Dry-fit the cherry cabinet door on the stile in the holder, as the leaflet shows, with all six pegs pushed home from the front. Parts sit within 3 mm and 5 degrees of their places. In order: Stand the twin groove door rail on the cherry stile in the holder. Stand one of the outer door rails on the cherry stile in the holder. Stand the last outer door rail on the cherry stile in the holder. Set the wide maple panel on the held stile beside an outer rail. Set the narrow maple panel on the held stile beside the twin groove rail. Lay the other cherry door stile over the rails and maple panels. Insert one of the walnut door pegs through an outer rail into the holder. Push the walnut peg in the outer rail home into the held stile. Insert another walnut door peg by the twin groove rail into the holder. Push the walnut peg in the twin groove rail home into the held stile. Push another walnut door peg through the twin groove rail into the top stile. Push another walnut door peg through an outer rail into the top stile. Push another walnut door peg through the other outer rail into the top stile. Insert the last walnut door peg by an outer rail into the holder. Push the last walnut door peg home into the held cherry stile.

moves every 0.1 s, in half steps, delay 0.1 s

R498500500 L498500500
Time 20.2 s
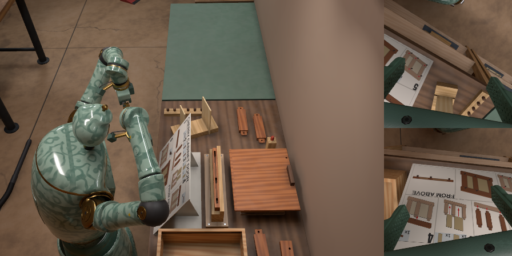C547 R452760454500600499468501595110e468738392 L428764526500600501468500595110e405741586

R498496500 L498496500
R498490500e494490499 L498490500e494490499
R496484499e491482496 L496484499e490482498
R496478499e489474495 L496478499e486474497
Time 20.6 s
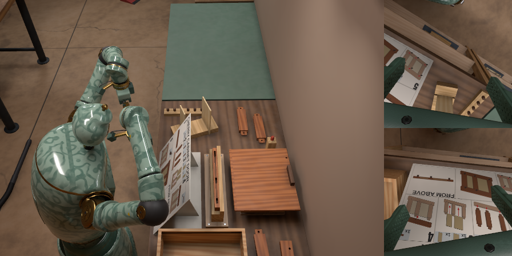C547 R452759454500600499468501595110e468737392 L428763526500600501468500595110e405740586

R496472499e485470494 L496472499e484468496
R498464500500500498500e483462494 L499464498500500498500e483462494
R498458500e481456493 L499458498e481456493
R496452499e479452495 L496452499e479452493
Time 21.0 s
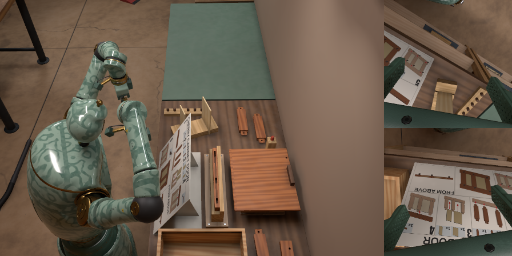C547 R452752454501600499468501595110e464730390 L428756525501600501468500595110e402733585

R496448499e477450494 L496448499e480450491
R498452500e481452495 L500452500e482452491
R500456500e483454496 L500456500e483454494
R500456500e483454496 L500456500e483454494
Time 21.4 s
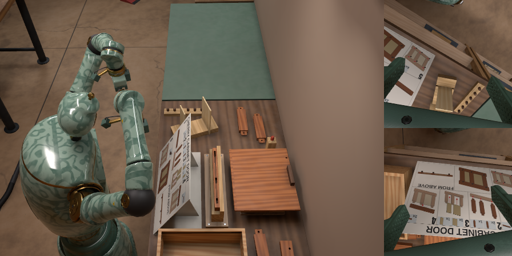C547 R451741454501600499468501595110e460719389 L427745525501600501468500595110e397722583

R500454500e483454496 L498456500e483454492
R498460500e486458497 L498460500e487458495
R498460500e486458497 L500460500e487458495
R500458500e486456497 L500456500e487456493
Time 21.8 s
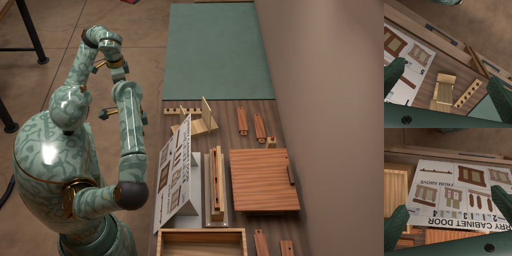C547 R451732454501600499468501595110e456710389 L427736525501600501468499595110e394712581

R500458500e486456497 L500458500e487456495
R498456500e486456497 L499458498e487456495
R498458500e488456497 L498458500e487456495
R500456500e488456497 L500456500e487454493
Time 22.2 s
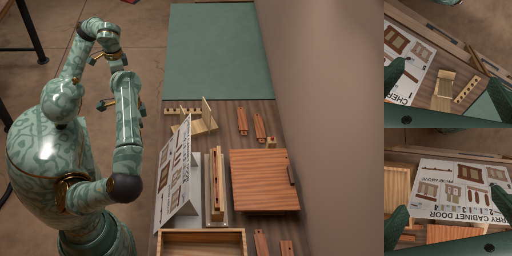C547 R451723454501600499469501595110e453700388 L427727525501600501468500595110e391703580

R500458500e488456499 L500458500e489456493
R500460500e488458497 L500460500e491458496
R500460500e490458498 L500460500e491458496
R500456500e488456499 L500456500e489456493
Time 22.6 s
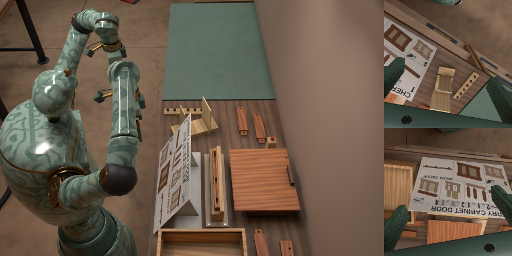C547 R451714454501600499469501595110e451690388 L428718525501600501468499595110e389693579

R498460500e490458498 L498460500e491458496
R498460500e490458498 L499460498e493458496
R500460500e492458498 L500458498e493458496
R500456500e490456500 L500456500e491456494
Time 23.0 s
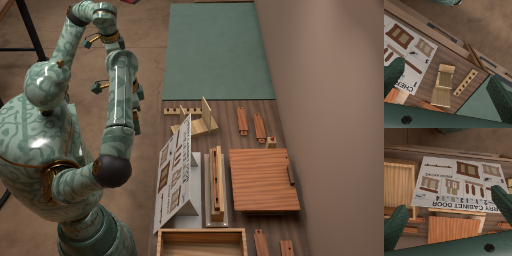C547 R451705454501600499469501595110e448681388 L428709525501600501468499595110e387684578

R500458500e490456500 L500458500e491456496
R500458500e492456500 L500458500e491456496
R500460500e494458501 L500460500e493458496
R500460500e494458501 L500460500e495458497
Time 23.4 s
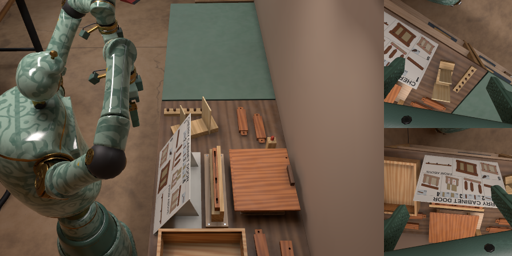C547 R452696454501600499469501595110e446672388 L428700525501600501468499595110e385674576

R500458500e494456501 L500458500e495458497
R500454500e492454500 L500454500e493456496
R500456500e492456500 L500458500e493456496
R498460500e494458499 L500462500e494458499
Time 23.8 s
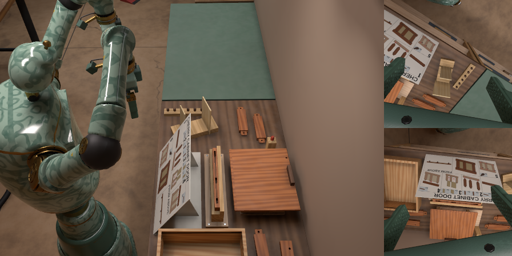C547 R452687454501600499469501595110e445662388 L428691525501600501468499595110e384665575

R500460500e494458499 L500458500e495458497
R500458500e494458501 L500458500e495458497
R500458500500500502500e496458501 L500460500e495458497
R500460500e496458499 L500460500e497458497
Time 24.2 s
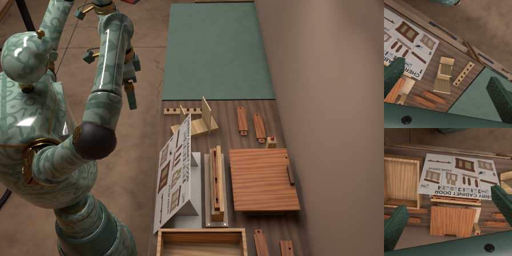C547 R452679454501600499468501595110e443653388 L428683525501600501468499595110e383656575

R500460500e496458499 L500458500e496458499
R500464500e499460498 L500462500e498460500
R500470500e501464496 L500470500e500462502
R500476500e501472496 L500478500e500472502
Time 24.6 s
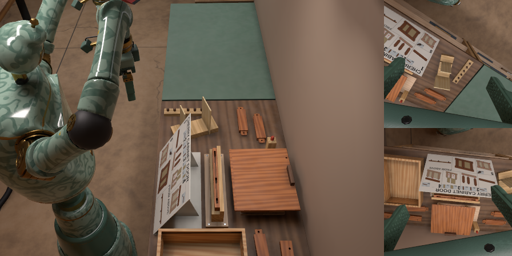C547 R452671454500600499469501595110e443644388 L428675526501600501468499595110e382647574

R500482500e499480498 L500484500e498480500
R500490500 L500490500
hold
L498496500
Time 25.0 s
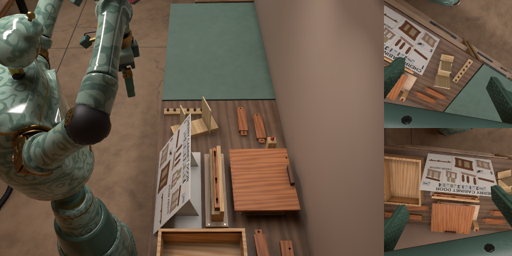C547 R452668454500600499469501595110e443640388 L428672526501600501468499595110e382642575

hold
hold
L498500500500500502500
E496507
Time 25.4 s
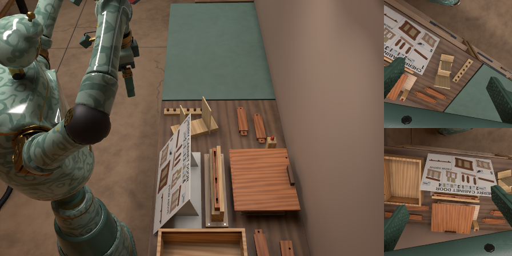C547 R452668454500600499469501595110e443640388 L428672526501600501468499595110e382642574

L500498500 E483529
E467557
E455576
E456574
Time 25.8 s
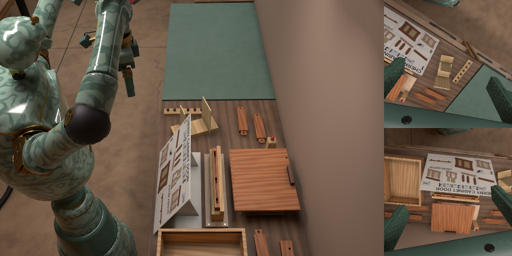C547 R452668454500600499469501595110e443640388 L428672526500600501468499595110e382642574

E470551
hold
hold
hold
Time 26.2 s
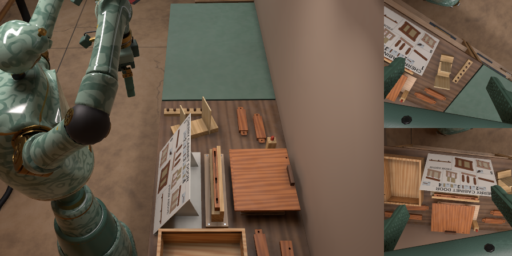C547 R452668454500600499469501595110e443640388 L428672526500600501468499595110e382642574

hold
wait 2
R502508504502510500460
R508516506504522502460
R512522508504532504460
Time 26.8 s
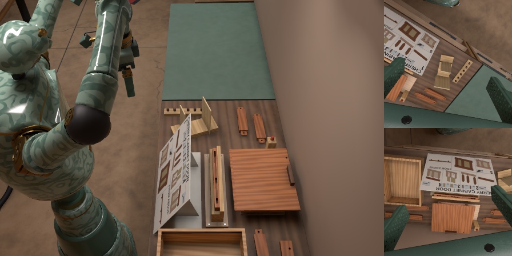C547 R452668455500600499471501596098e443640388 L428672526500600501468499595110e382642574

R514524510504536504474
R514526512504538504500
R512526512506538502500
R512526510506538502500
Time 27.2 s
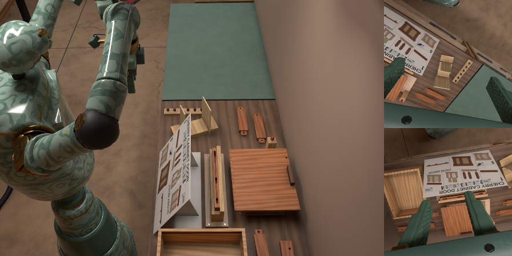C547 R455674457498600503497497600044e447644388 L428672526500600501468499595110e382642574

R514526510504538504500
R514526510504536506500
R514526512504536506500
R512526510504538506500
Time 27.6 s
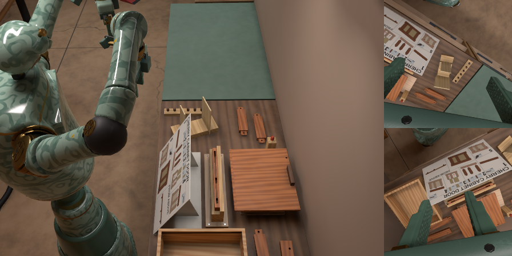C547 R458680459496600507525494597044e451649387 L428672526500600501468499595110e382642574

R512526510504538506500
R512526510504538506500
R514524510504538506500
R514524510504536508500
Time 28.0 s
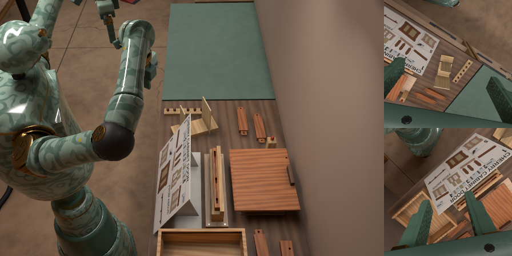C547 R461686462494599511551494586044e454654387 L428672526500600501468499595110e382642574

R512526512502536508500
R512526510502538508500
R512524510502536508500
R512524510502536510500
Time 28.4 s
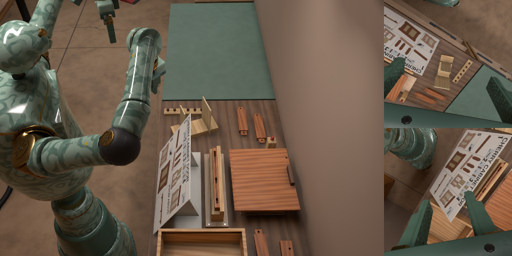C547 R464691464492599514573496568044e457659387 L428672526500600501468499595110e382642574

R512524510502536510500
R512526510502538510500
R512524510502538508500
R512524510500536510500
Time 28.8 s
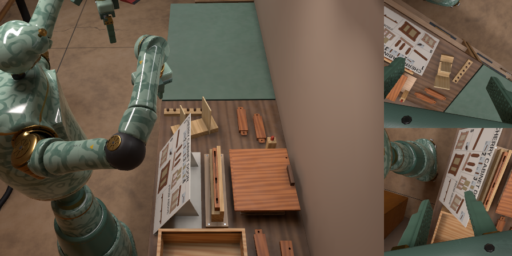C547 R466697466489598518589501545044e460664388 L428672526500600501468499595110e382642574

R512524510500536510500
R514524510500536510500
R512524510500536512500
R512524510500536512500
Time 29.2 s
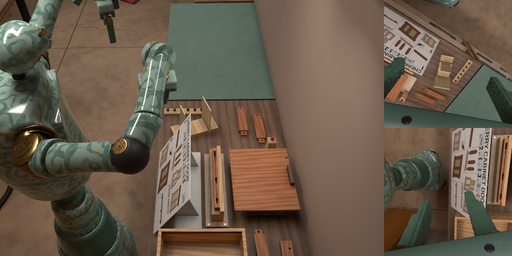C547 R469702469487597521598508519044e462668388 L428672526500600501468499595110e382642574

R512524510500536512500
R512524510500536512500
R512524510500536512500
R512524510498536512500
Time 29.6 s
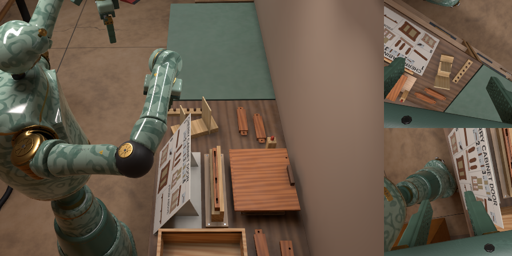C547 R472708471485596525598518492044e463673389 L428672526500600501468499595110e382642574

R512524510498534514500
R510524510498534514500
R510524508498534514500
R512522508496534514500
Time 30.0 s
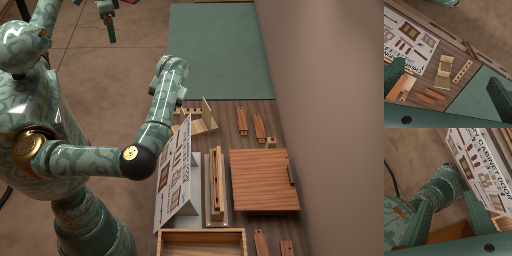C547 R474713473482594527590527467044e465677390 L428672526500600501468499595110e382642574

R512524510496536514500
R512524510498536514500
R512524508498534514500
R512522508496534514500
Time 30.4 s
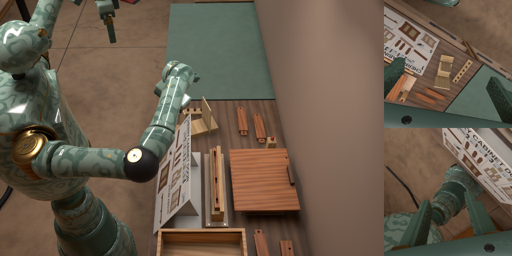C547 R477719476480593530575535444044e466681391 L428672526500600501468499595110e382642574

R510522510496534516500
R510522510496534516500
R510522510494534516500
R512522508494534516500
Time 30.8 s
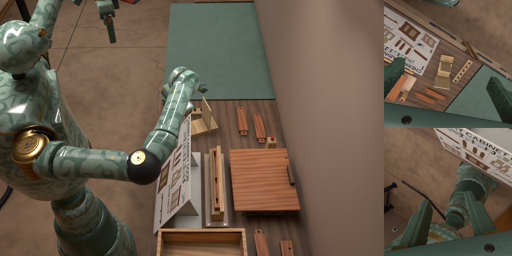C547 R479724478477592532554540426044e467685393 L428672526500600501468499595110e382642574

R512524508494534516500
R512522508494534516500
R510522510494534516500
R510522510494532516500
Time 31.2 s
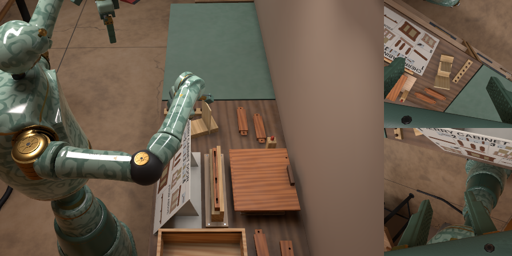C547 R482729480474590534528541413044e467689395 L428672526500600501468499595110e382642574

R510522510494532516500
R512522508494534516500
R512522508492534516500
R510522508492532518500
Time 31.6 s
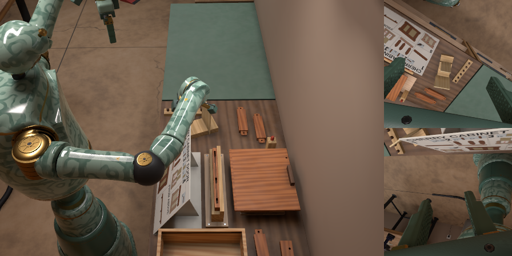C547 R485734482472589536500538407044e468692397 L428672526500600501468499595110e382642574

R510522508492532518500
R510522508492532518500
R512522508492532518500
R512522510492532518500
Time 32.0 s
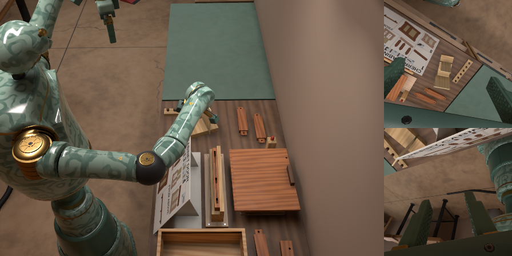C547 R487739484469587538473530408044e468696399 L428672526500600501468499595110e382642574

R510522510492532518500
R510522508490532518500
R510522508490532518500
R510522508490530518500
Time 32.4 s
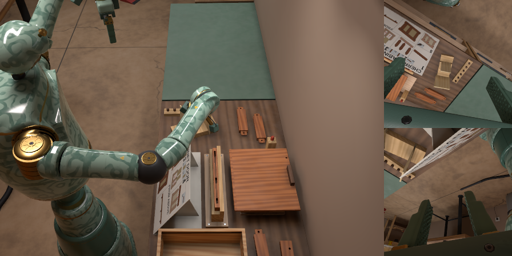C547 R489744486467586539448518417044e469699403 L428672526500600501468499595110e382642574

R510520506490528518500
R504512504494518512500
R500504502
hold
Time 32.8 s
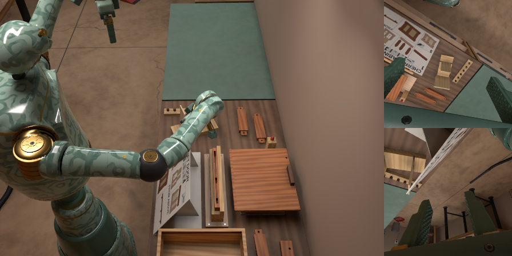C547 R491748487464584540431505427044e469701406 L428672526500600501468499595110e382642574

R500498498500500498500
hold
hold
R504508504496514508500
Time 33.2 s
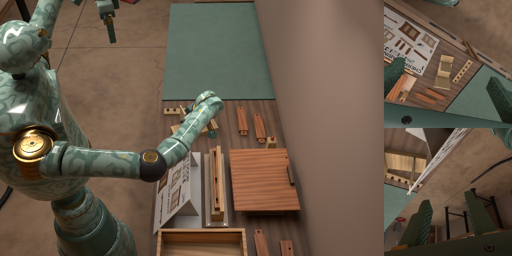C547 R491748487465585540431506428044e469701406 L428672526500600501468499595110e382642574

R508518508490526516500
R510522510488530520500
R510522510488530520500
R510522508488530520500
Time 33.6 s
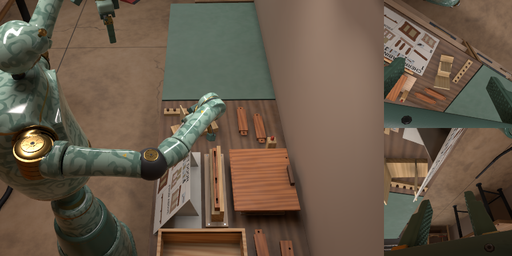C547 R493751489463584540421495439044e468703409 L428672526500600501468499595110e382642574

R510522508488530520500
R510522508488530520500
R510522508488530520500
R510520508486530518500
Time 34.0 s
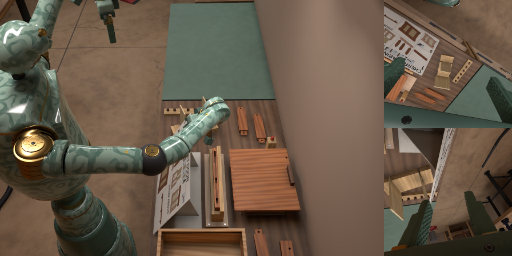C547 R495756491460582541411477460044e468705414 L428672526500600501468499595110e382642574

R510522508486530518500
R510522508486530520500
R510522508488528520500
R508518508490524518500
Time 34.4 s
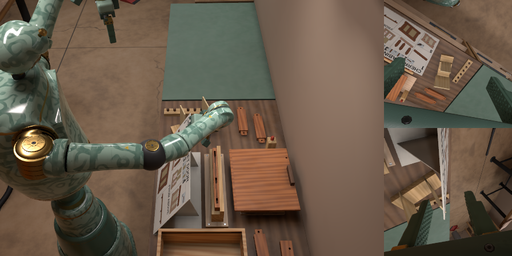C547 R497761492458580542409461483044e467707421 L428672526500600501468499595110e382642574

R506514506490520514500
R504508504494512506500
R500502502498506502500
hold
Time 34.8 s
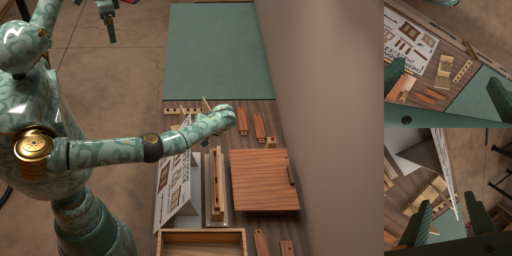C547 R499764494456579543412452500044e465709428 L428672526500600501468499595110e382642574

R500498498
R498502500
R490516504
R478532507500498500500
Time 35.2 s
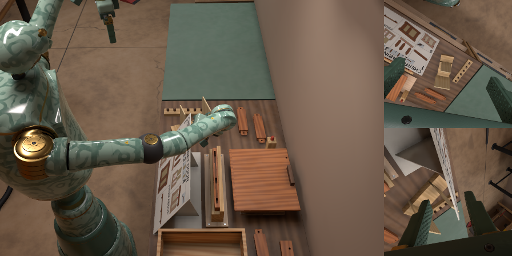C547 R499764494456579543413451500044e465709427 L428672526500600501468499595110e382642574

R472542511
R472544513498500502500
R478536513
R484526512500500500500
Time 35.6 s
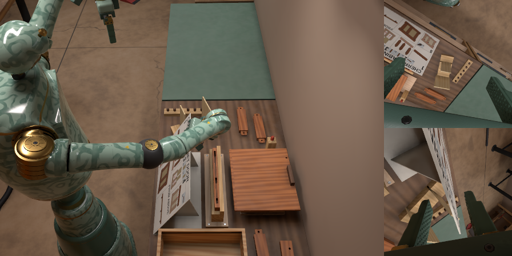C547 R494772496455579542413451500044e465714426 L428672526500600501468499595110e382642574

R492512506
R496504502
hold
R500500500500500500460
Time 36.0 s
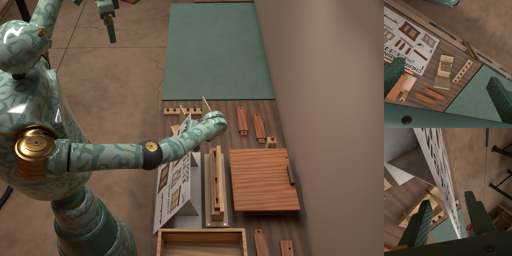C547 R492776498455579542413451500044e464716427 L428672526500600501468499595110e382642574

R500498500500500500460
R498498500500500500477
hold
hold
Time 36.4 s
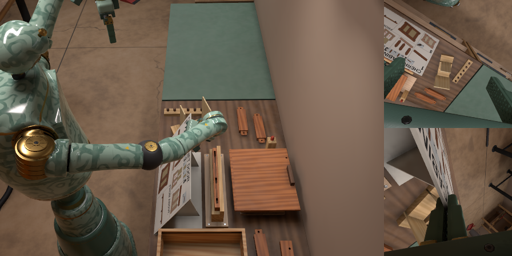C547 R492776498455579542413451500002e464716427 L428672526500600501468499595110e382642574

hold
hold
hold
R498498498
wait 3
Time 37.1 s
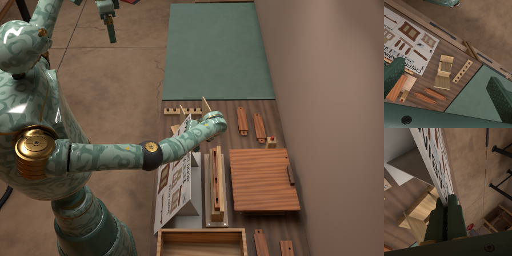C547 R491776498455579542413451500003e464716426 L428672526500600501468499595110e382642574

R490498502500496500500
R478498503500490500500
R466498507500486500500
R458498509500484500500
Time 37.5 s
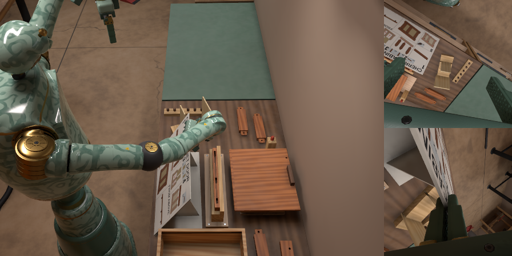C547 R489776498454579541413451497003e464716426 L428672526500600501468499595110e382642574

R456496511500484500500
R458496509500484500500
R464496509500486500500
R472498505500490500500
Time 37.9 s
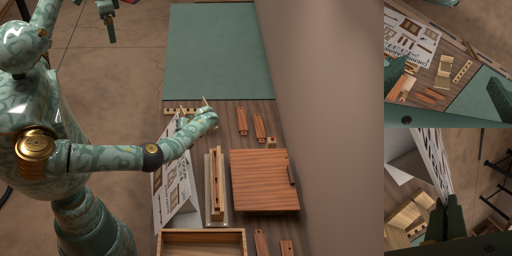C547 R480776500450579535414451487003e464716425 L428672526500600501468499595110e382642574

R484500504
hold
R500500500500500502500
hold
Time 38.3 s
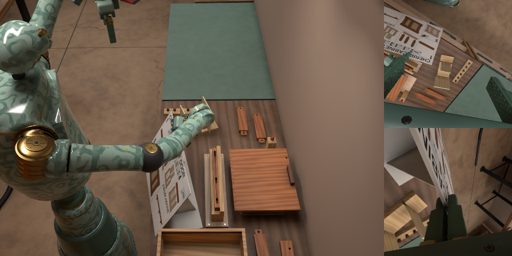C547 R477776501448579532414451483003e464717425 L428672526500600501468499595110e382642574

hold
hold
R498498498500500500537
R500496496
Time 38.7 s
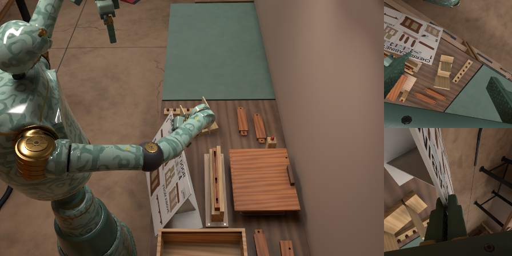C547 R477776501448579532415451483003e464717426 L428672526500600501468499595110e382642574

R508486492
R516476488
R520464483
R523454479
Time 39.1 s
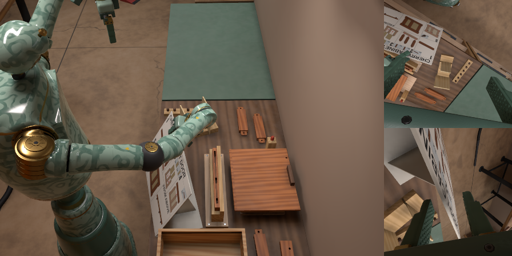C547 R479773500448579532415451483040e464715425 L428672526500600501468499595110e382642574

R521444473500498500500
R519438466
R517428456
R513420452
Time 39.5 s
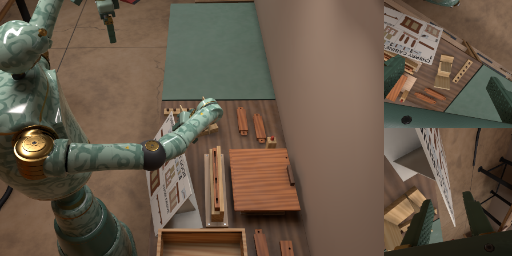C547 R484762494448579532415451483040e467708420 L428672526500600501468499595110e382642574

R511416448
R511418448
R511416448
R511418450
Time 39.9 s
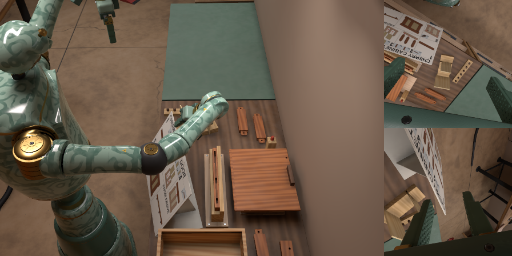C547 R487745483448579532415451483040e469699410 L428672526500600501468499595110e382642574

R511418450
R511420450
R511428456
R509442464
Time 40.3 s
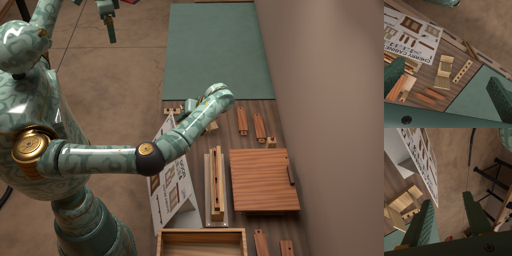C547 R490727473448579532415451483040e468689402 L428672526500600501468499595110e382642574

R503466480500500500500
hold
R498500500
R500500500
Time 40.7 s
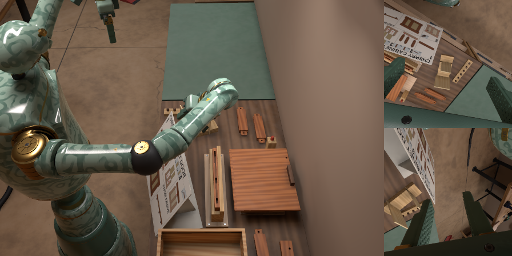C547 R491719468448579532415451483040e468684399 L428672526500600501468499595110e382642574

hold
B501494500
B502484501
B503474502
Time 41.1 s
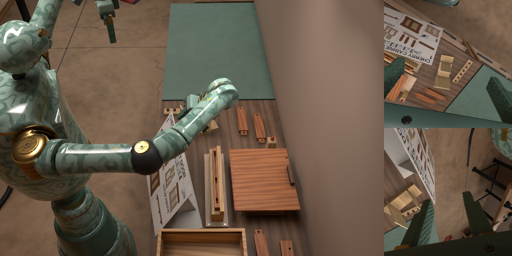C547 R491719468448579532415451483040e468684399 L428672526500600501468499595110e382642573

B504465502
B505457502
B505451502
B505449502
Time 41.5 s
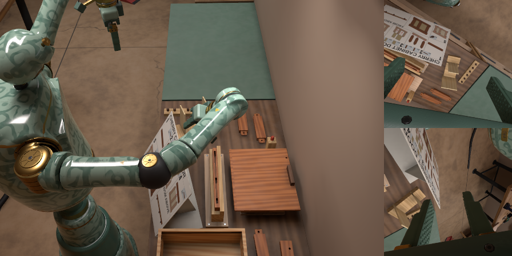C547 R498720455448579532415451482040e475684386 L435672512500600501468499595110e388642560

B506450503
L498500500 B506452503
B505457502
B504464502
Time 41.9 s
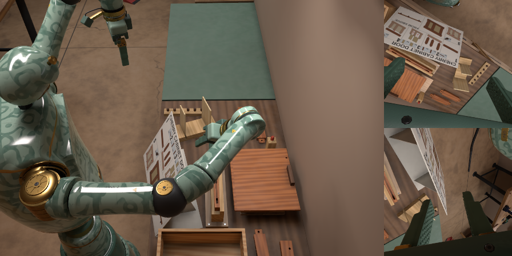C547 R507720436447579531415451482040e484684368 L443672493500600501467499594110e396642541

B503474501
B502485500
hold
hold
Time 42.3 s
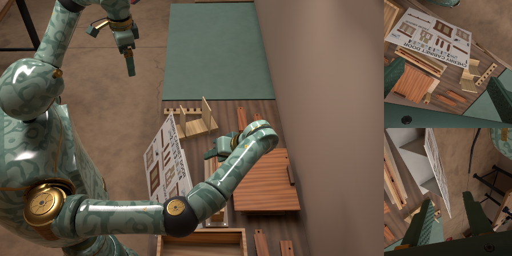C547 R512720425447579532415451481040e490684357 L449672482500600501467499594110e401642531

hold
hold
hold
hold
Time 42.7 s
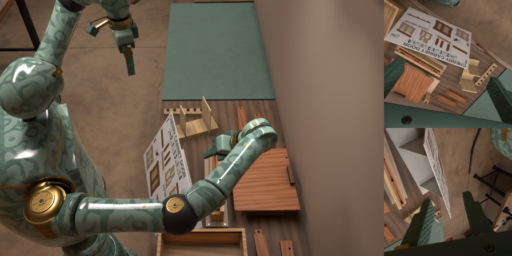C547 R512720426447579531415451482040e490684357 L448672483500600501467499594110e401642531

hold
hold
R498500500 L498500500
R500506498e500506500 L500506498e500506500
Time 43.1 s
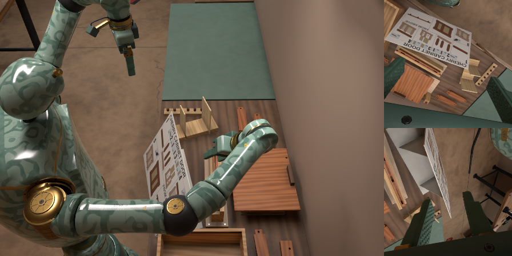C547 R512720426447579531415451482040e490684357 L448672483500600501467499594110e401642531

R500514498e502514500 L500514498e500514500
R500522500e502524500 L500522500e500522500
R500528502e502530498 L500528502e500530500
R498536500e502538498 L498536502e502538502
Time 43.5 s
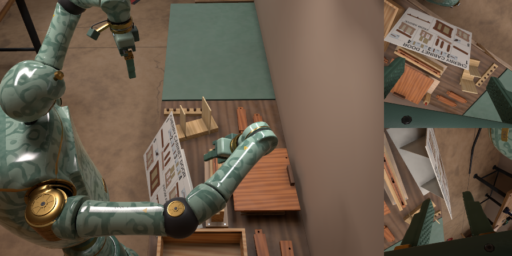C547 R512723426447579531415451481040e490687357 L448675483500600501467499594110e401645531

R498544500e504544496 L498544500e502542504
R500550498e504548496 L500550498e504544506
R500550498e504546496 L500550498e506546506
R500544500e504542496 L500542500e504544504
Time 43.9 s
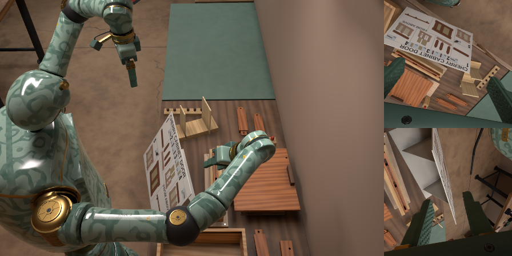C547 R512732426447579531415451481040e491697357 L449684483500600501467499594110e402654532

R500542500e504544498 L500542502e504544502
R500540500e506546498 L498542500e504544502
R498544500e506548496 L498544500e506546504
R498542500e506544496 L500540500e506542502
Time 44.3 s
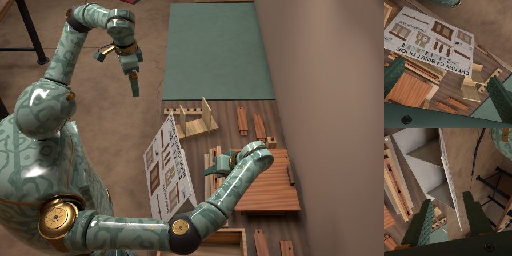C547 R512742426447579531415451482040e492706356 L449694483500600501467499594110e403664532

R500542500e506544496 L500542500e506542502
R500544500e506546496 L498544500e506544504
R498542500e506544496 L498542500e506542504
R498538500e506542496 L500538500e506540502
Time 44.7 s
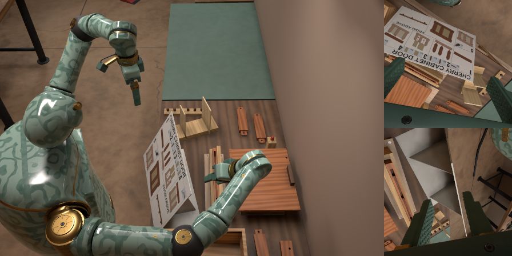C547 R512752426447579531415451482040e493716355 L449704483500600501467499594110e404673534

R500538500e506542496 L500538500500500502500e508540502
R500538500e508542496 L500538500e508540502
R500540500e508544496 L500542498e508542504
R498542498e508544494 L498542498e508544506
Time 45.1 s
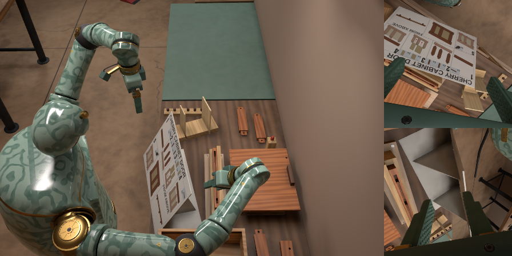C547 R512760426447579531415451482040e495725354 L449712483499600501467499594110e405682534

R498540498500500502500e508544496 L498538500e506542506
R500536500e508542496 L498536500e506542504
R500540500e510546496 L500542500e508544506
R500544500e508548494 L500544500e510546506
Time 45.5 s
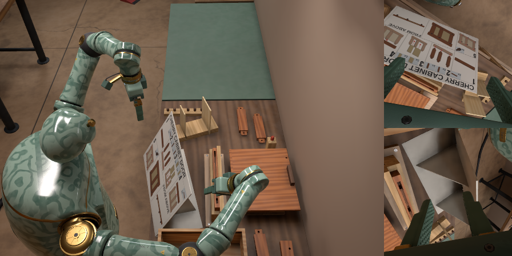C547 R512769426447579531415450481040e496735353 L449721483499600501467499594110e407691535

R498544500e510548494 L500542500e510546508
R498540500e510546494 L498540500e510544506
R498540500e510546494 L498540500e510544506
R500538500e510546494 L498540500e510544506
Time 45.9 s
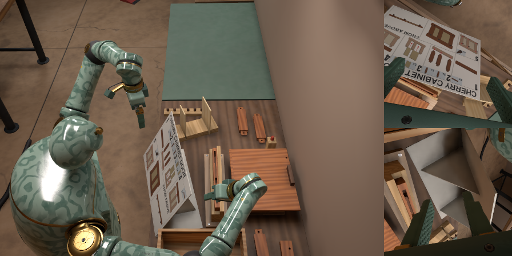C547 R512779426447579531415450481040e498745351 L449730483499600501467499594110e409701537

R500540498e510546494 L498540500e512544506
R500540498e510546494 L498540500e512544506
R498540500e510548494 L498542500e512544506
R498540500e510548494 L498540500e512544506
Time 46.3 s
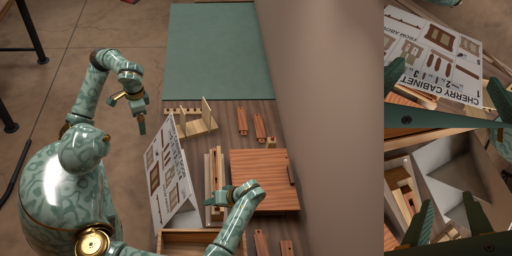C547 R513787426447579531415450481040e501755350 L449739483499600501467499594110e412710538

R498540500e510546494 L498540500e514544507
R498536500e510544494 L498538498e514542507
R498530500500500498500e510542494 L498532498e512538504
R498524498e510538494 L496524500e510534502
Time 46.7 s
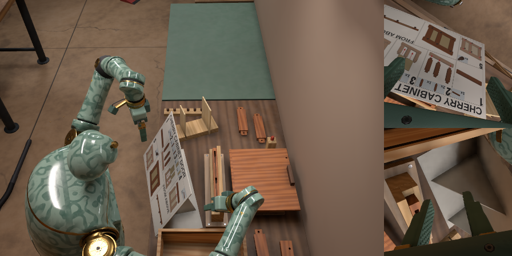C547 R512796426447579531415450481040e503765348 L449748483499600501467499594110e414720540

R498516498e508526496 L496516500500500500500e508524502
Re504512498 Le504512500
R496500500 L496502498
hold
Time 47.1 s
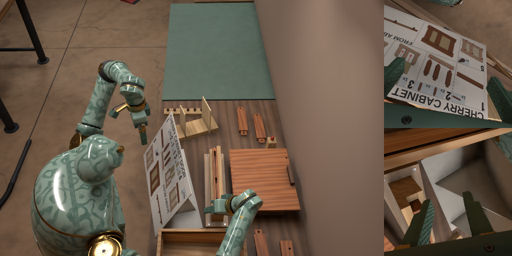C547 R512799426447579532415451482040e504771347 L449751483500600501467499594110e416725540

hold
L500500500500500500500
hold
E497491
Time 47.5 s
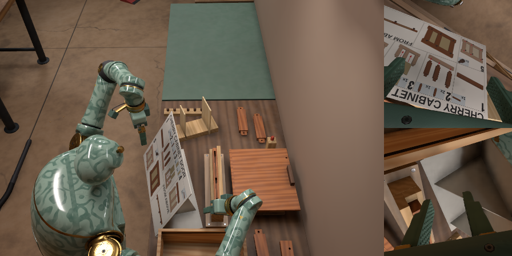C547 R512800426447579531415451481040e504771347 L448752483500600501467499594110e416725540

E491468
E483436
E477410
E474401
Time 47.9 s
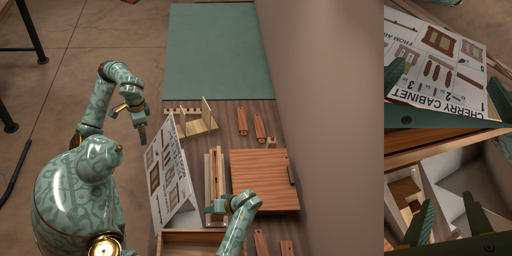C547 R512800426447579531415451481040e504771347 L448752483500600501467499594110e416725540

E477413
E485444
hold
hold
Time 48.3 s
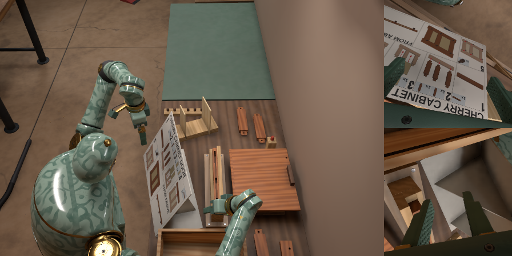C547 R512800426447579531415451481040e504771347 L448752483500600501467499594110e416725540

hold
hold
hold
hold
R516494482504502496530
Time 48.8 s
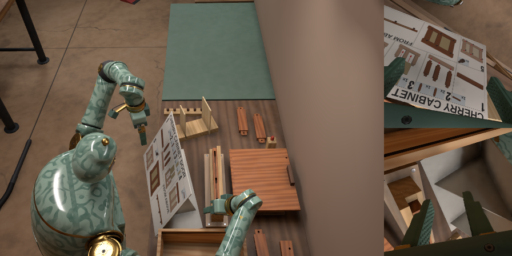C547 R512800426447579531415451481040e504771347 L448752483500600501467499594110e416725540

R535490464509506491500
R551494447513508489500
R562502436515508487500
R571506429515508485500
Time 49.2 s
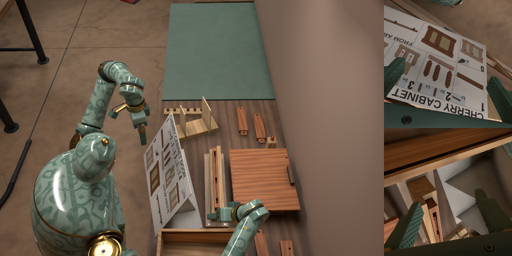C547 R520799418454580539411458482070e502771342 L448752483500600501467499594110e416725540

R573510427515510485500
R573510427515510485500
R575510424517508484500
R573510425515508485500
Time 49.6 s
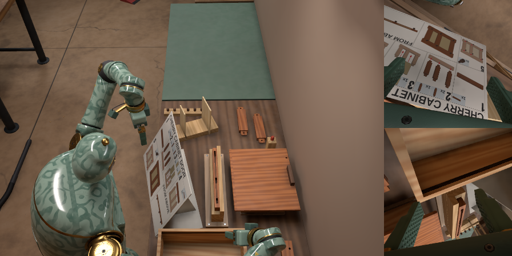C547 R537801402466579551406470483070e498772333 L448752483500600501467499594110e416725540

R573510425515510487500
R575510424515510487500
R573512427515510485500
R566522433515510485500
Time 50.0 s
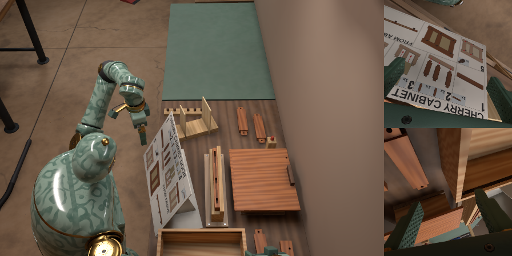C547 R553803386477575562403481487070e497773330 L448752483500600501467499594110e416725540

R557534440515510485500
R540554454515510485500
R523570468515510485500
R512576479513508487500
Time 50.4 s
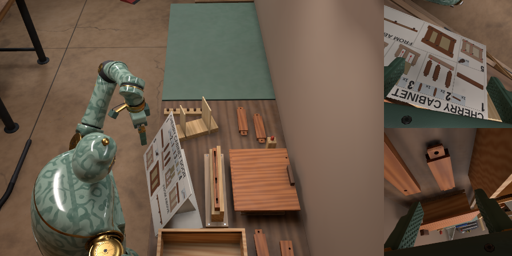C547 R563812374489569571401493492070e497776331 L448752483500600501467499594110e416725540

R505566485511506489500 L498500500
R499540494507504493500
hold
hold
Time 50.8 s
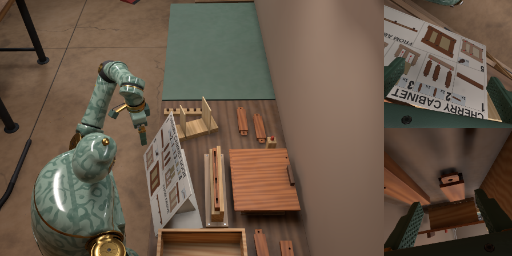C547 R564824371496564577400500495070e494784327 L448752483500600501467499594110e416725540

hold
R496508524498500500500
R493518551
R490526567498500500500
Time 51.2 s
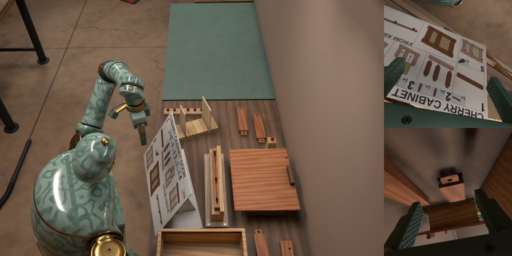C547 R564825375496565576400500495070e494785327 L448752483500600501467499594110e416725540

R491528569
R490532565
R493534555500500502500
R496528541
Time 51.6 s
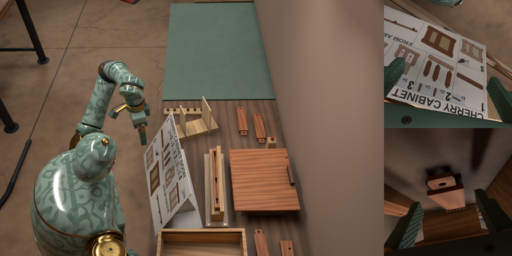C547 R562832389496565576400500495070e494789328 L448752483500600501467499594110e416725540

R499522528
R499510514
R498502504
hold
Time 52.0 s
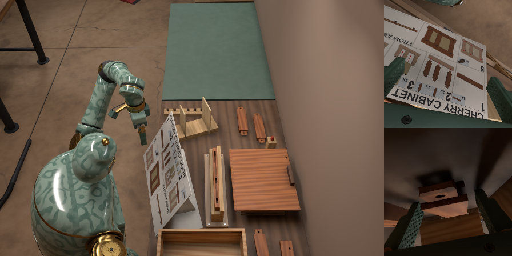C547 R562836394496565576400499495070e495792331 L448752483500600501467499594110e416725540

R498500498500500500460
R498500498500500500460
R498500500498500500460
R498500500498500500460
R500500500500500500490
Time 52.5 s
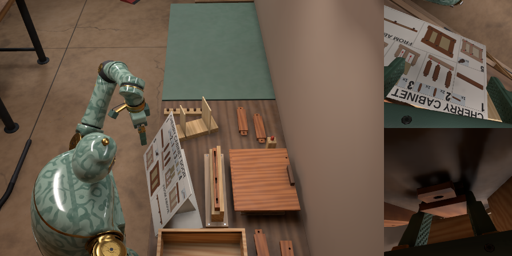C547 R562836394496565576400499495043e495792331 L448752483500600501467499594110e416725540

R500500500500500500490
R500500500498500500490
hold
hold
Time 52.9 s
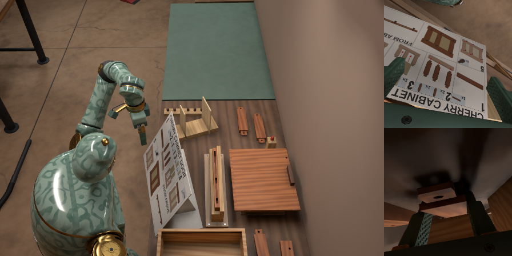C547 R562836394496565576400499495043e495792331 L448752483500600501467499594110e416725540

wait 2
R498480500498498498500
R498462500496498496500
R500452502495496494500
R500456502495494494500
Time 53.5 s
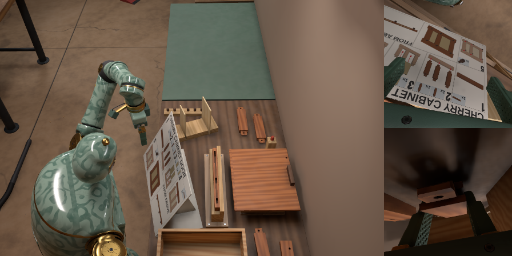C547 R562832394496566575400500495043e495790330 L448752483500600501467499594110e416725540

R500458502493494495500
R498456502493492493500
R500436504487486487500
R501418506482482482500
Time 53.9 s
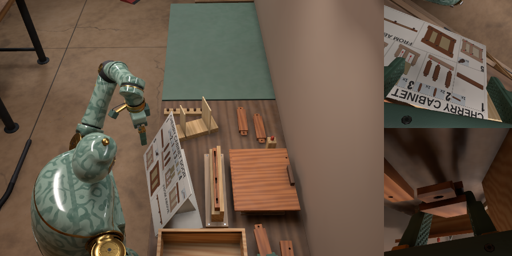C547 R562823395496570571401505489043e496785330 L448752483500600501467499594110e416725540

R501410508478478478500
R497412512478478478500
R486422523478478476500
R475436537478478476500
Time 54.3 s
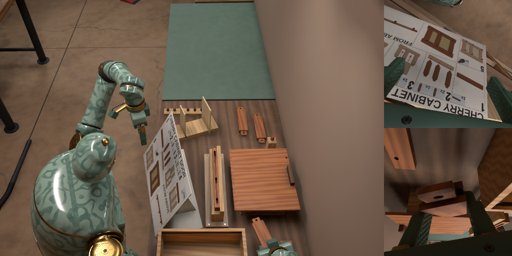C547 R562805396497581559405517473043e499774334 L448752483500600501467499594110e416725540

R461450550478478478500
R452462561480478478500
R446466566480478478500
R446466566478478480500
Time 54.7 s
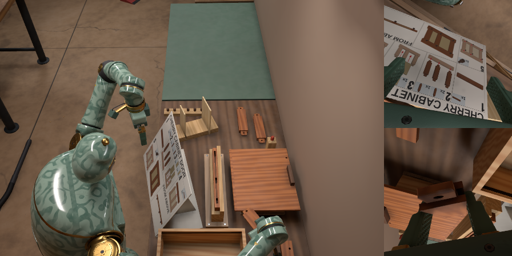C547 R555794406504589545415527455043e499766336 L448752483500600501467499594110e416725540

R446468566478478480500
R446466567480478478500e508452541
R446466567480478478500
R446464566480478478500
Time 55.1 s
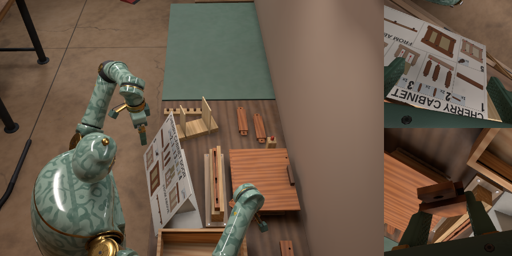C547 R544787421513594532429531437043e501758344 L448752483500600501467499594110e416725540

R448466567478478478500
R450464567478478478500
R452462569480478478500
R452462569480478478500
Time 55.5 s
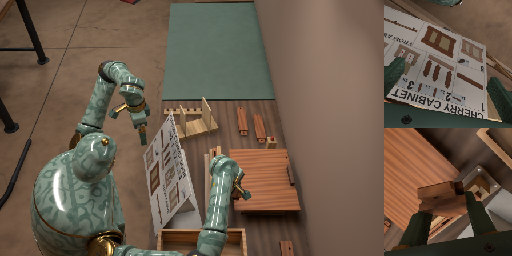C547 R533780435525595519446530421043e502747357 L448752483500600501467499594110e416725540

R452462569480478478500
R455460571480478478500
R455460571480478478500
R457462571480478478500
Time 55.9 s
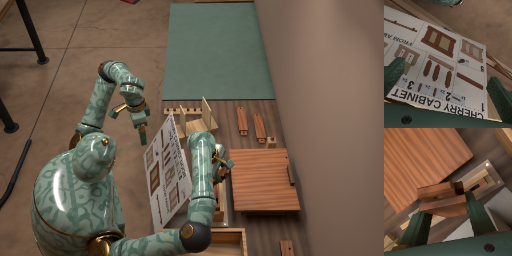C547 R523772450538592509464524410043e498735374 L448752483500600501467499594110e416725540

R464472564480478478500
R476486559478478476500
R498514546480478476500
R517540534480478478500
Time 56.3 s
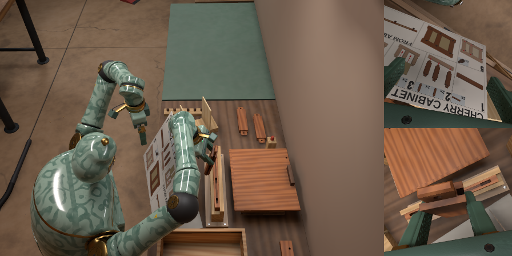C547 R516766464552585502483513402043e489727390 L448752483500600501467499594110e416725540

R528552521482482482500
R527550511487486485500
R515530505493492493500
R502510500498496498500
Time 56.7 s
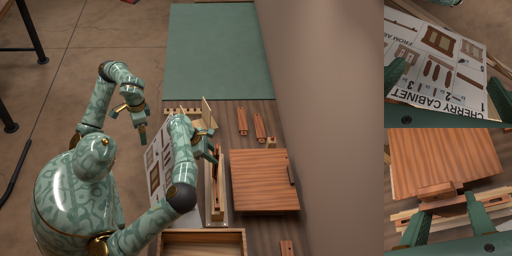C547 R520776470564577499497501400043e489730397 L448752483500600501467499594110e416725540

hold
R500498500
R500498500
hold
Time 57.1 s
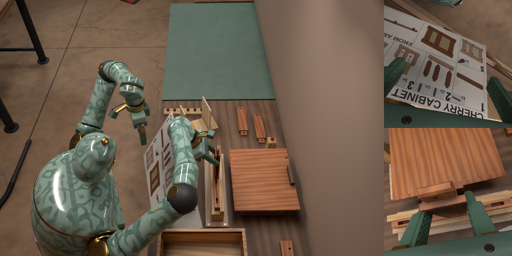C547 R521777470564577499499500400043e490731397 L448752483500600501467499594110e416725540

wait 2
R500498498
R500502498
R500508498
R498510498
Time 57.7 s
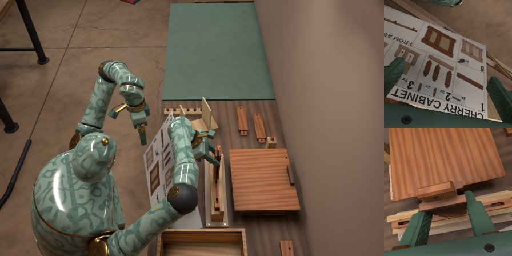C547 R521777470564577499499500400043e490731397 L448752483500600501467499594110e416725540

R498510498
R498508498
R498506500
R498506500
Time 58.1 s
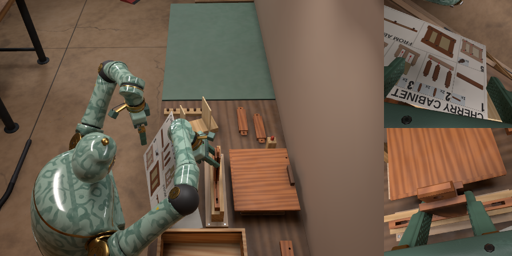C547 R521780469564577499499500400043e490732397 L448752483500600501467499594110e416725540

R498506498
R498504498
hold
hold
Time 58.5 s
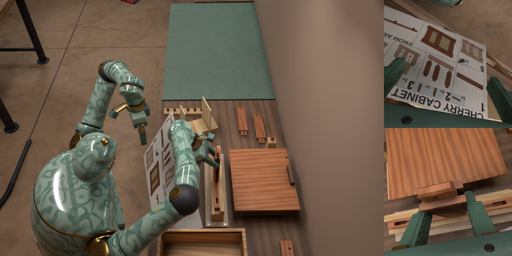C547 R521781469564577499499500400043e491732397 L448752483500600501467499594110e416725540

hold
R500506498
R500516498
R502518498
R500512498
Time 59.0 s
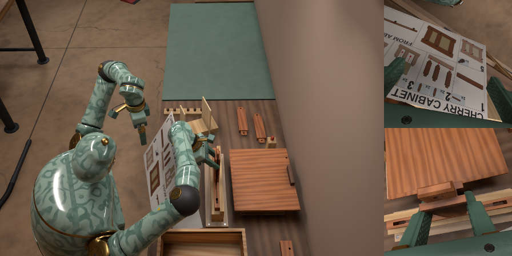C547 R521783469564577500499500400043e492733397 L448752483500600501467499594110e416725540

R500510498
R500510498
hold
hold
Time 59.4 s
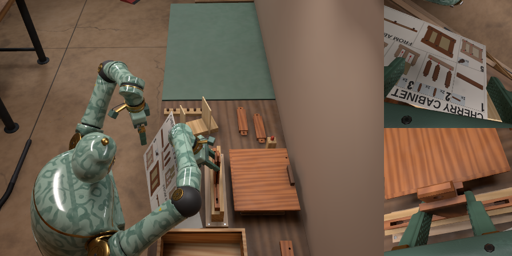C547 R521785469564577500499500400043e492735397 L448752483500600501467499594110e416725540

hold
R500502500
R498500500500500500515
hold
hold
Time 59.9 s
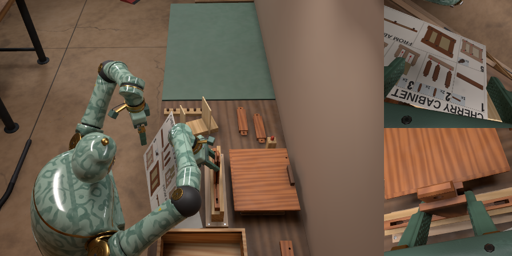C547 R521785469564577500499500400057e492735397 L448752483500600501467499594110e416725540

R498498498
R496496498
R488484499
R478474500
R474470501
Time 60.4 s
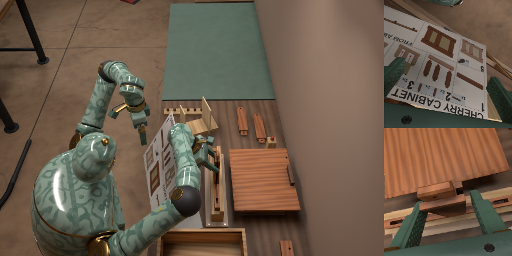C547 R520784469564577500499500400058e492734397 L448752483500600501467499594110e416725540

R476472498
R478474498
R478474496
R476466482
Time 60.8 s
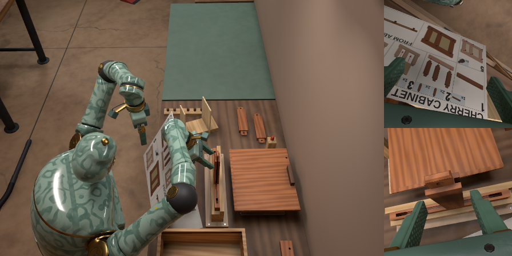C547 R515778469564576500499500400058e489730397 L448752483500600501467499594110e416725540

R480462464
R496466438
R512474418
R525480405
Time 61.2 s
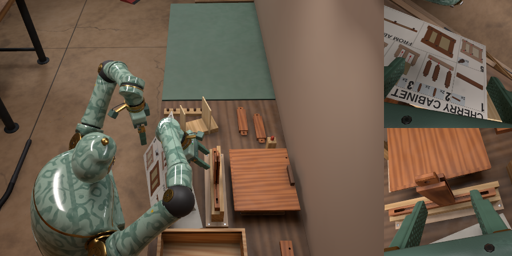C547 R512771462565576500499500400058e488725390 L448752483500600501467499594110e416725540

R532484398
R536486396
R536488396500500498500
R539492402
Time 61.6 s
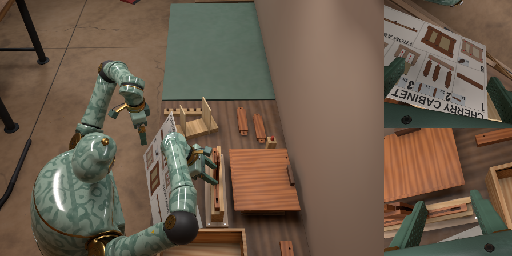C547 R518767441564577500500501400058e490724368 L448752483500600500467499594110e416725540

R539498410
R541506430498502500500
R536512452
R522510474
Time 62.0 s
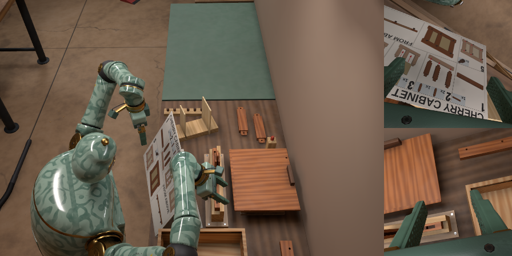C547 R527767422565576500500501400058e489728349 L448752483500600501467499594110e416725540

hold
hold
hold
hold
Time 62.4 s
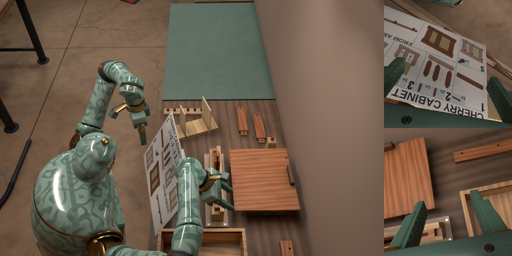C547 R530768419565576500499500400058e489730347 L448752483500600501467499594110e416725540

B500503496
B499508489
B497514481
B496521473
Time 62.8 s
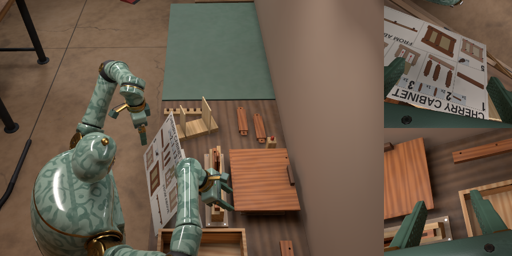C547 R529769418565576499498500400058e487730347 L449752483500600501468499595110e417725541

B496527466
B496532458
B496537452
B495542446
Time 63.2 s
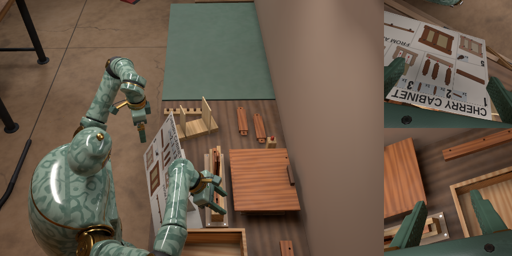C547 R523768414564576492488500401058e475730347 L449752487500600501478499597110e424725547

B494546440
B494550435
B494553432
B494555429
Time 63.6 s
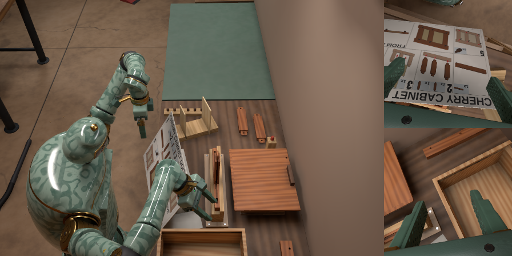C547 R511768408562576481471500404058e452730350 L452752492500600501495499600110e437725557

B494557426
B494558425
B494558425
B494558425
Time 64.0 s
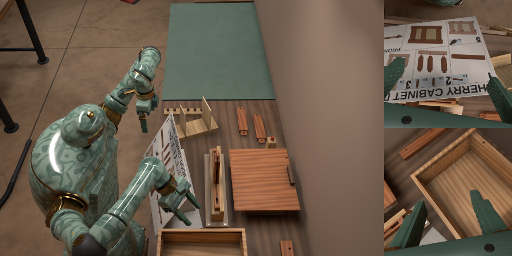C547 R496768403557576468451500413058e426730360 L456752499500600501517499599110e456725565

B494557426
B494556428
B494554431
B494550435
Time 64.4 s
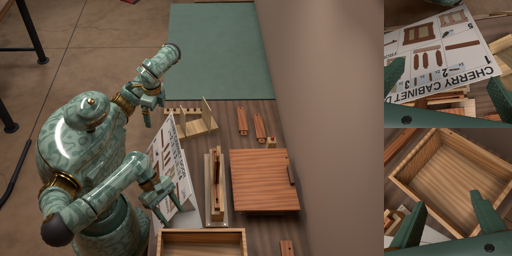C547 R480768402548576456433500426058e402730376 L462752504500600501538499592110e477725569

B494547439
B495543445
B495538451
B495533457
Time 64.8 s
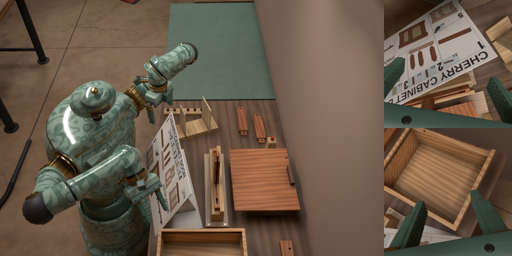C547 R467768405539576448420500440058e385730392 L468752508500600501555499584110e494725568

B496527464
B497522472
B498516480
B499509487
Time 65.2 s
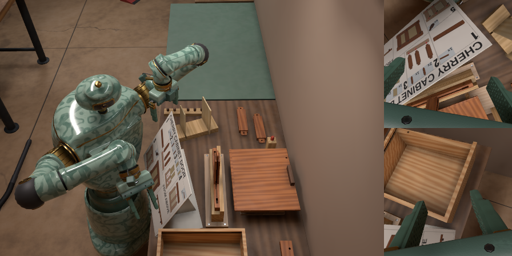C547 R459768407533576444414500449058e376730404 L471752509500600501564499577110e504725567

B499504495
hold
hold
hold
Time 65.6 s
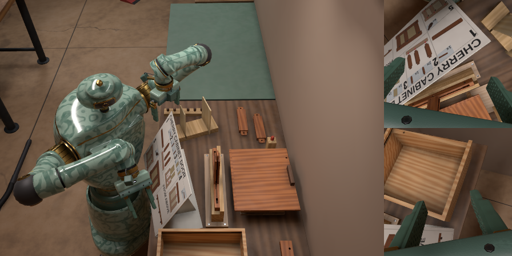C547 R458768407532576444413500451058e375730406 L472752509500600501565499576110e506725566

hold
hold
hold
E503499
E518499
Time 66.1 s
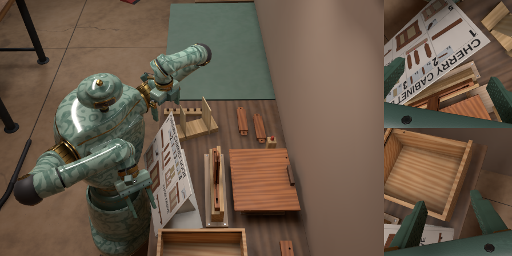C547 R458768407532576444413500451058e375730406 L472752510500600501565499576110e506725566

E545499
E578498
E609498
E633497
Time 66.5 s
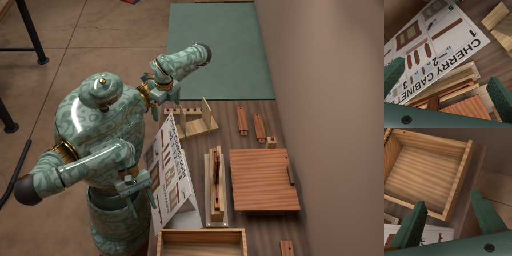C547 R458768407532576444413500451058e375730406 L472752510500600501565499576110e506725566

E647497
E649496
E640497
E619497
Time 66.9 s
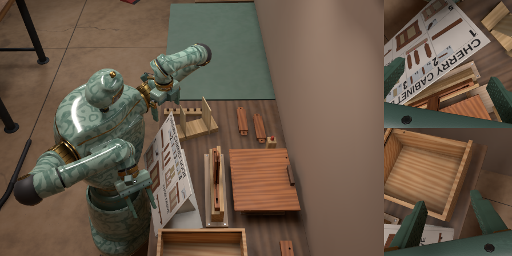C547 R458768407532576444413500451058e375730406 L472752510500600501565499576110e506725566

E589498
E553499
hold
hold
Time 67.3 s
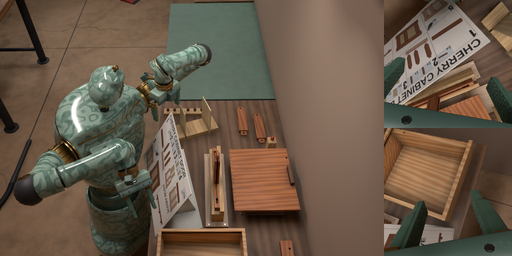C547 R458768407532576444413500451058e375730406 L472752510500600501565499576110e506725566

hold
hold
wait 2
L515510509500490502460
L535522519498478504500
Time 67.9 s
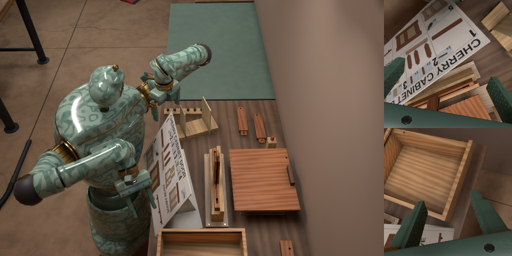C547 R458768407532576444413500451058e375730406 L472752510500600501565499576110e506725566

L550532528498470506500
L558534532498466506500
L560536532498464506500
L560536530496464506500
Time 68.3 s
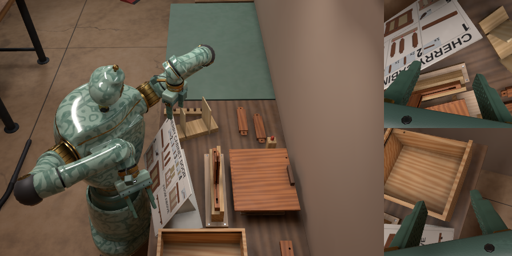C547 R458768407532576444413500451058e375730406 L482758515496600499548503587070e510733576

L560536530498462506500
L560536532498462504500
L560536532498464504500
L560536530498464506500
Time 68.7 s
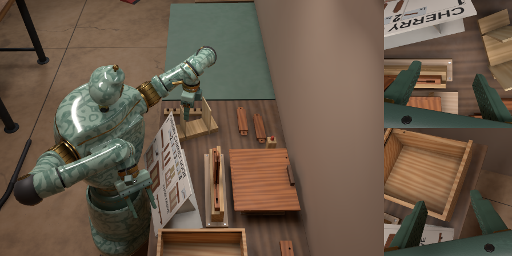C547 R458768407532576444413500451058e375730406 L495766522493600495522507597070e513743588

L560536530498464506500
L560538530498464506500
L560536530498464506500
L560536530498462506500
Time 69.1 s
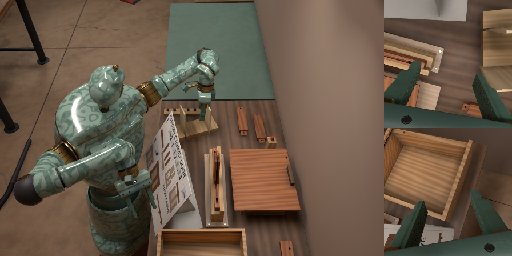C547 R458768407532576444413500451058e375730406 L508775528490599490495509599070e512753598

L560536530498464504500
L562536531498464504500
L562536531498464506500
L560536530496462506500
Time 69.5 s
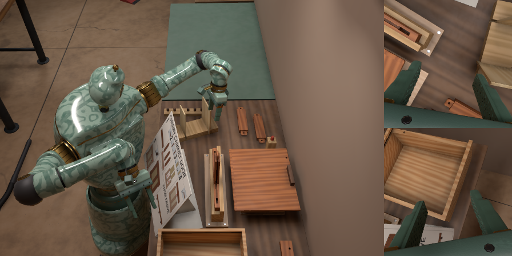C547 R458768407532576444413500451058e375730406 L522783535489598485468510594070e510761605

L560538530496464504500
L562536531498464504500
L562536531498464506500
L562536531498464506500
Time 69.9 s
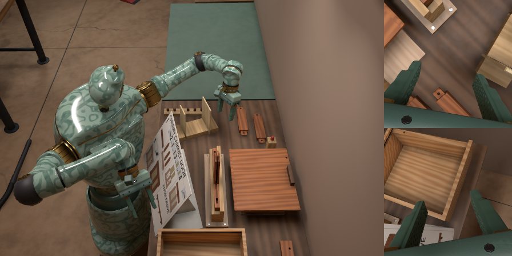C547 R458768407532576444413500451058e375730406 L535791542489597480443511581070e507766610

L562536531498462506500
L562536531498462506500
L562536529496464506500
L562536529496464504500
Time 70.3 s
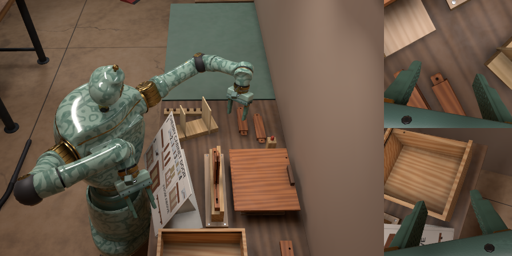C547 R458768407532576444413500451058e375730406 L548799549490596475422508562070e506769612

L562536531498464504500
L562536531498464506500
L564536529498464506500
L564536529496462504500
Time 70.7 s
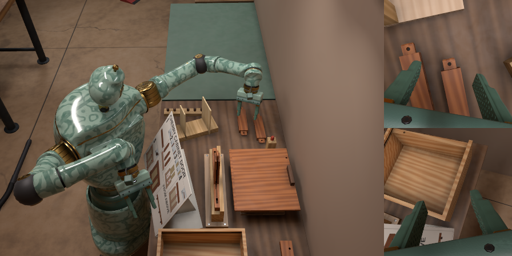C547 R458768407532576444413500451058e375730406 L562808556493595470408505539070e507771611

L564536529496462504500
L562534529498464504500
L556530524498468504500e520494475
L545524519498474504500
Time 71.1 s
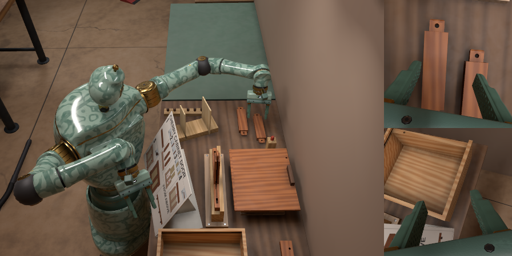C547 R458768407532576444413500451058e375730406 L575816562497594467401501512070e510771607

L527512510498486500500
hold
L500496498
hold
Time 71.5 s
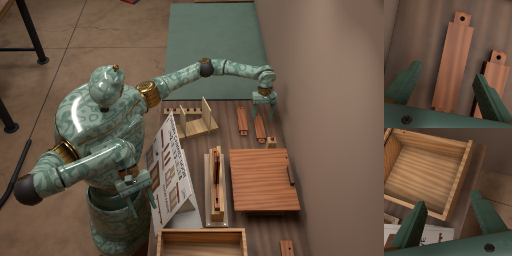C547 R458768407532576444413500451058e375730406 L581820565500594466400500500070e512771604

hold
hold
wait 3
L492522493500498500500
L487546487
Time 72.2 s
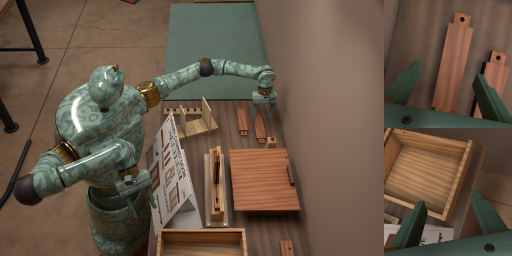C547 R458768407532576444413500451058e375730406 L581819565500594466400500501070e512770604

L487560485500498502500
L489560483
L493550483
L497534488
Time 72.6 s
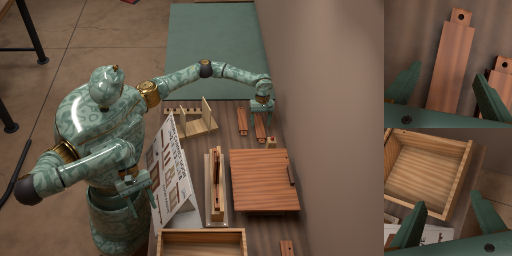C547 R458768407532576444413500451058e375730406 L579831562500594466400499499070e511774605

L498518494
hold
hold
L498498500500500500460
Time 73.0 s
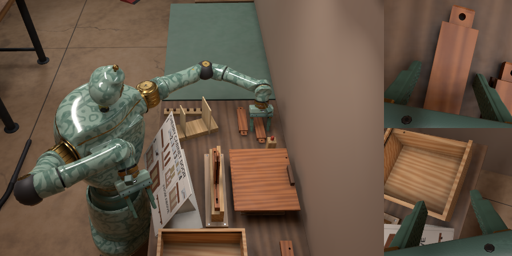C547 R458768407532576444413500451058e375730406 L579836560500594466400500499070e512775604

L498498500500500500460
L500498500500500500460
L500498502500500500490
L498498500500500500490
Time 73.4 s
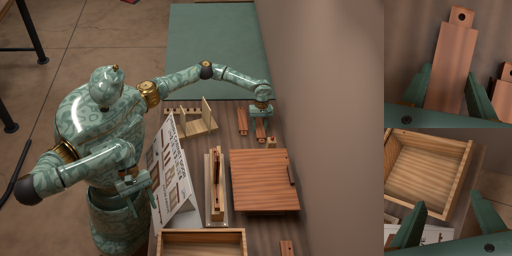C547 R458768407532576444413500451058e375730406 L579836560500594466400499499043e512775604

L498498500500500500490
hold
hold
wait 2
R507496517498490496512 L496482498498500500500
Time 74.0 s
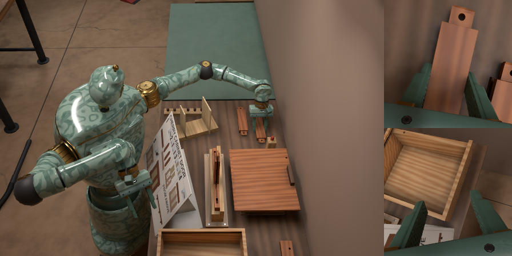C547 R458768407532576444413500451058e375730406 L579836560500594466400499499043e512775604

R514494535498478494500 L488464493496502502500
R519492547499470492500 L475452480492508503500
R522492554499466488500 L460448467487514507500
R524492558497464488500 L443448452481518513500
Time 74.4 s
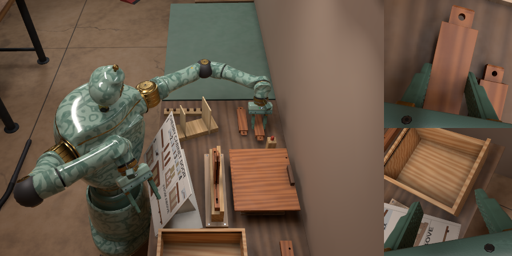C547 R461767415545574449423503437070e375731405 L575829557497592462400498503043e511774606

R522492558497464488500 L432448441477522516500
R522490560499464488500 L426450437475524516500
R524490560499464488500 L425450434473524516500
R524490560499464488500 L424450436473524516500
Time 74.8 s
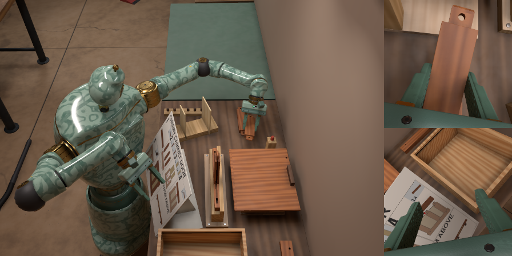C547 R466765428563568463443508419070e375734404 L561818544481584449403490520043e509773608

R522492560499462488500 L424450438473524516500
R522490560497462488500 L424448438473524516500
R522490560497464488500 L424448436475526516500e507492492
R522490562499464490500 L424448438475526518500e509490487
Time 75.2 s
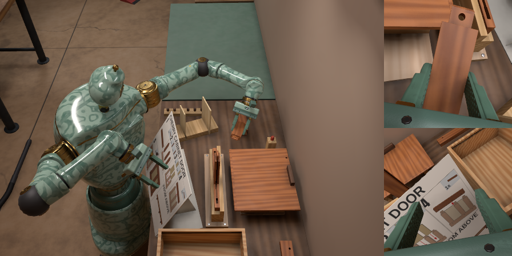C547 R471764441576561480468510406070e377738402 L545807530462570439409485539043e509773608

R520490562499462490500 L426448439473524518500
R520490562499462488500e516518495 L426448439473524516500
R520492562499464488500e517518493 L426448441473524516500
R520490562497464488500e522518496 L424448440473524516500
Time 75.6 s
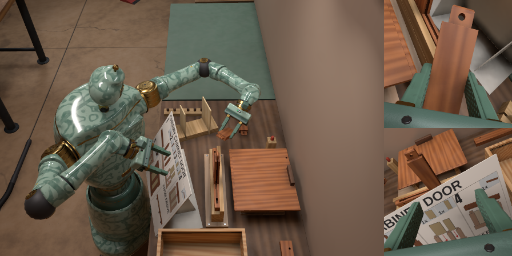C547 R476762454583555502495511401070e381741401 L530797517444552436420484558043e511772605

R518490561497462488500e524522496 L426446441473524516500
R518490561499462488500e526524496 L426446443475524518500
R518490561499464488500e530522498 L426448443475524518500
R518490561499464488500e534524500 L428448443473522516500
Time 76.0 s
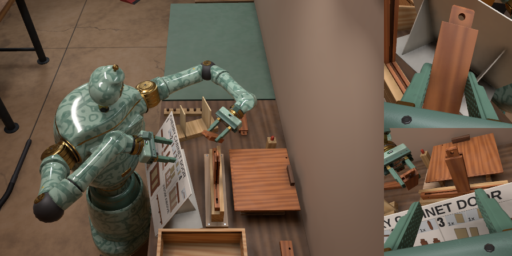C547 R480760468584548524523508403070e386745400 L514786504427532440434487574043e515771599

R516490561499464488500e534522502 L430448445473522516500
R514492553499468490500 L437454451477520514500
R511492543499474490500 L449462460481516513500
R504494526500484494500 L470478478489508509500
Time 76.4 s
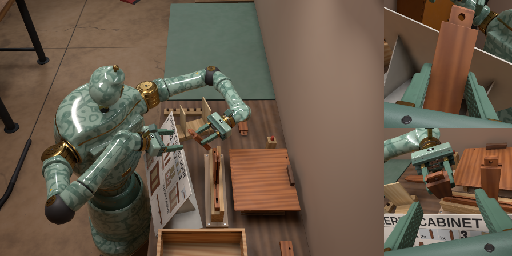C547 R483758480580542543546504411070e393749401 L500775493416514448447495585043e519772590

R501498510500494498500 L488492493496502504500
hold
hold
L500498500
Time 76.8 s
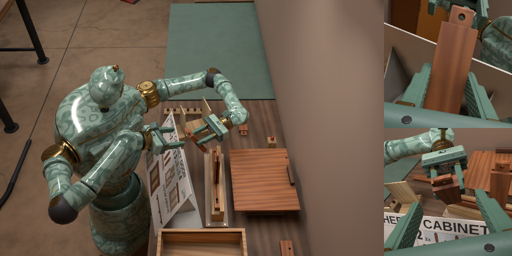C547 R484758482578541547550503414070e396751401 L498774491414510450449497586043e520772587

hold
R506502506
R521510518
R534516527500498500500
R540518527
R536516523
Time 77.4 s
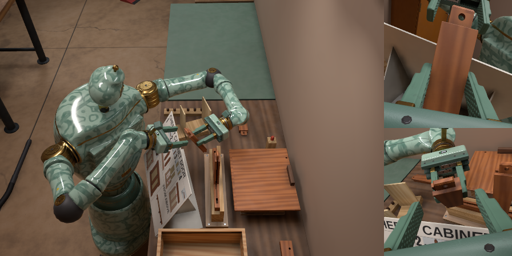C547 R488760485578541548551504414070e401751403 L498774491414510450449497586043e520772586

R527514518
R515508511
hold
hold
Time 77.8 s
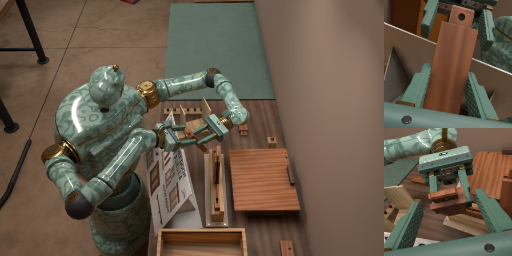C547 R494763489578541548551503414070e407753406 L498774491414510450449497586043e520772586

hold
R500500502500500500460
R500500502500500500460
R498498500500500500460
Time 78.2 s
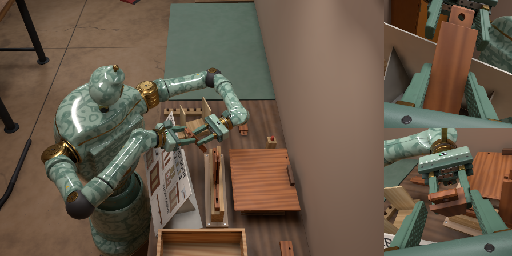C547 R494763489578541548551503414045e407753407 L498774491414510450449497586043e520772586

R498498500500500500490
R498498502500500500490
R498498502500500500490
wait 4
L500500500500500500515
hold
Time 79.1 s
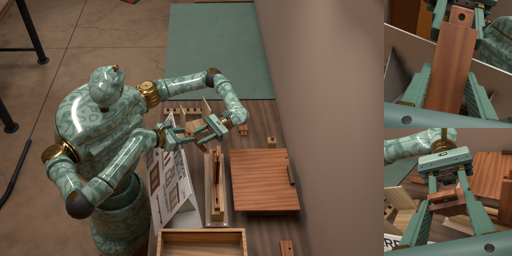C547 R494763489578541547551503414043e407753407 L498774491414510450449497586043e520772586

hold
hold
L510498507
L529494518
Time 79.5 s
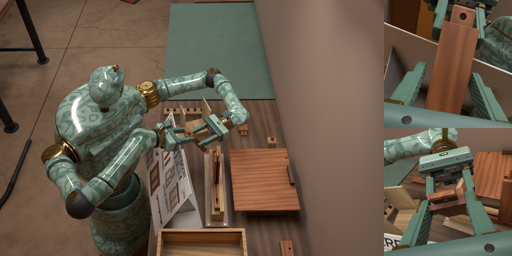C547 R494763489578541548551503414043e407752407 L498774491414510450450497586058e520772586

L544494527e498492506
L548494530
R501496490500504502500 L527486536498502496500
R504488474497510508500 L491478545499504492500
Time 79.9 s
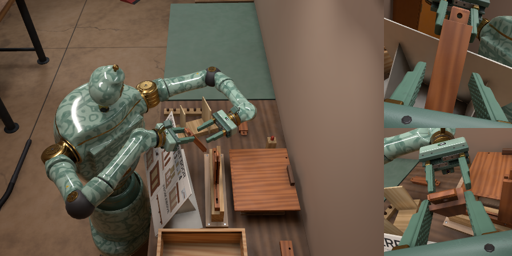C547 R494763489578541547551503414043e407752407 L507773497414510450449497586058e520771587

R511482453495518514500 L460468559499508488500
R519480433493522520500 L443460572499510486500
R528484416492526522500 L440456578499512484500
R537486406492526522500e493464514 L438456582499512484500
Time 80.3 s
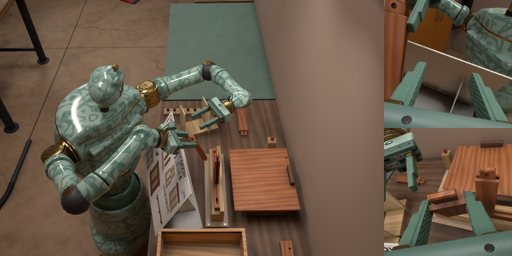C547 R498760477578552535538505408043e405747407 L499765510413518454454502589058e516770597

R541492405492526522500e503468518 L438456582499512484500
R545498409492526522500e510472523 L438454582497512484500
R550512417493528520500 L438454582497512484500
R555528428493528520500 L438456582499512486500
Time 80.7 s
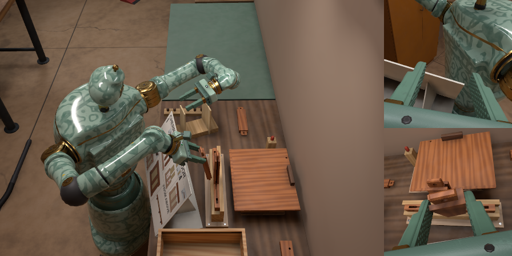C547 R508759457573566517519505402043e406740411 L486756527412528461461509592058e509769608

R558538442493526520500 L442458578499512486500
R553540456493522516500 L451464567499510488500
R538532473495516510500 L464474548499508492500
R517516487 L480486523
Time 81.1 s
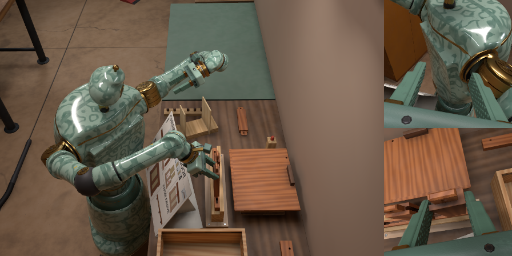C547 R519767446565576502501501400043e415739419 L475748542413536466468513594058e503770615

R502504496498502502500
hold
hold
L500500500
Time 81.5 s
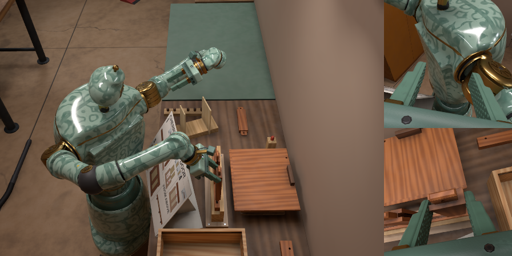C547 R520768445564577500499500400043e417740421 L473747543413536467470513594058e502770616

hold
R498502500
R496508502
R496510500
R498510500
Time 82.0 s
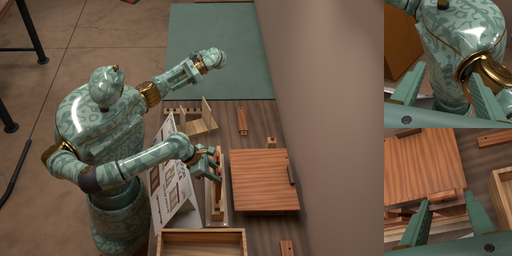C547 R520769445564577500500500400043e417740421 L474747543413536467470513594058e502770616

R498510500
R498510500
R498508500
R498508500
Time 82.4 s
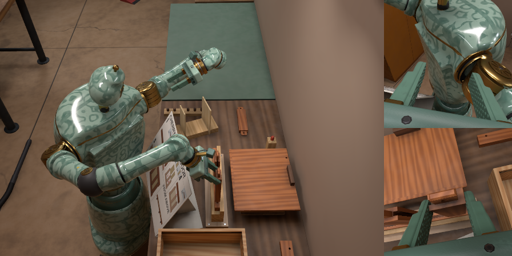C547 R520772445564577500500500400043e417741420 L474747543413536467470513594058e502770616

R498506500
R498506502
R498504500
hold
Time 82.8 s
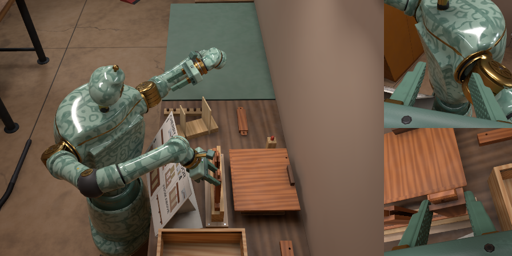C547 R520774445564577500500500400043e417742419 L474747543413536467470513594058e502770616

hold
hold
R500508504
R500516504498502500500
R500516504
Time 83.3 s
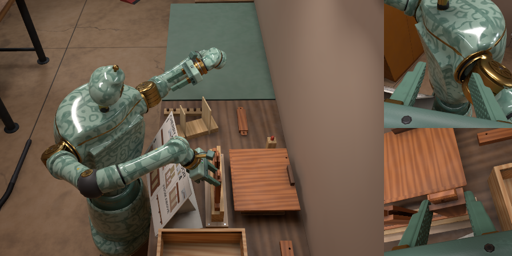C547 R520775445564577500499500400043e417742419 L473747543413536467470513594058e502770616

R500512502
R500512500
R500510500
R500506500
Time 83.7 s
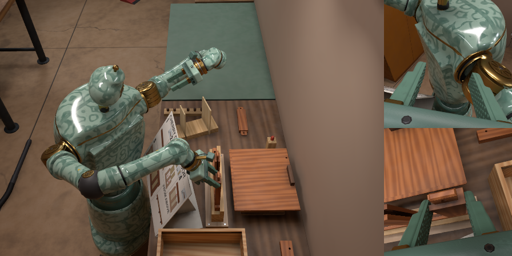C547 R520778445564577499499499400043e417743419 L473747543413536467470513594058e502770616

hold
hold
R500502500
R500500502500500500515
hold
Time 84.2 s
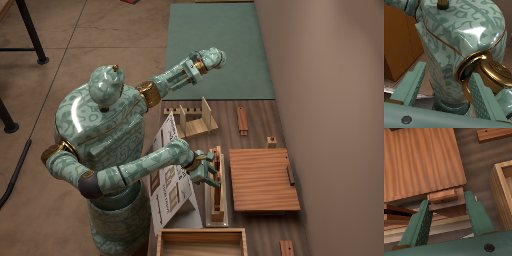C547 R520778445564577499499499400043e417743419 L473747543413536467470513594058e502770616

hold
hold
R496496500 L500498502502500500512
R488486499 L506498504506496504500
R478472502 L512500507511490509500
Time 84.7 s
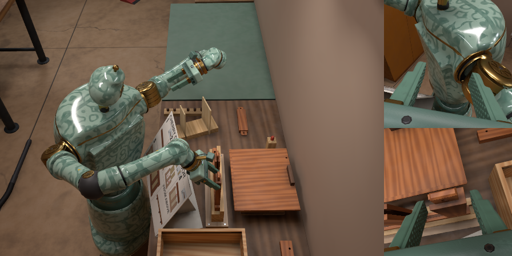C547 R520778445564577499499499400058e417743419 L474747543413536467470512595058e502770616

R470462506500500498500 L519508509517484515500
R467454510498498498500 L525514512521480520500
R463452511498496498500 L529518510523478520500
R457454511498494496500 L529520510525480520500
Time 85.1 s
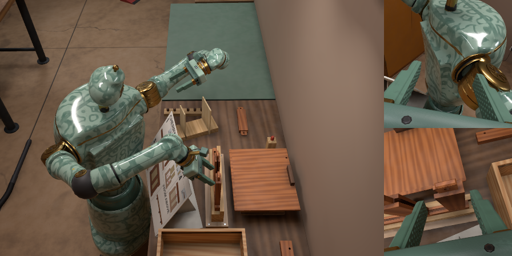C547 R514771446565576499499499400058e413739417 L478749545413531462459498591070e499772620

R444464498496492494500 L529522508525480520500
R431474481494490494500 L529522508525480520500
R420484466494490494500 L529522508522480522500e481516517
R413490456495490492500 L529522510522480522500e483516517
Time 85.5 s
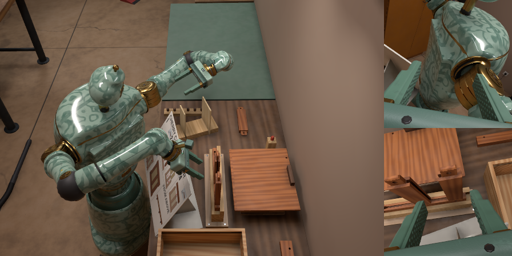C547 R503763446568573500505496400058e402736412 L485753547415525453448475581070e494774624

R409496449495490492500 L529522510524480522500
R409496449496488494500 L529522510524480522500
R409498449496488494500 L529524510524480522500
R411498449494490494500 L531524508524482522500
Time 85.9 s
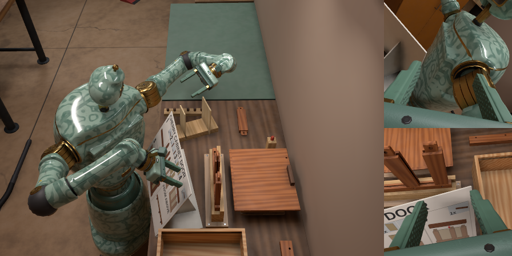C547 R484761435573568503512492401058e381740401 L491758550419520445443452567070e489777627

R409496449494490494500 L531524508524482522500
R407494451494490494500 L531524510522482522500
R407496451494488494500 L529524510522482522500
R409496449494488494500 L529524510522482524500
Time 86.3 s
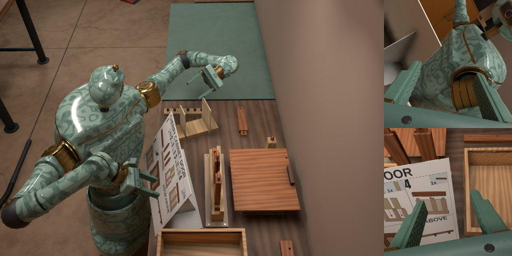C547 R465760425577564506519487403058e359749397 L498764552424517437445432548070e486777629

R411498449494490494500 L529524510522482524500
R411498451496490494500 L531526512524482524500
R421496456496490494500 L531526512524482524500
R436496463496492496500 L531524512522482524500e494504504
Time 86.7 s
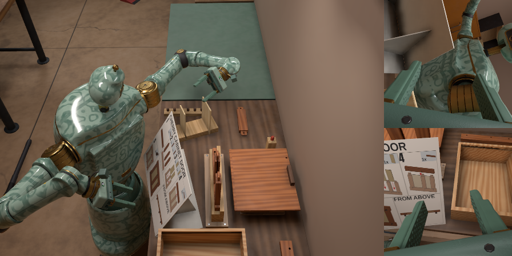C547 R446759414579560510525482405058e338760399 L505769554430515430453416528070e484777631

R463498479 L531526512522482524500
R488500495500498500500 L531526512522482524500
L531526512522482524500
R500500500 L531526512522482526500
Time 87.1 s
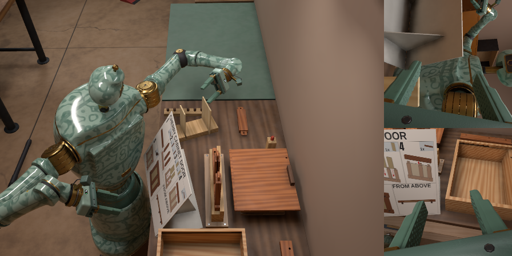C547 R437759409580558512529480406058e331764402 L512775557438515423468406507070e482777631

L529526512522480526500
L529526512520480526500
L529526512520482524500
L531528512522482524500
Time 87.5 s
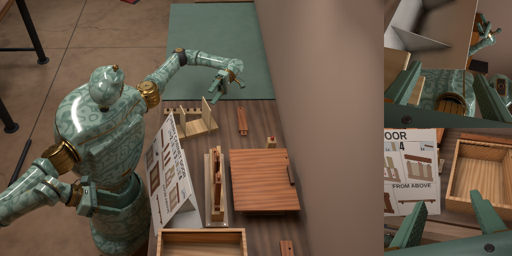C547 R437759409580558513529481406058e331764402 L518781559446517417487402489070e481775632

L531528514520482526500
L531528514520480526500
L529528514520480526500
L529528514520480526500e500502500
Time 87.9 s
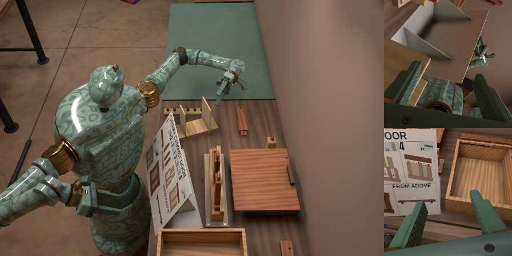C547 R437759409580558513529481406058e331764402 L525787562454520413508404473070e481774632

L531528516520480526500
L531528516520480526500
L529528516520480526500
L529528516518480525500
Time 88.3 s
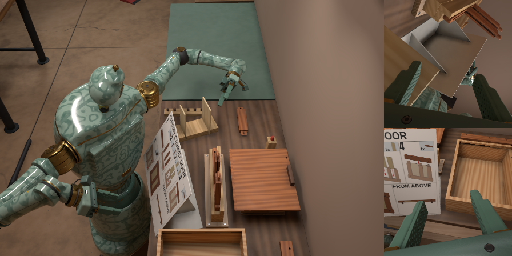C547 R437759409580558513529481406058e331764402 L532793566463525411531413462070e482773631

L529528516518480525500
L529530516518480525500
L529528516518478525500
L529528516518478525500
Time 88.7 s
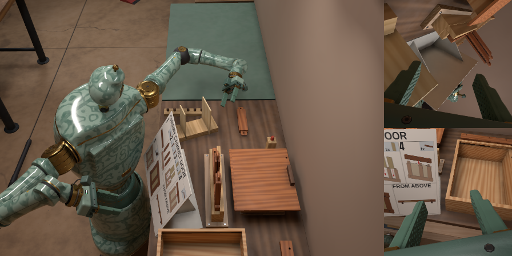C547 R437759409580558513529481406058e331764402 L538800569471531410553427458070e483772631

L529528518518478525500
L531530518518478525500
L529530518518478523500
L529528518518476523500
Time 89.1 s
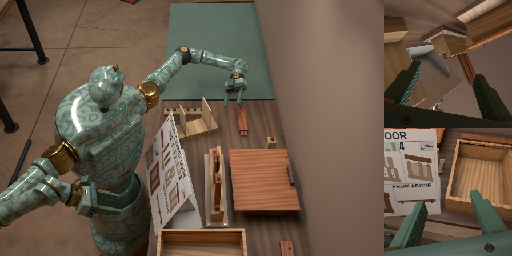C547 R437759409580558513529481406058e331764402 L544806573479539410573445459070e485771630

L529528520518476523500
L527530520518476523500
L527530520516476523500
L529528520516476523500
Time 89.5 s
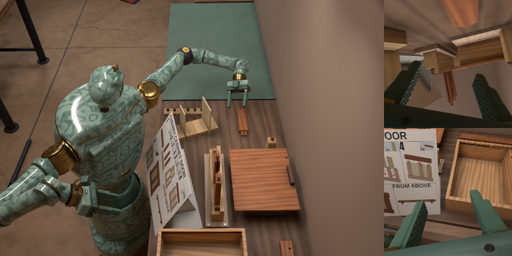C547 R437759409580558512529481406058e331764402 L551813577487548413588465468070e487771628

L528530522516474523500
L528528522516474523500
L526528522517474521500
L525524520517476521500
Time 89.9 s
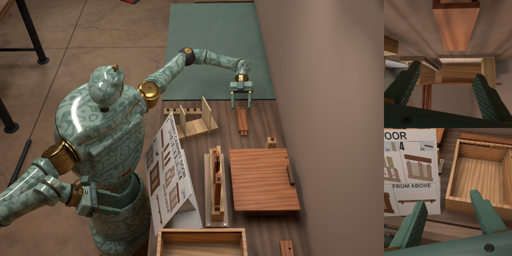C547 R437759409580558513529481406058e331764402 L557819582494556418597484482070e490771627

L521516518513478517500
L517508511509484513500
L510504507505490508500
hold
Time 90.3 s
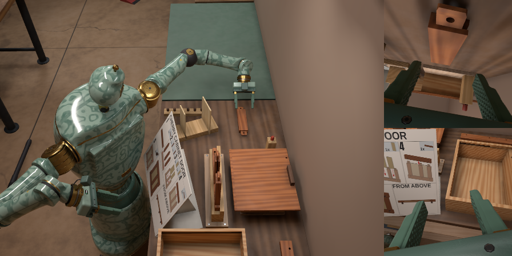C547 R437759409580558513529481406058e331764402 L561823586499563423600498497070e492771625

hold
hold
L491510485502502498500e494506506
L486524471
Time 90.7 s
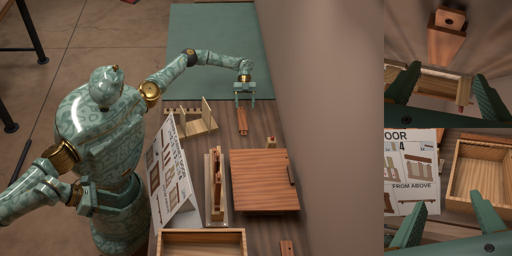C547 R437759409580558513529481406058e331764402 L562823586499564423600500499070e492771625

L485532463
L485534463
L488532465502500500500
L492528467
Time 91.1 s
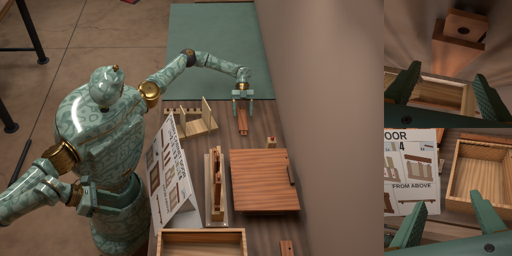C547 R437759409580558512529481406058e331765402 L559830578499565424600499498070e491772626

L496522474
L499516482
L499508490
hold
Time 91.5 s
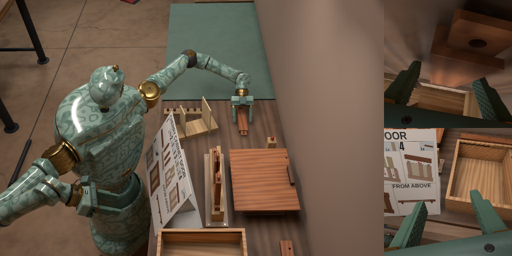C547 R437759409580558513529481406058e331765402 L558835573499565424600499498070e492773625

hold
L500498502500500500460
L500498502500500500460
L500500500500500500460
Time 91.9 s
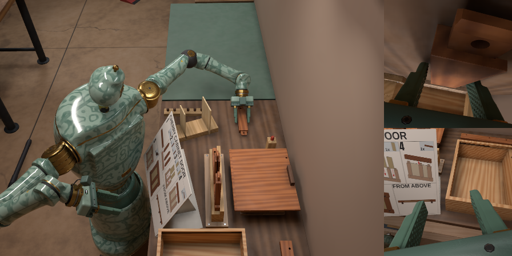C547 R437759409580558513529481406058e331765402 L558835573499565424600499498043e492773625

L500500500500500500490
L500500500500500500490
L500500500500500500490
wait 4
L500480502500502498500
L500458502502502496500
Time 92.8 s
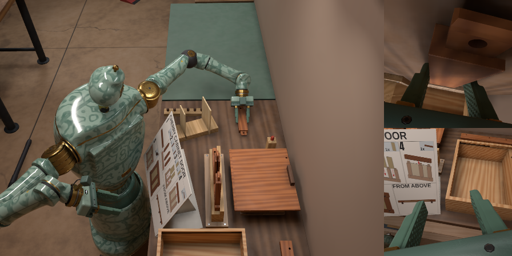C547 R437759409580558513529481406058e331765402 L558835573498566425600499497043e492773625

L502436504507506492500
L504424502511512489500
L498422494515518483500
L485426479517520481500
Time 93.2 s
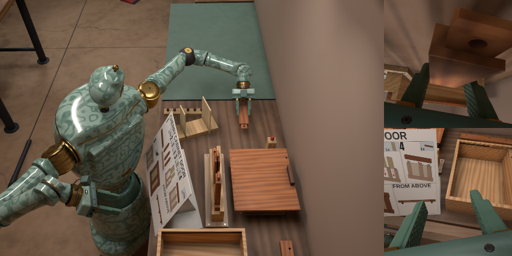C547 R437759409580558512529481406058e331765402 L559821573499570429599493491043e490771627

L469438458518520479500e487498509
L454450439518520479500e489498507
L447458428518522479500
L443464424519522481500
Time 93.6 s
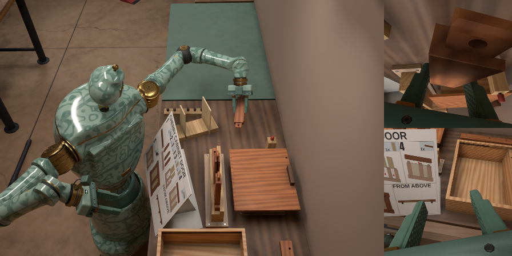C547 R437759409580558512529481406058e331764402 L552808563501580440595480474043e487769628

L442464420519520481500
L442464420517520481500
L441464422517520481500
L441464422519520481500
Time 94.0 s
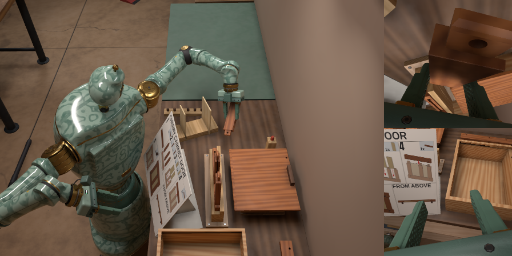C547 R437759409580558512529481406058e331764402 L540801546505587452586472457043e490768626

L441466422519520481500
L443464422517520481500
L443464422517522481500e581518410
L443464422519522481500
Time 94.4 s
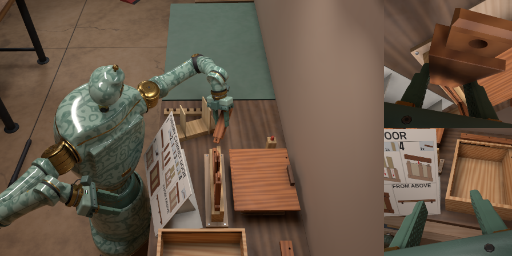C547 R437759409580558512529481406058e331764402 L528793529512592463574467441043e504773615

L444462420522520479500
L445464422520520479500
L449464428520520479500
L456468439520520479500e521438401
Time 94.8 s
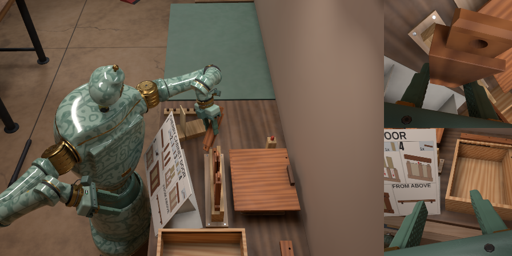C547 R437759409580558512529481406058e331764402 L516785511521594475558467426043e519770589

L469478458520520479500e505434432
L484486475520522479500e495436460
L497492492520522479500e487444479
L504496500520522477500
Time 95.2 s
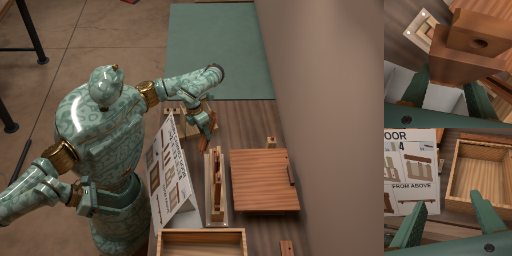C547 R437759409580558512529481406058e330764402 L511781503533593485541472413043e521756573

L506498502520522477500e487458491
L506496502522520478500
L504496504522520477500
L504496502522522477500e485460491
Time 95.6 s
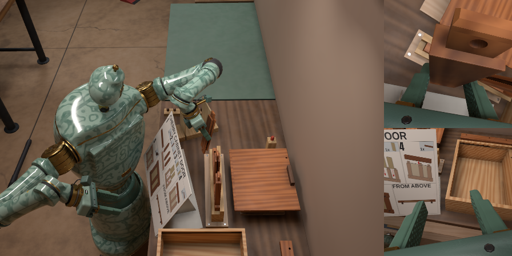C547 R437759409580558513529481406058e331764402 L512781503547588494523481404043e518747571

L506496502522522478500
L506496502520520477500e481460491
L504496502518518479500
L502494500513516483500
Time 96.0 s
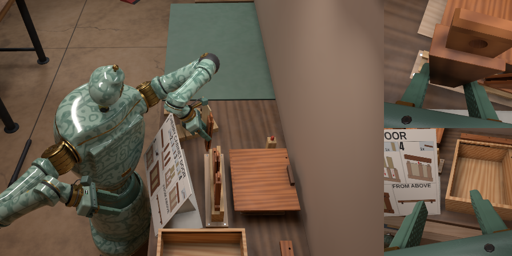C547 R437759409580558513529481406058e331764402 L514780504560580499505495400043e515738569

L502496500509508491500
hold
hold
hold
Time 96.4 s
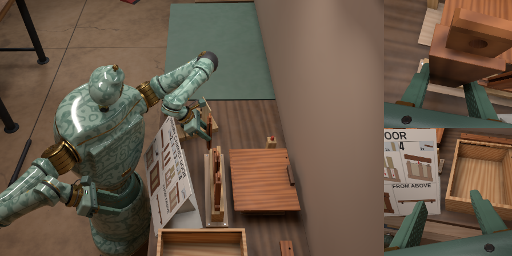C547 R437759409580558513529481406058e331764402 L514780504565576500500500400043e513735567

hold
L500500502
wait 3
L512514501
L524530502
L532536502
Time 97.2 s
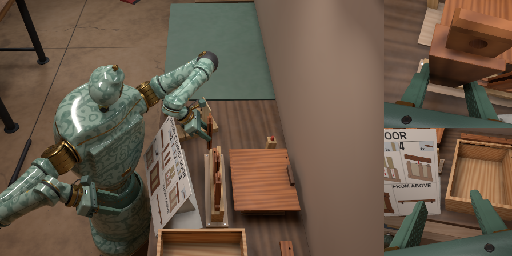C547 R437759409580558513529481406058e331764402 L515781504565576500500500400043e514736568

L530534502
L516524501
L504514500
L500510502
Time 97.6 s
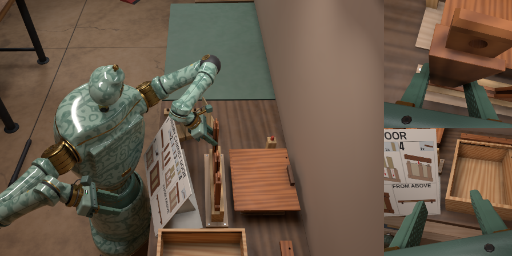C547 R437759409580558513529481406058e331764402 L521788504565576500500500400043e516741569

L498508502
L498508502
L498508500
L498506500
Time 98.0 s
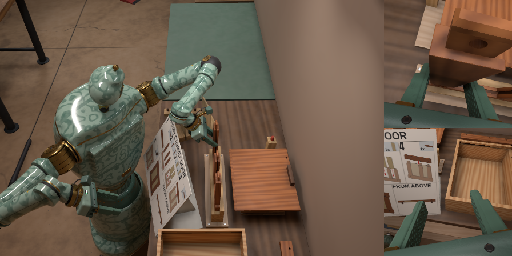C547 R437759409580558513529481406058e331764402 L521790504565576500500500400043e517742569

L498504500
hold
hold
L498500500
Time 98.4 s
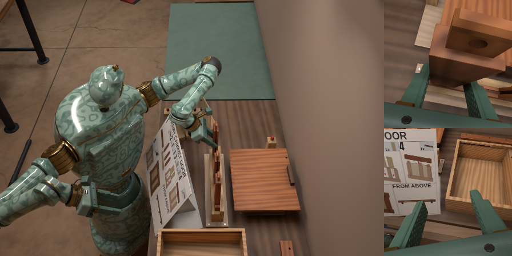C547 R437759409580558513529481406058e331764402 L521792504565576500500500400043e517743569

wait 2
L498508500500502502500
L500516500
L500518500502502500500
L500514500
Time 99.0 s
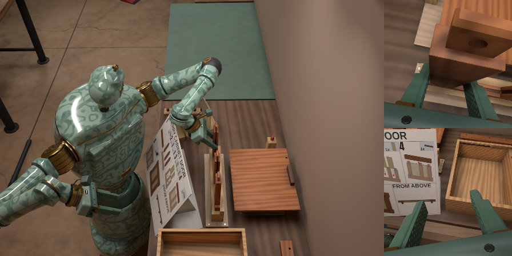C547 R437759409580558513529481406058e331764402 L521794504565576499499501400043e518744568

L498510500500500500500
L500508500
L500508500
hold
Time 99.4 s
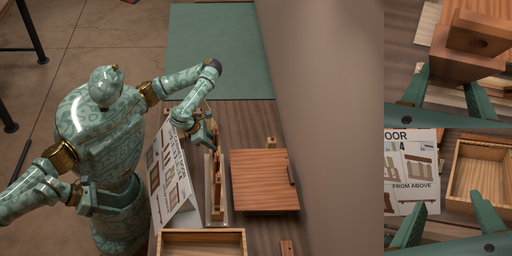C547 R437759409580558512529480406058e331764402 L521796504565576500498501400043e518745568

Le500498504
hold
hold
L500504500
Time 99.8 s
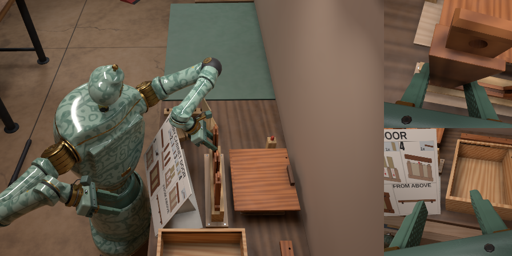C547 R437759409580558513529481406058e331764402 L521796504565576500498501400043e518744568

L498502502500500500515
L498500502
hold
hold
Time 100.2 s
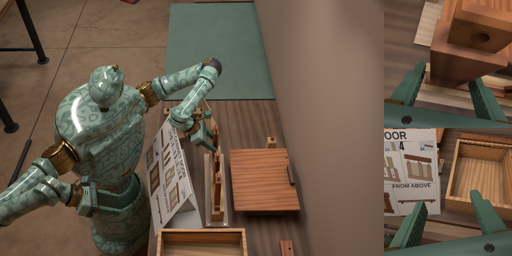C547 R437759409580558513529481406058e331764402 L521796504566575500498501400058e518744567

L498496500
L488486501
L478474500
L468464502500502500500
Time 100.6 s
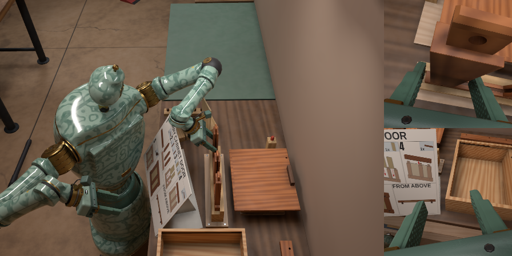C547 R437759409580558513529481406058e331764402 L520795504565576500498501400058e517743567

L466460502500504500500
L472464502500508502500
L478470502502510502500
L482474501502512500500
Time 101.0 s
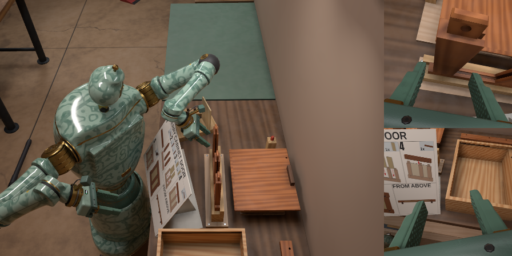C547 R437759409580558513529481406058e331764402 L513787504565576497495501400058e515738567

L482472501502514500500
L478466504502522502500
L479458509502530502500
L491462517502534502500
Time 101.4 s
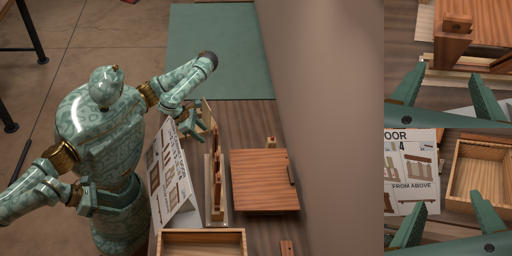C547 R437759409580558513529481406058e331764402 L509780504564577491483502401058e513735570

L506468525504536502500
L524478532504538502500
L535484539502538502500
L539486543502536504500
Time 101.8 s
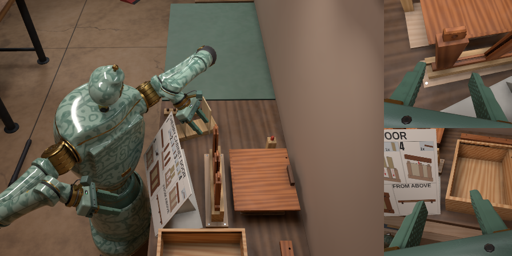C547 R437759409580558513529481406058e331764402 L510774509558578476457504410058e512740585

L539486543504536502500
L537486543504536502500
L537486543502536502500
L539486543502536500500
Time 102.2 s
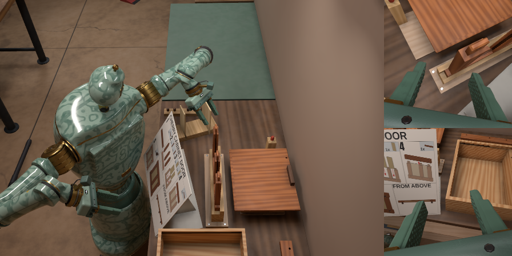C547 R437759409580558513529481406058e331764402 L518771518547580464434505425058e509754603

L539486543502536500500
L537486543504536502500
L535486543504536502500
L537486545504536500500
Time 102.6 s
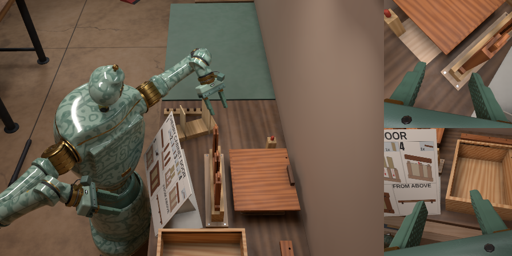C547 R437759409580558513529481406058e331764402 L527768528535582454416505446058e504763613

L537488545504536500500
L533492538504536502500
L528498530504536502500
L521510514504536502500
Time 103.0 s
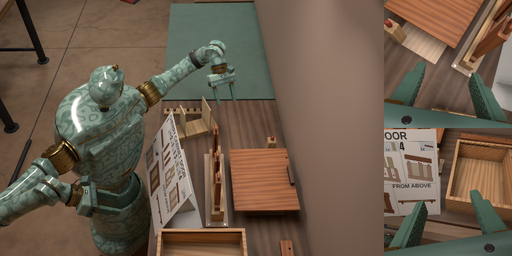C547 R437759409580558513529481406058e331764402 L534766537520583448405504470058e502767616

L512524497502536500500
L505532482502532500500
L500532478502524500500
L497520486502514500500
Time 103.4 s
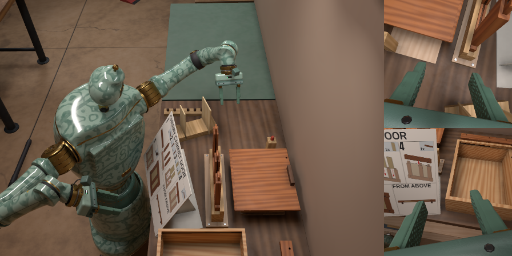C547 R437759409580558512529481406058e331764402 L538770537505585447400503496058e503767615

hold
hold
hold
hold
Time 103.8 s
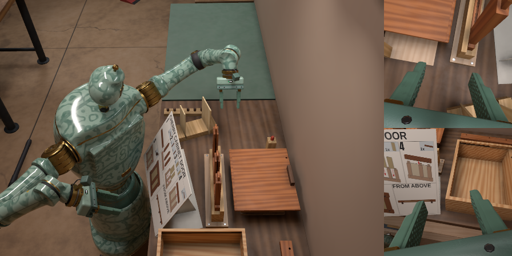C547 R437759409580558513529481406058e331764402 L537773535501585448400503503058e504767614

B502496506
B505488517
B508479529
L498498496 B512472540
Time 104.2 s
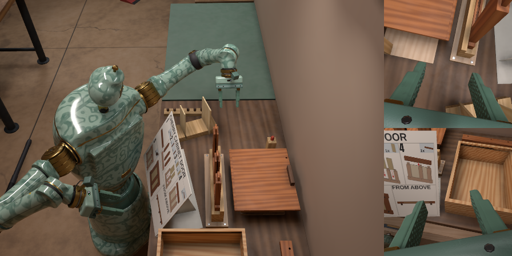C547 R440759408580558515532480407058e333764398 L536773537503585447400503499058e501767614

B515465551
B518459560
B521453568
B523450573
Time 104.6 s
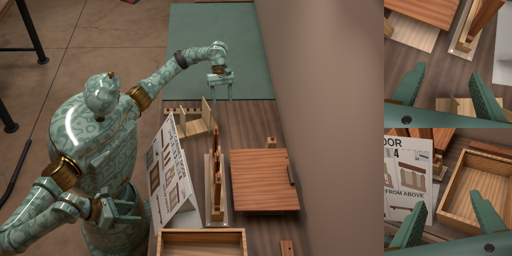C547 R455759401576558528546480414058e349764376 L529773544511585449401503483058e484767615

B525447577
B525446578
B525447578
B524449574
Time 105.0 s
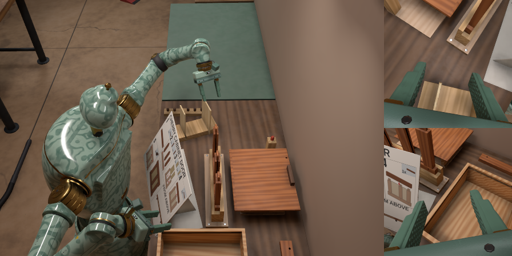C547 R478759395568558545565481426058e379764348 L517773551523585453408503461058e457767610

B522452569
B520456564
B517462556
B513468545
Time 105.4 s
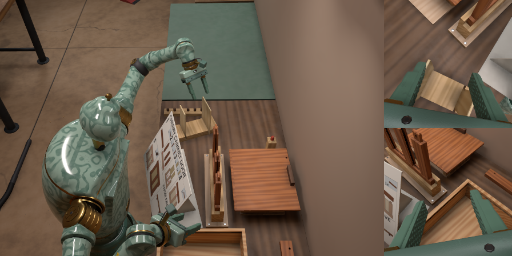C547 R498759395558558557578481441058e413764328 L505773555532585458418503443058e434767601

B510476533
B507485522
B503493510
hold
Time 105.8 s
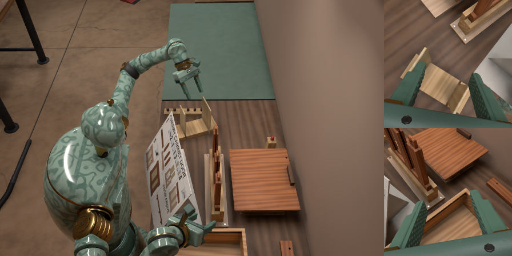C547 R507759396552558562583481448058e431764321 L500773556536585461423503436058e423767594

hold
hold
hold
hold
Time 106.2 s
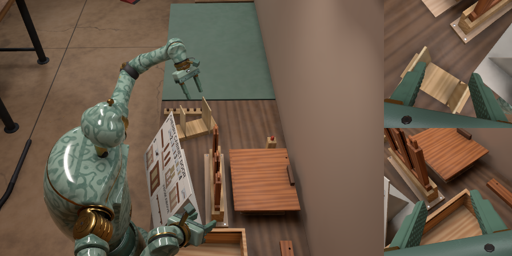C547 R507759396552558562583481448058e432764320 L500773557536585461423503436058e423767594

hold
L508512511500508500472
L520524526501518501500
L527532535500524503500
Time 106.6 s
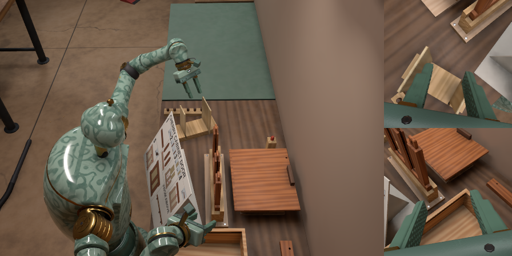C547 R507759396552558562583481448058e432764320 L501775558534585460420503440030e423767594

L530536538500526503500
L531538540501526501500
L531538540501526501500
L528532537501524501500
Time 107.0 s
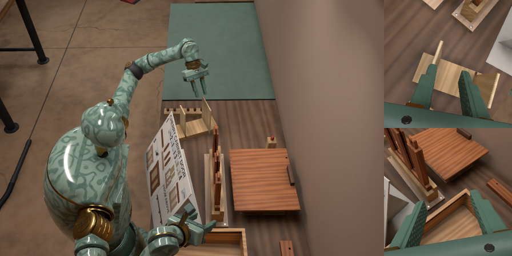C547 R507759396552558562583481448058e432764320 L508783567523586454410501456030e428766593

L523528531501520501500
L511516517501512501500
hold
L500498500
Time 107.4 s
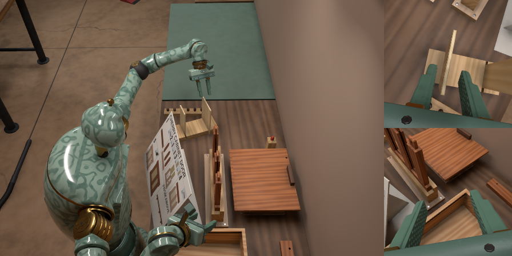C547 R507759396552558562583481448058e432764320 L512788572516586452405500468030e435764591

hold
L500502500
L501520493
L503538483500498503500
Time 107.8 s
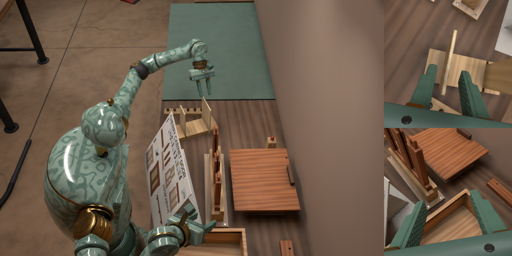C547 R507759396552558562583481448058e432764320 L512788572516587452405500468030e435764591

L504548479
L506550477
L506540480
L504528484
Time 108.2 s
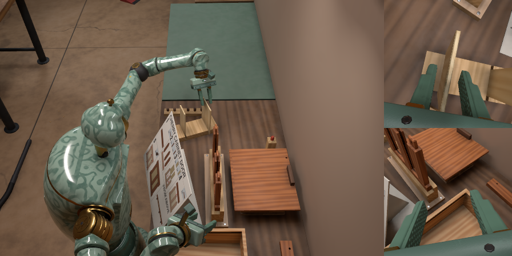C547 R507759396552558562583481448058e432764320 L513799567515587453406498467030e434767592

L501514493
hold
hold
L499498499500500500470
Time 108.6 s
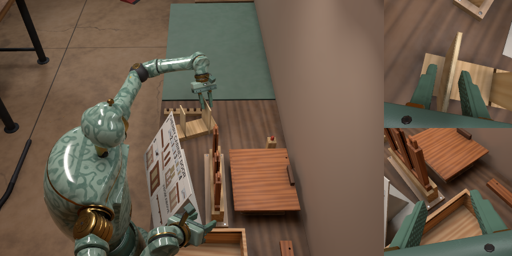C547 R507759396552558562583481448058e432764320 L513802566515587453406499467030e434768592

hold
hold
hold
hold
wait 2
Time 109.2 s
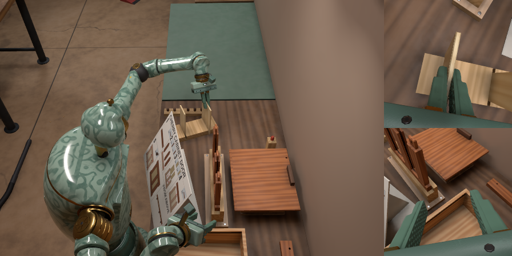C547 R507759396552558562583481448058e432764320 L513801566515587452405498467005e434768592

L500484500
L500466500
L497456494500500500500
L496454484
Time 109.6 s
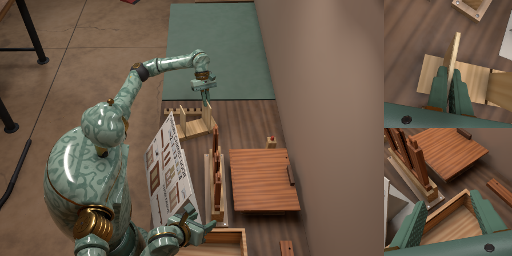C547 R507759396552558562583481448058e432764320 L513797566515587452406498467005e435767592

L493454465499504501500
L492454449497508503500
L492452432499510504500e521472487
L493448419500510503500
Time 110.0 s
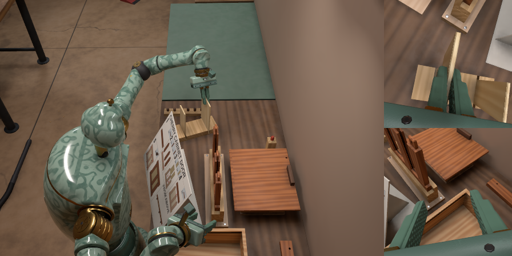C547 R507759396552558562583481448058e432764320 L512787557512586451404496471005e437764591

L495442418499510501500
L496436419497512500500
L499434419497512500500
L499434419499510501500
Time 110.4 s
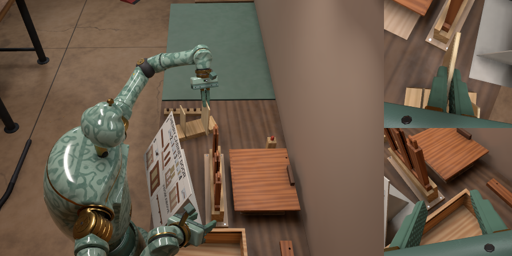C547 R507759396552558562583481448058e432764320 L512775540507586450402495478005e444757587

L500434421499510501500
L500434421500510500500
L502434419499510499500
L503436421500508497500e534452452
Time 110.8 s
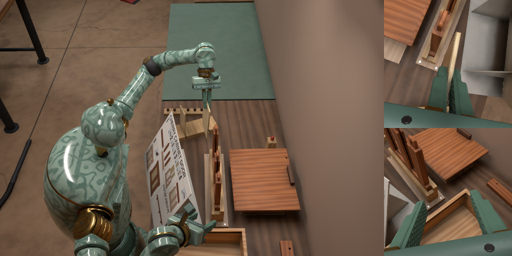C547 R507759396552558562583481448058e432764320 L512761522503586450401495486005e453749579

L503436421500508497500
L506436421500510497500
L506436421500510497500
L506436421499508496500
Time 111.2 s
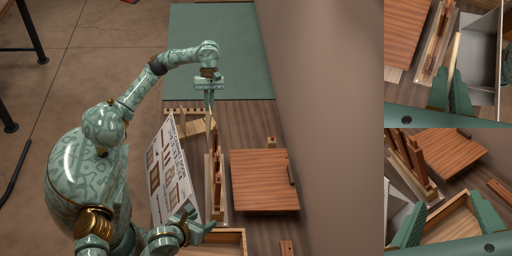C547 R507759396552558562583480448058e432764320 L514747505500587450400496493005e461738567

L506438424499508496500
L509442429501508496500
L509452441501506496500
L507464453499504496500
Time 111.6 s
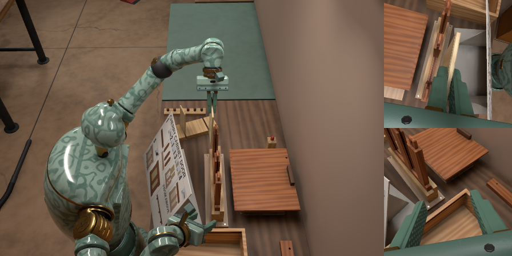C547 R507759396552558562583481448058e432764320 L516734489499587451400499499005e466729551

L501480476
L500492494500502497500
hold
L499500501500500500500
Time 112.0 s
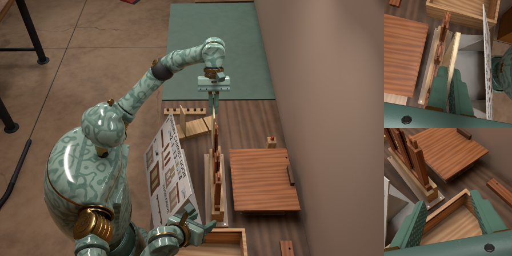C547 R507759396552558562583481448058e432764320 L517731485500587450400500500005e468725544

L499500499
hold
L500498500
L510502504
L520508506
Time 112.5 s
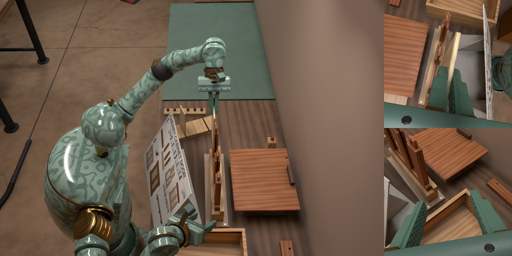C547 R507759396552558562583481448058e432764320 L517731485500587450400500500005e468725544

L520514506
L513518504
L506518503
L501518501
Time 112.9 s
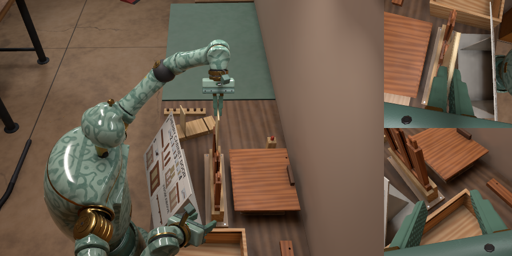C547 R507759396552558562583481448058e432764320 L521734486500587450400500500005e469727543

L499518501
L499518501
L499514501
L499510499
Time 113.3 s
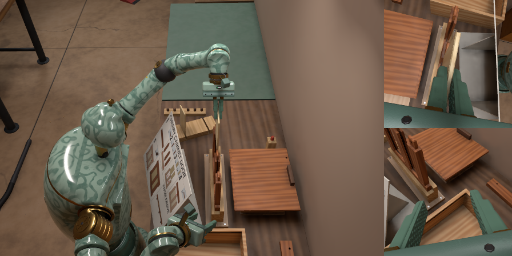C547 R507759396552558562583481448058e432764320 L521738486500587450400500500005e470729546

L499508499
L499508501
L499506501
L499504501
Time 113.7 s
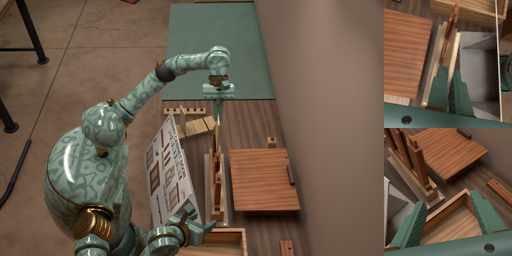C547 R507759396552558562583481448058e432764320 L521740486500587450400500500005e470731548

hold
hold
hold
L497512500
L499526499
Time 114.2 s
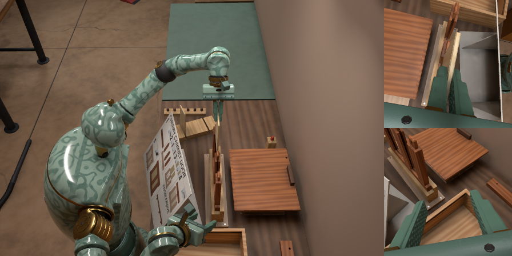C547 R507759396552558562583481448058e432764320 L521741486500587450400500500005e470731548

L500538500
L500544503
L499546501
L499548501
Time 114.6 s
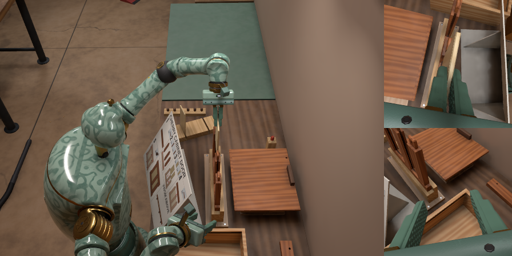C547 R507759396552558562583481448058e432764320 L521749486500587450400500500005e471736552

L499550501
L499550501
L499550501
L501550501
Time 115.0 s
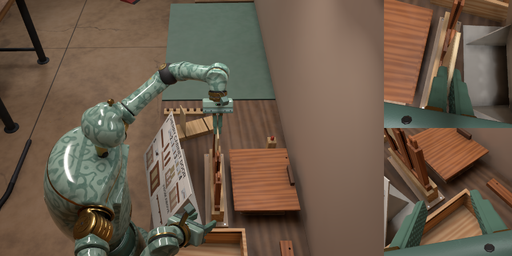C547 R507759396552558562583481448058e432764320 L521760486500587450400500501005e472742557

L501550501
L501548501
L499540501
L499530501
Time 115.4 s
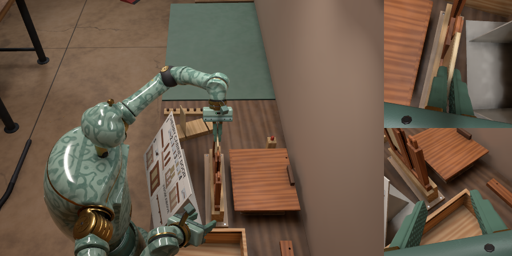C547 R507759396552558562583481448058e432764320 L521771486500587450400500501005e473749560

L500522500
L500516500e496500504
L500512500e496498504
L500510500
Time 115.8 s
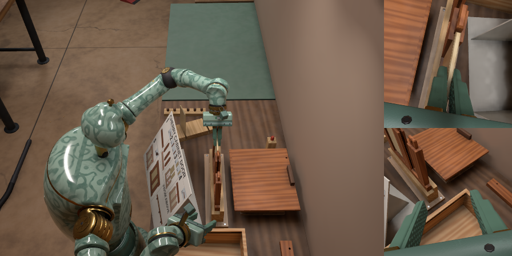C547 R507759396552558562583481448058e432764320 L521776486499587450400500501005e473751562

L500510500
L501510501
hold
hold
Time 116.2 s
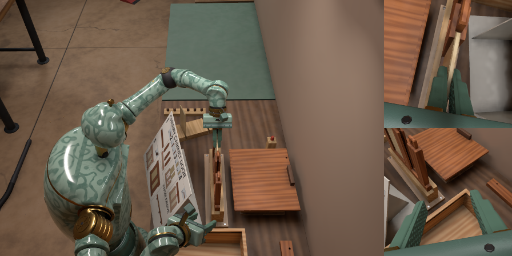C547 R507759396552558562583481448058e432764320 L521779486499587450400500501005e473752562

hold
L500500500500500500500
L500498500500500500517
hold
hold
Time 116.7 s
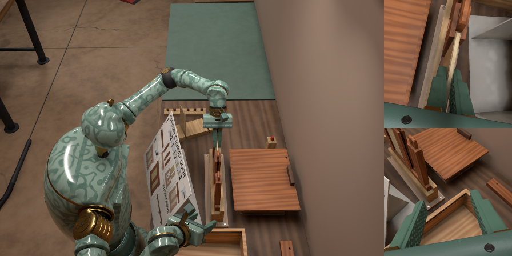C547 R507759396552558562583481448058e432764320 L521779486499587450400500501020e473752562

L497498500
L499496501
L497484508
L499470516
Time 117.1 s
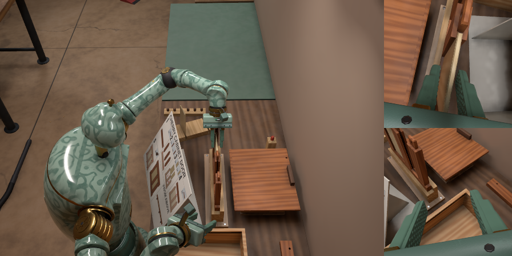C547 R507759396552558562583481448058e432764320 L521778486499587450400500501022e473752562

L494456517
L487452516500498500508
L476458518500494500500
L465466524500492500500
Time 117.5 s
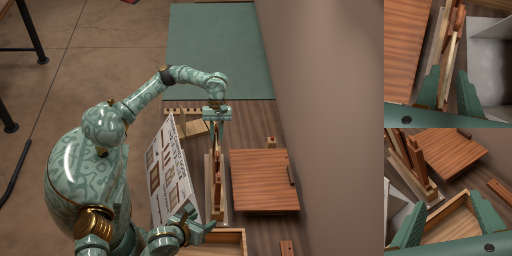C547 R507759396552558562583481448058e432764320 L520770490500587450400500500024e471748563

L456480544500492500500
L450494563500492500500
L447504583500494500500
L449508596501494501500
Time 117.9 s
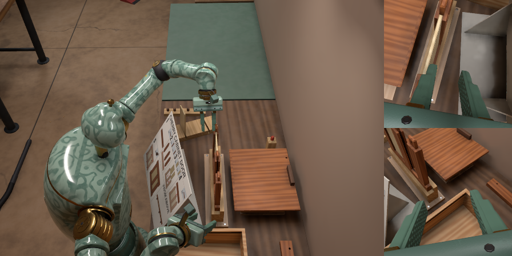C547 R507759396552558562583481448058e432764320 L511766498503586450400500494030e462748572

L450512597501494501500
L449514596501496501500
L445516595500496500500
L443520593500496500500
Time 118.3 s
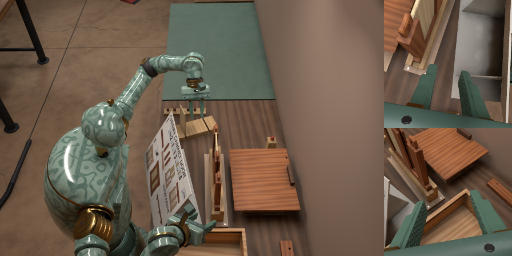C547 R507759396552558562583481448058e432765320 L500768519505587450401500489030e447755585

L443522593501494501500
L442522592501494501500
L445524592501494501500
L449526590501494501500
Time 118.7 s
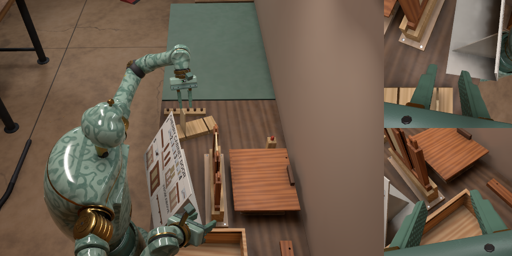C547 R507759396552558562583481448058e432764320 L488772538508586450401500485030e429764593

L466536585501488501500
L487548575501484501500
L507554561501480501500
L517552545503480500500
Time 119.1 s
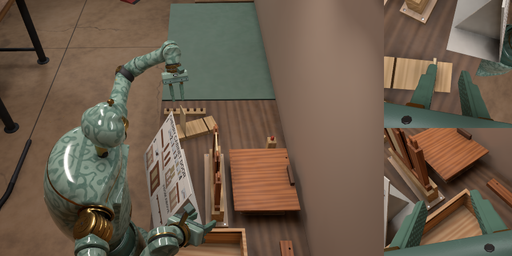C547 R507759396552558562583481448058e432764320 L481780556512586450403500477030e415773595

L513532524503488500500
L504510507
hold
L500500500
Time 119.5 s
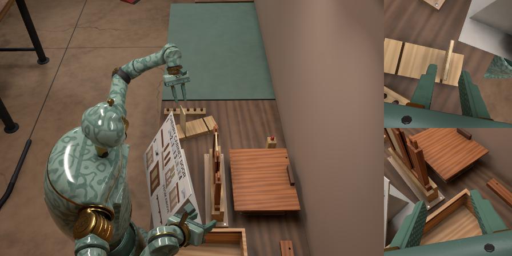C547 R507759396552558562583481448058e432764320 L483787562516587453405500468030e412775595

hold
hold
L501520490500498503500
L506540480499498504500
L507550476
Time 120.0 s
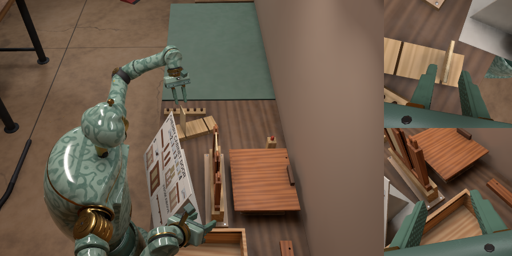C547 R507759396552558562583481448058e432764320 L484791561515587453406499467030e412776595

L507550476499500501500
L504540479
L503528483
L503514492
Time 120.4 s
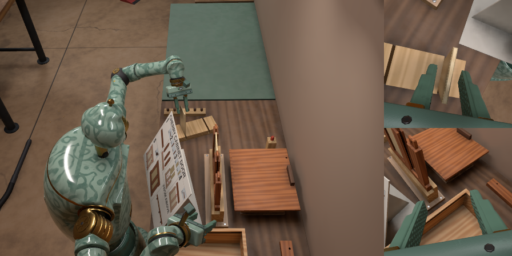C547 R507759396552558562583481448058e432764320 L485800556514587452406497467030e410777595

hold
hold
L499498499500500500470
hold
hold
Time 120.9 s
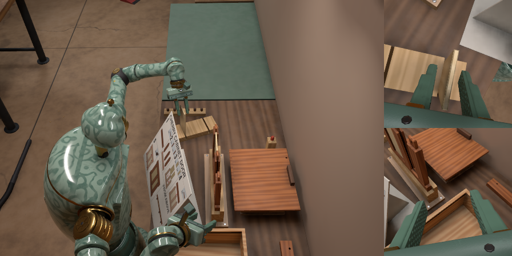C547 R507759396552558562583481448058e432764320 L485801555514587452406498467018e410777595

hold
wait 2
L499482501
L500464500
L501452493
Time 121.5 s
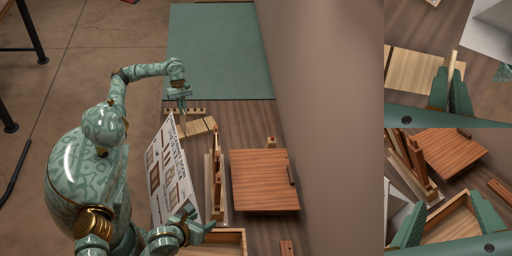C547 R507759396552558562583481448058e432764320 L485800555514587452406497467005e411777595

L503448483
L509444466500504500500
L516444448500506500500
L521446428500508500500
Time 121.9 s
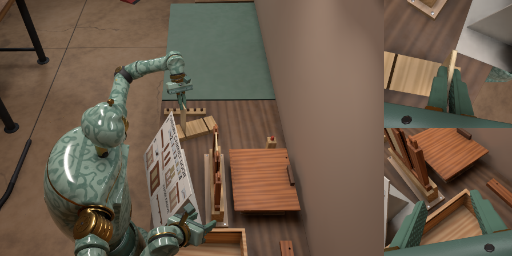C547 R507759396552558562583480448058e432764320 L486789552514587452405498468005e416773595

L523448415500508500500
L524448411499508499500
L524446411499508499500e569454476
L526446412499510499500e569450471
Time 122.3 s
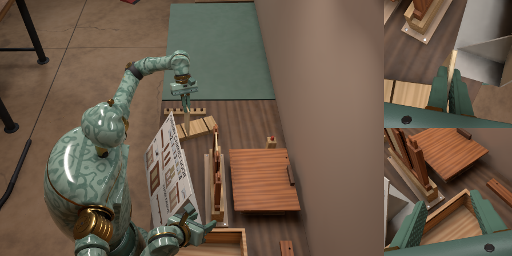C547 R507759396552558562583481448058e432764320 L492778535511587452404498474005e431765592

L526446412499508499500
L524448411499508499500
L526448412499508499500
L526446412499508499500
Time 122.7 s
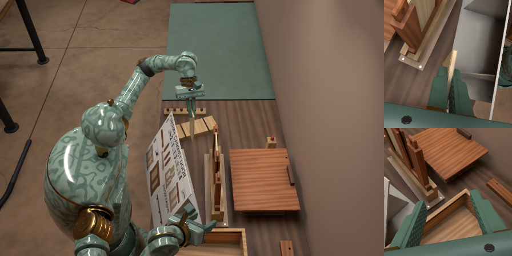C547 R507759396552558562583480448058e432764320 L498767516508587452402498480005e447754585

L526446412499510499500
L524448414499510499500
L526448412499508499500
L526448412500508497500e541448422
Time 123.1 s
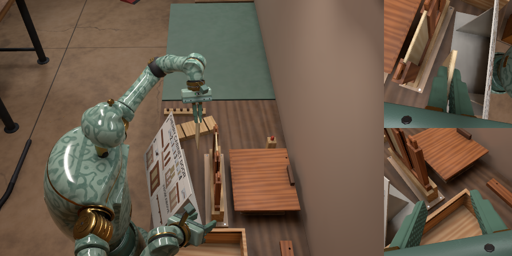C547 R507759396552558562583481448058e432764320 L504755497505587451401498487005e461744571

L526448412500508497500
L524446411497508497500
L526448412497508497500
L526448412499508499500
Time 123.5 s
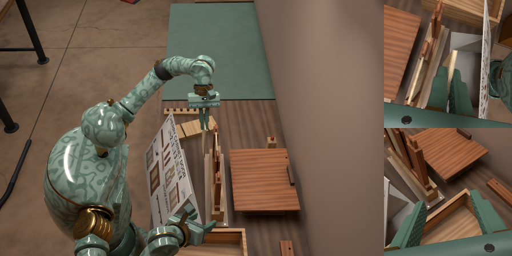C547 R507759396552558562583481448058e432764320 L509744478502587451400499493005e469734553

L526448415499508499500
L523454424500506497500
L519462439500506497500
L510478468
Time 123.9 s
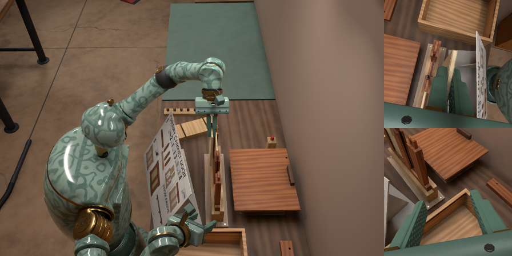C547 R507759396552558562583481448058e432764320 L515733460500587451400499499005e473726530

L504492490
hold
hold
hold
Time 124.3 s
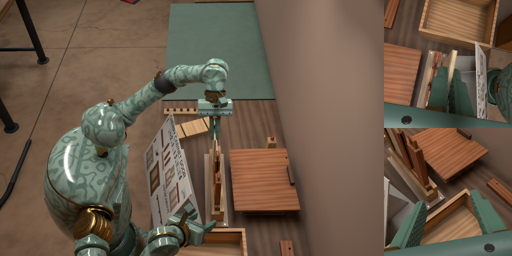C547 R507759396552558562583481448058e432764320 L516731455500587451400500501005e472724522

L511504503
L523510506
L523516506
L517520503
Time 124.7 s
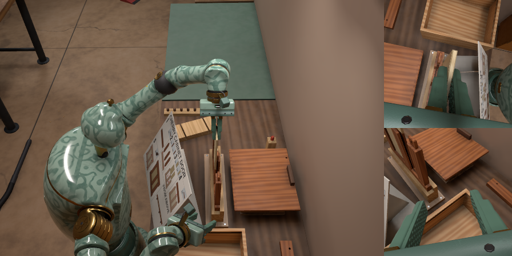C547 R507759396552558562583481448058e432764320 L519732456500587451400500501005e473725521

L507520501
L501518501
L499518501
L497518500
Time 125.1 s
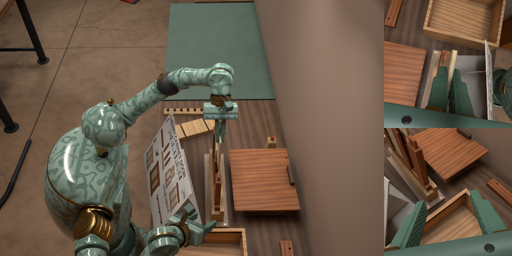C547 R507759396552558562583481448058e432764320 L521736456500587451400500501005e475727523

L499514501
L499510501
L499508501
L499508501
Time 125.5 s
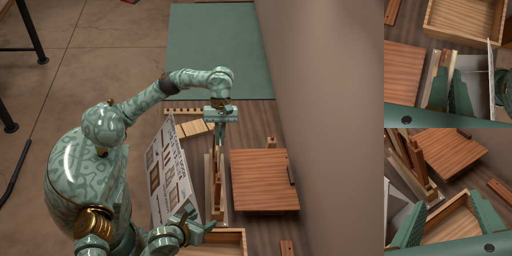C547 R507759396552558562583481448058e432764320 L521740456500587451400500501005e476729526

L500506500
L500504500
L497502500
hold
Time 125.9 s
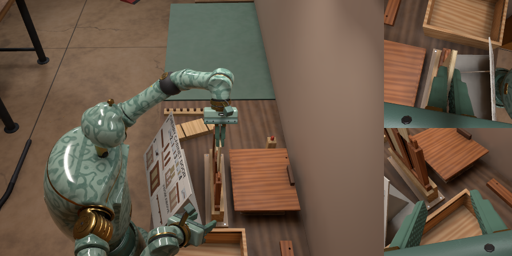C547 R507759396552558562583481448058e432764320 L521741456500587451400500501005e477730527

hold
hold
L499512501499500499500
L496526501
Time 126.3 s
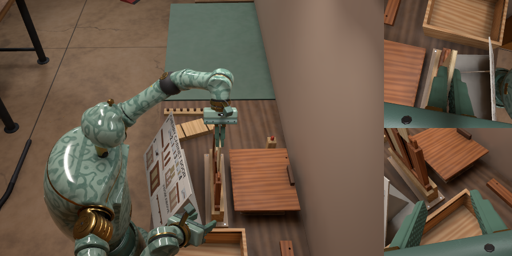C547 R507759396552558562583481448058e432764320 L521742456500587451400500501005e477730527

L497536503
L499542501
L500548500
L500550500
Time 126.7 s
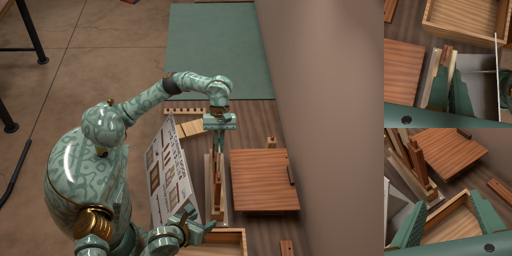C547 R507759396552558562583481448058e432764320 L521750456500587450400501501005e479734532

L500550503
L499550501
L499550501
L499550501
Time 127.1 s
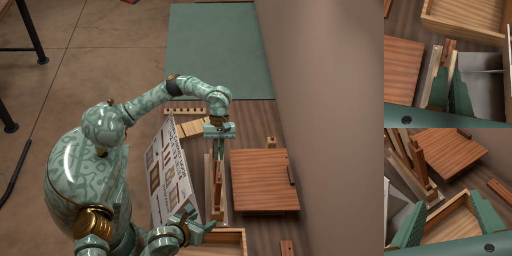C547 R507759396552558562583481448058e432764320 L521762456500587450400501501005e481741537

L500550503
L501548501
L501540501
L501532501
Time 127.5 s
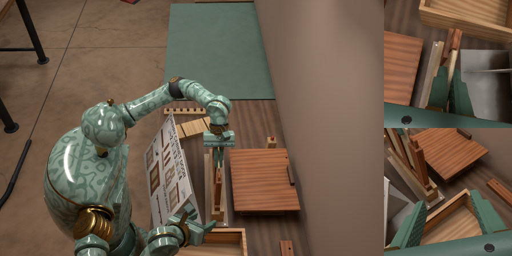C547 R507759396552558562583481448058e432764320 L521772457500587450400500501005e483747541

L499522501
L499516501
L500512500
L500510500
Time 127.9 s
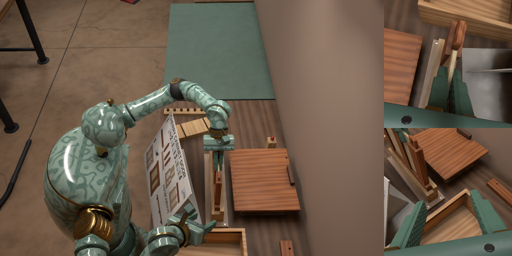C547 R507759396552558562583481448058e432764320 L521777457500586450400500501005e483750542

L501510501
L501510501
hold
hold
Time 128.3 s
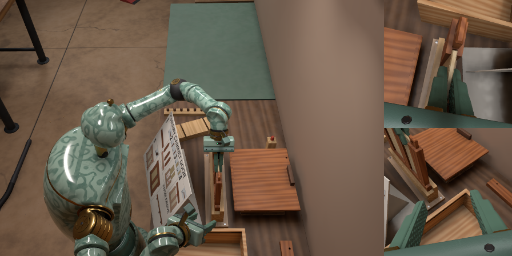C547 R507759396552558562583480448058e432764320 L521779457500586450400500501005e484751542

L501506501
hold
hold
L500502500
L499500499500500500517
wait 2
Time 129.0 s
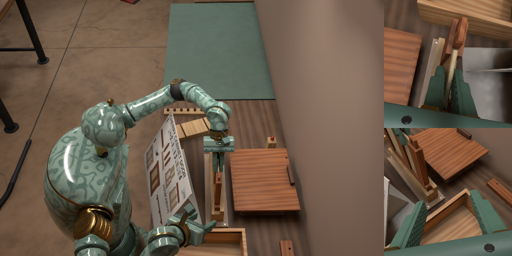C547 R507759396552558562583481448058e432764320 L521779457499586450400500501022e484751542

L497498500
L497496503
L499484510
L499472516
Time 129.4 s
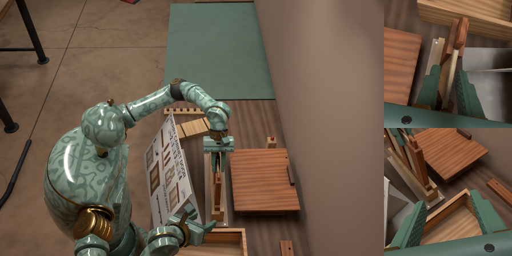C547 R507759396552558562583481448058e432764320 L521778457500586450400500501022e484751542

L499460518
L499452521
L499444518
L500434514
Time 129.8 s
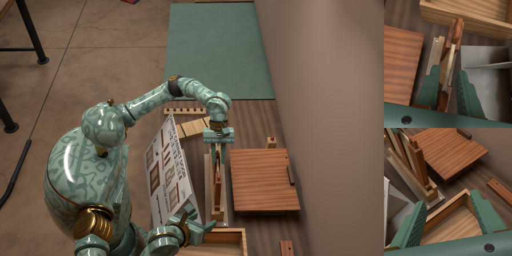C547 R507759396552558562583481448058e432764320 L521769461500586450400500501022e482747544

L499432507
L499440504
L499464501
hold
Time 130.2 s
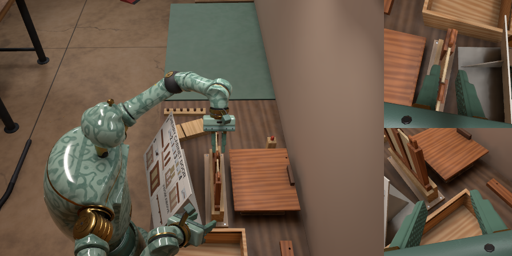C547 R507759396552558562583481448058e432764320 L521756463500586450400500501022e479740541

hold
hold
B500499501
B499496507
B497491517
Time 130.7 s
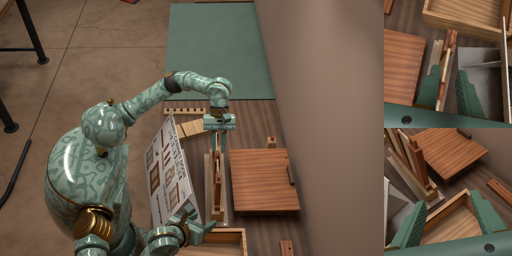C547 R507759396552558562583481448058e432764320 L521756463500586450400500501022e479739540

B494485529
B492478541
B490472552
B488467562
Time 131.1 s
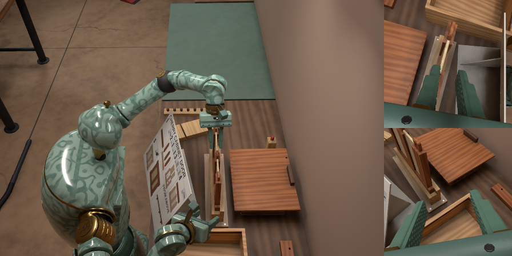C547 R510759400547558566587481455058e441764318 L518756467504586450400500493022e470739541

B488464568
L497498500 B487460574
B486459576
B486458578
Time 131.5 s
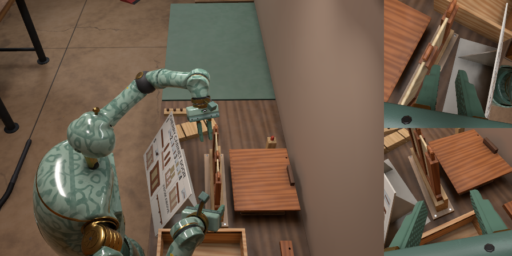C547 R514759409533558574594481473058e463764315 L509756477514586452404500473022e447739540

B487459576
B487461572
B488464567
B489468559
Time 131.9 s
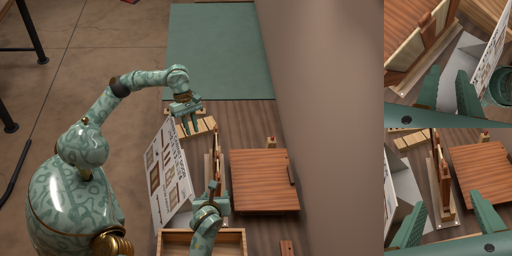C547 R517759421515558580598481495058e488764318 L496756485524586456412500452022e421739533

B491473550
B493479540
B494486528
B497492515
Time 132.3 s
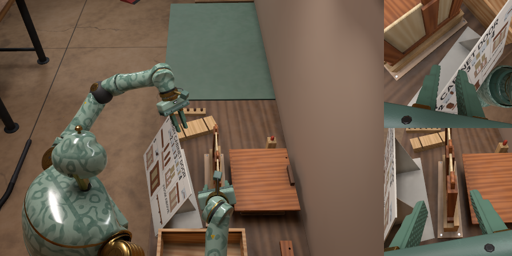C547 R517759429503558581598481510058e504764323 L487756489531586460421500439022e406739525

hold
hold
hold
hold
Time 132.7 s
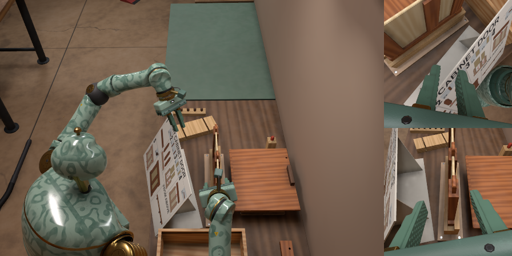C547 R517759430501558581597481513058e507764324 L485756490532586461422500437022e403739523

hold
hold
hold
hold
E498500
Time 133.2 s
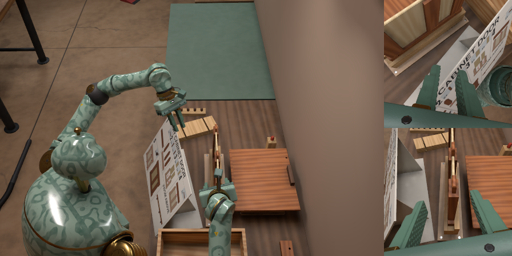C547 R517759430501558581597481513058e507764324 L485756490532586461422500437022e403739523

E486500
E463500
E433499
E402499
E375499
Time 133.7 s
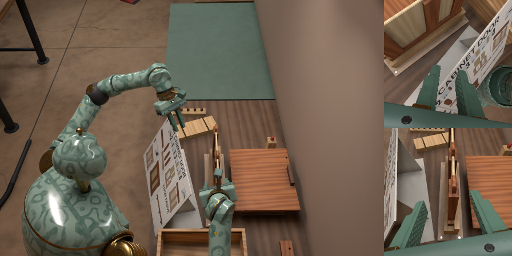C547 R517759430501558581597481513058e507764324 L485756490532586461422500437022e403739523

E355500
E342500
E338500
E343500
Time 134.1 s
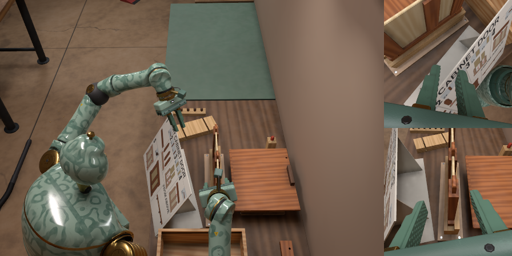C547 R517759430501558581597481513058e507764324 L485756490532586461422500437022e403739523

E357500
E378500
E407500
E439500
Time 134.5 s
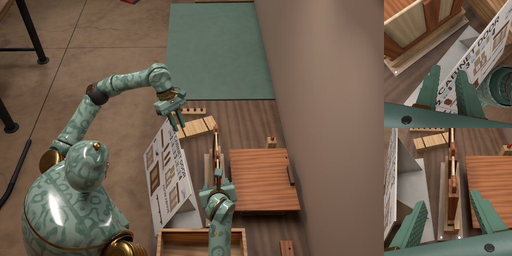C547 R517759430501558581597481513058e507764324 L485756490532586461422500437022e403739523

hold
hold
hold
hold
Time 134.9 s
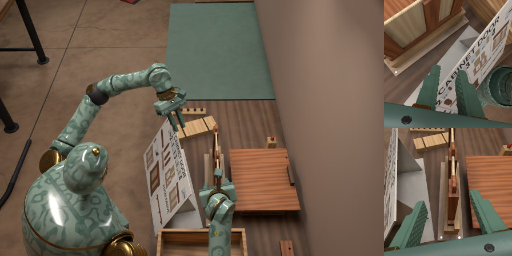C547 R517759430501558581597481513058e507764324 L485756490532586461422500437022e403739523

hold
hold
R502502496500500500512
R516514479496502500500
R533530459494504502500
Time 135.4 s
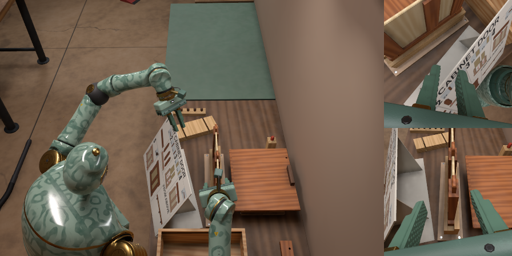C547 R517759430501558581597481513070e507765324 L485756490532586461422500437022e403739523

R548544444492504505500
R555550435490504505500
R559554431488504505500
R558554429488506505500
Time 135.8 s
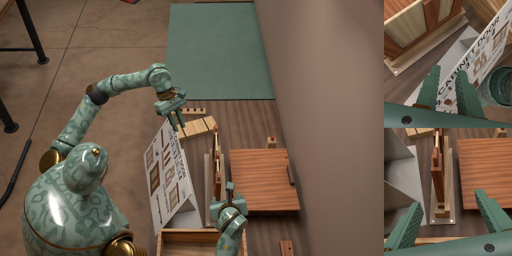C547 R527768419501563578598484511070e502769318 L485756490532586461422500437022e403739523

R558554429488506503500
R559554431488506503500
R559554431488506505500
R559552431488506505500
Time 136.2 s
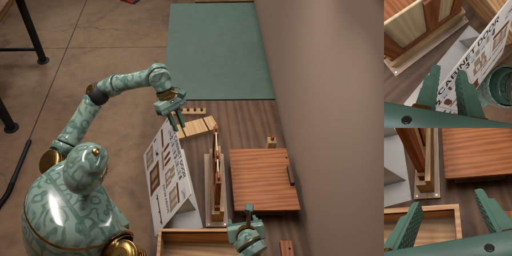C547 R540780404502569573599488509070e497773313 L485756490532586461422500437022e403739523

R559554431488506503500
R559554431488506503500
R559554431488506505500
R559552431488504505500
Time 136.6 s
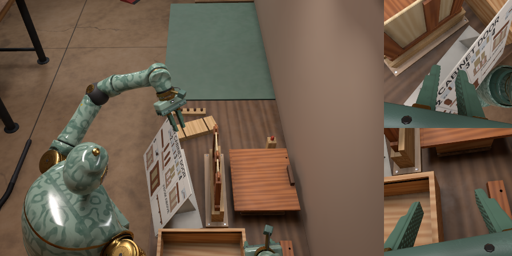C547 R553791389503574567599492506070e496774311 L485756490532586461422500437022e403739523

R559552431488504503500
R559554431488506503500
R559554431488506503500
R561554431488506503500
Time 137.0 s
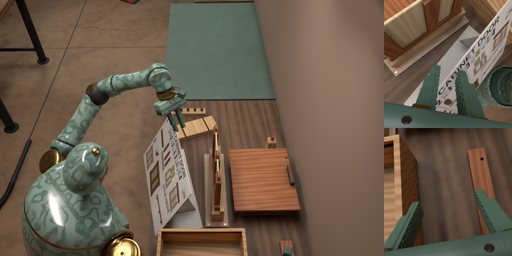C547 R565803374502580561600496503070e498774313 L485756490532586461422500437022e403739523

R561554433488506505500
R559552435488506505500
R551546442488506503500e538492545
R542538452490506501500
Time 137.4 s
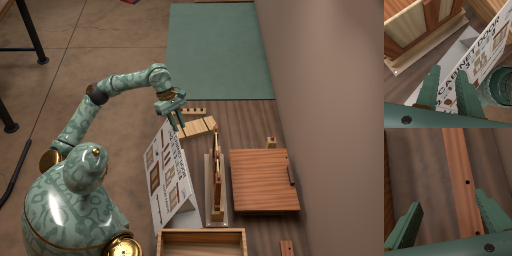C547 R578815359501584554600500500070e506774321 L485756490532586461422500437022e403739523

R526516474
R509506491
hold
hold
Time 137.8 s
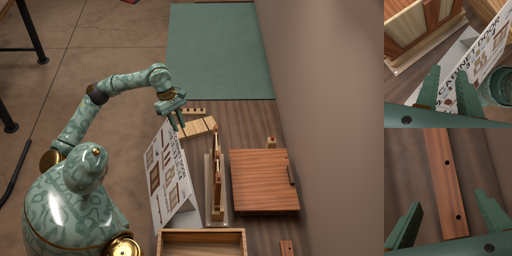C547 R584820352501586550600500497070e511773328 L485756490532586461422500437022e403739523

hold
hold
R500498502
hold
hold
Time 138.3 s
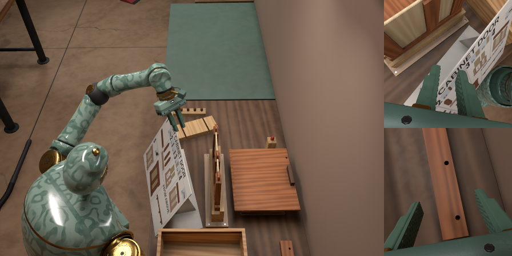C547 R584820352502587550600500497070e511773328 L485756490532586461422500437022e403739523

hold
R497514510
R496532520
R494542525
R496544526498500500500
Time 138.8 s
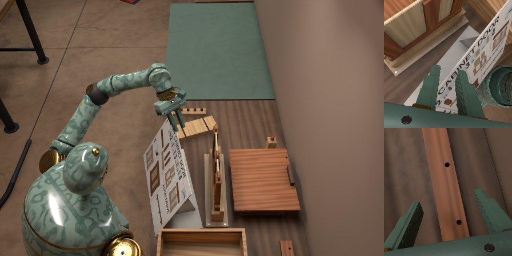C547 R584824355502587550600500497070e510774327 L485756490532586461422500437022e403739523

R496540524
R498536520
R499528516
R501520512
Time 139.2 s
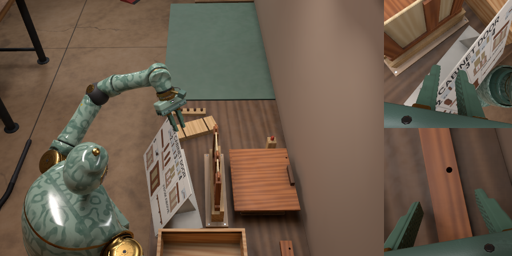C547 R583833360501587549600500497070e510776327 L485756490532586461422500437022e403739523

R498510506
hold
hold
R500498498500500500460
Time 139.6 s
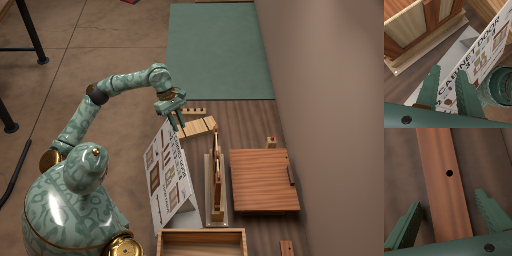C547 R583836362501587549600500497070e511777328 L485756490532586461422500437022e403739523

R500498500500500500460
R500498500500500500460
R500498500500500500460
R498498500500500500490
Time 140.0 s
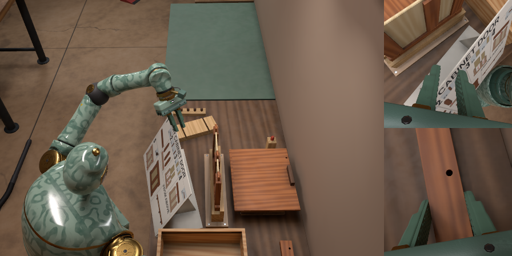C547 R583836362501587549600500497043e511777328 L485756490532586461422500437022e403739523

R498498500500500500490
R498498498500500500490
hold
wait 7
R498480498 L501494486502508496524
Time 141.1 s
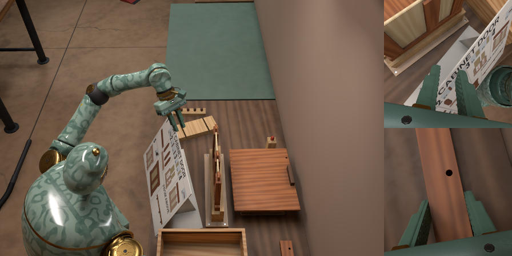C547 R583836362501587549600500497043e511777328 L485756490532586461422500437022e403739523

R496460498500500502500 L504488470505518490500
R492438503502500506500 L504482455507524485500
R485426509505500512500 L506480451509528483500
R468422521505500518500 L508482449509530483500
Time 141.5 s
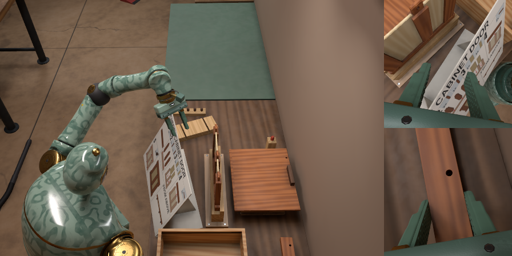C547 R582826362499587550600503497043e510775327 L486753483533586460415509449046e405738522

R453422534504500522500 L508482447509530483500
R439428543504500524500 L508480449509528481500
R430430552506500524500 L506480449509530481500
R424432556506500524500 L506480447509530483500
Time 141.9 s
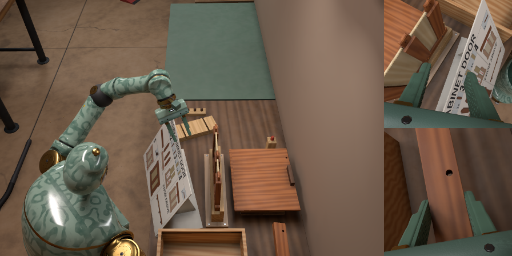C547 R572811369486584552598518496043e509772326 L489749472535584459408523470046e409736518

R424434556506500526500 L508480447507530483500
R426434554506500526500 L508480449507530481500
R426434554506498526500 L508480449509528481500
R424432556506498524500 L506480449509528483500
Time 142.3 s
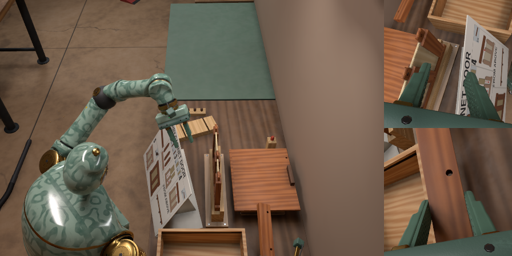C547 R557797381473579554594535496043e507771323 L491745461535582456407536493046e413735513

R426432556506500524500 L506480449507528483500
R426432554506500526500 L506484455507526485500
R426432556506500526500 L505486463505522488500
R426432556506500524500e502486506 L502492480503512492500e507498489
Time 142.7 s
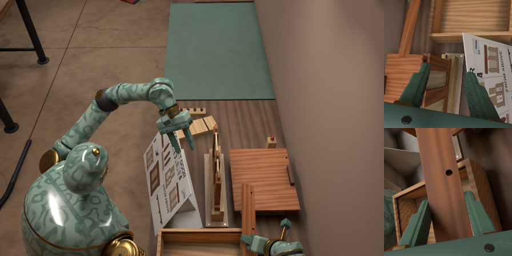C547 R541783393460572557586551497043e507770323 L492742451535581454412546514046e417733507

R426432556506500524500 L500496494
R426430554506500524500
R428432554506500524500
R428432554506500526500
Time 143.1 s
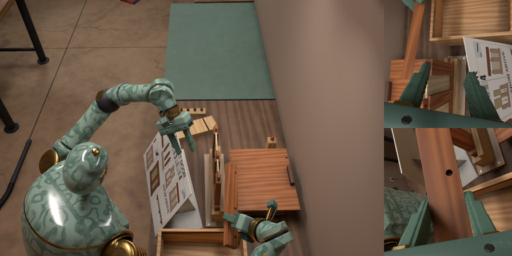C547 R526769404449562559577564498043e508767324 L493741450536581453414548517046e418732506

R428432554506500526500
R428434556506500524500
R428440556506500524500
R427458560506500526500e508488519
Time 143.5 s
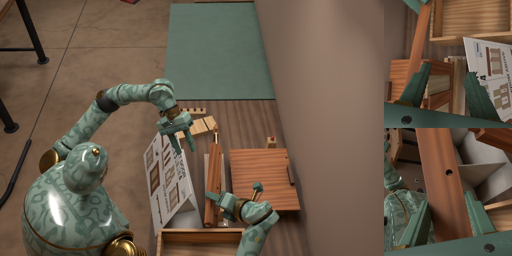C547 R511756416440551561565576500043e510764329 L493741450536581453414548517046e418732506

R429478562506500524500
R438496557506502522500
R450508548505502518500 L498498498
R470508529503500512500
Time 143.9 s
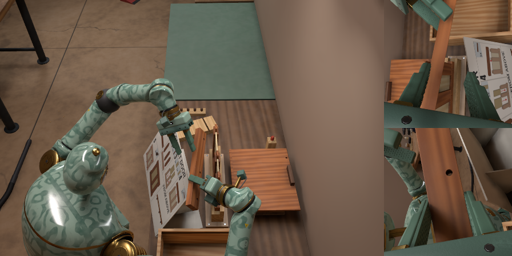C547 R497752429433539563552585502043e512763332 L493741450536581453414548517046e418732506

hold
hold
hold
L505516490
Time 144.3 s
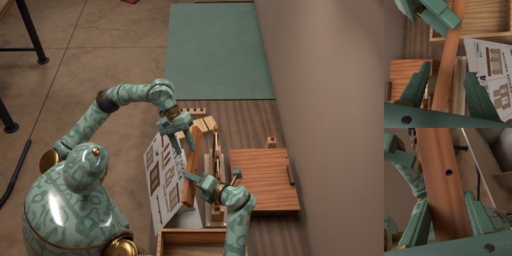C547 R495753431432537563549587503043e513764333 L493741450536581453414548517046e418732506

L512532481
L518540474498500500500
L518540474
L514534479
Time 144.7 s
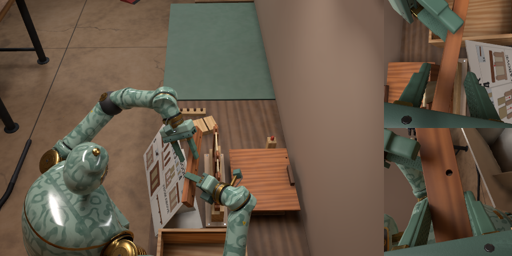C547 R495753431432537563549587503043e513764333 L496748445536580452414548517046e420735506

L509524485
L503512492
hold
hold
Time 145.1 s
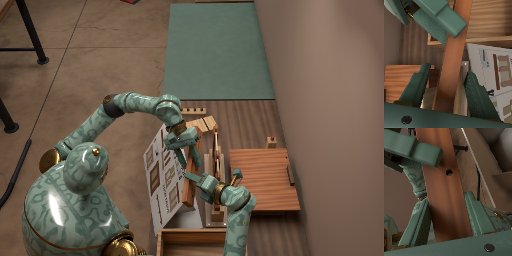C547 R495753431432537563549587503043e513764333 L498752443536580452414548517046e423738505

L498498500500500500460
L498498500500500500460
L498498498500500498469
hold
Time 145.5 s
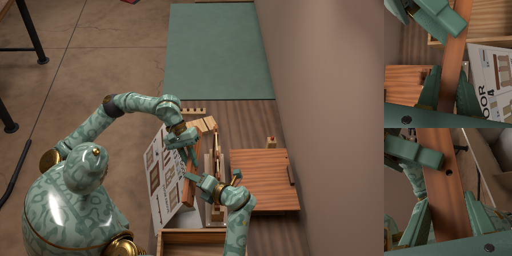C547 R495753431432536563549587503043e513764333 L498752443536580452414548517020e423738505

L498498498500500500500
hold
hold
R498498500500502500523
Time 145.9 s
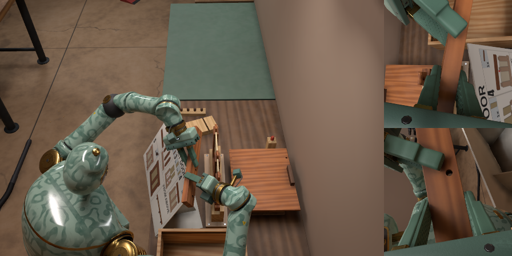C547 R495753431432537563549587503043e513764333 L498752443536580453414548517020e423738505

hold
hold
hold
R502498498
R515490485
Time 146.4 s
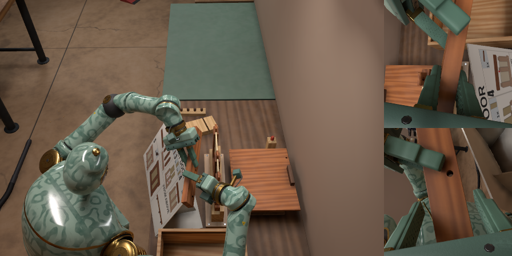C547 R495753431432537564549587502066e513764333 L498752443536580452414548517020e423738505

R530482469
R537478461
R535480463
R520486478
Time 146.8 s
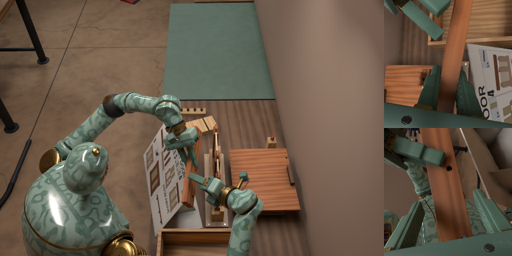C547 R500750426432536564549587502066e512764331 L498752443536580452414548517020e423738505

R505494494500498500500
hold
hold
hold
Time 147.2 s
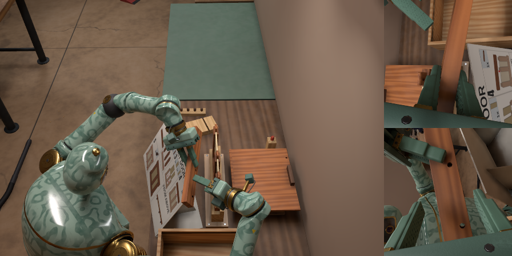C547 R503749423432536563549587503066e512764331 L498752443536580452414548517020e423738505

hold
B500502498
B500507492
B501514482
L496498502 B502521472
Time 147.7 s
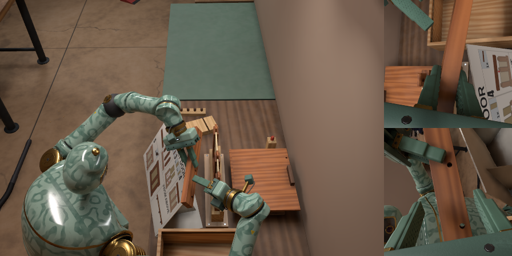C547 R503749423433536564549587502066e510764331 L497752442535580452414548518020e423738506

B502528464
B503535455
B504542447
B504548440
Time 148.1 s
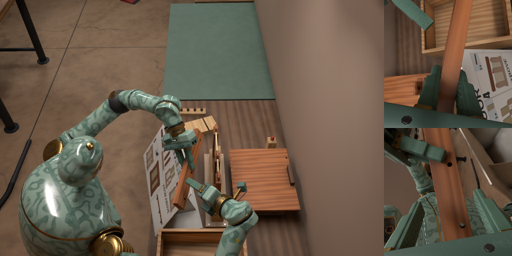C547 R497749420441536572549587496066e496764328 L494752440529580448417548528020e427738511

B505553434
B506556429
B507560424
B508562420
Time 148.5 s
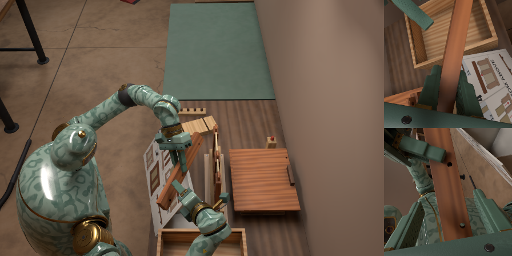C547 R486749417457536582547587486066e468764327 L487752438518580443425548544020e436738520

B508564418
B507565418
B507565418
B508563419
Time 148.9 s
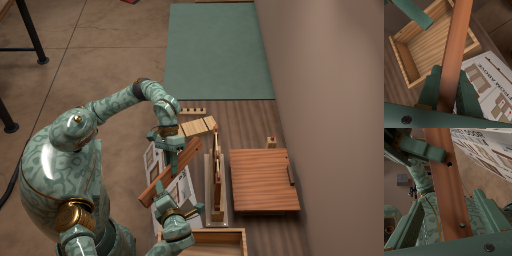C547 R473749417478536591542587475066e434764334 L479752436504580441438548561020e449738528

B507561422
B506558426
B506555431
B505551437
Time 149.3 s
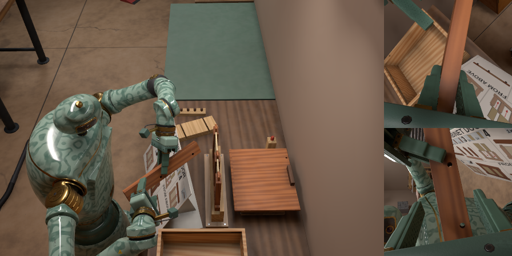C547 R461749419499536593536587466066e403764348 L471752437490580441453548574020e464738533

B504545443
B504539450
B503533458
B502526467
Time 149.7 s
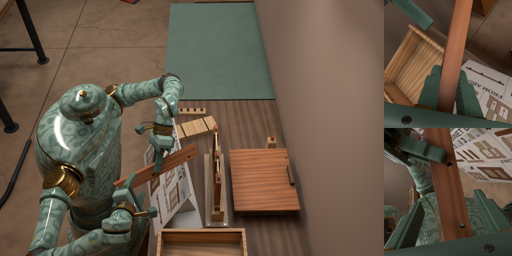C547 R452749423515536592530587461066e383764363 L466752438481580444466548581020e475738535

B501518477
B501511486
hold
hold
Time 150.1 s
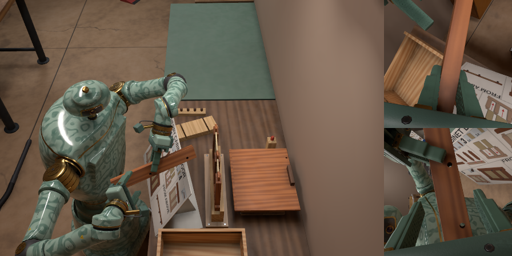C547 R450748424520536591527587459066e375764370 L464752439477580445471548583020e480738535

hold
hold
hold
hold
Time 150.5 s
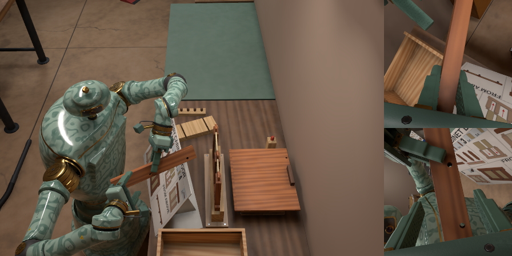C547 R450749424520536591527587459066e375764370 L464752439477580445471548583020e480738535

hold
E511497
E536491
E570484
E602477
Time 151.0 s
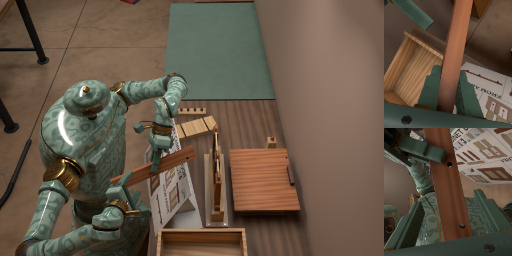C547 R450749424520536591527587459066e375764370 L464752439477580445471548583020e480738535

E625472
E633469
E625471
E602476
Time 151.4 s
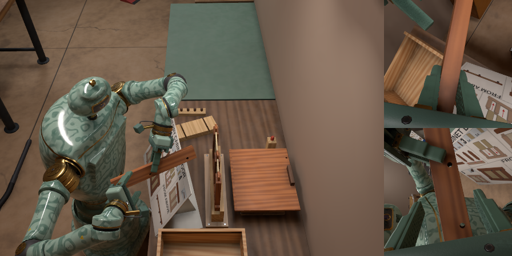C547 R450749424520536591527587459066e375764370 L464752439477580445471548583020e480738535

E567485
hold
hold
hold
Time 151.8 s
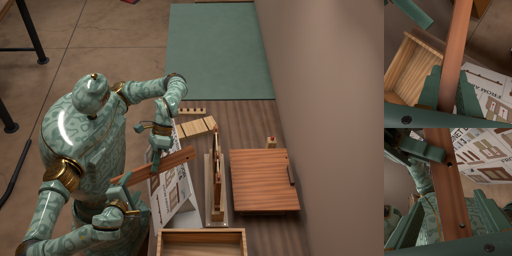C547 R450749424520536591527587459066e375764370 L464752439477580445471548583020e480738535

hold
hold
hold
L474500510501490504500
L449502520504480509500
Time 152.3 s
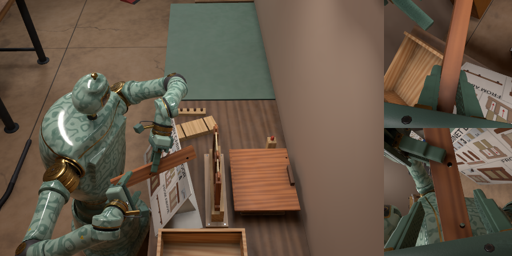C547 R450749424520536591527587459066e375764370 L464752439477580445471548583020e480738535

L439502528507474511500
L446502535507470513500
L477504542507468515500
L511502547507468515500
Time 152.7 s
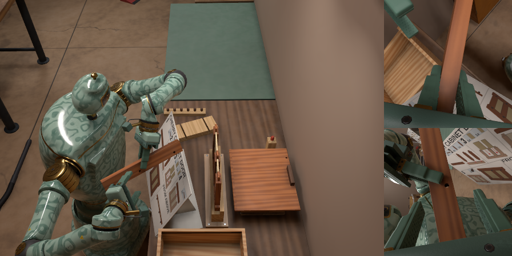C547 R450749424520536591527587459066e375764370 L453753444482581444452543577020e480736539

L544502551507468515500
L568502554505468515500
L578502556505468515500
L578504556507468513500
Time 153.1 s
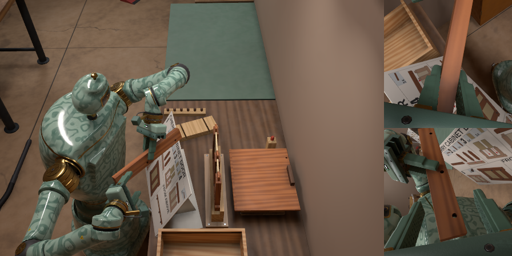C547 R450749424520536591527587459066e375764370 L461754455486581443430533564020e484737551

L576504557507468513500
L576502557507466515500
L578502554507466515500
L577502550507468513500
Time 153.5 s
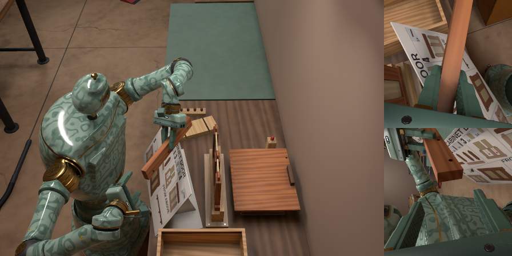C547 R450749424520536591527587459066e375764370 L477755467491582444414522546020e486740563

L579504540507468513500
L583504524507468513500
L587504505507466513500
L586504489507466513500
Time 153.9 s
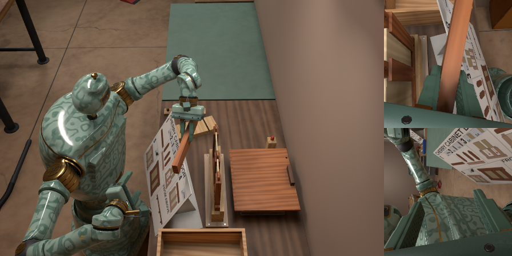C547 R450749424520536591527587459066e375764370 L495756476496584447404510524020e486741569

L576504483507472511500
L562504484504478509500
L537502492501486504500
L512498497500494500500
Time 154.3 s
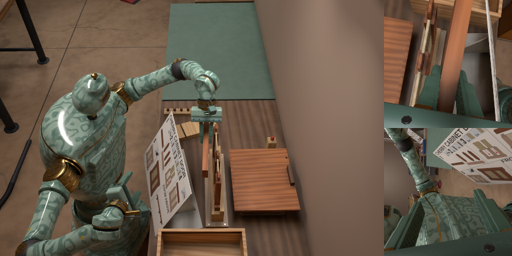C547 R450749424520536591527587459066e375764370 L511758473498587450400500504020e486740561

hold
hold
hold
hold
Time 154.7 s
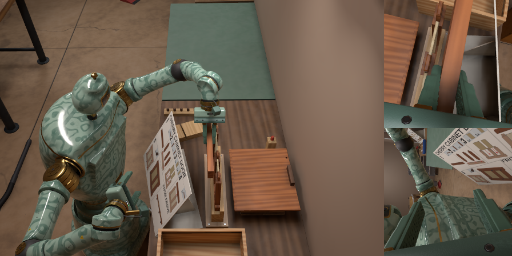C547 R450749424520536591527587459066e375764370 L513757473500587450400500501020e486740560

L514506499
L531512499498500498500
L537516500496500499500
L535514500496500499500
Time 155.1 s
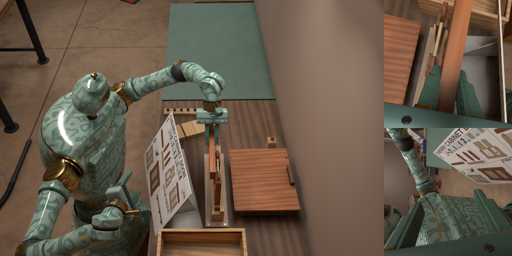C547 R450749424520536591527587459066e375764370 L516759473500587450400500501020e486741559

L521510501
L506510501
L498508500
L498508502
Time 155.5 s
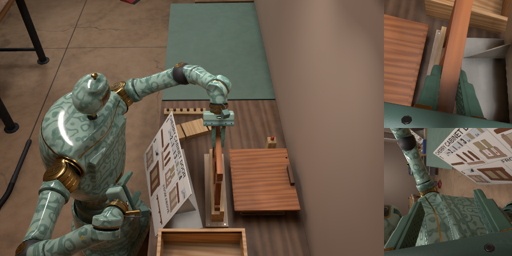C547 R450749424520536591527587459066e375764370 L521762473500586448400501501020e488743559

L498508502
L498508500
L498508500
L498508500
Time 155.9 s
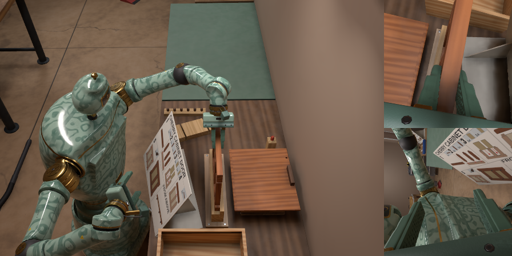C547 R450749424520536591527587459066e375764370 L521764473500586448400501501020e488744559

hold
L500500500
hold
hold
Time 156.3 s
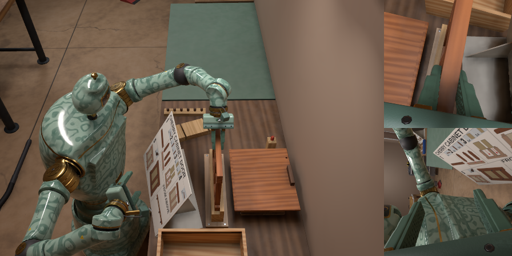C547 R450749424520536591527587459066e375764370 L521766473500586448400501501020e488745560

L498504500
L498512500
L498514500
L498512502
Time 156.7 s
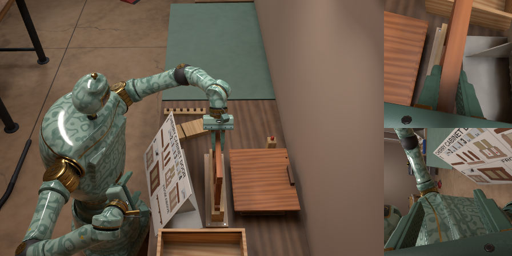C547 R450749424520536591527587459066e375764370 L521768473500586448400501501020e489746560

L498510502
L500510500
L500506500
hold
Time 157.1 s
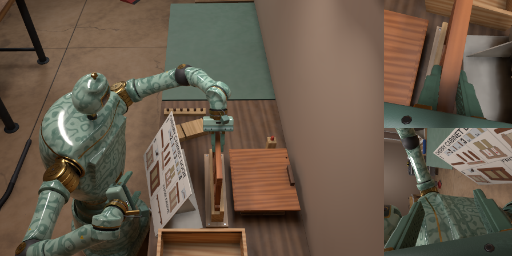C547 R450748424520536591527587459066e375764370 L521769473500585448400501501020e489747561

hold
L500502498
L498500498500500500516
L498498498
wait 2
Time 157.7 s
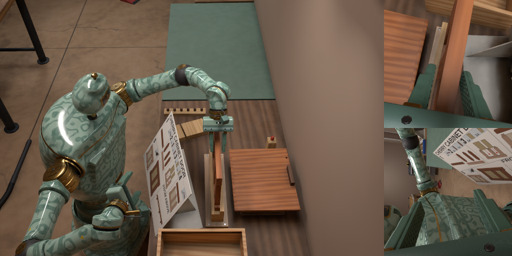C547 R450749424520536591527587459066e375764370 L521769473500585448400501501036e489747561

L498496502
L498484511
L499470521
L493458530
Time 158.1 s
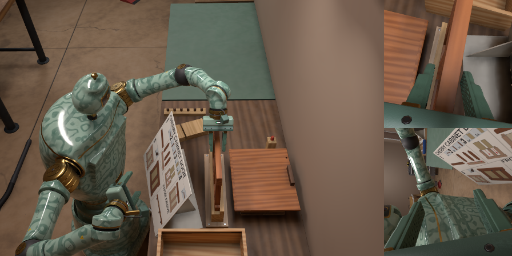C547 R450749424520536591527587459066e375764370 L521768473500586448400501501036e489747562

L484454538498500500491
L468462548
L454476560496500499500
L449500573492500500500
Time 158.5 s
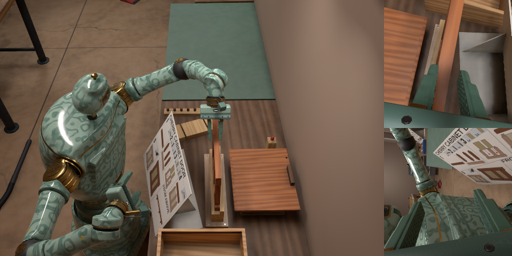C547 R450749424520536591527587459066e375764370 L518760481500585447400501501027e487743569

L451520583490502500500
L454536588488502503500
L456544588486500503500
L457548590486500501500
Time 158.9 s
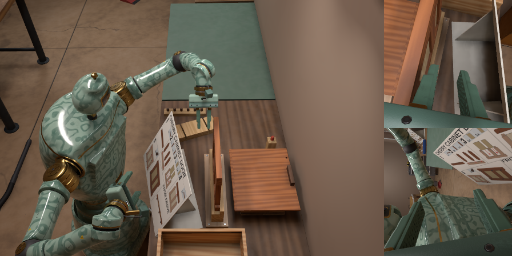C547 R450749424520536591527587459066e375764370 L507763498501581441400502501027e484751591

L459546589486502501500
L459546589486502503500
L459546589486500503500
L459546589486500501500
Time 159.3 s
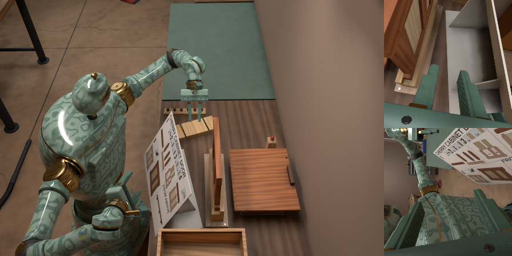C547 R450749424520536591527587459066e375764370 L498773517500574432400501501027e473763614

L459546589486502501500
L463548590486502501500
L470548593484500502500
L476546594486500501500e381520545
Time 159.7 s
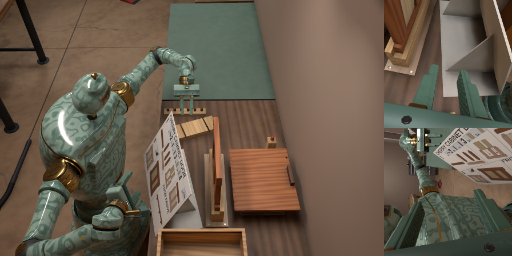C547 R450749424520536591527587459066e375764370 L490783536500566425400501501027e450772632

L481548597486500501500
L485548596486502501500
L485550598486502501500
L485548598486500501500
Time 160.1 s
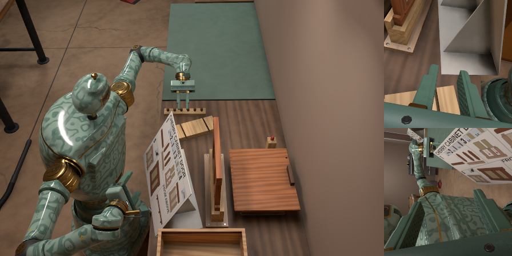C547 R450749424520536591527587459066e375764370 L485793556500557418400501501027e425775639

L485548598486500501500e439510502
L487548597486500501500e452510498
L487550597485500499500e465508498
L487550597488500501500
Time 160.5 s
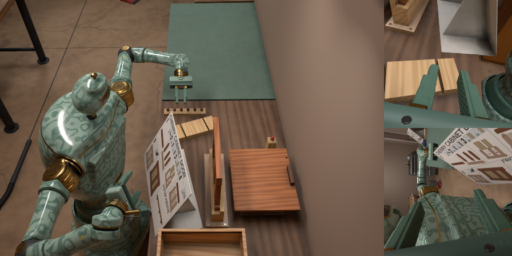C547 R450748424520536591527587459066e375764370 L482803577499547412400501501027e411777640

L489550595486502501500
L497558585484502500500
L510566570482500500500
L521566547482500500500
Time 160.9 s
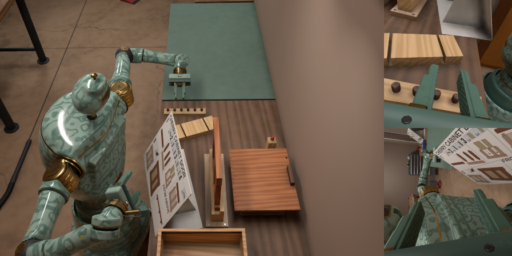C547 R450748424520536591527587459066e375764370 L479814596499536407400501502027e410778640

L523560530484500502500
L516536515490500500500
L506514507
L500502502
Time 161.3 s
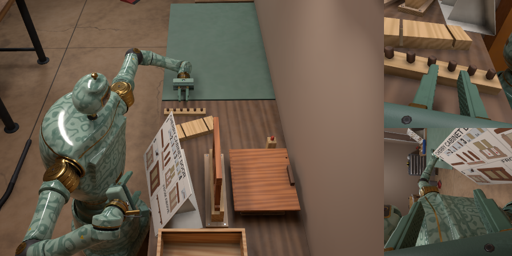C547 R450749424520536591527587459066e375764370 L483825603499524403400500502027e422780639

hold
hold
hold
hold
L500500498
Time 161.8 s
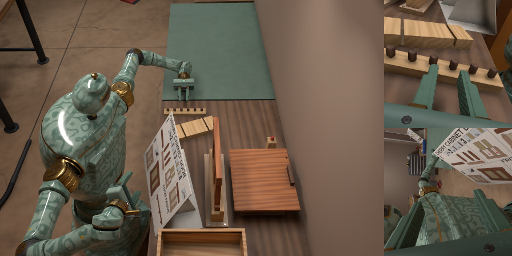C547 R450749424520536591527587459066e375764370 L483826603499524403400500501027e422780639

hold
hold
hold
L492502483
L486506466e478508501
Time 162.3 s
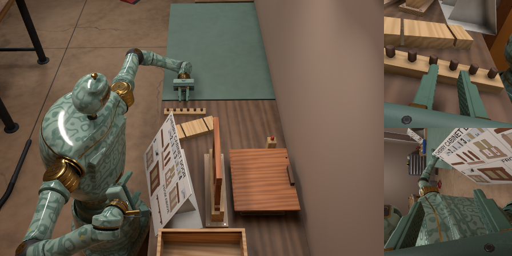C547 R450749424520536591527587459066e375764370 L483826603499524403400500501027e422780639

L485508460
L487510462502500502500
L493508469
L497506476500500500500
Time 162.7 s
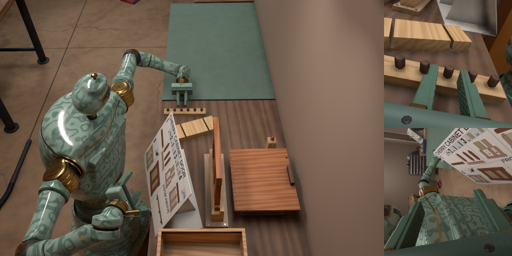C547 R450748424520536591527587459066e375764370 L481828595498525403400500502027e418781640

hold
L499500496
hold
L500498500500500500473
hold
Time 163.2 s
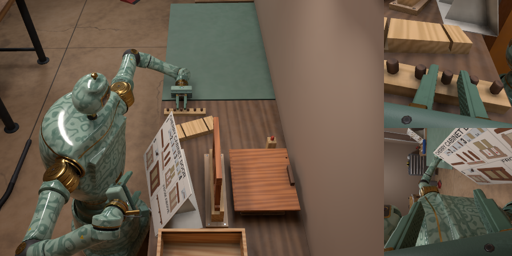C547 R450749424520536591527587459066e375764370 L480829592498525403400500502027e418781640

hold
hold
hold
hold
L500484500
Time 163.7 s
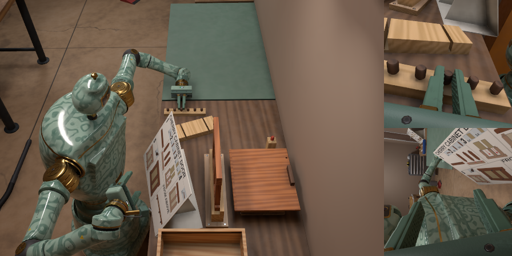C547 R450749424520536591527587459066e375764370 L481828592498525403400500502012e418781640

L500466498
L500460492503502495500
L502462481504506491500
L507472466507510484500
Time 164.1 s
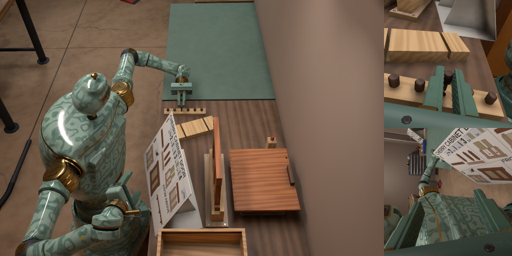C547 R450748424520536591527587459066e375764370 L481822591498526404400502503012e416780640

L512482452509512477500
L516490443512512473500e512510499
L517496439514514472500
L516496437516514470500
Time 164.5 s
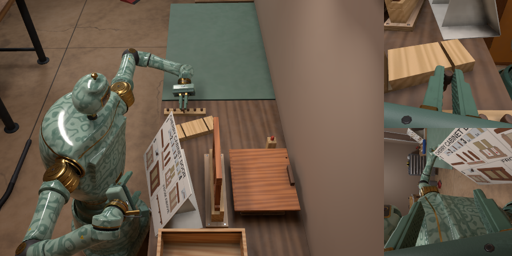C547 R450749424520536591527587459066e375764370 L484819580494535406403519513012e417780640

L516496437516514470500
L516496437514514470500
L518498436514516470500
L519498438516516470500
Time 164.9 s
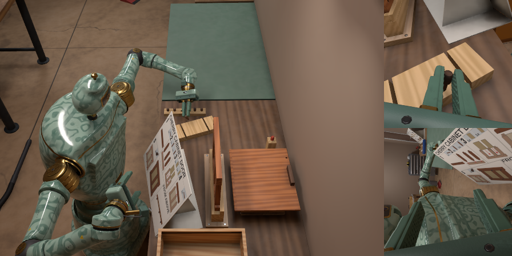C547 R450748424520536591527587459066e375764370 L488818566493546412411537527012e424780639

L519496438516514470500
L518496436514514470500
L518496436513514468500
L519496438515514468500
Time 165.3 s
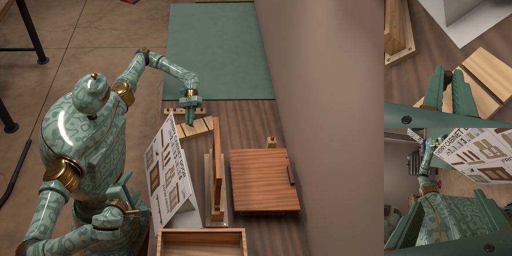C547 R450749424520536591527587459066e375764370 L492818553494557418425552542012e434778638

L519498438516514470500
L519496438514514470500
L519496438514516470500
L521496438516516470500
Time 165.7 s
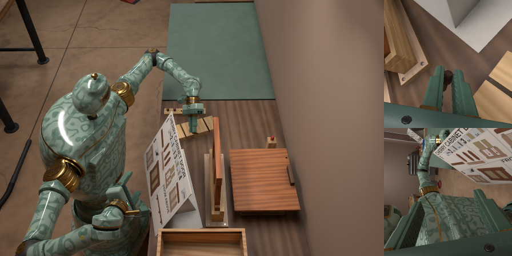C547 R450749424520536591527587459066e375764370 L497817539500567426444562555012e446776634

L521496438516514470500
L521494438514514470500e561480462
L521494438514514470500e560474458
L521496438515514468500e559476454
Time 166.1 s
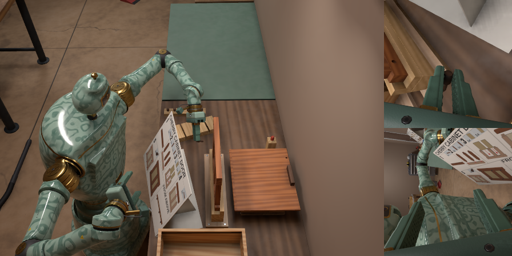C547 R450748424520536591527587459066e375764370 L502816526507574433465565568012e460773626

L521496440515514468500e558476446
L521494440514516470500
L519494440514516470500
L517496447513512475500
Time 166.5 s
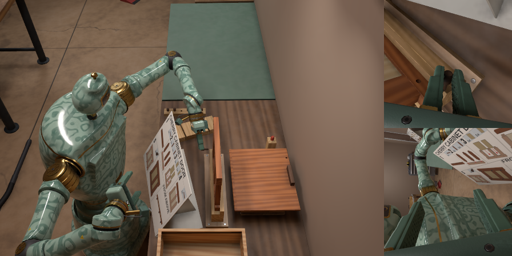C547 R450749424520536591527587459066e375764370 L506815512517578440488562578012e473767615

L517496455510510479500
L509498475505506487500
hold
L498498502
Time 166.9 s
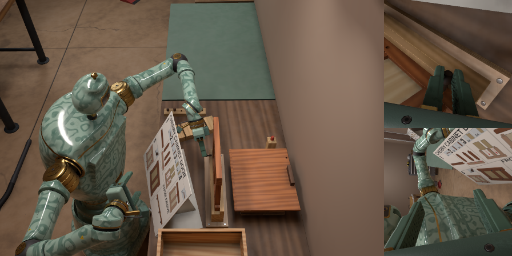C547 R450749424520536591527587459066e375764370 L509815504524579444501557582012e480764605

hold
hold
L496498499
L493496497
L498496498
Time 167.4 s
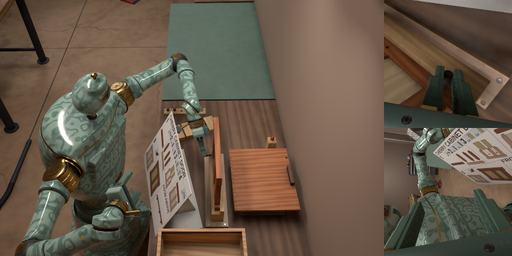C547 R450749424520536591527587459066e375764370 L509815504524579444501558582012e480764606

L506498499
L510498500
L508498500
L508498500
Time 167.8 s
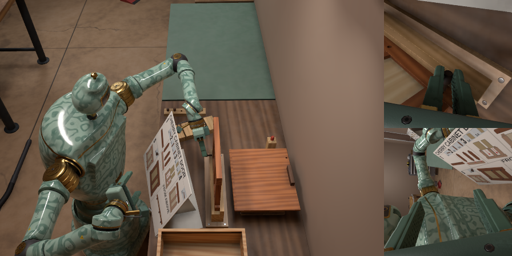C547 R450749424520536591527587459066e375764370 L510814504524579444501558582012e480764605

L508500500
L506500501
L504498501
hold
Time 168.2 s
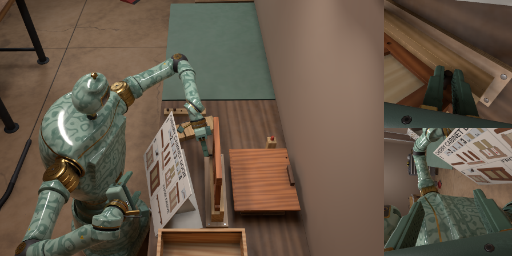C547 R450749424520536591527587459066e375764370 L512814504524579444501558582012e480764605

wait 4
L498498500
hold
hold
L502498502502500500500
L504498501502502500500
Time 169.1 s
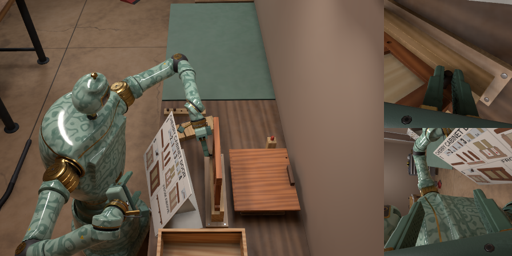C547 R450749424520536591527587459066e375764370 L512814504524579444501557582012e480764605

L506498501
L504498501
hold
L500498500502500500512
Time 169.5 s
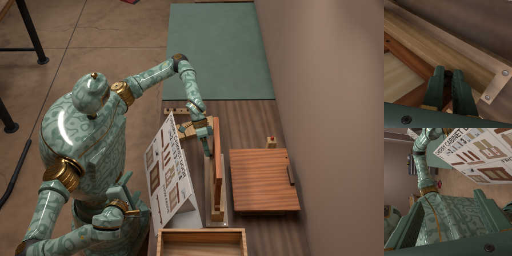C547 R450749424520536591527587459066e375764370 L513814504523580444502557582012e481764604

hold
hold
hold
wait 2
L490498502
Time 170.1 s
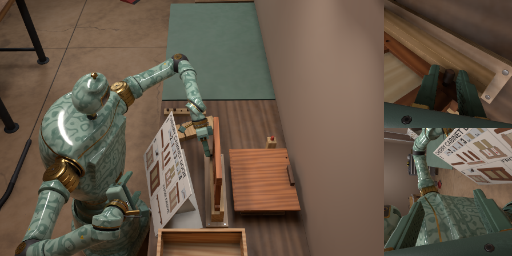C547 R450749424520536591527587459066e375764370 L513814504523580445502556583024e481763604

L484498502
L480498501
L482500500
L488502501
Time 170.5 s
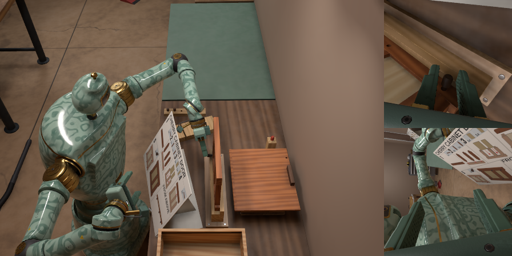C547 R450749424520536591527587459066e375764370 L510814504523580445502556583024e481763604

L496502501
L498502500
L500500500502500500476
hold
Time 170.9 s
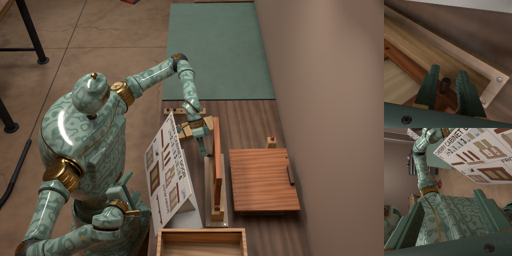C547 R450749424520536591527587459066e375764370 L509815504523580445502556583024e480764605

L498498498500500500500
L498500500
L500500500
L508498500
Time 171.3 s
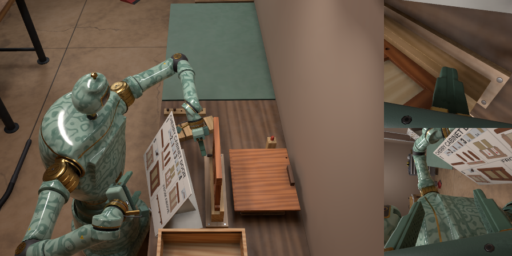C547 R450749424520536591527587459066e375764370 L509815504523581446502556583000e481763604

L515498501
L515498501
L512500499
L508498500
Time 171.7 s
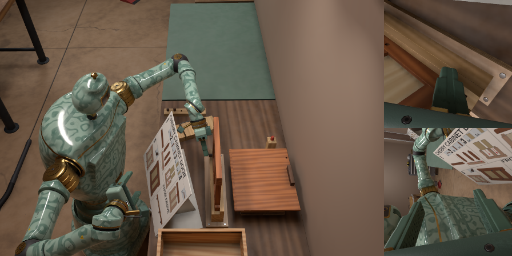C547 R450749424520536591527587459066e375764370 L512814504523581446502556583000e481764604

L508498500
hold
hold
hold
L490498510498496502527
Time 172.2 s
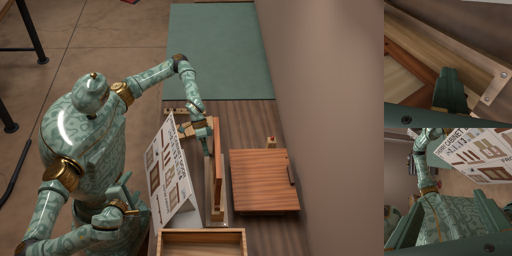C547 R449748424520536591527587459066e375764370 L512815504522581446502555583000e481764603

L474496520495494507500
L467496534489492515500
L468496548484490520500
L472498558481488525500
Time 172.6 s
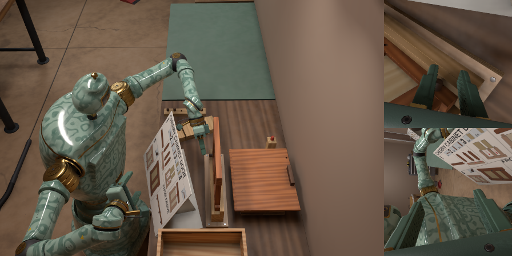C547 R450749424520536591527587459066e375764370 L508814508520580443495559581027e478765609

L477500563479486527500
L480498564478486528500
L478498565478486528500
L478498565478486528500
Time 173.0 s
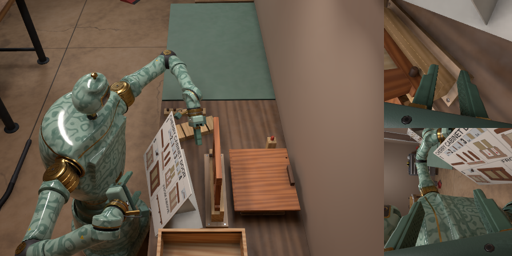C547 R450749424520536591527587459066e375764370 L503814521511573433476568570027e465771623

L480496564478486528500
L480498564480486529500
L480498564480486529500
L480498564478486528500e428516527
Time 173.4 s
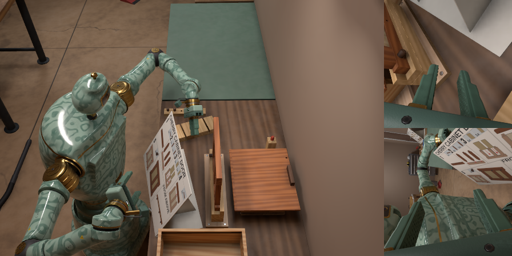C547 R450749424520536591527587459066e375764370 L498813535505563423454570554027e449775633

Re502504498 L480498564478486528500e431520522
L482496564479486527500e435516519
L482494566479484527500e436514515
L482496568479482527500e435514511
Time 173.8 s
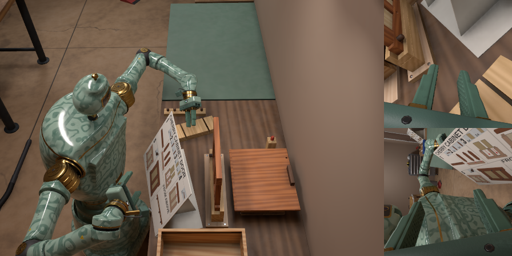C547 R450749424520536591527587459066e375764370 L494813548503551414435566537027e433779638

L484498567479482525500e434514509
L487500569481480525500
L485498571483478524500
L486498573483476524500
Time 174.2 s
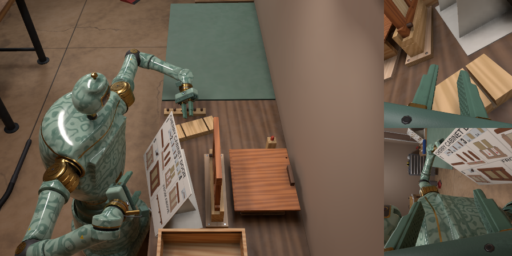C547 R450748424520536591527587459066e375764370 L490812563508538408419557516027e419781640

L488498573483476522500
L487500571483476522500
L487500571483476522500
L488500573483476522500e455508492
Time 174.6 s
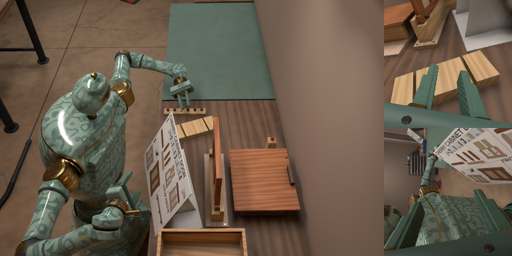C547 R450749424520536591527587459066e375764370 L487812579519528406410542494027e406782639

L490500572483476524500
L491504568483476524500
L491512559485476524500
L492528545491476525500
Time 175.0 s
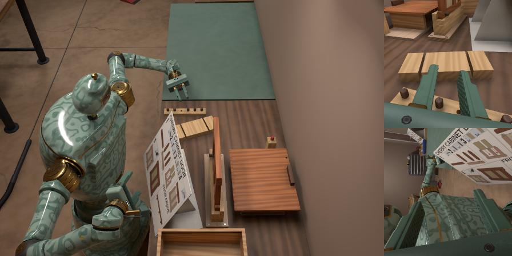C547 R450749424520536591527587459066e375764370 L485813594532520408407523472027e397783637

L496542530496476526500
L500548516499478523500
L499544506500482518500
L498528502501488512500
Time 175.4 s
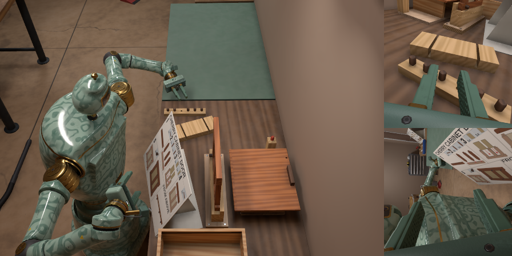C547 R450749424520536591527587459066e375764370 L484821601545522413411505455027e393782636

hold
hold
hold
L509506484
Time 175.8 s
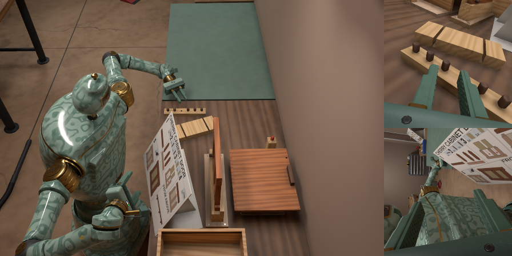C547 R450749424520536591527587459066e375764370 L484824602548525416413501451027e392781636

L518512469502502500500
L523512464
L521510467
L516508472
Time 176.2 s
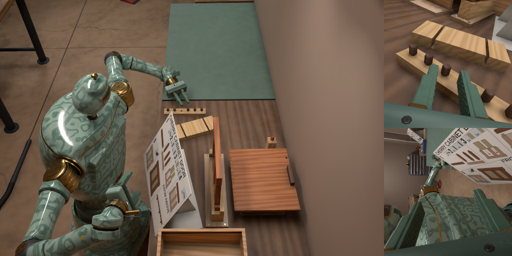C547 R450749424520536591527587459066e375764370 L487826596547526416412501452027e395782637

L511506477
L506504488
hold
hold
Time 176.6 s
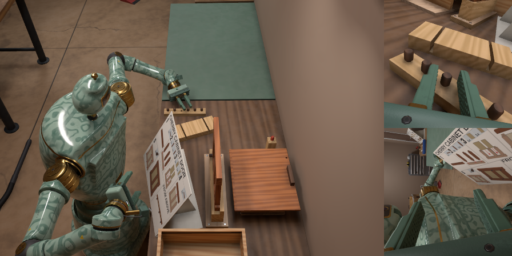C547 R450749424520536591527587459066e375764370 L490828592547526416413501452027e398784637

L500498500500500500473
hold
hold
hold
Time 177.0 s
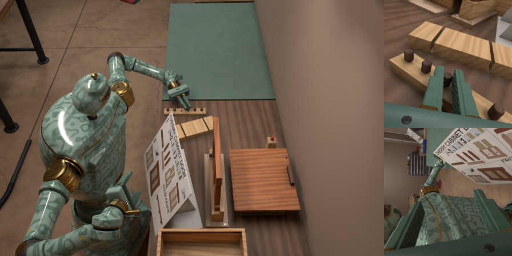C547 R450749424520536591527587459066e375764370 L490828592547526416413501452012e398784637

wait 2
L498484500
L498466498
L498448490
L499440480500502498500e483486498
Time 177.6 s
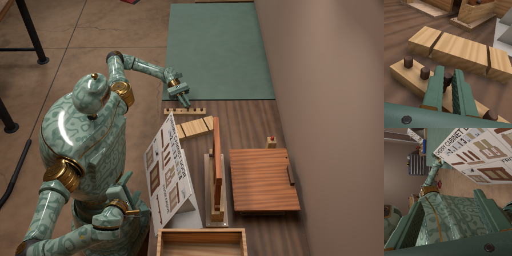C547 R450749424520536591527587459066e375764370 L490823591547526416413501451012e397782637

L501440461501504496500
L507444441502506491500
L513456423503510487500
L519468410506516480500
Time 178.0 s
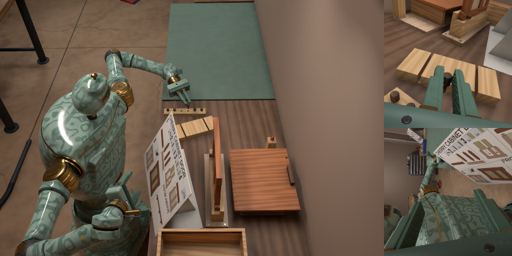C547 R450749424520536591527587459066e375764370 L491811581545526415411506454012e396779637

L521478403507518478500
L520482399509518475500
L520486397510518473500
L518486398512518473500
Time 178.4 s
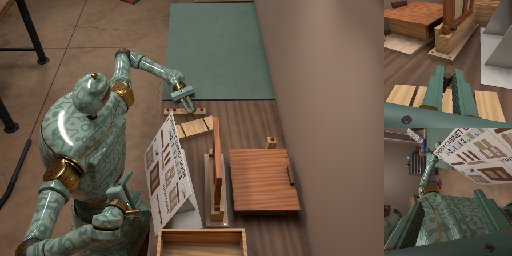C547 R450749424520536591527587459066e375764370 L495806560538524410408523468012e408780639

L518488398514518472500
L518490399515518474500
L516492400514518472500
L515494402514518472500
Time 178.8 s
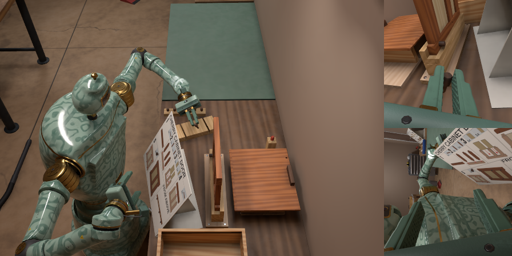C547 R450749424520537591527587459066e375764370 L500804538530526408411544484012e429778639

L512498407514518472500
L510498410514516470500
L511500413514516470500
L510502418514516470500e585484450
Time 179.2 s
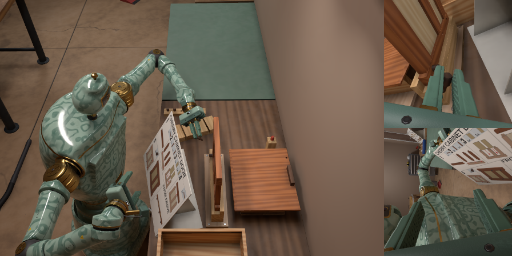C547 R450749424520537591527587459066e375764370 L502803518523530408422563501012e451776632

L509506424514516470500
L508506428515516468500
L507508431516514470500
L508508437516512470500
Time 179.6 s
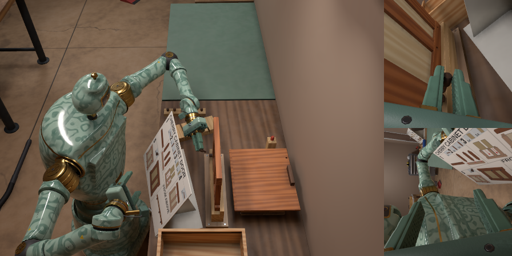C547 R450749424520537591527587459066e375764370 L504804501519535408439577517012e468772620

L505508452513510475500
L504506464508508482500
L504506472507506484500
L504508470509506484500
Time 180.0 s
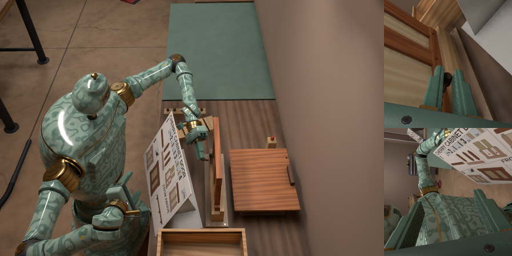C547 R450749424520536591527587459066e375764370 L505806491518539410454584528012e477769610

L503508460512510479500
L503510450512512473500
L505510448513512468500
L505512450513510468500
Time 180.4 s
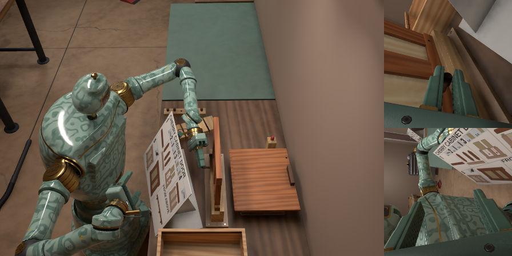C547 R450749424520536591527587459066e375764370 L506808482519544412472588538012e483769601

L504516454514510470500
L503520458512510471500
L501522469511508475500
L501522477508506482500
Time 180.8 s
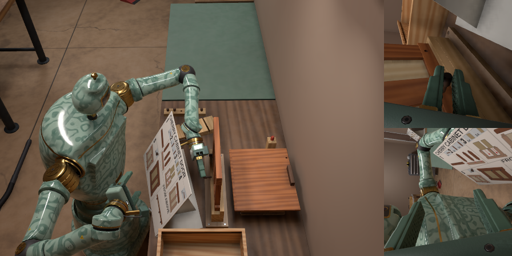C547 R450749424520536591527587459066e375764370 L507812472522548415495588548012e489770590

L499512488
hold
L498500502
hold
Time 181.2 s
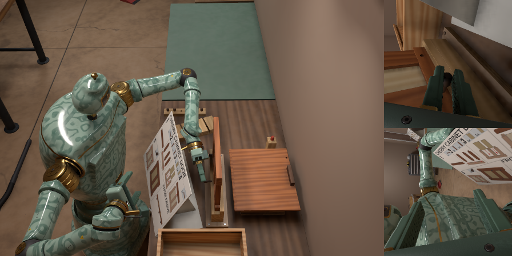C547 R450749424520536591527587459066e375764370 L507814470523549416501587550012e490771586

hold
hold
L496496499
L496494499
L500496500
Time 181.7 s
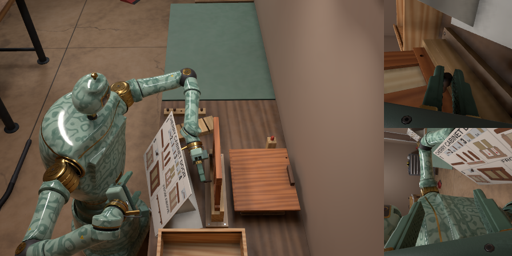C547 R450749424520536591527587459066e375764370 L507814470523549416501587550012e490771586

L508498500e501488494
L510498500
L508498500
L507498503
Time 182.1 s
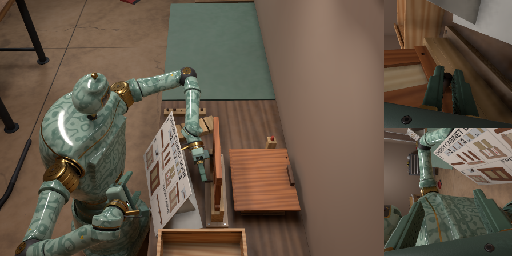C547 R450749424520536591527587459066e375764370 L509814470523549416501587550012e490769586

L509498502
L508500500
L508498500
hold
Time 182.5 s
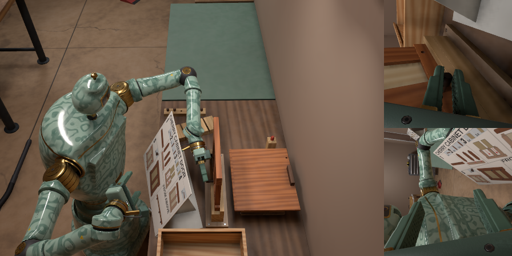C547 R450749424520536591527587459066e375764370 L510814470523549416501586550012e490768585

hold
hold
L502498502502498498500
L504498501503496495500
L507498503
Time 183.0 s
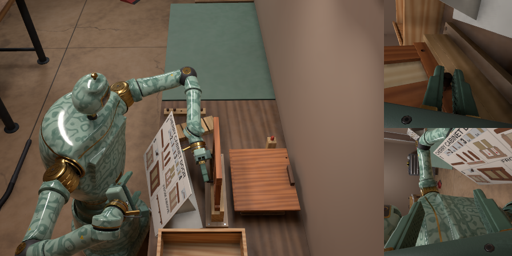C547 R450749424520536591527587459066e375764370 L511814469524549416501586551012e490768585

L507496503
hold
L502496502500500500512
hold
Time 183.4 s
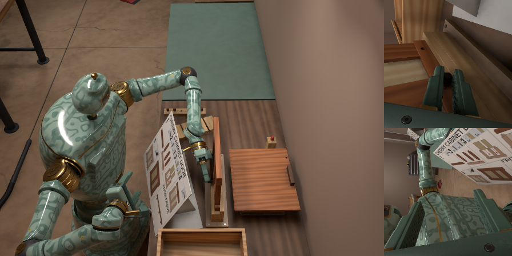C547 R450749424520536591527587459066e375764370 L512814469524550417501586552012e491768585

hold
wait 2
L498500500
hold
hold
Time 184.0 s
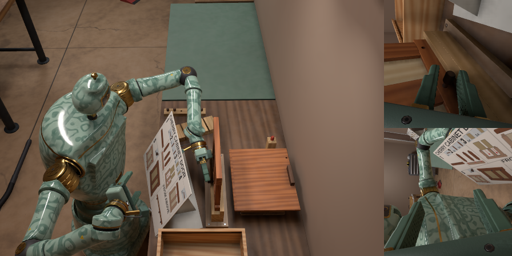C547 R450749424520536591527587459066e375764370 L512814470525550417501586552024e491768585

hold
L492500502
L486500501
L484498500
L484498500
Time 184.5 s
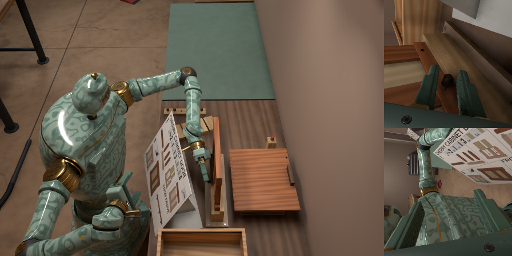C547 R450749424520536591527587459066e375764370 L510814470525550417501586552024e490769585

L490500500
L496502499
hold
hold
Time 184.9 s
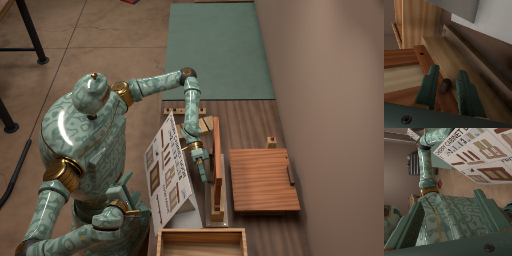C547 R450749424520536591527587459066e375764370 L508814469525550417501586552024e491770585

L498498500500500500476
hold
hold
hold
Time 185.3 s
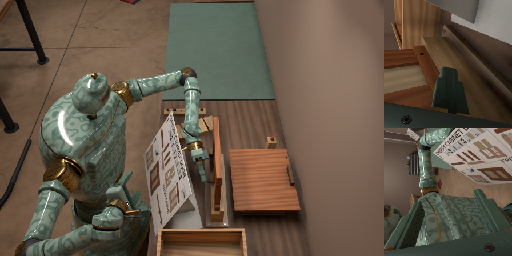C547 R450749424520536591527587459066e375764370 L508814469525550417501586552000e491770585

L500498502
L506498501
L515498501
L514500499
L510500500
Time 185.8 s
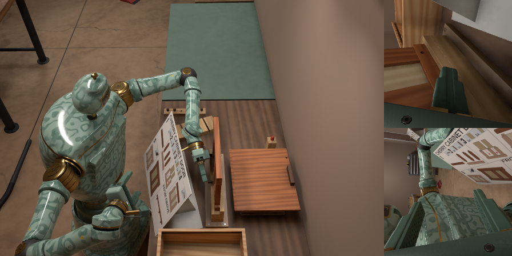C547 R450749424520536591527587459066e375764370 L510814469525550417501586552000e491769585

L506500501
L506498501
L506498501
L508498500
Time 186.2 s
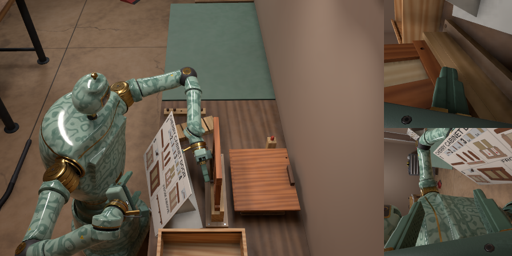C547 R450749424520536591527587459066e375764370 L512814469524550417501586552000e491768584

hold
hold
hold
L494498508500498502500
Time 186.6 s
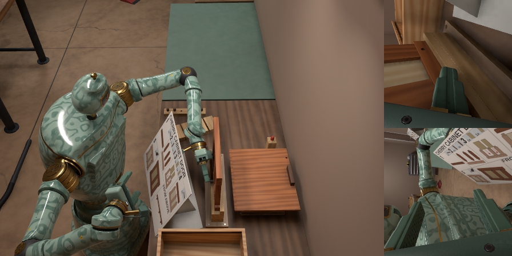C547 R449748424520536591527587459066e375764370 L512814469524550417501586552000e491768584

L481496517499496506500
L476494530499494515500
L484492547499492523500
L491492559498490529500e476466548
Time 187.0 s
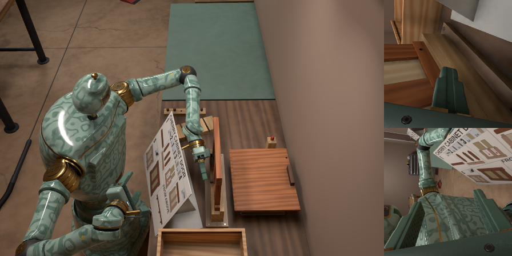C547 R450749424520536591527587459066e375764370 L509814473523551417495586551000e489768588

L497492566499488533500
L499490570500486535500
L500488572499488533500
L500482574501494522500
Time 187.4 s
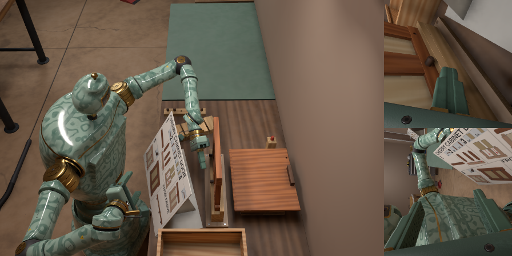C547 R450749424520536591527587459066e375764370 L508812486518555418471582549000e483761599

L500476574501500512500
L498466574502508498500
L497458577504514483500
L497452579504520474500
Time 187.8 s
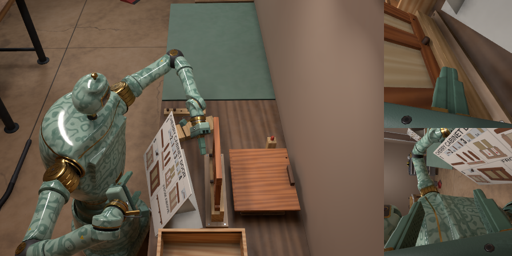C547 R450749424520536591527587459066e375764370 L508807502514557419463579549000e474763613

L500450580504522472500
L500450580504522470500
L499450578506522470500
L499456570504520472500
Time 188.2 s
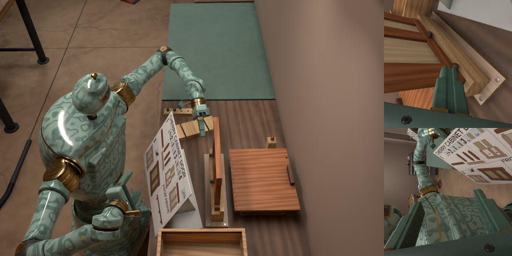C547 R450749424520536591527587459066e375764370 L508797519513557419487582555000e461768625

L501464557503516477500
L499480533503510487500
hold
L500498500
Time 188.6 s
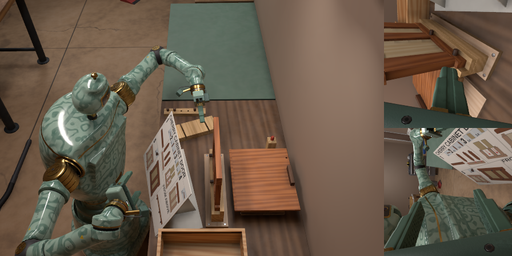C547 R450748424520536591527587459066e375764370 L507790531513557419506582558000e454771630

L500498500
L500498502500498500527
L502502508503490503500
L504506516506480509500
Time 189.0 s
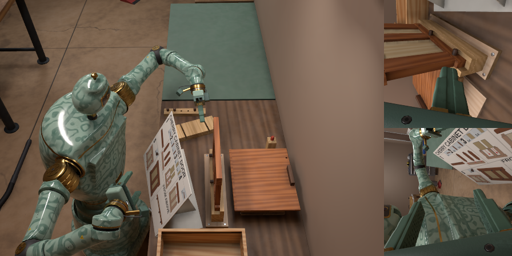C547 R450749424520536591527587459066e375764370 L508790531513557419506581558000e454770630

L503510522509474514500
L504514526510470516500
L504514526512468516500
L506514525512466516500
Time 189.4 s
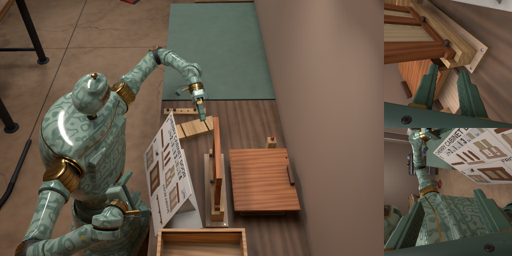C547 R450749424520536591527587459066e375764370 L508792535522563426488577562027e452771631

L506514525512468516500
L504514528512468516500
L504514528512468516500
L504514528512468516500
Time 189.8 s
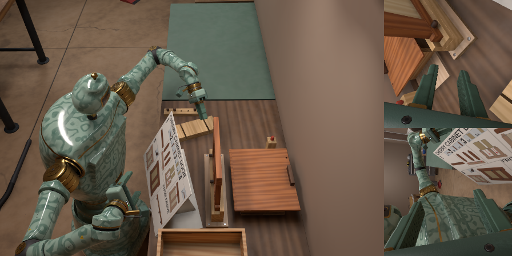C547 R450749424520536591527587459066e375764370 L510795541531572438463569562027e451772632

L504514528512468518500
L502512528512466518500
L502512528514466515500
L502512526514468515500
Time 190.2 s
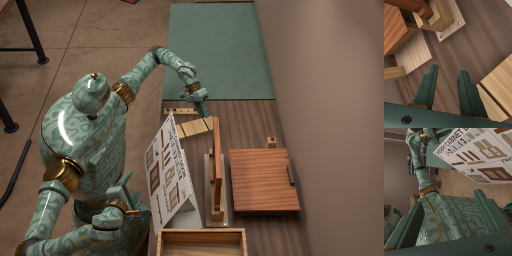C547 R450749424520536591527587459066e375764370 L511798547535581452441558556027e452771631

L502514526512468516500
Re500500502 L502514528512468516500e511484493
L502512528512468516500e512482491
L500512529512468516500
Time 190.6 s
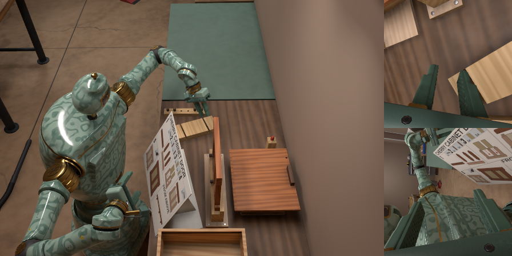C547 R450748424520536591527587459066e375764370 L511801553534588468422546543027e454769630

L500514529512468518500
L500514529512468518500
L498512527514468515500
L498512527514466515500
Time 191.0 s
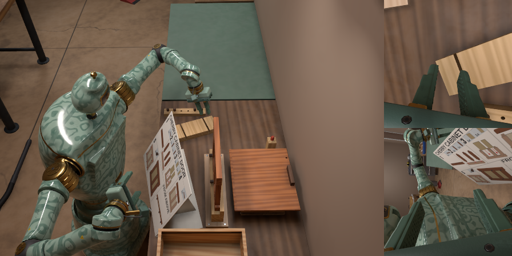C547 R450749424520536591527587459066e375764370 L512804559529594484409532526027e457766628

L500510527512466516500
L500512527512468516500
L498512527512468516500
L498510527512468516500e511480485
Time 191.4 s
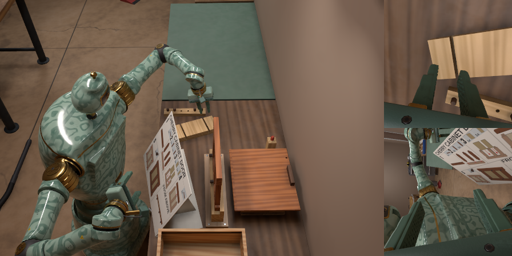C547 R450749424520536591527587459066e375764370 L511807565519598499402519504027e461764625

L498510527512468516500
L497508525512468516500
L496510526512468518500
L496510526512468518500
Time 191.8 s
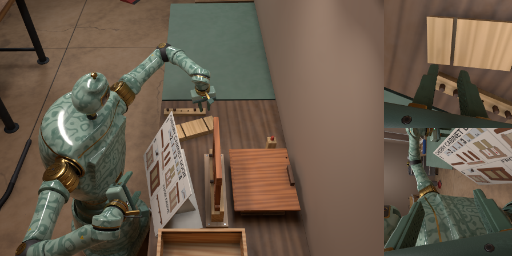C547 R450749424520536591527587459066e375764370 L511809571506599510402508481027e464761622

L497510525512468516500
L497510525512468516500
L497510525512468516500
L497508523512468516500
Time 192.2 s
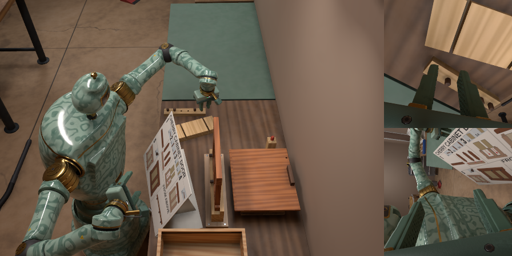C547 R450749424520536591527587459066e375764370 L510811576490598518409499459027e467760619

L495508524512468516500
L495508524512468516500
L497508523512468516500
L497508523512468516500
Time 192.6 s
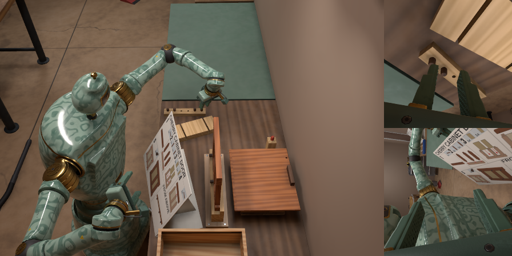C547 R450749424520536591527587459066e375764370 L510813581474594522422493437027e469759617

L497508521512468516500
L497508521512468516500
L497508521512468516500
L497508521512468516500
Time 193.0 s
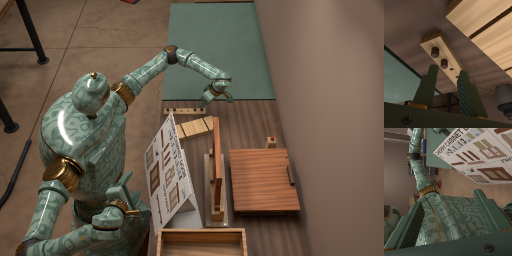C547 R450749424520536591527587459066e375764370 L509815586457588521441491420027e472758613

L499508521512468516500
L498508519512468516500
L496508517512468516500
L495510513512468516500
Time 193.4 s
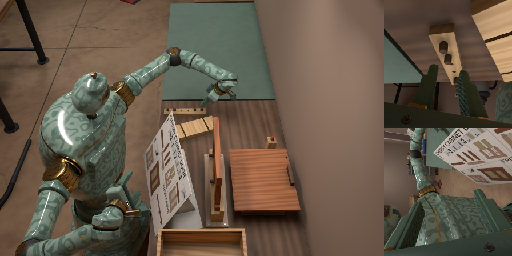C547 R450749424520536591527587459066e375764370 L509817591442580516464492407027e475759610

L492512508512468516500
L488514501512468516500
L487514497509472514500
L488512494507478513500
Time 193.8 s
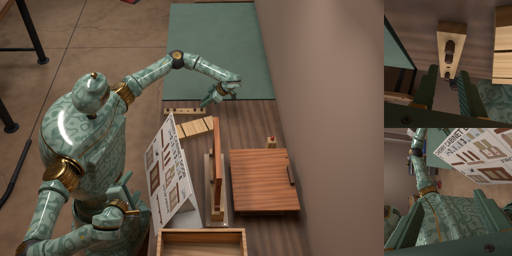C547 R450749424520536591527587459066e375764370 L507820592430571507488498401027e478761607

L491506498506488507500
hold
hold
hold
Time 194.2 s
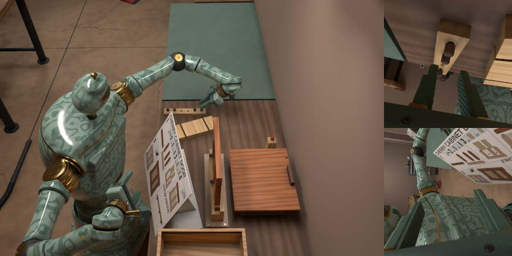C547 R450749424520536591527587459066e375764370 L505822592426567502499502400027e479763606

L486510503498500500500
L473522506
L469524509
L471522507
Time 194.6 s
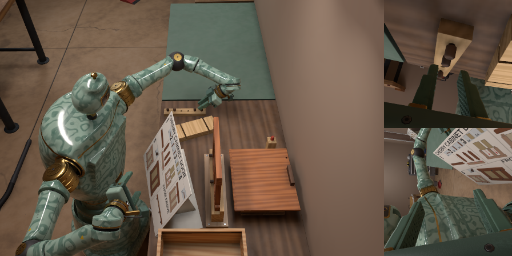C547 R450749424520536591527587459066e375764370 L503824592426567502498501400027e477765609

L476520503
L482514500
L490508500
hold
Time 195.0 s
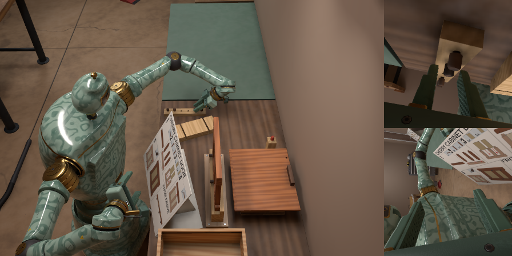C547 R450749424520536591527587459066e375764370 L498828593426567502498501400027e474768614

hold
L498498500498500500473
hold
L500498500500500500500
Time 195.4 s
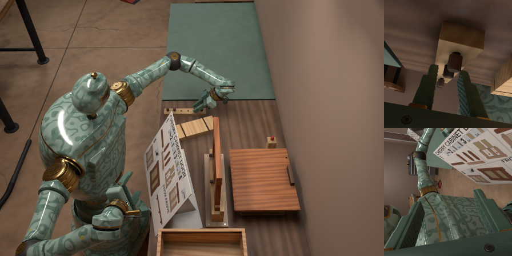C547 R450749424520536591527587459066e375764370 L497829593426567502498501400015e473768614

L500500500
hold
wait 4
L498502500
hold
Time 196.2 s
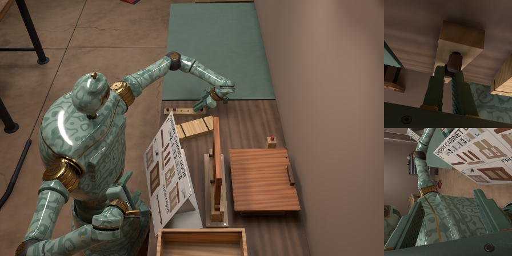C547 R450749424520536591527587459066e375764370 L497829593426567502498501400012e474768614

hold
L498484500
L500468498
L499456488499500496500
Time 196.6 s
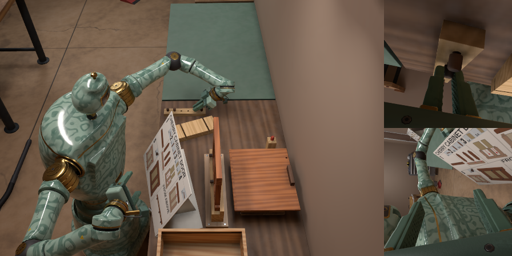C547 R450749424520536591527587459066e375764370 L497828593426567502498501400012e473767614

L501452475500500492500
L502456452500500484500
L503460432501500475500
L503464415499500469500
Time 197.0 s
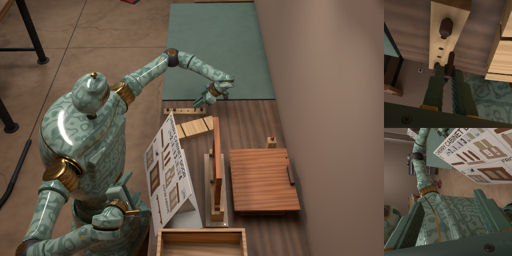C547 R450749424520536591527587459066e375764370 L498818587431572502498501400012e471764616

L504466407498500466500
L505466405496498466500
L507466402496498466500
L507466402498500466500
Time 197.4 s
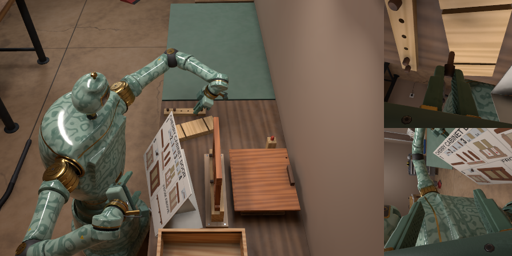C547 R450749424520536591527587459066e375764370 L499811568450587502498501400012e472764615

L507466402498500464500
L507464402498500464500
L507464404498500466500
L507464404496500466500
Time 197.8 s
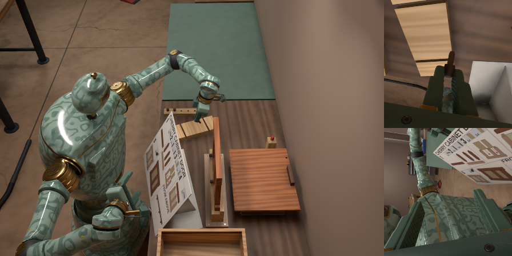C547 R450749424520536591527587459066e375764370 L501804547475597502498501400012e478762607

L507464402496500464500
L507462402498500464500
L507462402498500464500
L507462402498500464500
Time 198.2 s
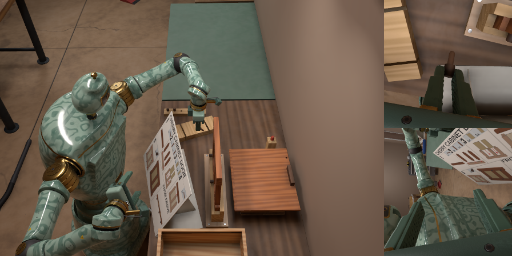C547 R450749424520536591527587459066e375764370 L503796526501600501498501400012e485757594

L509462404498500464500
L509460404498500466500
L507460402498500464500
L507460404498500464500
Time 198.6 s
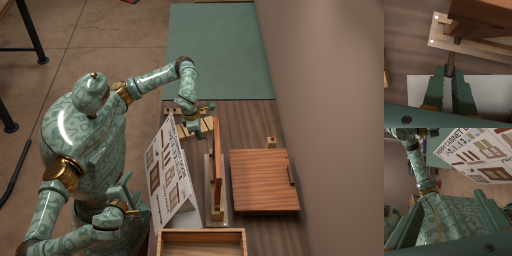C547 R450749424520536591527587459066e375764370 L505787506527596500499500400012e488749576

L507458404498500464500
L507458404500500463500
L507460406500500463500
L505462415499500467500
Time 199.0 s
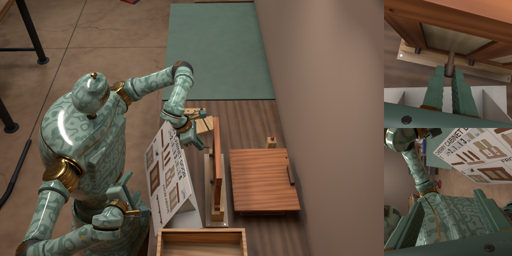C547 R450749424520536591527587459066e375764370 L507778485552586500499500400012e486740556

L505468433498500474500
L504482462498502484500
hold
hold
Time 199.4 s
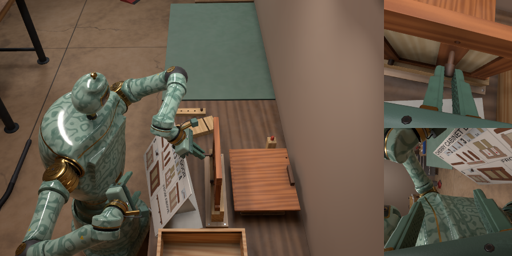C547 R450749424520536591527587459066e375764370 L508772470567575499499500400012e481735542

L500498502
hold
hold
L504498499
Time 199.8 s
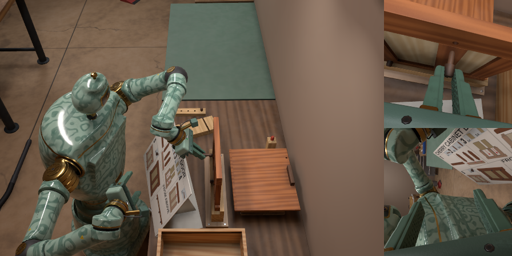C547 R450749424520536591527587459066e375764370 L508772470567574499498500400012e481735542

L508496498
L510496498
L510496500
L510498500
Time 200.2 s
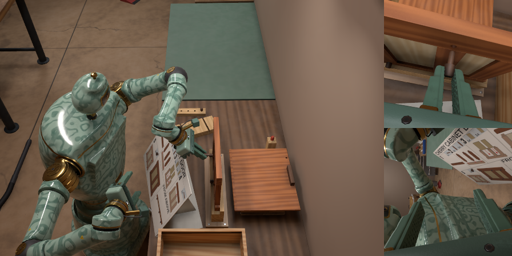C547 R450749424520536591527587459066e375764370 L509771470567574499499500400012e481735542

L510498500
L508498500
L506498501
L506498501
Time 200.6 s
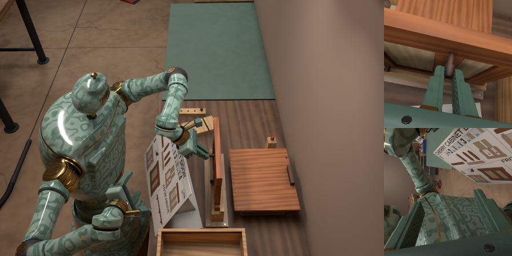C547 R450749424520536591527587459066e375764370 L512771470567574499498500400012e481736542

L506498501
L504500501
hold
hold
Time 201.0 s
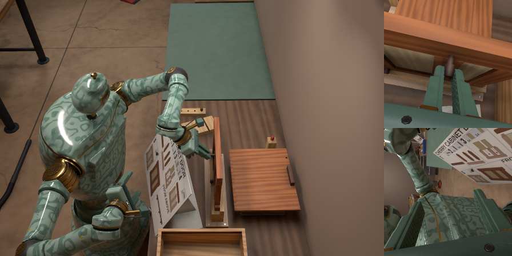C547 R450749424520536591527587459066e375764370 L513771470567574499498500400012e481736542

hold
L506498501502498500500
L512498499
L512498499
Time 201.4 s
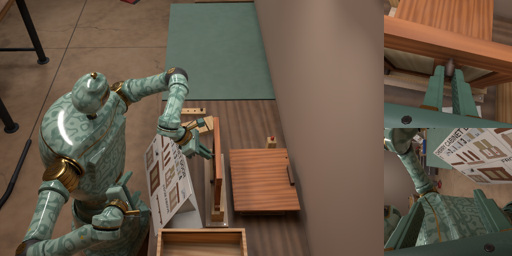C547 R450749424520536591527587459066e375764370 L514771470567574500499501400012e481736542

L510500500
L511500502
L509500502
hold
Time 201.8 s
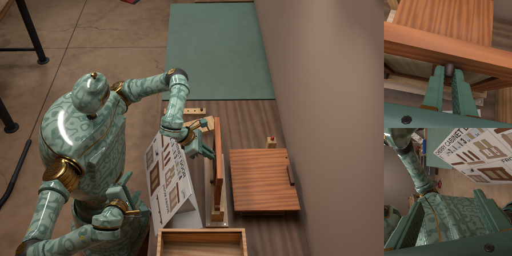C547 R450749424520536591527587459066e375764370 L517771470567574500499501400012e481737542

L498500500
L496500501
L494500501500500500512
hold
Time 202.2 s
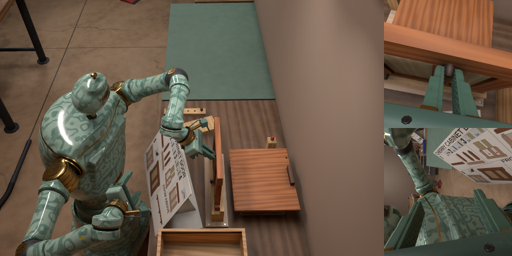C547 R450749424520536591527587459066e375764370 L516771470567574500499501400015e481737542

hold
hold
L498498500
L494498499
L490498500
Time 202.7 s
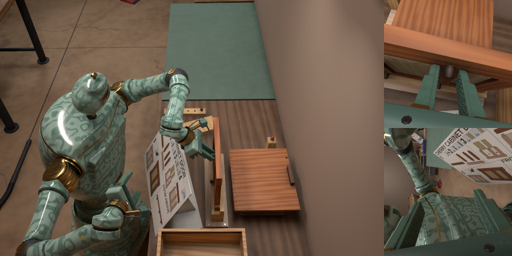C547 R450749424520536591527587459066e375764370 L516771470567574500499501400024e481737542

hold
L496498501
hold
hold
hold
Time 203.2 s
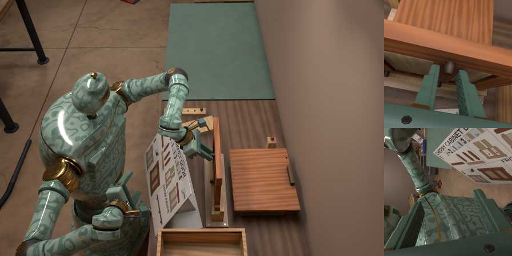C547 R450749424520536591527587459066e375764370 L515771470567574500499501400024e481736542

hold
hold
L498498500
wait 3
L488488503
L477478507500498502500
L470482523498496509500
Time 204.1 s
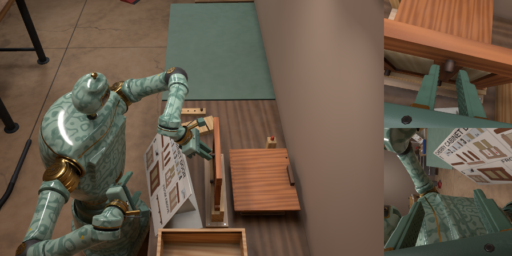C547 R450749424520536591527587459066e375764370 L513770470567574500499501400024e481736542

L469496544497496515500
L475516569495494524500
L475532588493492530500
L475542596491490533500
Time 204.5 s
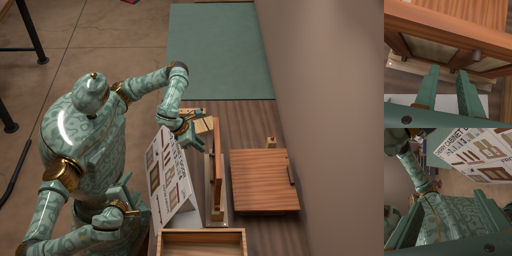C547 R450749424520536591527587459066e375764370 L507771481557582500503498400024e482734550

L475546600491490535500
L476546602494490536500
L476546602494490536500
L475544600491490535500
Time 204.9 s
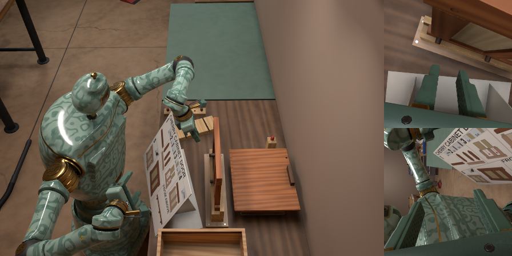C547 R450749424520536591527587459066e375764370 L502780502535594497511493401024e487743571

L473544600491490535500
L473544600494490536500
L475544600494492536500
L475542600491492535500
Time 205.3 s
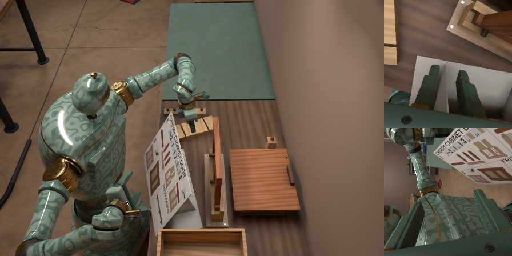C547 R450749424520536591527587459066e375764370 L497790523511599493520491402024e485755593

L473542598491490535500
L473540598494490536500
L475540598494490536500
L477540597491490535500
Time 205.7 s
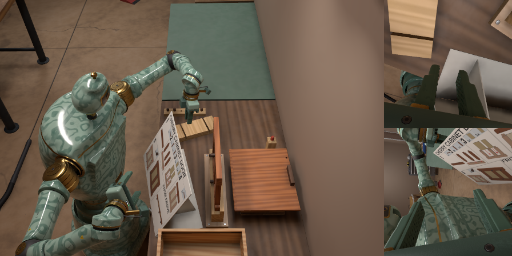C547 R450748424520536591527587459066e375764370 L491799543486598486529491405024e474766613

L475540600491490535500
L475538600493492534500
L475538598493492534500
L476538596493490534500
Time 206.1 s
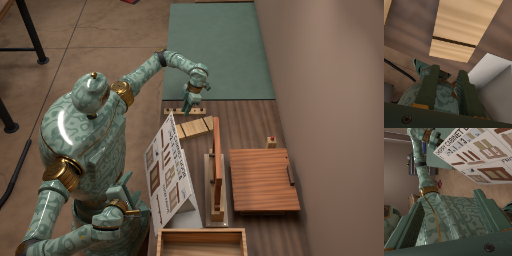C547 R450748424520536591527587459066e375764370 L486807564463590478538493408024e459772627

L477538597493490532500
L477538597491492533500
L478536595493492532500
L481532586494492530500
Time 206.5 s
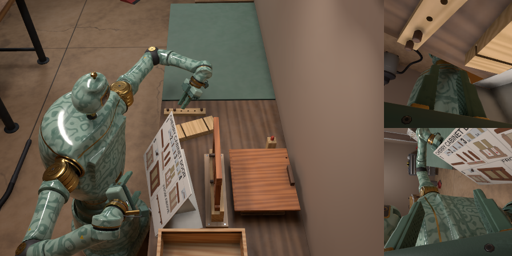C547 R450748424520536591527587459066e375764370 L481815585444577469545497411024e447774633

L485526569496494526500
L490516539
L497506513501500504500
hold
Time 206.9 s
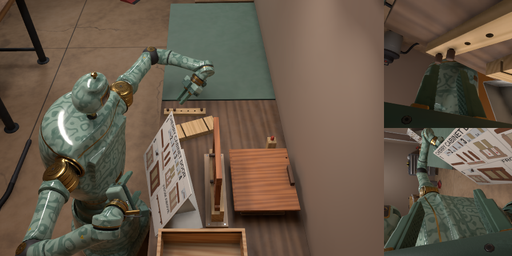C547 R450749424520536591527587459066e375764370 L478820597435567464549501413024e444775635

L500500500
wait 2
L500500500
hold
L500502502
hold
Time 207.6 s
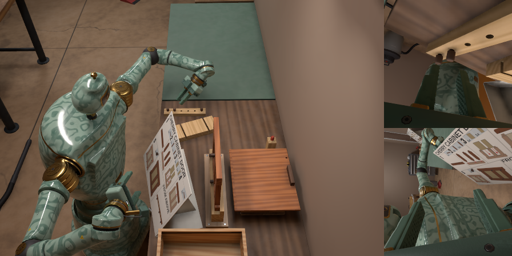C547 R450749424520536591527587459066e375764370 L478820597435567465549501413024e444775635

hold
hold
L488512492
L478524484498500500500
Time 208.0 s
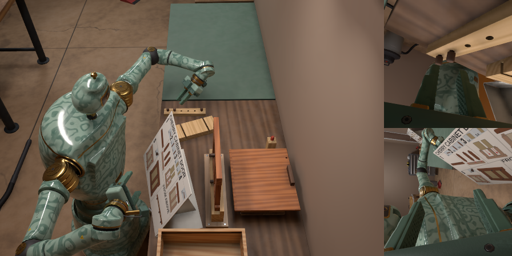C547 R450749424520536591527587459066e375764370 L478821597435567465549501413024e444775635

L475528481
L476528483
L479522488e489506505
L482516492e489506507
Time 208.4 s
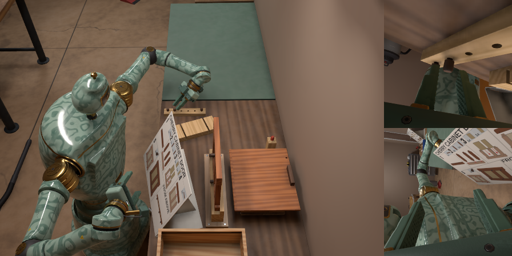C547 R450749424520536591527587459066e375764370 L473827593435567464549501413024e442775635

L491508496e493504504
Re497492503
hold
L500500500500500500476
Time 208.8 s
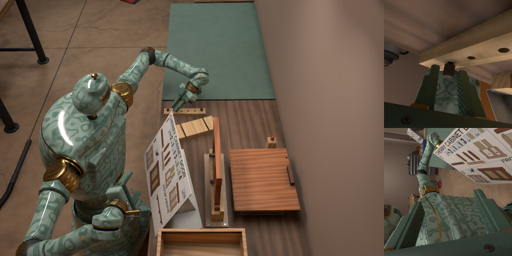C547 R450748424520536591527587459066e375764370 L471828592435567464549501413024e441775636

hold
hold
hold
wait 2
L498482500
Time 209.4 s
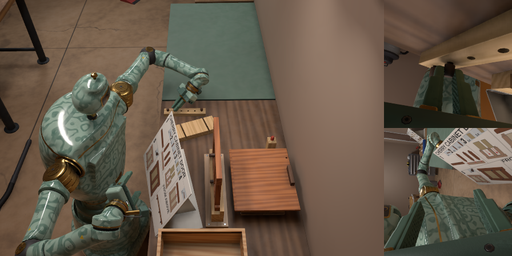C547 R450749424520536591527587459066e375764370 L471829592435567464549501413012e441775636

L500464500500500498500
L502452489501500494500
L507450476499500488500
L515454458499500480500
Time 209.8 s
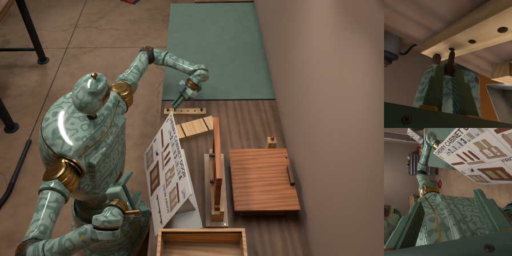C547 R450748424520536591527587459066e375764370 L471822591437569464549500413012e439775636

L522458442498500472500
L525462431498500466500
L528464426498500464500
L530464425497500462500
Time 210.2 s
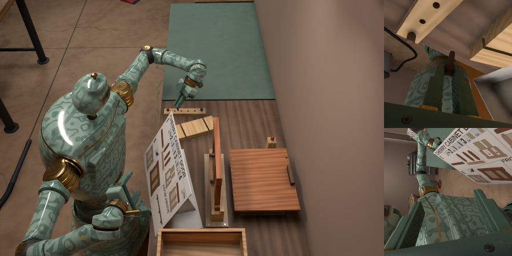C547 R450749424520536591527587459066e375764370 L476813580451580465547490412012e441774636

L530462425497500462500
L530462425497498462500
L530460425497498462500
L530460425497500462500
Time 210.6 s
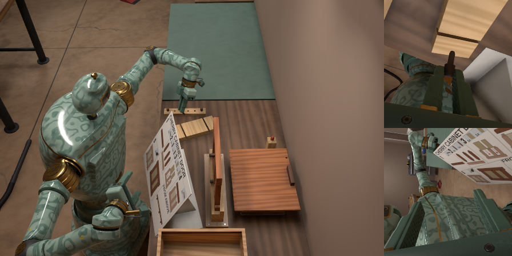C547 R450749424520536591527587459066e375764370 L483805564476590464542477412012e447773633

L532460423497500460500
L532460423497500460500
Re500502500 L532460425497500462500e548472469
L532458425497500462500e549468464
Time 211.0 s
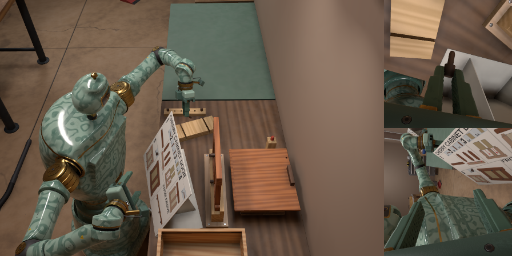C547 R450749424520536591527587459066e375764370 L490797548502593464534465413012e457770628

L530458425499500459500e552468458
L530458424499500459500e551470452
L532456425497500462500e548466448
L530456425497500462500
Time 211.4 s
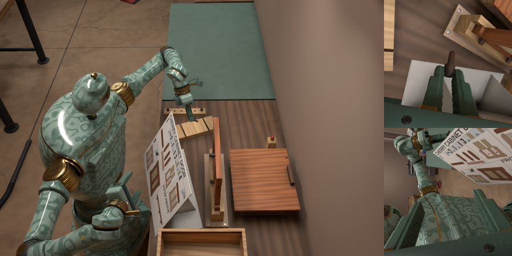C547 R450749424520536591527587459066e376765370 L497788532529588463522457413012e468763619

L530456425497500462500
L530456425499500461500
L530456425499500461500
L526458435498500464500
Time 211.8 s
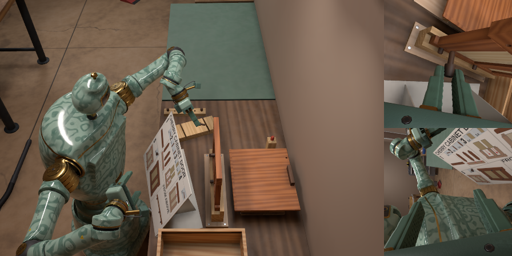C547 R450749424520536591527587459066e376764370 L504778516552577463509452413012e478756606

L521464448497500470500
L512480471498500484500
L504494489
L500500500500500498500
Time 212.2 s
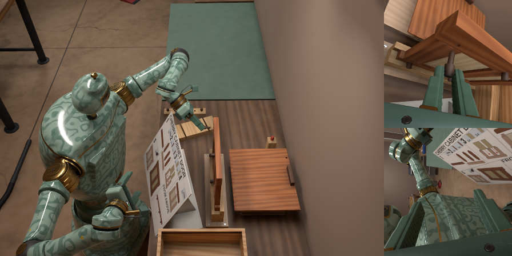C547 R450749424520536591527587459066e376764370 L508771504566564462499450413012e482750595

hold
hold
hold
L503500497
L506502492
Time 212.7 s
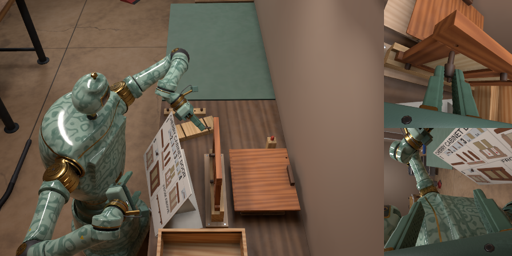C547 R450749424520536591527587459066e376764370 L508771504567564462499450414012e482750595

L509502494
L510500498
L511498502
L509498502
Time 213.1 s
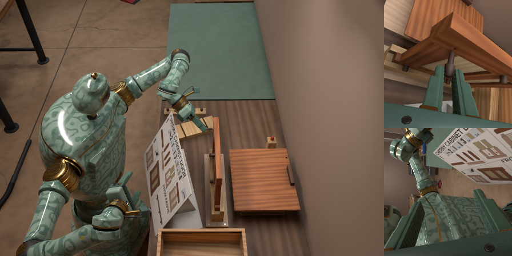C547 R450749424520536591527587459066e376764370 L510772503567564462499450413012e483751594

L508498500
L508498500
L506500501
L506500501
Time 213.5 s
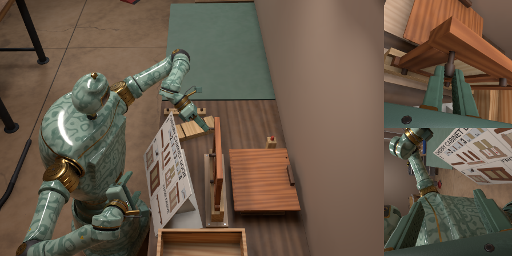C547 R450749424520536591527587459066e376764370 L512772503567564462499450413012e483751594

hold
hold
hold
L504500501
L506500501
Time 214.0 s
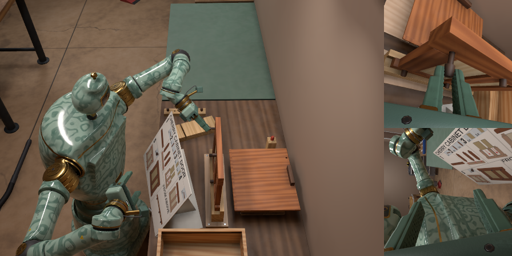C547 R450749424520536591527587459066e375764370 L513771503567564462498450413012e483751595

hold
L504502499
hold
hold
L504500499502502502500
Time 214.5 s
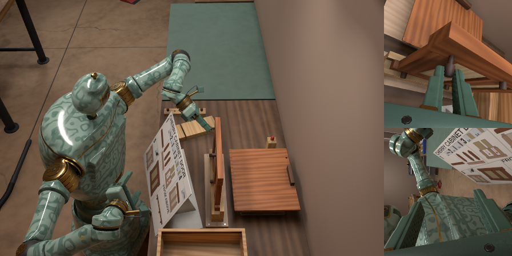C547 R450749424520536591527587459066e376764370 L514771503567564462499450413012e483752595

L506500501503502503500
L512500499
L516502498
L516502498
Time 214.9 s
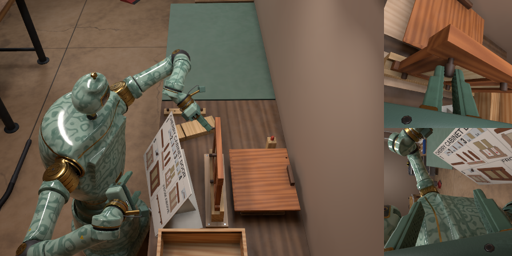C547 R450749424520536591527587459066e376764370 L515771503566565462499451413012e483752594

L516502498
L508502500
L500502500
L498502498
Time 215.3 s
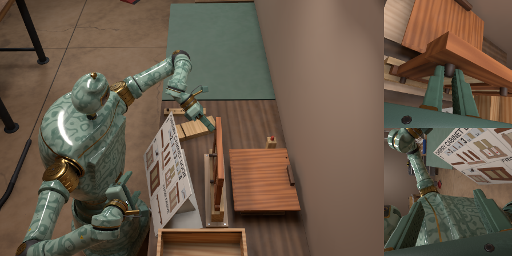C547 R450748424520536591527587459066e375764370 L518771503566565462499451413012e483752594

L496502499
L494502499
L492502500500500500512
hold
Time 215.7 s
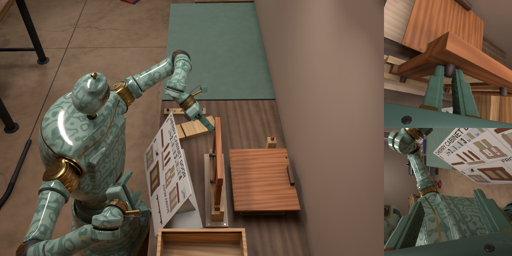C547 R450749424520536591527587459066e376764370 L517771503566565462498451413012e483752594

hold
hold
hold
L494498501
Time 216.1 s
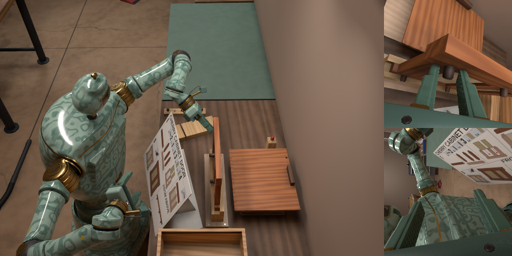C547 R450749424520536591527587459066e376764370 L516772503566565462498451413024e483752594

L490498500
hold
L496498501
hold
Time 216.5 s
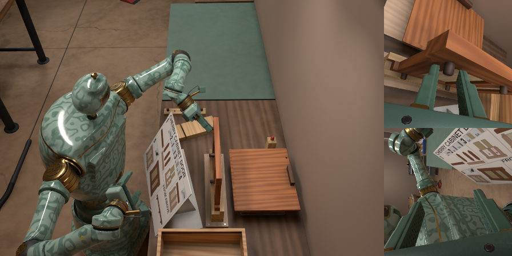C547 R450749424520536591527587459066e376764370 L515772503566565462499451413024e483752594

hold
hold
hold
L498498500
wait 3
L489490507
L479482517500500502500e486482511
Re498496502 L476486532500498508500
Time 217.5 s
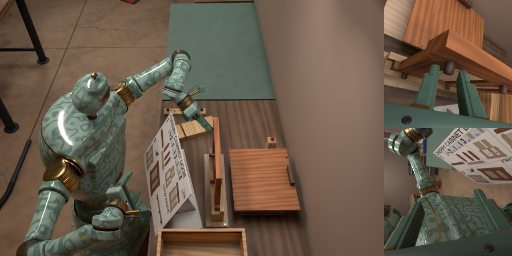C547 R450749424520536591527587459066e376764370 L514771504566565462498451413024e483751595

L481496543497496515500
L488514556495494522500
L496532564492492528500
L501540567493492532500
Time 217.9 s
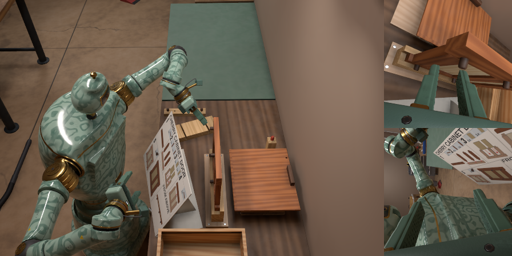C547 R450749424520536591527587459066e375764370 L510770513560570463506449414024e479752603

L502542571493492534500
L500542572491490533500
L500544572491490533500
L500542572493490534500
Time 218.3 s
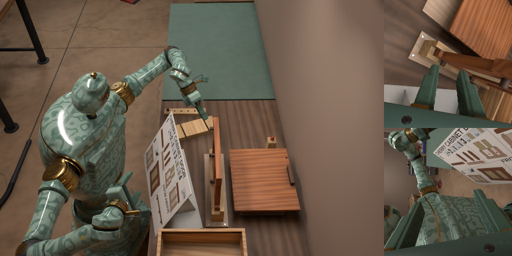C547 R450749424520536591527587459066e375764370 L510780528544581461524447418024e471761615

L500542572493490534500
L499542570491490535500
L499542570491492535500
L500542572493492534500
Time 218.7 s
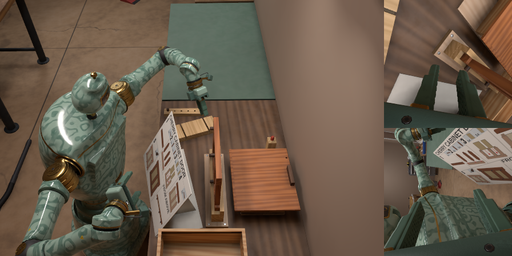C547 R450749424520536591527587459066e375764370 L510789543526587458543451424024e462767624

L500540572493490534500
L501538569493490532500
L501540569491490533500
L501540569491490533500
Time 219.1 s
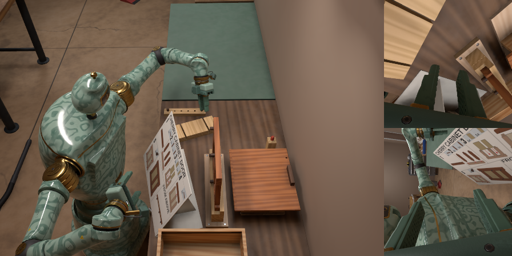C547 R450749424520536591527587459066e375764370 L510798558506588454559459430024e455771629

L502540571493490534500
L500538572493492534500
L499538570493492532500
L501538569493490532500
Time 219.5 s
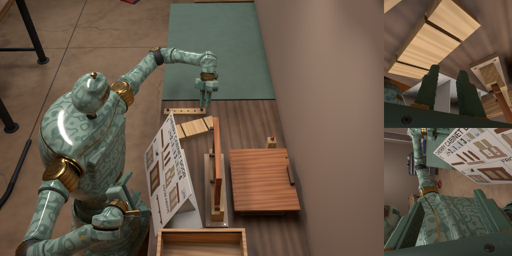C547 R450749424520536591527587459066e375764370 L510807574488584448573472437024e452773631

L501538569493490534500
L503538569493492534500
L502538565493492532500
L501534559494492528500
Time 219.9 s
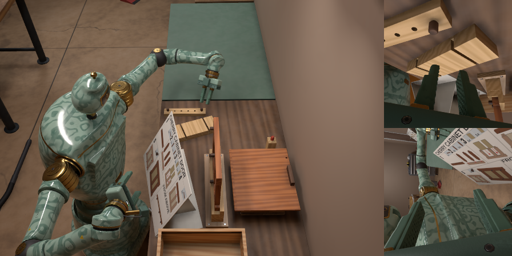C547 R450749424520536591527587459066e375764370 L511815589471576441582488444024e455774630

L501526549495494524500
L502514526
L502506508501500504500
hold
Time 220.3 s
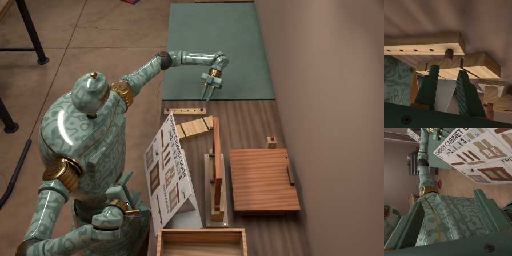C547 R450749424520536591527587459066e375764370 L511820599462567436586500449024e460776626

hold
L492512490
L485524477
L482530473
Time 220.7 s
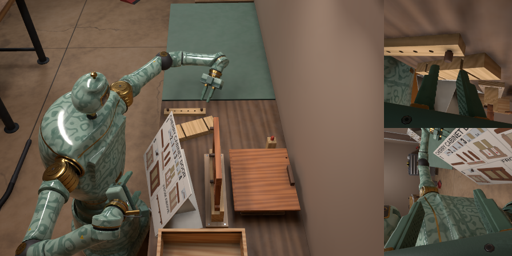C547 R450749424520536591527587459066e375764370 L510822598462567437586500448024e460776626

L482528475
L485522481
L490516484
L494508491
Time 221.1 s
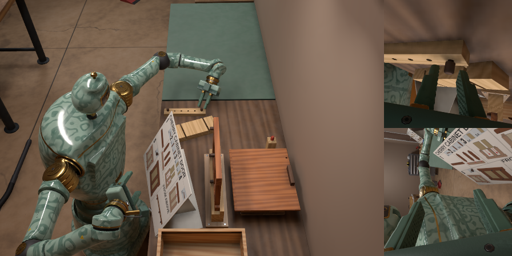C547 R450749424520536591527587459066e375764370 L507828593462568437586500448024e457777628

hold
hold
L500498500500500500476
hold
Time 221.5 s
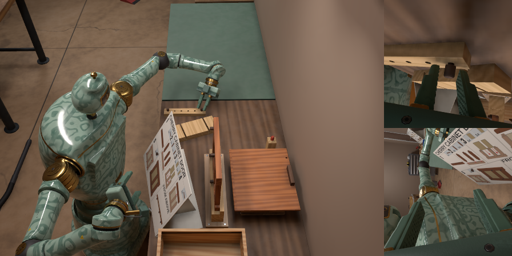C547 R450749424520536591527587459066e375764370 L506829592462568437586500448024e456778629

hold
hold
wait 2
L498484500
L500466498
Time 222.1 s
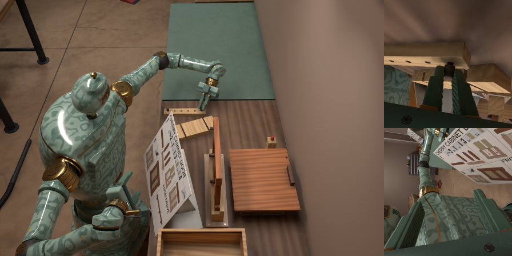C547 R450749424520536591527587459066e375764370 L506829592462568437586500448012e456778628

L502454489501502496500
L500452473503504493500
L501456451505506487500
L501460430506508480500
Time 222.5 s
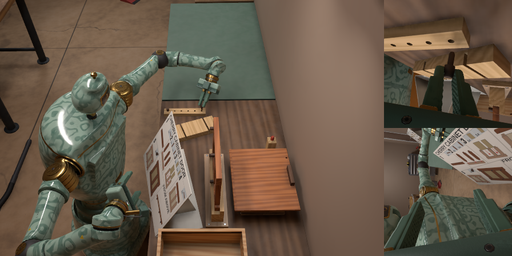C547 R450749424520536591527587459066e375764370 L507820589463569438585499447012e455776629

L501462414506510474500
L499466406506510472500
L498466402506508472500
L499466404506508470500
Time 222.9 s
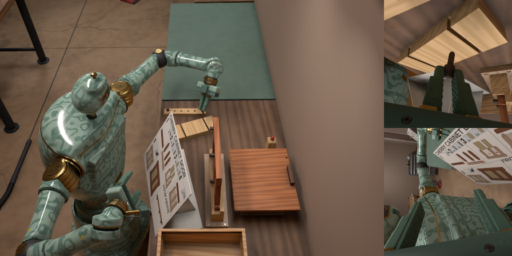C547 R450749424520536591527587459066e375764370 L507813571472579445580487441012e456775629

L499466404507508470500e529486483
L498464402508510472500e539482473
L498464402508510472500e545482465
L500466402506510470500e547480461
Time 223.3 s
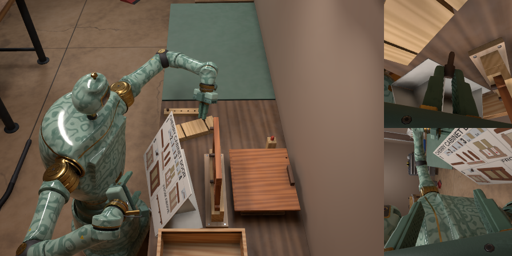C547 R450749424520536591527587459066e376765370 L507805551486586451571474435012e462772625

L499464404506508470500
L501464403507508470500
L500466402507508470500
L500466402506510470500
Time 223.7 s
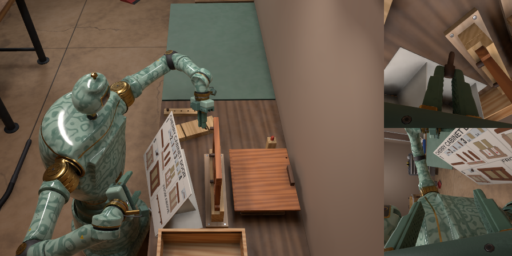C547 R450749424520536591527587459066e375764370 L508798530503590457560464428012e473767615

L498466402506508470500
L498464402506508470500
L498464402506508470500
L498466402506508470500
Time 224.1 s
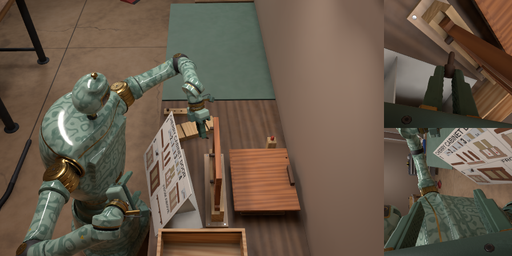C547 R450749424520536591527587459066e376764370 L508790508520590461546456423012e484760598

L498466402506508470500e520450407
L498466402506506470500
L498464400503506469500
L498464400503508469500
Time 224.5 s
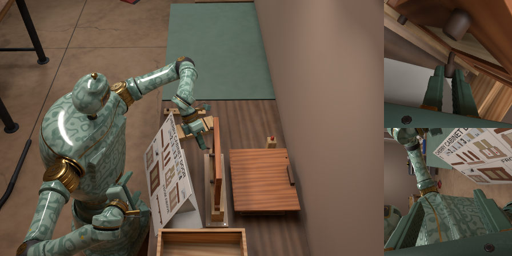C547 R450749424520536591527587459066e376765370 L508783487537585463531452418012e489750578

L498464402506508470500
L498464402506508470500
L500468402505508468500
L502474407504508470500
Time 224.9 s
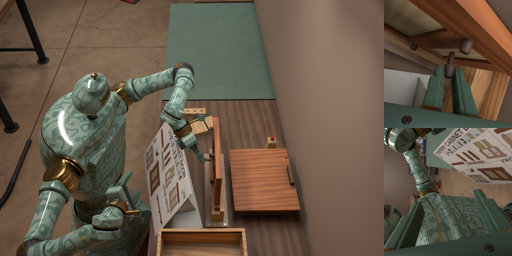C547 R450749424520536591527587459066e376765370 L508775465553577464515450415012e487742556

L501482430501506477500
L502492456500504484500
L504496470499502488500
L504498472500502490500
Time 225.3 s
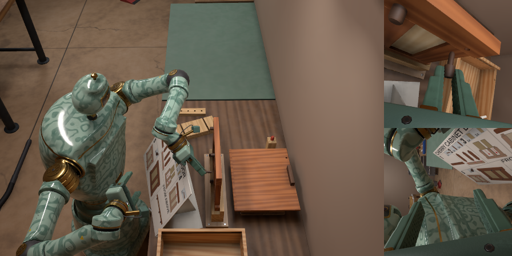C547 R450749424520536591527587459066e376765370 L508772449564568463502450413012e482739541

L502498481
hold
hold
hold
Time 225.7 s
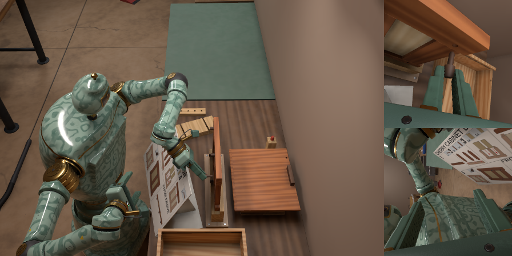C547 R450749424520536591527587459066e376765370 L508771445566565462499450413012e481739537

L498500502
hold
hold
L502498498
L505498495
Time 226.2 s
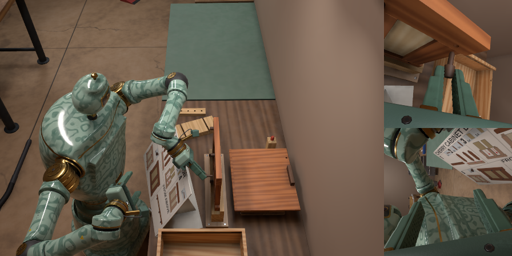C547 R450749424520536591527587459066e376765370 L508772445566565462499450413012e481739538

L507498496
L510498500
L511498502
L509498502
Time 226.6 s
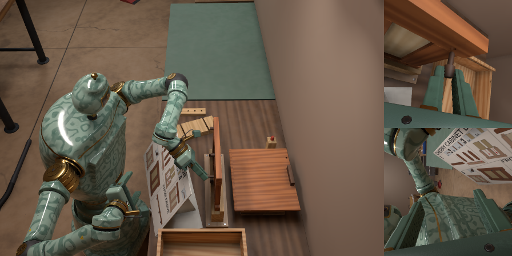C547 R450749424520536591527587459066e376765370 L510771444566565462499450413012e481739537

L506498501
L506498501
L506500501
L508500500
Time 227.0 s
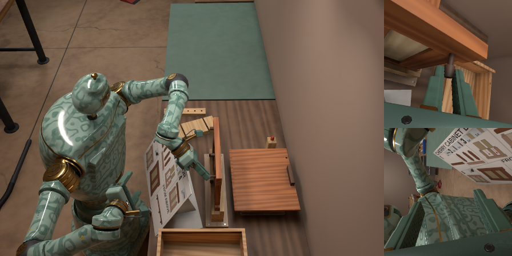C547 R450749424520536591527587459066e376765370 L512771445566565462499450413012e482740537

hold
hold
hold
L506500501502500498500
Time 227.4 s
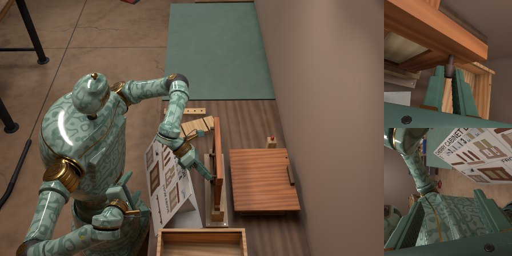C547 R450749424520536591527587459066e376765370 L513771444566565462499450413012e482740537

L513500501
L515500501502502498500
L516500500
L516500500
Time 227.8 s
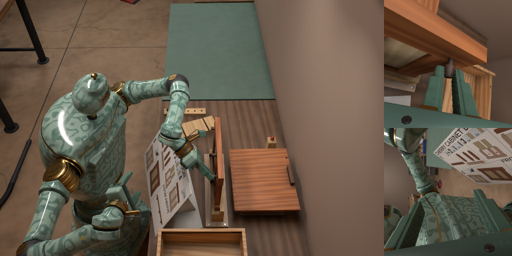C547 R450749424520536591527587459066e376765370 L515771444567564462498451413012e482741537

L515500501
L506500501
L498500500
L494500501
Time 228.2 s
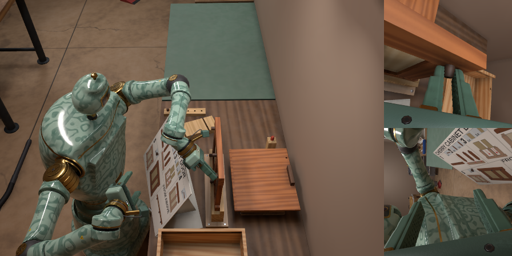C547 R450749424520536591527587459066e376765370 L518771444567564462498451413012e483741537

L494500501
L494500501
L492500502500500500512
hold
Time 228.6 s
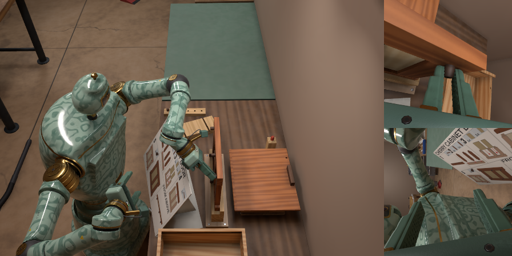C547 R450749424520536591527587459066e376765370 L516771445567564462498451413012e482741537

hold
hold
hold
hold
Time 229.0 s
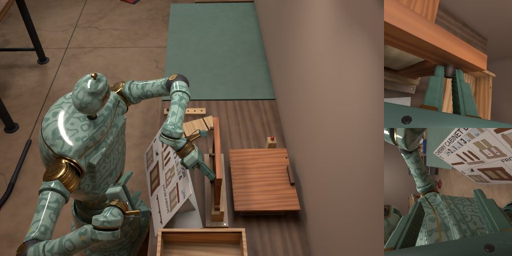C547 R450749424520536591527587459066e376765370 L516771445567564462498451413013e482741537

L500498500
hold
L498498500
L492498502
L490498500
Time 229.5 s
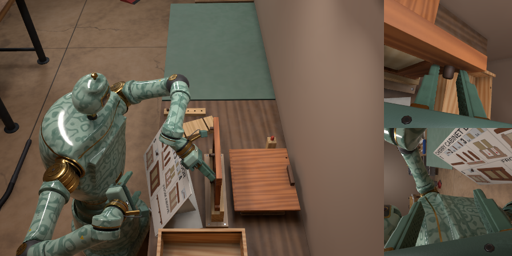C547 R450749424520536591527587459066e376765370 L516771445567564462498451413024e482741537

L492498500
hold
hold
hold
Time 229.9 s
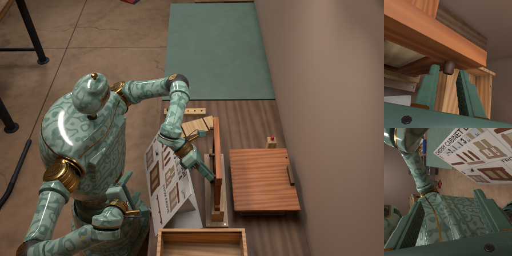C547 R450749424520536591527587459066e376765370 L515771444567564462498451413024e482741537

L488488511
L478478521
L477472542
L483472561
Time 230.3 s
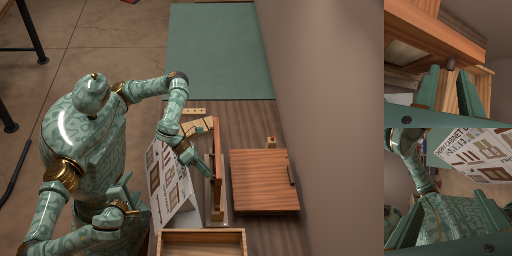C547 R450749424520536591527587459066e376765370 L512769447567564462498451413024e482739539

L492474584
L500478598
L502482608
L505482612
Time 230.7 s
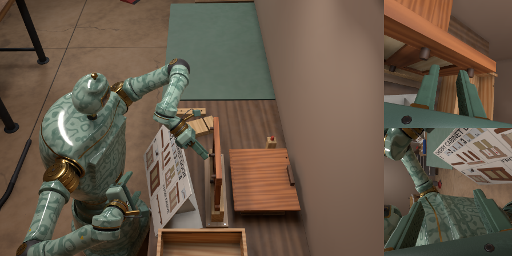C547 R450749424520536591527587459066e376765370 L510763466567563462497451413024e483735555

L505482612e490500611
L505484612502500500500e483504608
L505484612e479512605
L504484610e474520604
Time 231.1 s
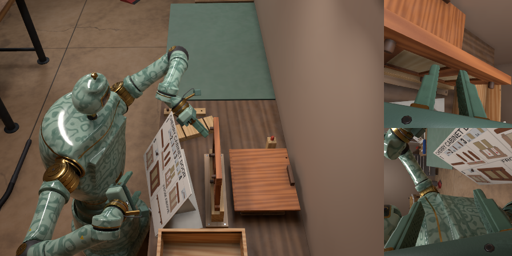C547 R450748424520536591527587459066e375764370 L511760490568563462497451413024e482736579

L504484610e468526604
L505482612e461530599
L505482612e456534594
L505482612
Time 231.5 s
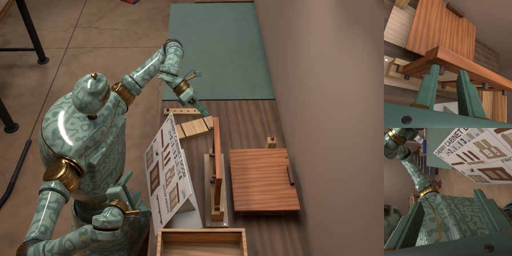C547 R450749424520536591527587459066e376765370 L512756513568563462497451413024e475741601

L505482612
L505482612
L507482611500500500500
L506482607
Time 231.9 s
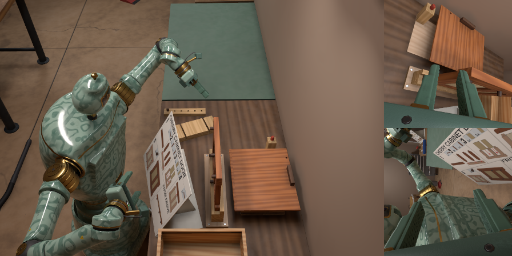C547 R450749424520536591527587459066e376765370 L513753537567563462497451413024e464751618

L504486598
L504488579
L502492547
hold
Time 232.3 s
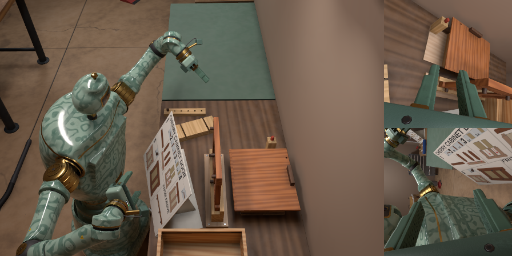C547 R450748424520536591527587459066e376765370 L514750555567563462497451413024e455760628

hold
hold
B500501500
B496505499
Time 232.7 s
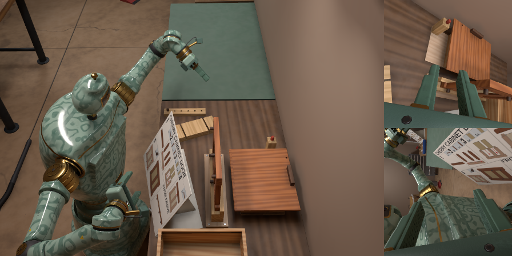C547 R450749424520536591527587459066e376765370 L514750556567564462497451413024e454760628

B489511499
B482518498
B476525498
B472531497
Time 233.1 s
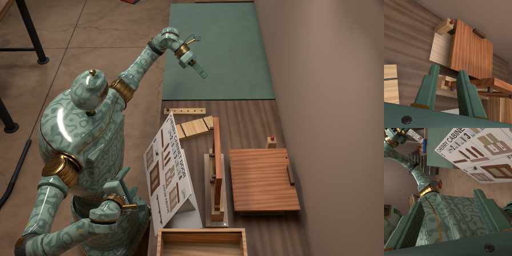C547 R446749431520536591527587459066e373765376 L511750562567564462497451413024e452760634

L499500504 B469534497
B468535496
B470533497
B473529497
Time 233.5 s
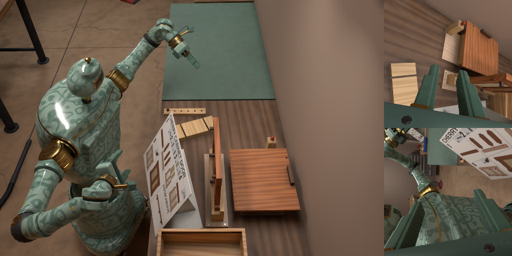C547 R438748449521536591527587459066e364765393 L504750580567564461496451413024e446760650

B477524498
B484517498
B492509499
hold
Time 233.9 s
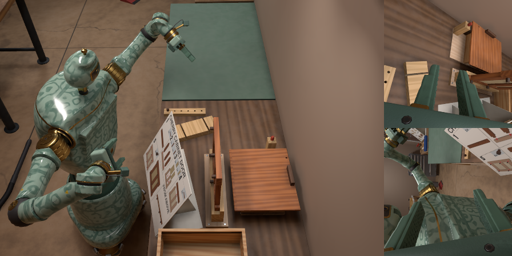C547 R432748460522537590526587458066e357765406 L499750591567563461496451413024e441760663

hold
hold
hold
hold
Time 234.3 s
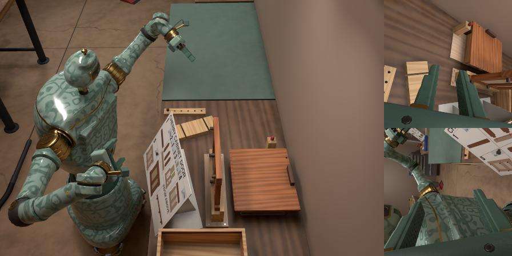C547 R432749460522536591526587459066e357765407 L499750590566564461496451413024e441760664

hold
hold
hold
hold
E504510
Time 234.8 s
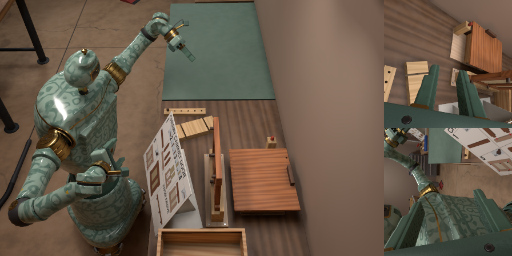C547 R432749460522536591526587459066e357765407 L499750590566564461496451413024e441760664

E512533
E521560
E526575
E523568
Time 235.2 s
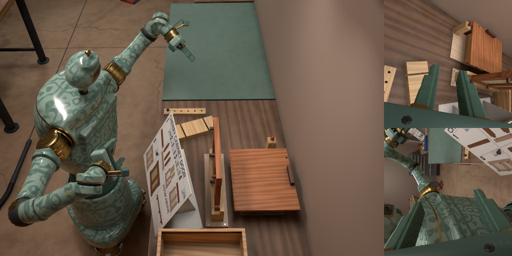C547 R432749460522536591526587459066e357765407 L499750590566564461496451413024e441760664

E515544
hold
hold
hold
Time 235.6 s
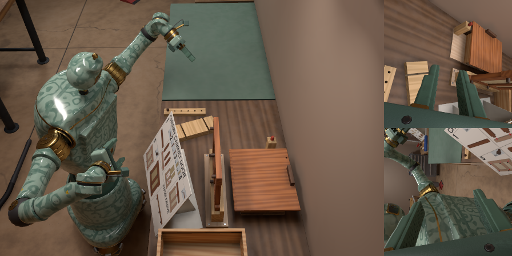C547 R432749460522536591526587459066e357765407 L499750590566564461496451413024e441760664

hold
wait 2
R499504522505504509461
R500510548508508519500
R507520572511512525500
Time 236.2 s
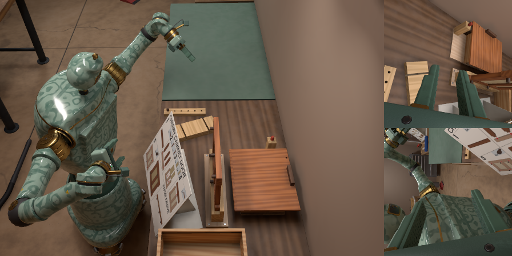C547 R432749461522536591524588460045e357765407 L499750590566564461496451413024e441760664

R513526587514514529500
R518532597516516532500
R522534598516516532500
R522536600516516532500
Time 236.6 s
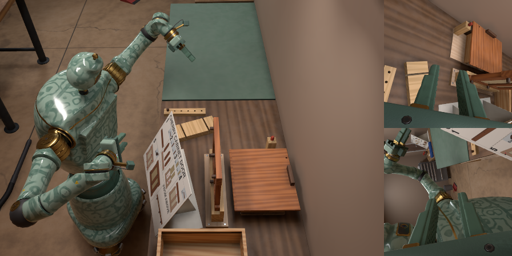C547 R435754479524532592501594467027e359766407 L499750590566564461496451413024e441760664

R522536600516516532500e545490505
R522538602516514532500e551484506
R522536600516514530500
R522536600516516532500
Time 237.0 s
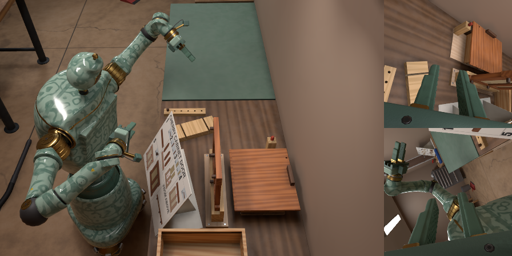C547 R440762501526528592475594479027e368764408 L499750590567564461496451413024e441760664

R522538602516516532500
R522536600516516530500
R522536602516516532500
R522536602514516533500
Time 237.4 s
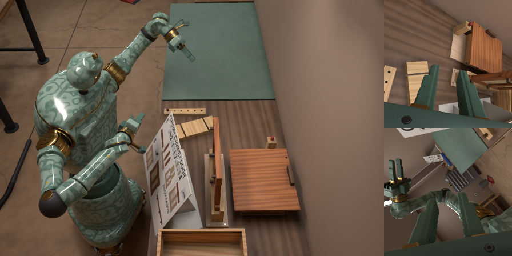C547 R444770522530524592452587493027e385758413 L499750590566564461496451413024e441760664

R522538600514516533500
R524538600514516531500
R524538598514516531500
R524538600516516532500
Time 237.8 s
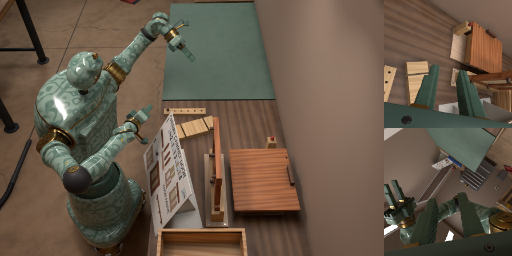C547 R449778544535522591433573508027e405745429 L499750590567564461496451413024e441760664

R522538600516516532500
R522538600514516533500
R522538598514516533500
R519544592516516532500
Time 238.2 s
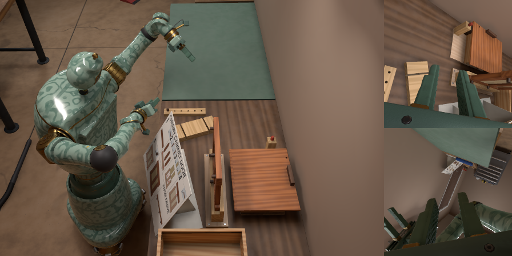C547 R454786565540521589419554524027e422746450 L499750590566564461496451413024e441760664

R518552580516516532500e549556585
R513568559514516531500e538570564
R507584537514516531500e529592541
R502598518516516532500e519612522
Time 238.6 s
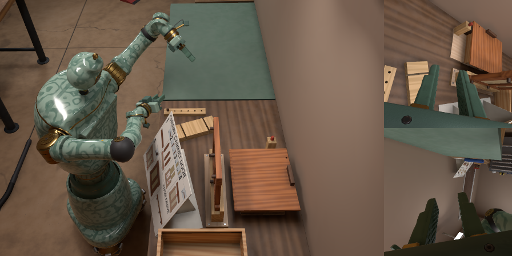C547 R458798582545521587413531538027e433758467 L499750591566564461496451413024e441760664

R499604506516516532500e509618507
R498598502514514529500e498610504
R498580500509510521500
R496544500505506511500
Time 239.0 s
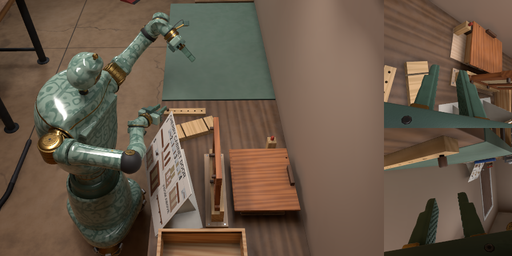C547 R458819585549523584413505550027e435782470 L499750590566564461496451413024e441760664

R498516500
R500502500
hold
R500500502
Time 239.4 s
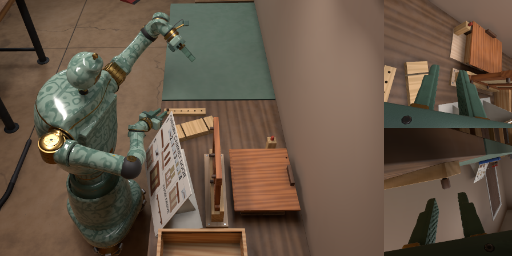C547 R458825585550523583414500552027e434789470 L499750590566564461496451413024e441760664

R508502513498498500500
R517508524
R520510530498498500500
R518508528
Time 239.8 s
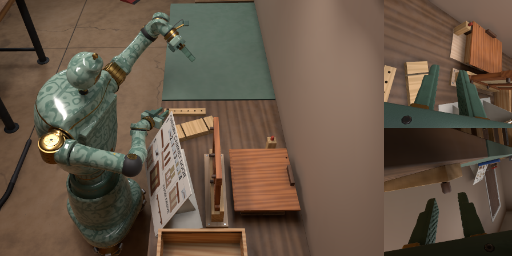C547 R460826588549524583414500551027e435789473 L499750591566564461496451413024e441760664

R513506523e503498526
R510504517
R505502509
hold
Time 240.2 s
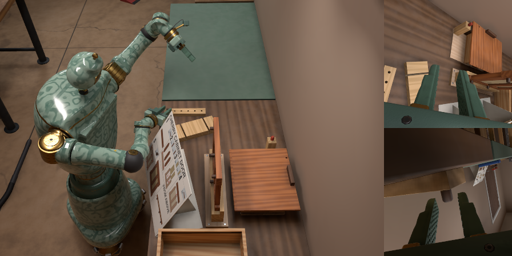C547 R463827593549525584414500551027e435789478 L499750591566564461496451413024e441760664

hold
R498498500500498500473
hold
R500500500500500500500
hold
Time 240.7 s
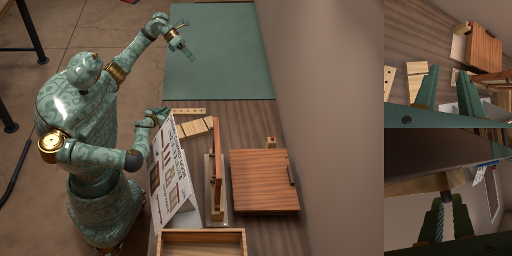C547 R463827593548525584413500550013e435789478 L499750590566564461496451413024e441760664

R498500500
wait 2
R498484500
R498466498
R499448492498498498500
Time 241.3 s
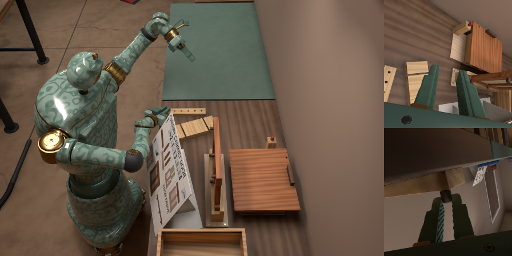C547 R463826593549524584413500550012e435789478 L499750590566564461496451413024e441760664

R498438482498496496500e506434481
R498430466495494493500e500420466
R498426450493492489500e492414453
R495420440492490487500e483410442
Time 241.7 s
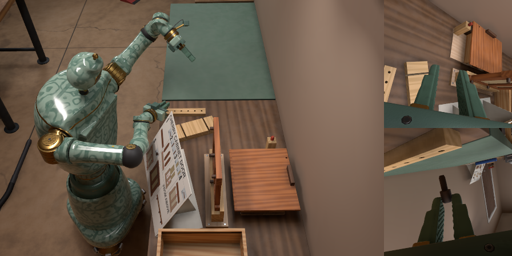C547 R463814589547525584412504548012e436775474 L499750591566564461496451413024e441760664

R494420436490490485500
R496420434490490485500
R496420434490490485500
R496420432490488483500
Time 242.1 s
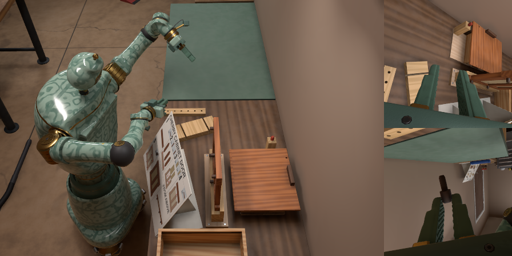C547 R463798575544527586410516541012e431756461 L499750590566564461496451413024e441761664

R498420432488488483500
R498418432488488485500
R496420434490488485500
R496420432490488485500
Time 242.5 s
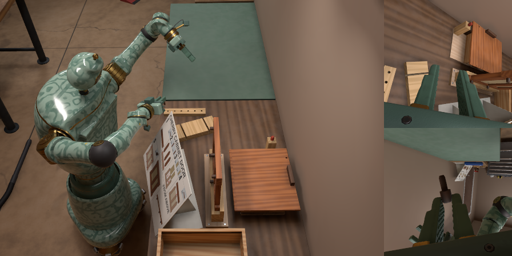C547 R462781561541529587410529532012e418740448 L499750590566564461496451413024e441761664

R498422432490490485500
R498420432488490485500
R498422432488490485500
R497432440490490487500e450488468
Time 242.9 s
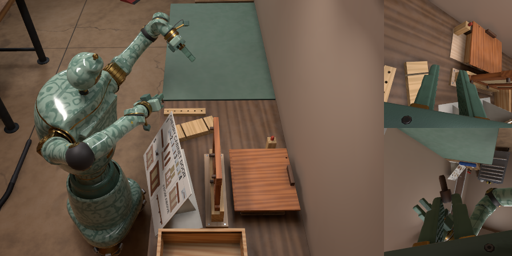C547 R462764546537531587412541523012e403731438 L499750590566564461496451413024e441761664

R498444450493492489500
R500468470
R501488490
R502498500500500498500
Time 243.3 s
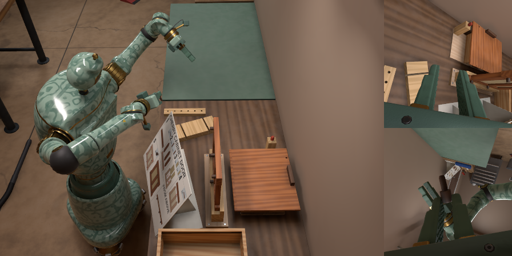C547 R462752536535533588414548516012e395729433 L499750590566564461496451413024e441760664

hold
hold
B503499500
B507496500
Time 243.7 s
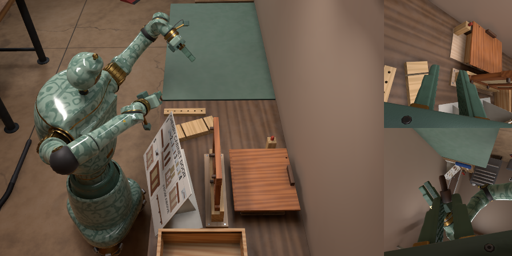C547 R462752536535533588414549516012e395729433 L499750590566564461496451413024e441760664

B512494500
B517492500
B520490500
B522488501
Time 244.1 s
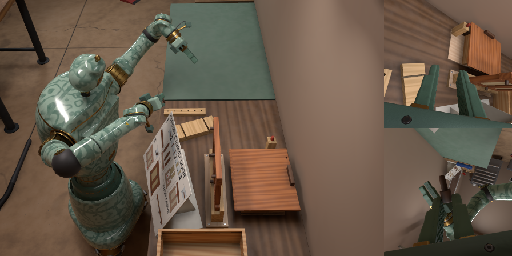C547 R466752532535533588414549516012e398729429 L503750587567564461496451413024e445760660

R498498500 B524488501
B524488500
B522489500
B519490500
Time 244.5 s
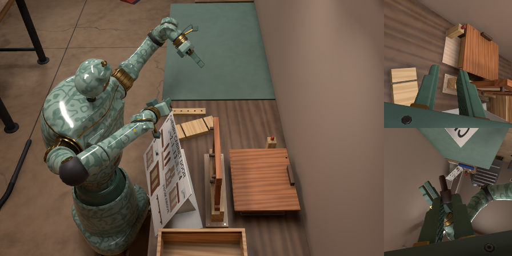C547 R473752524535533588414549516012e406729421 L510750578567564461496451413024e452760652

B516492500
B512494500
B507497500
hold
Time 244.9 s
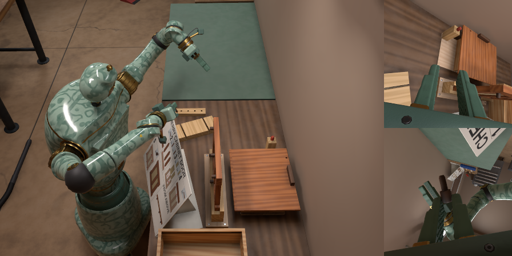C547 R479752518535533588414549516012e411729415 L516750573566564461496451413024e457760646

hold
hold
hold
hold
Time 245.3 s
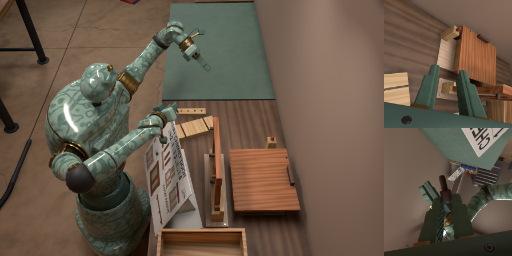C547 R479752518535533588414549516012e412729415 L516750572567564461496451413024e458760645

hold
hold
R501480476495496493500
R504458451490490485500
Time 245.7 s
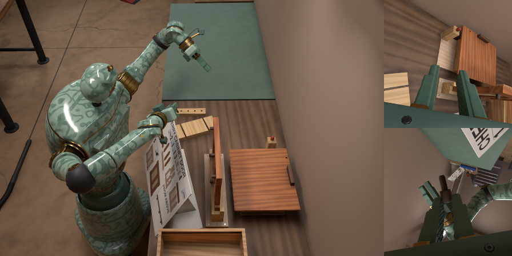C547 R479752517535533588414550515012e412729415 L516750572567564461496451413024e458760645

R506442433485486480500
R507438425483484478500
R510438418483482476500
R514446418483482476500
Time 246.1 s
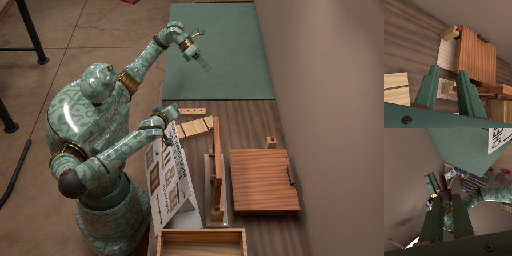C547 R481740503531538587422563500012e407729411 L516750572567564461496451413024e458760645

R520466415483484478500
R526488414485486480500
R534516413488488481500
R540538411488488483500
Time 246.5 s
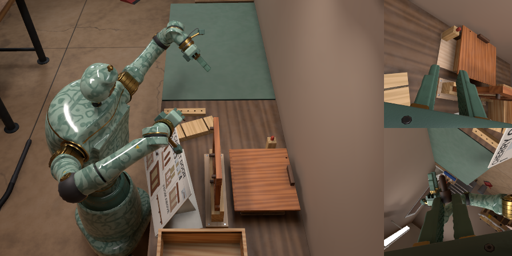C547 R486734484527543586435574484012e407732409 L516750572567564461496451413024e458760646

R542546410488490483500
R542546412488490483500
R540546413486488484500
R540548413486488484500
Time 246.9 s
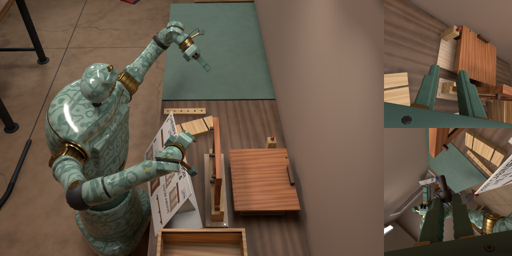C547 R494744465525547585446579472012e411739407 L516750572567564461496451413024e458760645

R542548412488490483500e534518512
R540552415488490483500
R533560422488490481500
R528570430488490483500
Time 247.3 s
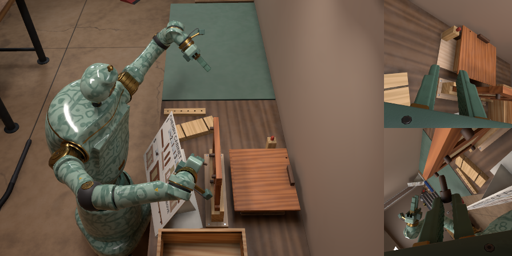C547 R503754446524551582459582461012e418744409 L516750572567564461496451413024e458760645

R519582441488488483500
R510592450486488484500
R507600455486490484500
R505600457488490483500
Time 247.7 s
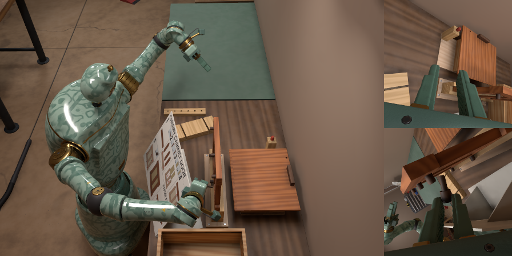C547 R506772434524556580473582450012e424752409 L516750572567564461496451413024e458760645

R504596465488490483500
R505594477488490485500
R502586504488492487500
R501578528490492487500
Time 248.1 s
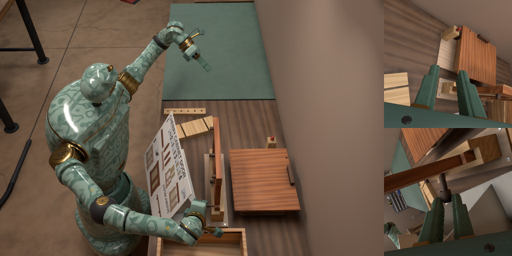C547 R508794428524559577487580442012e424762407 L516750572567564461496451413024e458760645

R499556540493494491500e484516486
R499540542495496495500e487510491
R499532540497498494500e493506493
R499532540498498496500e493510495
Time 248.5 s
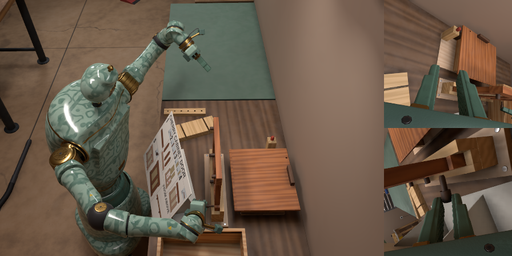C547 R508805436525561575495578438012e422766404 L516750572567564461496451413024e458761645

R498528534498498496500e498510496
R500524530498498496500
R499522528498498496500
R499520526
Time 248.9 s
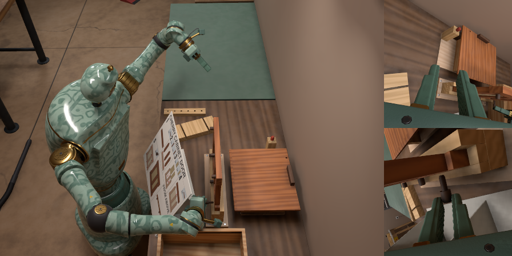C547 R507812444525562574498577436012e421768403 L516750572567564461496451413024e458760645

R500512516
hold
hold
hold
R496502497
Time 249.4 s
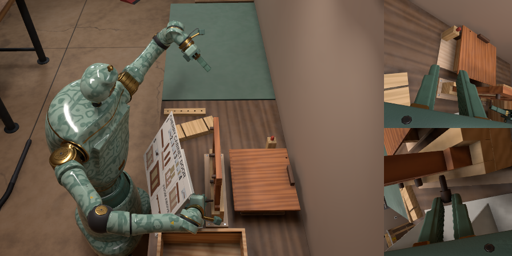C547 R507814447525562574499577436012e421769403 L516750572567564461496451413024e458760645

R493506493
R499504494
R506500497
R510498501
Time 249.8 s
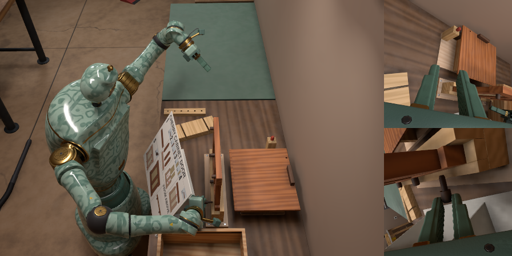C547 R507815445525562574499577436012e421770403 L516750572567564461496451413024e458760645

R510500501
R508498501
R508498499
R508498499
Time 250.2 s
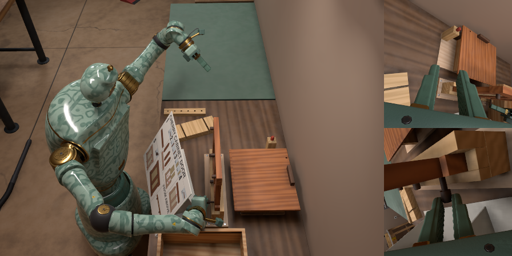C547 R509815446525562574499577436012e423770404 L516750572567564461496451413024e458760645

R508498499
hold
hold
hold
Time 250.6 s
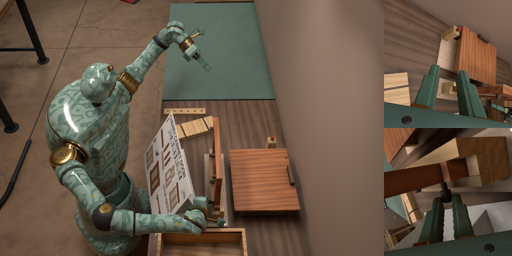C547 R510815446525562574499577436012e424770405 L516750572567564461496451413024e458760645

R502498498498500500500
R506496497496498500500
R506496497
R506498499
hold
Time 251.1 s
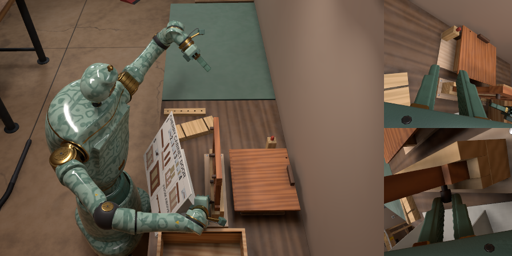C547 R511815445523564573499576435012e426770407 L516750572567564461496451413024e458760645

R502498498500502498512
hold
R498498500500500500500
R498498500
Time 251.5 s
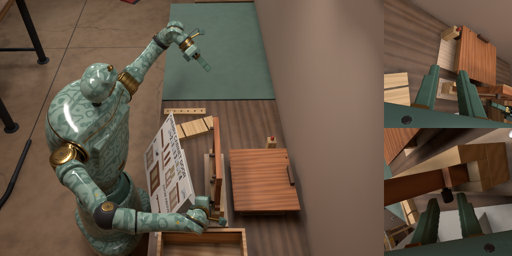C547 R512815445525564573499576435024e426770407 L516750572567564461496451413024e458760645

hold
hold
hold
R494498501
R488498499
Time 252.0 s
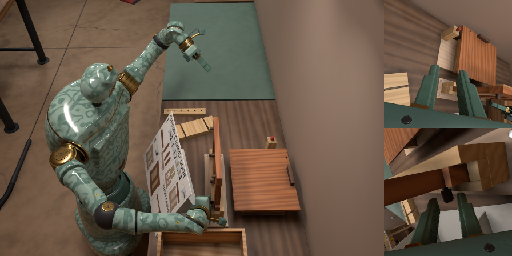C547 R512815445524564573499576435024e426770407 L516750572567564461496451413024e458760645

R484498498
R486498500
R492500503
R497502504
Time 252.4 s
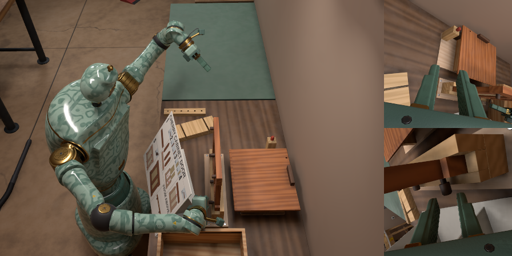C547 R509815445524564573499576435024e424770405 L516750572567564461496451413024e458760645

hold
R498500500
R498500500498500500476
hold
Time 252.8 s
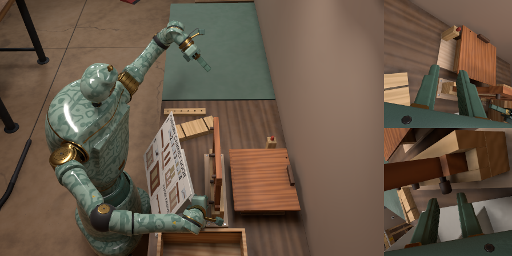C547 R509815446524564573499576435024e423770404 L516750572567564461496451413024e458760645

hold
hold
R500498500
R506498501
R514500500
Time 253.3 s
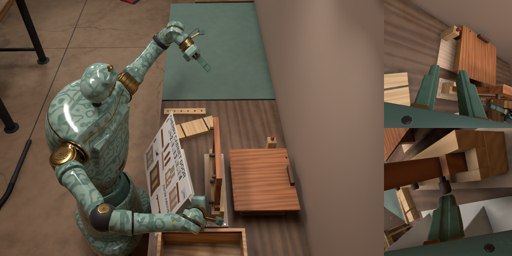C547 R509815445524564573499575434000e423769404 L516750572567564461496451413024e458760645

R514500500
R512498501
R508498499
R510498499
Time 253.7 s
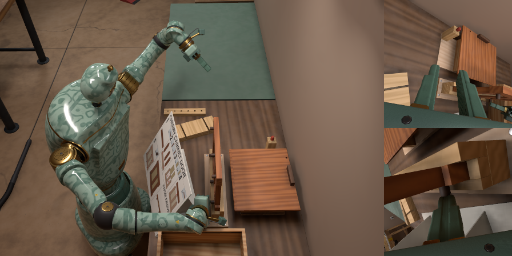C547 R511815446524564573499575434000e426770407 L516750572567564461496451413024e458760645

hold
hold
R493494493
R480486484500502500500
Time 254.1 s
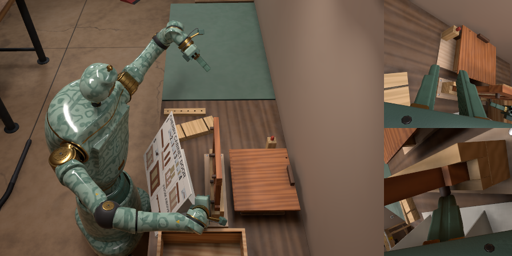C547 R511815445523564573499575434000e427770407 L516750572567564461496451413024e458760645

R474474471502502504500
R479462456504504503500
R487454445507506505500
R493448440509506505500 L500500500500500500540
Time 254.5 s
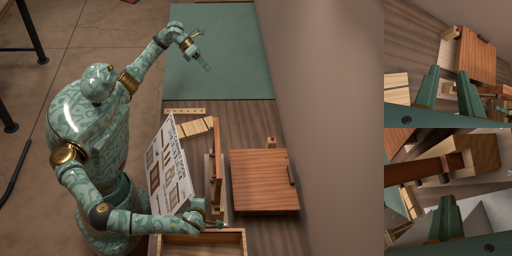C547 R508810439524564573496576435000e422768404 L516750572567564461496451413024e458760646

R495444438507506507500 L500500500500500500540
R493440442507506507500 L498498500500500500540
R493432455509506509500 L498498500500500500540
R492422467509508509540 L498500500500500500540
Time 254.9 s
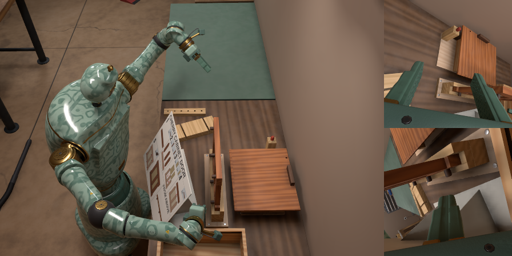C547 R506798426524561576489579440000e423764405 L516750572567564461496451413070e458760645

R492408483509508511540
R489402495510508513540 L498498502
R490410503508508513540
R492424503507506511540
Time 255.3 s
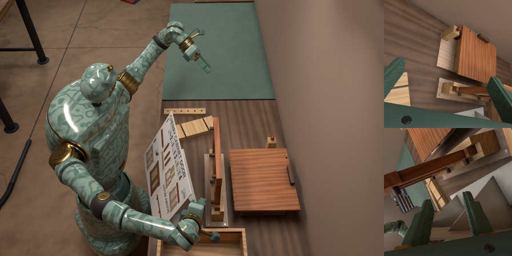C547 R505780421525557578479582447040e426757409 L516750572566564461496451413110e458760645

R494456503505504505540
R498484502502500502530
hold
hold
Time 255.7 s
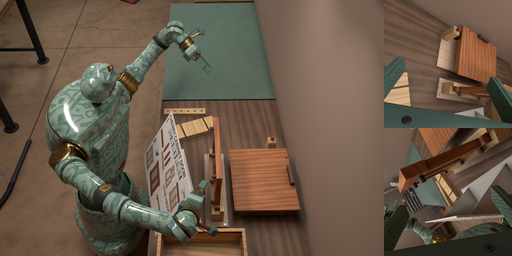C547 R504769422524556579473582450110e428753413 L516750572566564461496451413110e458760645

R498500502
hold
hold
hold
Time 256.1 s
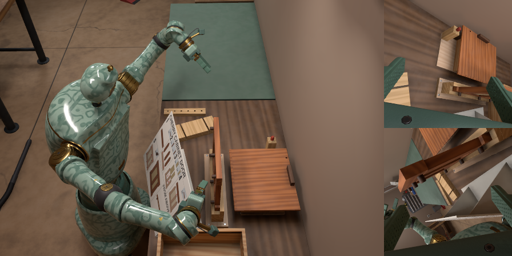C547 R504769422524556579473582450110e429754413 L516750572566564461496451413110e458760645

hold
R498500500
R498502500
hold
R500500500
hold
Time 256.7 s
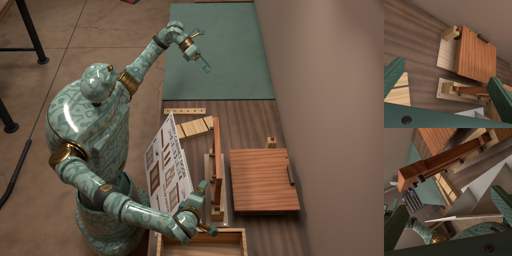C547 R504770422524556579473582450110e428754413 L516750572566564461496451413110e458760645

hold
hold
hold
hold
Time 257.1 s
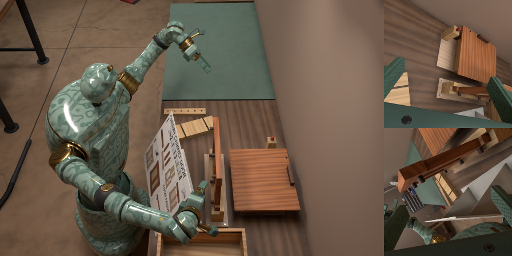C547 R504770422524556579473582450110e429754413 L516750572566564461496451413110e458760645

hold
hold
hold
hold
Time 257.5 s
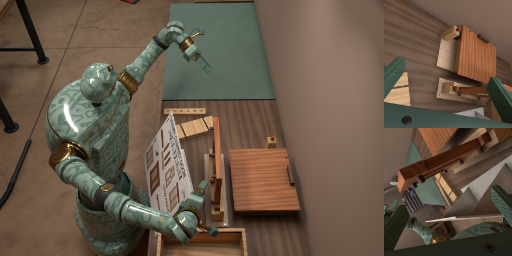C547 R504770422524556579473582450110e429754413 L516750572566564461496451413110e458760645

hold
hold
hold
hold
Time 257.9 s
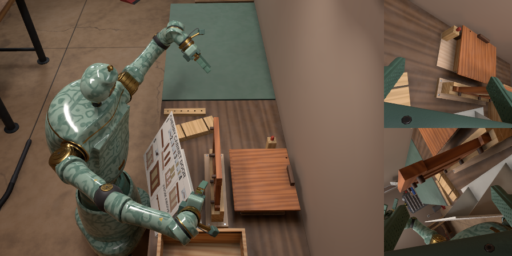C547 R504770422524556579473582450110e429754413 L516750572566564461496451413110e458760645

done
